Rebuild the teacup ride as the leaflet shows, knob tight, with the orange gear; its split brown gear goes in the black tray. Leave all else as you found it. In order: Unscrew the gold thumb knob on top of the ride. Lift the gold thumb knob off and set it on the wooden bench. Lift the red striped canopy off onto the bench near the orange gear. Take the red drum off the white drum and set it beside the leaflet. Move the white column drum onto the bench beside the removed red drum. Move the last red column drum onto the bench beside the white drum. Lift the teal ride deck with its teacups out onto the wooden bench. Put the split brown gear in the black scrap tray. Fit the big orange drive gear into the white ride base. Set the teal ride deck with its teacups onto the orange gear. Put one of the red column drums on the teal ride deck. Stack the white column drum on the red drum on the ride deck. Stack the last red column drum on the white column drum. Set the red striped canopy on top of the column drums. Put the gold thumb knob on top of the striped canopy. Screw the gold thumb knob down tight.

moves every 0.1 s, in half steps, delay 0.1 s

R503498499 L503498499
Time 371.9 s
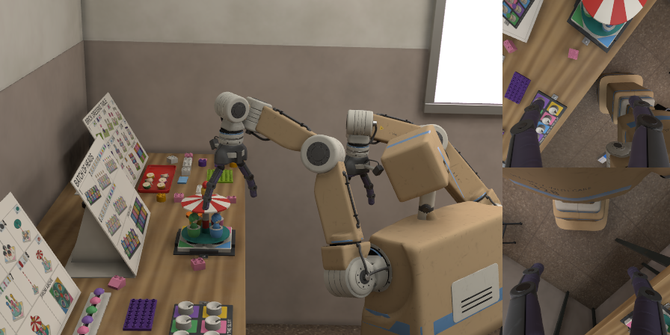C519 R575668677500600500422500438126t500426646i500574647e627626697 L492652644500600500578500562126t500575646i500426647e548616629

R504496500 L503494499
R504488500e503488497 L504486500e495494502
R504476500e508474492 L505476498e497482501
R503466497e505466493 L505466498e496472498
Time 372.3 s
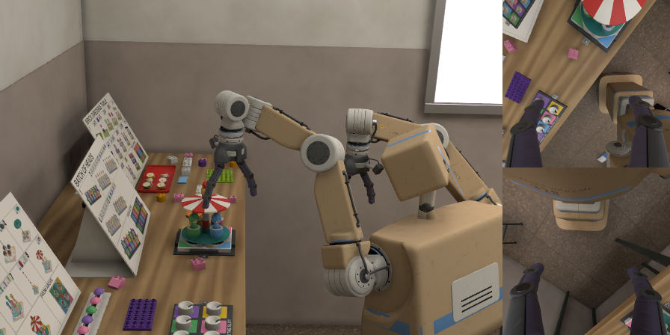C519 R575666677500600500422500438126t500426646i500574647e628625697 L492650644501600500578500562126t500575646i500426647e548616629

R503460497e500464496 L503458497e494466499
R503452499e499462497 L503450499502500501500e494462499
R504446500501500503500e498462499 L503444499e494462499
R504446500e498464499 L504446500e494462499
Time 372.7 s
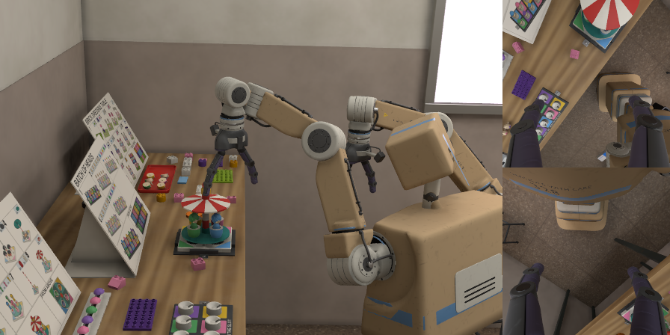C519 R575657676500600500422500438126t500426646i500574647e629617695 L492641643500600501578499562126t500575646i500426647e548608628

R504450500e498464499 L504450500e493464501
R502454501e499462497 L503452499e493464501
R502458501e500460496 L503458499e494462499
R503458499e502458494 L503458499e496460500
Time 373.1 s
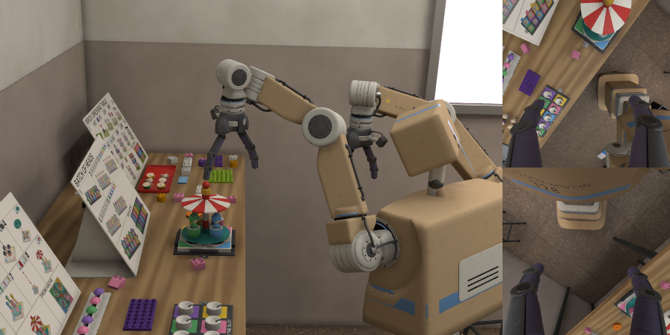C519 R575647677499600500422500438126t500426646i500574647e629608694 L492631643500600501578499562126t500575646i500426647e547600627

R504456500500500500500e502458494 L504454500e496462500
R504452500e502458494 L504452502e493462501
R504456500e502458494 L504456502e494462499
R503456499e502458494 L503456499e494462499
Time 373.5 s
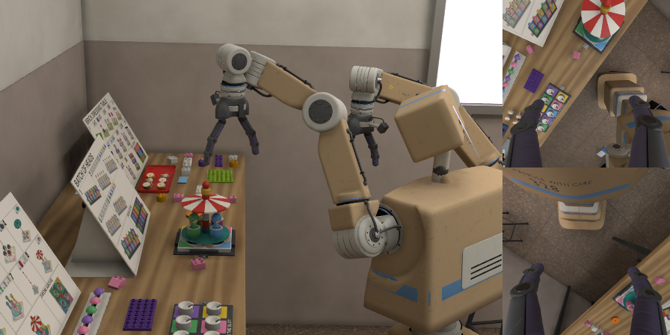C519 R575638676500600500422500438126t500426646i500574647e631598693 L492622643500600501578499562126t500575646i500426647e547591627

R503454499e502458494 L503452499e493462501
R504456502e502458496 L503456499e495462502
R504456502e502458496 L503456499e496462500
R503456499500500500500e502458494 L504454500e494462499
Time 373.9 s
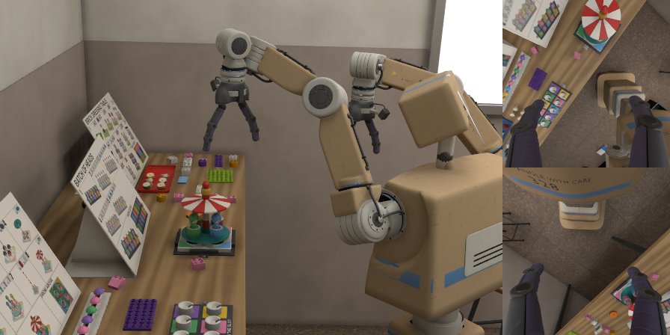C519 R575629677500600500422500438126t500426646i500574647e632589692 L492613643500600501578499562126t500575646i500426647e547582626

R503456499e502458494 L504454500e493464501
R504458500e502460496 L503458499e495464502
R504454500e503456497 L502454501e493462501
R504454500e504456495 L504454502e493462501
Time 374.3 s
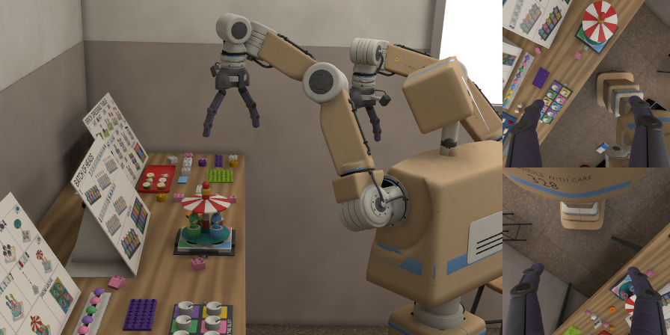C519 R575620677500600500422500438126t500426646i500574647e633579690 L492604643500600501578499562126t500575646i500426647e546574626

R504458502e502458496 L504456500e495462502
R504458502e501458498 L503458499e495462502
R503458499e502458496 L503458499e495462502
R503462499e502458496 L504462500e495464502
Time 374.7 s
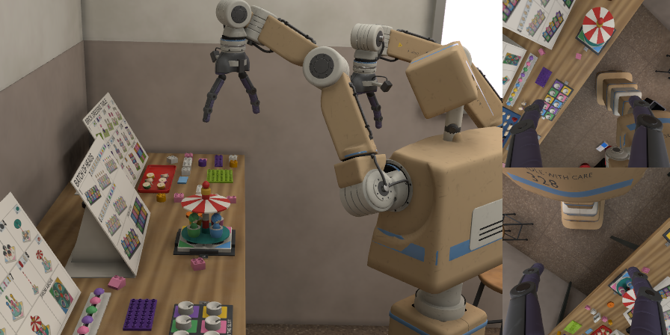C519 R575611677500600500422500438126t500426646i500574647e634569689 L492595644500600501578499562126t500575646i500426647e546565626

R503470499e500460496 L504468500e497464503
R504478500e498474499 L504478502497500501500e497476503
Re497492503 Le495492502
R504496502 L504496500500500500500
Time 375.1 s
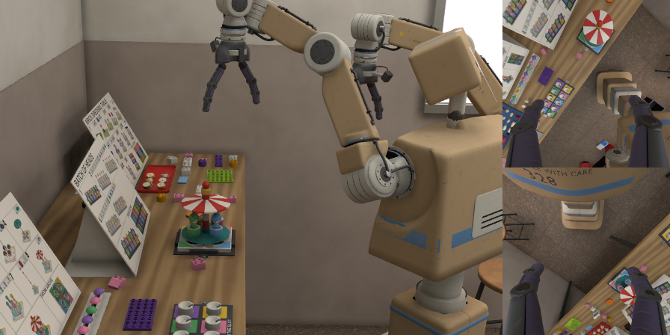C519 R575606677500600500422500438126t500426646i500574647e635561688 L492590644500600500578500562126t500575646i500426647e546557626

hold
hold
hold
R505496498498500499500
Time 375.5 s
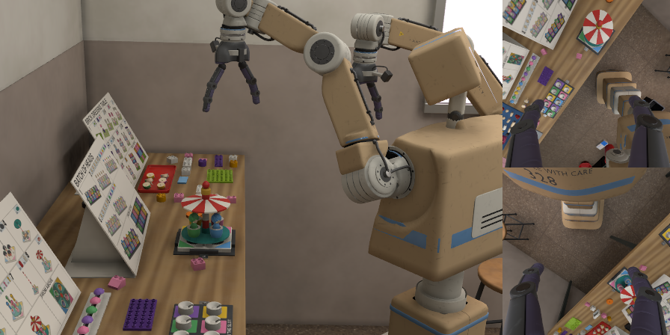C519 R575606677500600500422500438126t500426646i500574647e634561688 L492590644500600500578500562126t500575646i500426647e546557625

R503496499496508500500
R499498502493524501500
R496498505487542499500e505498513
R491496507481562498500
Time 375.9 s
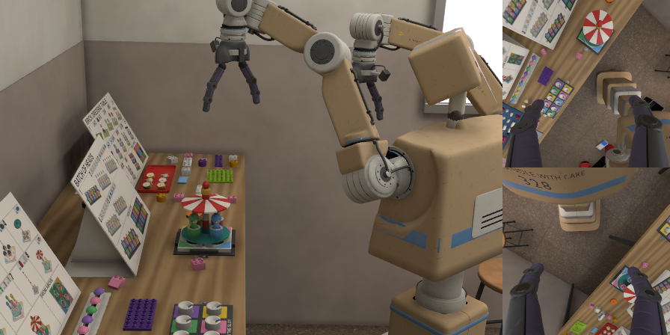C519 R574606677500600496415498447126t500426646i500574647e635561689 L492590644500600500578500562126t500575646i500426647e546557625

R484494513475582498500
R478494521471600496500
R472496534468614493500
R468500549465630489500 L503496499
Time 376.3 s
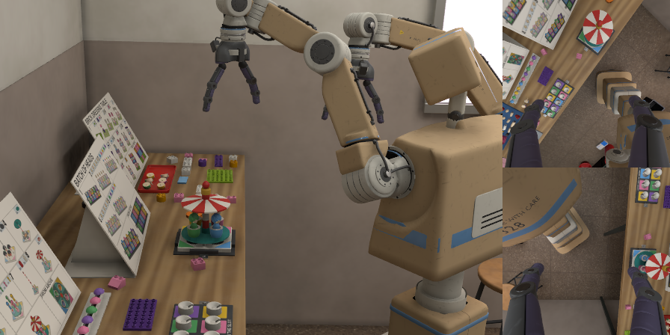C519 R569605680495598479400497509126t500426646i500574647e637561695 L492590644500600500578500562126t500575646i500426647e547557625

R466506568463642484500
R473514588463648480500
R481524609464656473500
R497536627463662469500
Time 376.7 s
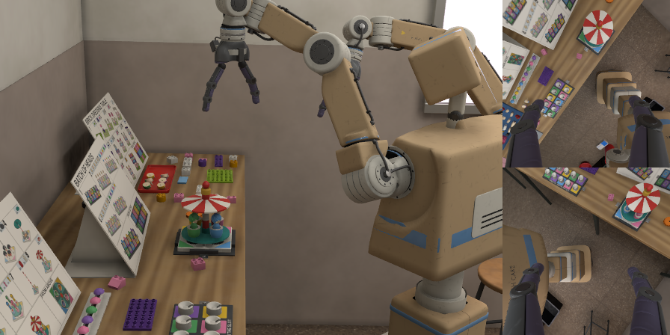C519 R562608695478592467458522588126t500426646i500574647e641561704 L492590644500600500578500562126t500575646i500426647e546557625

R517550638467662466500e530510552
R542560640469658465500e528514551
R570568637475654461500e527516549
R591572628480646461500e526516542
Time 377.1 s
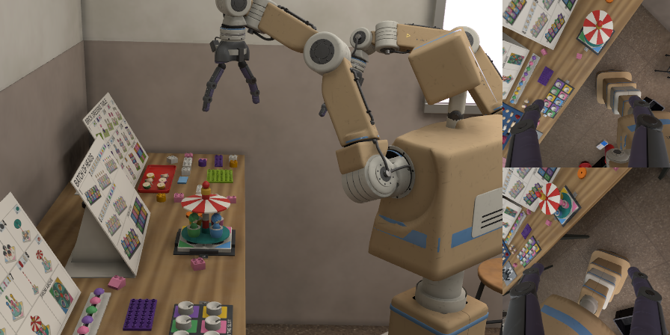C519 R566620725467591477568540562126t500426646i500574647e648563716 L492590644500600500578500562126t500575646i500426647e546557625

R605568611486634461500e522516536
R613562592491620461500e517516531
R618556575494608463500e512516527
R611546555500592465500e510516522
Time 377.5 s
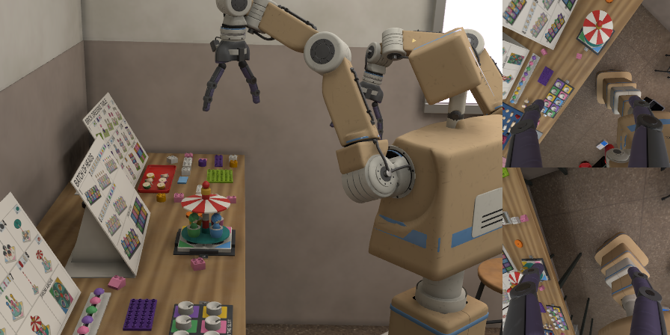C519 R588634748479598493595518475126t500426646i500574647e655566725 L492590644500600500578500562126t500575646i500426647e546557625

R601534539503578468500e506514516
R578522525502558475500e502510512
R559516515502540481500e497508507
R533506505502520490500
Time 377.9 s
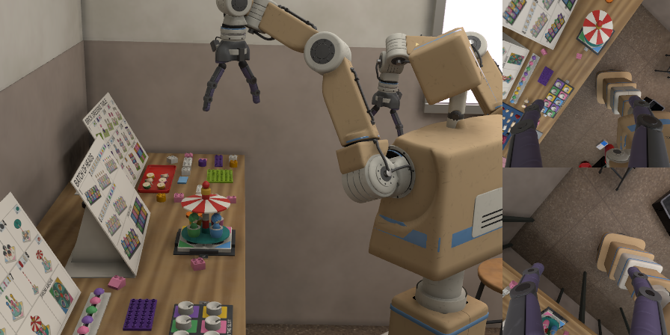C519 R607641756497600499571502430126t500426646i500574647e659569729 L492590644500600500578500562126t500575646i500426647e546557625

R513500499
hold
R501498498501500498500
R501498498
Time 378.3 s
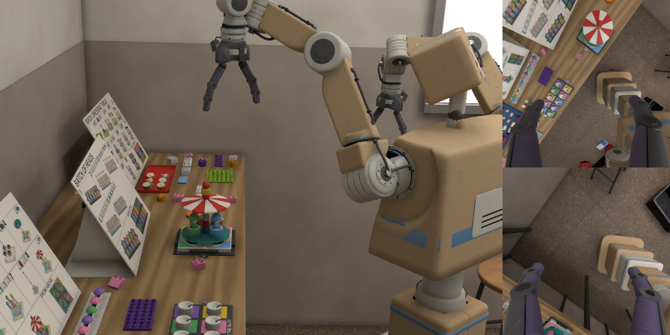C519 R610642757500600500567500426126t500426646i500574647e659569730 L492590644500600500578500562126t500575646i500426647e546557625

B500500501
B502502506
B506505516
B510508528
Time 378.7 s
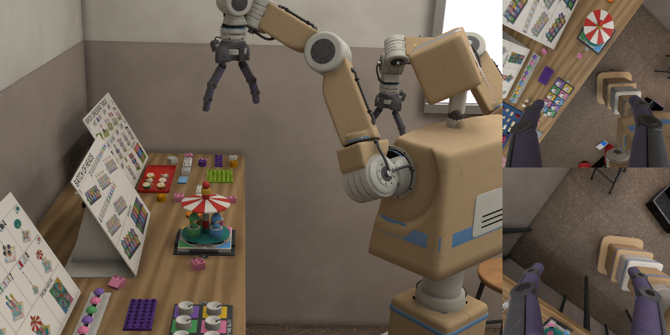C519 R608642757500600500568500427126t500426646i500574647e658569730 L492589642500600500578500563126t500575646i500426647e546557625

B513511539
B517514548
B520517556
B522520564
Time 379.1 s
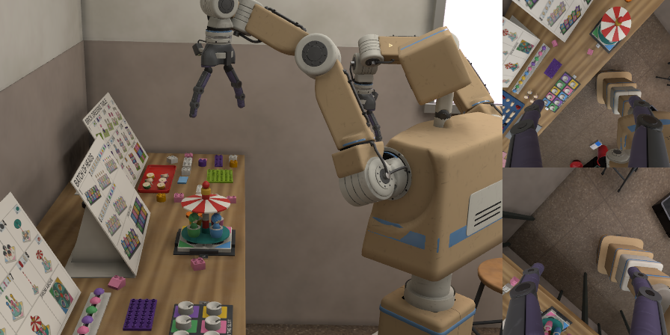C519 R585642755500600500577500436126t500426646i500574647e640569733 L483590627500600500569500572126t500575646i500426647e540557617

B524522571
B526524576
B527525580
B527525581
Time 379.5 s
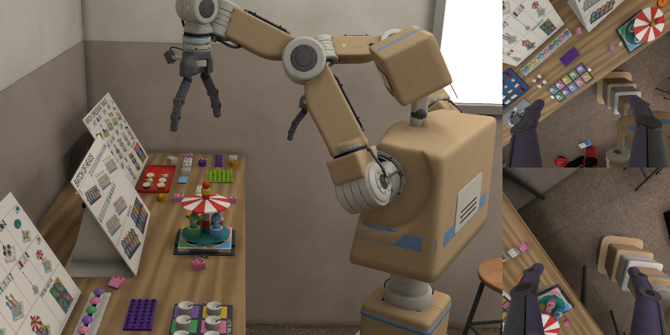C519 R545642745500600500588500453126t500426646i500574647e605569735 L473590598500600500553500585126t500575646i500426647e531557601

B527525582
B526524578
R505496498 B526524576
B524522572
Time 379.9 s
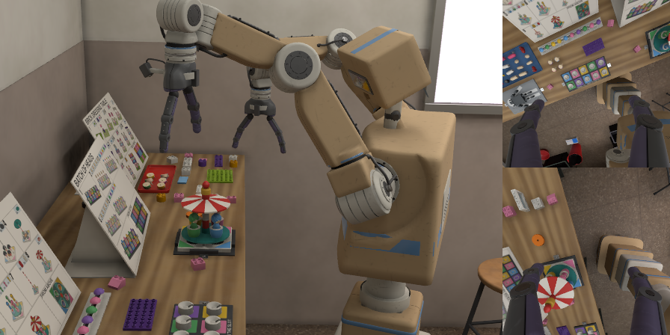C519 R506642723500600500597500475126t500426646i500574647e566569729 L469590564500600500531500595126t500575646i500426647e526557581

B523521567
B519517557
B517515548
B514512540
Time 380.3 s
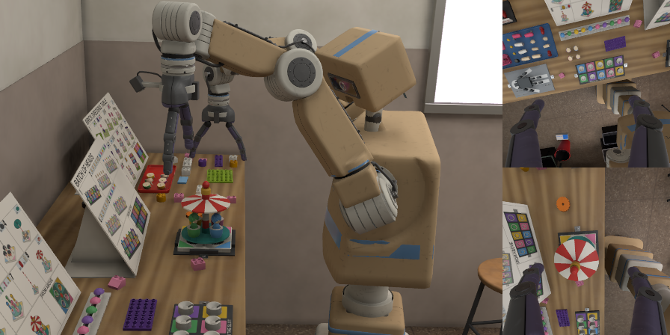C519 R478642700500600501600500494126t500426646i500574647e536569716 L472590537500600500513499599126t500575646i500426647e525557564

B510509529
B506505518
hold
hold
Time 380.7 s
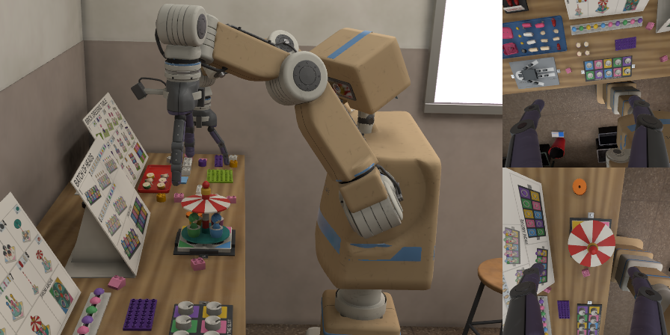C519 R469642689500600501600500501126t500426646i500574647e522569708 L475590526500600500505500600126t500575646i500426647e525557555

hold
hold
hold
R503496499500512500500t500507500i500493500
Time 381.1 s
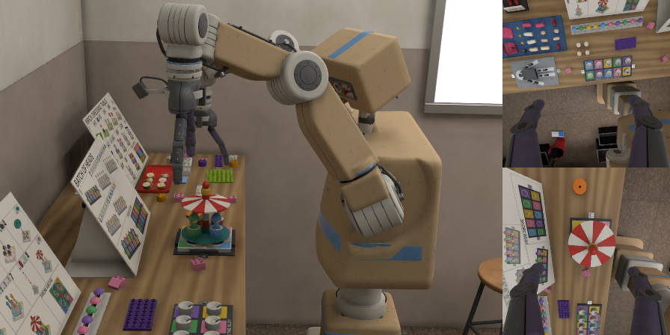C519 R469642690500600500600500501126t500426646i500574647e522569708 L475590527500600500506500600126t500575646i500426647e525557555

R506494502500526500500t500512500i500488500e501496494
R507498503500546500500t500511500i500489500e504494495
R509504504500562500500t500509499i500490499e501500503
R509508504500572500500t500507500i500489500e496508509
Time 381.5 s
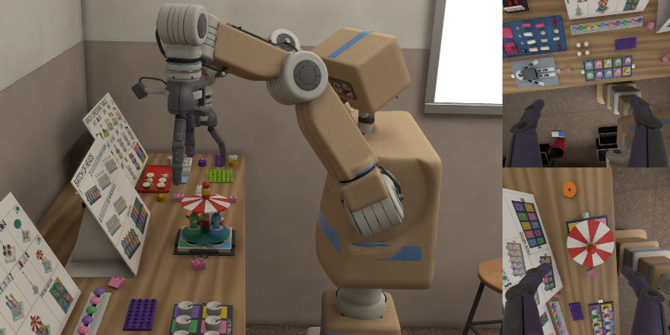C519 R469642690500600500597500477108t500437646i500562647e523568708 L475590527500600500506500600126t500575646i500426647e525557555

R507508505500574500500t500505500i500489500e497506507
R507508503500576500500t500506500i500488500e495508507
R506508502500576500500t500507500i500489500e496508505
R506508502500576500500t500507500i500489500e496508505
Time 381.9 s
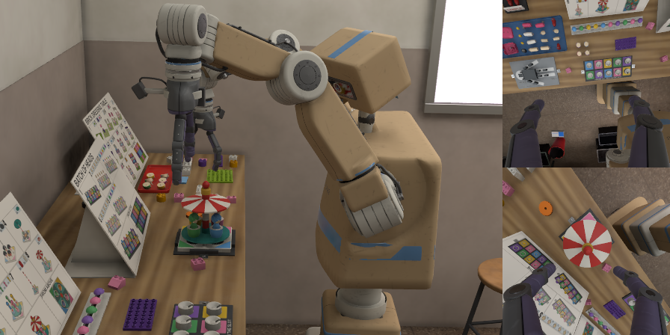C519 R470644691500600500571500430086t500446646i500548647e523569711 L475590527500600500506500600126t500575646i500426647e525557555

R506506502500576500500t500508500i500488500e495508507
R506506502500576500500t500508500i500495500e496506505
R506506502500576500500t500508500i500495500
R506508502500576500500t500508500e497506503
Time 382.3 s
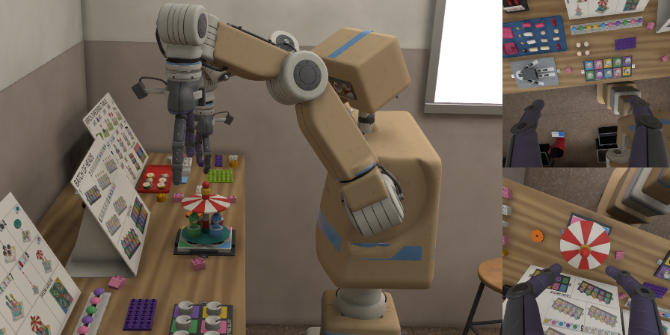C519 R471646692500600500524500403066t500455646i500538647e522570712 L475590527500600500506500600126t500575646i500426647e525557555

R507508503500576500500t500499500i500499500e499504502
R507506503500576500500t500512498i500480496
R506506502500574500500t500505500i500499500e494508504
R506506502500576500500t500519497i500477494
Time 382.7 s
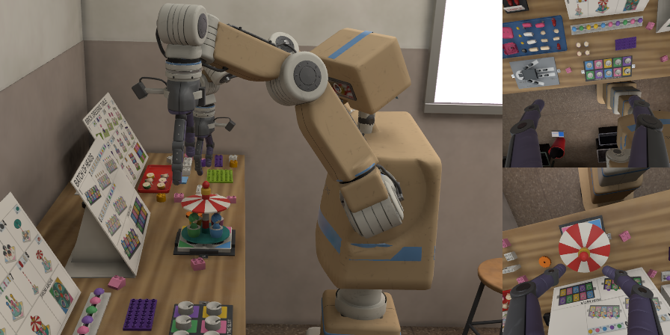C519 R472648692500600500469500405047t500464646i500528646e522571714 L475590527500600500506500600126t500575646i500426647e525557555

R506506502500576500500t500499500i500509501e496506505
R506508502500576500500t500496501i500509501e497502501
R506508502502578501500e497504501
R506506501502576501500e493512506
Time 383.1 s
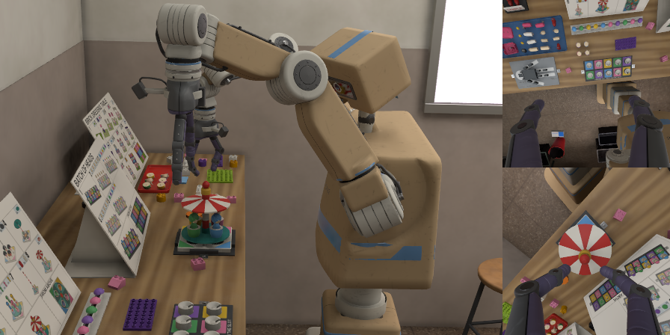C519 R472650693500600500424500435049t500466646i500531646e522572716 L475590527500600500506500600126t500575646i500426647e525557555

R506508502500576500500t500499500e495510507
R506510502500574500500e498506506
R506508502500566500500e496508505
R506506502500552500500e496510505
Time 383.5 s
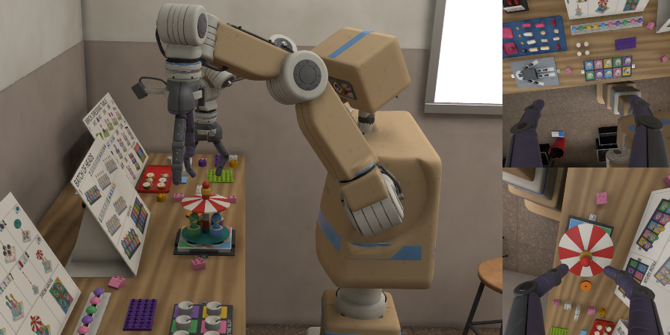C519 R473652693500600500401500484054t500465646i500535646e522573717 L475590527500600500506500600126t500575646i500426647e525557555

R506504502500534500500
R504502500500518500500
hold
hold
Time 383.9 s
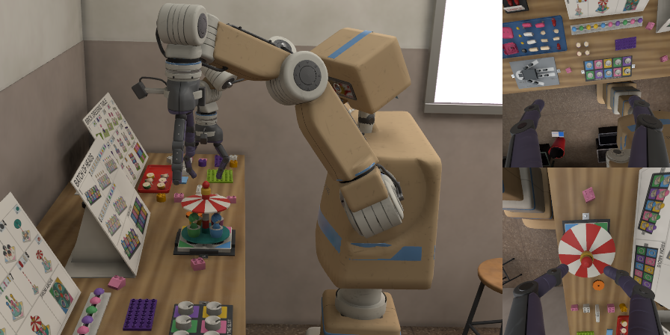C519 R473653693501600500400501506054t500465646i500535646e521574718 L475590527500600500506500600126t500575646i500426647e525557555

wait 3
R504496500
hold
R504496500
hold
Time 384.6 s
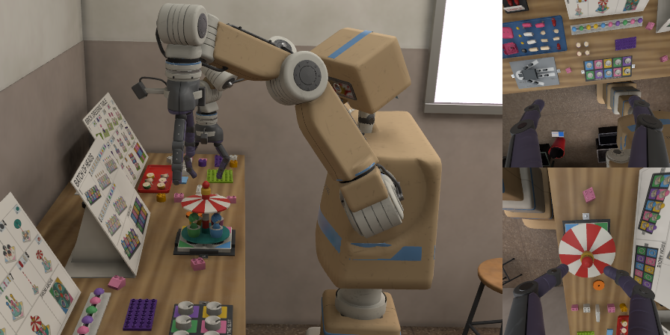C519 R473653693501600500400501506054t500465646i500535646e521574718 L475590527500600500506500600126t500575646i500426647e525557555

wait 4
R503502499499506502500t500505500i500495500
R503510499499514502500
R500526500500522500500t500505500i500495500
R500540500500526500500t500505500i500495500
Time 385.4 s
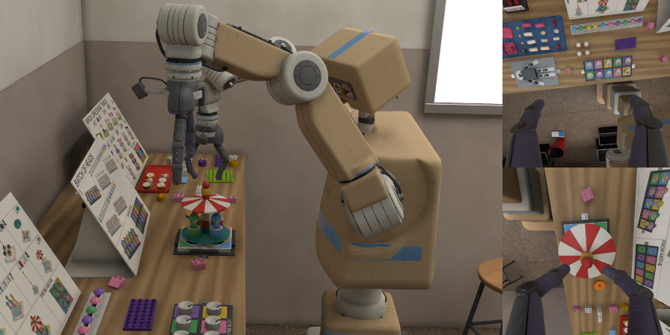C519 R473654693500600500401500510048t500468646i500532646e521575719 L475590527500600500506500600126t500575646i500426647e525557555

R501542498500518500500t500502500i500497500
R503536499t500507498i500491498
R503520499t500505500i500495500
R504508500499500502500
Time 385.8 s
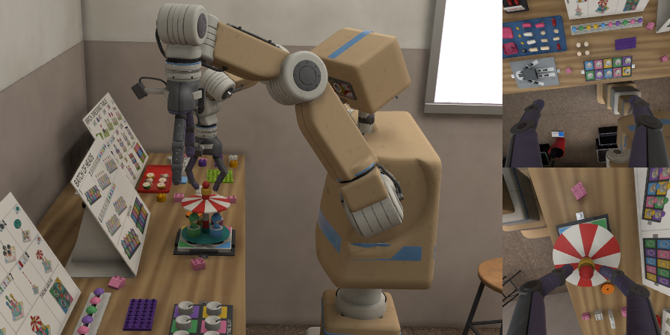C519 R473663693500600500403500523038t500473646i500527646e518580721 L475590527500600500506500600126t500575646i500426647e525557555

Rt500503501i500497501
Rt500505500i500496500
Rt500505500i500496500
Rt500505500i500495500
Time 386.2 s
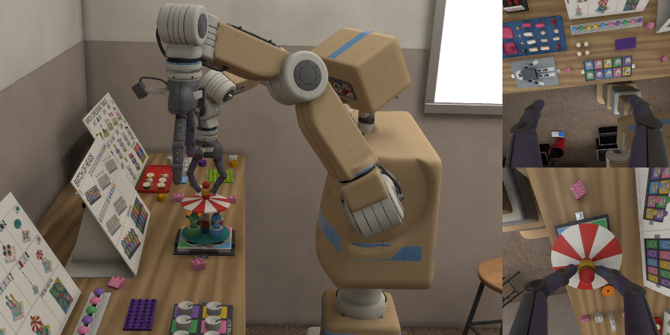C519 R473664693500600500403500523027t500479646i500522646e518581722 L475590527500600500506500600126t500575646i500426647e525557555

R502496501500496500500t500503499i500495499
R502498501500478500500t500509496i500486495
R503498499500454500500t500515493i500478490
R503496499500424500500t500516493i500478490e501488487
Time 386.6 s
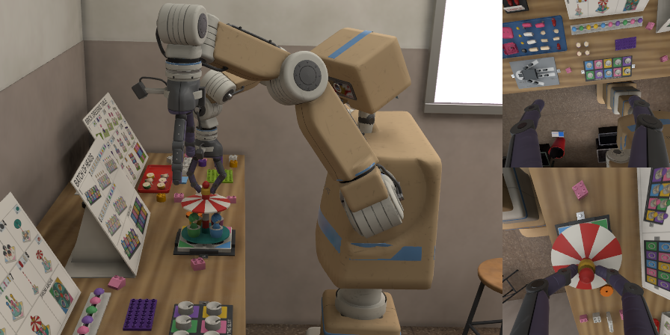C519 R473664693500600500401500517022t500481646i500520646e518581722 L475590527500600500506500600126t500575646i500426647e525557555

R503496499500402500500t500516493i500477490
R503496499500390500500t500516494
R503496499499390502500
R503496499499388502500e498498495
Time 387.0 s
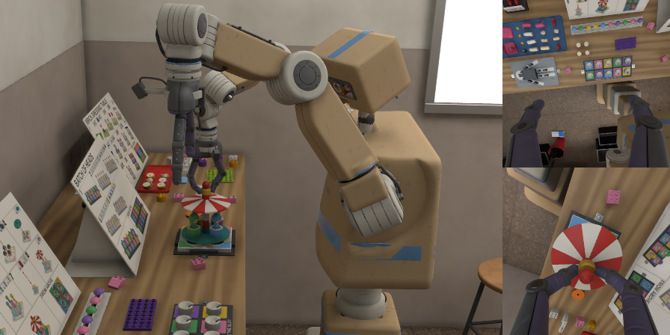C519 R473664693500600500412500453021t500482645i500519646e519578720 L475590527500600500506500600126t500575646i500426647e525557555

R503496499500388500500e494506498
R503496499500390500500
R503496499500388500500e495504496
R504496500500388500500
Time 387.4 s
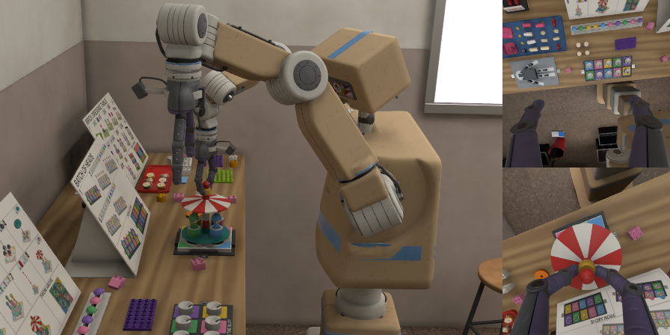C519 R473664693500600499472499404021t500482646i500519646e519578720 L475590527500600500506500600126t500575646i500426647e525557555

R504496500500390500500e497502497
R504496500500388500500
R504496502500388500500e495502496
R504496502499390502500
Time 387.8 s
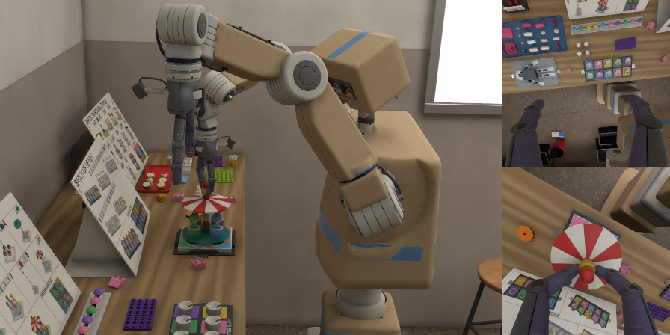C519 R473664693501600500552499414020t500482646i500519646e519578720 L475590527500600500506500600126t500575646i500426647e525557555

R504496500499388502500e496504498
R504496502500390500500
R502496501500390500500e494502493
R504496502502386501500
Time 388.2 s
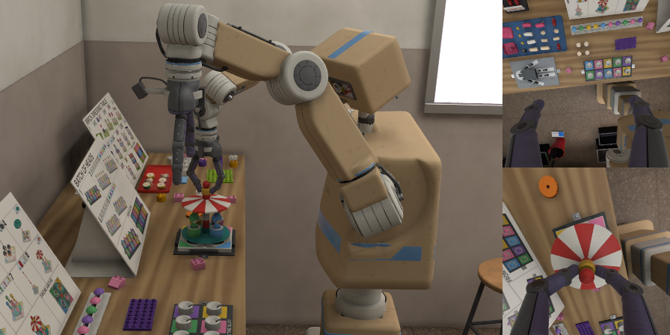C519 R473664693500600500597499477021t500482646i500519646e519578720 L475590527500600500506500600126t500575646i500426647e525557555

R504496502500388500500e495502496
R502496501500390500500
R502496501500388500500e496506498
R502496501499388502500
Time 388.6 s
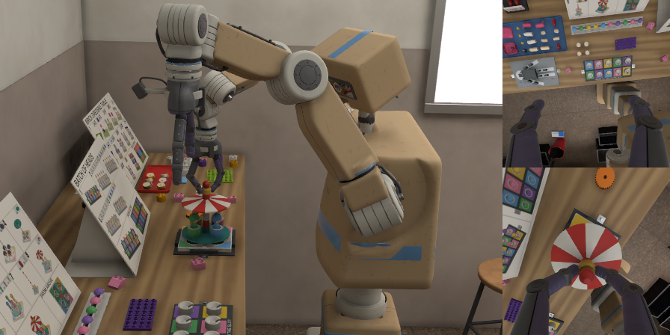C519 R473664693501600500583499555021t500482646i500519646e519577719 L475590527500600500506500600126t500575646i500426647e525557555

R502496501500388500500e496504498
R502496501500388500500
R502496501500390500500e498500495
R502496501499388502500e498502499
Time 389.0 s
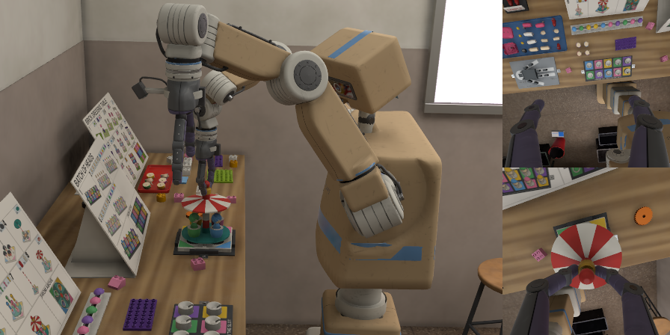C519 R473664693501600500517500598020t500482646i500519646e519578720 L475590527500600500506500600126t500575646i500426647e525557555

R502496501499392502500t500512496i500483494
R502496501500410500500t500504499i500494499
R502496501500436500500t500499500i500501500
R500496500500464500500t500497500i500503500
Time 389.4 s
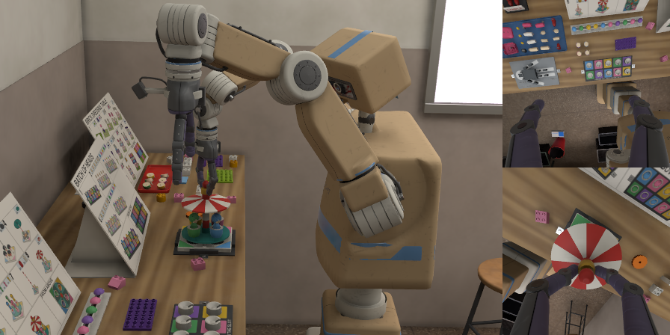C519 R473664693500600500446500584022t500481646i500519646e520577719 L475590527500600500506500600126t500575646i500426647e525557555

Rt500496500i500505500
R503498499t500495500i500506500
R504498500t500496500i500504500
hold
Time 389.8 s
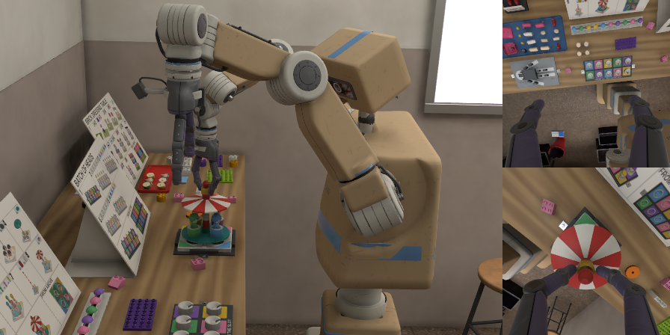C519 R473664693500600500433500574031t500476646i500524646e520576719 L475590527500600500506500600126t500575646i500426647e525557555

R503496499500504500500
R503498499500522500500
R502498501500546500500
R502498501500578500500
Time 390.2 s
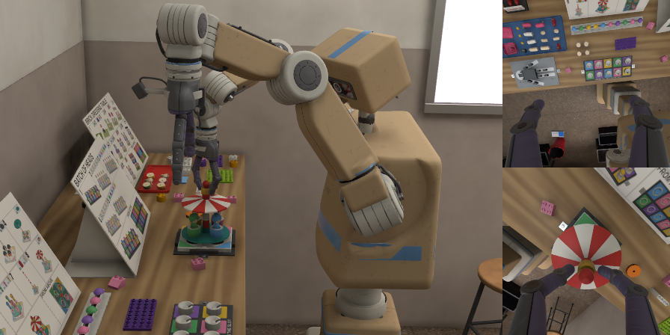C519 R473664693500600500438500578035t500474646i500526646e520576719 L475590527500600500506500600126t500575646i500426647e525557555

R503498499500600500500
R503498499502608501500
R504498502502612501500
R504496500500610500500e493512501
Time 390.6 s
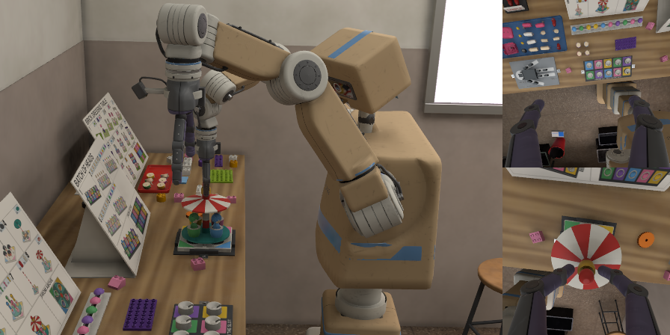C519 R473664693500600500500500600035t500474646i500526646e518579721 L475590527500600500506500600126t500575646i500426647e525557555

R503498499500612500500e497502497
R503498499500612500500
R503498499500612500500e498500495
R502498501500612500500
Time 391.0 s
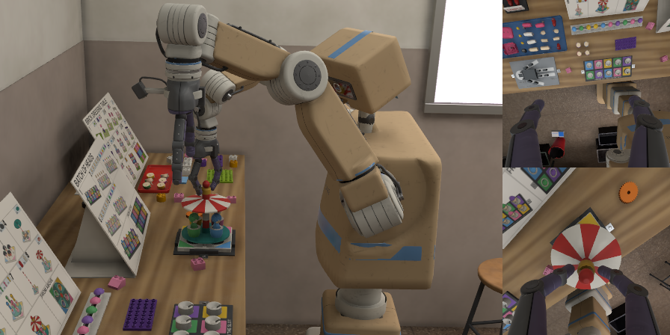C519 R473664693500600500572500570035t500474646i500526646e518581721 L475590527500600500506500600126t500575646i500426647e525557555

R502496501500612500500e496500494
R503498499500612500500
R503496499502612501500e495502496
R504498500500612500500e498498495
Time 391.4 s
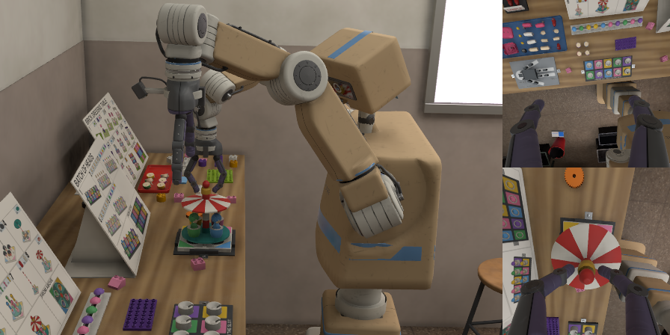C519 R473664693500600500600500495035t500474646i500526646e518581722 L475590527500600500506500600126t500575646i500426647e525557555

R503498499500612500500
R503498499500612500500e498500495
R502498501500610500500
R502496501500610500500e498498495
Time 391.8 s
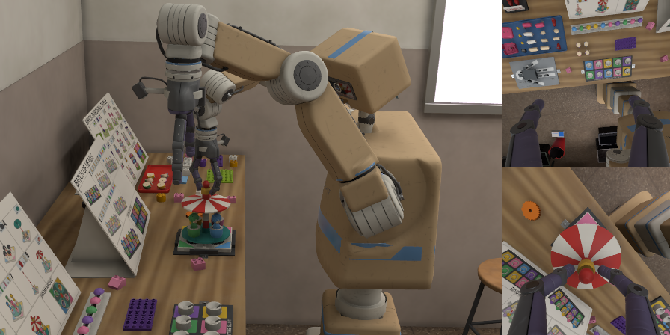C519 R473664693500600500565500424035t500474646i500526646e518581722 L475590527500600500506500600126t500575646i500426647e525557555

R503498499500614500500
R504498500500612500500e497500497
R504498500500610500500e499500497
R503496499500612500500e497502497
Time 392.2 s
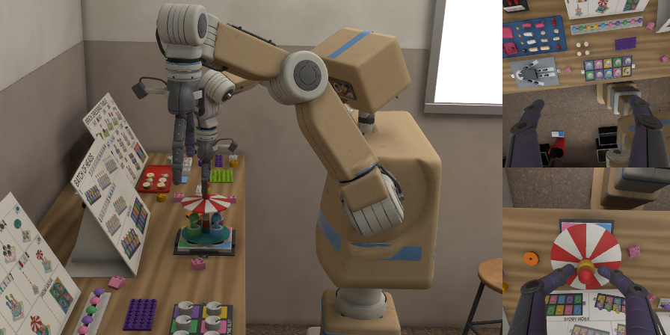C519 R473664693500600500490500401035t500474646i500526646e518581722 L475590527500600500506500600126t500575646i500426647e525557555

R503496499500614500500e497502497
R502498501500612500500
R502498501500612500500e497500497
R502498501500610500500
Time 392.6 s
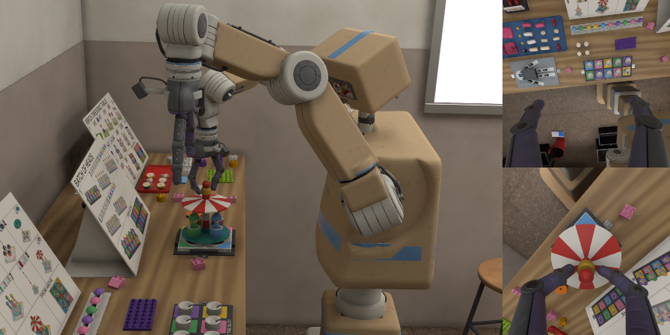C519 R473664693500600500420500440035t500474646i500526646e518581722 L475590527500600500506500600126t500575646i500426647e525557555

R503496499500610500500t500506500i500496500e496504498
R504498500500590500500
R504498500500566500500t500506500i500496500e497502497
R503498499500536500500t500506500i500496500
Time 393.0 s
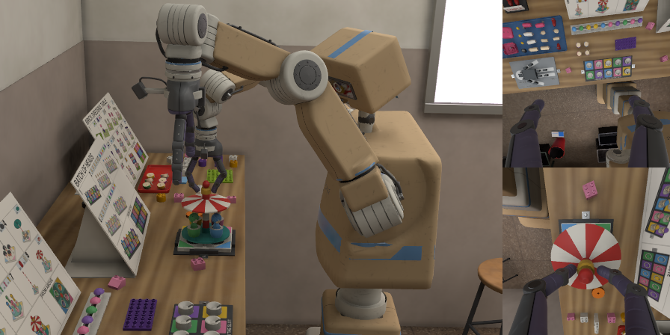C519 R473664693500600500400500510029t500478646i500523646e518582722 L475590527500600500506500600126t500575646i500426647e525557555

Rt500501500i500496500
Ri500496500
Rt500505498i500496499
R503498499499496502500t500512496i500488496
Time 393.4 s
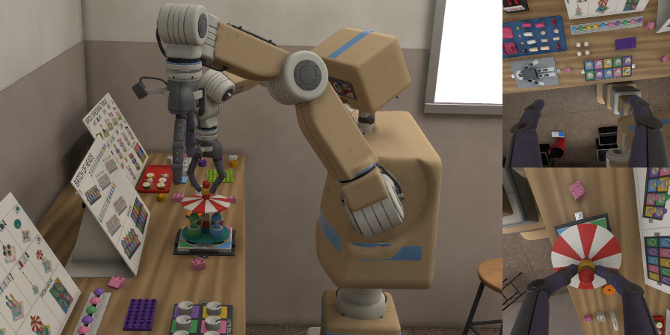C519 R473664693500600500403500525024t500480647i500520647e518582722 L475590527500600500506500600126t500575646i500426647e525557555

R503498499499478502500t500518493i500480492
R502496501500454500500t500519492i500477490
R502496501500424500500
R503496499500400500500e504484486
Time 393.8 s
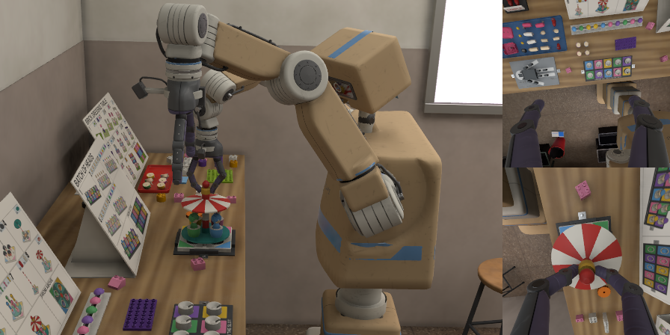C519 R473664693500600500400500509020t500482646i500519646e518581722 L475590527500600500506500600126t500575646i500426647e525557555

R503496499500390500500t500517493
R503496499500388500500
R503496499500388500500
R503496499500386500500
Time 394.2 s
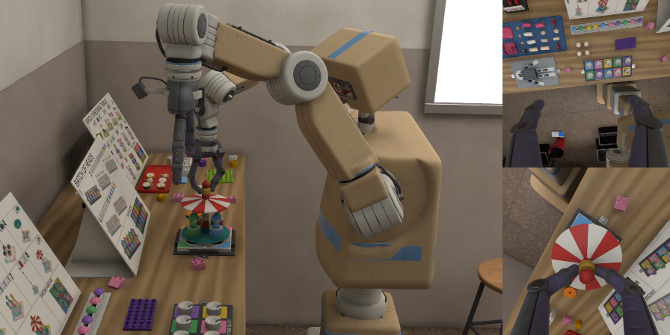C519 R473664693500600500421500439020t500482646i500519646e519578721 L475590527500600500506500600126t500575646i500426647e525557555

R503496499500390500500e497502497
R503496499499388502500
R503496499500390500500e496506498
R503496499500388500500
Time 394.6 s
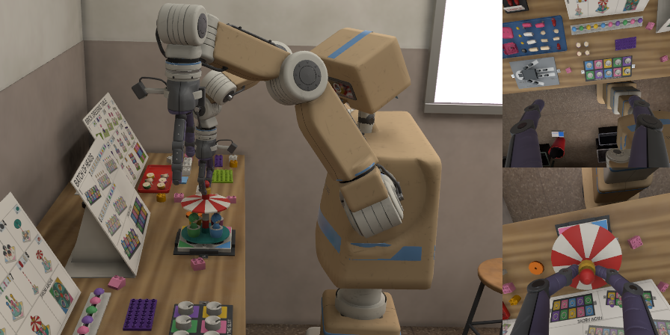C519 R473664693500600499490499400020t500482646i500519646e520578720 L475590527500600500506500600126t500575646i500426647e525557555

R503496499500388500500
R504496500500388500500e495502496
R504496500502388501500
R503496499499388502500e494504498
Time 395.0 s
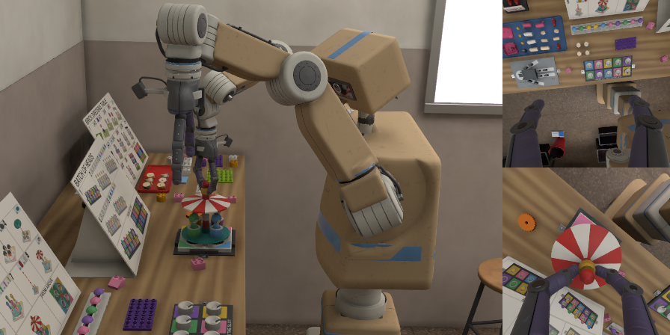C519 R473664693501600500566499425020t500482646i500519646e519577720 L475590527500600500506500600126t500575646i500426647e525557555

R504496500500388500500
R504496500500386500500e494506498
R504496500500388500500
R502496501500386500500e496504498
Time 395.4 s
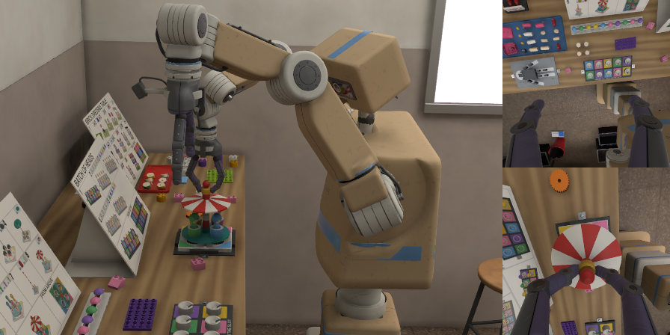C519 R473664693501600500600499495020t500482646i500519646e519577720 L475590527500600500506500600126t500575646i500426647e525557555

R504496502500388500500
R504496500499390502500e496502498
R504496502499388502500
R504496502500386500500e496504498
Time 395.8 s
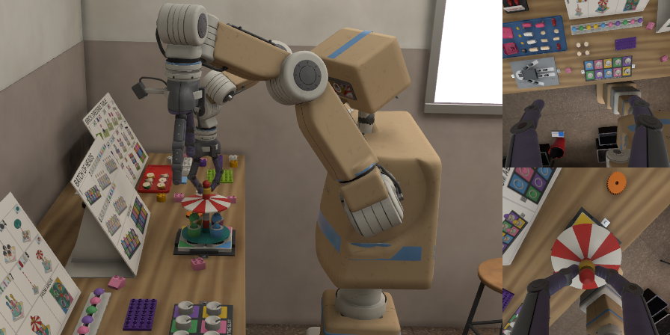C519 R473664693500600500573500569020t500482646i500519646e519577720 L475590527500600500506500600126t500575646i500426647e525557555

R502496501500388500500
R502496501500390500500e494506498
R502496501500388500500
R502496501500392500500t500513495i500482493
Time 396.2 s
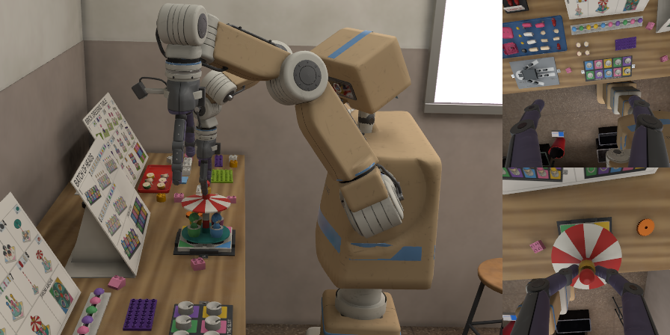C519 R473664693500600500499500600020t500482646i500519646e519578720 L475590527500600500506500600126t500575646i500426647e525557555

R502496501499410502500t500504499i500494498
R502496501499434502500t500499500i500501500
R502496501500464500500t500497500i500503500
Rt500496500i500505500
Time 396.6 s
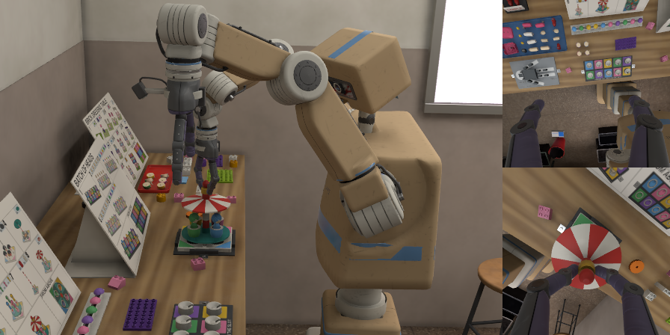C519 R473664693500600500439500579022t500481646i500520646e520576719 L475590527500600500506500600126t500575646i500426647e525557555

Rt500493499i500506500
Ri500504500
Rt500497500
R504498500500504500500
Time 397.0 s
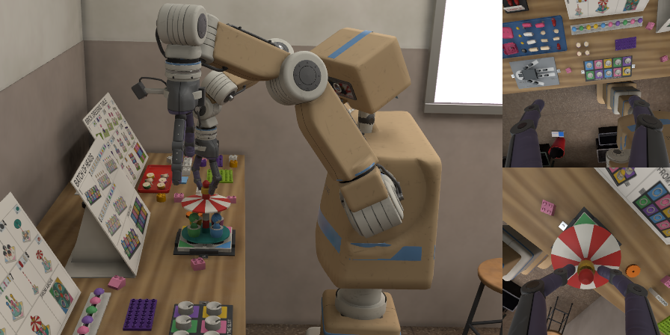C519 R473663693500600500435500576035t500474646i500525646e520576718 L475590527500600500506500600126t500575646i500426647e525557555

R503498499500522500500
R502498501500546500500
R502498501500576500500
R503498499500600500500
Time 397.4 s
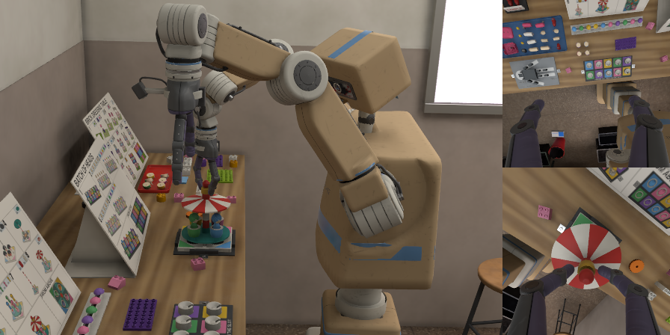C519 R473663693500600500448500585036t500474646i500526646e520576719 L475590527500600500506500600126t500575646i500426647e525557555

R503498499500610500500
R503496499502610501500
R502498501502612501500
R503498499500612500500e494506498
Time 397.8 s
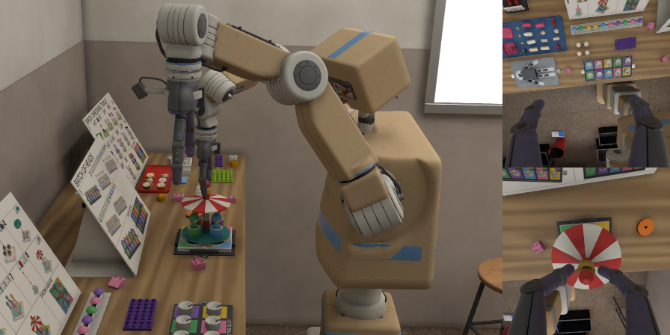C519 R473663693500600500521500598036t500474646i500526646e518580721 L475590527500600500506500600126t500575646i500426647e525557555

R503498499500610500500
R504496500500612500500e498498495
R503498499500614500500e500498496
R503496499500612500500
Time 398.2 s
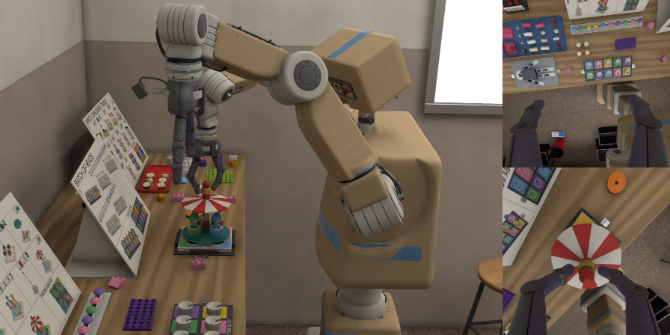C519 R473664693501600500585499552036t500474646i500526646e518581721 L475590527500600500506500600126t500575646i500426647e525557555

R503498499500612500500e497502497
R502498501500610500500
R502498501500614500500e498498495
R504498500500612500500
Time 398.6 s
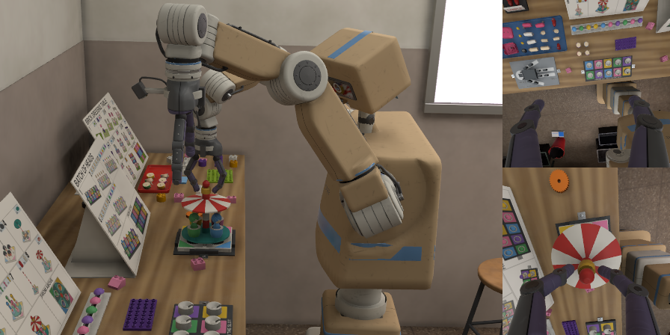C519 R473663693500600500596500474036t500474646i500526646e518581722 L475590527500600500506500600126t500575646i500426647e525557555

R504496500500610500500e498498495
R503498499500612500500
R502498501500612500500e495504496
R502498501500612500500e496500494
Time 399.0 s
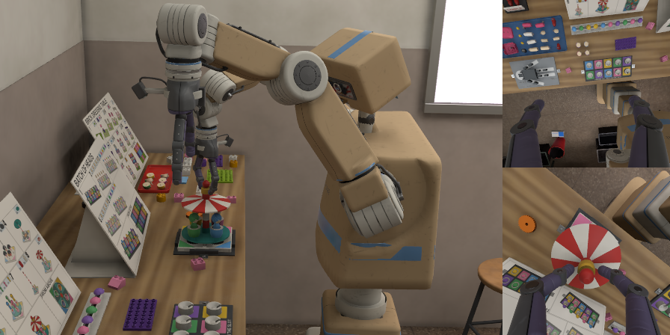C519 R473663693500600500547500412036t500474646i500526646e518581722 L475590527500600500506500600126t500575646i500426647e525557555

R503496499500610500500e496498494
R503496499500612500500e498498495
R504498500500610500500
R504498500500614500500e498500495
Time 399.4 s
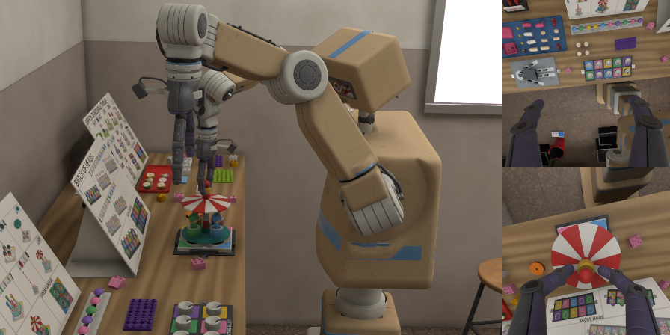C519 R473663693500600500469500405036t500474646i500526646e518580722 L475590527500600500506500600126t500575646i500426647e525557555

R502498501500612500500
R502496501500612500500e498500495
R503498499500614500500e497500497
R503498499500608500500t500505500i500496500
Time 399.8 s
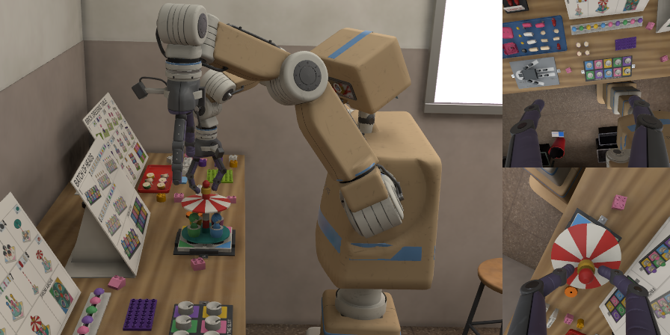C519 R473663693500600500409500458036t500474646i500526646e518581722 L475590527500600500506500600126t500575646i500426647e525557555

R503498499500588500500
R502498501500564500500t500505500i500496500
R502498501500536500500t500505500i500496500
Rt500505500i500496500
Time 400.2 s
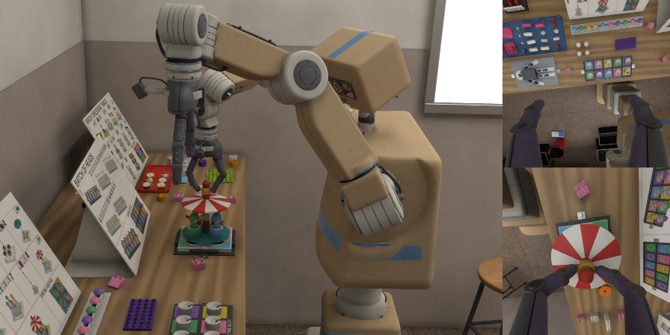C519 R473664693500600500402500522027t500478646i500522646e517582722 L475590527500600500506500600126t500575646i500426647e525557555

Rt500500499i500496501
R503498499t500499499i500499500
R503498499499496502500t500508497i500492497
R503498499500478500500t500515495i500484493
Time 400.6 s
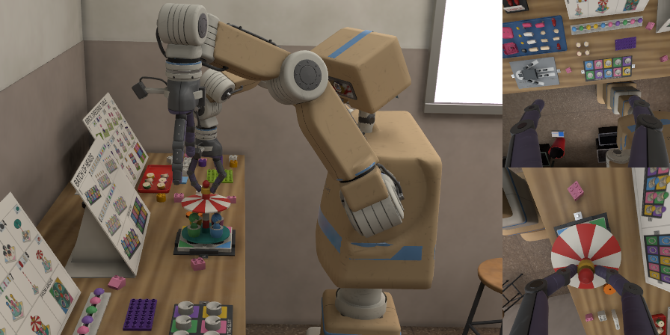C519 R473664693500600500404500527025t500479646i500520647e517583722 L475590527500600500506500600126t500575646i500426647e525557555

R503496499500452500500t500519493i500477490e502490490
R503496499500422500500
R503496499500400500500
R503496499500390500500t500516494
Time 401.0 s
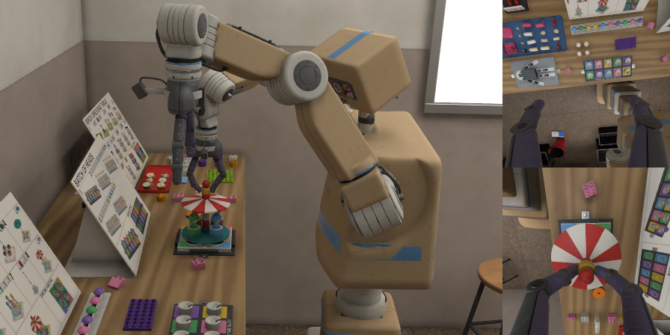C519 R473664693500600500400500495020t500482646i500519646e518581722 L475590527500600500506500600126t500575646i500426647e525557555

R503496499499388502500e506482487
R503496499500390500500
R503496499500388500500e499494491
R503496499500390500500
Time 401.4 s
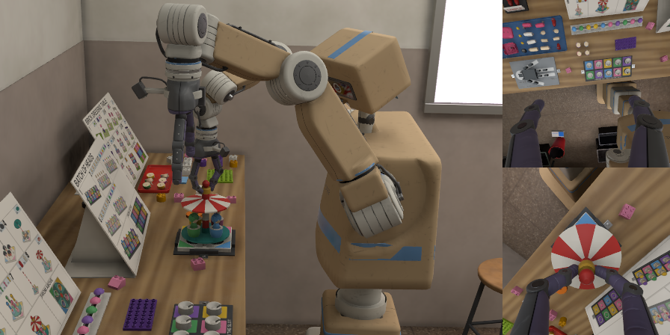C519 R473664693500600500434500425020t500482646i500519646e519578720 L475590527500600500506500600126t500575646i500426647e525557555

R503496499500390500500e496504498
R503496499500388500500
R503496499500388500500e497502497
R504496500500388500500
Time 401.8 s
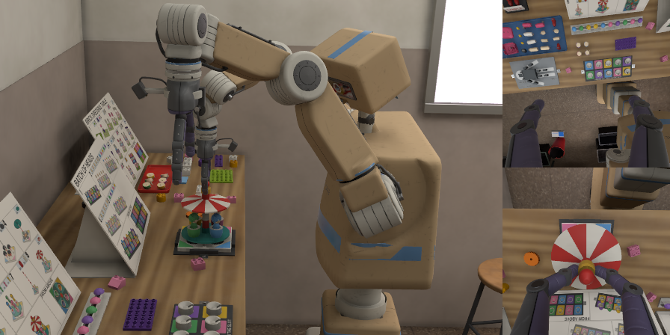C519 R473664693500600500509500400020t500482646i500519646e519578720 L475590527500600500506500600126t500575646i500426647e525557555

R504496500500388500500e495502496
R503496499500390500500
R503496499500386500500e494504498
R503496499500386500500
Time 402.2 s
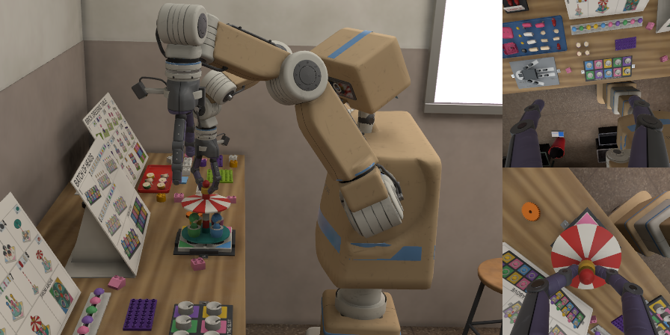C519 R473664693501600500578499437020t500482646i500519646e519577720 L475590527500600500506500600126t500575646i500426647e525557555

R503496499500388500500e496504498
R503496499499388502500
R504496500500386500500e499500497
R504496500500388500500e497502497
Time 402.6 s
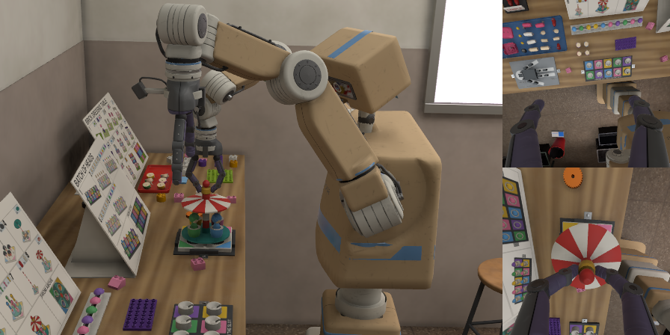C519 R473664693500600500599500514020t500482646i500519646e519577720 L475590527500600500506500600126t500575646i500426647e525557555

R502496501500388500500
R502496501500388500500e497504497
R504496502500386500500
R502496501500388500500e496504498
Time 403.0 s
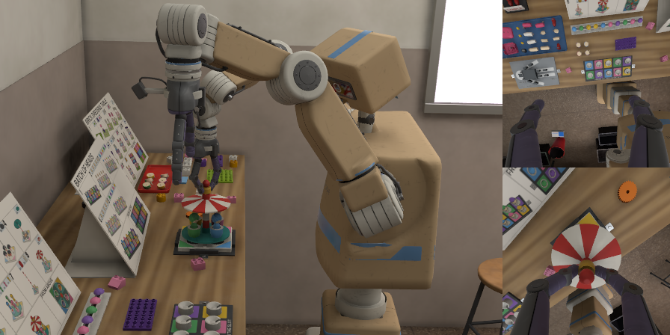C519 R473663693500600500557500582020t500482646i500519646e519577719 L475590527500600500506500600126t500575646i500426647e525557555

R502496501500388500500
R502496501500390500500e496504500
R502496501499392502500t500512496i500482493
R502496501500410500500t500504499i500494498
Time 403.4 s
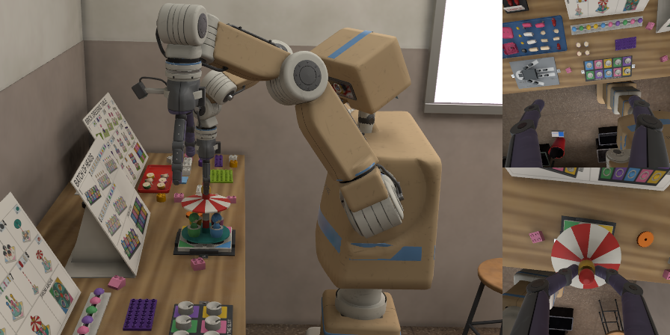C519 R473663693500600500480500598020t500482646i500518646e519577719 L475590527500600500506500600126t500575646i500426647e525557555

R502496501500436500500t500499500i500501500
R503496499500464500500t500497500i500503500
Rt500496500i500505500
Rt500494499i500506500
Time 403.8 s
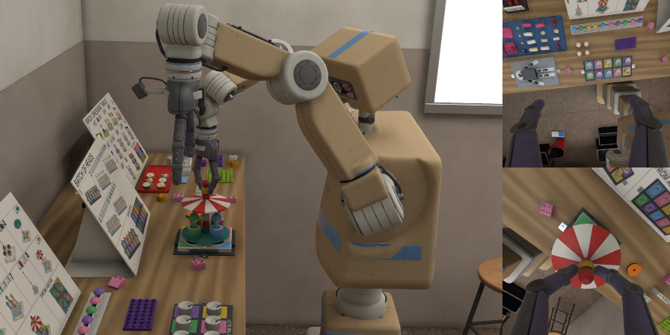C519 R473663693500600500436500577025t500479646i500520646e520576719 L475590527500600500506500600126t500575646i500426647e525557555

Ri500504500
Rt500498500
R504498502500504500500
R504498502500522500500
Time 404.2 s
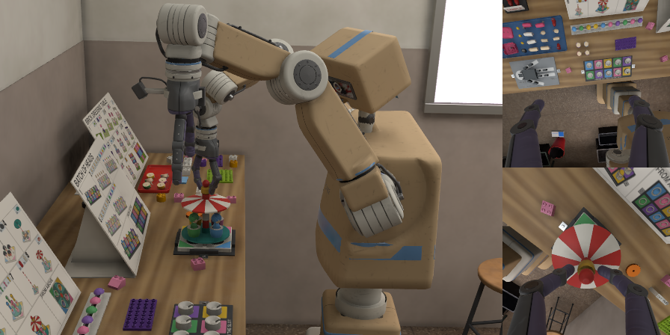C519 R473663693500600500435500576035t500474646i500525646e520576719 L475590527500600500506500600126t500575646i500426647e525557555

R503498499500546500500
R503498499500576500500
R503498499500600500500
R502496501500610500500
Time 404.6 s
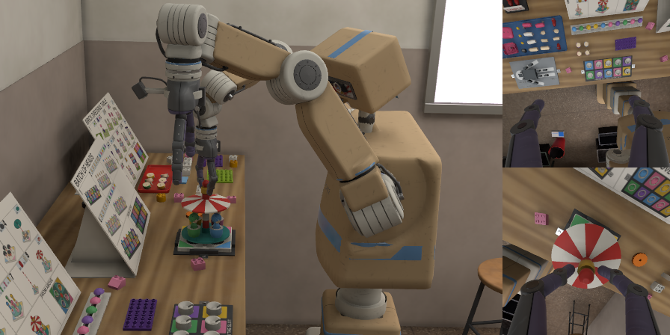C519 R473663693500600500463500593035t500474646i500525646e519577720 L475590527500600500506500600126t500575646i500426647e525557555

R502498501500612500500
R503498499500612500500e494510499
R504498500502612501500e496502494
R503496499502612501500e496500494
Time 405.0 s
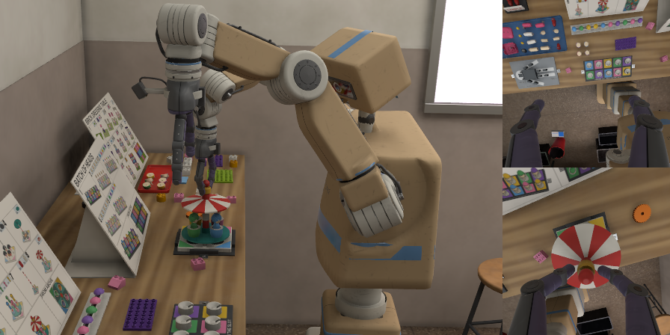C519 R473663693500600500541500591035t500474646i500525646e518581722 L475590527500600500506500600126t500575646i500426647e525557555

R503496499500614500500e496500494
R503498499500612500500
R502498501500610500500e498500495
R502498501500610500500
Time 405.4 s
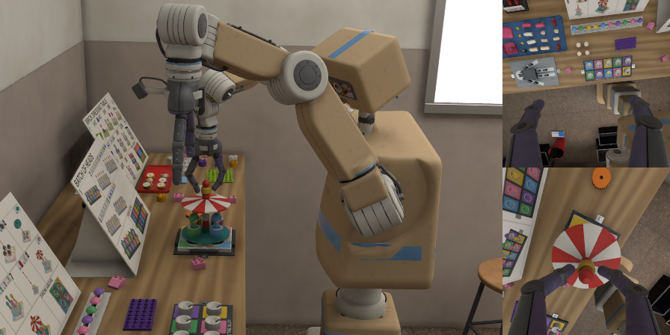C519 R473663693500600500595500532035t500474646i500525646e518581721 L475590527500600500506500600126t500575646i500426647e525557555

R503496499500612500500e498500495
R504498500500612500500e497500497
R503498499500612500500
R503498499500610500500e497502497
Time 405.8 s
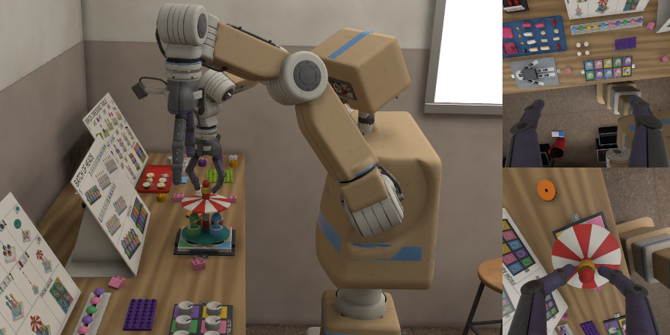C519 R473663693500600500588500453035t500474646i500525646e518580721 L475590527500600500506500600126t500575646i500426647e525557555

R502498501500612500500
R502496501500612500500e500496496
R503498499500614500500
R504498500500612500500e500498496
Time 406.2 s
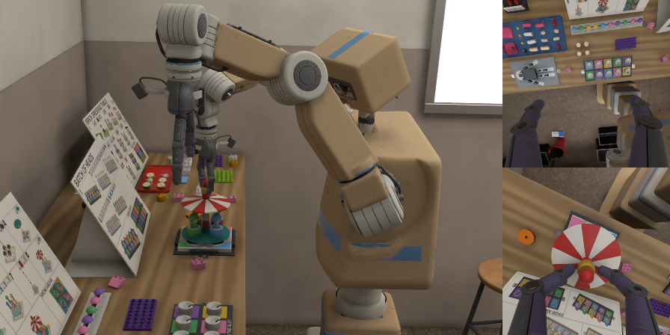C519 R473663693500600500527500404035t500474646i500525646e518581722 L475590527500600500506500600126t500575646i500426647e525557555

R504498500500610500500
R503496499500610500500e497502497
R503498499500612500500e497500497
R502498501500614500500
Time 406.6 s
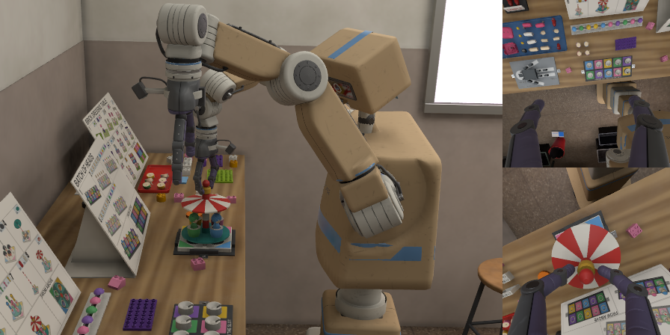C519 R473663693500600500449500414035t500474646i500525646e518581722 L475590527500600500506500600126t500575646i500426647e525557555

R502498501500610500500e497502497
R502498501500610500500
R503496499500610500500t500505500i500496500e496504498
R503498499500590500500e497500497
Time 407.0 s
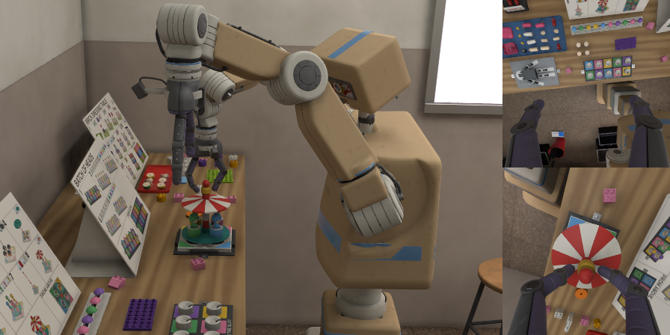C519 R473663693500600500402500478035t500474646i500525646e518581722 L475590527500600500506500600126t500575646i500426647e525557555

R504498500500564500500t500505500i500496500
R504498500500534500500t500505500i500496500
Rt500505500i500496500
Rt500501500i500500501
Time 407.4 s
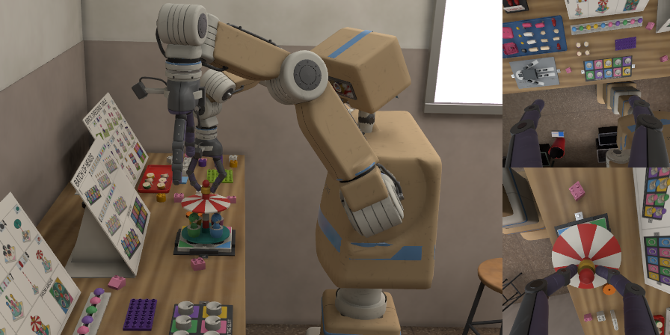C519 R473663693500600500404500527025t500480646i500521646e518581722 L475590527500600500506500600126t500575646i500426647e525557555

Rt500506497i500491497
R502498501502496501500t500512495i500482493
R502498501502478501500t500517493i500476490e501492492
R503496499499454502500
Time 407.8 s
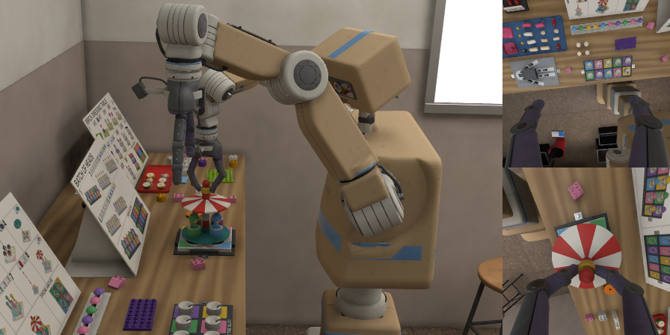C519 R473663693500600500404500527022t500481646i500520646e518581722 L475590527500600500506500600126t500575646i500426647e525557555

R503496499500424500500t500517493
R502496501500402500500
R503496499500390500500e504484486
R503496499500388500500
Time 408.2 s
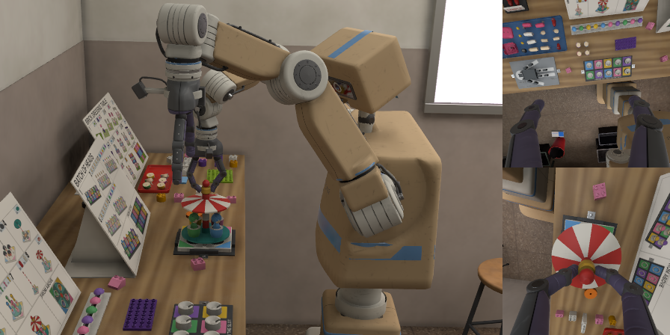C519 R473663693500600500403500477021t500482646i500519646e519579721 L475590527500600500506500600126t500575646i500426647e525557555

R503496499500386500500e499496491
R503496499500388500500e496506498
R503496499500386500500
R503496499500390500500
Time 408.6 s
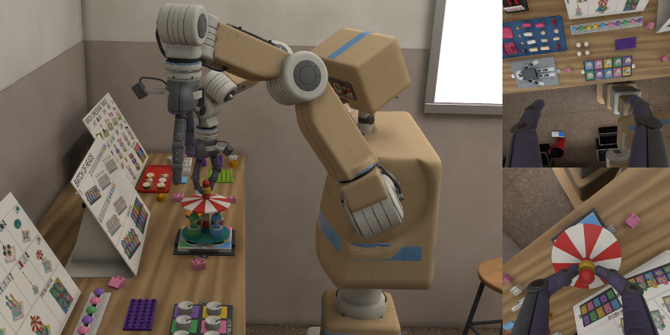C519 R473663693500600500450500413020t500482646i500519646e520578720 L475590527500600500506500600126t500575646i500426647e525557555

R503496499500388500500e495502496
R503496499500388500500
R503496499500386500500e494506498
R503496499500388500500
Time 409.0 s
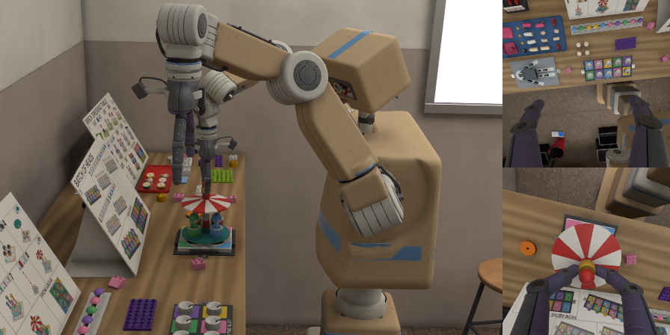C519 R473663693500600500528500404020t500482646i500519646e520577720 L475590527500600500506500600126t500575646i500426647e525557555

R504496500500388500500e495504496
R504496500500388500500
R504496500500388500500e494504498
R503496499500386500500
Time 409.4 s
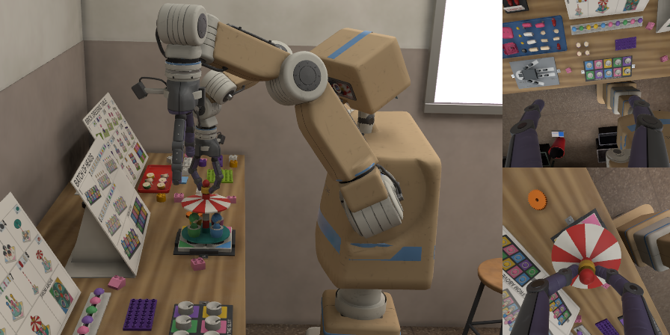C519 R473663693501600500589499454020t500482646i500519646e520577720 L475590527500600500506500600126t500575646i500426647e525557555

R502496501500386500500e495502496
R504496502499388502500
R504496502499390502500e498504499
R504496502500388500500
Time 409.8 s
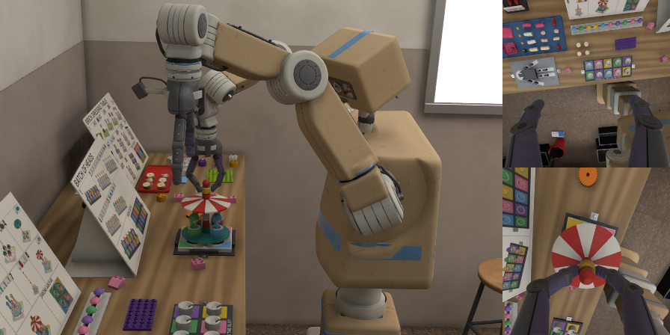C519 R473663693501600500594500534020t500482646i500519646e520577720 L475590527500600500506500600126t500575646i500426647e525557555

R502496501500386500500e495504496
R502496501500388500500
R502496501499388502500e496504500
R502496501499388502500
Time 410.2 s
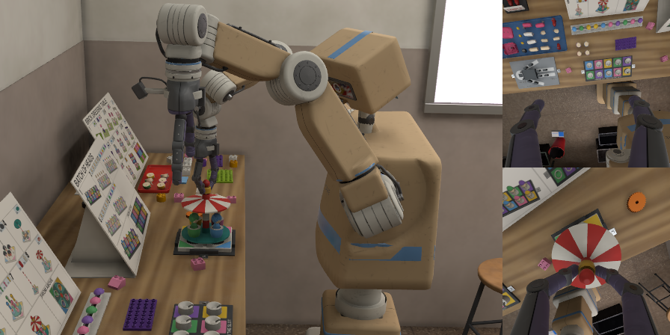C519 R473663693501600500540500592020t500482646i500519646e520577719 L475590527500600500506500600126t500575646i500426647e525557555

R502496501500388500500e497502497
R504496502502390501500t500512495i500483493
R502496501500410500500t500504498i500494498
R502496501500436500500t500499500i500501500
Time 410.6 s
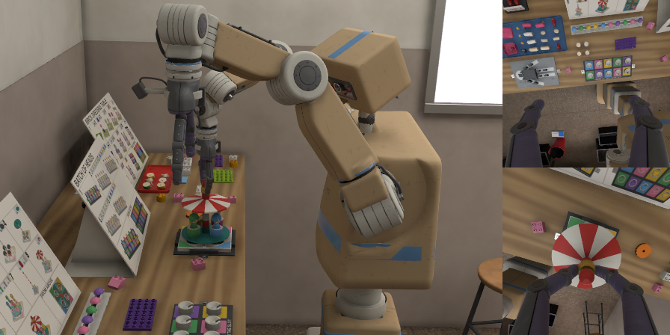C519 R473663693500600500461500592021t500482646i500519646e520577719 L475590527500600500506500600126t500575646i500426647e525557555

R502496501500464500500t500497500i500503500
Rt500496500i500505500
R504496500500498500500t500494500i500506500
Ri500504500
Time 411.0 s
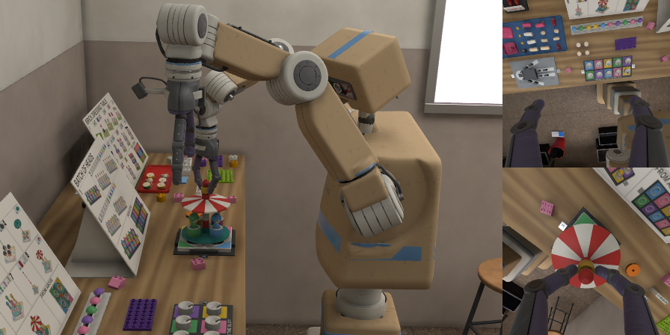C519 R473663693500600501436500577027t500478646i500522646e520576718 L475590527500600500506500600126t500575646i500426647e525557555

R503498499500504500500t500498500
R503498499500522500500
R503498499500546500500
R502498501499578502500
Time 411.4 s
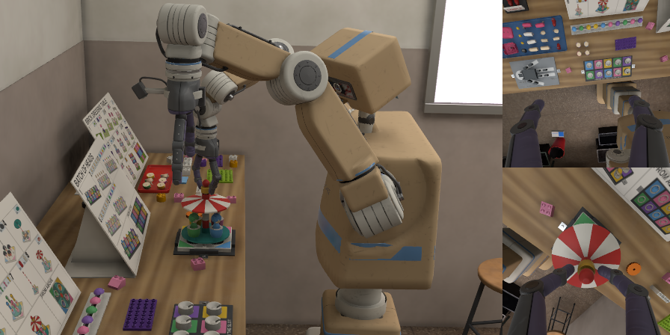C519 R473663693500600501440500580035t500474646i500525646e520576718 L475590527500600500506500600126t500575646i500426647e525557555

R502498501499600502500
R503498499500608500500
R503498499500612500500
R503498499500612500500e492510499
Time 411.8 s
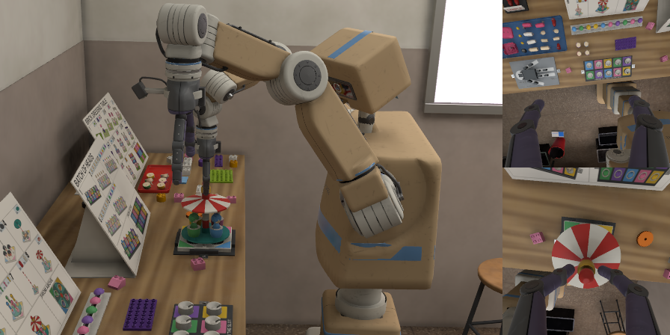C519 R473663693500600500501500600035t500474646i500526646e519579721 L475590527500600500506500600126t500575646i500426647e525557555

R503498499500614500500
R504496500500612500500e496500494
R504498502500610500500
R502496501500610500500e496502494
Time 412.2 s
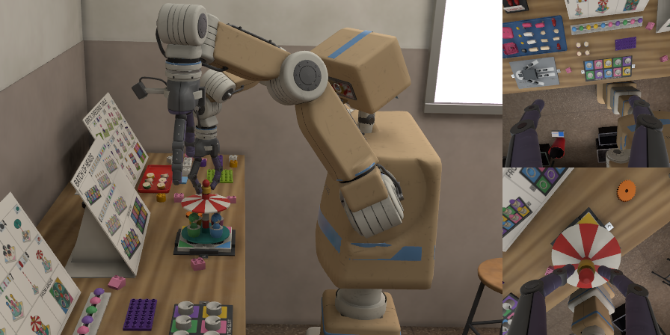C519 R473663693500600500574500567035t500474646i500526646e518580721 L475590527500600500506500600126t500575646i500426647e525557555

R503498499500614500500e497498492
R503498499500614500500
R503498499500614500500e495502496
R503498499500612500500
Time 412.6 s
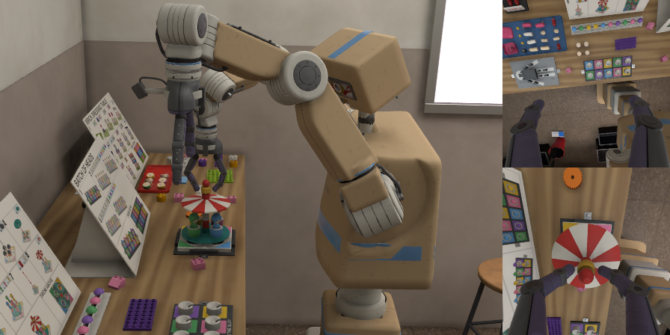C519 R473663693500600500600500493035t500474646i500526646e518580722 L475590527500600500506500600126t500575646i500426647e525557555

R503496499500612500500e499496493
R502498501500612500500
R502496501500610500500e498500495
R504498500500614500500e497502497
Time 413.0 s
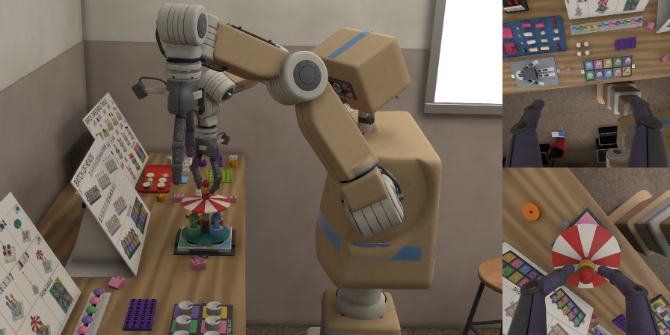C519 R473663693500600500564500423035t500474646i500526646e518580721 L475590527500600500506500600126t500575646i500426647e525557555

R503498499500612500500e497502497
R503498499500612500500e497502497
R503498499500612500500
R504496500500614500500e497500497
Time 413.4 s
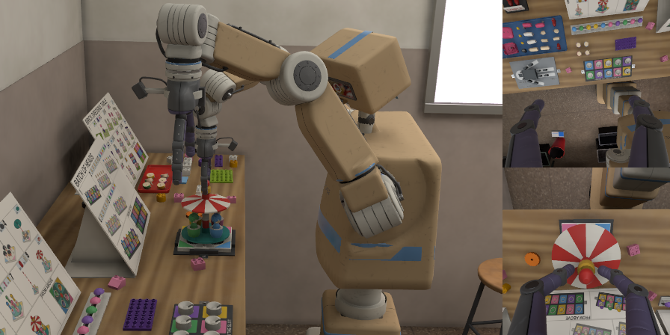C519 R473663693500600500488500401035t500474646i500526646e518580721 L475590527500600500506500600126t500575646i500426647e525557555

R504498502500612500500
R502498501500612500500e498498495
R503498499500612500500
R503496499500610500500e497502497
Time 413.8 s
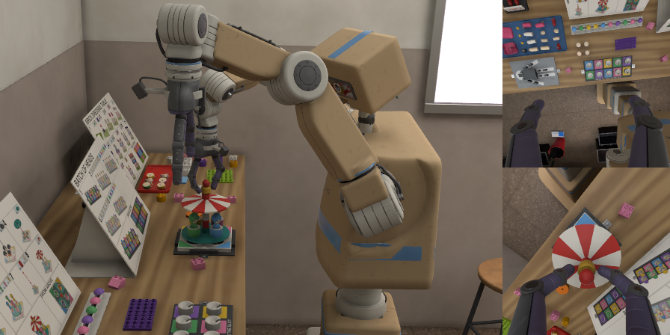C519 R473663693500600500418500442035t500474646i500526646e518581722 L475590527500600500506500600126t500575646i500426647e525557555

R503498499500610500500t500505500i500496500e500498496
R502498501499588502500
R503498499499566502500t500505500
R503498499500536500500t500505500i500496500
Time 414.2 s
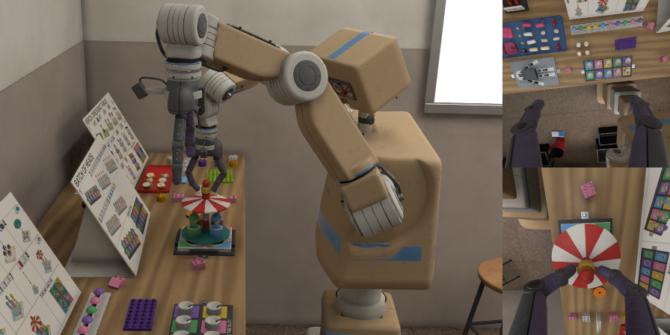C519 R473663693500600500401500512029t500478646i500523646e518580722 L475590527500600500506500600126t500575646i500426647e525557555

Rt500505500i500496500
Rt500499500
Rt500504498i500495498
R502498501500496500500t500511496i500486495
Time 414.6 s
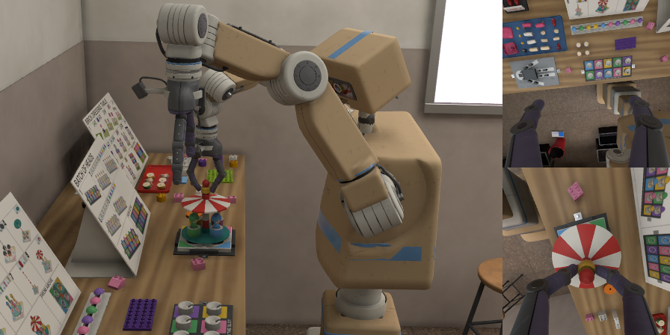C519 R473663693500600500404500528025t500480647i500521647e518581722 L475590527500600500506500600126t500575646i500426647e525557555

R504498500500478500500t500516494i500481492
R503496499500452500500t500512496i500485495
R502496501500422500500i500485495e502488490
R502496501499400502500t500507498i500491498
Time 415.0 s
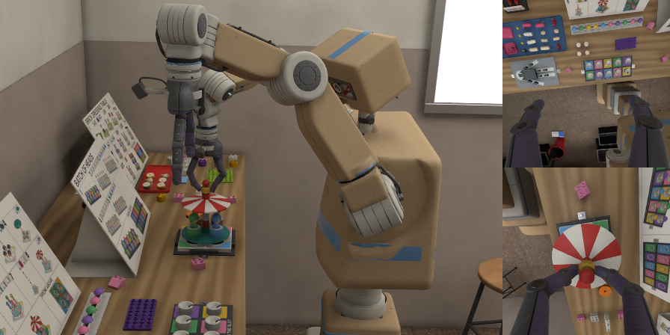C519 R473663693500600500401500511021t500482646i500519646e518581722 L475590527500600500506500600126t500575646i500426647e525557555

R503496499499390502500t500508497i500490497
R503496499500386500500t500510497i500487496
R503496499500386500500t500512496i500484494
R503496499500386500500t500513495i500482493
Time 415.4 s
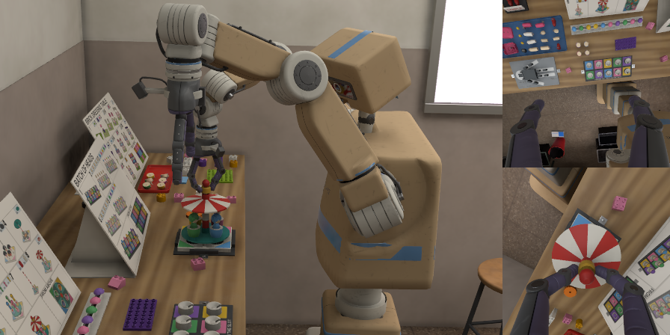C519 R473663693500600500420500439022t500481646i500520646e519578721 L475590527500600500506500600126t500575646i500426647e525557555

R503496499500386500500t500515494i500480492e496502494
R503496499500384500500t500516493i500477490
R503496499500386500500e495504496
R503496499500386500500
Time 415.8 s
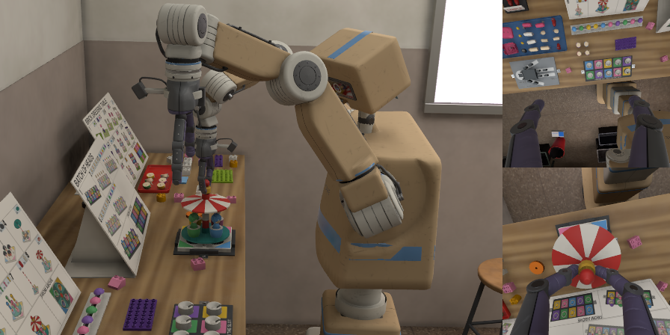C519 R473663693500600499491499400021t500482646i500519646e520577720 L475590527500600500506500600126t500575646i500426647e525557555

R503496499499384502500i500478491e495502496
R503496499499384502500
R504496500500386500500e494504498
R504496500502384501500
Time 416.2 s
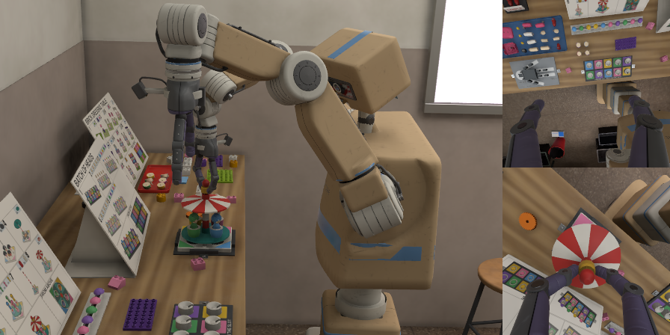C519 R473663693500600499567499426021t500482646i500519646e520577720 L475590527500600500506500600126t500575646i500426647e525557555

R503496499500386500500e495504496
R503496499500388500500
R503498499500386500500e495504496
R504496500499390502500
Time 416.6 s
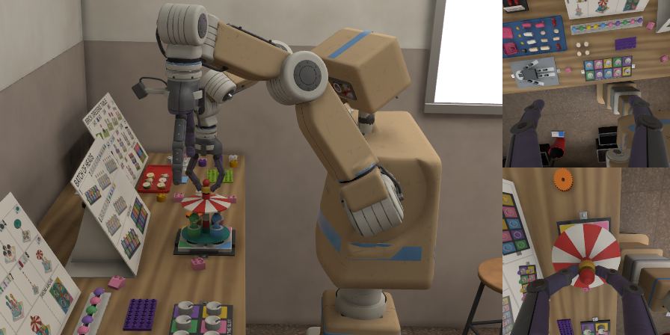C519 R473663693501600500600499500021t500482646i500519646e520577719 L475590527500600500506500600126t500575646i500426647e525557555

R504496502500410500500
R504494502500432500500e494506498
R504494502500464500500
R502496501
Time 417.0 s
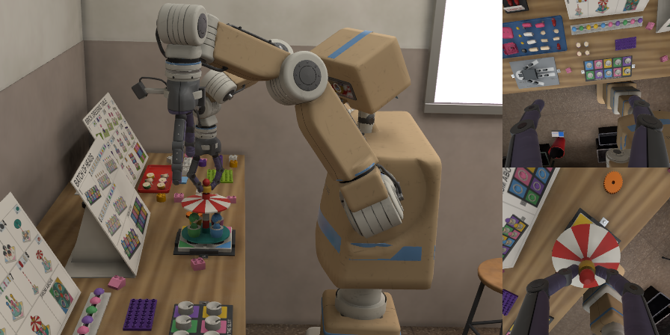C519 R473662693501600500579499561021t500482646i500519646e520577719 L475590527500600500506500600126t500575646i500426647e525557555

Rt500514495i500480492
Rt500515494i500479491
Rt500512495i500482493
Rt500507498i500489497
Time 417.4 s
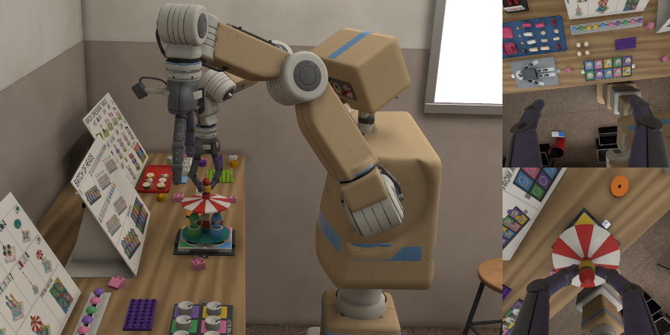C519 R473662693501600500575500566021t500482646i500519646e520577719 L475590527500600500506500600126t500575646i500426647e525557555

R503494499t500506498i500492497
R503480499t500505499i500493498
R506466496500506500500t500504498i500494498
R516464474500524500500t500504499i500495499
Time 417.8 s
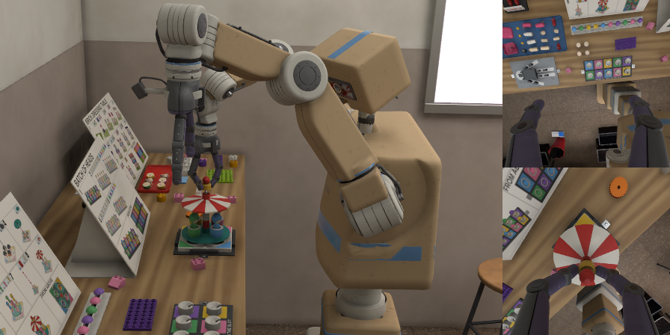C519 R473660693500600500576500565022t500481646i500520646e520576719 L475590527500600500506500600126t500575646i500426647e525557555

R527474448500544500500t500503499
R538494423500572500500e491496476
R546516409500594500500t500504499i500494498e482504471
R547536407500610500500e469520467
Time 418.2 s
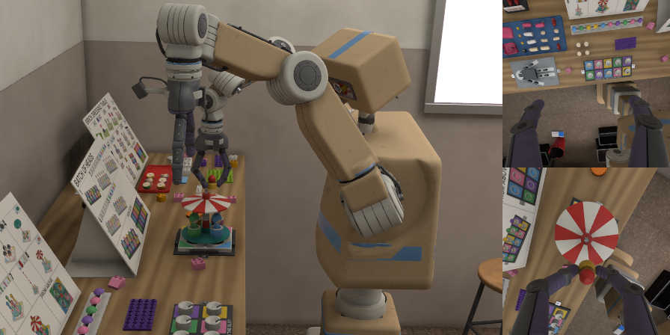C519 R478657681500600500595500531023t500481646i500520646e520574717 L475590527500600500506500600126t500575646i500426647e525557555

R544552414500616500500t500506498i500492497e460536467
R538566427498618499500
R531576437498618499500t500507498i500491498
R527588448500618500500t500506498i500492498
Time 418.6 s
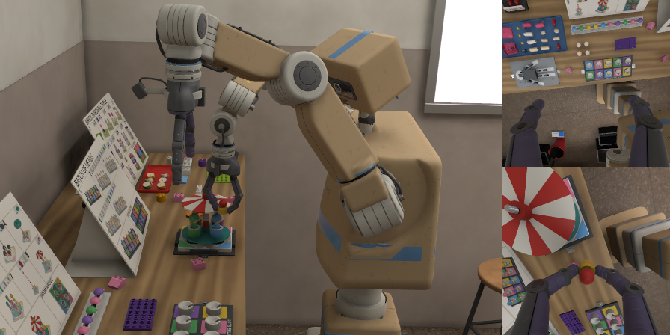C519 R487669664500600501587500451022t500481646i500520646e513580710 L475590527500600500506500600126t500575646i500426647e525557555

R522596459500616500500
R516598472497604501500e466576477
R512600483497592501500
R508580492499562502500
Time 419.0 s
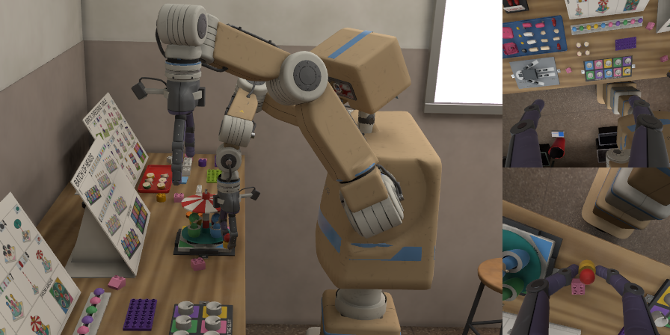C519 R491690656501600500527500404022t500481646i500520646e504596703 L475590526500600500506500600126t500575646i500426647e525557555

R504560500500538500500t500504499i500493498
R502534501499518502500t500501500i500498500
R502516501t500499500i500501500
R502506501t500497500i500503500
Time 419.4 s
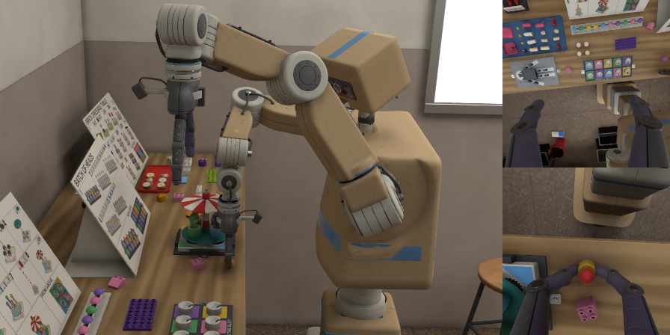C519 R491701655500600500502500400024t500481646i500521647e501607701 L475590527500600500506500600126t500575646i500426647e525557555

Rt500495500i500505500
Rt500490500i500509500
Rt500490500i500507500
Rt500492499i500506500
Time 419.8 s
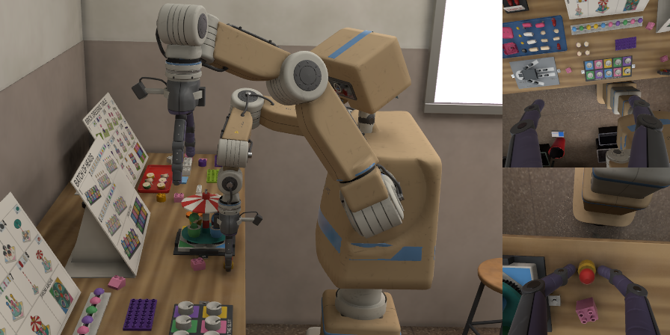C519 R491702655500600500502500400037t500473646i500527647e501607701 L475590527500600500506500600126t500575646i500426647e525557555

Rt500499500i500504500
R504490502t500502500
R504474502
R502450501i500498500
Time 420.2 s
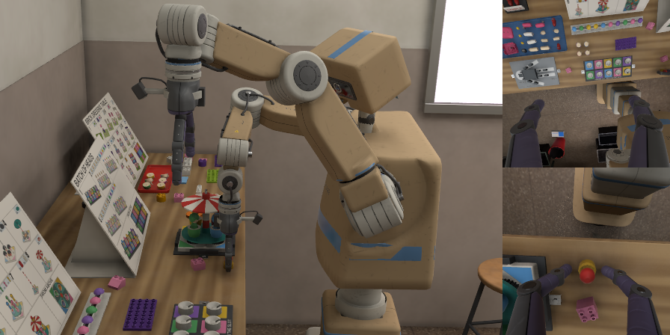C519 R491701655500600500502500400044t500470646i500531647e501607701 L475590527500600500506500600126t500575646i500426647e525557555

R502424501t500504499i500492499e513444506
R499408508501500503500t500503500i500495500e523420508
R497400516499500506500t500502500e532416516
R493400527501500509500t500506499i500493498
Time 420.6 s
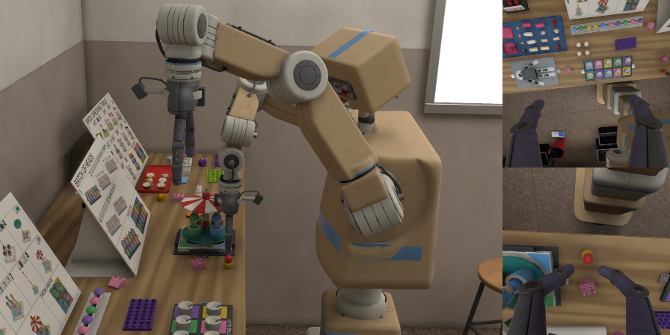C519 R490685656498600500502500400036t500474646i500526646e504596703 L475590527500600500506500600126t500575646i500426647e525557555

R485402539500500511500t500502500i500497500e543432536
R479414554500500511500t500499500i500500501e550436541
R474422565499500513500t500497501i500503501e551448548
R470434574501500513500
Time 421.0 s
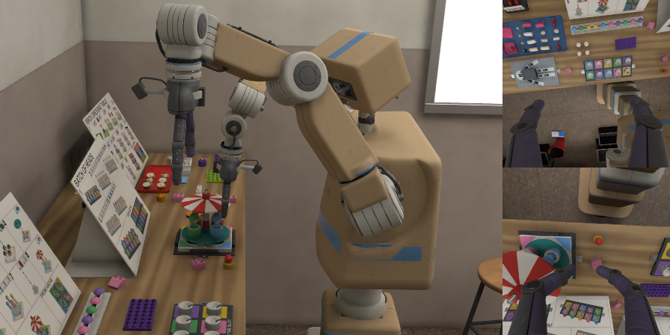C519 R486666665490599499502499400032t500475646i500524646e514580711 L475590527500600500506500600126t500575646i500426647e525557555

R465444581502500512500
R463460586502500512500e543482547
R462476588502500512500e539490545
R466498579500500511500e524508541
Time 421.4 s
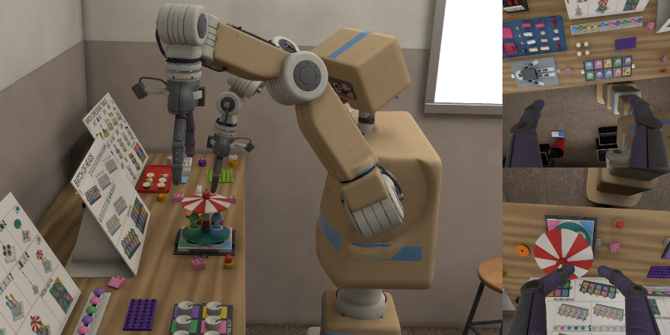C519 R478656682481598499503500400035t500474646i500525646e524575723 L475590527500600500506500600126t500575646i500426647e525557555

R474524561501500507500e503530538
R487542536502500505500
R496550514
R502544501
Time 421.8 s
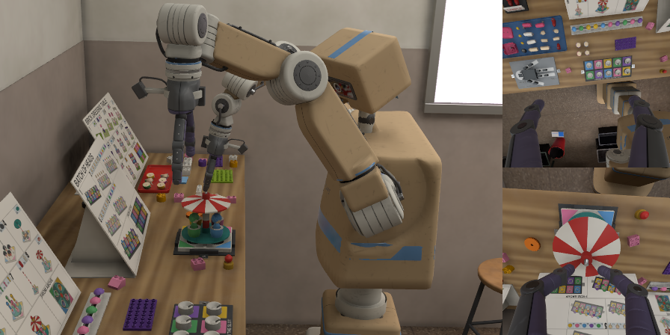C519 R473662693477597499503500400035t500474646i500525646e526579731 L475590527500600500506500600126t500575646i500426647e525557555

R503532499
R503516499t500505500i500495500
R503504499
R503500499t500505500
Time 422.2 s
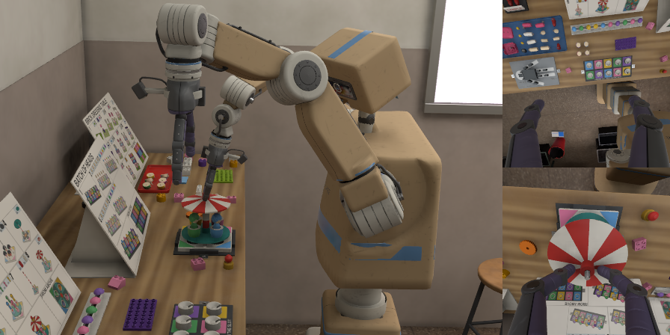C519 R473668693477597500503500400030t500476646i500523646e524583732 L475590527500600500506500600126t500575646i500426647e525557555

Rt500505500i500495500
Rt500505500i500495500
Rt500505500
Rt500503500i500495500
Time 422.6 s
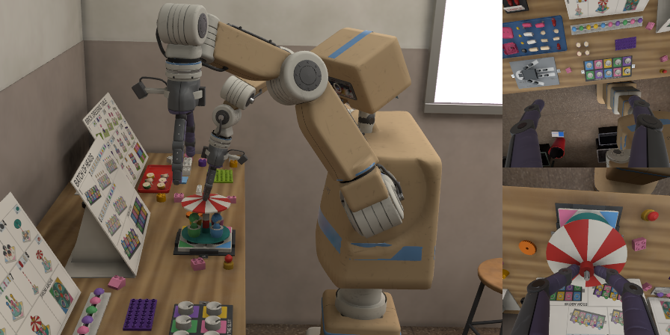C519 R473668693477597500503500400020t500482646i500519647e524583732 L475590527500600500506500600126t500575646i500426647e525557555

R502488501t500502499i500498499
R502470501t500505498i500492497
R503446499t500510496i500487495
R503428499t500512495i500483493
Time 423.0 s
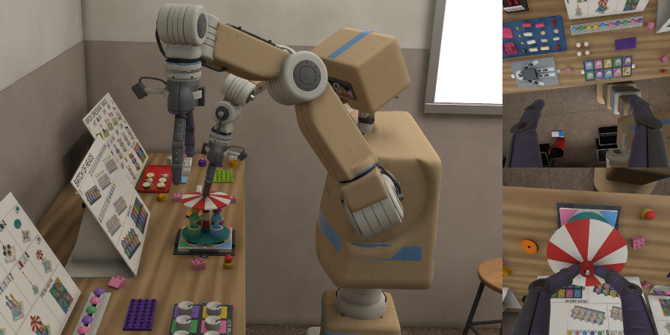C519 R473664694477597499503500400018t500483646i500518646e525582732 L475590527500600500506500600126t500575646i500426647e525557555

R504424506t500511496
R509432519e528470501
R517452542e534484517
R523478569e540502539
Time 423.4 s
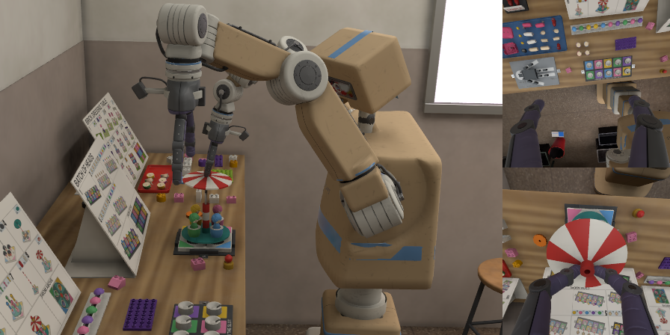C519 R474650696476597499503500400016t500485646i500517646e530576732 L475590527500600500506500600126t500575646i500426647e525557555

R527506584e541522552
R528524586e540532554
R529536584e538540553
R526544576e533544549
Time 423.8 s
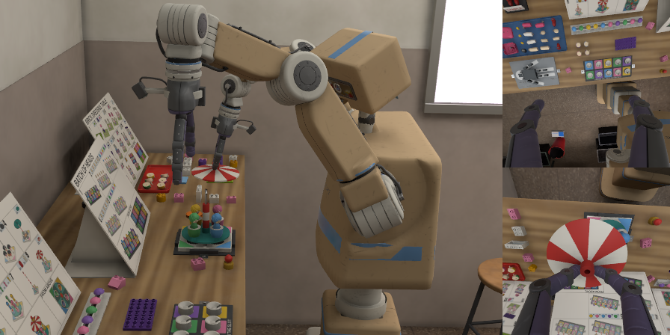C519 R479652714476597499503500400016t500485646i500517646e539579742 L475590527500600500506500600126t500575646i500426647e525557555

R527552575t500508497i500486495e533546545
R525560569t500509496i500485494
R522564564t500510496i500484494
R520568559
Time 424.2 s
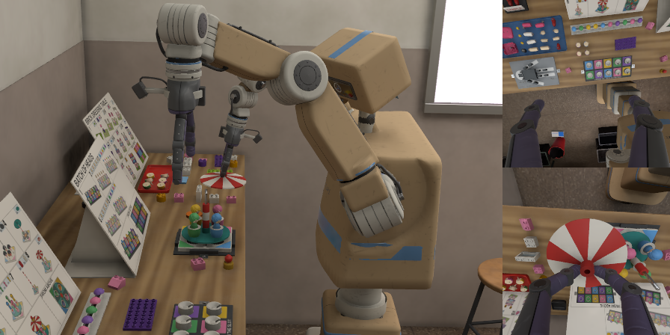C519 R484665729477597499503500400016t500485646i500517646e547589752 L475590527500600500506500600126t500575646i500426647e525557555

R519574552
R517578542e515558522
R514582534e508558517
R509582524e503554512
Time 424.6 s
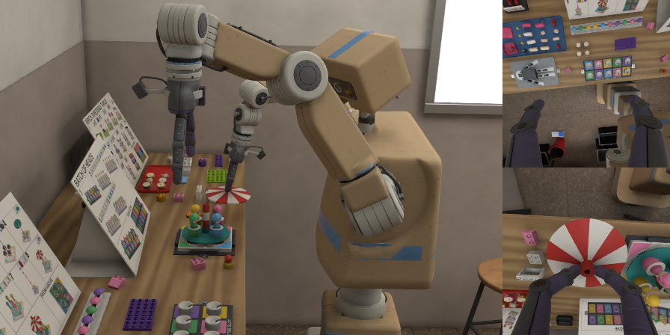C519 R487682740477597499503500400016t500485646i500517646e552601758 L475590527500600500506500600126t500575646i500426647e525557555

R505572513e501544509
R505556504e495532502
R503534499t500505498i500492497e497522503
R502518496t500501500i500499500
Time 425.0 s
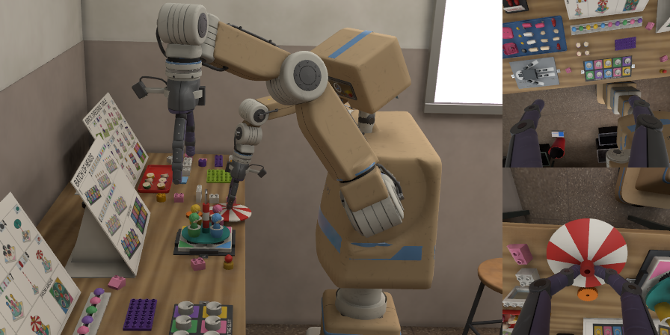C519 R488696743477597500503500400016t500485646i500517646e552611760 L475590527500600500506500600126t500575646i500426647e525557555

R503508499t500498500i500502500
Rt500496500i500504500
R503498499t500490500i500508500
Rt500491500i500509500
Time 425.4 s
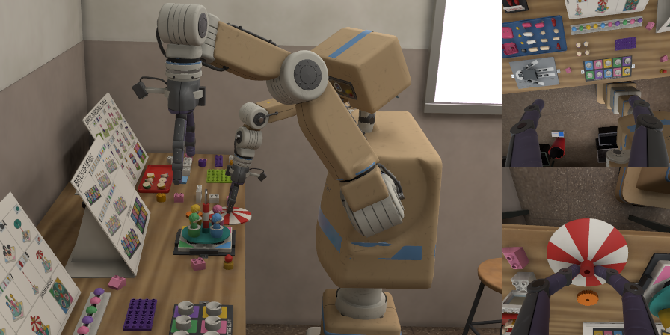C519 R488698743477597500503500400022t500481646i500520646e552613760 L475590527500600500506500600126t500575646i500426647e525557555

Rt500494500i500509500
Ri500502500
Ri500499500
R500494496i500497500
hold
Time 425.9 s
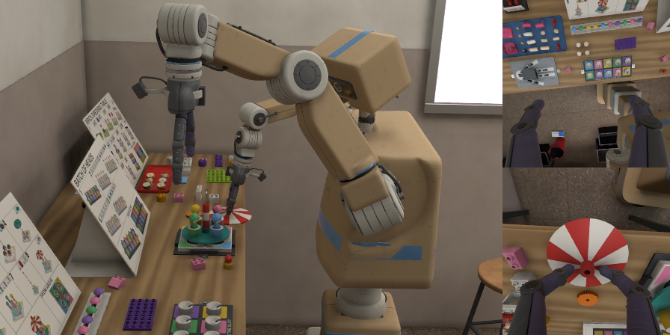C519 R488698743477597500503500400037t500474646i500527646e552613760 L475590527500600500506500600126t500575646i500426647e525557555

hold
hold
R503480497
R502460496t500501500
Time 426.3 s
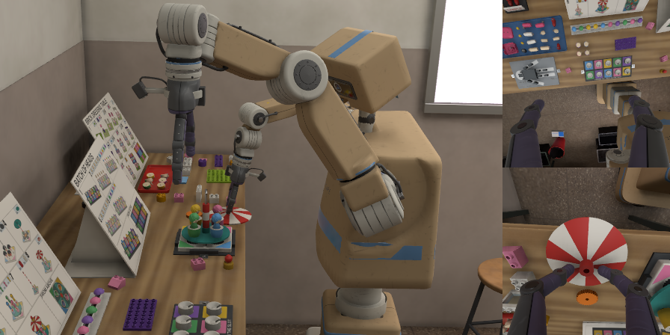C519 R488698743477597500503500400035t500474646i500526646e552612760 L475590527500600500506500600126t500575646i500426647e525557555

R498438484t500504499i500495499
R494424469t500501500i500501500
R486416451t500503499i500496499
R482418436t500499501i500501501e456446475
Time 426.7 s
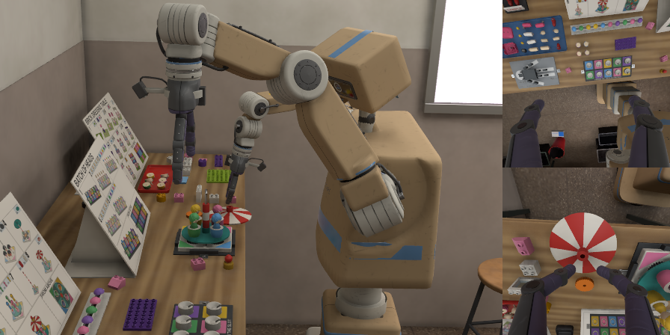C519 R487687740476597499503500400031t500476646i500523646e552609760 L475589527500600500506500600126t500575646i500426647e525557555

R480420424e453430467
R479426423e454428460
R478430419e454430454
R477436416e456430446
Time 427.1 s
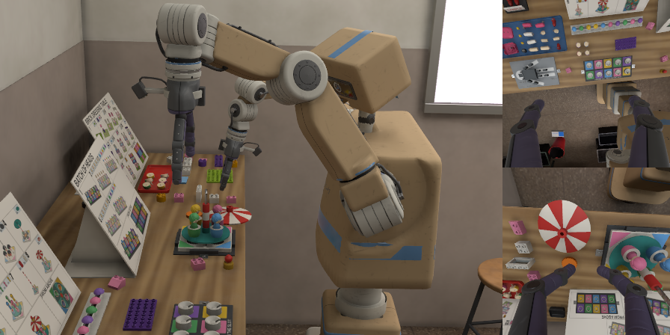C519 R483671725476597500503501400033t500475646i500524647e543596754 L475590527500600500506500600126t500575646i500426647e525557555

R476440414e455438442
R475444411e458442436
R477456407e458446430
R478474414e459462434
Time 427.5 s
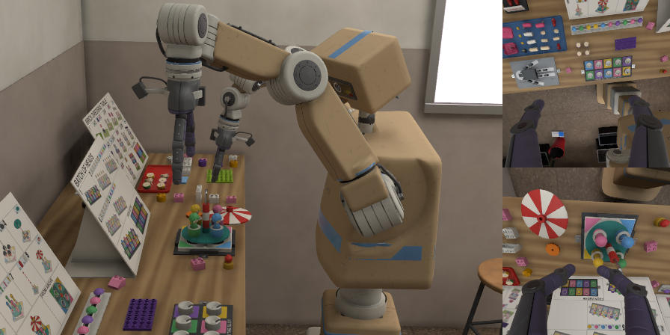C519 R477658707476597500503501400033t500475647i500524647e534582741 L475590527500600500506500600126t500575646i500426647e525557555

R482502431e460488450
R489534456e464512473
R496570479e463540495
R501590494
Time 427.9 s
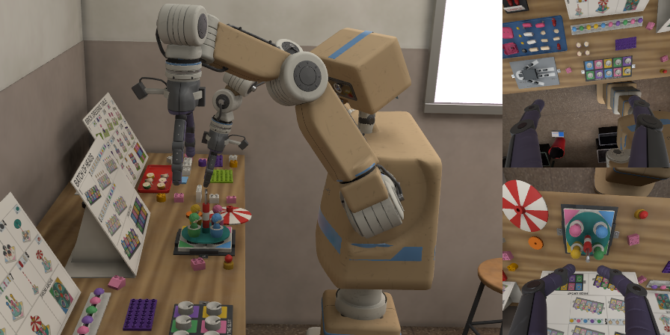C519 R473659693477597500502501400033t500475647i500524647e526578731 L475590527500600500506500600126t500575646i500426647e525557555

R502580501
R504552502t500506500i500495500
R504524500
Rt500506500i500495500
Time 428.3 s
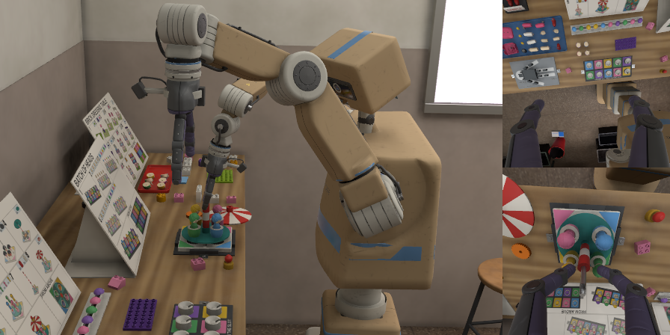C519 R473675692477597500503500400031t500476647i500524647e521587731 L475590527500600500506500600126t500575646i500426647e525557555

Rt500501500i500495500
Rt500501499i500495500
Ri500495500
Ri500495500
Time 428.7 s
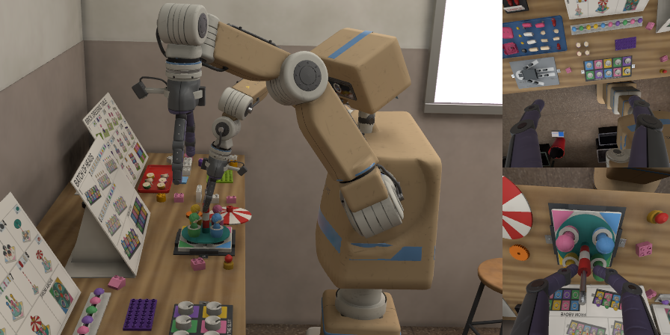C519 R473676692477597500503500400021t500480647i500517647e520588732 L475590527500600500506500600126t500575646i500426647e525557555

Ri500495500
Ri500495500
R502498501t500503499i500497498
Rt500507498i500492496
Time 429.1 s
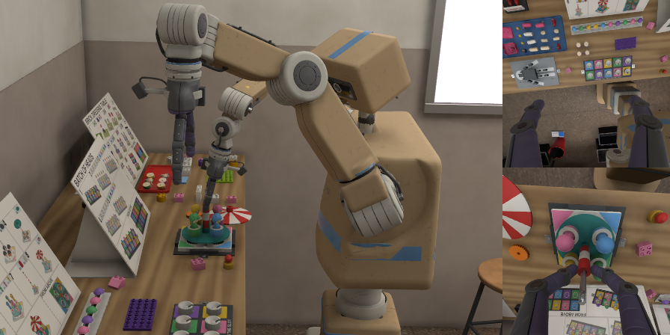C519 R473676692477597500503500400017t500480646i500513647e520588732 L475590527500600500506500600126t500575646i500426647e525557555

Rt500509497i500489495
hold
hold
R503482499t500507498i500490496
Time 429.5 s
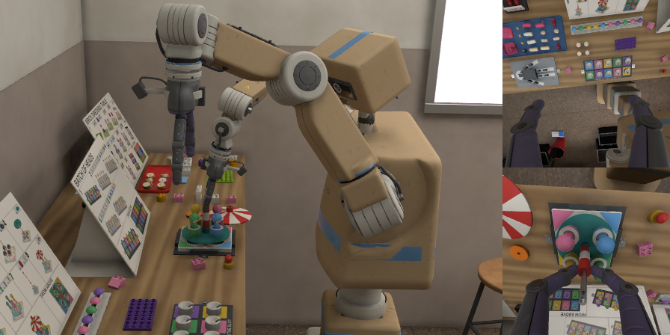C519 R473676692477597500503500400015t500481646i500513646e520588732 L475590527500600500506500600126t500575646i500426647e525557555

R503466499t500506498i500491496
R503444499t500505498i500492497
R503430499
R503422499t500505499i500493498
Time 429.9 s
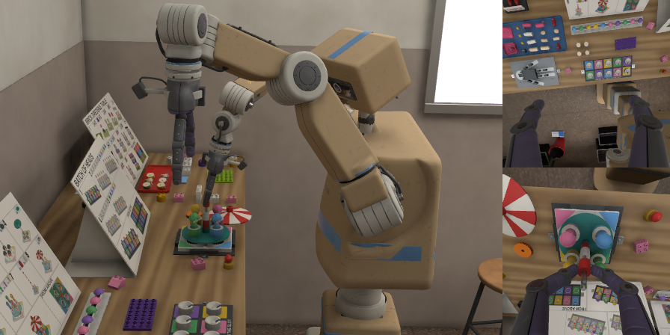C519 R473670692477597500503500400015t500481646i500513646e522585732 L475590527500600500506500600126t500575646i500426647e525557555

R501430498
R492448488
R481474474e486482466
R463508454500500500500t500504498e463498449
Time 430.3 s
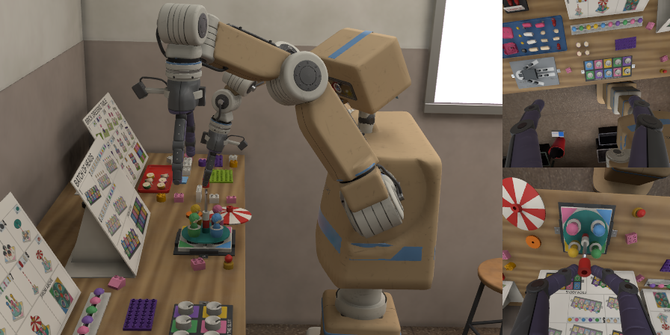C519 R472656692476597499503500400015t500481646i500513647e526579730 L475590527500600500506500600126t500575646i500426647e525557555

R450536439i500493497e446516438
R444558432
R444566432
R446570433
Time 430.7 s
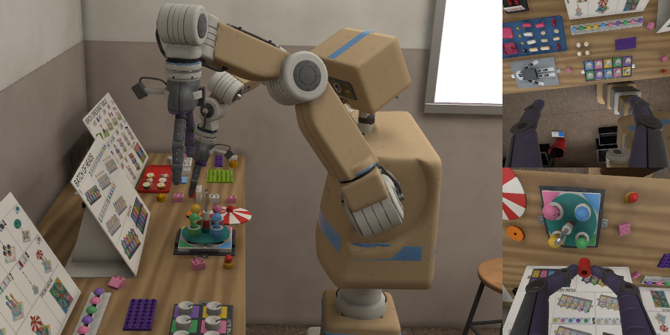C519 R462663680477597500503500400015t500481646i500513646e516581717 L475590527500600500506500600126t500575646i500426647e525557555

R448574434
R449576437
R452578440
R454580445
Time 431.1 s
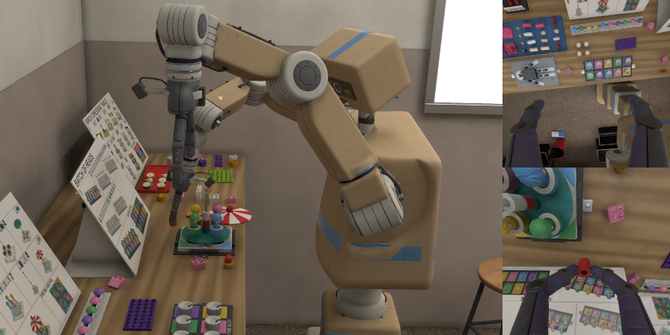C519 R451678666478597500503500400015t500481646i500513646e505592701 L475590527500600500506500600126t500575646i500426647e525557555

R459580449
R471568466
R486552483t500503499i500496498
R496532494t500501500i500499500
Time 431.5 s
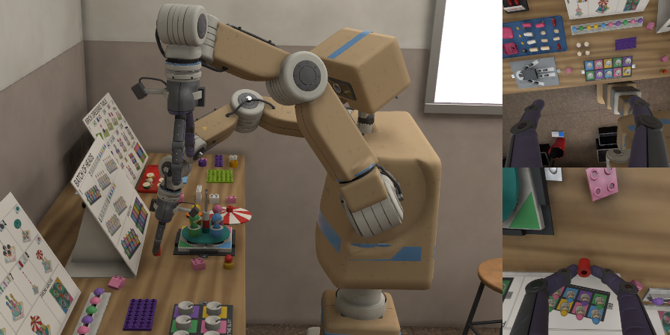C519 R442695656477597500503500400015t500481646i500513646e501607685 L475590526500600500506500600126t500575646i500426647e525557555

R502518501t500499500i500501500
R504506502t500497500i500503500
Rt500495500i500505500
Rt500493500i500510500
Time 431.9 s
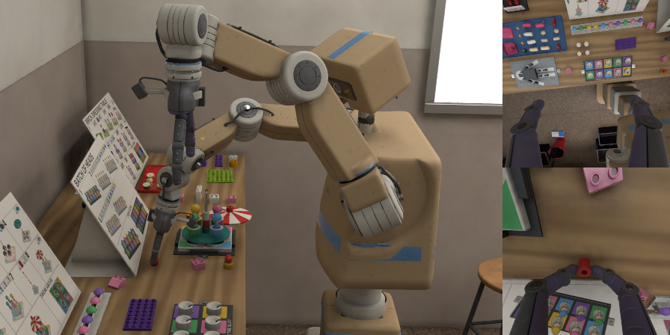C519 R441700655477597499503500400019t500479646i500515647e500611684 L475590526500600500506500600126t500575646i500426647e525557555

R503498503t500497500
hold
hold
R505498504
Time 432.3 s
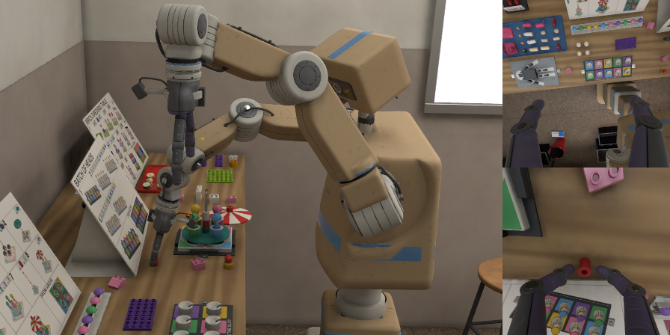C519 R441700655476597499503500400033t500474646i500524647e500611684 L475590526500600500506500600126t500575646i500426647e525557555

hold
hold
hold
R503482503
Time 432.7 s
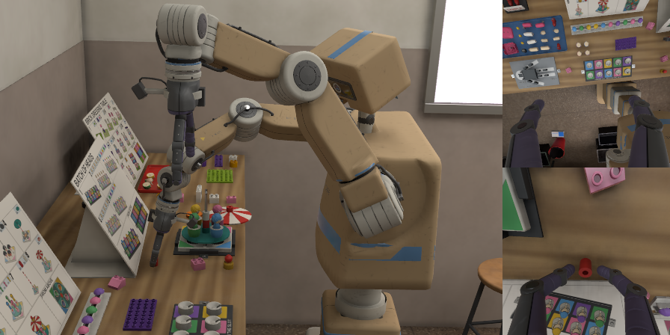C519 R441700655476597499503500400033t500475646i500524647e500611684 L475590526500600500506500600126t500575646i500426647e525557555

R505462504
R512438512e505456518
R522422525e511438535
R534416538e516432553
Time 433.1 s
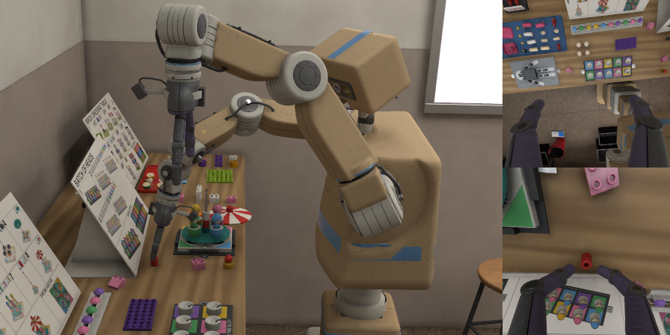C519 R442693656476597499503500400033t500475646i500524647e501605686 L475590526500600500506500600126t500575646i500426647e525557555

R544418549
R550420556
R553422560
R554426562
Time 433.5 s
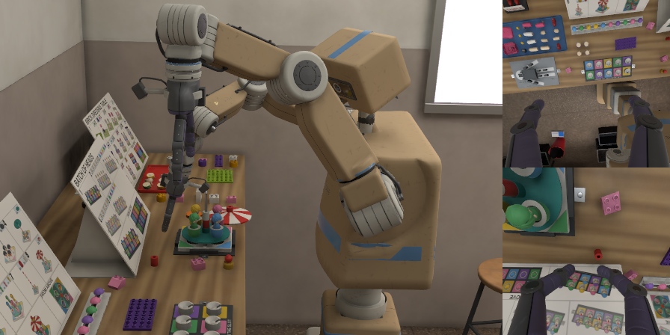C519 R450677665476597499503500400033t500475646i500524647e505591700 L475590527500600500506500600126t500575646i500426647e525557555

R555432565
R559436569
R559442569e554466567
R561452570e557472566
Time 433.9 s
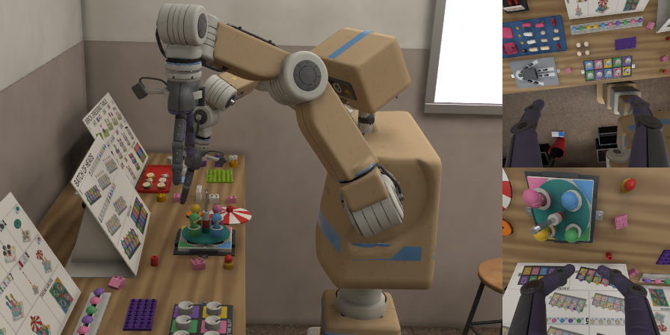C519 R461662678476597499503500400033t500475646i500524647e515582717 L475590527500600500506500600126t500575646i500426647e525557555

R558470567
R546500550
R529532534
R514564517
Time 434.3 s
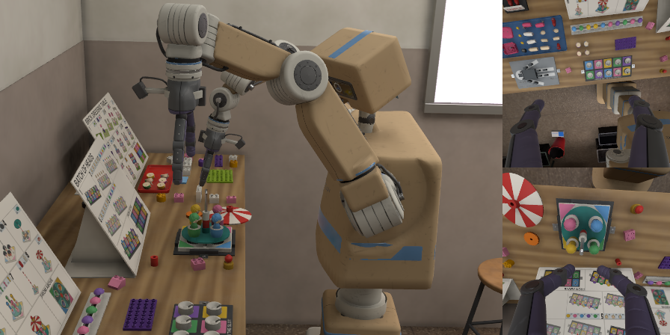C519 R472656692476597499503500400033t500475646i500524647e526579730 L475590527500600500506500600126t500575646i500426647e525557555

R507584505
R504592500
R503580499e474542500
R503558499e483528499
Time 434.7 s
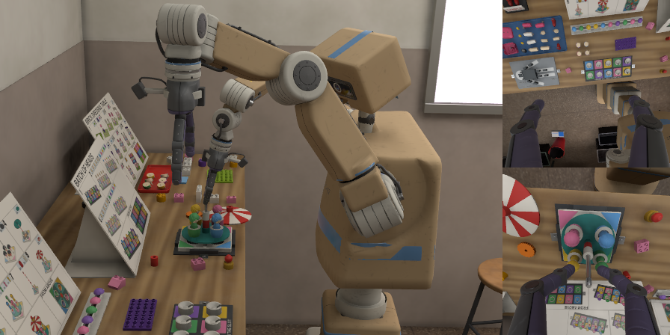C519 R473673694477597499503500400033t500475646i500524647e522588734 L475590527500600500506500600126t500575646i500426647e525557555

R503532499t500504500i500495500
R503516499
R503504499t500504500i500495500
Rt500504500i500495500
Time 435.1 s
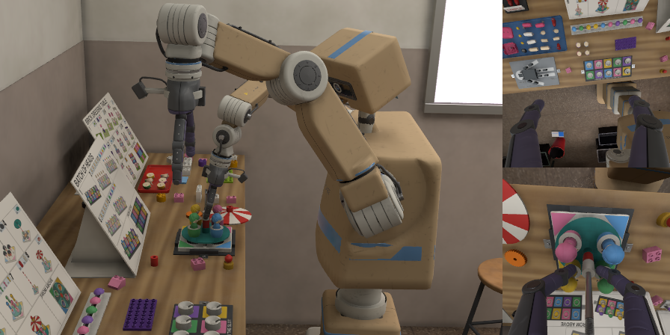C519 R473682694477597499503500400027t500477646i500521647e520592733 L475590527500600500506500600126t500575646i500426647e525557555

Rt500504500i500495500
Rt500504500i500499500
Rt500504500i500500499
Rt500504500
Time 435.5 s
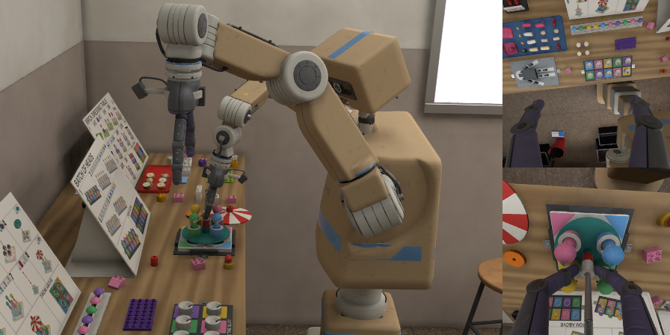C519 R474682694476597499503500400020t500482646i500519647e520592733 L475590527500600500506500600126t500575646i500426647e525557555

Rt500504500
R501498498t500505500
Rt500502499i500495499
R502496496t500504498i500489497
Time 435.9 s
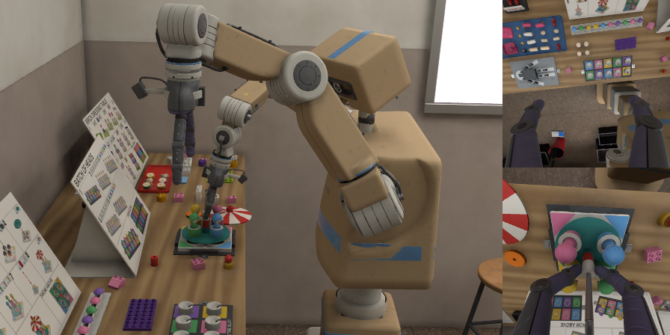C519 R473682694476597499503500400018t500486646i500520647e520592733 L475590527500600500506500600126t500575646i500426647e525557555

Rt500506496i500485495
Rt500507497i500487496
Rt500509497
R503490499t500507498i500490497
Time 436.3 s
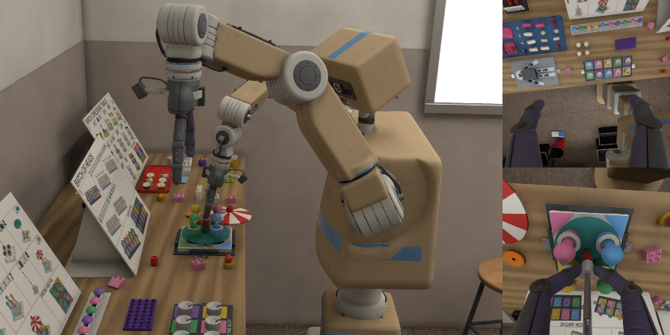C519 R473682694477597499503500400015t500486645i500517646e519592733 L475590527500600500506500600126t500575646i500426647e525557555

R503478499t500506498i500491497
R502460501i500492497
R502440501t500505498i500493498
R503430499
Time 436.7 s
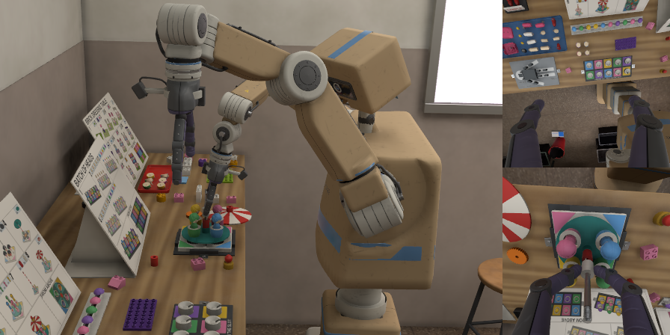C519 R473678694476597499503500400015t500486646i500518646e521590733 L475590527500600500506500600126t500575646i500426647e525557555

R501428498
R503428499i500493498e519462491
R503426499e520460489
R497438492500500500500t500504499
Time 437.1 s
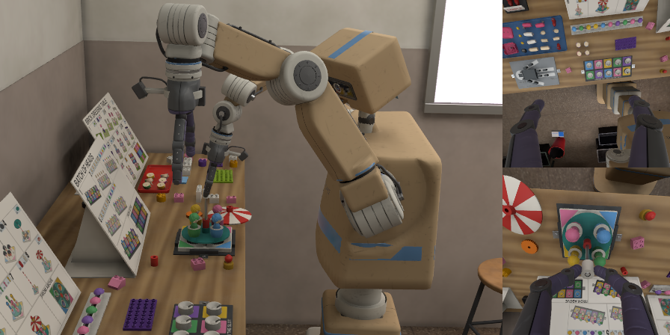C519 R473664694476597499503500400016t500486646i500518647e525582733 L475590527500600500506500600126t500575646i500426647e525557555

R486454477
R473482456
R461514433i500494498
R453538421
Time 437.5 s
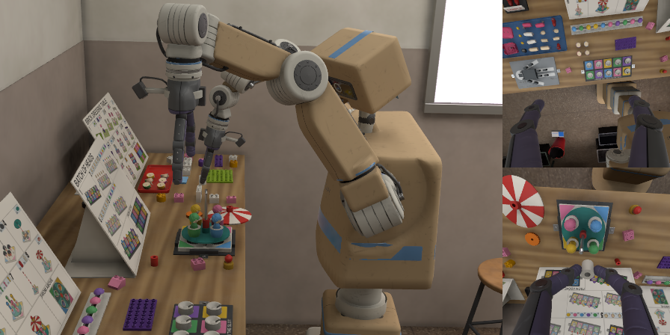C519 R470655689476597499503500400016t500486646i500518647e524577727 L475590527500600500506500600126t500575646i500426647e525557555

R452554418
R453562421
R457570427
R459578432e454552424
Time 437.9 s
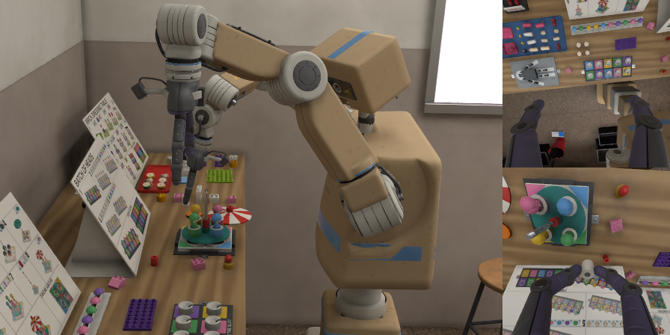C519 R460665672477597500503500400016t500486646i500518647e512583711 L475590527500600500506500600126t500575646i500426647e525557555

R463584440e462556427
R469592450
R479596467
R488590482
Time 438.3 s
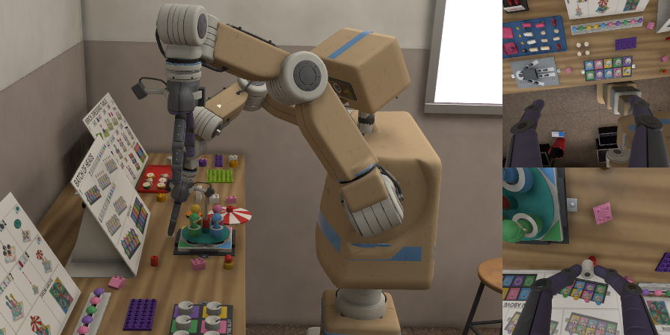C519 R452683659477597500503500400016t500486646i500518647e504595696 L475590526500600500506500600126t500575646i500426647e525557555

R498570495
R502548501t500502499i500497499
R503526503t500501500i500499500
R501510503t500498500i500502500
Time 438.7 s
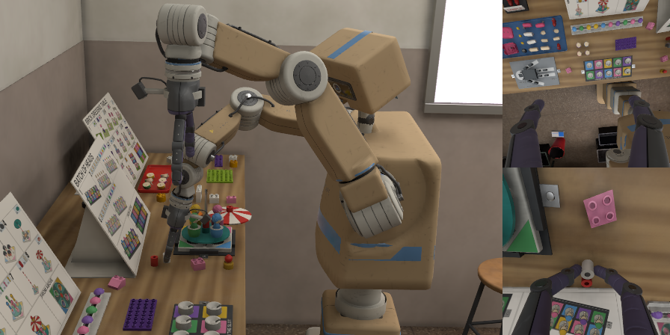C519 R450699656477597499503500400016t500486646i500518647e501606692 L475590526500600500506500600126t500575646i500426647e525557555

Rt500496500i500504500
Rt500489500i500508500
R504498502t500491500i500506500
Ri500502500
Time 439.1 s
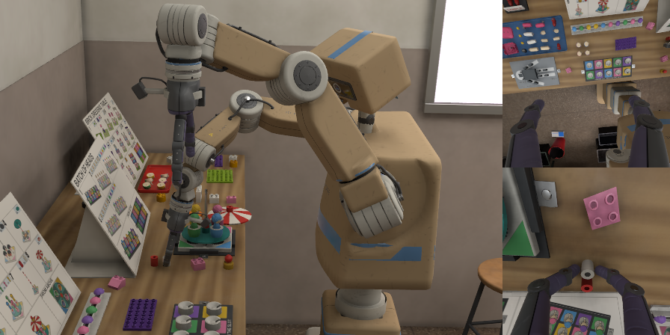C519 R450701656476597499503500400025t500480646i500522647e500607692 L475590526500600500506500600126t500575646i500426647e525557555

hold
R504486502
R504468502
R507444509
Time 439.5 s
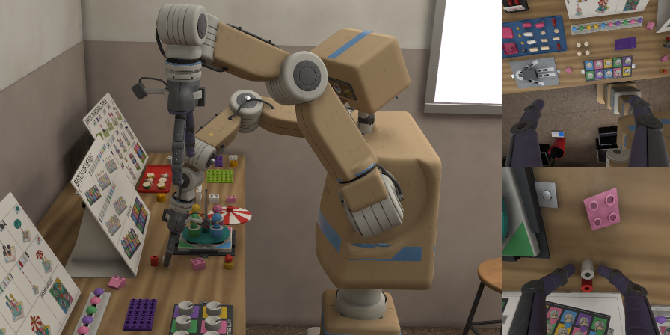C519 R450700656476597499503500400034t500475646i500525647e500606692 L475590526500600500506500600126t500575646i500426647e525557555

R515420522e514444523
R525406537
R535402550500502500500
R541410561
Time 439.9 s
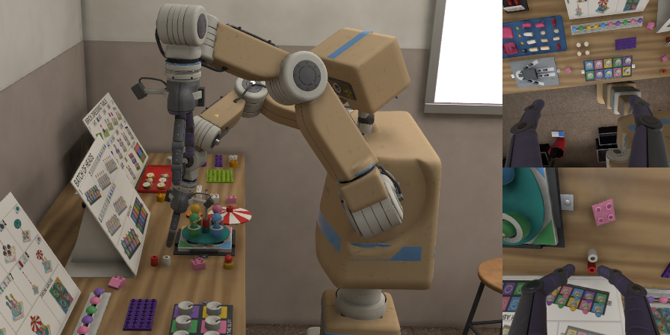C519 R452685660476597499503500400034t500475646i500525647e504595698 L475590526500600500506500600126t500575646i500426647e525557555

R544412569
R547416573
R549422573e554454567
R552430577e558460567
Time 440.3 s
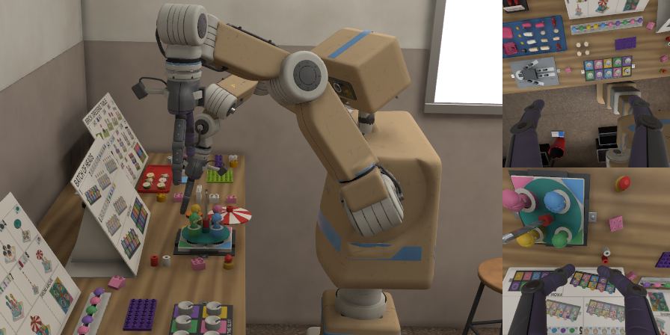C519 R461667674475597499502500400034t500475646i500525647e512584714 L475590527500600500506500600126t500575646i500426647e525557555

R553442579e558472567
R548470571
R535510550
R520546528
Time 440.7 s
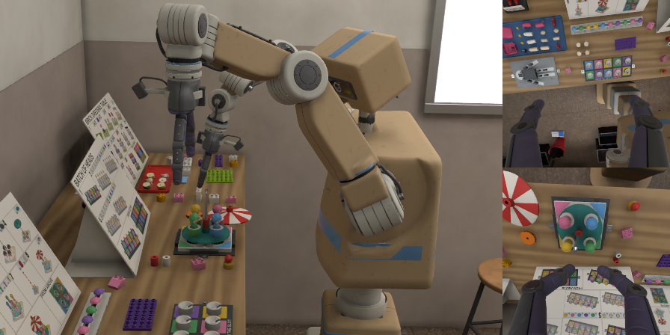C519 R471656689475597499502499400034t500475646i500525647e525578728 L475590527500600500506500600126t500575646i500426647e525557555

R508570512
R504582502
R503586499
R503580499e475542498
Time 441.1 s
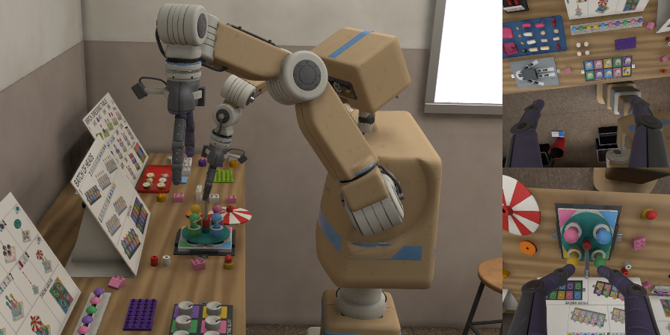C519 R473670693476597499502500400034t500475646i500525647e523585733 L475590527500600500506500600126t500575646i500426647e525557555

R504574500e477538497
R503554499
R503536499
R502518501t500506500i500495500
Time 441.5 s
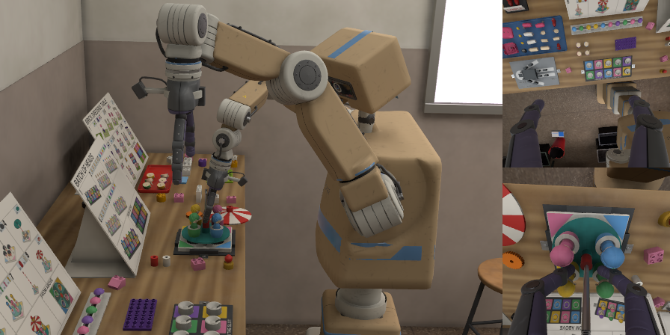C519 R473685693476597500502500400034t500475646i500525647e518593733 L475590527500600500506500600126t500575646i500426647e525557555

R502506501
Rt500506500i500495500
R503498499t500506500i500495500
Rt500506500i500495500
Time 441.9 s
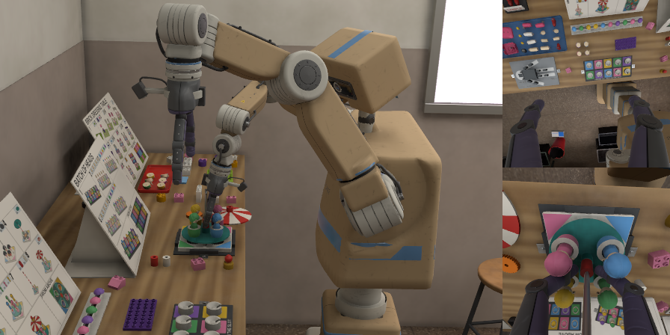C519 R473688693476597499502500400023t500480646i500520647e518595733 L475590527500600500506500600126t500575646i500426647e525557555

Rt500506500i500495500
Rt500502499i500497499
R503488499t500505498i500492497
R503470499t500507496i500489495
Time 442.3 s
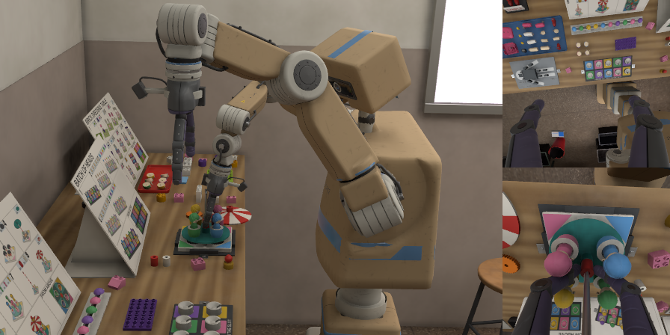C519 R473688693476597499502500400017t500484647i500518647e518595733 L475590527500600500506500600126t500575646i500426647e525557555

R503446499t500506497i500490496
R503426499t500507498i500491497
R501416498t500506498
R501412498i500492498e523452492
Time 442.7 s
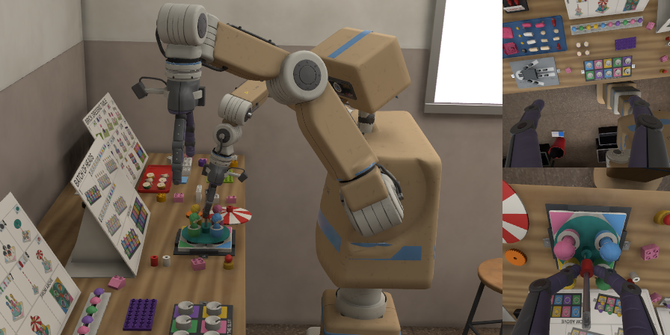C519 R473679693476597499502500400016t500484646i500517646e520590733 L475590527500600500506500600126t500575646i500426647e525557555

R503414499e523452488
R503414499
R499426491
R493454480
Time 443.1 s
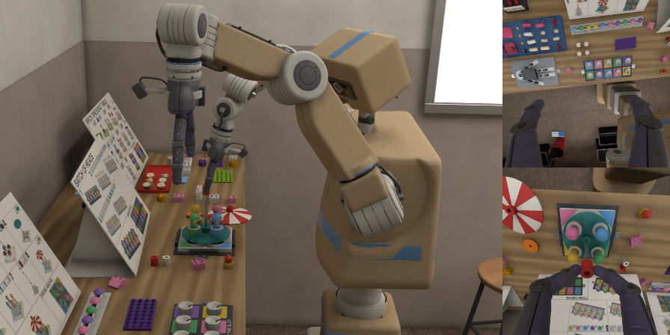C519 R473661693476597499502500400016t500485646i500517647e526580732 L475590527500600500506500600126t500575646i500426647e525557555

R484488461t500504499i500493498
R476520440i500494498
R471544426
R472558425
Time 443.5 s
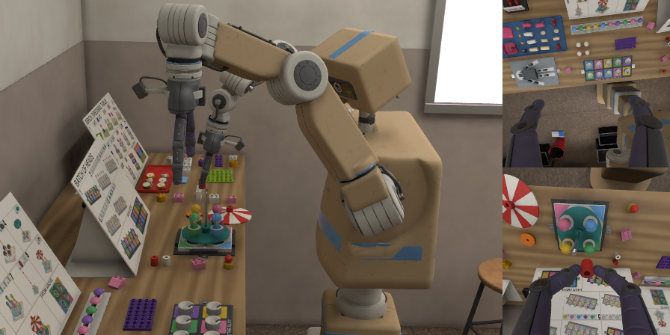C519 R470657685476597499502500400016t500484646i500517647e522578725 L475590527500600500506500600126t500575646i500426647e525557555

R472568423
R473574425e448542429
R477576433e456544431
R479580438t500505498i500493497
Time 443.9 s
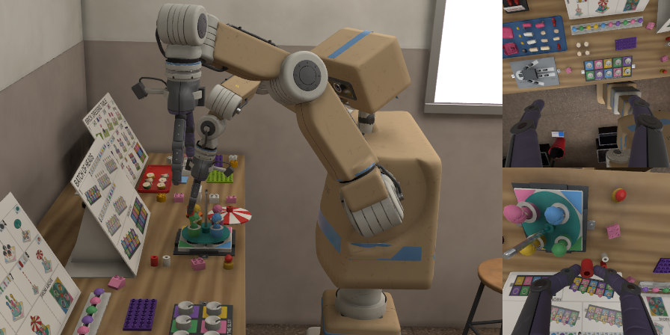C519 R463671669477597500502500400016t500485646i500517647e510585710 L475590527500600500506500600126t500575646i500426647e525557555

R480586446i500492497
R483588460
R491580475499498502500
R498560490
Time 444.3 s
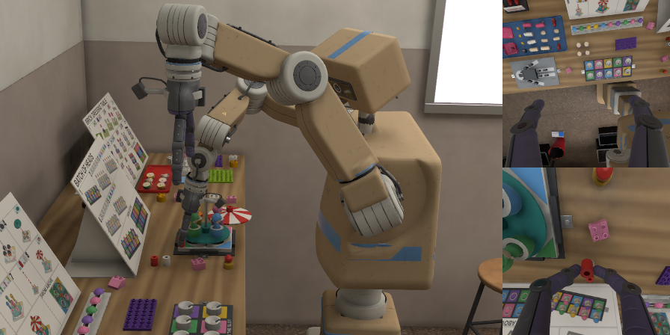C519 R459690658477597500502500400016t500485646i500517647e503597698 L475590526500600500506500600126t500575646i500426647e525557555

R502540501t500503499i500496499
R503524503t500500501i500499500
R503510503t500498500i500502500
Rt500496500i500504500
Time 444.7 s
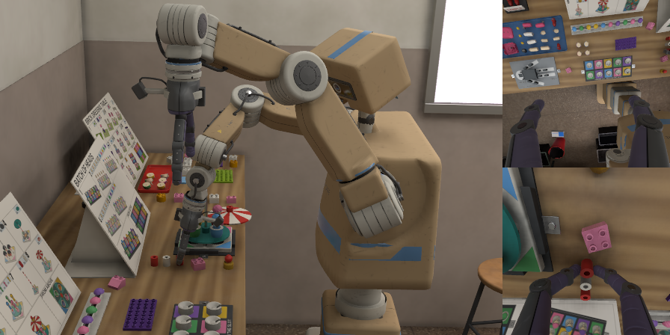C519 R458700656476597499503500400017t500484647i500517647e501605696 L475590527500600500506500600126t500575646i500426647e525557555

Rt500491499i500509500
Ri500507500
Ri500503500
Rt500499500
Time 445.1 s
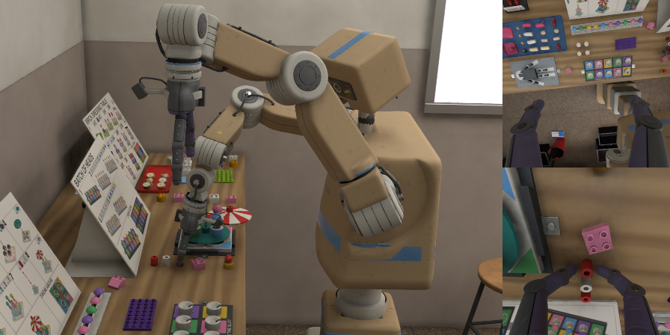C519 R458700656476597499503500400032t500476646i500524647e501605696 L475590527500600500506500600126t500575646i500426647e525557555

R502488501
R502470501
R504444506e508464506
R508418517e517442516
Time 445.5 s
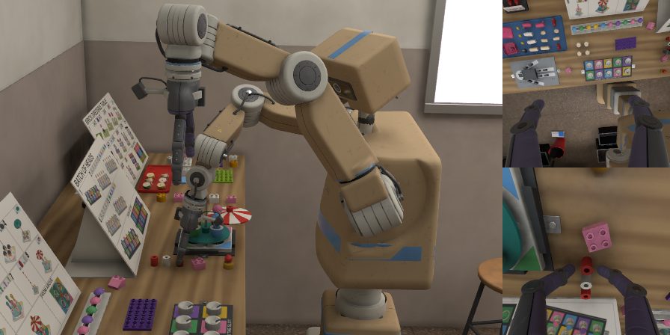C519 R458698656476597499502500400033t500475646i500524647e501603696 L475590527500600500506500600126t500575646i500426647e525557555

R515404530
R521400546501502498500
R526404557
R529408565
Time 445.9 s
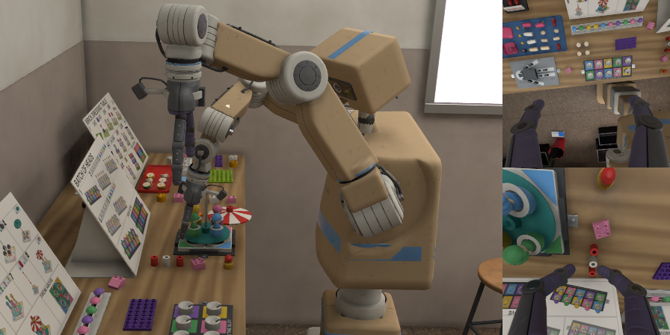C519 R461680662476597500502500400033t500475646i500524647e506590703 L475590526500600500506500600126t500575646i500426647e525557555

R532414573499500497500
R534422578
R536432583502500496500e554466562
R535448585e552476557
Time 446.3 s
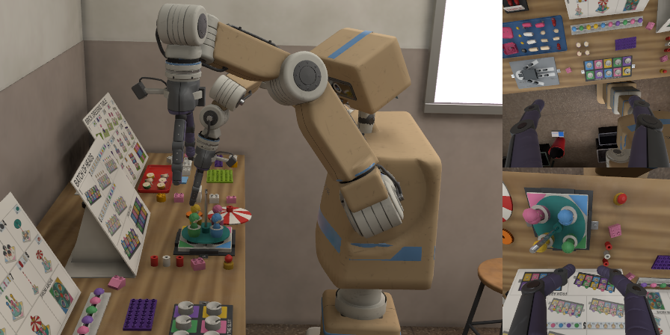C519 R466662677476597499502499400033t500475646i500524647e516580718 L475590527500600500506500600126t500575646i500426647e525557555

R531476574e541494552
R524516552e519514541
R515554530e497532527
R505586513e477546514
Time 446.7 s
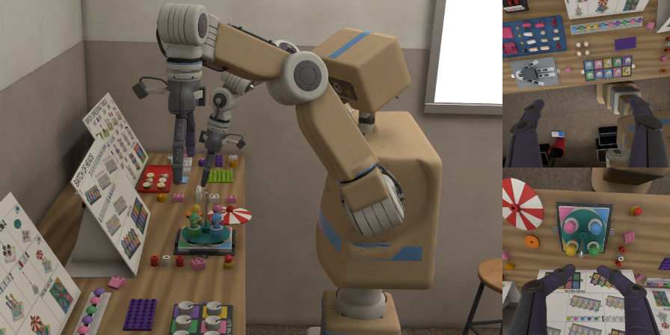C519 R472657691477597499502500400033t500475646i500524647e525579730 L475590527500600500506500600126t500575646i500426647e525557555

R503606503e465556505
R503612499e464560502
R505602498e468560499
R504582500e475550498
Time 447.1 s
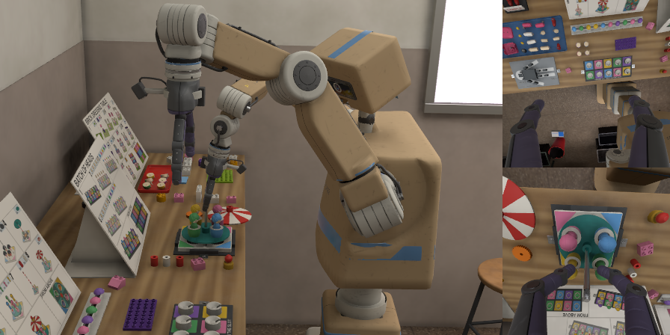C519 R473678693478598500502500400033t500475646i500524647e520589732 L475590527500600500506500600126t500575646i500426647e525557555

R503560499
R502534501
R503516499
hold
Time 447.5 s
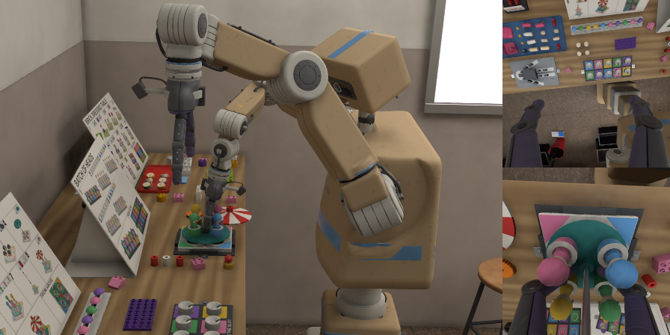C519 R473692693478598500502500400033t500475646i500524647e516597732 L475590527500600500506500600126t500575646i500426647e525557555

hold
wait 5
Rt500505500i500494500
R501498498
Rt500505500i500494500
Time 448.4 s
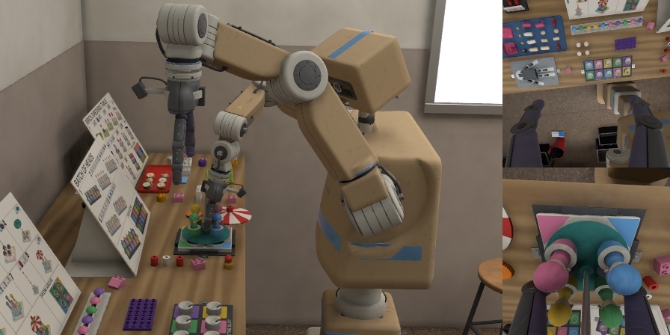C519 R473693693478597500502500400031t500476646i500523647e516598732 L475590527500600500506500600126t500575646i500426647e525557555

Rt500505500i500494500
Rt500505500i500494500
Rt500503500i500497500
Rt500504498i500493497
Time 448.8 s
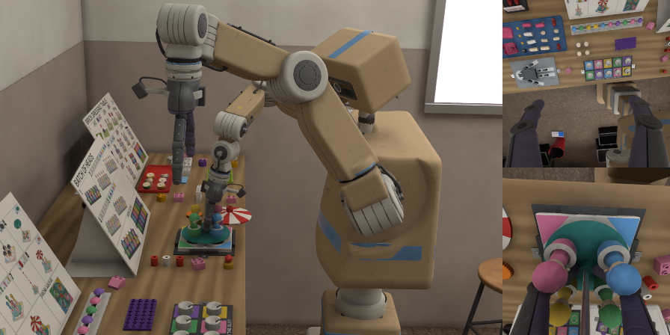C519 R473693693478597500502500400019t500482647i500517648e516598732 L475590527500600500506500600126t500575646i500426647e525557555

Rt500508496i500487494
Rt500511495i500483492
Ri500484494
Rt500511496
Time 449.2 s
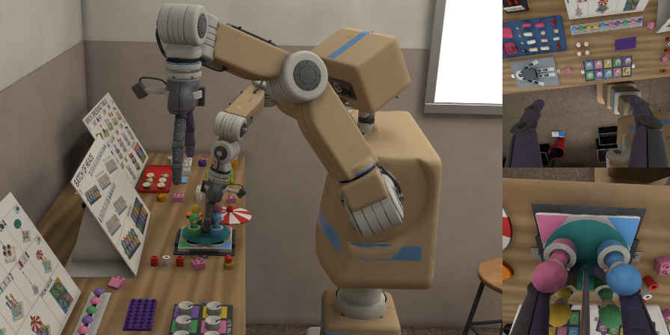C519 R473693693478597500502500400016t500483646i500515646e516598732 L475590527500600500506500600126t500575646i500426647e525557555

Rt500508497i500489496
Rt500505499i500493498
hold
hold
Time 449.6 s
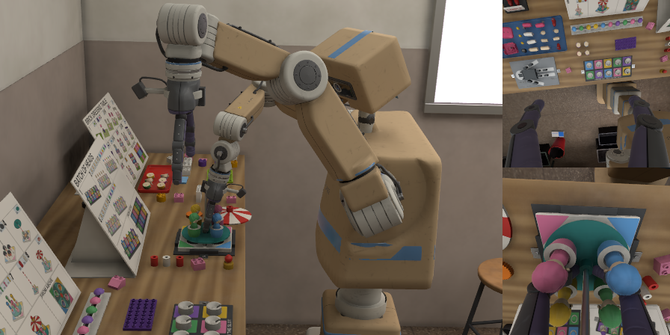C519 R473693693478597500502500400017t500482646i500516647e516598732 L475590527500600500506500600126t500575646i500426647e525557555

R503490499
R503482499
R502472501
R502466501t500506498i500492497
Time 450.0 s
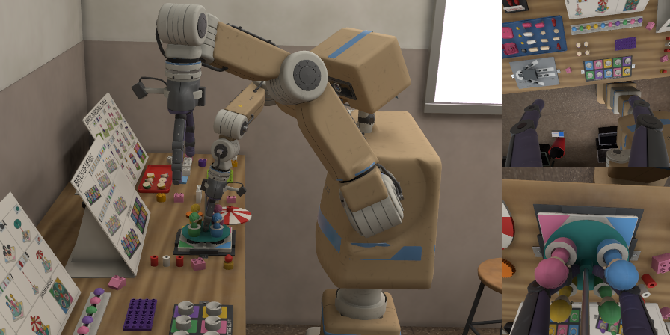C519 R473691693478597500502500400017t500482646i500516647e516597732 L475590527500600500506500600126t500575646i500426647e525557555

R503456499t500507497i500490496
R503448499t500508497i500488495
R503442499t500509497i500486495
R503440499t500510496i500485494
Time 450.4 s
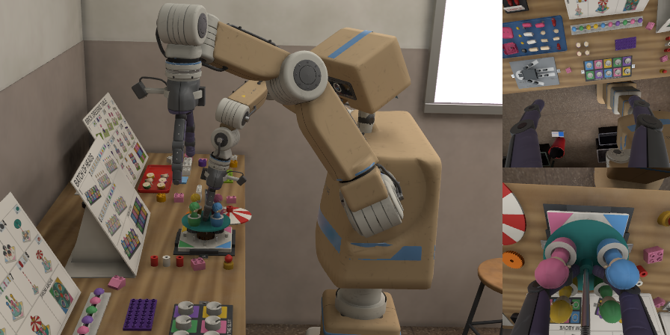C519 R473682693478597500502500400017t500483646i500516647e518593732 L475590527500600500506500600126t500575646i500426647e525557555

R503440499t500511495i500484493e514466493
R503440499e514466493
R503438499t500510496e514468493
R503438499e514472493
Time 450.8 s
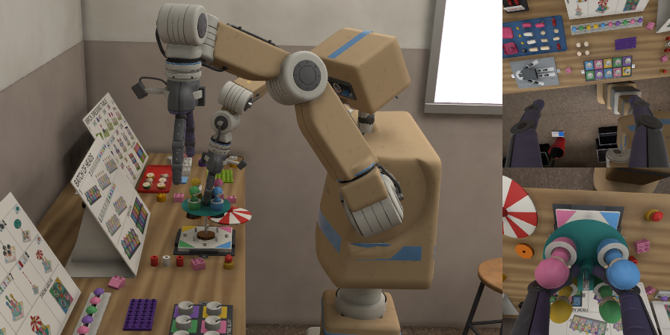C519 R473671693478597500502500400016t500483646i500516646e522586732 L475590527500600500506500600126t500575646i500426647e525557555

R503438499e513472490
R503442499e511474490
R503440499e512472488
R503442497e514466482
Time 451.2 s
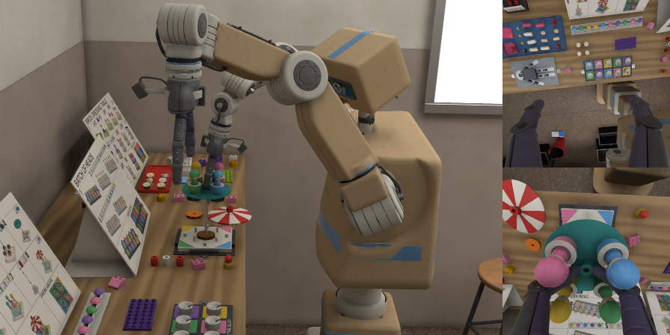C519 R473658693478597500502500400016t500483646i500516646e525580731 L475590527500600500506500600126t500575646i500426647e525557555

R503442484e514460473
R506448466e506464466
R509466443e492474457
R515488426e479486452
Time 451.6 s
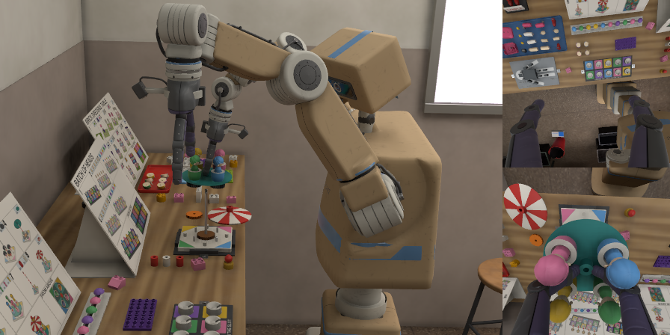C519 R474648688478597500502500400016t500483646i500515646e529572727 L475590527500600500506500600126t500575646i500426647e525557555

R515508419e472496449
R515518419498500499500e468500447
R515526419
R514528423
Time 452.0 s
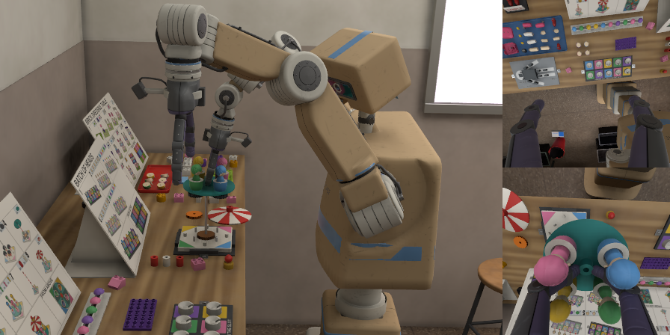C519 R476650671478598500502500400016t500483646i500515646e524570716 L475590527500600500506500600126t500575646i500426647e525557555

R515534426
R514536428
R514540428
R514542432
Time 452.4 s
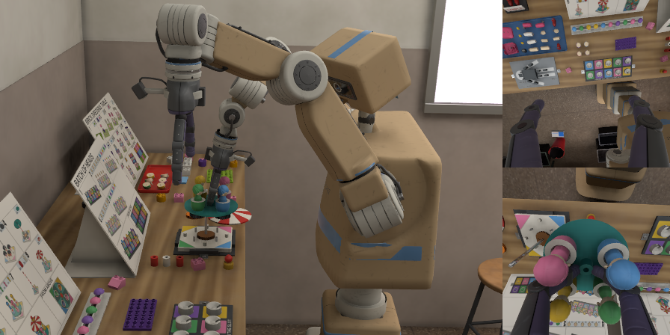C519 R479659655478598500502500400016t500483646i500515646e517573704 L475590527500600500506500600126t500575646i500426647e525557555

R512546436
R512550438e478528436
R511554439e478536440
R511556444e476546444
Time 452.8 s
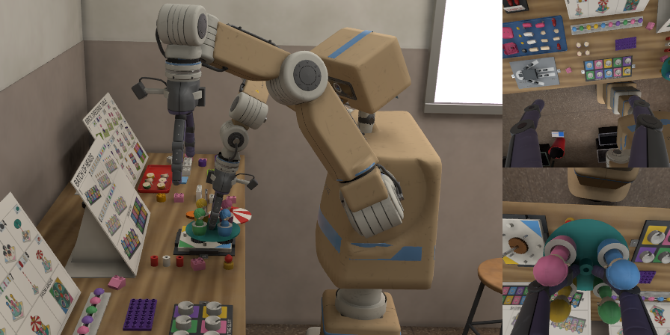C519 R481670641478598500502500400016t500483646i500515646e511578691 L475590527500600500506500600126t500575646i500426647e525557555

R510562452
R509566458
R508572471
R506572481
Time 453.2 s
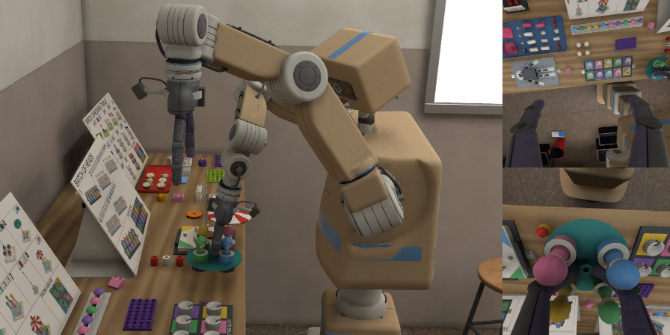C519 R483684631478598500502500400016t500483646i500515646e507589679 L475590526500600500506500600126t500575646i500426647e525557555

R505562493500498500500
R503546499t500508497i500488496
R501526503t500503499i500496499
R503514503t500499500i500501500
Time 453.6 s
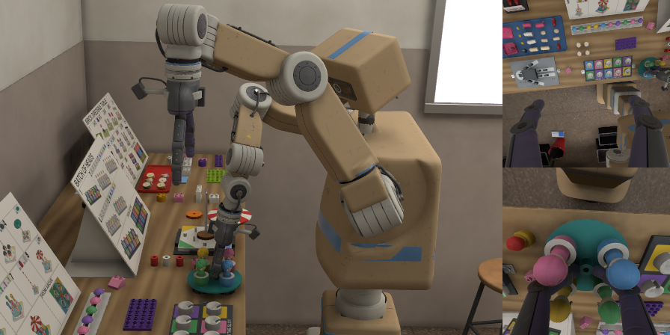C519 R483697629479598500502500400016t500483646i500516647e504598674 L475590526500600500506500600126t500575646i500426647e525557555

Rt500497500i500503500
R504500502t500495500i500505500
Rt500493500i500507500
Rt500495500
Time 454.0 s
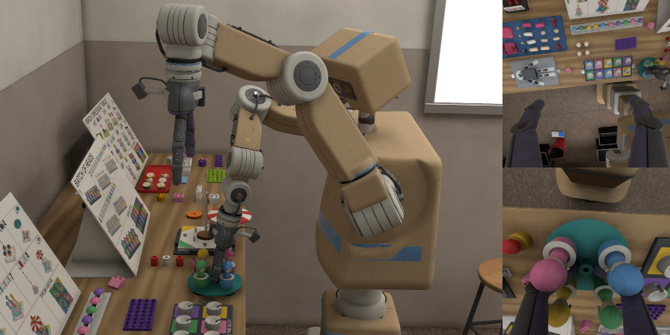C519 R483698629478598500502500400024t500479646i500520647e504600674 L475590526500600500506500600126t500575646i500426647e525557555

Rt500498500i500503500
hold
hold
R503496503
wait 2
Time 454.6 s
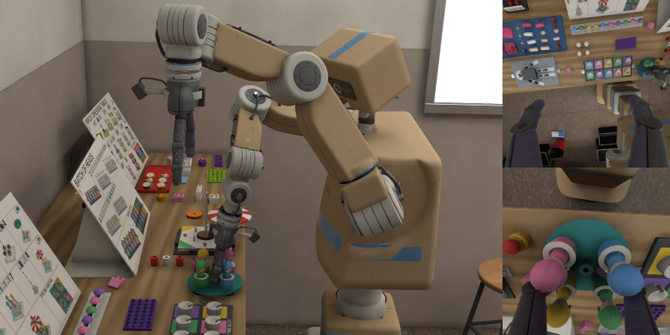C519 R483698629479598500502500400032t500476646i500524647e504600674 L475590526500600500506500600126t500575646i500426647e525557555

hold
R502480501
R502458501e508468506
R501428503e515448511
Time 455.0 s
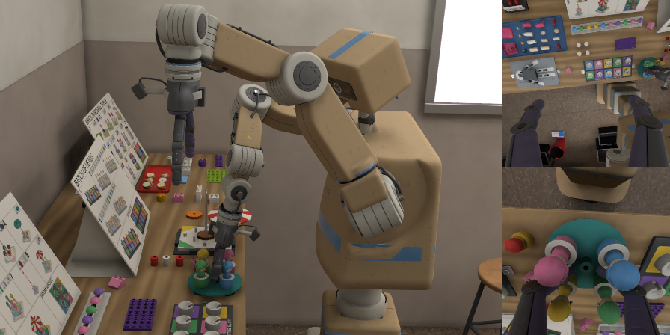C519 R483696629479598499502500400032t500476646i500524647e504599675 L475590526500600500506500600126t500575646i500426647e525557555

R502406505t500494500i500506500e519438517
R500396515t500487500i500513500e520438528
R500404530499500502500e522442540
R495414557500500504500
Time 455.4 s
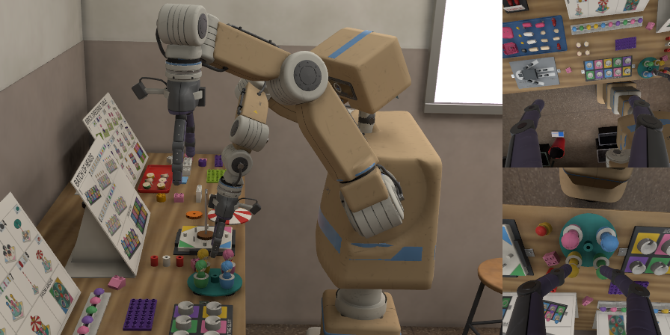C519 R483677631478598499503500400048t500467646i500531647e508587678 L475590526500600500506500600126t500575646i500426647e525557555

R491428581500500504500
R488440597499502506500
R488452604499502506500
R487460606501500507500e532480592
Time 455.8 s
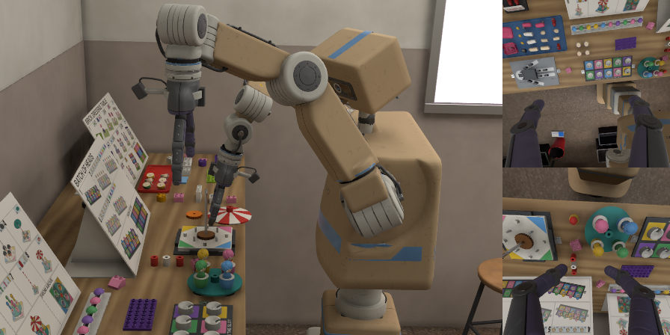C519 R480662648473596499502499400057t500463646i500536647e512577695 L475590527500600500506500600126t500575646i500426647e525557555

R486466607502500505500
R486472607501500507500
R487478612501500507500
R487488610502502505500
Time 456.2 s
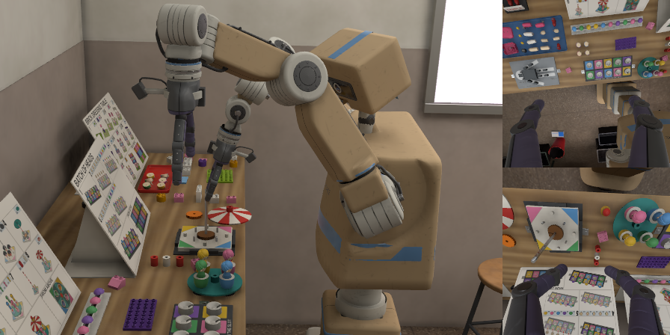C519 R477656671469595498502499400057t500463646i500536647e520574716 L475590527500600500506500600126t500575646i500426647e525557555

R487498606502502505500e538520578
R490516585500500504500e528524560
R494534560500500504500
R497560532
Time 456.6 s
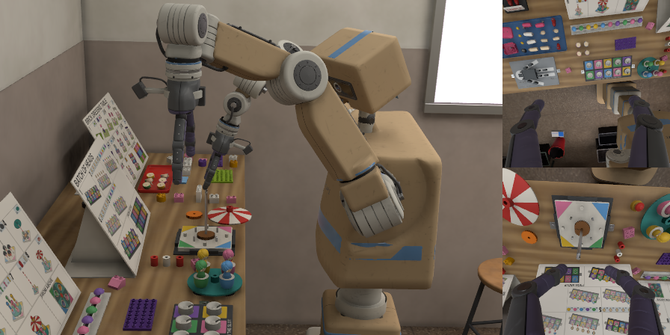C519 R474658691466594498502499400057t500463646i500536647e528579733 L475590527500600500506500600126t500575646i500426647e525557555

R500578511
R503594499
R503602497
R503604499e464560493
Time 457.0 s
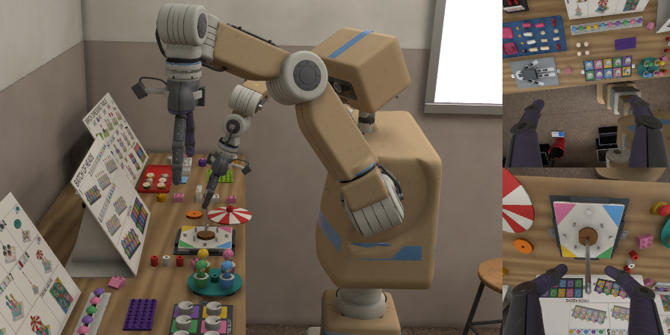C519 R473676694465594499502500400057t500463646i500536647e525588737 L475590527500600500506500600126t500575646i500426647e525557555

R503594499e470554494
R504574500e478546495
R504552500
R503530499
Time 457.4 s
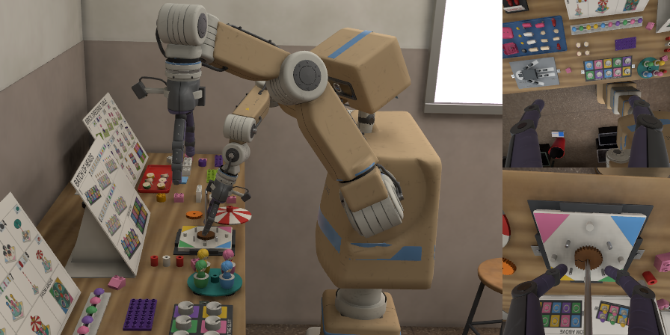C519 R473694694465594499502500400057t500463646i500536647e518599736 L475590527500600500506500600126t500575646i500426647e525557555

R501516498
hold
hold
Rt500505500i500495500
hold
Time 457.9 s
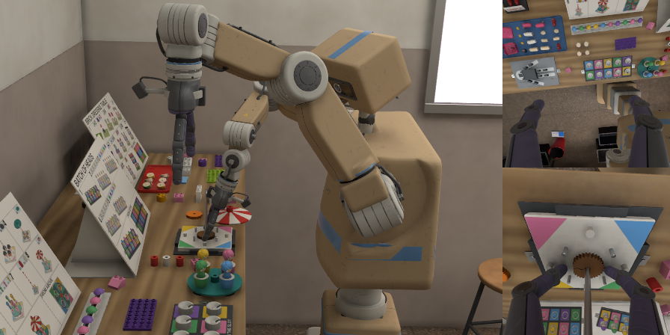C519 R473698694465594499502499400057t500463646i500536647e517602736 L475590527500600500506500600126t500575646i500426647e525557555

Rt500505500
Rt500505500i500495500
Rt500505500i500495500
Rt500505500i500499500
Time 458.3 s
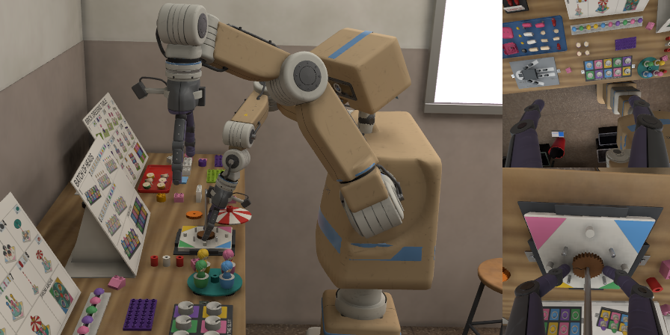C519 R473697694465594499502499400049t500468646i500533647e517602736 L475590527500600500506500600126t500575646i500426647e525557555

Rt500505500
Rt500503499i500495499
Rt500505499i500489498
Ri500488498
Rt500505499
Rt500506499
hold
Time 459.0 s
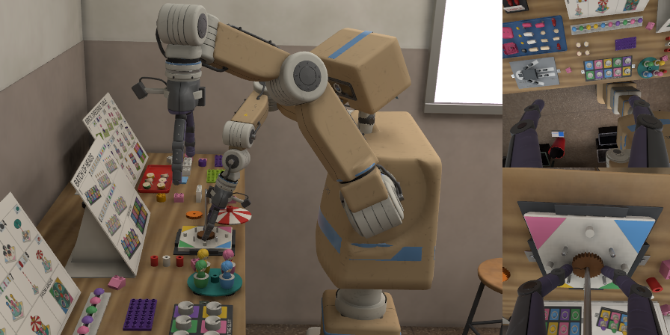C519 R473697694465594499502500400044t500471646i500531646e517602736 L475590527500600500506500600126t500575646i500426647e525557555

hold
R502494501
R502490501
R503482499
R503476499
R503472499
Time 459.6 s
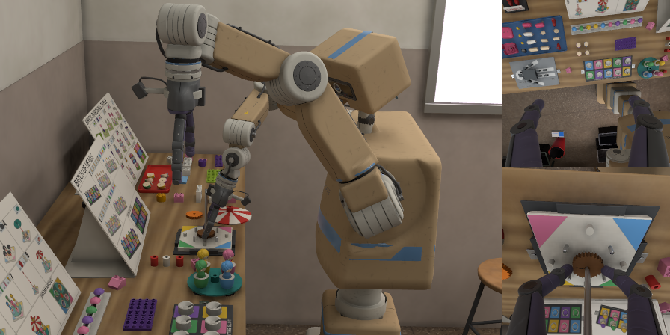C519 R473695694465594499502499400043t500471646i500531647e518602736 L475590527500600500506500600126t500575646i500426647e525557555

R502472501
R502472501
R502470501
R503470499
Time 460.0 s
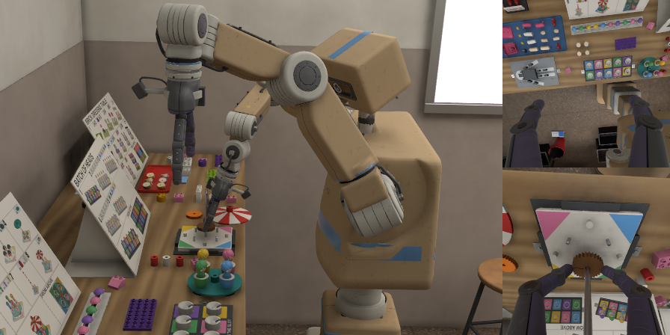C519 R473690694465594499502499400043t500471646i500531647e519599736 L475590527500600500506500600126t500575646i500426647e525557555

R503472499
R502472501
R502470501
R503470499
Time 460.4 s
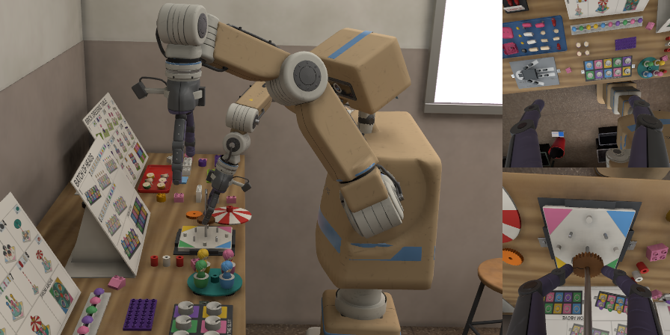C519 R473684694465594499502499400043t500471646i500531647e521595737 L475590527500600500506500600126t500575646i500426647e525557555

R503472499
R502472501e506480496
R502470501
R503470499
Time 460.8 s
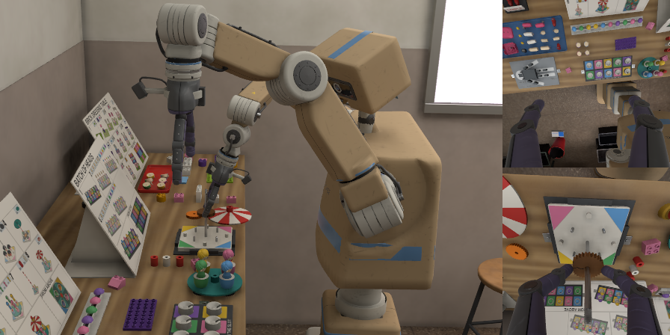C519 R473679694465594499502499400041t500473646i500531647e523592737 L475590527500600500506500600126t500575646i500426647e525557555

R503472499t500504499i500490498
R502474501t500505499i500493499
R502476501t500499501i500502502
Rt500502502i500499502
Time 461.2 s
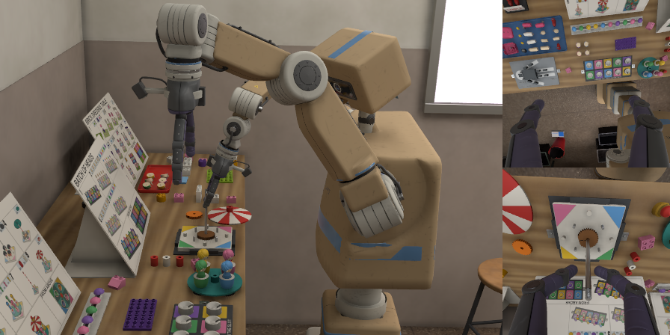C519 R473674694465594499502499400023t500479644i500519645e524589737 L475590527500600500506500600126t500575646i500426647e525557555

Ri500498501
Rt500504500i500496500
Rt500506500i500495500
Rt500506500
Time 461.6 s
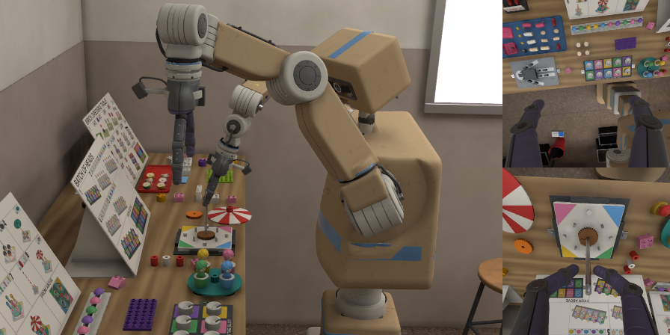C519 R473673694465594499502499400020t500481646i500518646e525588737 L475590527500600500506500600126t500575646i500426647e525557555

Rt500505500i500496500
Rt500505500i500495500
Rt500505500
Rt500505500i500500501
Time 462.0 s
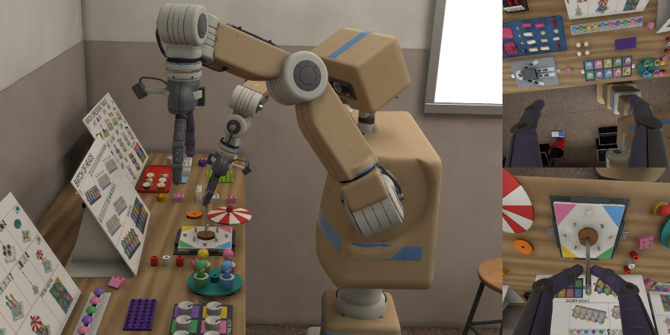C519 R473673694465594499502499400009t500488646i500514647e525588737 L475590527500600500506500600126t500575646i500426647e525557555

Rt500505500i500501500
Rt500493500i500503500
Rt500477499i500516499
Rt500466498i500524499
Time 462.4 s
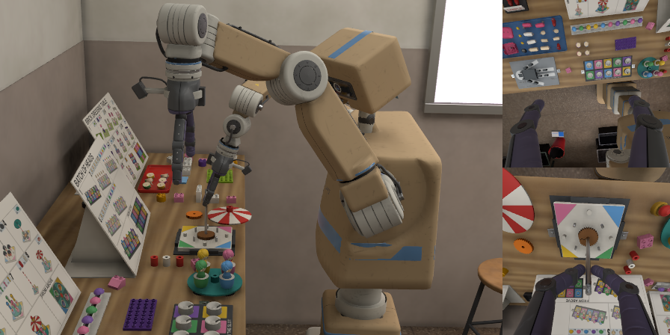C519 R473673694465594499502499400011t500488646i500515647e525588737 L475590527500600500506500600126t500575646i500426647e525557555

Rt500478499i500520499
Rt500491500i500511500
Rt500500501
hold
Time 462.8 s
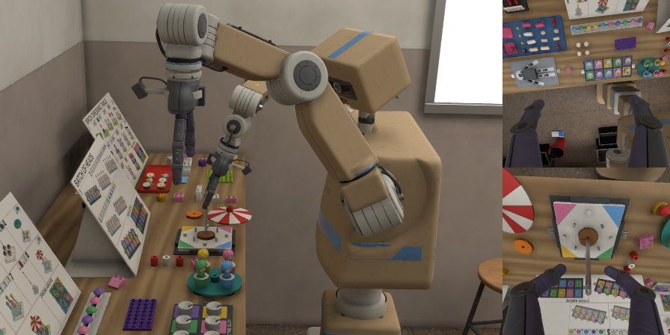C519 R473673694465594499502499400059t500461646i500537647e525588737 L475590527500600500506500600126t500575646i500426647e525557555

Rt500501500
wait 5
R503496497
hold
hold
hold
R502512496
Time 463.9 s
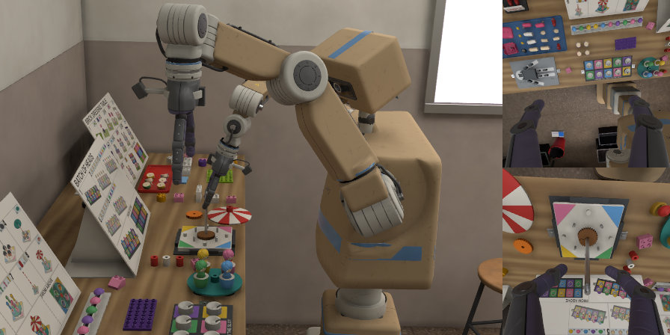C519 R473673694465594499502499400058t500462646i500537647e525588736 L475590527500600500506500600126t500575646i500426647e525557555

R502530494
R503554497
R503570499
R502578501
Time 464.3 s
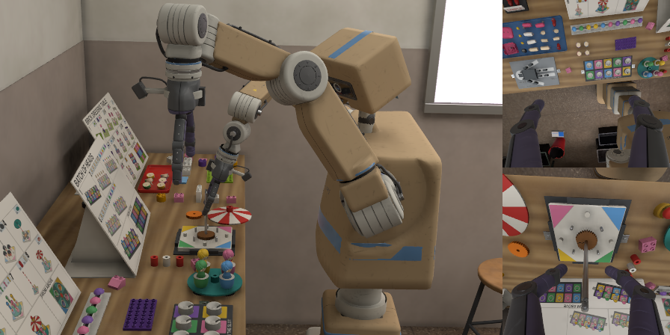C519 R473679693465594499502500400058t500462646i500537647e522591736 L475590527500600500506500600126t500575646i500426647e525557555

R502572501
R503554499e483530493
R504536500e488520493
R503520499
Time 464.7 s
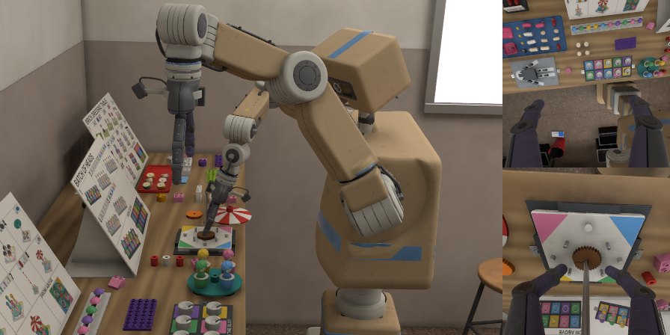C519 R473694693465594499502500400058t500462646i500537647e518600735 L475590527500600500506500600126t500575646i500426647e525557555

R503510499
hold
hold
Rt500505500i500495500
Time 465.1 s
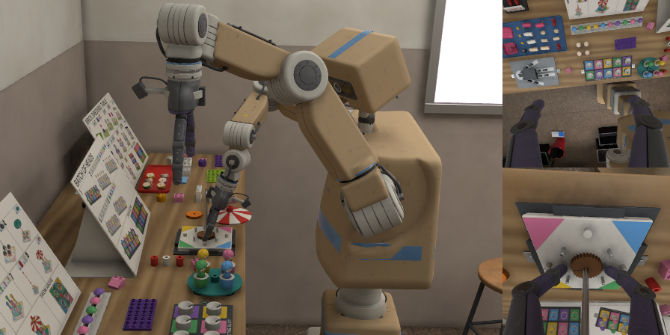C519 R473698693465594499502499400058t500462646i500537647e517602735 L475590527500600500506500600126t500575646i500426647e525557555

hold
Rt500505500
Rt500505500i500495500
Rt500505500i500495500
Rt500505500i500495500
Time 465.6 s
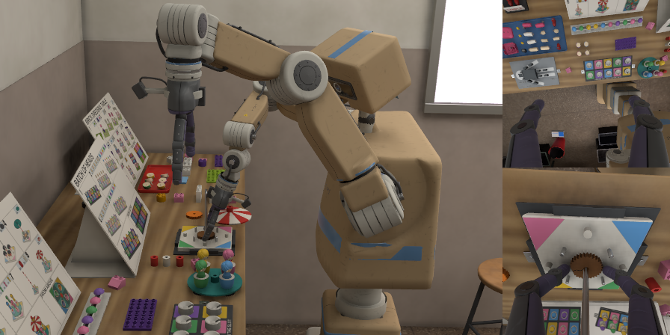C519 R473697693465594499502500400049t500467646i500533647e517602735 L475590527500600500506500600126t500575646i500426647e525557555

Rt500501500i500495500
Rt500503499i500495499
Rt500507498i500491498
hold
Ri500491498
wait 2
R503494499
R503490499
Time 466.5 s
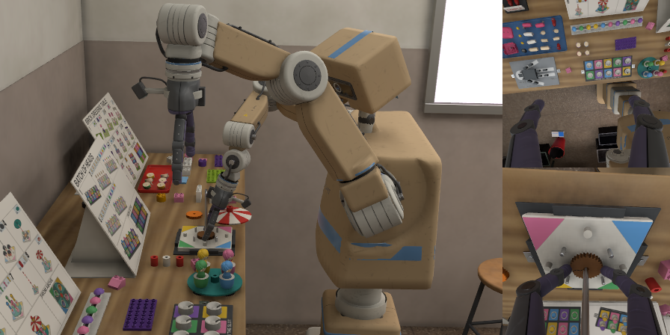C519 R473698693465594499502499400044t500470646i500530646e517602735 L475590527500600500506500600126t500575646i500426647e525557555

R503482499
R503476499502500501500
R503474499
R501472498
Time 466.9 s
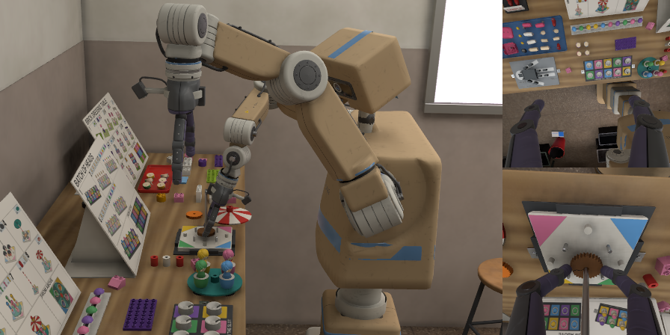C519 R473694693465593499502500400044t500470646i500530646e518601735 L475590527500600500506500600126t500575646i500426647e525557555

R503470499
R503470499
R503470499
R501472498
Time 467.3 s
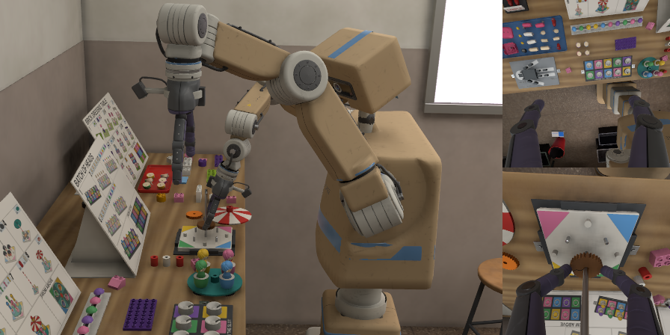C519 R473689693465593500502500400044t500470646i500530646e519597735 L475590527500600500506500600126t500575646i500426647e525557555

R501472498
R503472499
R503470499
R503470499
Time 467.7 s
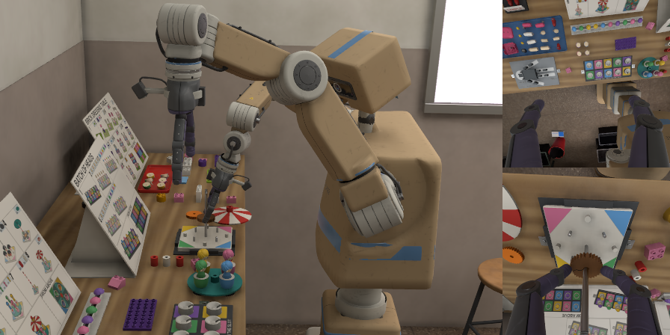C519 R473683693465593500502500400044t500470646i500530646e520594736 L475590527500600500506500600126t500575646i500426647e525557555

R503470499
R503472499
R503472499
R503470499
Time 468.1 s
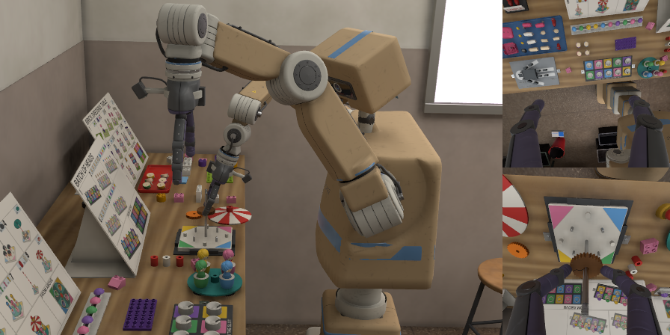C519 R473678693464593500502500400044t500470646i500530646e522591736 L475590527500600500506500600126t500575646i500426647e525557555

R503470499e508482497
R503470499e509478495
R503472499
R503472499
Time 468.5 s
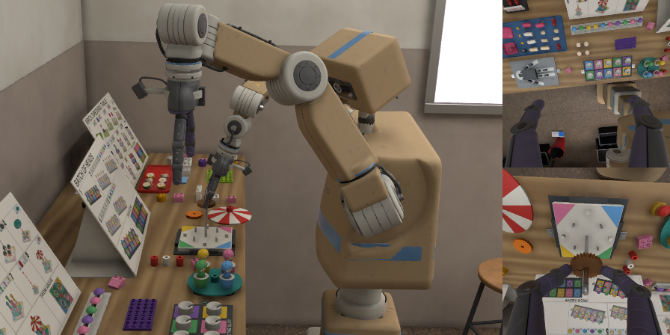C519 R473672693465593500502500400044t500470646i500530646e524587736 L475590527500600500506500600126t500575646i500426647e525557555

R501472498
R503472499
R503470499
R503470499
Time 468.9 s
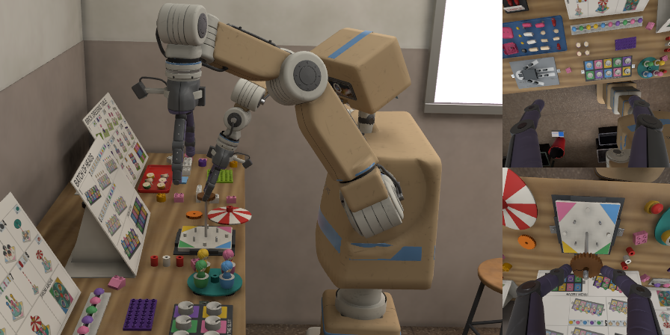C519 R473667693465594500502500400044t500470646i500530646e526585735 L475590527500600500506500600126t500575646i500426647e525557555

R503470499
R503472499
R502472501
R501470503
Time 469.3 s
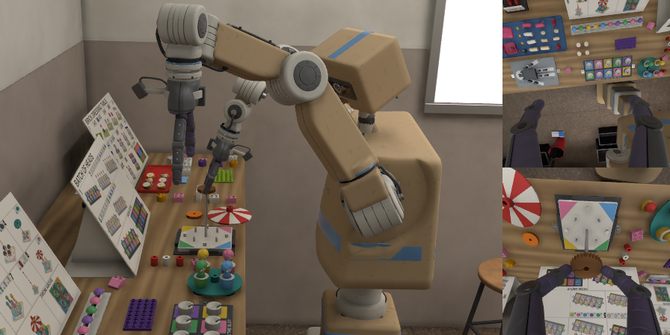C519 R474661693465594500502500400044t500470646i500530646e528582735 L475590527500600500506500600126t500575646i500426647e525557555

R505468513502498501500
R508470527504496502500
R514482554506494502500
R518500573508492506500
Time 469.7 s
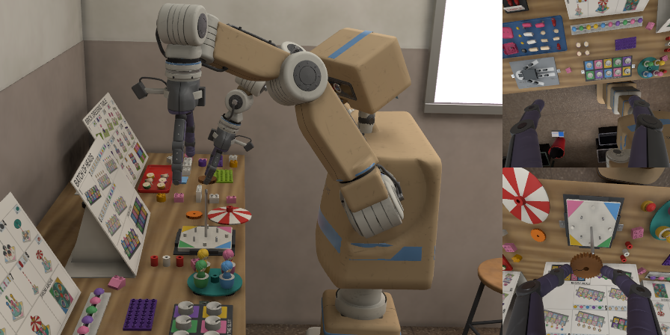C519 R474655697464593500504502400044t500470646i500530646e531580737 L475590527500600500506500600126t500575646i500426647e525557555

R520514585510490507500e547528553
R521522583511490505500e545532548
R520528580513490506500e544540545
R521532579515490506500e546548546
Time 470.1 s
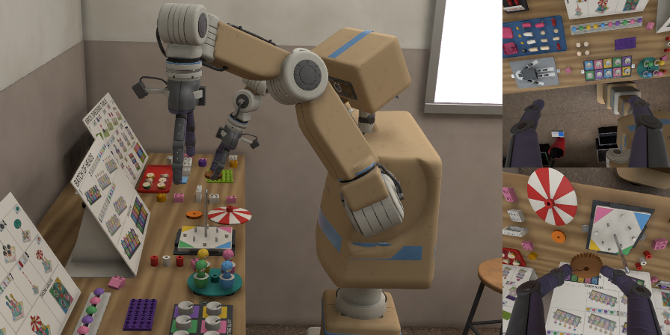C519 R478659715460592504511509401044t500470646i500530646e541586748 L475590527500600500506500600126t500575646i500426647e525557555

R519534578515490506500e545550541
R520536576515490506500
R518542573513490506500
R517546571513490506500
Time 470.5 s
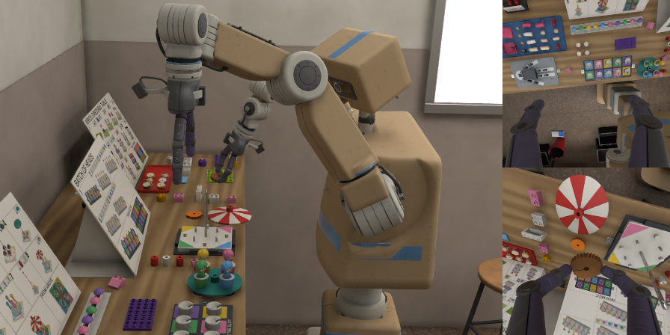C519 R481667732455589509518519403044t500470646i500530646e552597757 L475590527500600500506500600126t500575646i500426647e525557555

R516550564513492506500
R516554555512494503500
R512548538507496503500
R507532520506496502500
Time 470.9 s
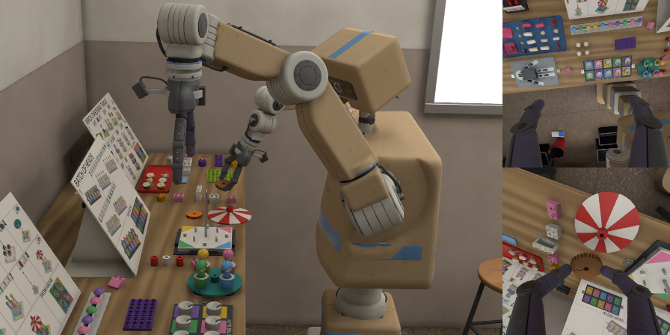C519 R484679745452587513523527406044t500470646i500530646e562610762 L475589527500600500506500600126t500575646i500426647e525557555

R504516506
hold
hold
hold
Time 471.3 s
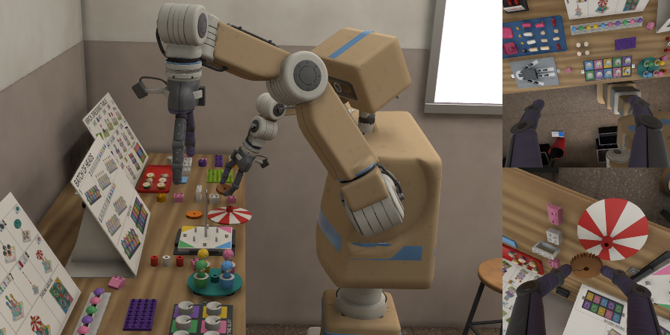C519 R484683747452586514524528407044t500470646i500530646e564613763 L475590527500600500506500600126t500575646i500426647e525557555

hold
hold
hold
R502494496
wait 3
B500497503
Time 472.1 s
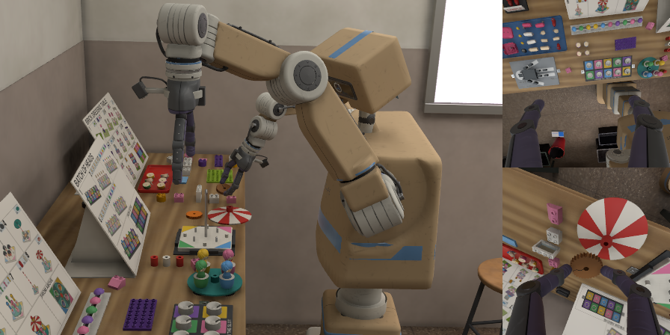C519 R484682747452586514524528407044t500470646i500530646e564613763 L475590527500600500506500600126t500575646i500426647e525557555

B502488511
B504475523
B506462535
B507451545
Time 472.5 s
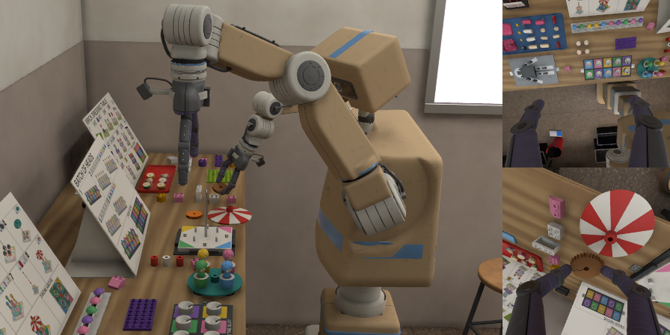C519 R480682748451586513527529408044t500470646i500530646e559613768 L478590527500600501502499600126t500575646i500426647e526557559

B509443552
R502498501 B510439557
B511438558
B510440556
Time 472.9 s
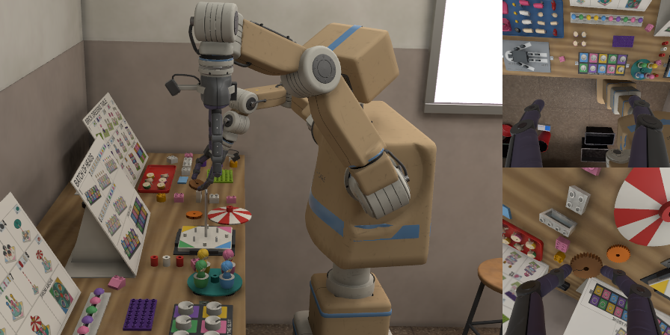C519 R459682756450586505540528413044t500470646i500530646e534613786 L490589539500600500487500599126t500575646i500426647e533557575

B510444552
B508451545
B506462535
B503475523
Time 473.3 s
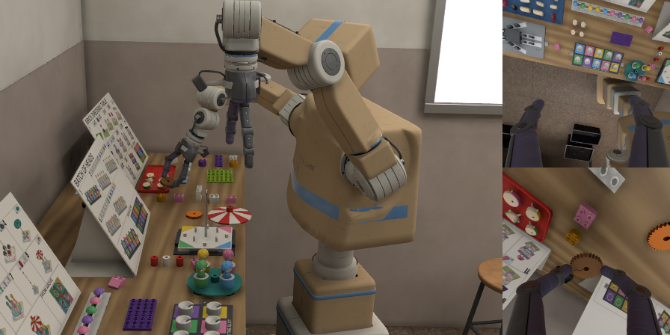C519 R436682760450586497553528420044t500470646i500530646e506613801 L499589550500600500473500596126t500575646i500426647e537557592

B502488511
hold
hold
hold
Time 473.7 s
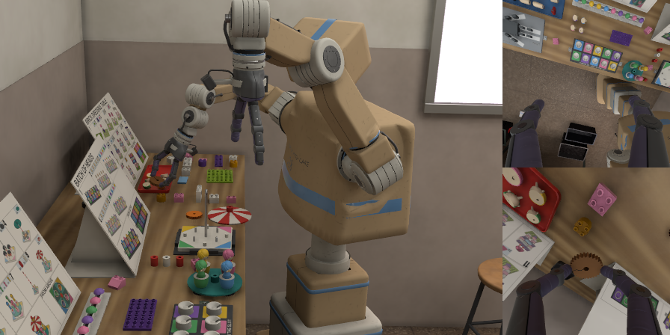C519 R429682761450586495556528423044t500470646i500530646e497613805 L502590553500600500468500595126t500575646i500426647e538557597

hold
hold
hold
hold
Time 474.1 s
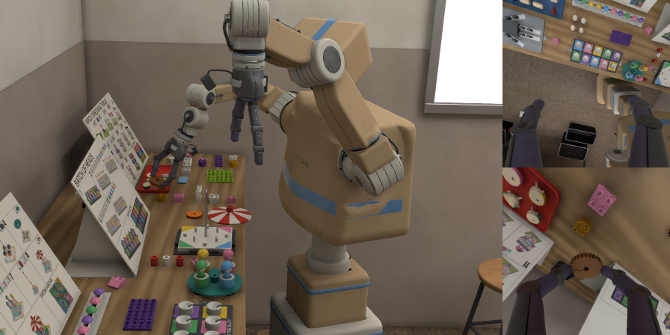C519 R429682761450586495556528422044t500470646i500530646e498613805 L502589554500600500469500595126t500575646i500426647e538557598

R486498498
R466502498
R446506499e462490477
R435508498e459496474
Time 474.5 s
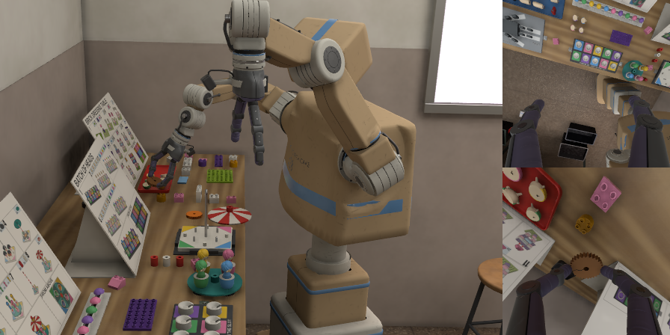C519 R426683761450586495556528422044t500470646i500530646e495612804 L502590553500600500469500595126t500575646i500426647e538557598

R432510497e455492468
R429508498e453486462 L504498500
R429508498
R431508499
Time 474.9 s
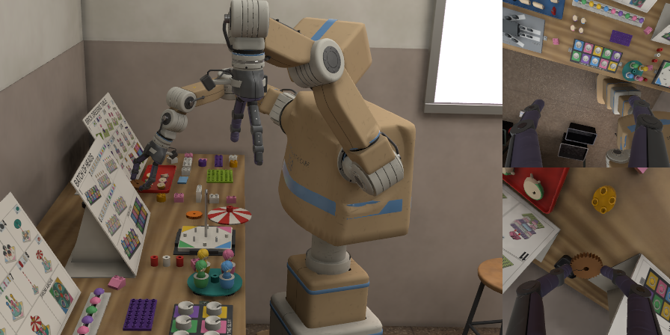C519 R411686760450587495557528422044t500470646i500530646e486610797 L502590553500600500469500595126t500575646i500426647e538557598

R431508499e455508457
R429508498
R432508497
R432508497
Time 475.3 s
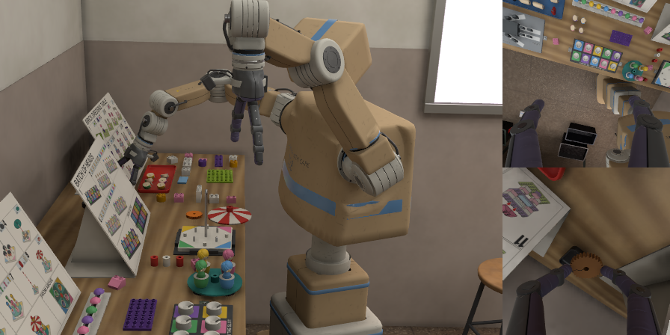C519 R396688760450587495557528422044t500470646i500530646e477610788 L502589553500600500469500595126t500575646i500426647e538557598

R436508496
R446506499
R461502499
R477498499501500503500
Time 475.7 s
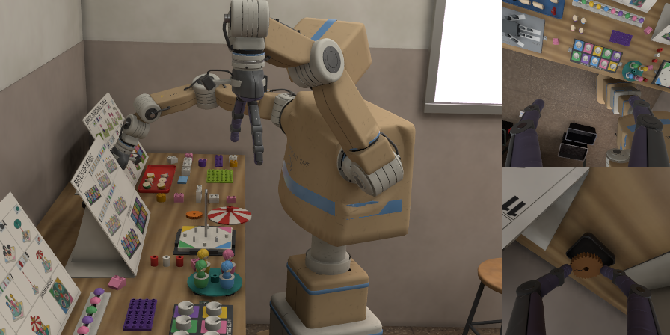C519 R382691760450587495557528422044t500470646i500530646e468613776 L501590553500600500469500595126t500575646i500426647e538557598

R490496498
hold
R503496499
hold
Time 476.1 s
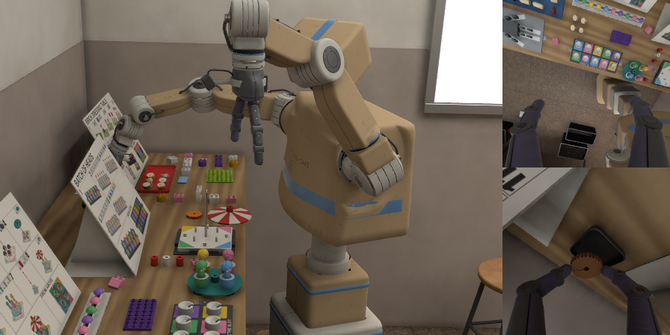C519 R378691760450586495556529423044t500470646i500530646e466614772 L502589553500600500469500595126t500575646i500426647e538557598

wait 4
R504496500
hold
hold
hold
R500504504499500493500
R497512507498498488500
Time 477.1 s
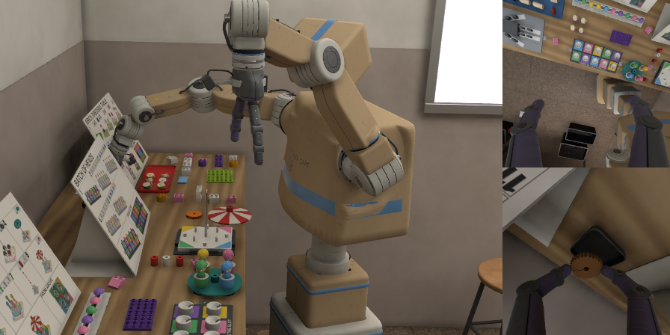C519 R378692760450586495557528422044t500470646i500530646e466614772 L502589553500600500469500595126t500575646i500426647e538557598

R498522504497498492500
R502528501498498495500t500505499i500493498
R504524502t500502500i500498500
R504514500t500499500i500501500
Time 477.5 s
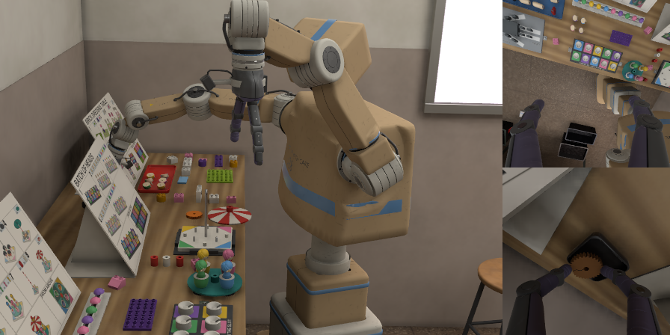C519 R377697761456589493559523423044t500470646i500530646e463618765 L501589553500600500469500595126t500575646i500426647e538557598

R505506498t500497500i500503500
Rt500496500i500503500
Ri500503500
hold
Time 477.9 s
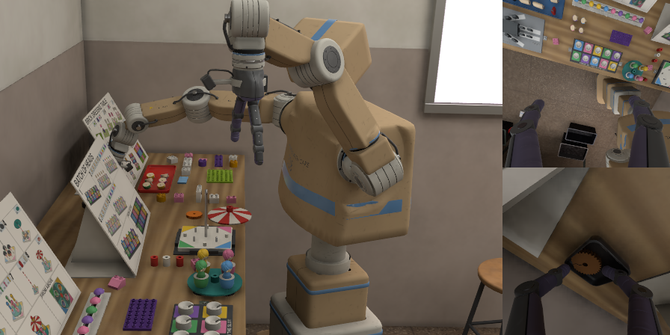C519 R377699761456589493559523423050t500466646i500532646e463620764 L502589553500600500469500595126t500575646i500426647e538557598

R505494498i500502500
R507482499i500502500
R508466497
R515454496
R527452498
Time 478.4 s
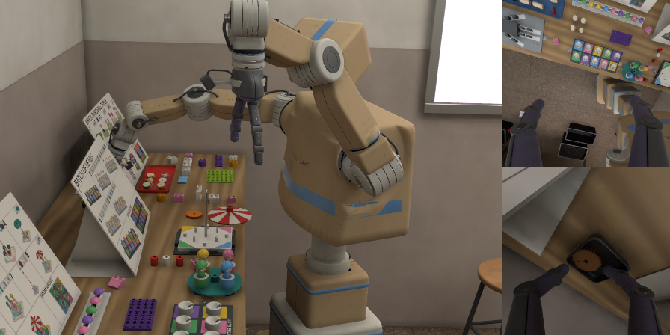C519 R377696761455589493559523423053t500465646i500534646e463618765 L501589553500600500469500595126t500575646i500426647e538557598

R551462498
R574474499
R588478499e551474579
R590480498500500500500e549484567
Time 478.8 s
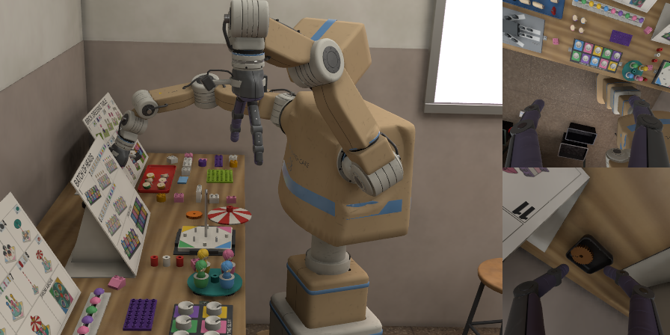C519 R387689761455589493559524423053t500465646i500535646e470611779 L502589553500600500469500595126t500575646i500426647e538557598

R593482497e550494561
R592484498t500497500i500502500
R588486499495504496500
R581486498492510492500t500498500
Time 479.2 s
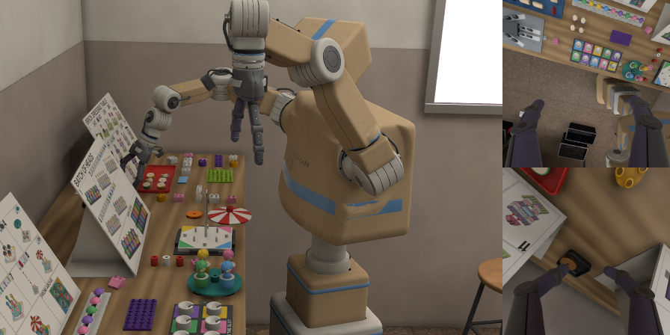C519 R405685760454589494559525423054t500465646i500535646e482609793 L502589553500600500469500595126t500575646i500426647e538557598

R575486498488518486500
R571488498484522482500
R566488498482524481500
R560490498483524484500
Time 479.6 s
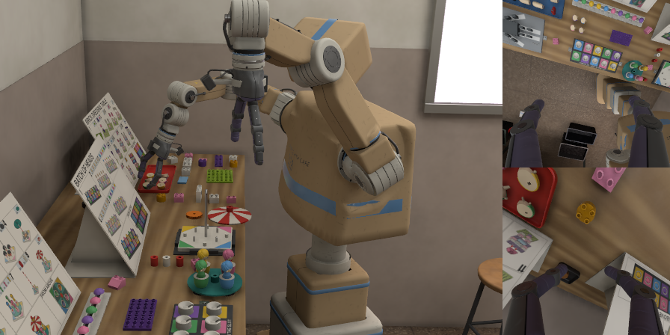C519 R421683760460591491551514415057t500463646i500536646e490611800 L502589553500600500469500595126t500575646i500426647e538557598

R545492497486518487500
R529494497491512490500
R516496498
hold
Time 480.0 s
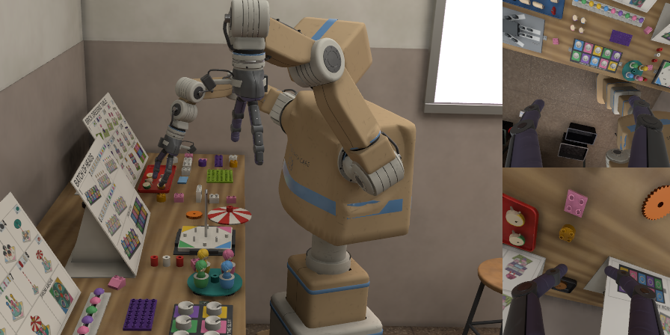C519 R430682760467593487540501408057t500463646i500536646e494612803 L502589553500600500469500595126t500575646i500426647e538557598

hold
hold
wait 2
R501496498
hold
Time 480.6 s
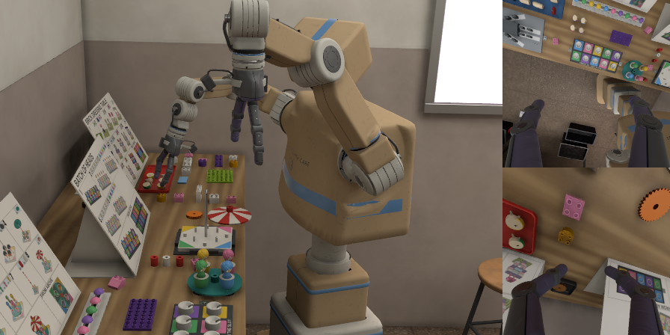C519 R431682760468594487539501408057t500463646i500536646e494612803 L502589553500600500469500595126t500575646i500426647e538557598

hold
hold
B500503497
B499512488
R503496497 B497526474
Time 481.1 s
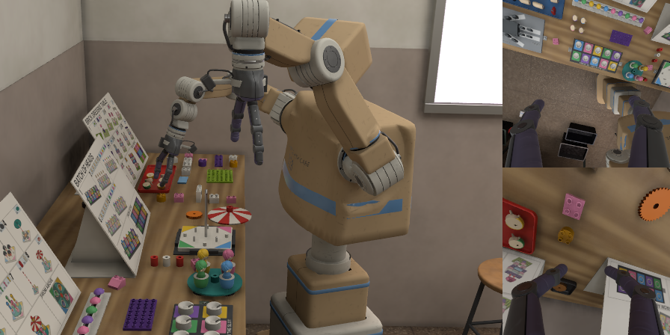C519 R431682760468594487539500408057t500463646i500536646e494612803 L501589553500600500469500595126t500575646i500426647e538557597

B496540461
B496551450
B496557444
B496562439
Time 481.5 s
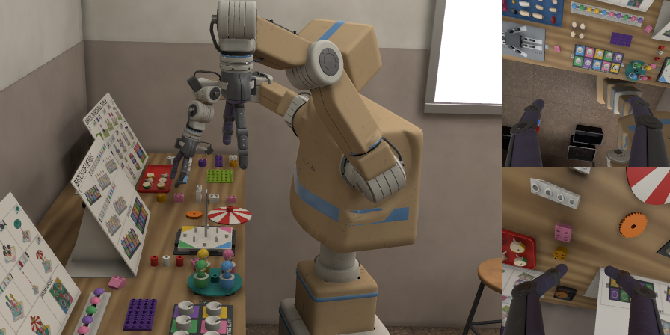C519 R446682759466594490529501404057t500463646i500536646e513612795 L495589546500600500479500598126t500575646i500426647e536557586

B496563438
B496561440
B496554447
B496545456
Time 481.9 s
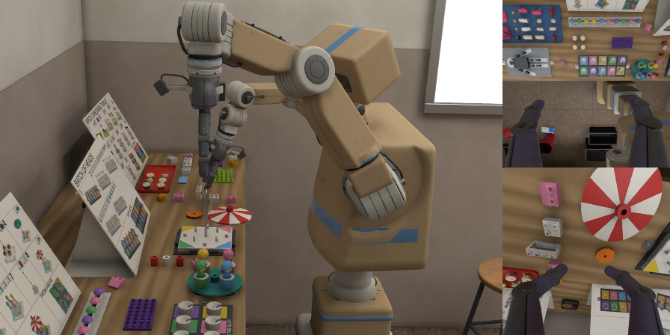C519 R472682753465594497512501401057t500463646i500536646e544612777 L481590535500600500497500600126t500575646i500426647e528557568

B497534467
B498519481
hold
hold
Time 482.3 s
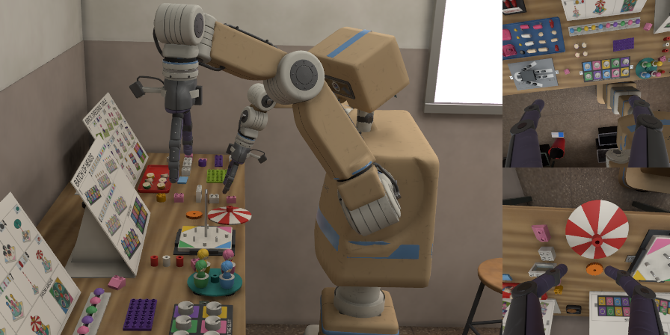C519 R485682748465594500502501400057t500463646i500536646e560612764 L473590529500600500507500600126t500575646i500426647e523557558

hold
hold
hold
hold
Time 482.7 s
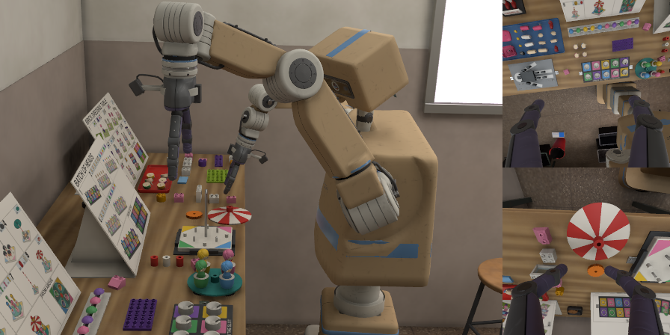C519 R486682749465594500501500400057t500463646i500536646e560612764 L473589531500600500507500600126t500575646i500426647e523557558

hold
hold
R485500494
R465504485
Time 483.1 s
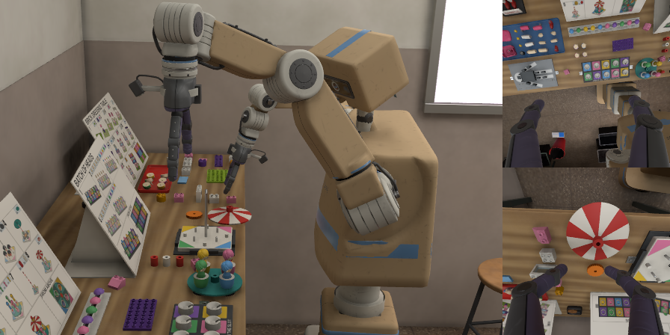C519 R486682748465594500501501400057t500463646i500536646e560612764 L473589531500600500507500600126t500575646i500426647e523557558

R436512477
R415518470
R409528467499498502500
R419534470
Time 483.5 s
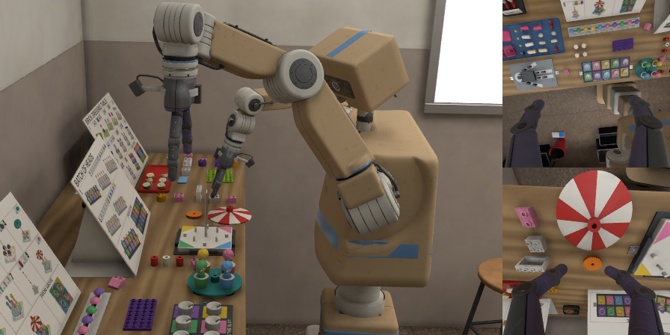C519 R473685744466594500502500400057t500463646i500536646e547610761 L473590530500600500507500600126t500575646i500426647e523557558

R445532481
R470526489
R490514493
R499504497
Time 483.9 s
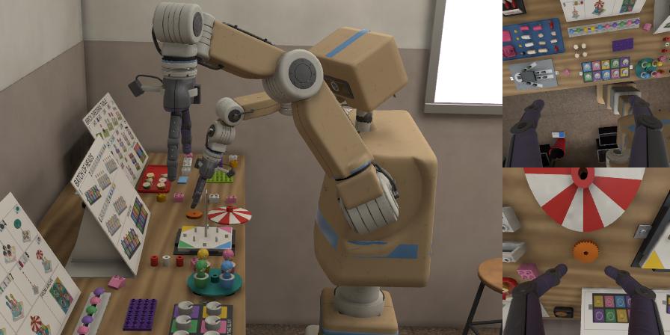C519 R460693740465594499502500400057t500463646i500536646e535611755 L473590530500600500507500600126t500575646i500426647e524557558

R501498498
hold
hold
R504510500
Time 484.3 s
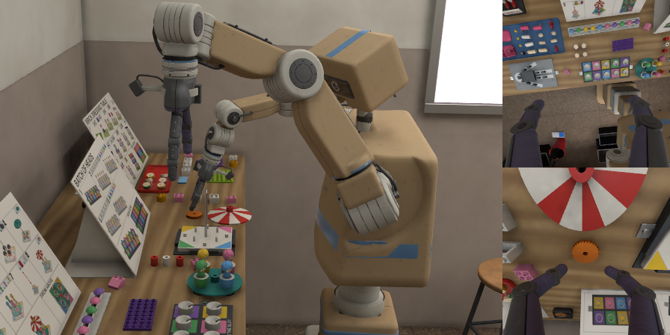C519 R460694740465594499502500400057t500463646i500536646e535612754 L473589531500600500507500600126t500575646i500426647e524557558

R506524501
R507532503
R504532502e493510497
R503524499
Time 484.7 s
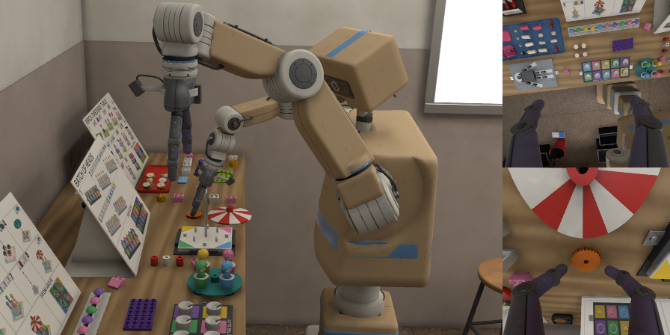C519 R460699741465594499502500400057t500463646i500536646e535614755 L473589531500600500507500600126t500575646i500426647e523557558

R503514497
hold
hold
Ri500501501
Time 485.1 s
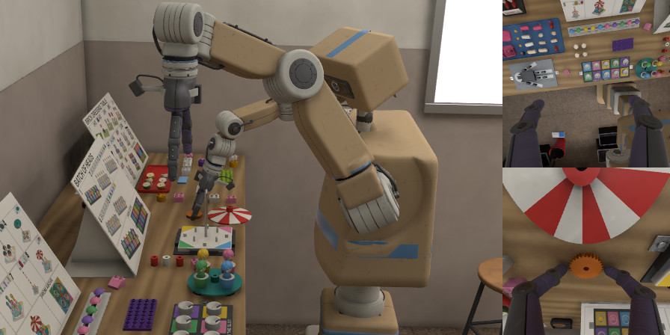C519 R460702740464593499502500400057t500463646i500536646e534615754 L473589530500600500507500600126t500575646i500426647e523557558

hold
Rt500505500i500496501
Ri500495500
R503502499t500505500
Rt500505500i500495500
Rt500505500
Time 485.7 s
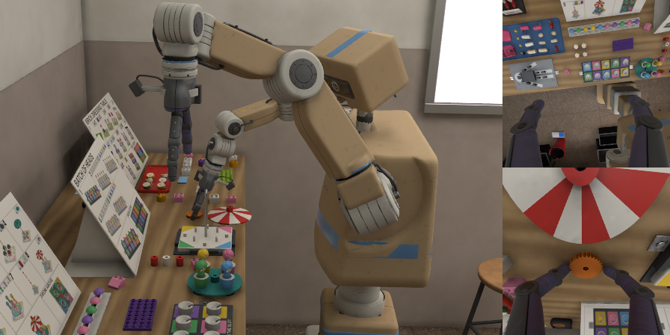C519 R460702740464593499502500400051t500467646i500535646e534615754 L473590530500600500507500600126t500575646i500426647e523557558

Rt500505500i500495500
Rt500505500i500500501
Rt500505500
Rt500501500i500499500
Rt500503499i500494499
Rt500505498i500489498
hold
Rt500506499
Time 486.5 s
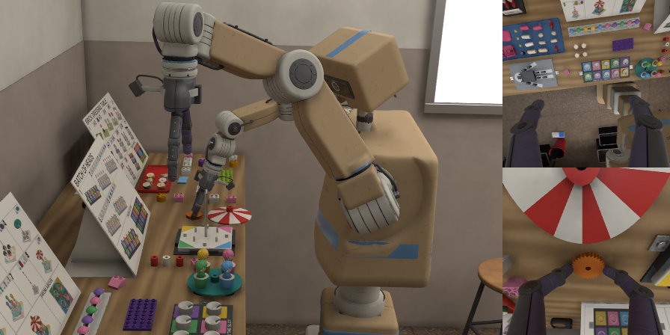C519 R460702740464593499502500400044t500472646i500533646e534615754 L473590530500600500507500600126t500575646i500426647e523557558

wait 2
R504490500
R504476500
R502452496
R504434491
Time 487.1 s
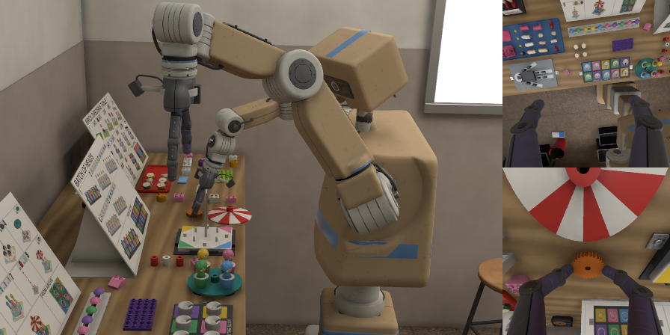C519 R461699741465594499502500400043t500472646i500532646e534614755 L473590531500600500507500600126t500575646i500426647e523557558

R505420483
R507412475
R511416465
R512420457e494460489
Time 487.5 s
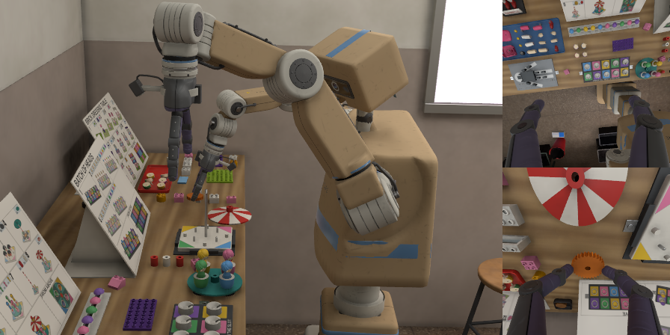C519 R461683737464593499502500400043t500472646i500532646e536608755 L473589530500600500507500600126t500575646i500426647e523557558

R513424449e491458485
R516430442e491450481
R520434434e490442474
R519440430e489444471
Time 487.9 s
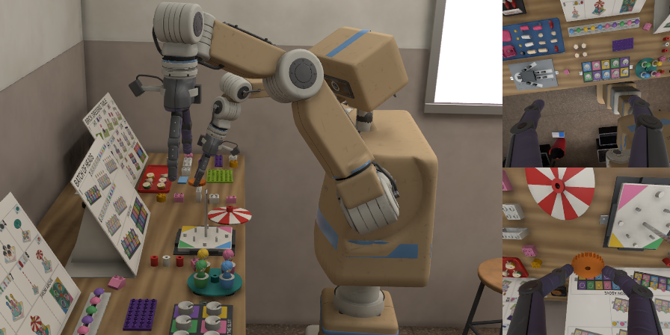C519 R464668726464593499502500400043t500472646i500532646e536599753 L473589531500600500507500600126t500575646i500426647e523557558

R521446426e486444466
R521452422e485446463
R521460420e483454460
R522470418e484452456
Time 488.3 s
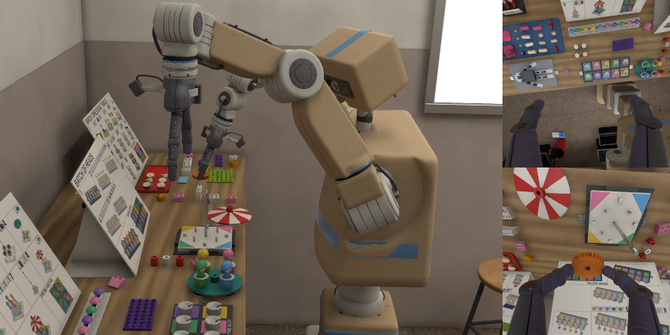C519 R468657710464593500502500400043t500472646i500532646e534587746 L473589530500600500507500600126t500575646i500426647e523557558

R521486420e480462456
R520500428e475478461
R515512450
R508516475
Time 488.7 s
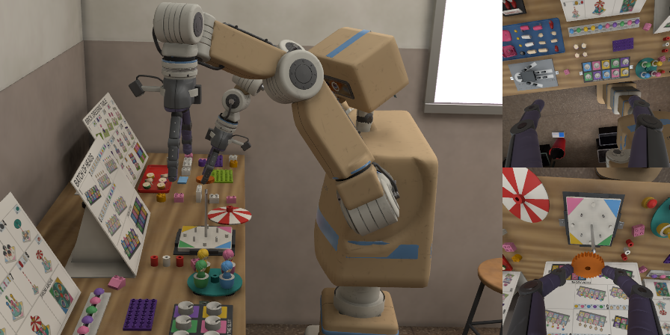C519 R472656695464593500502501400043t500472646i500532646e530579737 L473590530500600500507500600126t500575646i500426647e523557558

R504512491
R503504499
hold
hold
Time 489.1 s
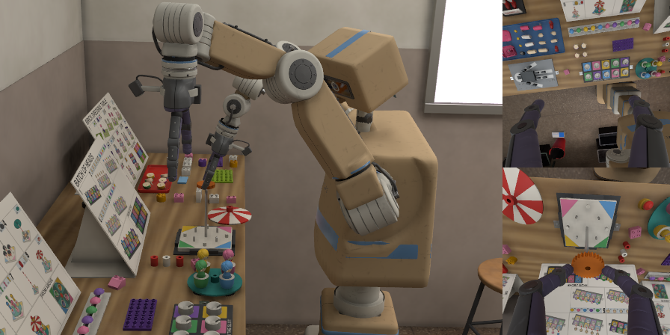C519 R473658693465594499502500400043t500472646i500532646e528580735 L473590530500600500507500600126t500575646i500426647e523557558

hold
hold
hold
R502498501
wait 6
R502498501499500502500
R501504503
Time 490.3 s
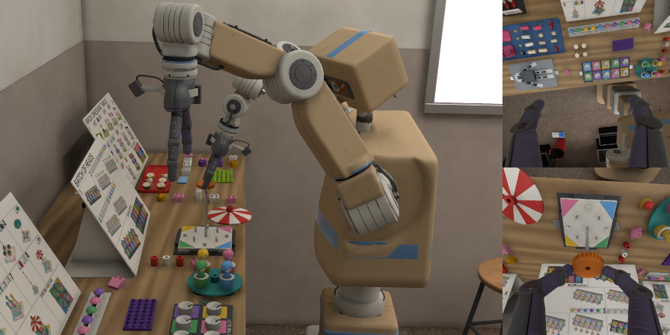C519 R473658693465594499502500400043t500472646i500532646e528580736 L473590530500600500507500600126t500575646i500426647e523557558

R503508503499500502500
R504508502
R503508499
R503510499
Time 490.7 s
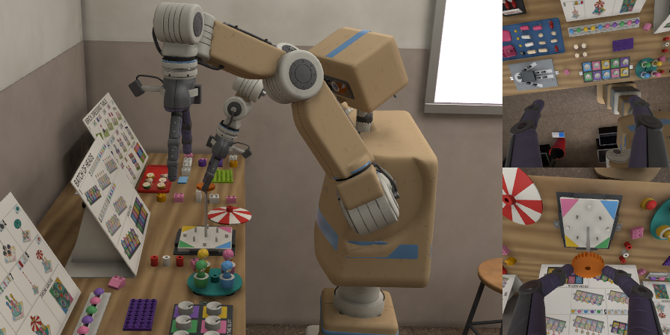C519 R473660694464593499502500400043t500472646i500532646e528581737 L473590530500600500507500600126t500575646i500426647e523557558

R503506499
hold
hold
R501512498
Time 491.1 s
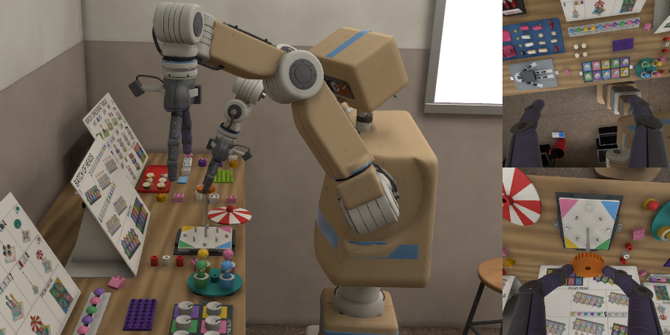C519 R473662694464593499502500400043t500472646i500532646e527582737 L473590530500600500507500600126t500575646i500426647e523557558

R501528498
R502540501
R502544501
R502546501
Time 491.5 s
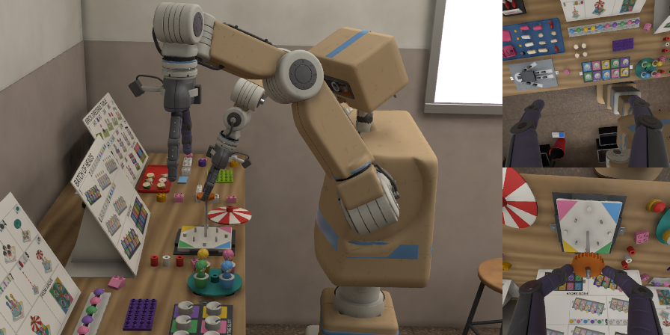C519 R473669694464593499502500400043t500472646i500532646e525585737 L473590530500600500507500600126t500575646i500426647e523557558

R503546499e482524497
R503546499e484522497
R503546499
R503546499
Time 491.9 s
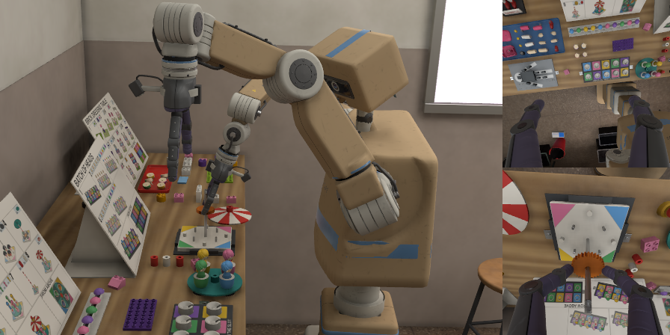C519 R473679694464593499502500400043t500472646i500532646e522590737 L473590530500600500507500600126t500575646i500426647e523557558

R504546500
R503546499
R503546499
R502542501
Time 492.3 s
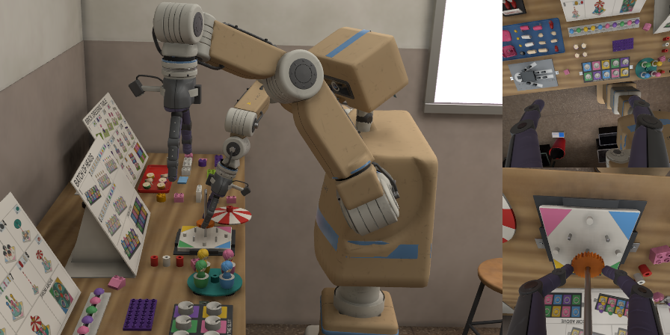C519 R473690694464593499502500400043t500472646i500532646e519596737 L473590530500600500507500600126t500575646i500426647e523557558

R502536501t500505499i500494499
R503526499t500502500i500498500
R503514499t500499500i500501500
Rt500497500i500503500
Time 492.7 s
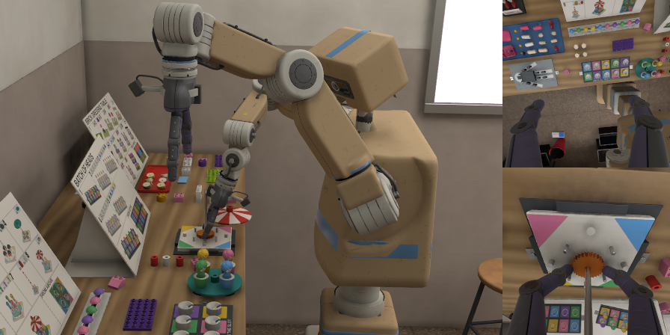C519 R473697694464593499502500400044t500472646i500533646e516602736 L473590530500600500507500600126t500575646i500426647e524557558

Rt500495500i500505500
Rt500491500i500506500
Rt500493500i500502500
hold
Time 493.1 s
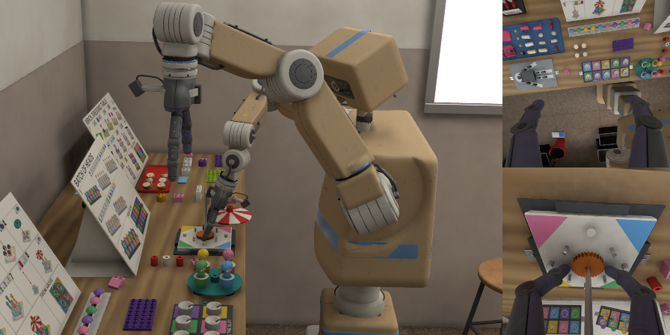C519 R473697694464593499502500400057t500465646i500538646e516603736 L473590530500600500507500600126t500575646i500426647e524557558

R503494499
R503478499
R503458499e509468499
R501428498
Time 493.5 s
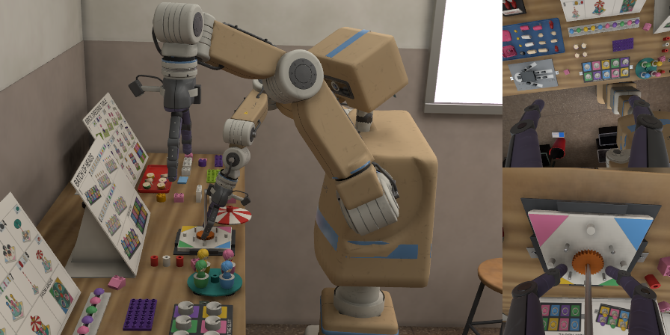C519 R473695694464593499502500400059t500462646i500538646e517602737 L473590530500600500507500600126t500575646i500426647e523557558

R501402498
R503390499
R502386501t500506500i500494500
R503388499t500512500i500488500e535440495
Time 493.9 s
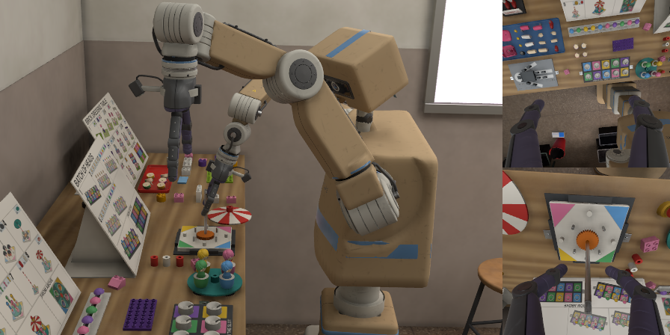C519 R473675694463593499503499400058t500463646i500537646e522590737 L473590530500600500507500600126t500575646i500426647e523557558

R502394494t500512500i500488500e530442487
R505418474501500498500t500503499i500496499
R509450449500500496500t500506498i500491498
R514484421501502494500t500502500i500498500
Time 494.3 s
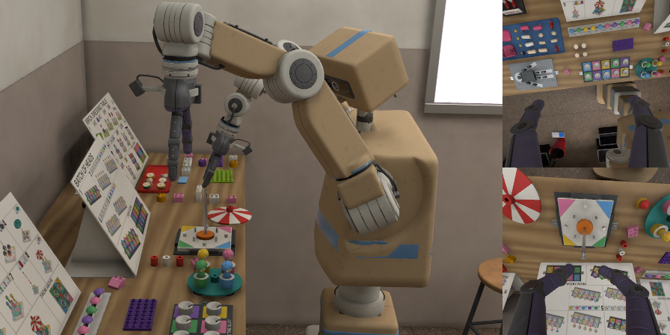C519 R473656690464593499502499400037t500473646i500527646e528579735 L473589530500600500507500600126t500575646i500426647e523557558

R518506399501502494500t500505499i500494499
R520522389501500494500t500498501i500502501
R521532391499500493500t500502500i500496500e453500406
R520538393499500491500t500499501i500502501
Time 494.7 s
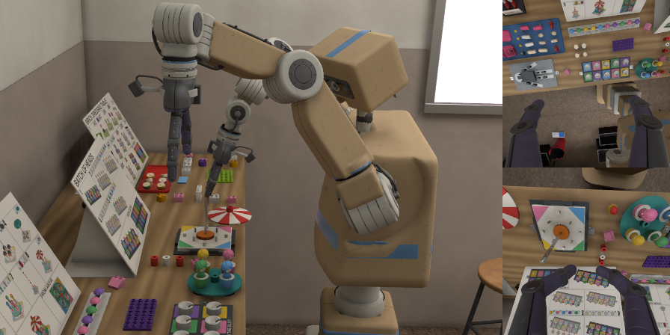C519 R477658670469595500502500400030t500476645i500523646e520575719 L473590530500600500507500600126t500575646i500426647e523557558

R518542397499500491500
R518544399499500493500
R519546401498502495500t500499500
R519546406498502495500
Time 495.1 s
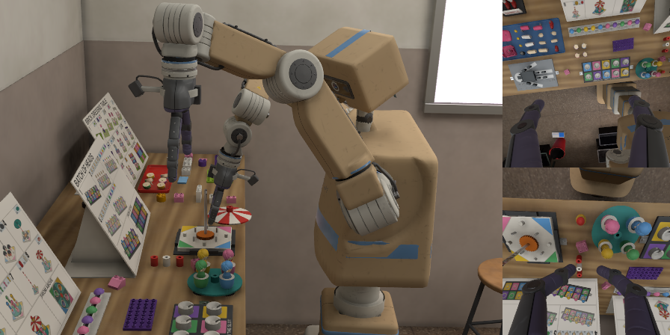C519 R480668648474597500501500400031t500476646i500524646e511578698 L473590530500600500507500600126t500575646i500426647e523557558

R518544412500500496500e489532410
R512532436499500497500
R509520460
R505508483498500499500
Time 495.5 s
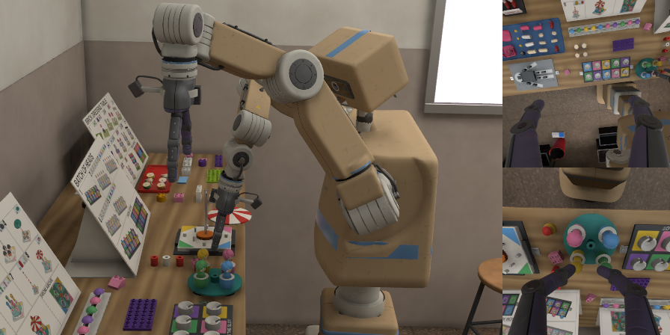C519 R483677631478598500500500400032t500475646i500524646e509585679 L473590530500600500507500600126t500575646i500426647e524557558

R504502495
hold
hold
hold
hold
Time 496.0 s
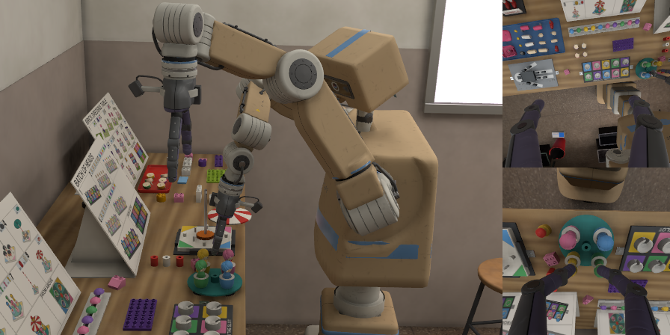C519 R484678629478598500500500400032t500475646i500524646e509586677 L473590530500600500507500600126t500575646i500426647e524557558

hold
R503496503
hold
R503498503
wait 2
R501512503
R501530503500498500500
R501554503
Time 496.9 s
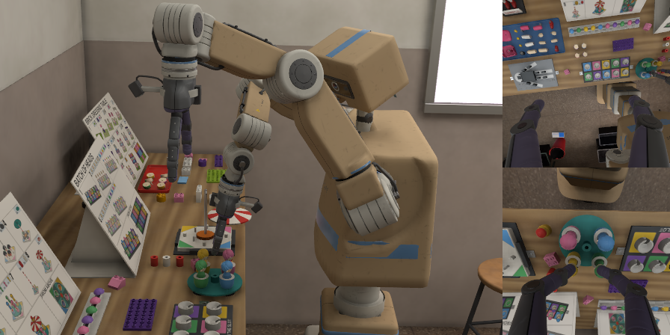C519 R484679629478598500500500400032t500475646i500524646e508587677 L473590530500600500507500600126t500575646i500426647e524557558

R502570501
R502568501
R503554503
R503538503
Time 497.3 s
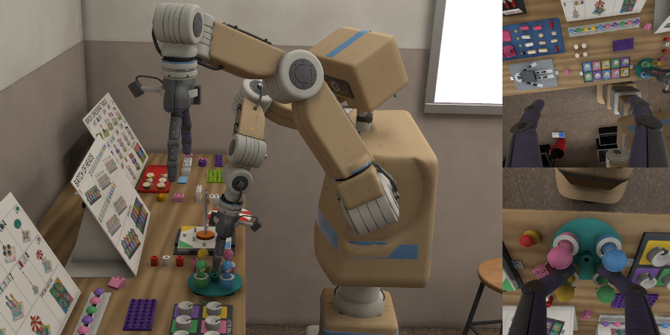C519 R483692629478598500501500400032t500475646i500524646e505596675 L473590530500600500507500600126t500575646i500426647e523557558

R504522502
hold
hold
hold
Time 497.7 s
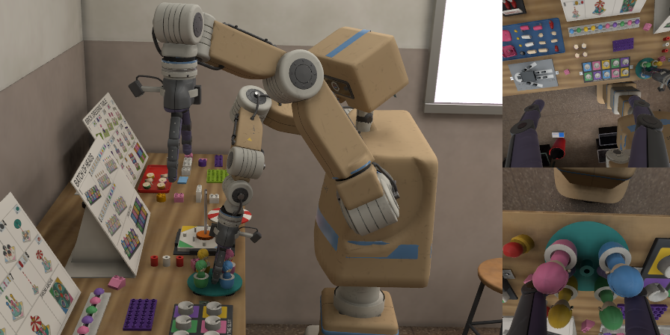C519 R484698629478598500501500400032t500475646i500524646e504600675 L473590530500600500507500600126t500575646i500426647e524557558

R501498503
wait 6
R503496499t500505500i500495500
hold
Rt500505500
Rt500505500i500495500
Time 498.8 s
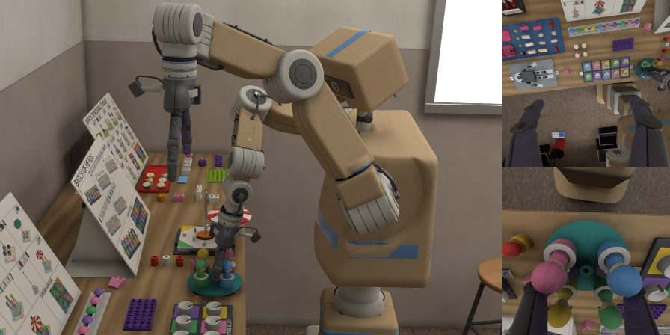C519 R484698629478598500501500400026t500479646i500521646e504600674 L473590530500600500507500600126t500575646i500426647e524557558

Rt500505500i500495500
Rt500505500i500495500
Rt500503499i500496499
Rt500506497i500490496
Rt500510495i500484493
R502488501e503490497
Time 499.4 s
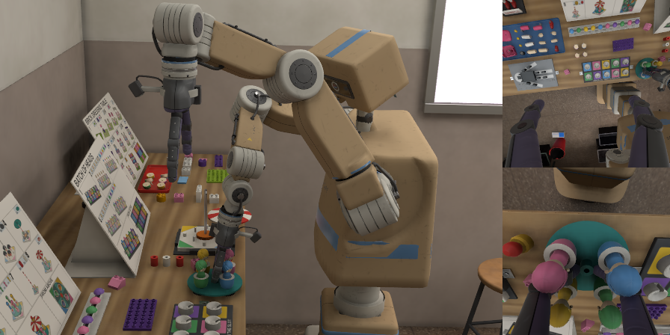C519 R484698629478598500501500400018t500483646i500518647e504600674 L473590530500600500507500600126t500575646i500426647e524557558

R504472502t500511496i500484494e506478501
R503452503e507470509
R501434509e510458517
R498422519t500510497i500486495
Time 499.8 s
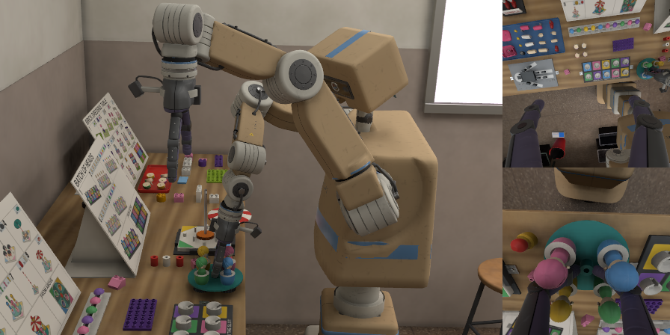C519 R484693629478598500501500400017t500484646i500517646e505596675 L473590530500600500507500600126t500575646i500426647e524557558

R497418532t500511496i500484494
R496424544
R495430552
R494432560
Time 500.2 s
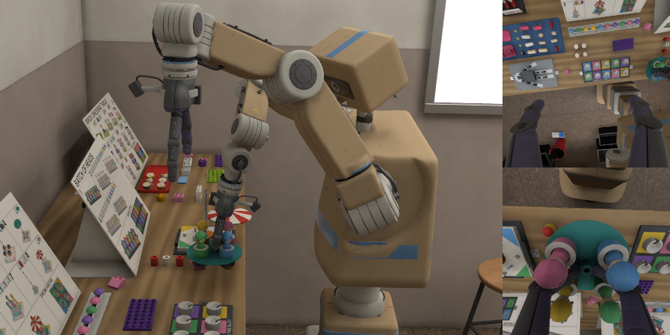C519 R483677635478598500501500400017t500484646i500517646e508586683 L473590530500600500507500600126t500575646i500426647e524557558

R493436562
R492442564e522466560
R490446568e525470559
R491450570e526476561
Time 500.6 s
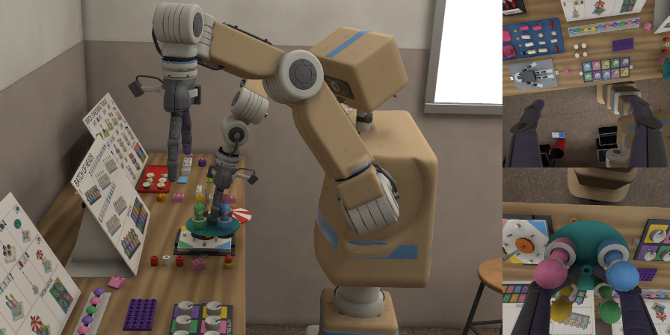C519 R480664648478598499501500400017t500484646i500517646e512578697 L473590530500600500507500600126t500575646i500426647e524557558

R491454572e527482559
R490458574e527484558
R491460577
R490462578e532488553
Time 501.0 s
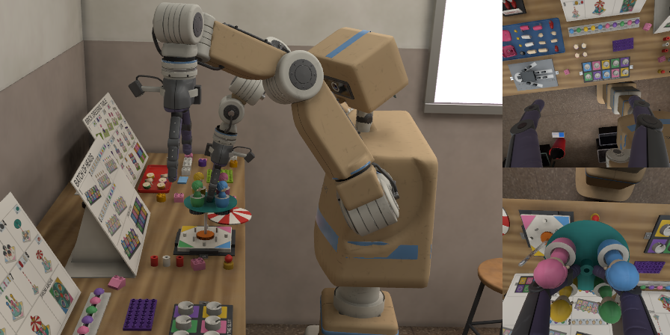C519 R478655663478598499501499400017t500484646i500517646e518573710 L473590530500600500507500600126t500575646i500426647e523557558

R490468578e537484546
R489474582e536488544
R489482582e529498545
R489502576e517512542
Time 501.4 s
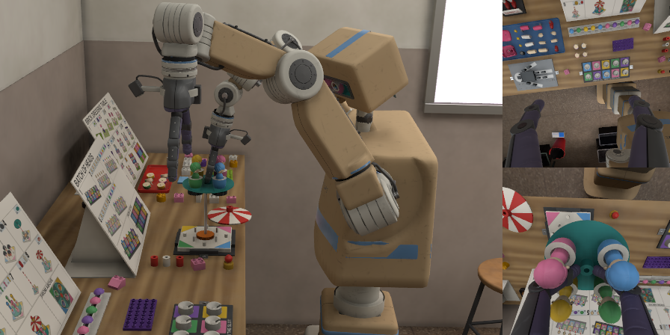C519 R475649680478598499501499400017t500484646i500517646e526570721 L473590530500600500507500600126t500575646i500426647e523557558

R493518562e506518535
R496524540e499518523
R500520515e494512508
R504510502
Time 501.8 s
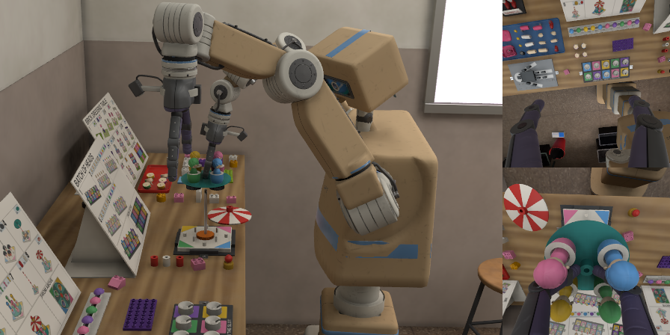C519 R473652693478598499501499400017t500484646i500517646e528573729 L473590530500600500507500600126t500575646i500426647e523557558

hold
hold
hold
hold
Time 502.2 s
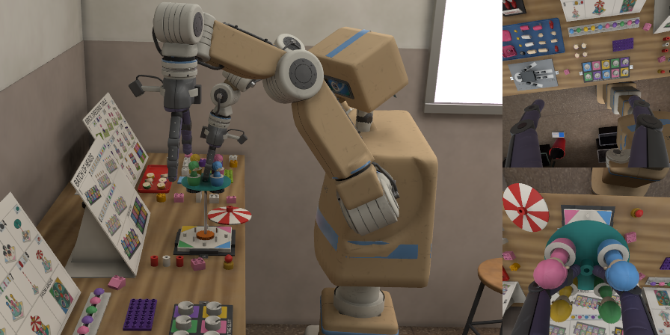C519 R473654693478598500501500400017t500484646i500517646e528574730 L473590530500600500507500600126t500575646i500426647e524557558

hold
R502496496
hold
hold
R503496499
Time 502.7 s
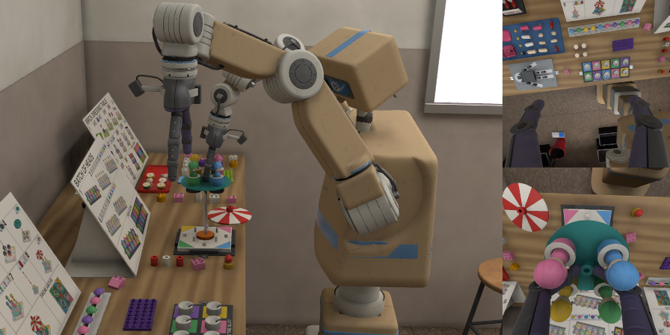C519 R473654693478598500501500400017t500484646i500517646e528574729 L473590530500600500507500600126t500575646i500426647e523557558

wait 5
R503498499
R500502500500502500500
R500506500500504500500
R502508501
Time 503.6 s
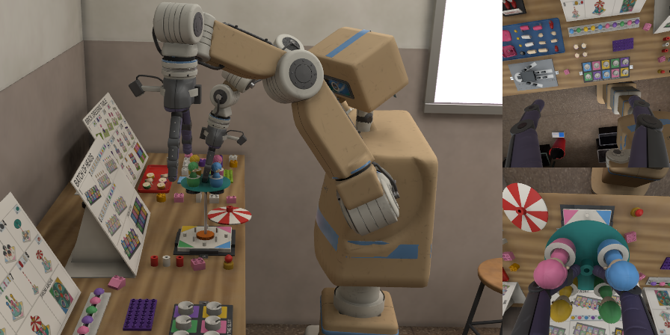C519 R473655693478598500500500400017t500484646i500517646e527574729 L473590530500600500507500600126t500575646i500426647e524557558

R503508499
R503508499
R504508500
R504508502
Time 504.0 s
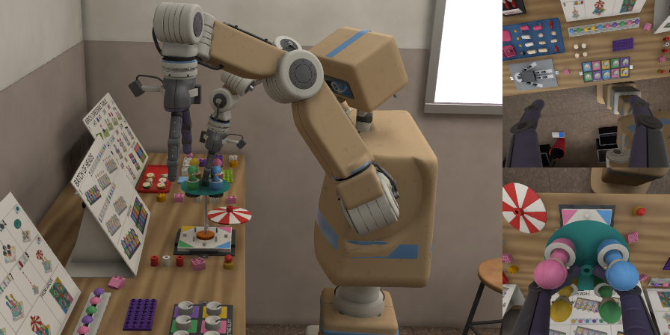C519 R472657693478598500499500400017t500484646i500517646e526575729 L473590530500600500507500600126t500575646i500426647e524557558

R502508501
R503508499
R503506499
hold
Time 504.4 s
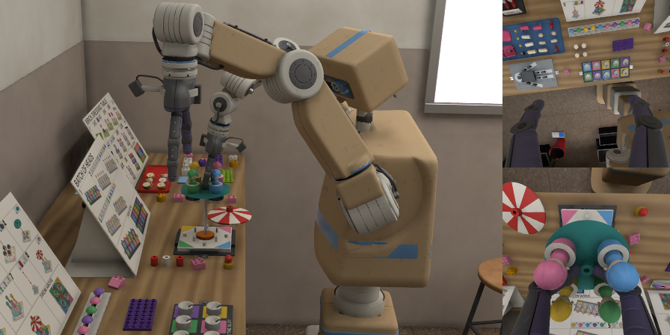C519 R473660693478598500499500400017t500484646i500517646e525577730 L473590530500600500507500600126t500575646i500426647e524557558

R503498499
hold
hold
hold
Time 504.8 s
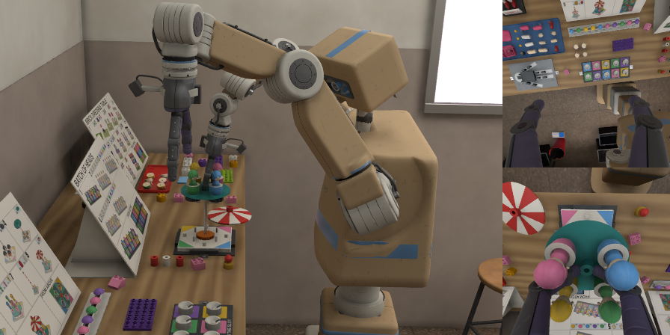C519 R473660693478598500499500400017t500484646i500517646e525577730 L473590530500600500507500600126t500575646i500426647e524557558

R503514499
R503534499
R503548499
R503556499
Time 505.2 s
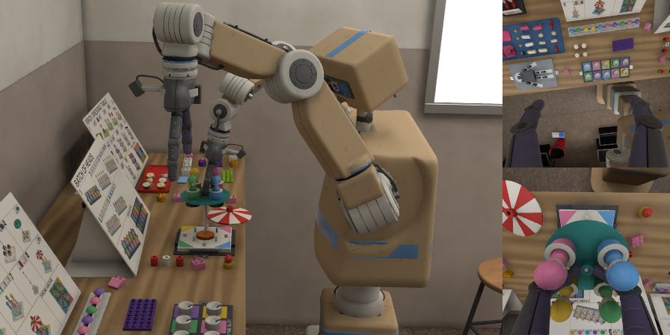C519 R473665693478598500499500400017t500484646i500517646e524579730 L473590530500600500507500600126t500575646i500426647e524557558

R503562499
R503560499e479530498
R503558499
R504554500
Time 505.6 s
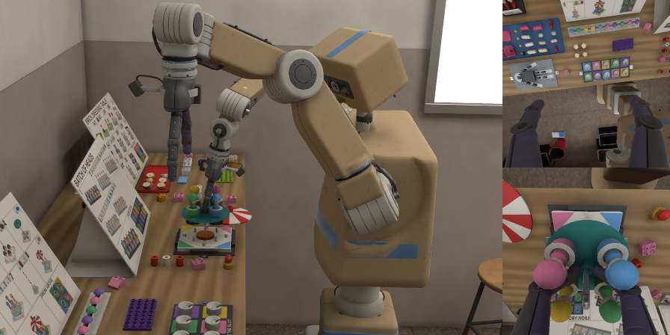C519 R472679693479598500499500400016t500484646i500517646e519586731 L473590530500600500507500600126t500575646i500426647e523557558

R504542502
R502528501
R499514497499494502500
R500508496499486502500
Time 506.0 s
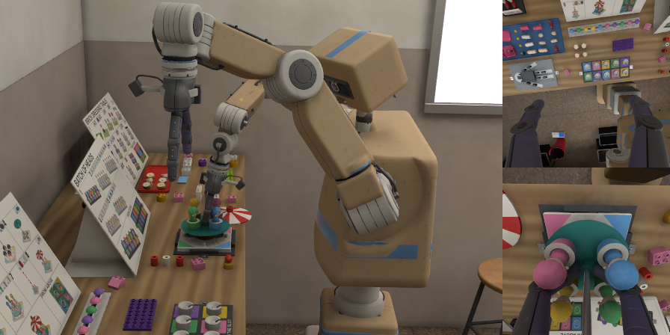C519 R472688693478598500499500400016t500484646i500517646e516591731 L473590530500600500507500600126t500575646i500426647e524557558

R500502500500482500500e500516511
R500498504500484500500
R504498506500500500500
R510498502500520500500
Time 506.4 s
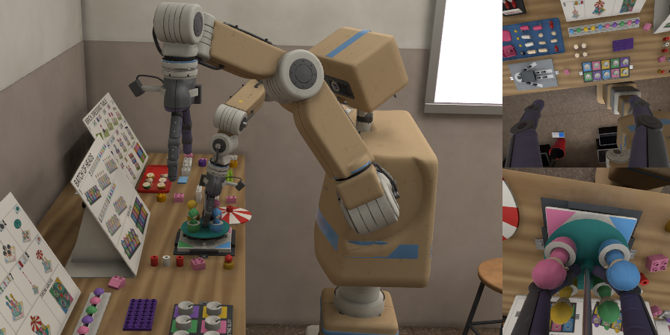C519 R472689693478598497510500401016t500484646i500516646e516594733 L473590530500600500507500600126t500575646i500426647e524557558

R511498496500534500500
R506498492500534500500
R501496494500520500500
R497496497500504500500
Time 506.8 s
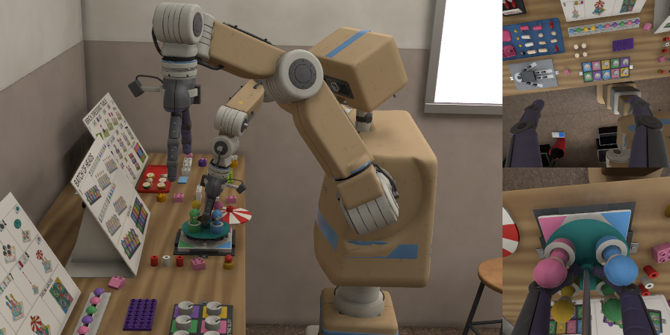C519 R473689693478597502489500401015t500484646i500516646e515594731 L473590530500600500507500600126t500575646i500426647e524557558

R498498499500488500500
R502498501501478498500
R504498502501484498500
hold
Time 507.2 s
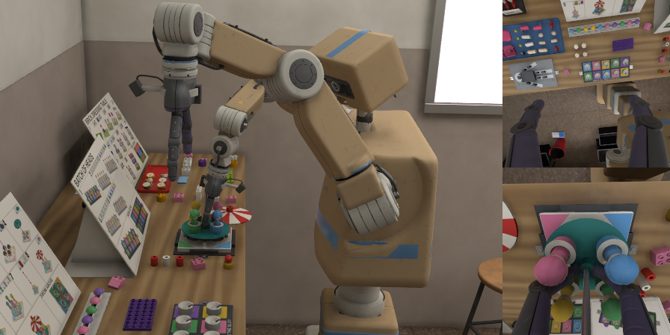C519 R472689693478597500498500400015t500484646i500516646e515595731 L473589530500600500507500600126t500575646i500426647e524557558

hold
hold
R504498502
R504502502
R504506502
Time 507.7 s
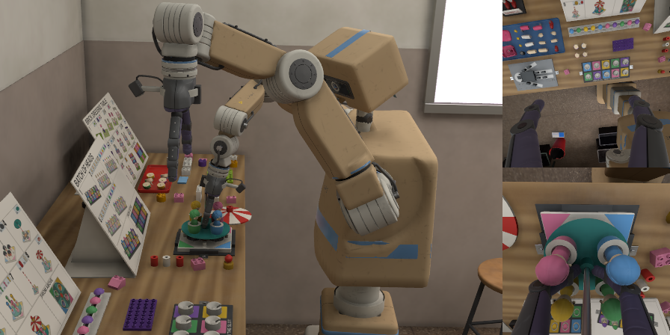C519 R472689693477597500499500400015t500484646i500516646e516595731 L473590530500600500507500600126t500575646i500426647e523557558

R504510502
R504510502
R502510501
R502508501
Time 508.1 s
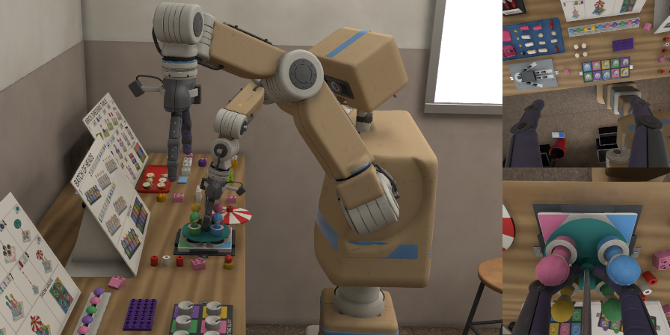C519 R473691693477597500499500400015t500485646i500516646e515596732 L473590530500600500507500600126t500575646i500426647e523557558

hold
hold
hold
R502496501500500500500
hold
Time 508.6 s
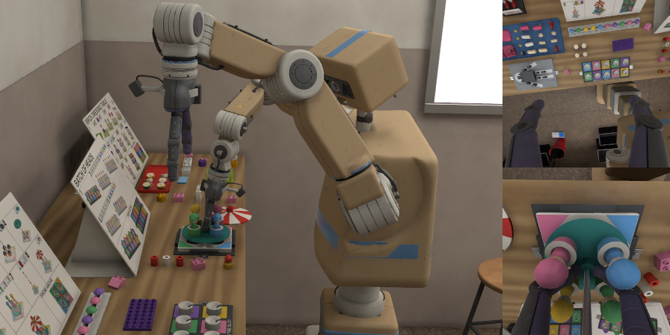C519 R472692693477597500499500400015t500485646i500516646e515597732 L473590530500600500507500600126t500575646i500426647e523557558

hold
hold
R503496499500500500500
hold
hold
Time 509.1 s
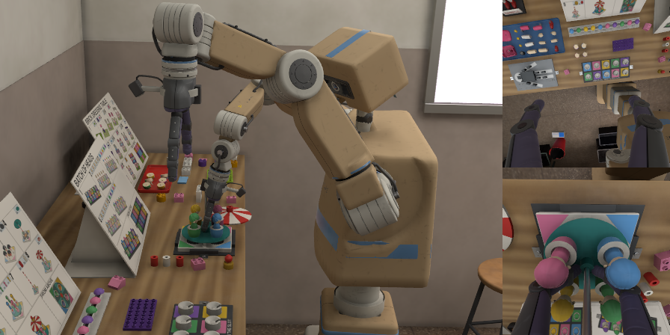C519 R472692693476597500499500400015t500485646i500516646e515597732 L473590530500600500507500600126t500575646i500426647e523557558

hold
R502498501t500507497i500489496
R503500499501500498500t500502499i500497499
R503502499502500496500t500499500i500501500
Rt500497500i500503500
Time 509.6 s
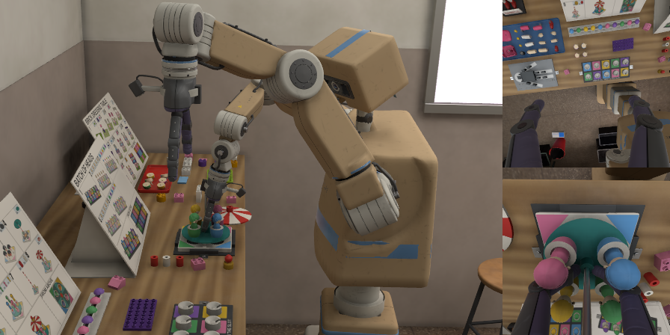C519 R473692693477597500499500400016t500484646i500517646e515597732 L473590530500600500507500600126t500575646i500426647e524557558

Rt500495500i500505500
Rt500492500i500507500
Rt500494500i500505500
Rt500497500
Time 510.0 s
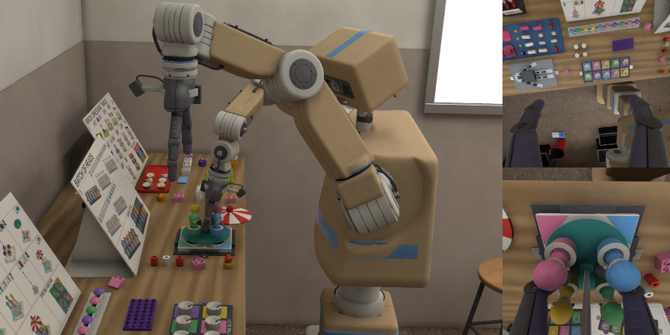C519 R473693693477597501499500400029t500477646i500522647e515597731 L473590530500600500507500600126t500575646i500426647e523557558

hold
hold
R502480501
R502458501
R503428499
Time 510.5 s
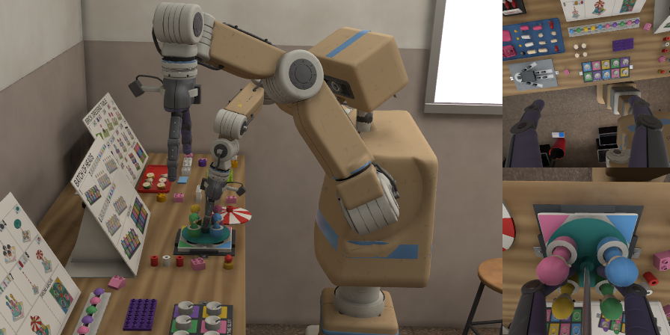C519 R473690693477597501499500400032t500475646i500524647e515596732 L473590530500600500507500600126t500575646i500426647e523557558

R503404499
R503388499
R503388499e529438489
R500394496e527442483
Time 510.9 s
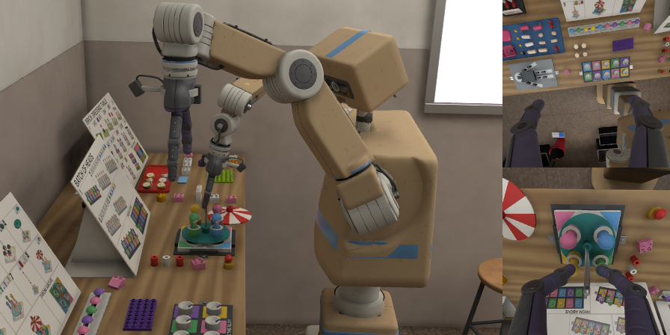C519 R473670693477597500499500400032t500475646i500524647e520587732 L473590530500600500507500600126t500575646i500426647e524557558

R497410488e517454477
R489442465
R480480441
R472518423500498500500
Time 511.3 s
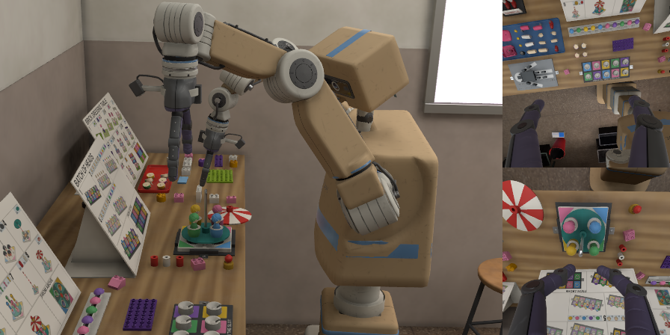C519 R471655688478598500499500400032t500475646i500524647e524577728 L473589530500600500507500600126t500575646i500426647e523557558

R471546416
R472564418499498502500
R472572423
R474580428498498504500e455548433
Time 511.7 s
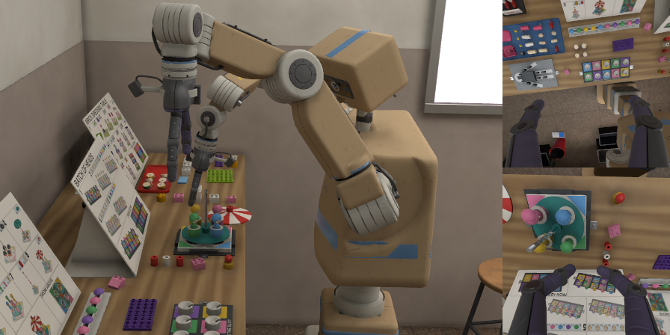C519 R464666671478598501500501400032t500475646i500524647e513581713 L473590530500600500507500600126t500575646i500426647e523557558

R478584434498496504500
R484588447
R487588460
R492570477
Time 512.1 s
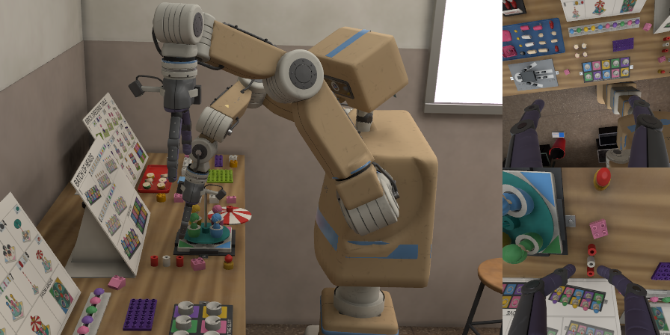C519 R460684658477597500502500400032t500475646i500524647e505592700 L473590530500600500507500600126t500575646i500426647e524557558

R498546490
R500522500
R502508501
hold
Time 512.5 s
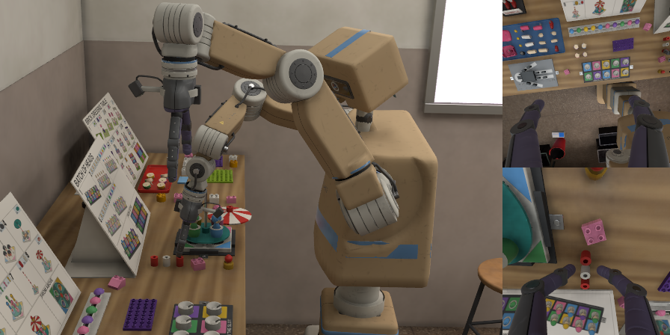C519 R459693656477597500502500400032t500475646i500524647e502600696 L473590530500600500507500600126t500575646i500426647e524557558

hold
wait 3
R502496505
hold
R503498503
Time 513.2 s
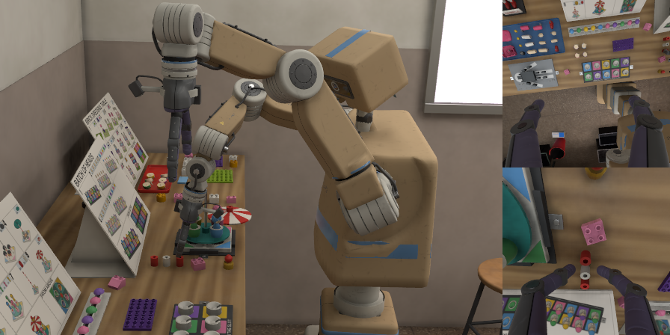C519 R458693656477597499502500400032t500475646i500524647e502600696 L473590530500600500507500600126t500575646i500426647e524557558

hold
hold
R504512502
R504526502
R504532502
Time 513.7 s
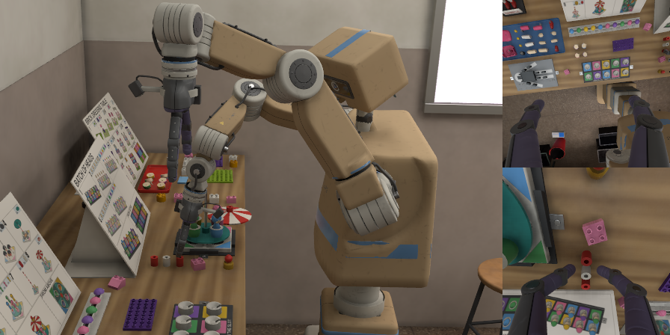C519 R459694656477597499502500400032t500475646i500524647e502600696 L473590530500600500507500600126t500575646i500426647e524557558

R502526501t500505500i500495500
R502516501
R504506502t500505500i500495500
Rt500505500i500495500
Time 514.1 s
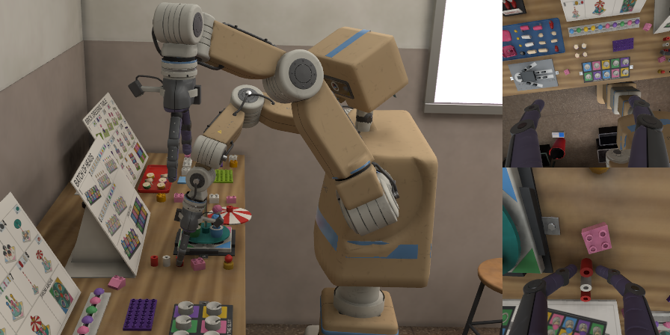C519 R459700656477597499502500400026t500479646i500521647e501605696 L473590530500600500507500600126t500575646i500426647e524557558

Rt500505500i500495500
Rt500505500i500495500
Rt500501499i500498499
R502494501t500504498i500493497
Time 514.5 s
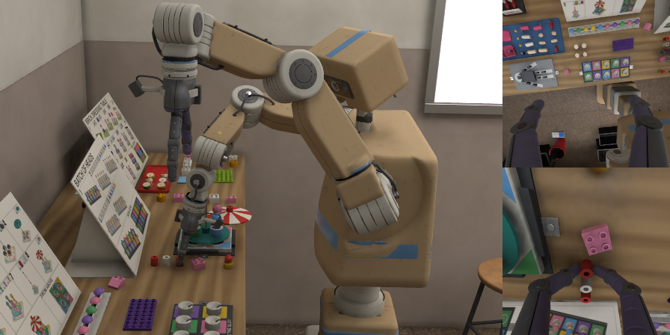C519 R459700656477597499502500400017t500483646i500517647e501605696 L473590530500600500507500600126t500575646i500426647e524557558

R502482501t500506497i500489495
R503466503i500491497e506472501
R509442515e511460516
R514424528t500505499i500493498e517448531
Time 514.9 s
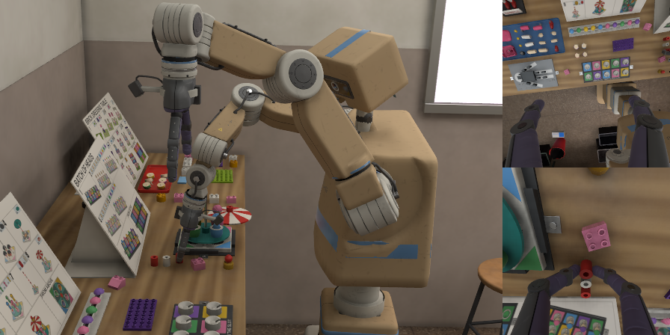C519 R459697656476597499502500400016t500484646i500516646e502602696 L473590530500600500507500600126t500575646i500426647e524557558

R519416543500500500500t500504499i500493498
R521414553
R527418559i500494498
R528420562
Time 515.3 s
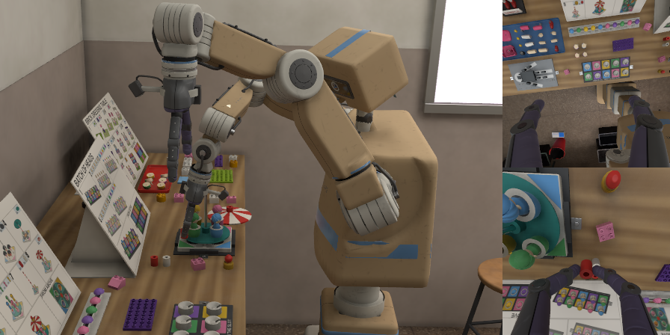C519 R462681664476597499502500400016t500484646i500516646e506590706 L473590530500600500507500600126t500575646i500426647e524557558

R528422567
R528424567
R531430570e552462555
R531438570
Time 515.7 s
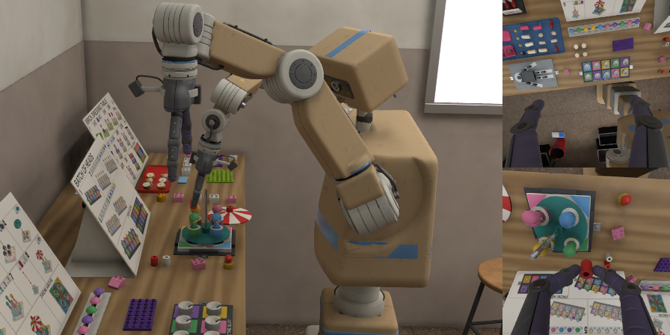C519 R467665677476597499502500400016t500484646i500516646e516581719 L473590530500600500507500600126t500575646i500426647e524557558

R529454565
R524472556500498500500
R515494537
R510508517
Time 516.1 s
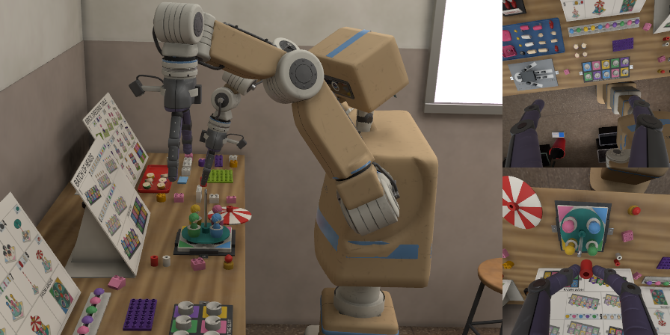C519 R472655691476597499503499400016t500484646i500516646e526577731 L473590530500600500507500600126t500575646i500426647e523557558

R505510504
hold
hold
hold
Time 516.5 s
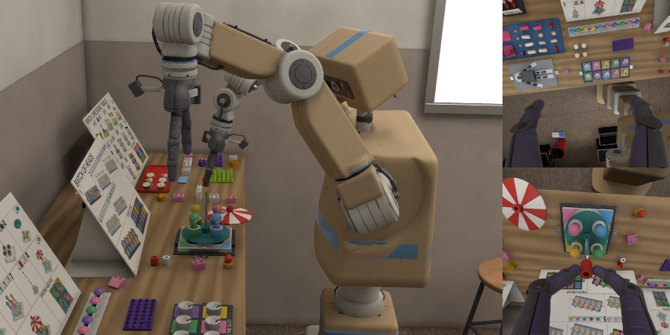C519 R473657693476597499503499400016t500484646i500516646e527578733 L473590530500600500507500600126t500575646i500426647e523557558

hold
hold
hold
R503498497
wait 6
R502500501
R500504500
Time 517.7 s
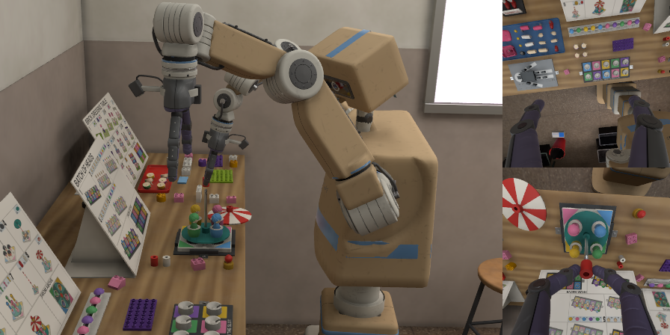C519 R473657693476597499503500400016t500484646i500516646e527578732 L473590530500600500507500600126t500575646i500426647e523557558

R502508501501500498500
R502508501
R503510499
R503510499
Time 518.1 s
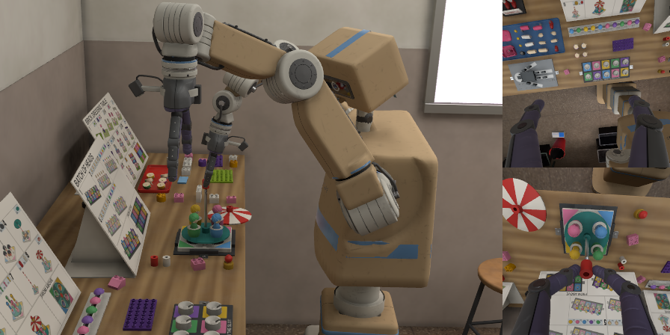C519 R473659693477597499503500400016t500484646i500516646e526579732 L473590530500600500507500600126t500575646i500426647e523557558

R503506499
hold
hold
hold
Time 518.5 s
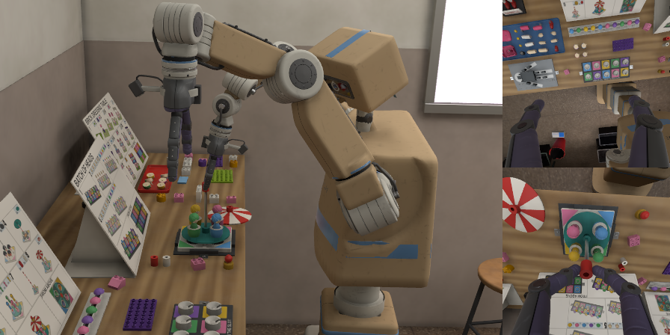C519 R473660693477597499503500400016t500484646i500516646e525580732 L473590530500600500507500600126t500575646i500426647e523557558

R503514499
R503534499
R502554501
R502570501e478534501
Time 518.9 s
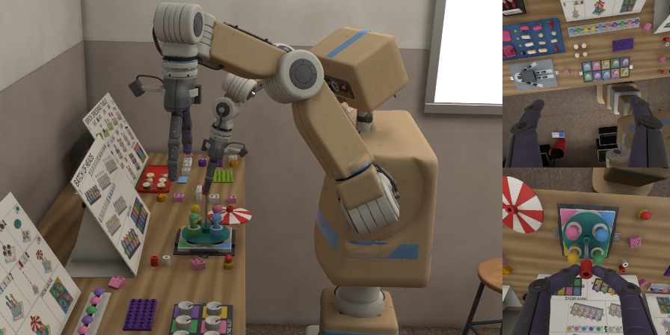C519 R473664693477597499503500400016t500484646i500516646e524581733 L473590530500600500507500600126t500575646i500426647e523557558

R502578501501500503500
R503574499
R504564500
R503550499t500503499i500496499
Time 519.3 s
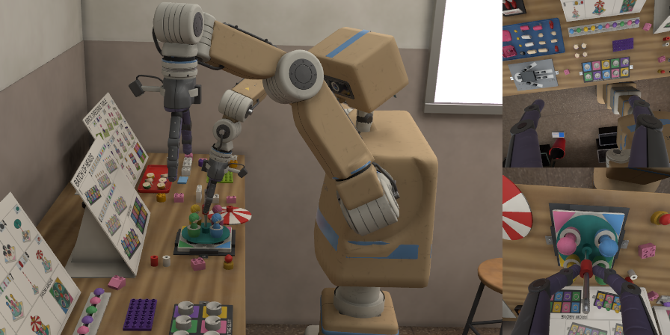C519 R473680693476597500503501400016t500484646i500516646e519589733 L473590530500600500507500600126t500575646i500426647e523557558

R502532501t500501500i500499500
R502516501t500499500i500501500
R503506499t500497500i500503500
R503500499t500495500i500505500
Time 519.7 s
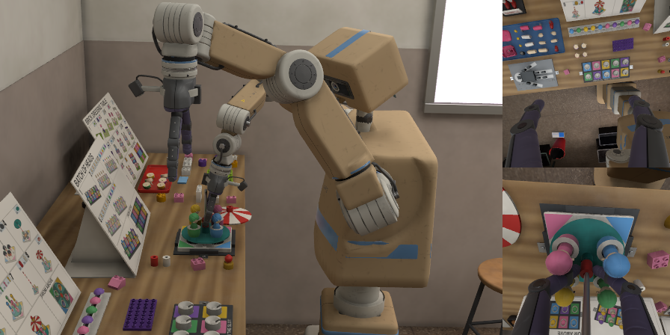C519 R473688693476597500503501400017t500483646i500517647e517594733 L473590530500600500507500600126t500575646i500426647e523557558

Rt500492500i500507500
Rt500494500
Ri500503500
R503494499
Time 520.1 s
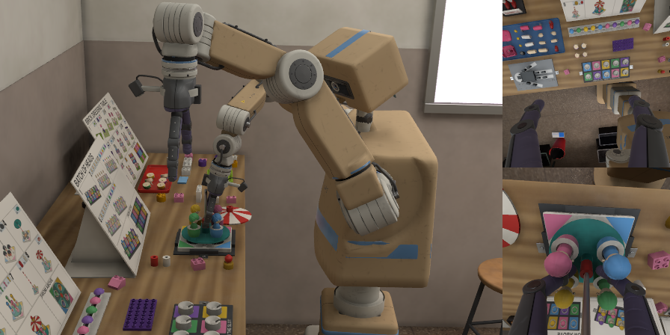C519 R473688693476597500503500400031t500476646i500523647e517595733 L473590530500600500507500600126t500575646i500426647e523557558

R503480499
R502460501
R502430501e519458497
R503406499e526446496
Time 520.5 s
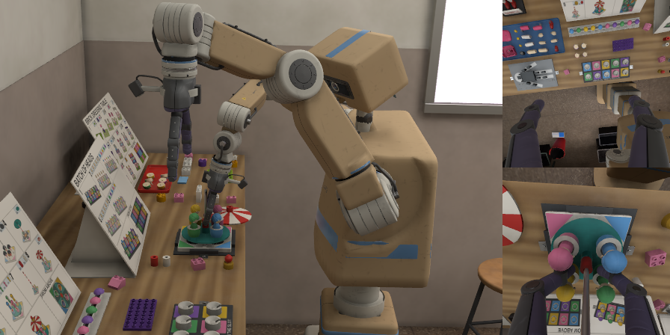C519 R473685693476597500503500400033t500475646i500524647e518593733 L473590530500600500507500600126t500575646i500426647e523557558

R503392499e529442493
R501394498e528448490
R496410489e517458481
R489430480e503468468
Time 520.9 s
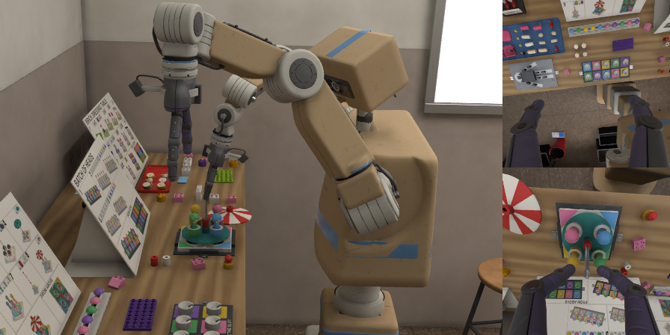C519 R473664693475597499503500400033t500475646i500524647e524581733 L473589530500600500507500600126t500575646i500426647e524557558

R474470458e477484453
R463506438e456500435
R456536426
R454552424500502500500
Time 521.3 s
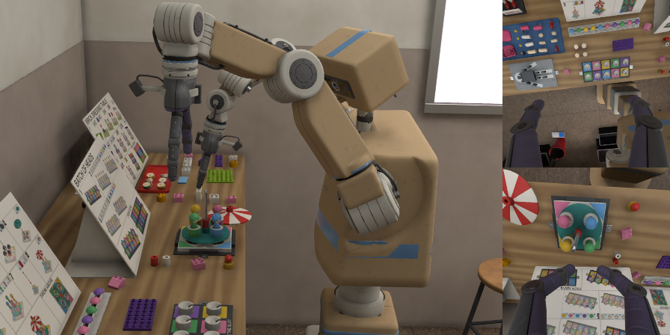C519 R468657685476597500503500400033t500475646i500524647e521577724 L473589530500600500507500600126t500575646i500426647e523557558

R454564424
R458570430
R461576435
R463580438
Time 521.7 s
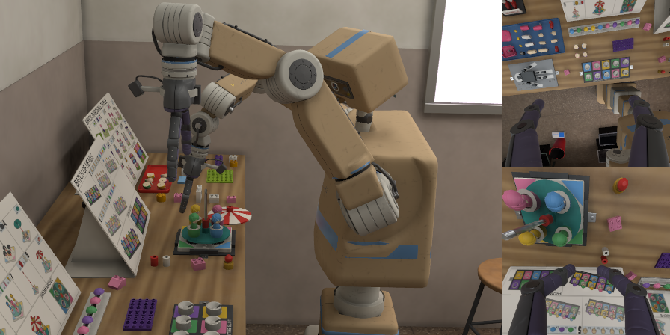C519 R458670669477597500502501400033t500475646i500524647e509585708 L473590530500600500507500600126t500575646i500426647e524557558

R467580445
R471578455
R483560473
R493542486
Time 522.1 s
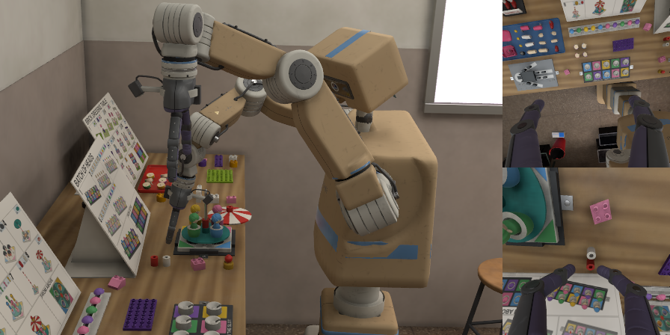C519 R451687657477597500502501400033t500475646i500524647e503598694 L473590530500600500507500600126t500575646i500426647e524557558

R499522497
hold
hold
hold
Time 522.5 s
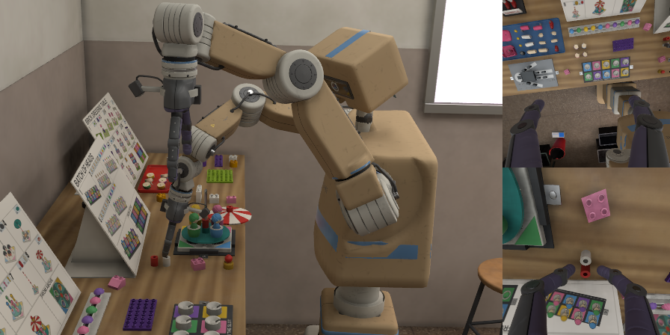C519 R449693655476597500502501400033t500475646i500524647e501602691 L473590530500600500507500600126t500575646i500426647e524557558

hold
hold
R503498503
hold
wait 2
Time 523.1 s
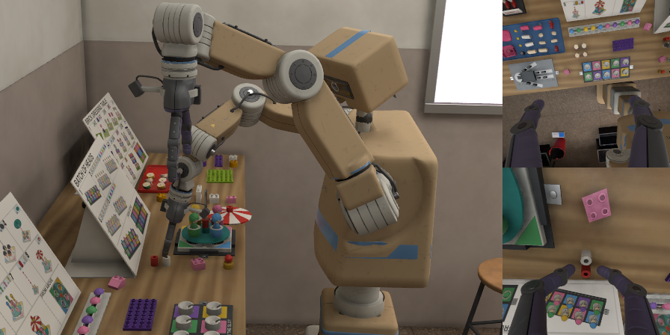C519 R449693655476597500502500400033t500475646i500524647e501602691 L473590530500600500507500600126t500575646i500426647e524557558

R505512504e499506497
R505526504e497516497
R503530503e495524496
R501526503t500505500i500495500e496522494
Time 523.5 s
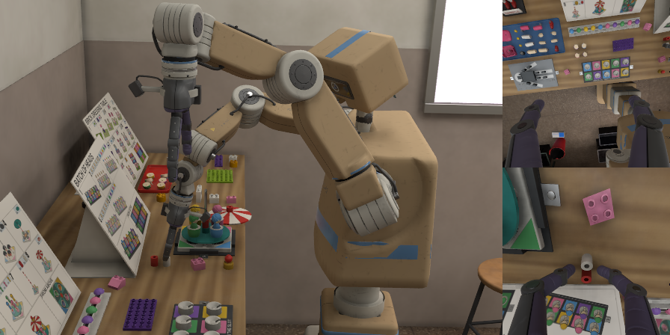C519 R450697656476597500502500400033t500475646i500524647e501604691 L473590530500600500507500600126t500575646i500426647e524557558

R502516501
R504506502t500505500i500495500
Rt500505500i500495500
Rt500505500i500495500
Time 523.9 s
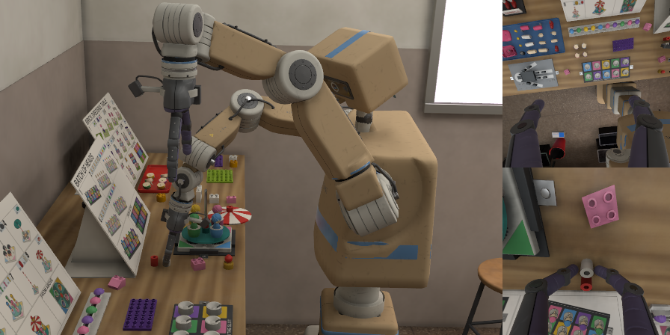C519 R450700656476597500502501400023t500480646i500519647e501606690 L473590530500600500507500600126t500575646i500426647e524557558

Rt500505500i500495500
Rt500501500i500498500
R502496501t500503498i500494497
R502482501t500507497i500489495
R504462502t500506497i500490496
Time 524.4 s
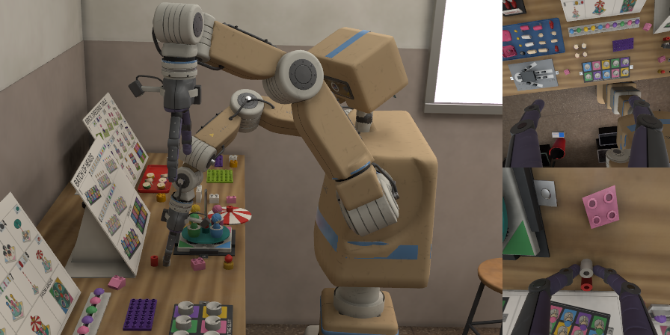C519 R450700656476597500502500400017t500483646i500517647e501606691 L473590530500600500507500600126t500575646i500426647e524557558

R505434504t500506498i500492497
R508412508498500499500t500505498i500493498
R515404520
R523402534t500505499i500494498
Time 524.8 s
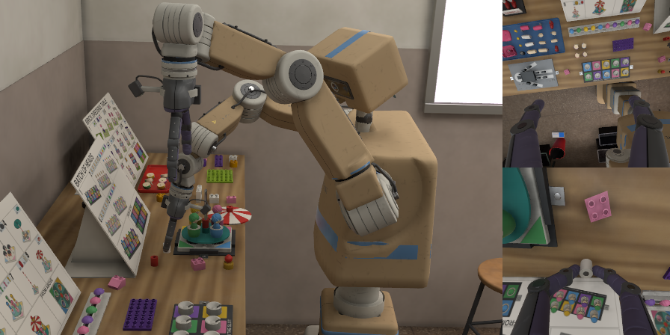C519 R450688656476597499502500400016t500484646i500516646e502599693 L473590530500600500507500600126t500575646i500426647e524557558

R531410548e530436548
R539416560t500504499
R545428567501498498500
R547436573
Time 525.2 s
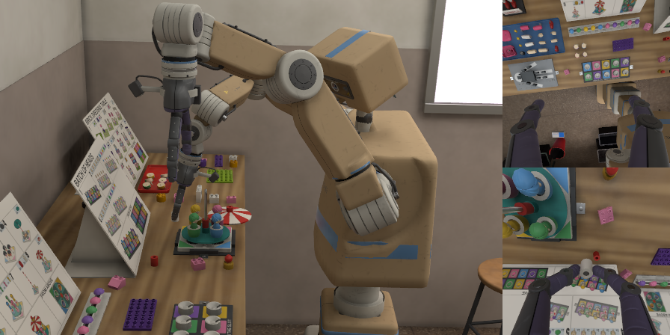C519 R456669666476597499502500400016t500484646i500516646e509585704 L473590530500600500507500600126t500575646i500426647e524557558

R550446576i500494498
R555452580
R554464582
R547480573e547490562
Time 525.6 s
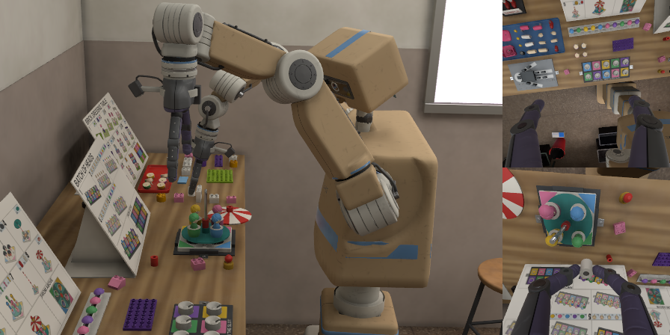C519 R466657681476597499503500400016t500484646i500516646e519578721 L473590530500600500507500600126t500575646i500426647e523557558

R536496553
R520508528
R510508511
hold
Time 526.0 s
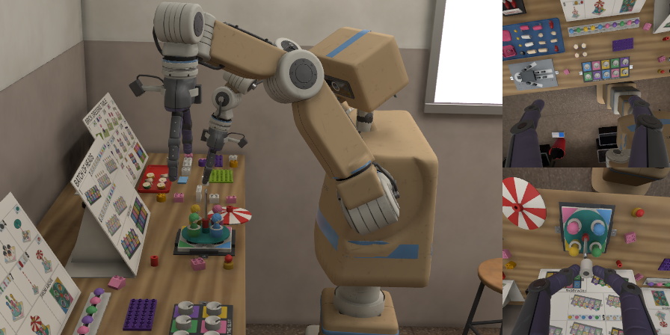C519 R473656693476597499503499400016t500484646i500516646e527577732 L473589530500600500507500600126t500575646i500426647e523557558

hold
hold
hold
hold
R501498498
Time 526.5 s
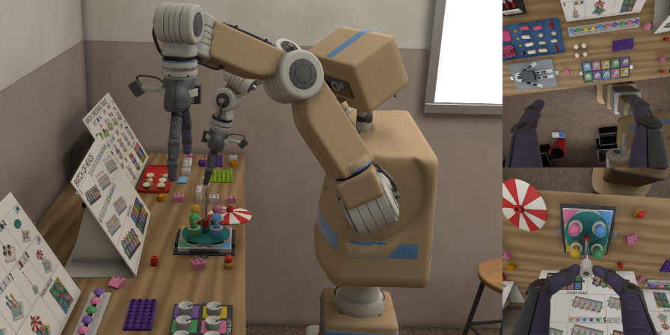C519 R473657693477597499503500400016t500484646i500516646e527577732 L473590530500600500507500600126t500575646i500426647e523557558

hold
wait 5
R502500501
R502504501499500502500
R502508501
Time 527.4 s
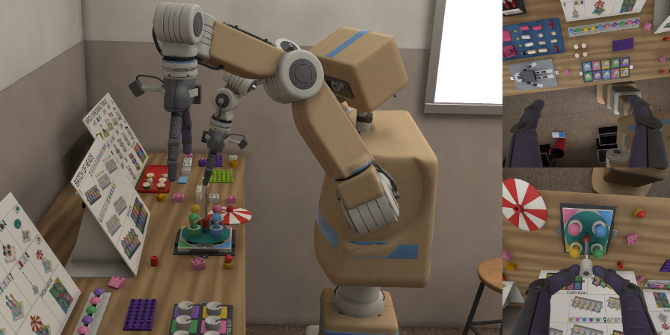C519 R473657693477597499503500400016t500484646i500516646e526577732 L473590530500600500507500600126t500575646i500426647e523557558

R503510499
R503510499
R503508499
R502506501
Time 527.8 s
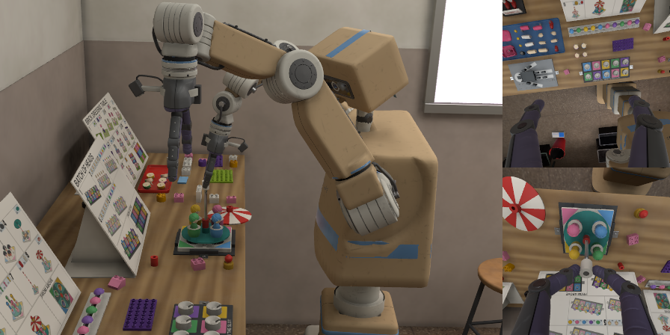C519 R473659693476597499503499400016t500484646i500516646e526579732 L473590530500600500507500600126t500575646i500426647e523557558

hold
hold
hold
R503516499
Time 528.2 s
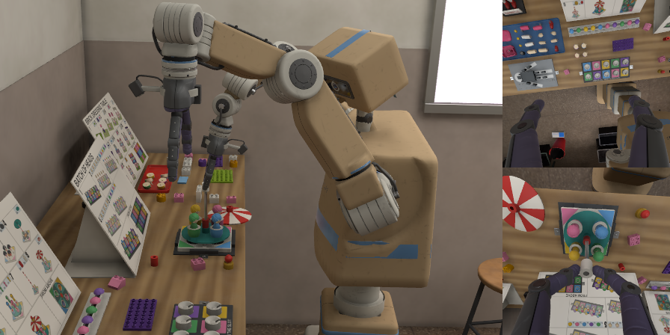C519 R473660693476597499503499400016t500484646i500516646e525579733 L473590530500600500507500600126t500575646i500426647e523557558

R503538499
R503560499
R503572499
R504572500
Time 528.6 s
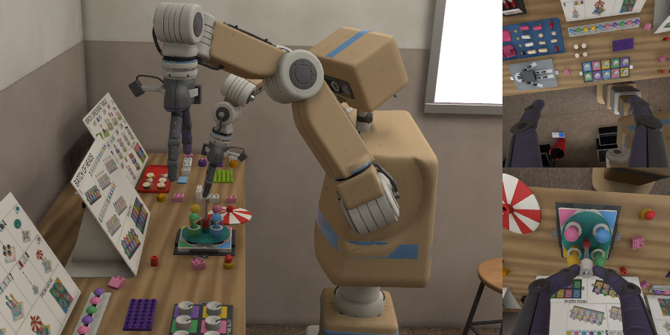C519 R473668693476597499503500400016t500484646i500516646e523583733 L473590530500600500507500600126t500575646i500426647e523557558

R504560500i500496499
R503538499t500501500i500499500e487516494
R502520501t500499500i500501500e492508494
R503506499t500496500i500503500
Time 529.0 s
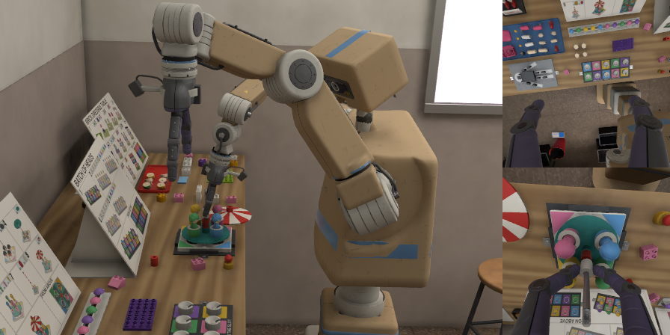C519 R473681693476597499503500400017t500483646i500517647e519590733 L473590530500600500507500600126t500575646i500426647e523557558

Rt500495500i500505500
Rt500493500i500507500
hold
Ri500503500
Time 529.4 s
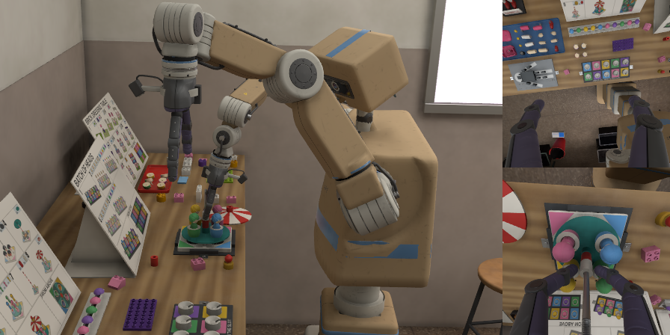C519 R473682693476597499503499400027t500478646i500521647e519591733 L473590530500600500507500600126t500575646i500426647e524557558

R502494501
R502480501
R503462499
R503434499
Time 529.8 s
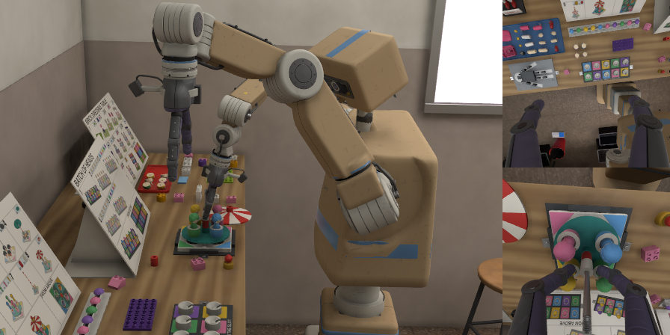C519 R473681693476597499503499400033t500475646i500524647e519590734 L473590530500600500507500600126t500575646i500426647e524557558

R501412498
R501402498
R500408496
R490434483
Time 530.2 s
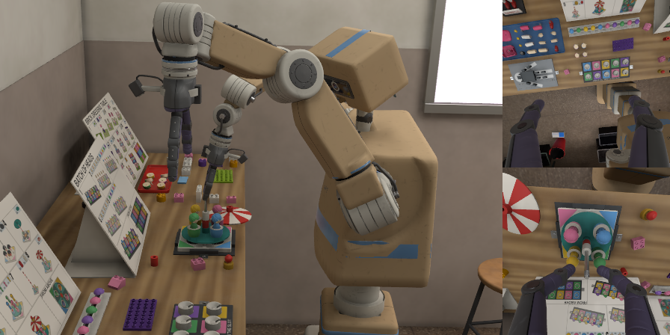C519 R473665693476597499503499400033t500475646i500524647e524582733 L473590530500600500507500600126t500575646i500426647e524557558

R477466468e484478456
R460502450
R448530438
R445550435
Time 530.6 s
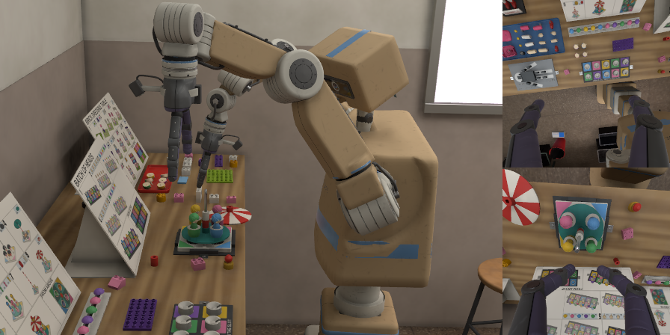C519 R468657687476597499503499400033t500475646i500524647e522577726 L473590530500600500507500600126t500575646i500426647e523557558

R448560434
R451564437
R451568437501500503500
R450572439
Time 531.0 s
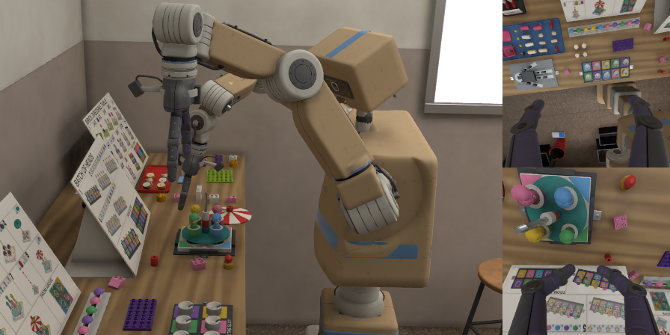C519 R456669673477597499503500400033t500475646i500524647e510585711 L473590530500600500507500600126t500575646i500426647e524557558

R452574440
R458572447
R463566454
R473552467
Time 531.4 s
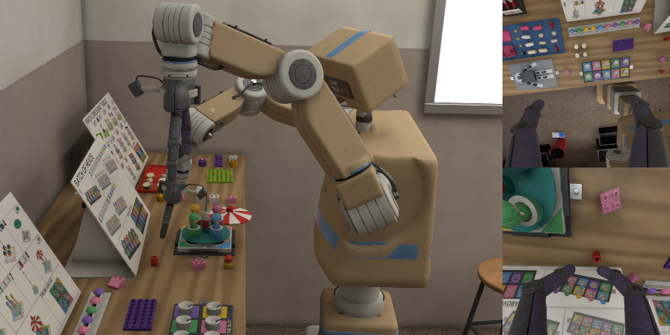C519 R446685661477597500503500400033t500475646i500524647e503598694 L473590530500600500507500600126t500575646i500426647e524557558

R486532483
R494516493
R500506500
hold
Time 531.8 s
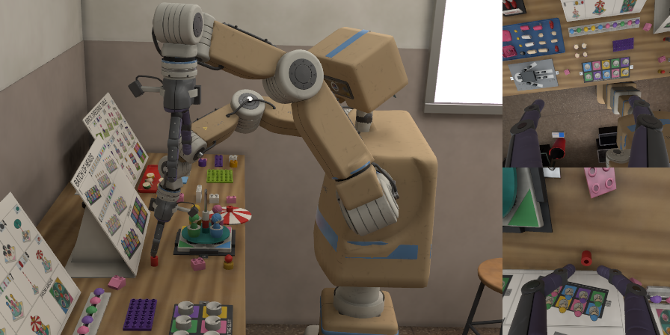C519 R442693655476597500503500400033t500475646i500524647e501605685 L473590530500600500507500600126t500575646i500426647e524557558

hold
hold
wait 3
R505496504
hold
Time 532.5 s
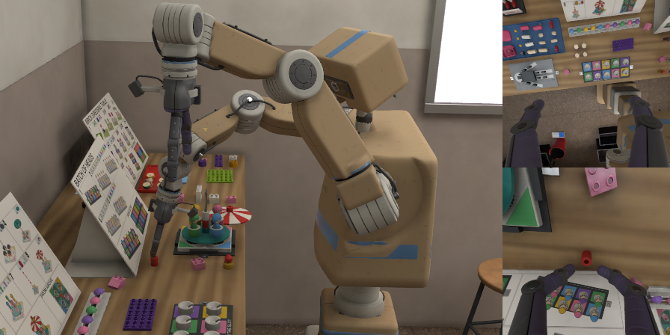C519 R442693655476597500503500400033t500475646i500524647e501606686 L473590530500600500507500600126t500575646i500426647e524557558

hold
hold
R502512501
R501526503
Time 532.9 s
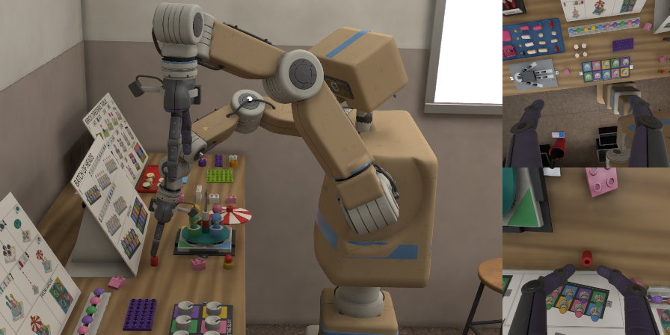C519 R442693656476597500503500400033t500475646i500524647e501606686 L473590530500600500507500600126t500575646i500426647e524557558

R501532503500502500500
R504526502t500506500i500495500
R504516502
R504506502t500506500i500495500
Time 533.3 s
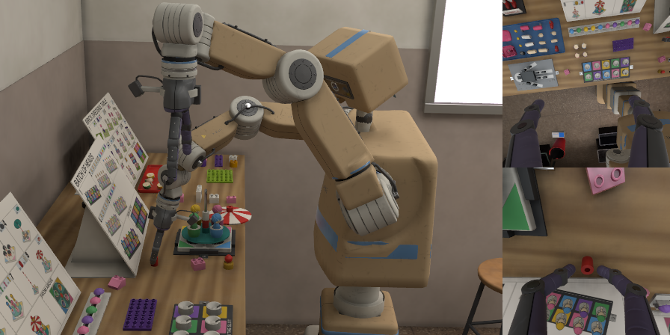C519 R441699656476597500502500400031t500476646i500523647e500610685 L473590530500600500507500600126t500575646i500426647e524557558

R504500502t500506500i500495500
Rt500505500i500495500
Rt500505500i500495500
Rt500502499i500497499
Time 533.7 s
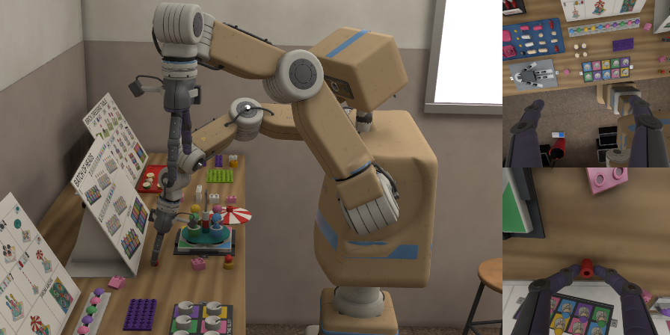C519 R441700656476597500502500400017t500484646i500518647e500611685 L473590530500600500507500600126t500575646i500426647e524557558

R504494502t500505498i500493497
R504480502t500507497i500488495
R505462504i500490496
R510436511i500491497
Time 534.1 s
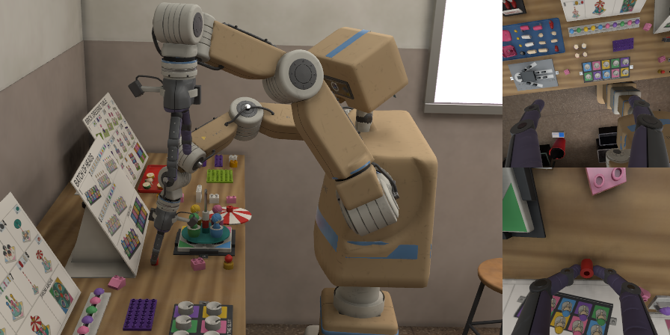C519 R441699656476597500502500400015t500485646i500516646e500610685 L473590530500600500507500600126t500575646i500426647e524557558

R517416521t500506498i500492498
R530408532
R539408545t500505498e522428560
R548414556i500492497
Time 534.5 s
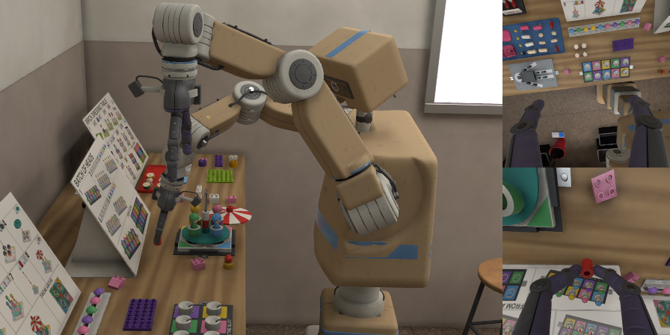C519 R444684659476597500502500400015t500485646i500517647e502599692 L473590530500600500507500600126t500575646i500426647e524557558

R553424560
R557430566499498497500
R561434570
R562442573
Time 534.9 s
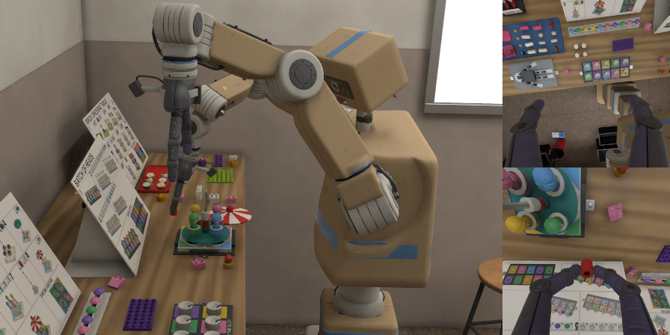C519 R454667671475597499503500400015t500485646i500516647e509585709 L473590530500600500507500600126t500575646i500426647e524557558

R564450573i500493498
R564460573e555476569
R559472569e554478561
R543490547e538486538
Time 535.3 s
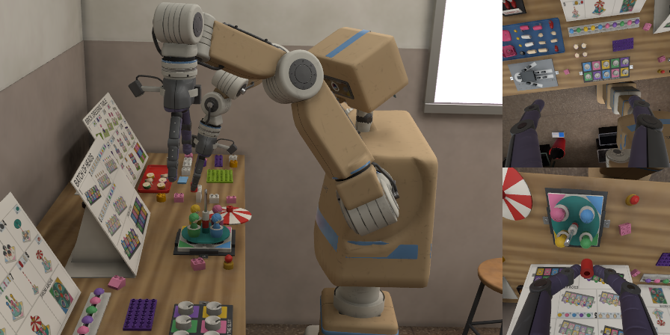C519 R467657686475597499503500400015t500485646i500517647e521579726 L473590530500600500507500600126t500575646i500426647e523557558

R528504527e520494519
R512506512
hold
hold
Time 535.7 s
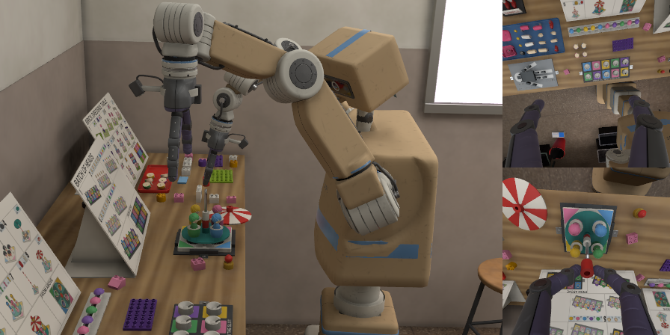C519 R473657694476597499503500400015t500485646i500517647e527577732 L473590530500600500507500600126t500575646i500426647e523557558

hold
hold
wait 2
R501498498
hold
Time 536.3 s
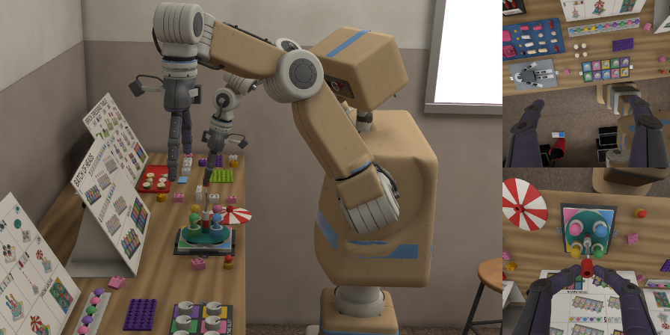C519 R473657694476597499503500400015t500485646i500517647e527577732 L473590530500600500507500600126t500575646i500426647e523557558

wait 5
R503500499
R503504499
R503508499
R503510499
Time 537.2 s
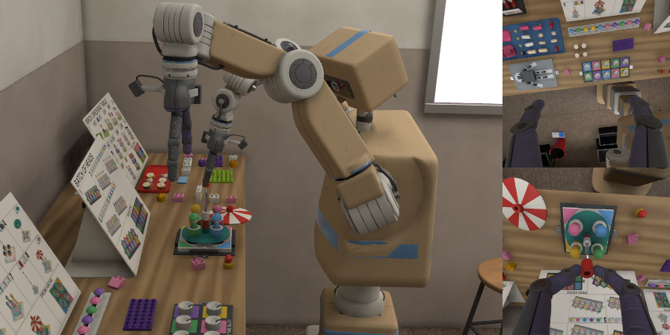C519 R473657693476597499503500400015t500485646i500517647e526577732 L473590530500600500507500600126t500575646i500426647e523557558

R503510499
R503508499
R503506499
hold
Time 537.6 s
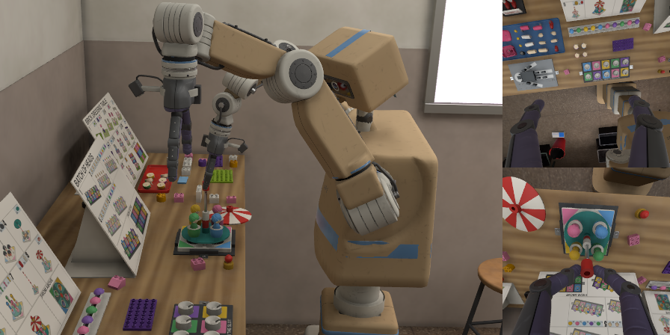C519 R473660693476597499503500400015t500485646i500517647e526579732 L473590530500600500507500600126t500575646i500426647e523557558

hold
hold
R503510499
R502526501
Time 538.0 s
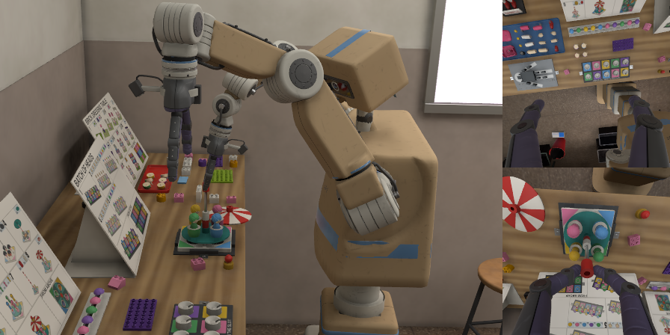C519 R473661693476597499503500400015t500485646i500517647e525579732 L473590530500600500507500600126t500575646i500426647e523557558

R502544501
R502554501
R503550499
R504540500t500503499i500494498
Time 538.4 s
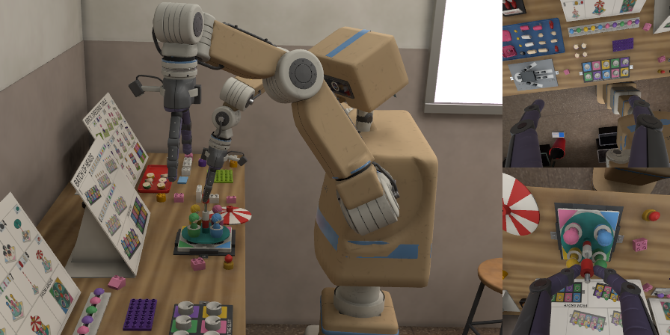C519 R473671693477597499503500400015t500485646i500517647e522584733 L473590530500600500507500600126t500575646i500426647e523557558

R504526500t500501500i500498500
R503514499t500499500i500501500
Rt500497500i500503500
Rt500495500i500505500
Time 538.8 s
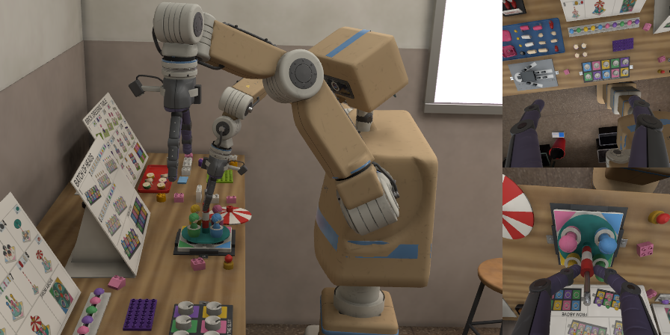C519 R473676693476597499503500400017t500484646i500518647e520587733 L473590530500600500507500600126t500575646i500426647e524557558

Rt500491500i500508500
Ri500505500
hold
R502494501t500499500
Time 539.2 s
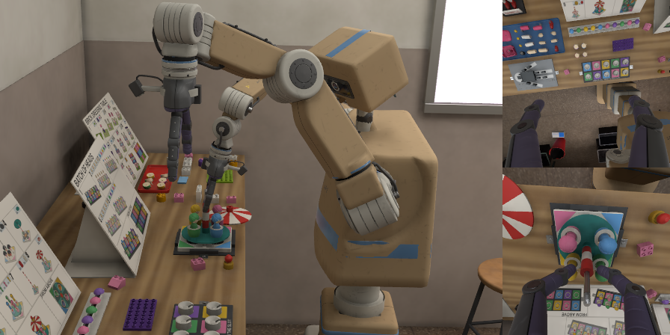C519 R473676693476597499503500400032t500475646i500524647e520588733 L473590530500600500507500600126t500575646i500426647e524557558

R502480501e505486493
R503458499
R503430499
R502410501t500499500i500501500
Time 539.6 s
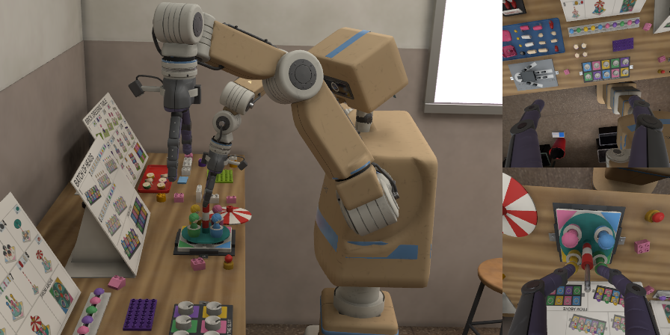C519 R473670693476597499503500400033t500475646i500524647e522585733 L473590530500600500507500600126t500575646i500426647e523557558

R506418511
R512438527
R520476554
R525510578e539516552
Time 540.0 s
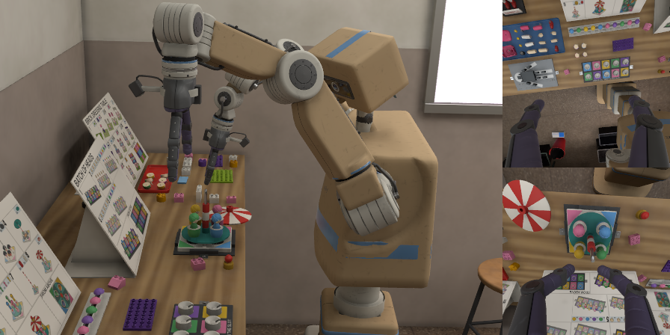C519 R474656697476597499503499400035t500474646i500525647e528578734 L473590530500600500507500600126t500575646i500426647e523557558

R530538591
R532552592
R531560590502502501500
R530564587
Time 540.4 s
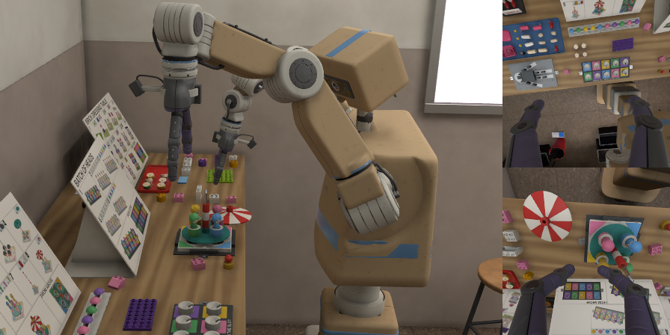C519 R480664716476597498503499400035t500474646i500525647e538584747 L473590530500600500507500600126t500575646i500426647e523557558

R530568583
R529572580
R527572573
R523568562e534564528
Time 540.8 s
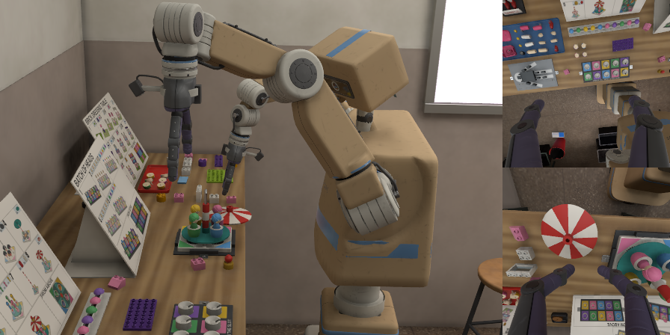C519 R486680734476597499503499400035t500474646i500525647e547598758 L473589531500600500507500600126t500575646i500426647e523557558

R516556544e519554517
R511538524e508536508
R503514508
R504504502
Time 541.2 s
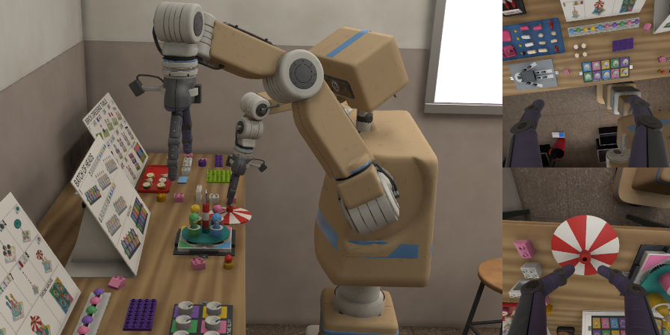C519 R488691742476597499502500400035t500474646i500525647e553608762 L473589531500600500507500600126t500575646i500426647e523557558

hold
hold
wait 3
R500494496
hold
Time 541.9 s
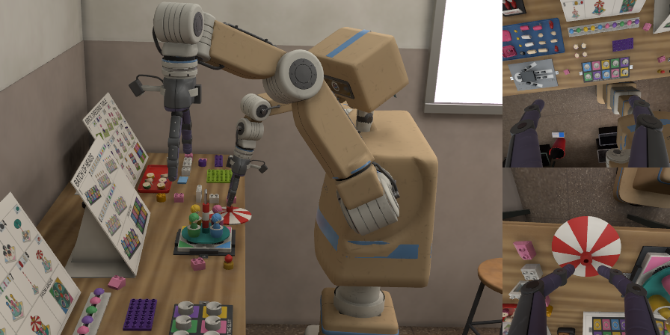C519 R488691743476597499502500400035t500474646i500525647e553609762 L473589531500600500507500600126t500575646i500426647e523557558

hold
hold
R503510499
R503524499
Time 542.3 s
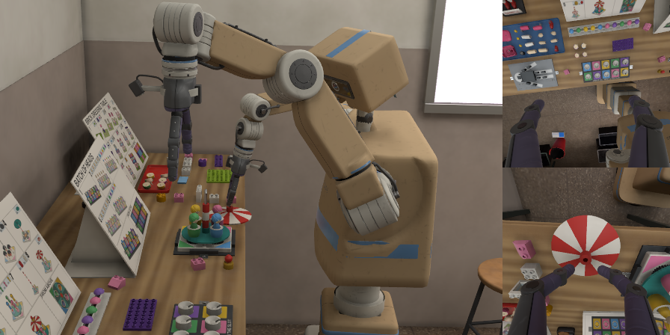C519 R488691742476597499502500400035t500474646i500525647e553609762 L473589531500600500507500600126t500575646i500426647e523557558

R503530499
R503526499t500506500i500493500
R503514497
R502504496t500506500i500493499
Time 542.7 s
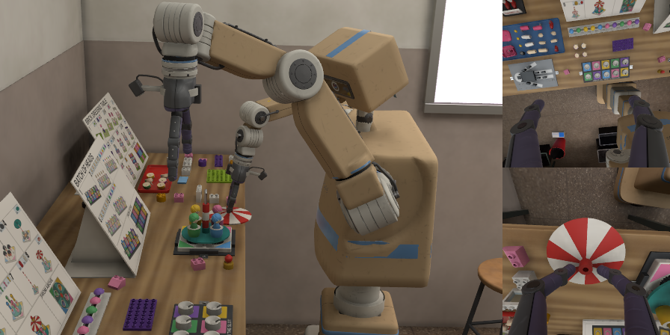C519 R488697742476597499502500400029t500477646i500523647e552611762 L473589531500600500507500600126t500575646i500426647e523557558

Rt500506500i500493499
Rt500506500i500494500
Rt500501500i500498500
Rt500503498i500494497
R503494499t500507497i500489495
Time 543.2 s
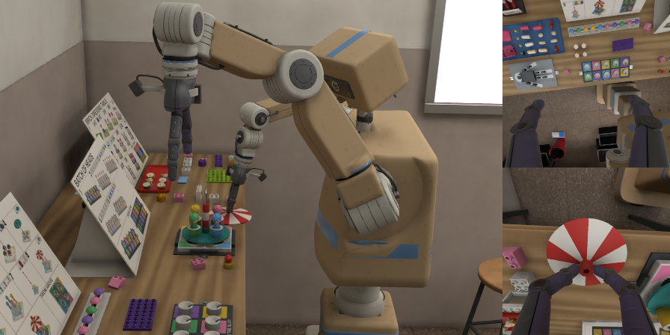C519 R488698742476597499502500400019t500482647i500517648e552611762 L473589530500600500507500600126t500575646i500426647e523557558

R503478499t500511496i500485494
R502456496
R501428494i500486495
R498408490t500510496
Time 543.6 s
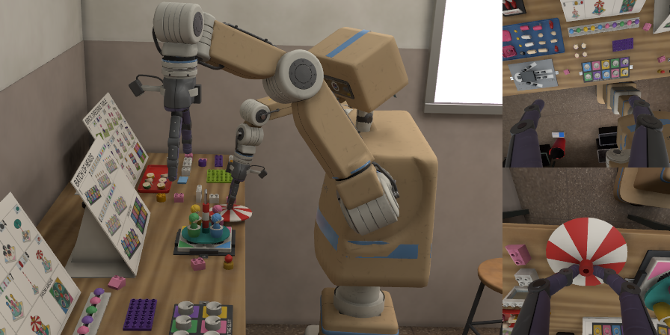C519 R488694742476597499502500400016t500483646i500515646e553610762 L473589531500600500507500600126t500575646i500426647e523557558

R496398483t500511496i500484494
R494396473e483446484
R491396461e478428475
R486404451e475418467
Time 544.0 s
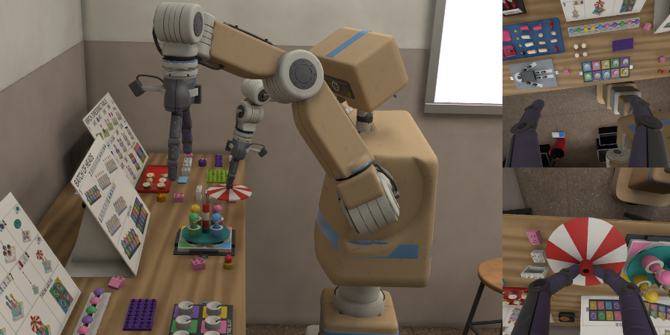C519 R487674739475597499502500400015t500484646i500515646e552603761 L473589531500600500507500600126t500575646i500426647e523557558

R483414438e468418458
R479424428e467420451
R477440418e460432446
R475456411
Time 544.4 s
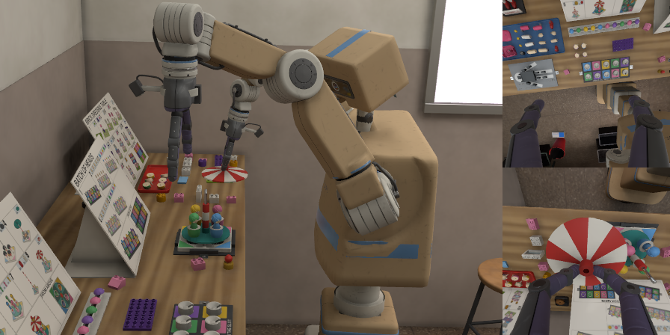C519 R483656727476597500502500400015t500484646i500515646e547586753 L473590530500600500507500600126t500575646i500426647e523557558

R470470402
R470484402
R472498403
R475510411
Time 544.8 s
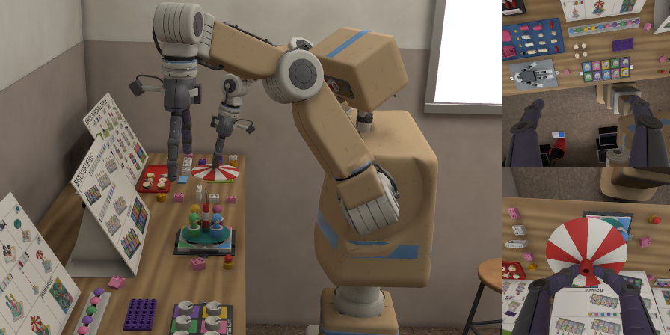C519 R477650708476597500502501400015t500484646i500515646e536577740 L473590530500600500507500600126t500575646i500426647e523557558

R481516433e459496454
R491514461e476500474
R498508484e488502488
hold
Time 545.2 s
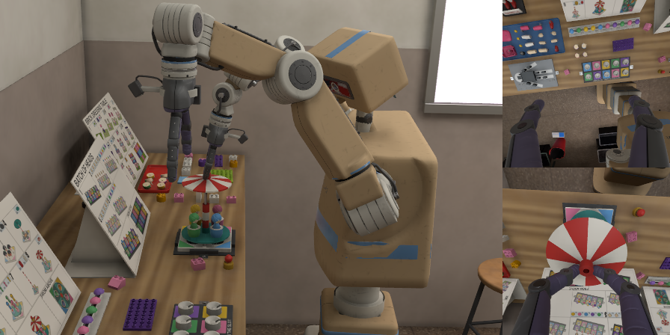C519 R473653693476597500502501400015t500484646i500515646e528575731 L473590530500600500507500600126t500575646i500426647e523557558

R502498501
hold
hold
hold
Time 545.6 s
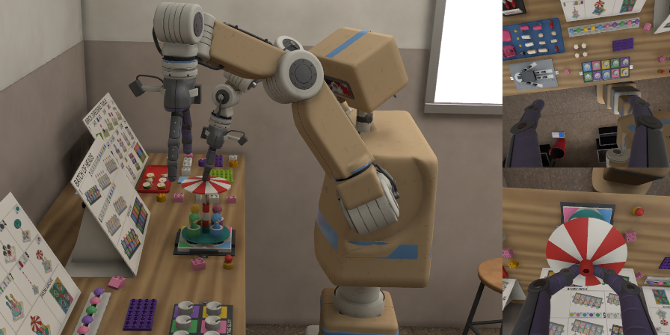C519 R473654693476597500502500400015t500484646i500515646e527575731 L473590530500600500507500600126t500575646i500426647e523557558

hold
R504498502
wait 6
R503500499
R500504500
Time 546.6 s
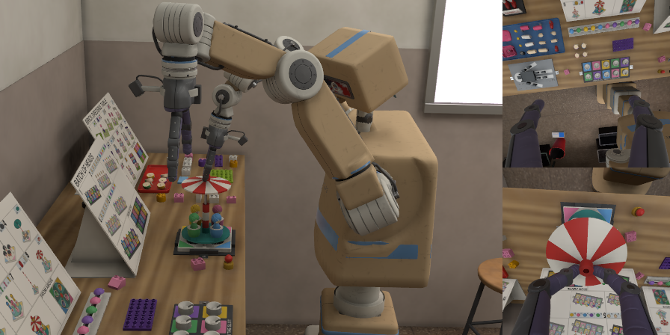C519 R473654693476597500502500400015t500484646i500515646e527576731 L473590530500600500507500600126t500575646i500426647e523557558

R500508500501500498500
R500508500
R503508499
R503508499
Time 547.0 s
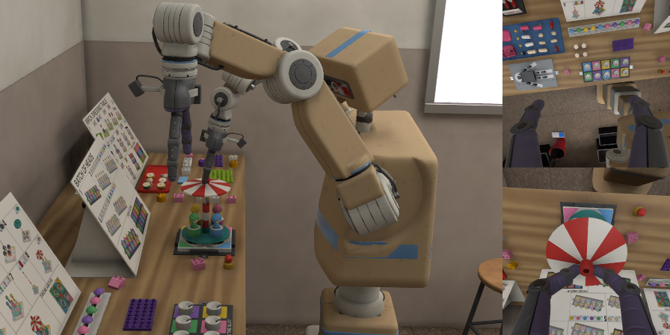C519 R472656693477597500502500400015t500484646i500515646e526576731 L473590530500600500507500600126t500575646i500426647e523557558

R503508499
hold
hold
hold
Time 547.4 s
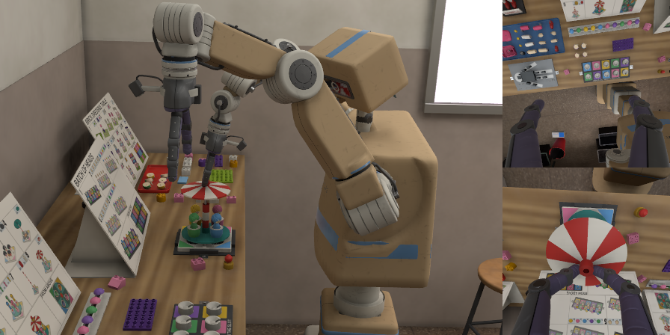C519 R472658693477597500502500400015t500484646i500515646e526577731 L473590530500600500507500600126t500575646i500426647e523557558

R504512502
R504526502498498499500
R502536501
R503544499500500500500t500508497i500489496
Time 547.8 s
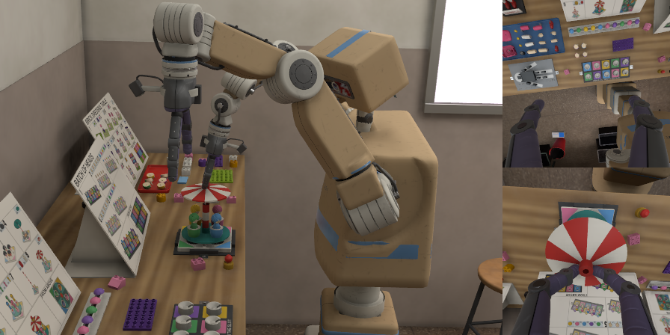C519 R472660693477597499503500400015t500483646i500515646e525579732 L473589530500600500507500600126t500575646i500426647e523557558

R500538500t500503499i500496499
R503518499t500499500i500501500
R504504500t500497500i500503500
Rt500495500i500505500
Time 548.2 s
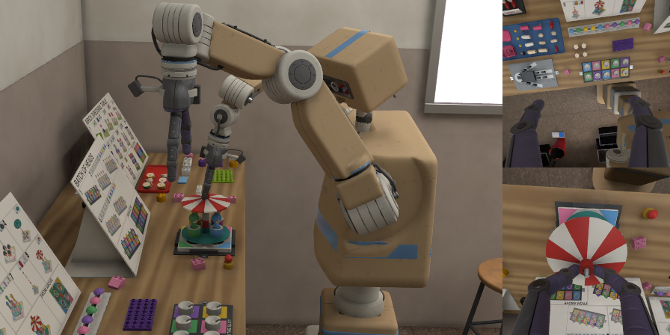C519 R472668693477597499503500400018t500483646i500517646e523583732 L473590530500600500507500600126t500575646i500426647e523557558

Rt500491500i500509500
Rt500493500
Rt500496500i500505500
R503494499
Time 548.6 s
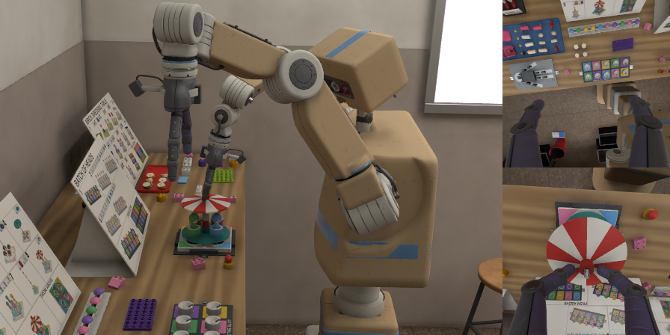C519 R472668693477597499503500400034t500474646i500525646e523583732 L473590530500600500507500600126t500575646i500426647e523557558

R503480499
R503462499t500498500i500502500
R505446493501500498500
R509442484t500498500i500502500e510466478
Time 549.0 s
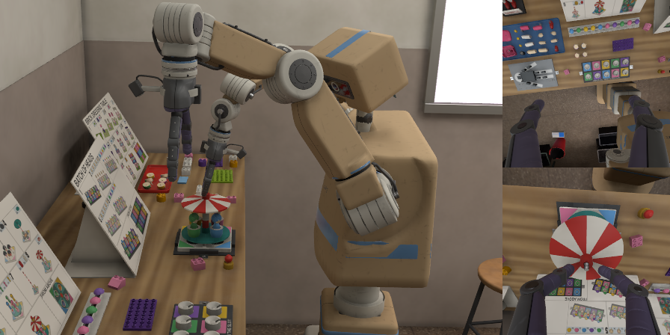C519 R472663693477597499503500400037t500473646i500527646e524581732 L473590530500600500507500600126t500575646i500426647e523557558

R521460457500500496500e497470466
R534486432499500491500e483482453
R541514415500500489500e467496445
R543532410501500487500e459506439
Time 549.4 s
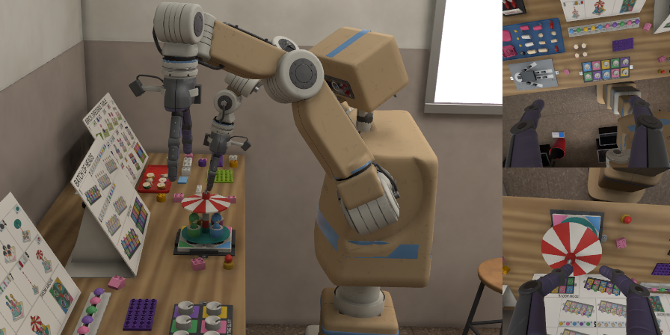C519 R477657683481598499503500400040t500472646i500528647e524575726 L473590530500600500507500600126t500575646i500426647e523557558

R542548413499500487500e455516437
R541560420499500487500
R538570427499500487500
R531578437499500487500
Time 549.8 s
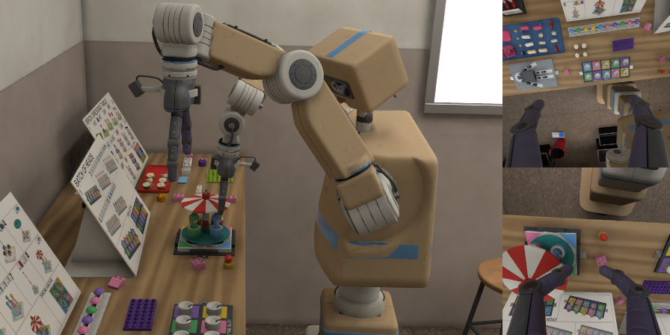C519 R486668665490600500503501400040t500472646i500528647e515578712 L473590530500600500507500600126t500575646i500426647e523557558

R523584451498500488500
R519584467498500490500
R512564483499500493500
R505540493
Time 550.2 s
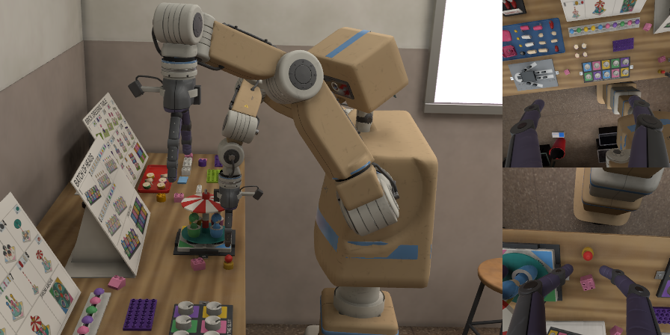C519 R491686655499600500503500400040t500472646i500528647e506589702 L473590530500600500507500600126t500575646i500426647e523557558

R503520499
hold
hold
hold
R504510502
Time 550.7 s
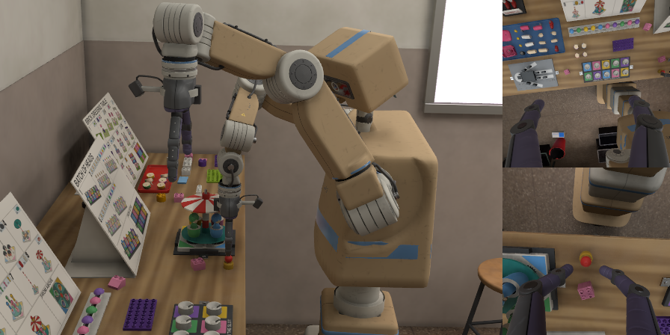C519 R491690654500600500503500400040t500472646i500528647e504594700 L473590530500600500507500600126t500575646i500426647e524557558

R508524501e495512496
R506538501
R504548502
R501540503
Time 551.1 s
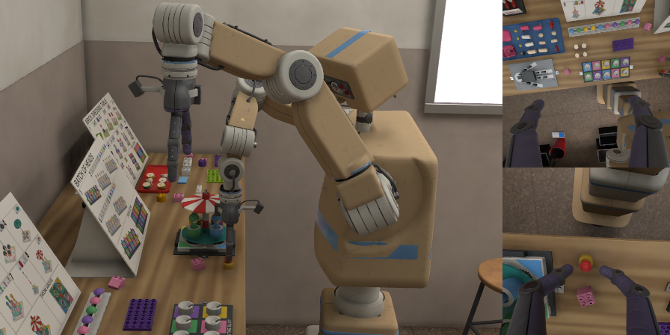C519 R491695655500600500503500400040t500472646i500528647e503596699 L473590530500600500507500600126t500575646i500426647e523557558

R501526503t500505500i500495500
R504512502
R504504502t500505500i500495500
Rt500505500i500495500
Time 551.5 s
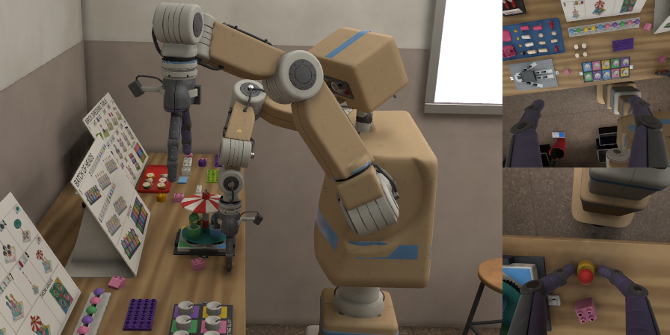C519 R491702655500600500503500400033t500475646i500525647e502601698 L473590530500600500507500600126t500575646i500426647e523557558

R502498501t500505500i500495500
Rt500505500i500495500
Rt500501500i500499500
R502494501t500506498i500491497
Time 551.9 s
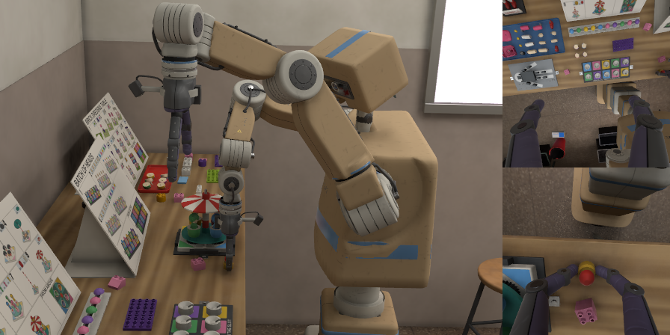C519 R491702655500600500503500400024t500480646i500521647e502601698 L473590530500600500507500600126t500575646i500426647e523557558

R502482501500496500500t500510496i500484494
R502464501500488500500
R500440504500456500500i500487496
R499424506500424500500t500508497i500488496
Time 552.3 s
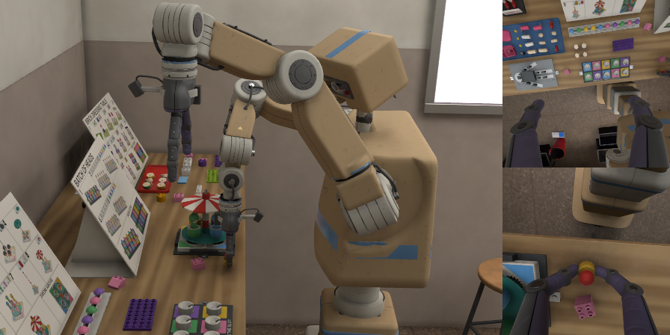C519 R491699655500600500506500400021t500481646i500519646e502599699 L473590530500600500507500600126t500575646i500426647e523557558

R499420513500404500500t500507498i500489497e527434509
R495424515500396500500i500490497e531432509
R494432519501392498500t500506498e531440509
R490438522501392498500i500491497e530450511
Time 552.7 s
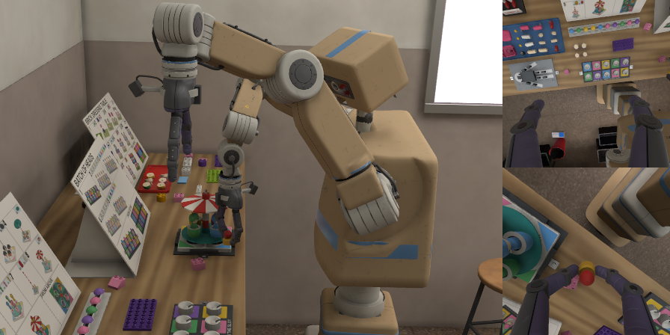C519 R490683657499600500564500424022t500481646i500519646e508585701 L473590530500600500507500600126t500575646i500426647e524557558

R488440528500390500500e531454513
R487446531500392500500e531458513
R488450534500392500500e530464511
R484454537500392500500e529468508
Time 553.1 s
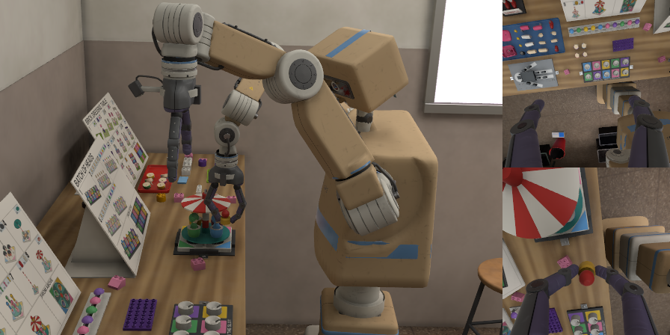C519 R488671662500600500600500491022t500481646i500519646e515575704 L473590530500600500507500600126t500575646i500426647e523557558

R483458540500392500500e526474511
R481462544500392500500i500492497e517486516
R479468550502392501500e508498523
R475470552502390501500e502506527
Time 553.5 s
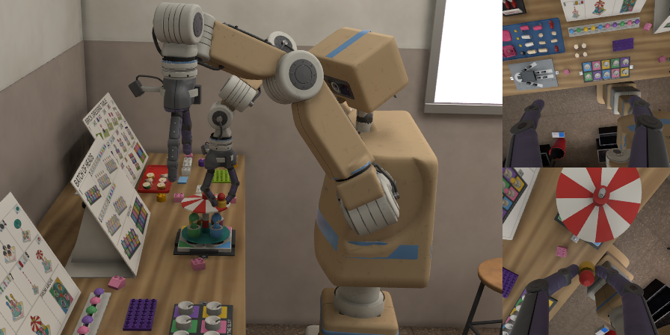C519 R484662670501600500577500564022t500481646i500520646e521569708 L473590530500600500507500600126t500575646i500426647e523557558

R474476556500390500500e499512528
R472480560500392500500e497516527
R472488564502400501500e494518524
R472494564502408501500e495514517
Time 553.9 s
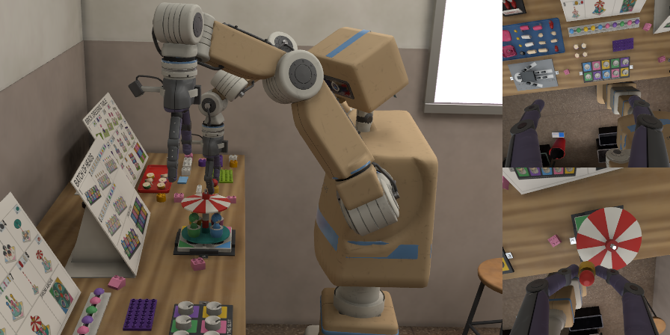C519 R478657682500600500510500600022t500481646i500520646e521571714 L473590530500600500507500600126t500575646i500426647e523557558

R479502550502430501500
R486506533502454501500
R494504513500478500500
hold
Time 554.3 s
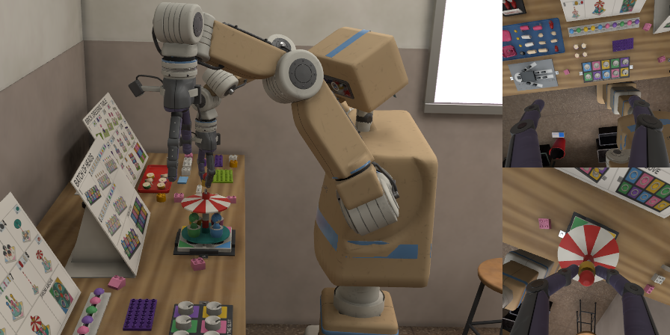C519 R473658692500600500459500591022t500481646i500520646e521573717 L473590530500600500507500600126t500575646i500426647e524557558

R503498499
R502498501501500503500
hold
hold
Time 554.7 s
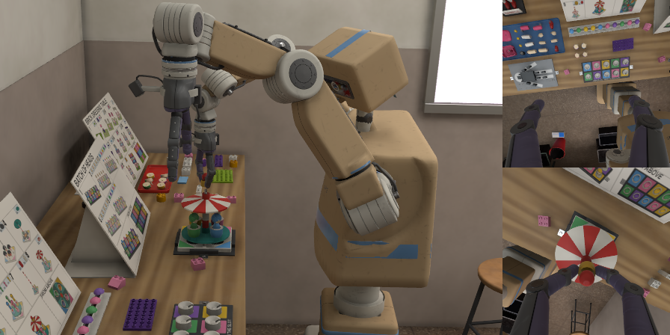C519 R472658693500600500456500590022t500481646i500520646e521573718 L473590530500600500507500600126t500575646i500426647e524557558

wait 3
R504500500
R507504499
R507508499498500499500e489514504
R504508500e487518505
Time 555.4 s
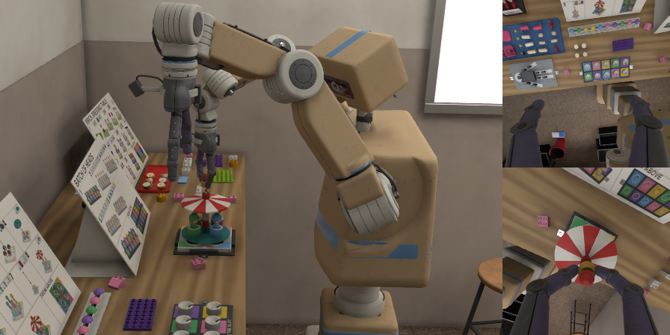C519 R472659693500600501456499590022t500481646i500520646e521573718 L473590530500600500507500600126t500575646i500426647e523557558

R502510501e488518503
R502510501
R503508499
R504510500
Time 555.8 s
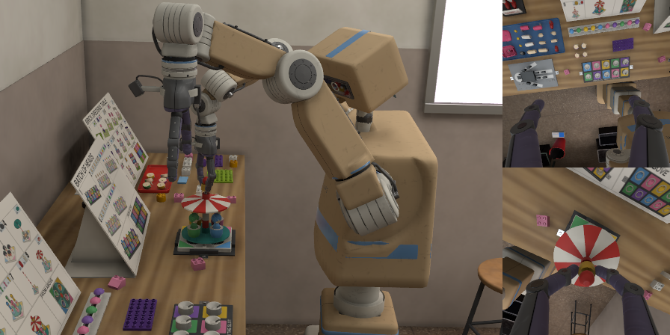C519 R472661693500600500456500590022t500481646i500520646e520576720 L473590530500600500507500600126t500575646i500426647e523557558

R504508500
hold
hold
hold
R502498501
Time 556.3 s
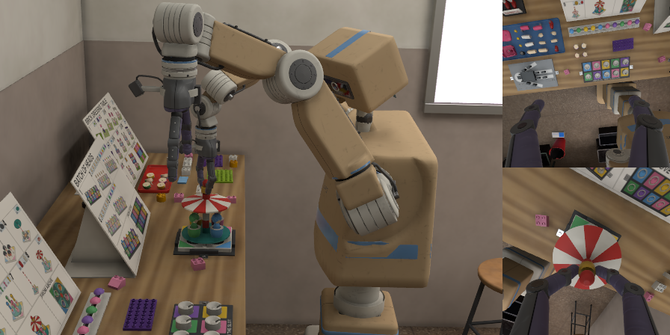C519 R473663693500600500456500590022t500481646i500520646e519577720 L473590530500600500507500600126t500575646i500426647e523557558

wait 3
R502498501500522500500
R502498501500546500500t500509497i500486496
R503498499500574500500t500515494i500478491
R504498500500596500500t500516494i500476491
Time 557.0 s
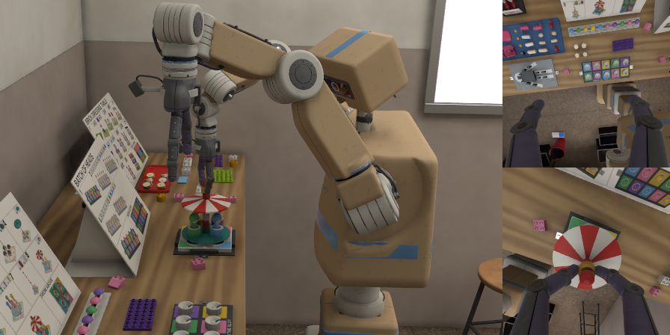C519 R473663693500600500471500596022t500482646i500520646e519577720 L473590530500600500507500600126t500575646i500426647e523557558

R504498500500604500500
R504498500500606500500e491512501
R505498498500606500500i500476490e496502494
R503498497500608500500
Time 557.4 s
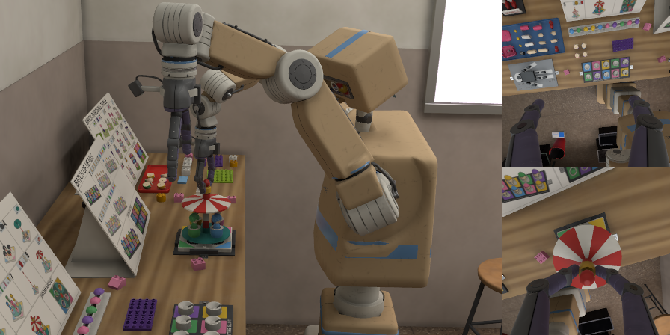C519 R472663693500600500541500591020t500482646i500519646e518580722 L473590530500600500507500600126t500575646i500426647e524557558

R503498497500606500500e496500494
R505498498500608500500
R503498497500608500500e496500494
R503498497500608500500
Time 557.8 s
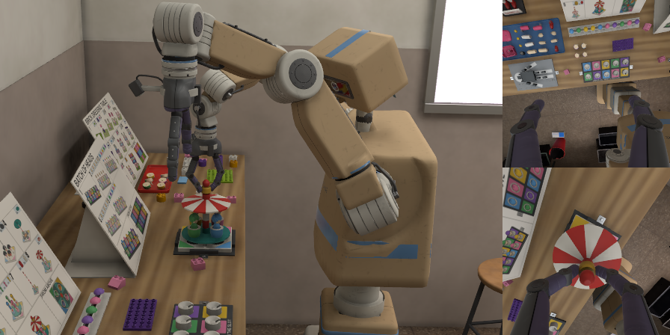C519 R473663693500600500593500536020t500482646i500519646e518580722 L473589530500600500507500600126t500575646i500426647e524557558

R503498497500606500500e496502494
R502498496500606500500e499498493
R502498496500606500500
R502498496500606500500e496500494
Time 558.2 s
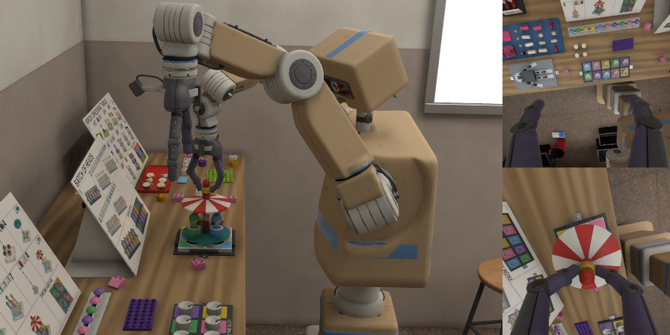C519 R473663693500600500592500460020t500482646i500519646e518580722 L473589530500600500507500600126t500575646i500426647e523557558

R500498496499606502500
R500498496499606502500e499496493
R500498496500608500500
R500498496500606500500e496500494
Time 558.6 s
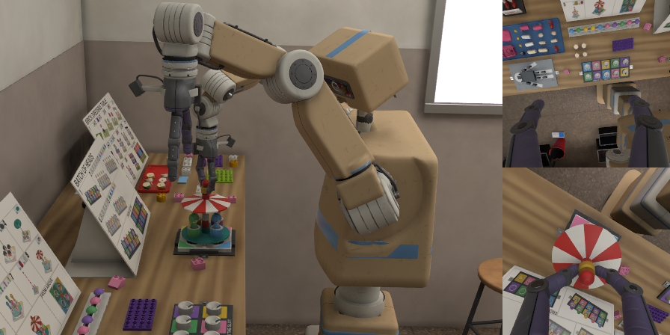C519 R473663693500600500537500407020t500482646i500519646e518580722 L473590530500600500507500600126t500575646i500426647e523557558

R499498497499604502500e497500497
R499498497499608502500
R501498498500606500500e498500495
R501498498500606500500
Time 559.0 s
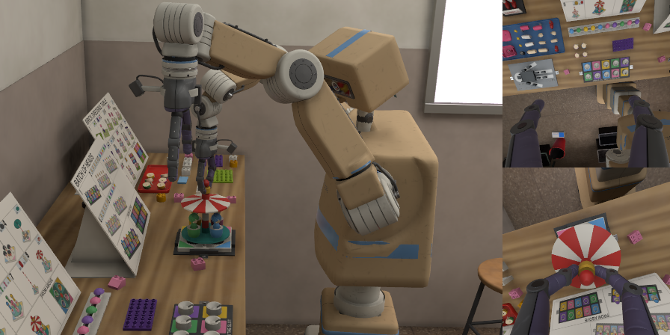C519 R473663693500600500461500408020t500482646i500519646e517581722 L473590530500600500507500600126t500575646i500426647e523557558

R500498500499608502500e499498493
R500498500499606502500
R500498500500608500500e494506498
R499498502500602500500t500512495i500483493e495500496
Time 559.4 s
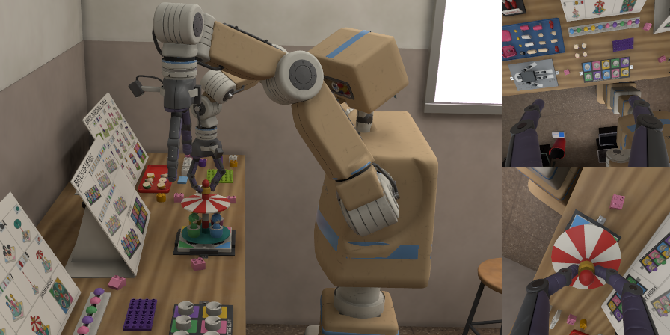C519 R473663692500600500408500461020t500482646i500518646e518581722 L473590530500600500507500600126t500575646i500426647e523557558

R500498500500586500500t500504498i500494498
R502498501501562503500t500499500i500501500
R502498501499534502500t500497500i500503500
R504498502500512500500t500496500i500505500
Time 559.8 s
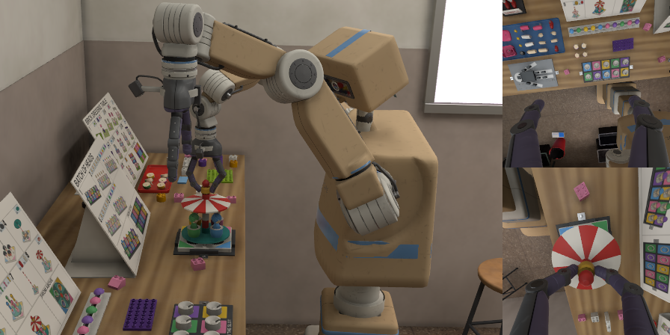C519 R473663692500600500402500522023t500480646i500519646e517581722 L473590530500600500507500600126t500575646i500426647e523557558

Rt500494500i500506500
Ri500504500
R503496499500496500500t500498500
R503498499500478500500e501492492
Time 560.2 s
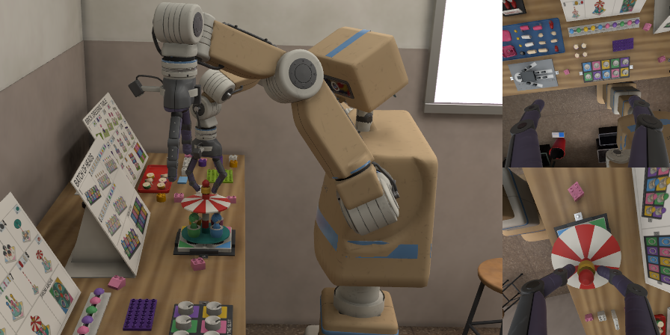C519 R473663693500600500404500527034t500474646i500525646e517582722 L473590530500600500507500600126t500575646i500426647e524557558

R503498499500452500500
R502498501500422500500
R502496501499402502500
R503498499499390502500e505486489
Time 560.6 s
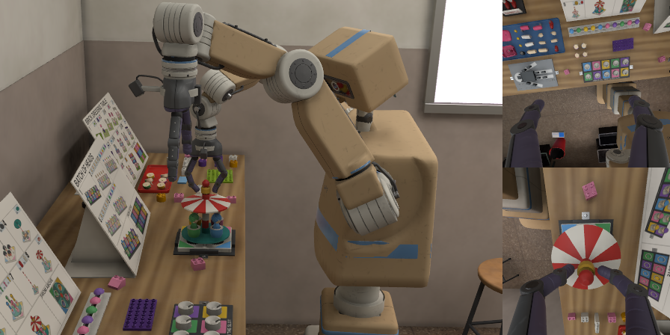C519 R473663693500600500400501495035t500474646i500525646e518580721 L473590530500600500507500600126t500575646i500426647e524557558

R504498500500388500500
R502496501500388500500e499496491
R502498501500388500500
R503498499500388500500e494506498
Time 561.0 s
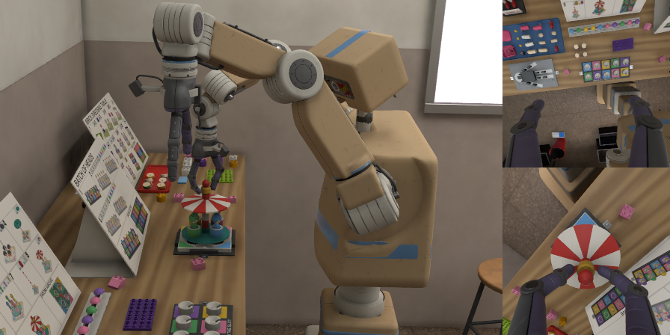C519 R473663693500600500434500425035t500474646i500525646e519577720 L473590530500600500507500600126t500575646i500426647e523557558

R503496499500388500500
R502498501500388500500e496504498
R502498501500388500500
R503498499500388500500e497502497
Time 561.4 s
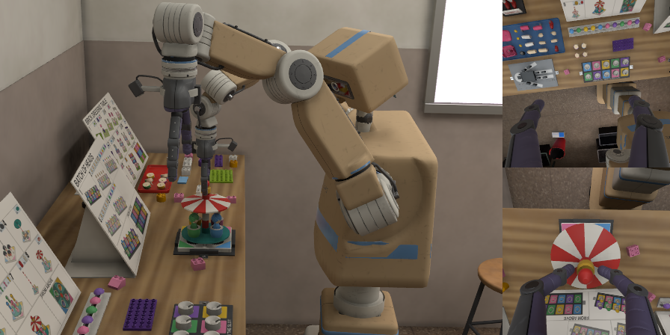C519 R473663693500600500509500400035t500474646i500525646e519577720 L473590530500600500507500600126t500575646i500426647e523557558

R503496499499388502500
R504498500500390500500e496504498
R504498502500386500500
R502498501500388500500e494506498
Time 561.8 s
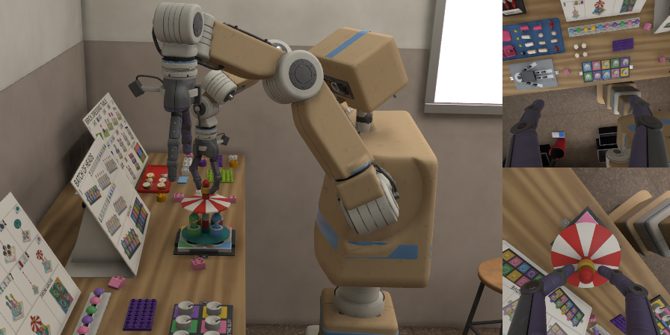C519 R473663693500600500579500439035t500474646i500525646e519577720 L473590530500600500507500600126t500575646i500426647e523557558

R503496499499390502500
R503498499499390502500e494504498
R503498499502388501500
R502498501502388501500e493504495
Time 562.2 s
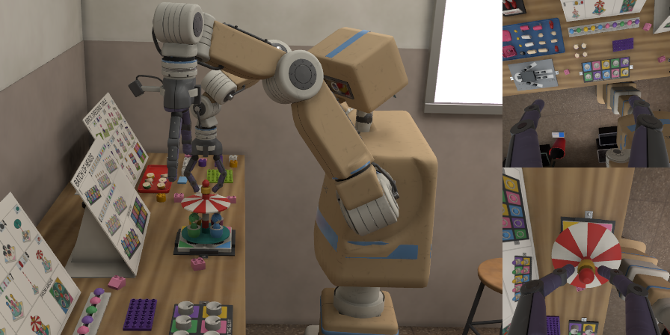C519 R473663693500600499599500515035t500474646i500525646e519577720 L473590530500600500507500600126t500575646i500426647e523557558

R502496501500388500500
R502498501498390499500e496506498
R503498499500390500500
R504498500500386500500e496506498
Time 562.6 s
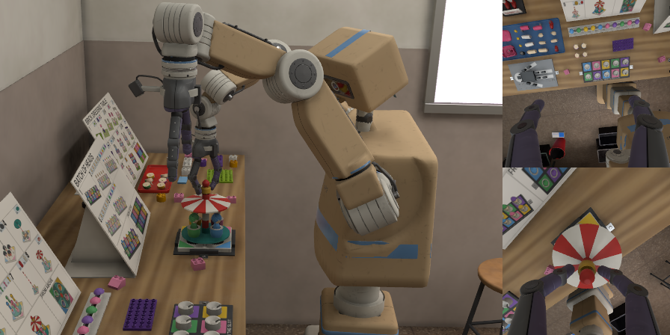C519 R473663693500600500557500582035t500474646i500525646e519577720 L473590530500600500507500600126t500575646i500426647e523557558

R504496500500386500500
R502498501500388500500e496506500
R503496499499392502500t500505500i500496500
R503498499500410500500
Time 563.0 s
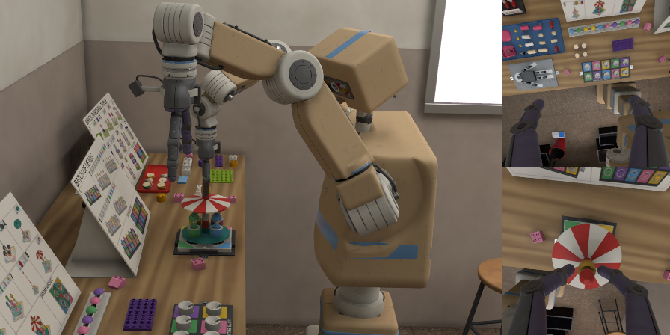C519 R473663693500600500479500598035t500474646i500525646e519577720 L473590530500600500507500600126t500575646i500426647e523557558

R502498501500434500500t500505500
R502498501500464500500t500505500i500496500
Rt500505500i500496500
R504498500500498500500t500500499
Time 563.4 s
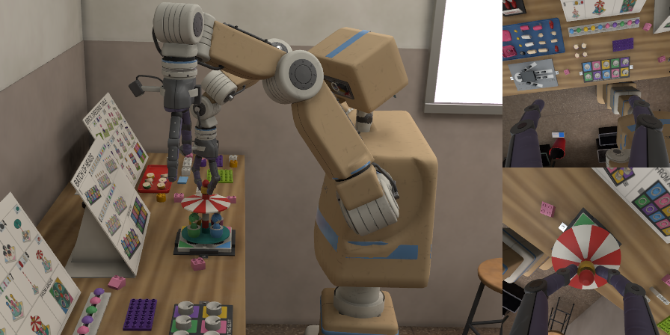C519 R473663693500600500435500576025t500480646i500521646e519576719 L473590530500600500507500600126t500575646i500426647e523557558

Rt500503499i500496499
R502498501500504500500t500510496i500487495
R502498501500522500500t500516494i500478491
R502498501500546500500t500516493i500477490
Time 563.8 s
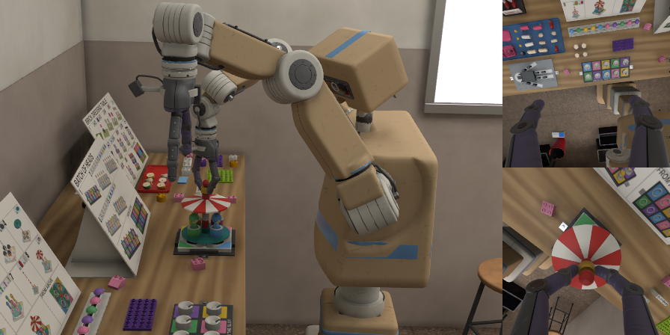C519 R473663693500600500436500577021t500481646i500519646e519576719 L473590530500600500507500600126t500575646i500426647e523557558

R502496501500576500500t500516494
R503496499500600500500i500478491
R503496499500612500500
R504496500500612500500
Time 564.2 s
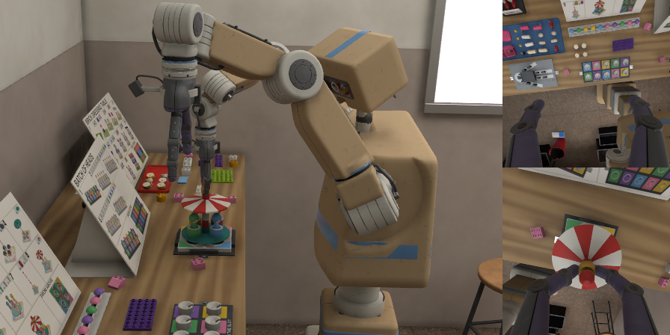C519 R473663693501600500490500599020t500483645i500519646e518578720 L473590530500600500507500600126t500575646i500426647e523557558

R504496500500612500500e495508502
R504496500500612500500
R503496499502610501500e495504496
R503498499500614500500e498498495
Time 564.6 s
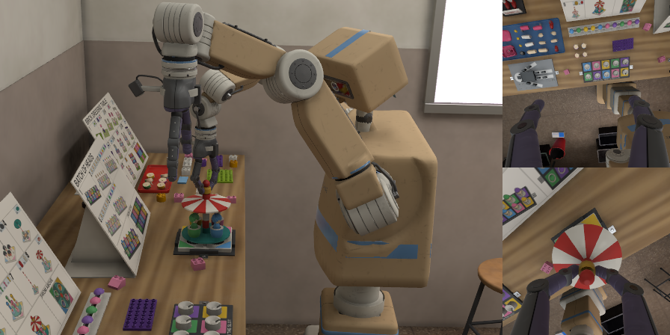C519 R473663693500600500565500576020t500482646i500519646e517581722 L473590530500600500507500600126t500575646i500426647e524557558

R503496497500612500500
R503496499500610500500e498500495
R503498499500612500500
R503496497500614500500e499498493
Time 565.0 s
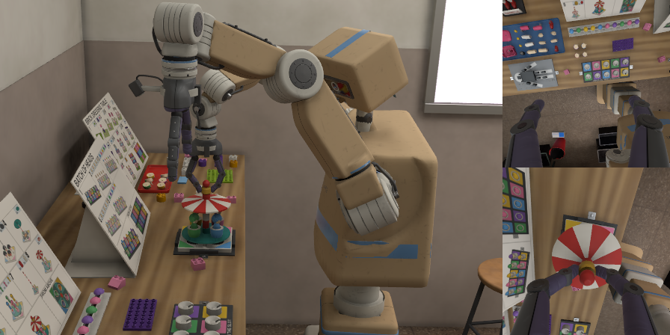C519 R473664693500600500600500505020t500483646i500519646e517581722 L473590530500600500507500600126t500575646i500426647e524557558

R503496499500612500500
R501496498502610501500e497498492
R501498498500612500500
R502496496500612500500e496500494
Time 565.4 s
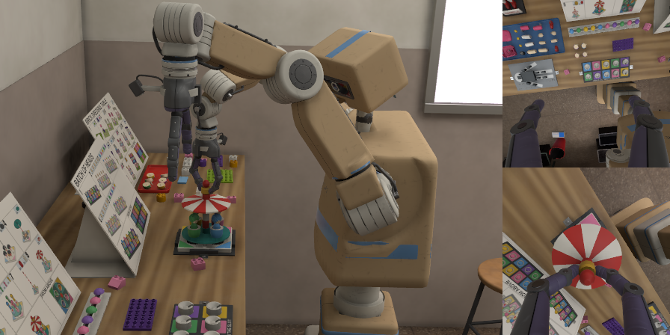C519 R473664693500600500572500431020t500483646i500519646e518581722 L473589530500600500507500600126t500575646i500426647e523557558

R502498496500612500500e498498495
R502498496500612500500
R501496498500610500500e498500495
R501498498500614500500
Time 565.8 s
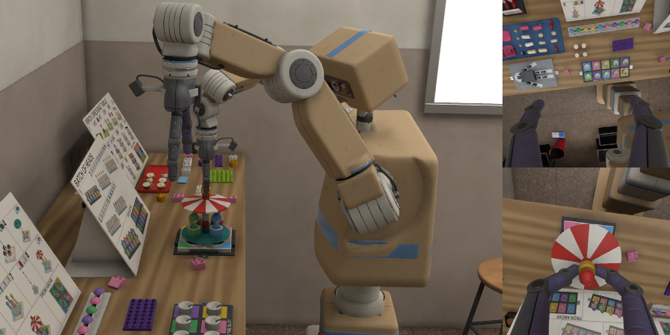C519 R473664693500600500499500400020t500482646i500519646e517581722 L473590530500600500507500600126t500575646i500426647e523557558

R501496498500610500500e499498493
R501496498500612500500
R501496498502610501500e498498495
R501498498500612500500
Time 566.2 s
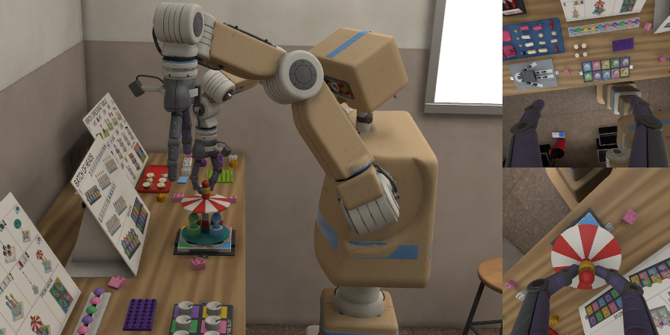C519 R473664693501600500427500432020t500482646i500519646e517581722 L473590530500600500507500600126t500575646i500426647e523557558

R501498498499612502500e497500497
R502498501499610502500t500512495i500483493e500498496
R502496501502590501500t500504498i500494498
R502496501500564500500t500499500i500501500
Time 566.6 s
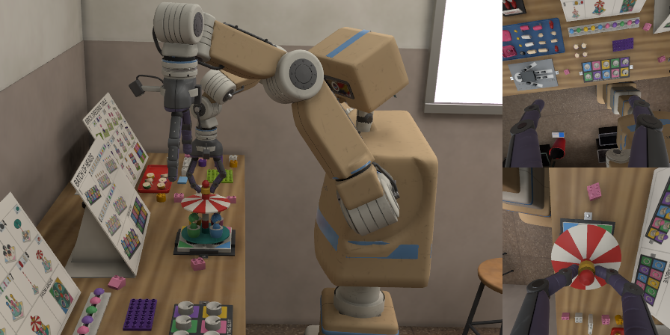C519 R473664693500600500400500503020t500482646i500519646e517580722 L473590530500600500507500600126t500575646i500426647e523557558

R502498501500536500500t500497500i500503500
R502498501500512500500t500496500i500505500
Rt500494500i500506500
Ri500504501
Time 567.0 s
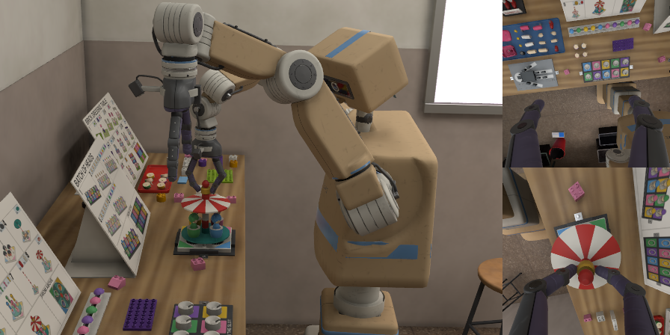C519 R473664693500600500403500526028t500478646i500522646e517581722 L473590530500600500507500600126t500575646i500426647e523557558

R504498500500496500500
R504498500500478500500
R502496501500454500500
R502496501500424500500
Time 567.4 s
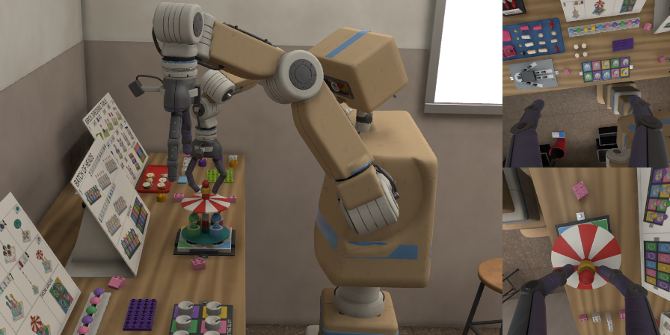C519 R473664693500600500401500515036t500474646i500526647e517581722 L473590530500600500507500600126t500575646i500426647e523557558

R503498499499400502500e505484489
R503498499499392502500
R504496500500388500500
R502496501500388500500
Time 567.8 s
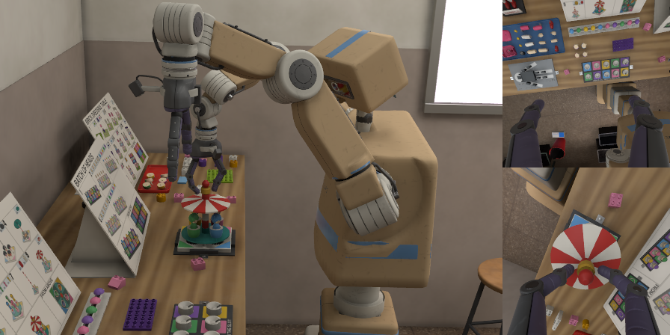C519 R473664693500600500415500447036t500473646i500526647e518578721 L473590530500600500507500600126t500575646i500426647e523557558

R503498499500388500500e499498493
R503498499500388500500e494506498
R503498499500386500500
R502498501500388500500e494504498
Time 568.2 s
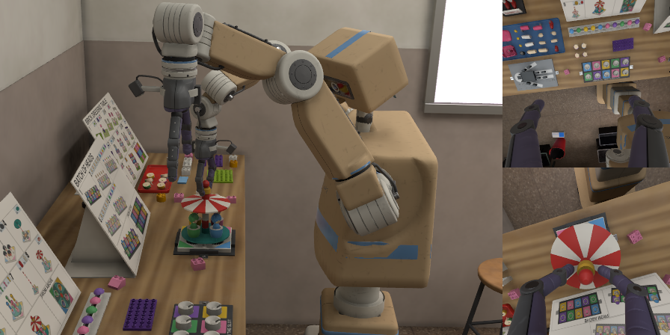C519 R473664693500600500480500402036t500473646i500526647e519577720 L473590530500600500507500600126t500575646i500426647e523557558

R504498500500388500500
R503498499500390500500e497502497
R503496499500388500500
R502496501500388500500e496504498
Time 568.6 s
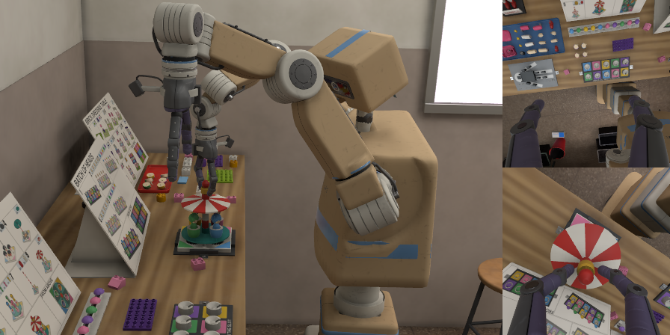C519 R473664693500600500558500419036t500473646i500526647e519577720 L473590530500600500507500600126t500575646i500426647e523557558

R502496501499390502500
R502498501499388502500e496504498
R504498500500390500500
R504498500500388500500e494506498
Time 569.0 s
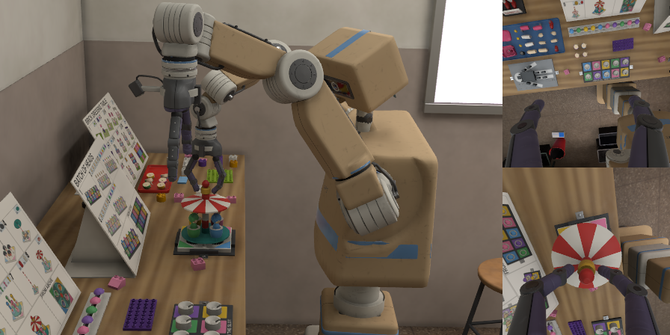C519 R473664693500600499599500486036t500473646i500526647e519577720 L473590530500600500507500600126t500575646i500426647e523557558

R503498499502388501500
R502498501500388500500e494506498
R502496501500388500500
R502498501499386502500e496504498
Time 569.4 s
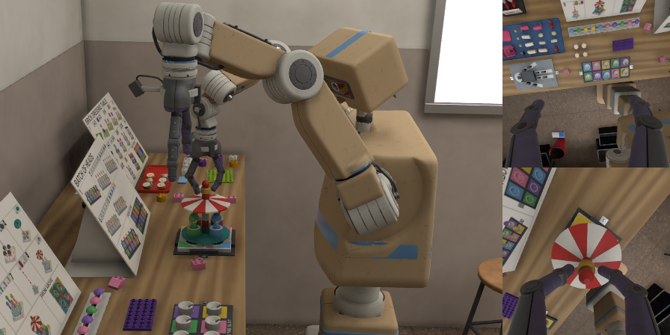C519 R473664693501600500578500562036t500473646i500526647e519577720 L473590530500600500507500600126t500575646i500426647e523557558

R503498499499388502500
R503498499500390500500e494506498
R503496499500388500500
R502498501500388500500
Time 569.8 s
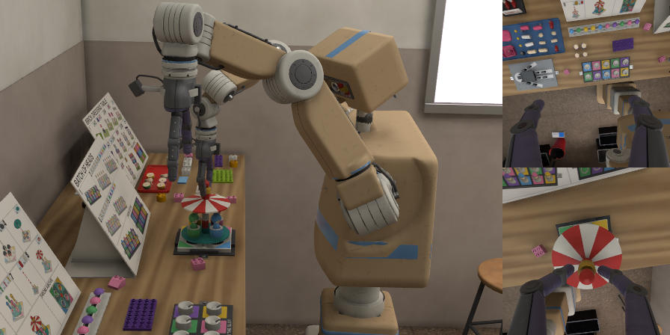C519 R473664693500600500508500600036t500473646i500526647e519577720 L473590530500600500507500600126t500575646i500426647e523557558

R504498502500392500500t500505500i500494500
R504498500500410500500
R503498499500436500500t500505500i500494500
R503496499500464500500t500505500i500494500
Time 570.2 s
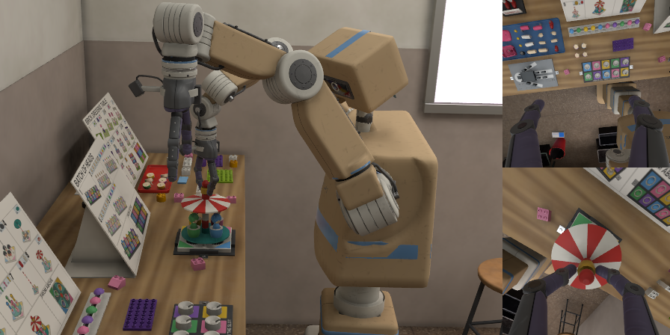C519 R473664693500600500442500581027t500478646i500521647e520575718 L473590530500600500507500600126t500575646i500426647e523557558

Rt500505500i500499500
Rt500501500i500498499
Rt500506498i500488496
R502498501500504500500t500511495i500479491
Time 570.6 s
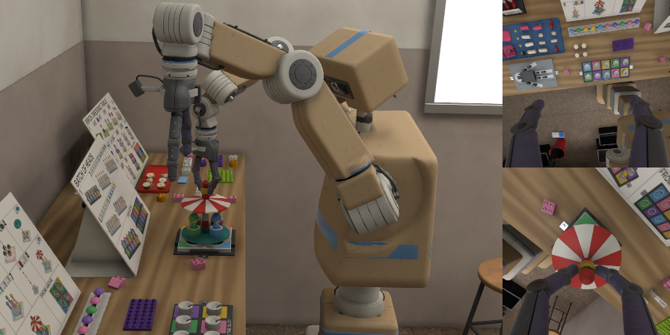C519 R473664693500600500433500575024t500480647i500521647e520574718 L473590530500600500507500600126t500575646i500426647e523557558

R502498501500522500500t500516493i500473488
R503498499500546500500i500475489
R503496499499576502500
R503496499499600502500
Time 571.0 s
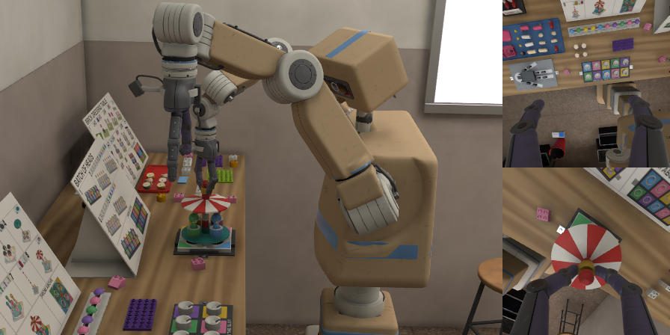C519 R473664693500600500452500588020t500482646i500518646e520575718 L473590530500600500507500600126t500575646i500426647e523557558

R503496499500610500500
R503496499500612500500
R503496499500610500500
R503496499500614500500
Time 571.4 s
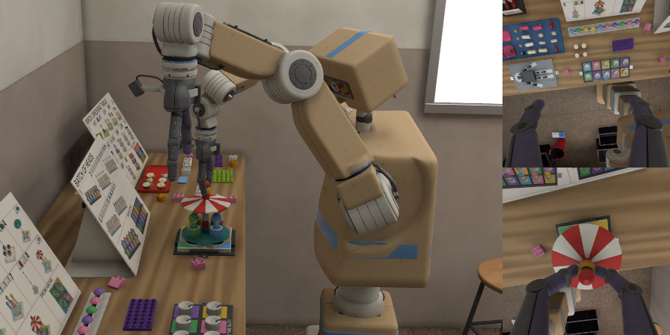C519 R473664693500600500529500596020t500482646i500518646e518579721 L473590530500600500507500600126t500575646i500426647e523557558

R503496499500612500500e494506498
R503496499500610500500
R503496499500612500500e498500495
R503496499500612500500e498498495
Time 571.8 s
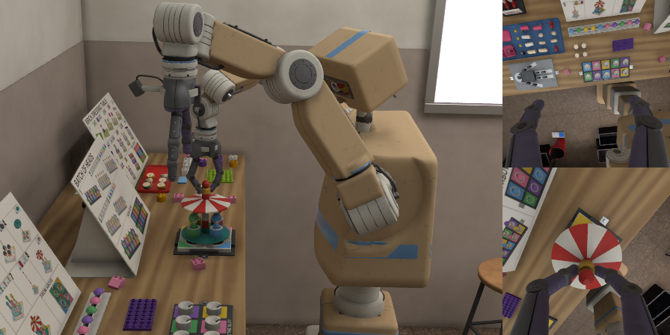C519 R473664693500600500589500545020t500482646i500518646e517581722 L473590530500600500507500600126t500575646i500426647e524557558

R503496499500612500500e499496493
R503496499500612500500
R503496499500614500500e495504496
R503496499500614500500e498498495
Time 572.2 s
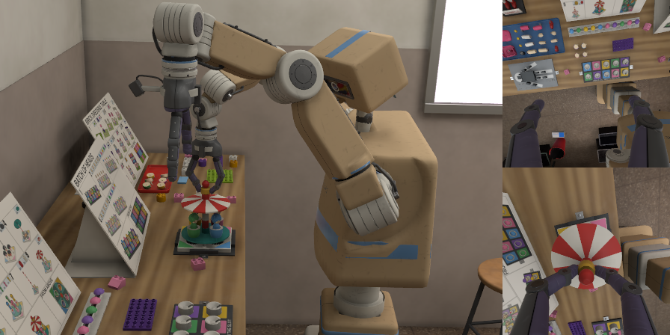C519 R473664693500600500594500466020t500482646i500518646e517581722 L473590530500600500507500600126t500575646i500426647e524557558

R503496499500612500500
R503496499500610500500e496500494
R503496499500610500500
R503496499500612500500e499496493
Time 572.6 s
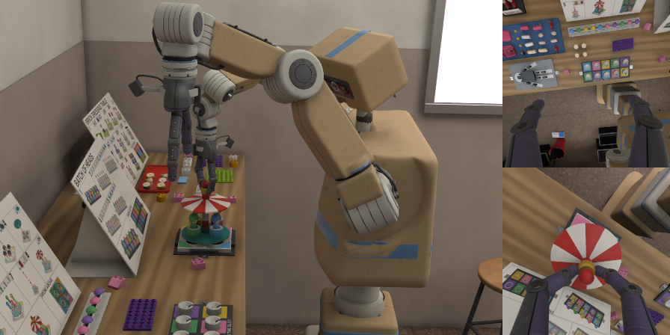C519 R473664693500600500540500408020t500481646i500518646e517581722 L473590530500600500507500600126t500575646i500426647e524557558

R503496499500612500500
R503496499500614500500e497500492
R503496499500610500500e498500495
R503496499500610500500e495502496
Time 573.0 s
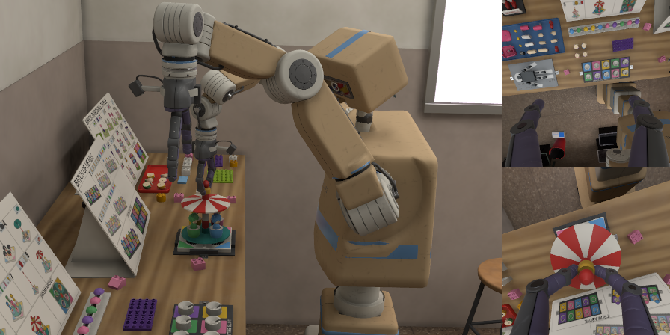C519 R473664693500600500462500408020t500481646i500518646e517581722 L473590530500600500507500600126t500575646i500426647e523557558

R503496499500612500500e496500494
R503496499500612500500e498500495
R503496499500612500500e498500495
R503496499500606500500t500512495i500482493
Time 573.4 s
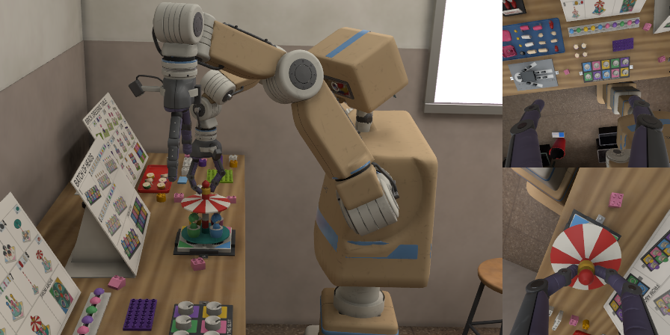C519 R473664693500600500406500465020t500481646i500518646e517581722 L473590530500600500507500600126t500575646i500426647e523557558

R503496499500590500500t500504499i500494498
R503496499500564500500t500499500i500501500e494506498
R503496499500536500500t500497500i500503500
Rt500495500i500505500
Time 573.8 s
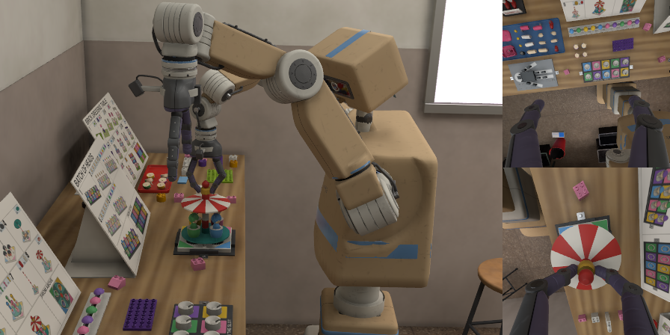C519 R473664693500600500402500521024t500480646i500520647e517582722 L473590530500600500507500600126t500575646i500426647e524557558

Rt500494500i500506500
Rt500496500
R504498502500496500500i500502500
R504498502500476500500
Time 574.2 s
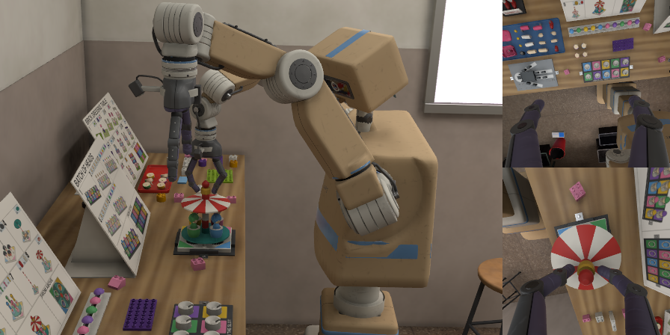C519 R473664693500600500403500524035t500474646i500525647e517582722 L473590530500600500507500600126t500575646i500426647e524557558

R503498499500452500500
R503498499500424500500
R503498499500402500500
R503498499499392502500e506484487
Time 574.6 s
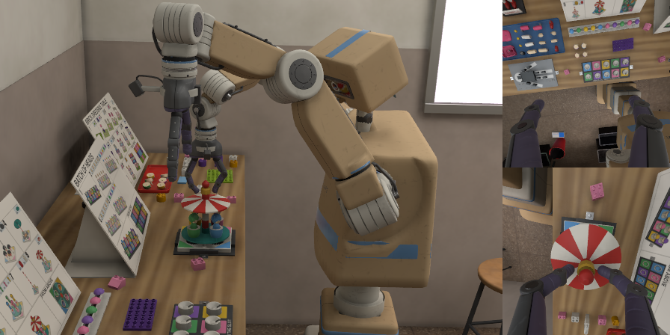C519 R473664693500600500402500482035t500474646i500525647e517581722 L473590530500600500507500600126t500575646i500426647e523557558

R502498501499388502500
R504496502500388500500
R502496501500390500500e498498495
R503498499500390500500
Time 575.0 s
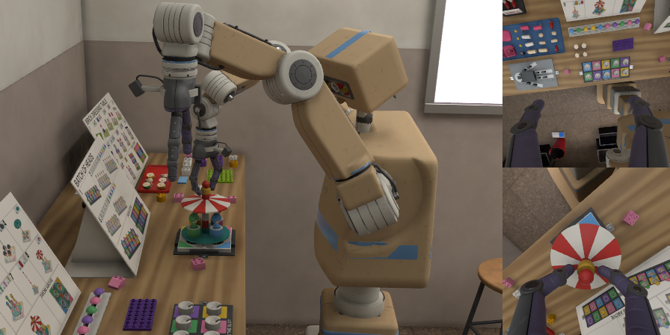C519 R473664693500600500445500416035t500474646i500525647e519578720 L473590530500600500507500600126t500575646i500426647e523557558

R503498499500390500500e495502496
R504498500500388500500
R504498500500388500500e496504498
R503496499500388500500
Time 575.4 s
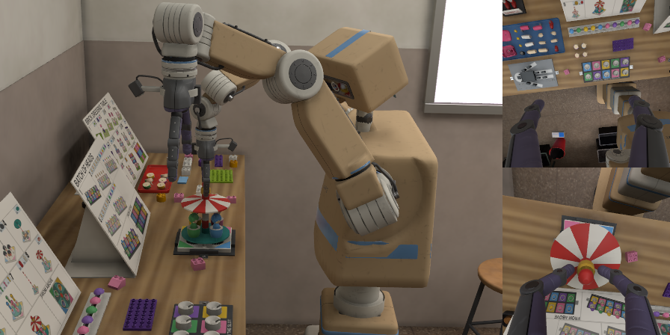C519 R473664693500600500523500403035t500474646i500525647e519577720 L473590530500600500507500600126t500575646i500426647e523557558

R502496501500390500500e494506498
R502496501500386500500
R502498501499386502500e496506500
R503498499499388502500
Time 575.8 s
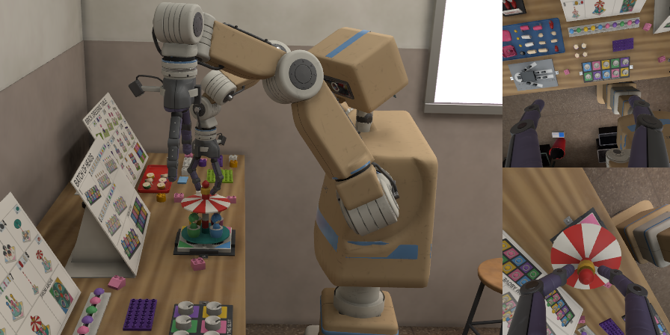C519 R473664693500600500586499450035t500474646i500525647e519577720 L473590530500600500507500600126t500575646i500426647e523557558

R503498499500388500500e494506498
R503498499500390500500
R502498501500388500500e494506498
R504498502500390500500
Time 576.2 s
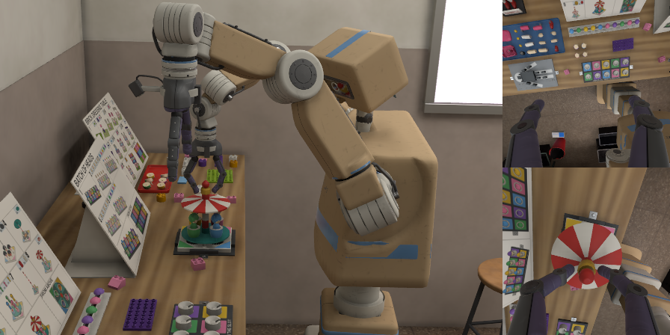C519 R473664693501600500596500528035t500474646i500525647e519578720 L473590530500600500507500600126t500575646i500426647e523557558

R503498499500386500500e497502497
R503496499499388502500
R503496499499388502500e496502498
R504498500500388500500
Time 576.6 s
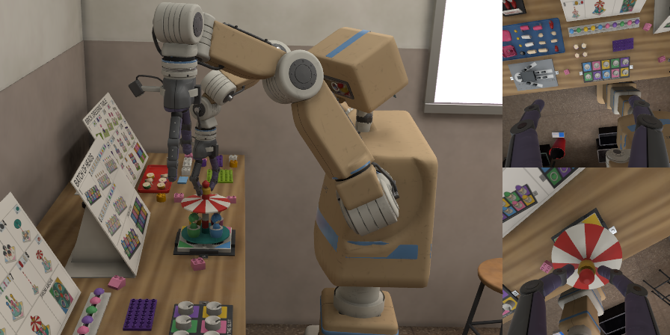C519 R473664693500600500546500589035t500474646i500525647e519577720 L473590530500600500507500600126t500575646i500426647e523557558

R502498501500388500500e494506498
R502498501500386500500
R502498501500394500500t500505500i500495500
R503496499500410500500
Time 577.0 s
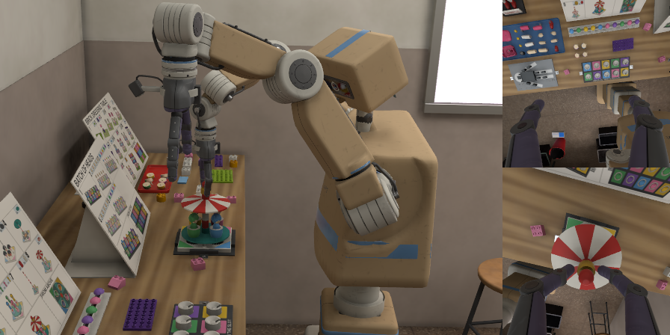C519 R473664693501600500467500594035t500474646i500525647e519577720 L473590530500600500507500600126t500575646i500426647e523557558

R503496499499436502500t500505500i500495500
R504498500500466500500t500505500i500495500
R504498502500488500500t500505500i500495500
R502498501500498500500t500502499i500496498
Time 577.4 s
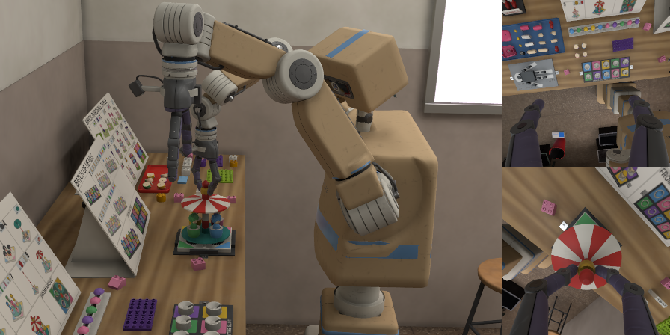C519 R473664693500600500433500574024t500480646i500521647e520575719 L473590530500600500507500600126t500575646i500426647e524557558

Rt500508497i500487495
R503498499500504500500t500514494i500479491
R503498499500522500500t500516493i500476490
R503496499500546500500t500516494
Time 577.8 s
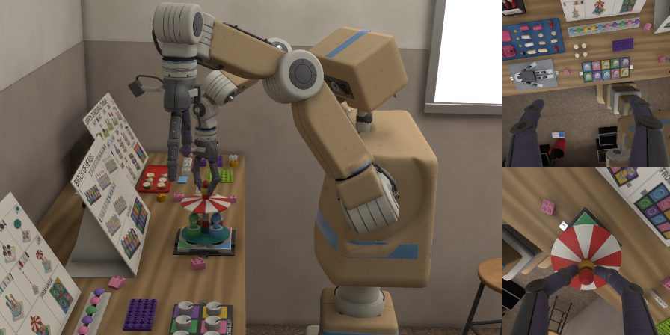C519 R473664693500600500435500576021t500481645i500519646e519575719 L473590530500600500507500600126t500575646i500426647e523557558

R503496499500576500500
R503496499500600500500
R503496499500612500500
R503498499500612500500
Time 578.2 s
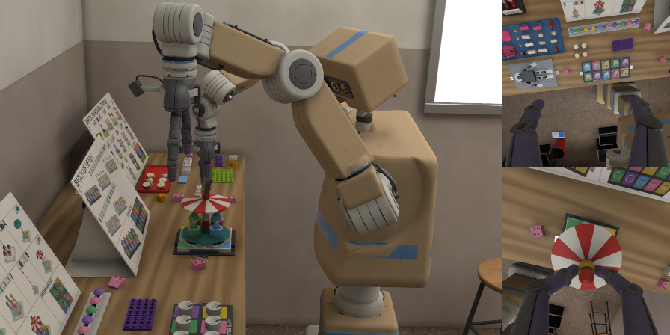C519 R473664693501600500488500599021t500482645i500519646e518578720 L473590530500600500507500600126t500575646i500426647e524557558

R503498499500612500500
R504496500502612501500e496508500
R503496499502614501500e498500495
R503498499500614500500
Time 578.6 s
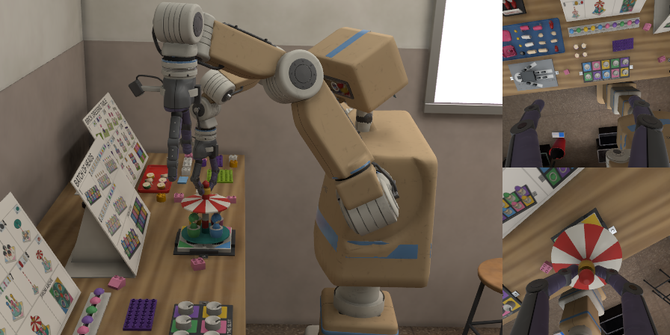C519 R473664693500600500564500577021t500482646i500519646e517581722 L473590530500600500507500600126t500575646i500426647e524557558

R503496499500612500500e497500497
R503496499500614500500
R503498499500612500500e498498495
R503498499500614500500
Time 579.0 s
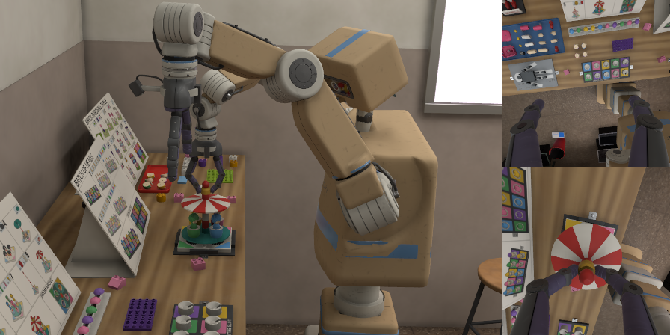C519 R473664693500600500600500507021t500482646i500519646e517581722 L473590530500600500507500600126t500575646i500426647e524557558

R503496499500614500500e499498493
R503496499500612500500
R503496499500612500500e498500495
R503498499500612500500e498500495
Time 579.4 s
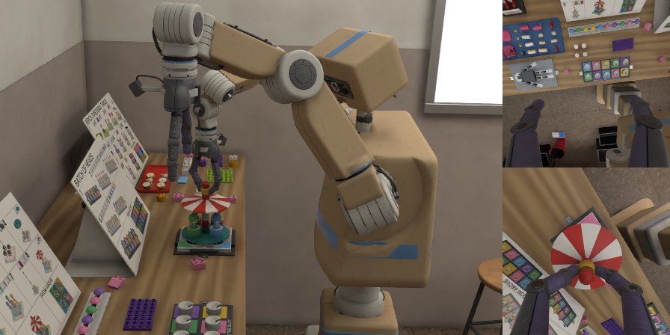C519 R473664693500600500573500432021t500482646i500519646e517581722 L473590530500600500507500600126t500575646i500426647e523557558

R503496499500614500500
R503496499500612500500e496500494
R503498499500612500500
R503496499500612500500e497496492
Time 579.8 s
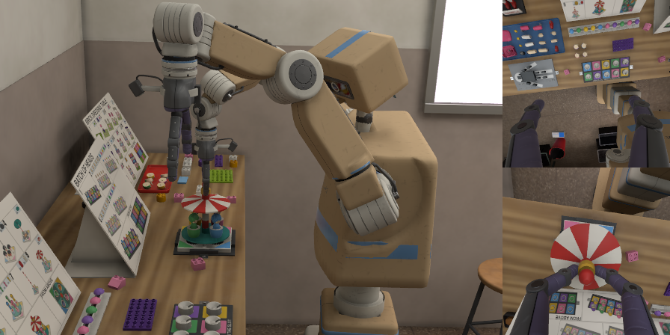C519 R473664693500600500501500400021t500482646i500519646e517581722 L473589530500600500507500600126t500575646i500426647e523557558

R503496499500614500500
R503498499500612500500e497498492
R503498499500614500500
R503496499500612500500e496502494
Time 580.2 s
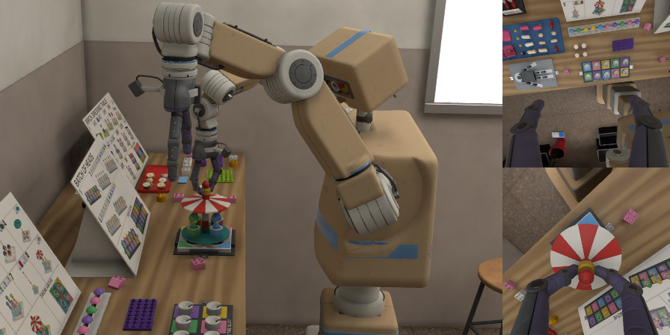C519 R473664693500600500428500431020t500481646i500518646e517581722 L473590530500600500507500600126t500575646i500426647e523557558

R502496501500612500500e498500495
R503496499500608500500t500512495i500482493
R503498499500590500500t500504498i500494498
R502498501500564500500t500499500i500501500
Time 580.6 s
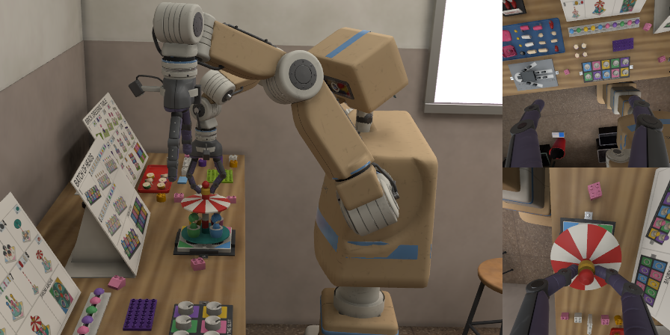C519 R473664693500600500400500503021t500481646i500519646e517581722 L473590530500600500507500600126t500575646i500426647e523557558

R502496501500536500500t500497500i500503500
Rt500496500i500505500
R503498499t500495500i500506500
Rt500496500i500504500
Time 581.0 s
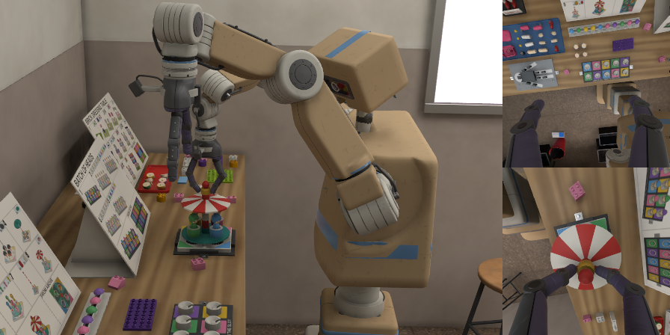C519 R473664693500600500403500525029t500477646i500522646e516583723 L473590530500600500507500600126t500575646i500426647e523557558

hold
hold
R504498500500478500500
R504498500500452500500e501490492
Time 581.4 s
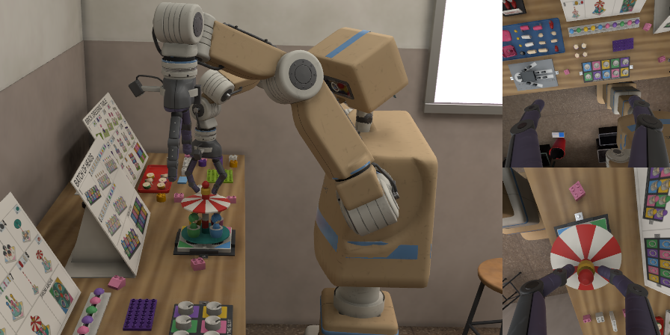C519 R473664693500600500403500523035t500474646i500525646e516583723 L473590530500600500507500600126t500575646i500426647e523557558

R503496499500422500500
R503496499499400502500
R502498501499392502500
R502498501500390500500e504484486
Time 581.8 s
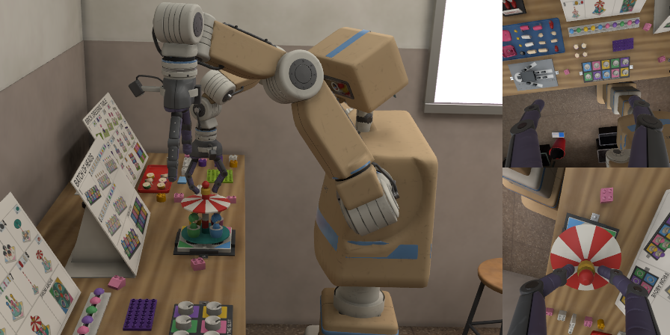C519 R473664693500600500407500464035t500474646i500525646e517581722 L473590530500600500507500600126t500575646i500426647e524557558

R503496499500388500500
R503496499500388500500
R502498501500390500500e499498493
R502498501500386500500e494508499
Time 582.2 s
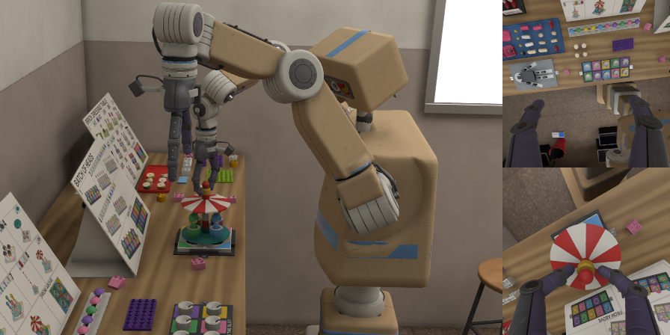C519 R473664693500600500462500407035t500474646i500525646e519577720 L473590530500600500507500600126t500575646i500426647e524557558

R504498500500390500500
R503498499500390500500
R503498499500390500500e498500495
R503496499500388500500e496508500
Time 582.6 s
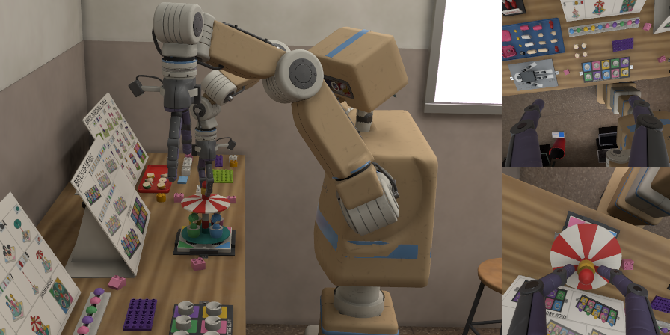C519 R473664693500600500540500409035t500474646i500525646e519577720 L473590530500600500507500600126t500575646i500426647e523557558

R504498502499388502500
R502498501499390502500e496504498
R502498501500388500500
R503498499500388500500e493504495
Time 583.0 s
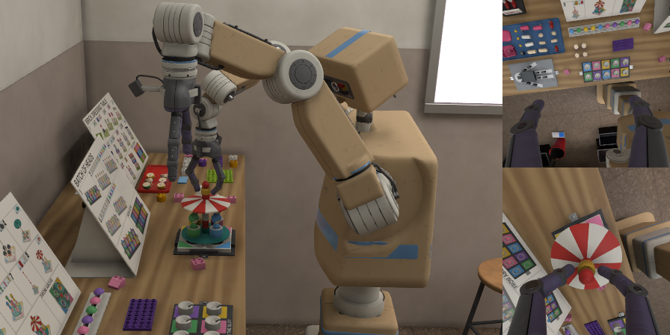C519 R473664693500600499594500466035t500474646i500525646e519578721 L473590530500600500507500600126t500575646i500426647e523557558

R503496499500388500500
R503496499500390500500e496504498
R503498499500386500500
R502498501499386502500e497502497
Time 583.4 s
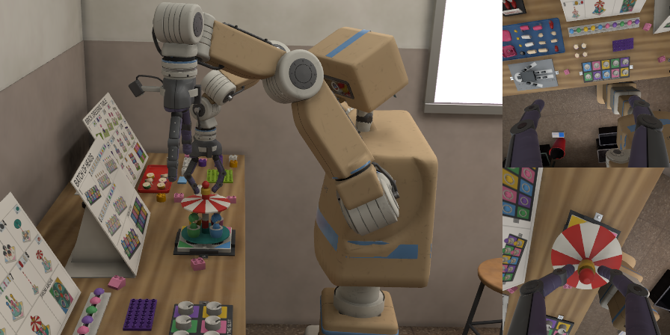C519 R473664692501600500589500545035t500474646i500525646e518578720 L473590530500600500507500600126t500575646i500426647e524557558

R504498502499390502500e498502499
R504498500500388500500
R503498499500386500500e495504496
R503496499500388500500
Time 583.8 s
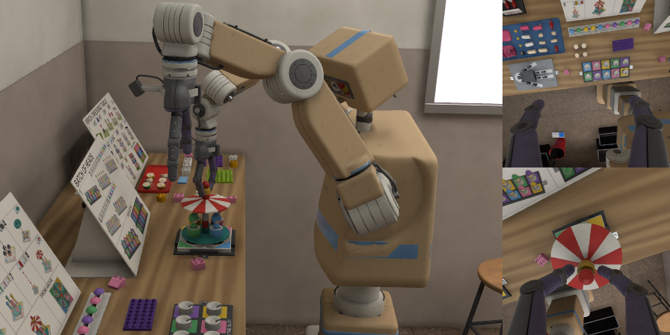C519 R473664693501600500528500596035t500474646i500525646e519577720 L473590530500600500507500600126t500575646i500426647e524557558

R502498501500388500500e496506500
R502496501499392502500t500504500i500496500
R502498501500410500500
R504498500500436500500t500504500i500496500
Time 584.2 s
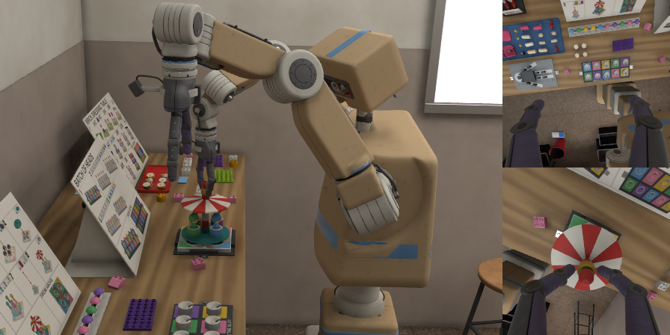C519 R473664693500600500452500588031t500476646i500524646e519577720 L473590530500600500507500600126t500575646i500426647e524557558

R503498499500464500500t500504500i500496500
Rt500504500i500496500
Rt500504500i500501500
Rt500505498i500492497
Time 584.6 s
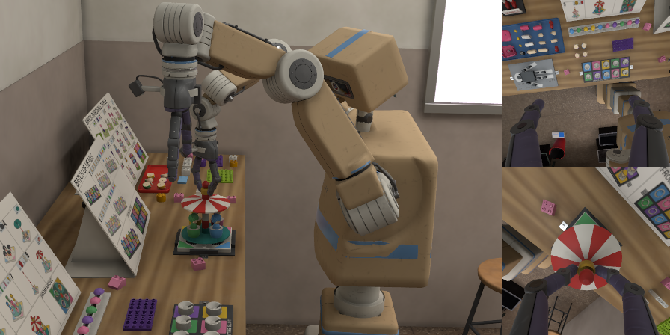C519 R473664693500600500434500575025t500480646i500521647e519576719 L473590530500600500507500600126t500575646i500426647e524557558

R502498501500504500500t500510496i500483494
R502498501500522500500t500513495i500479492
R502496501500548500500
R503496499499578502500t500514495i500480493
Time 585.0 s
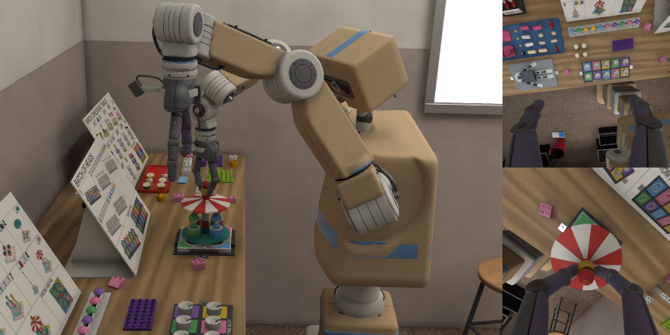C519 R473664693501600500442500582022t500481646i500519646e519577719 L473590530500600500507500600126t500575646i500426647e523557558

R503496499499600502500i500480492
R503496499500610500500t500515494i500479491
R503496499501612498500t500516494i500477491
R503496499500614500500e492512499
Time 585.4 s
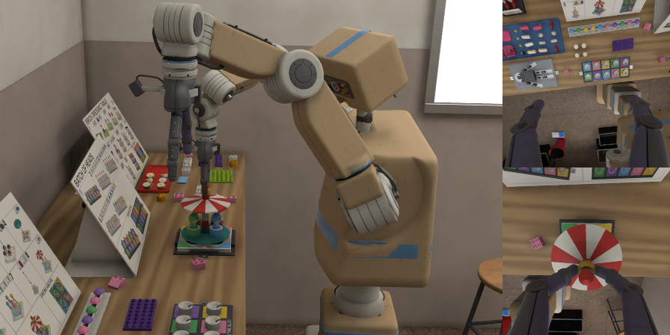C519 R473664693500600500510500599021t500481646i500519646e518580722 L473590530500600500507500600126t500575646i500426647e524557558

R503496499500616500500e497502497
R504496500500614500500
R504498500500612500500e498500495
R503498499500612500500
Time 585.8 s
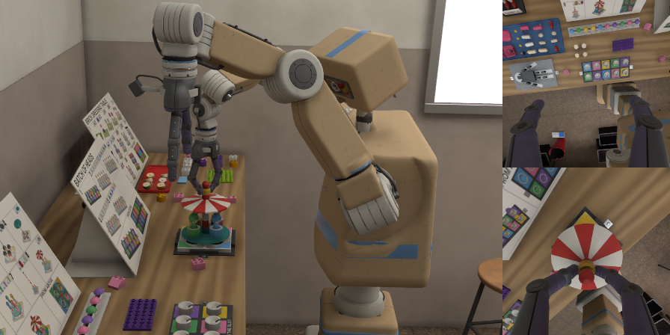C519 R473664693500600499581500559021t500481646i500519646e517581722 L473590530500600500507500600126t500575646i500426647e524557558

R503496499500612500500e497498492
R503496499500590500500
R503496499500570500500
R503498499500558500500
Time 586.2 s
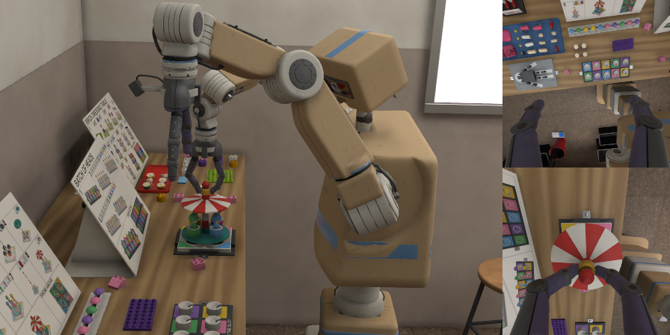C519 R473664693500600500600500491021t500481646i500519646e517581722 L473589530500600500507500600126t500575646i500426647e524557558

R503498499500554500500e497498492
R503496499500554500500
R503496499500554500500e499496493
R503498499500554500500
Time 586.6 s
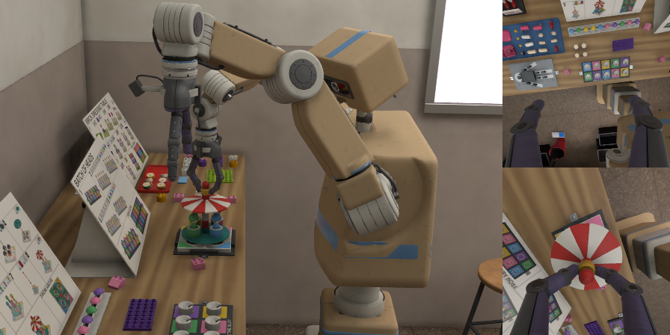C519 R473664693500600500588500453021t500481646i500519646e517581722 L473590530500600500507500600126t500575646i500426647e523557558

R503496499500554500500
R503496499500556500500e496500494
R503498499500556500500
R503496499500554500500
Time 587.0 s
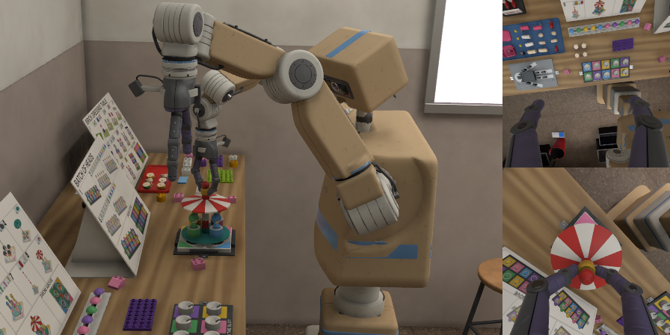C519 R473664693500600500563500422021t500481646i500519646e517581722 L473590530500600500507500600126t500575646i500426647e523557558

R503496499500554500500
R503498499500554500500e498500495
R503496499500554500500e502490490
R503496499500554500500
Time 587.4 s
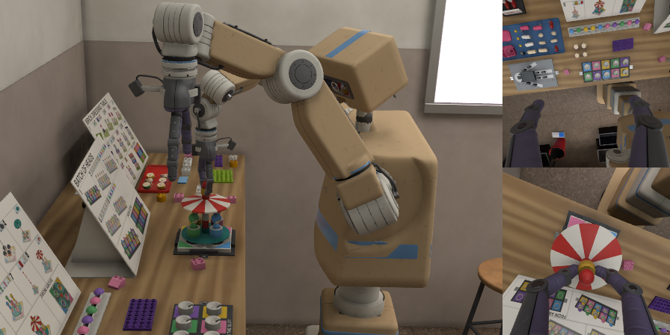C519 R473664693500600500528500404021t500482646i500519646e517582723 L473590530500600500507500600126t500575646i500426647e523557558

R503498499500556500500
R503498499500554500500e495502496
R503496499500552500500e499494491
R503496499500540500500
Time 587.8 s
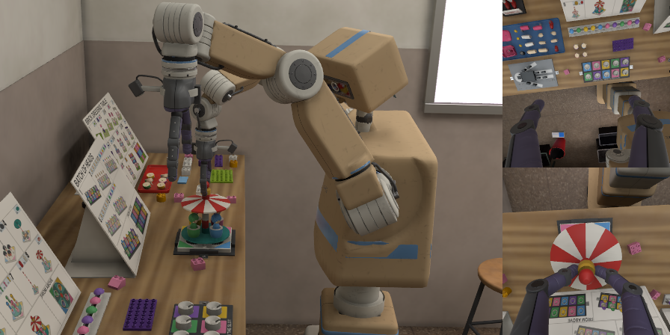C519 R473664693500600500489500401020t500481646i500518646e517581722 L473590530500600500507500600126t500575646i500426647e523557558

R503496499500528500500
R503498499500520500500
R503498499500518500500
R503496499500492500500
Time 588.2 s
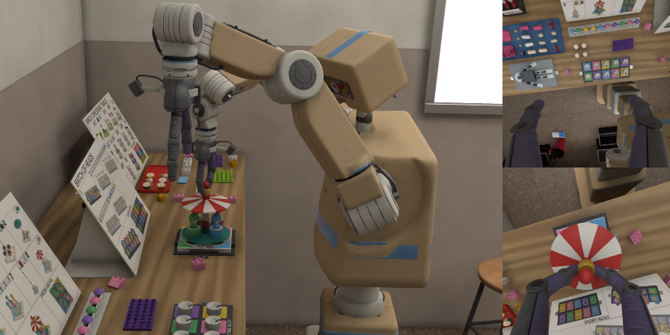C519 R473664693500600500469500405020t500481646i500518646e517581722 L473589530500600500507500600126t500575646i500426647e523557558

R503496499500486500500
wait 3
Rt500508497i500489496
R503494499t500499500i500499500
Rt500498500i500502500
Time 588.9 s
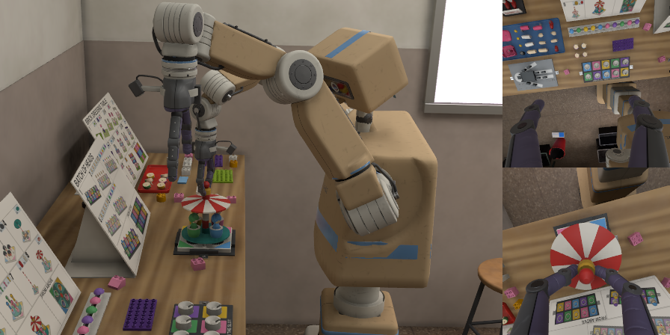C519 R473664693500600500474500403021t500481646i500518646e517581722 L473590530500600500507500600126t500575646i500426647e523557558

R503492499t500496500i500504500
R504480500t500491500i500510500
R504464500t500476499i500523499
R504442500t500480500i500521500e518460477
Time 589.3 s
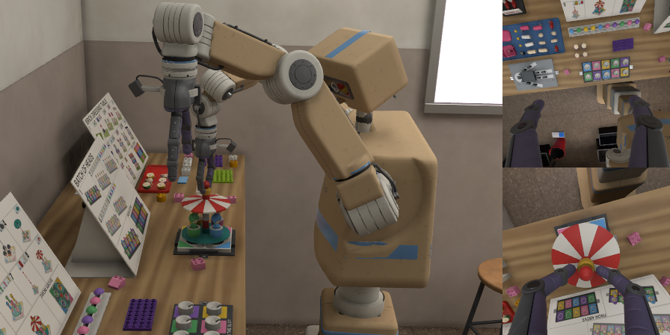C519 R473662693500600500474500403036t500473646i500525647e518580722 L473590530500600500507500600126t500575646i500426647e523557558

R511422500t500488500i500514500e527448472
R537414501e544444489
R565418502e559446506
R586432502e567456522
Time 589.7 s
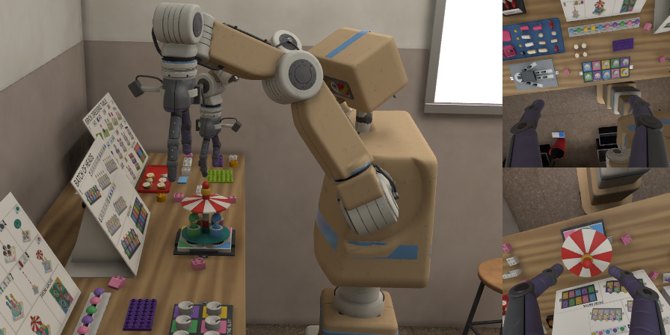C519 R477646693500600500474500403070t500456646i500542647e525570719 L473590530500600500507500600126t500575646i500426647e523557558

R597444503
R599454503e569474532
R597462503e573476527
R575472502
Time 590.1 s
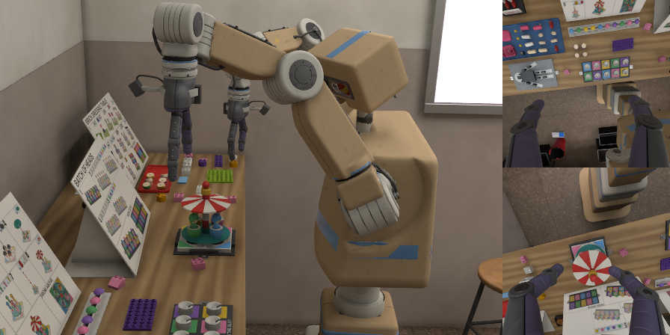C519 R497635694499600500474500403070t500456646i500543647e540562726 L473590530500600500507500600126t500575646i500426647e523557558

R549484502
R524492500
hold
R503498499
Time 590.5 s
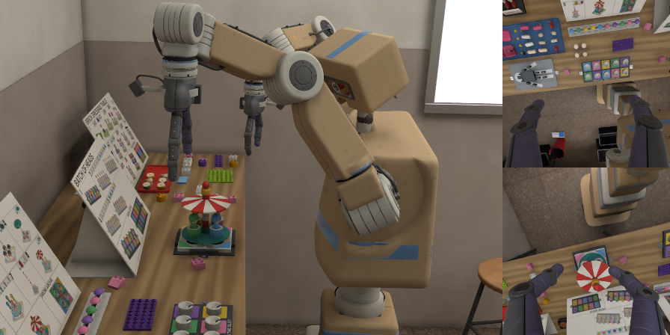C519 R505632694500600500474500403070t500456646i500543647e549561730 L473590530500600500507500600126t500575646i500426647e523558558

hold
hold
hold
hold
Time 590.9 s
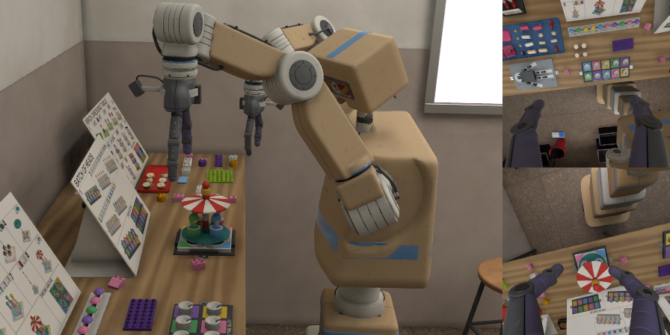C519 R506632694500600500474500403070t500456646i500543647e549561730 L473590530500600500507500600126t500575646i500426647e523557558

hold
hold
hold
hold
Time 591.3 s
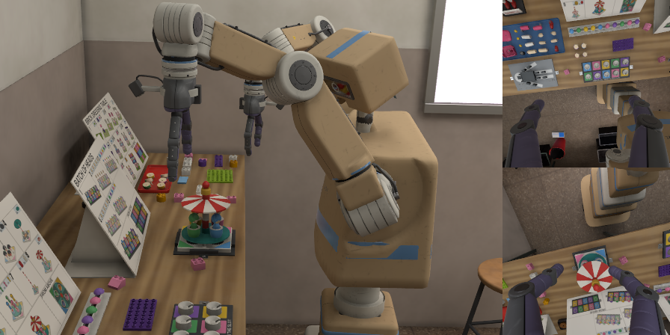C519 R505632694500600500474500403070t500456646i500543647e549561730 L473590530500600500507500600126t500575646i500426647e523557558

hold
hold
hold
hold
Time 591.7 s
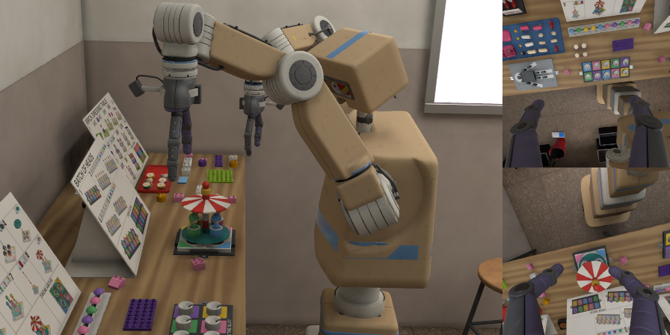C519 R505632694500600500474500403070t500456646i500543647e549561730 L473590530500600500507500600126t500575646i500426647e523557558

done
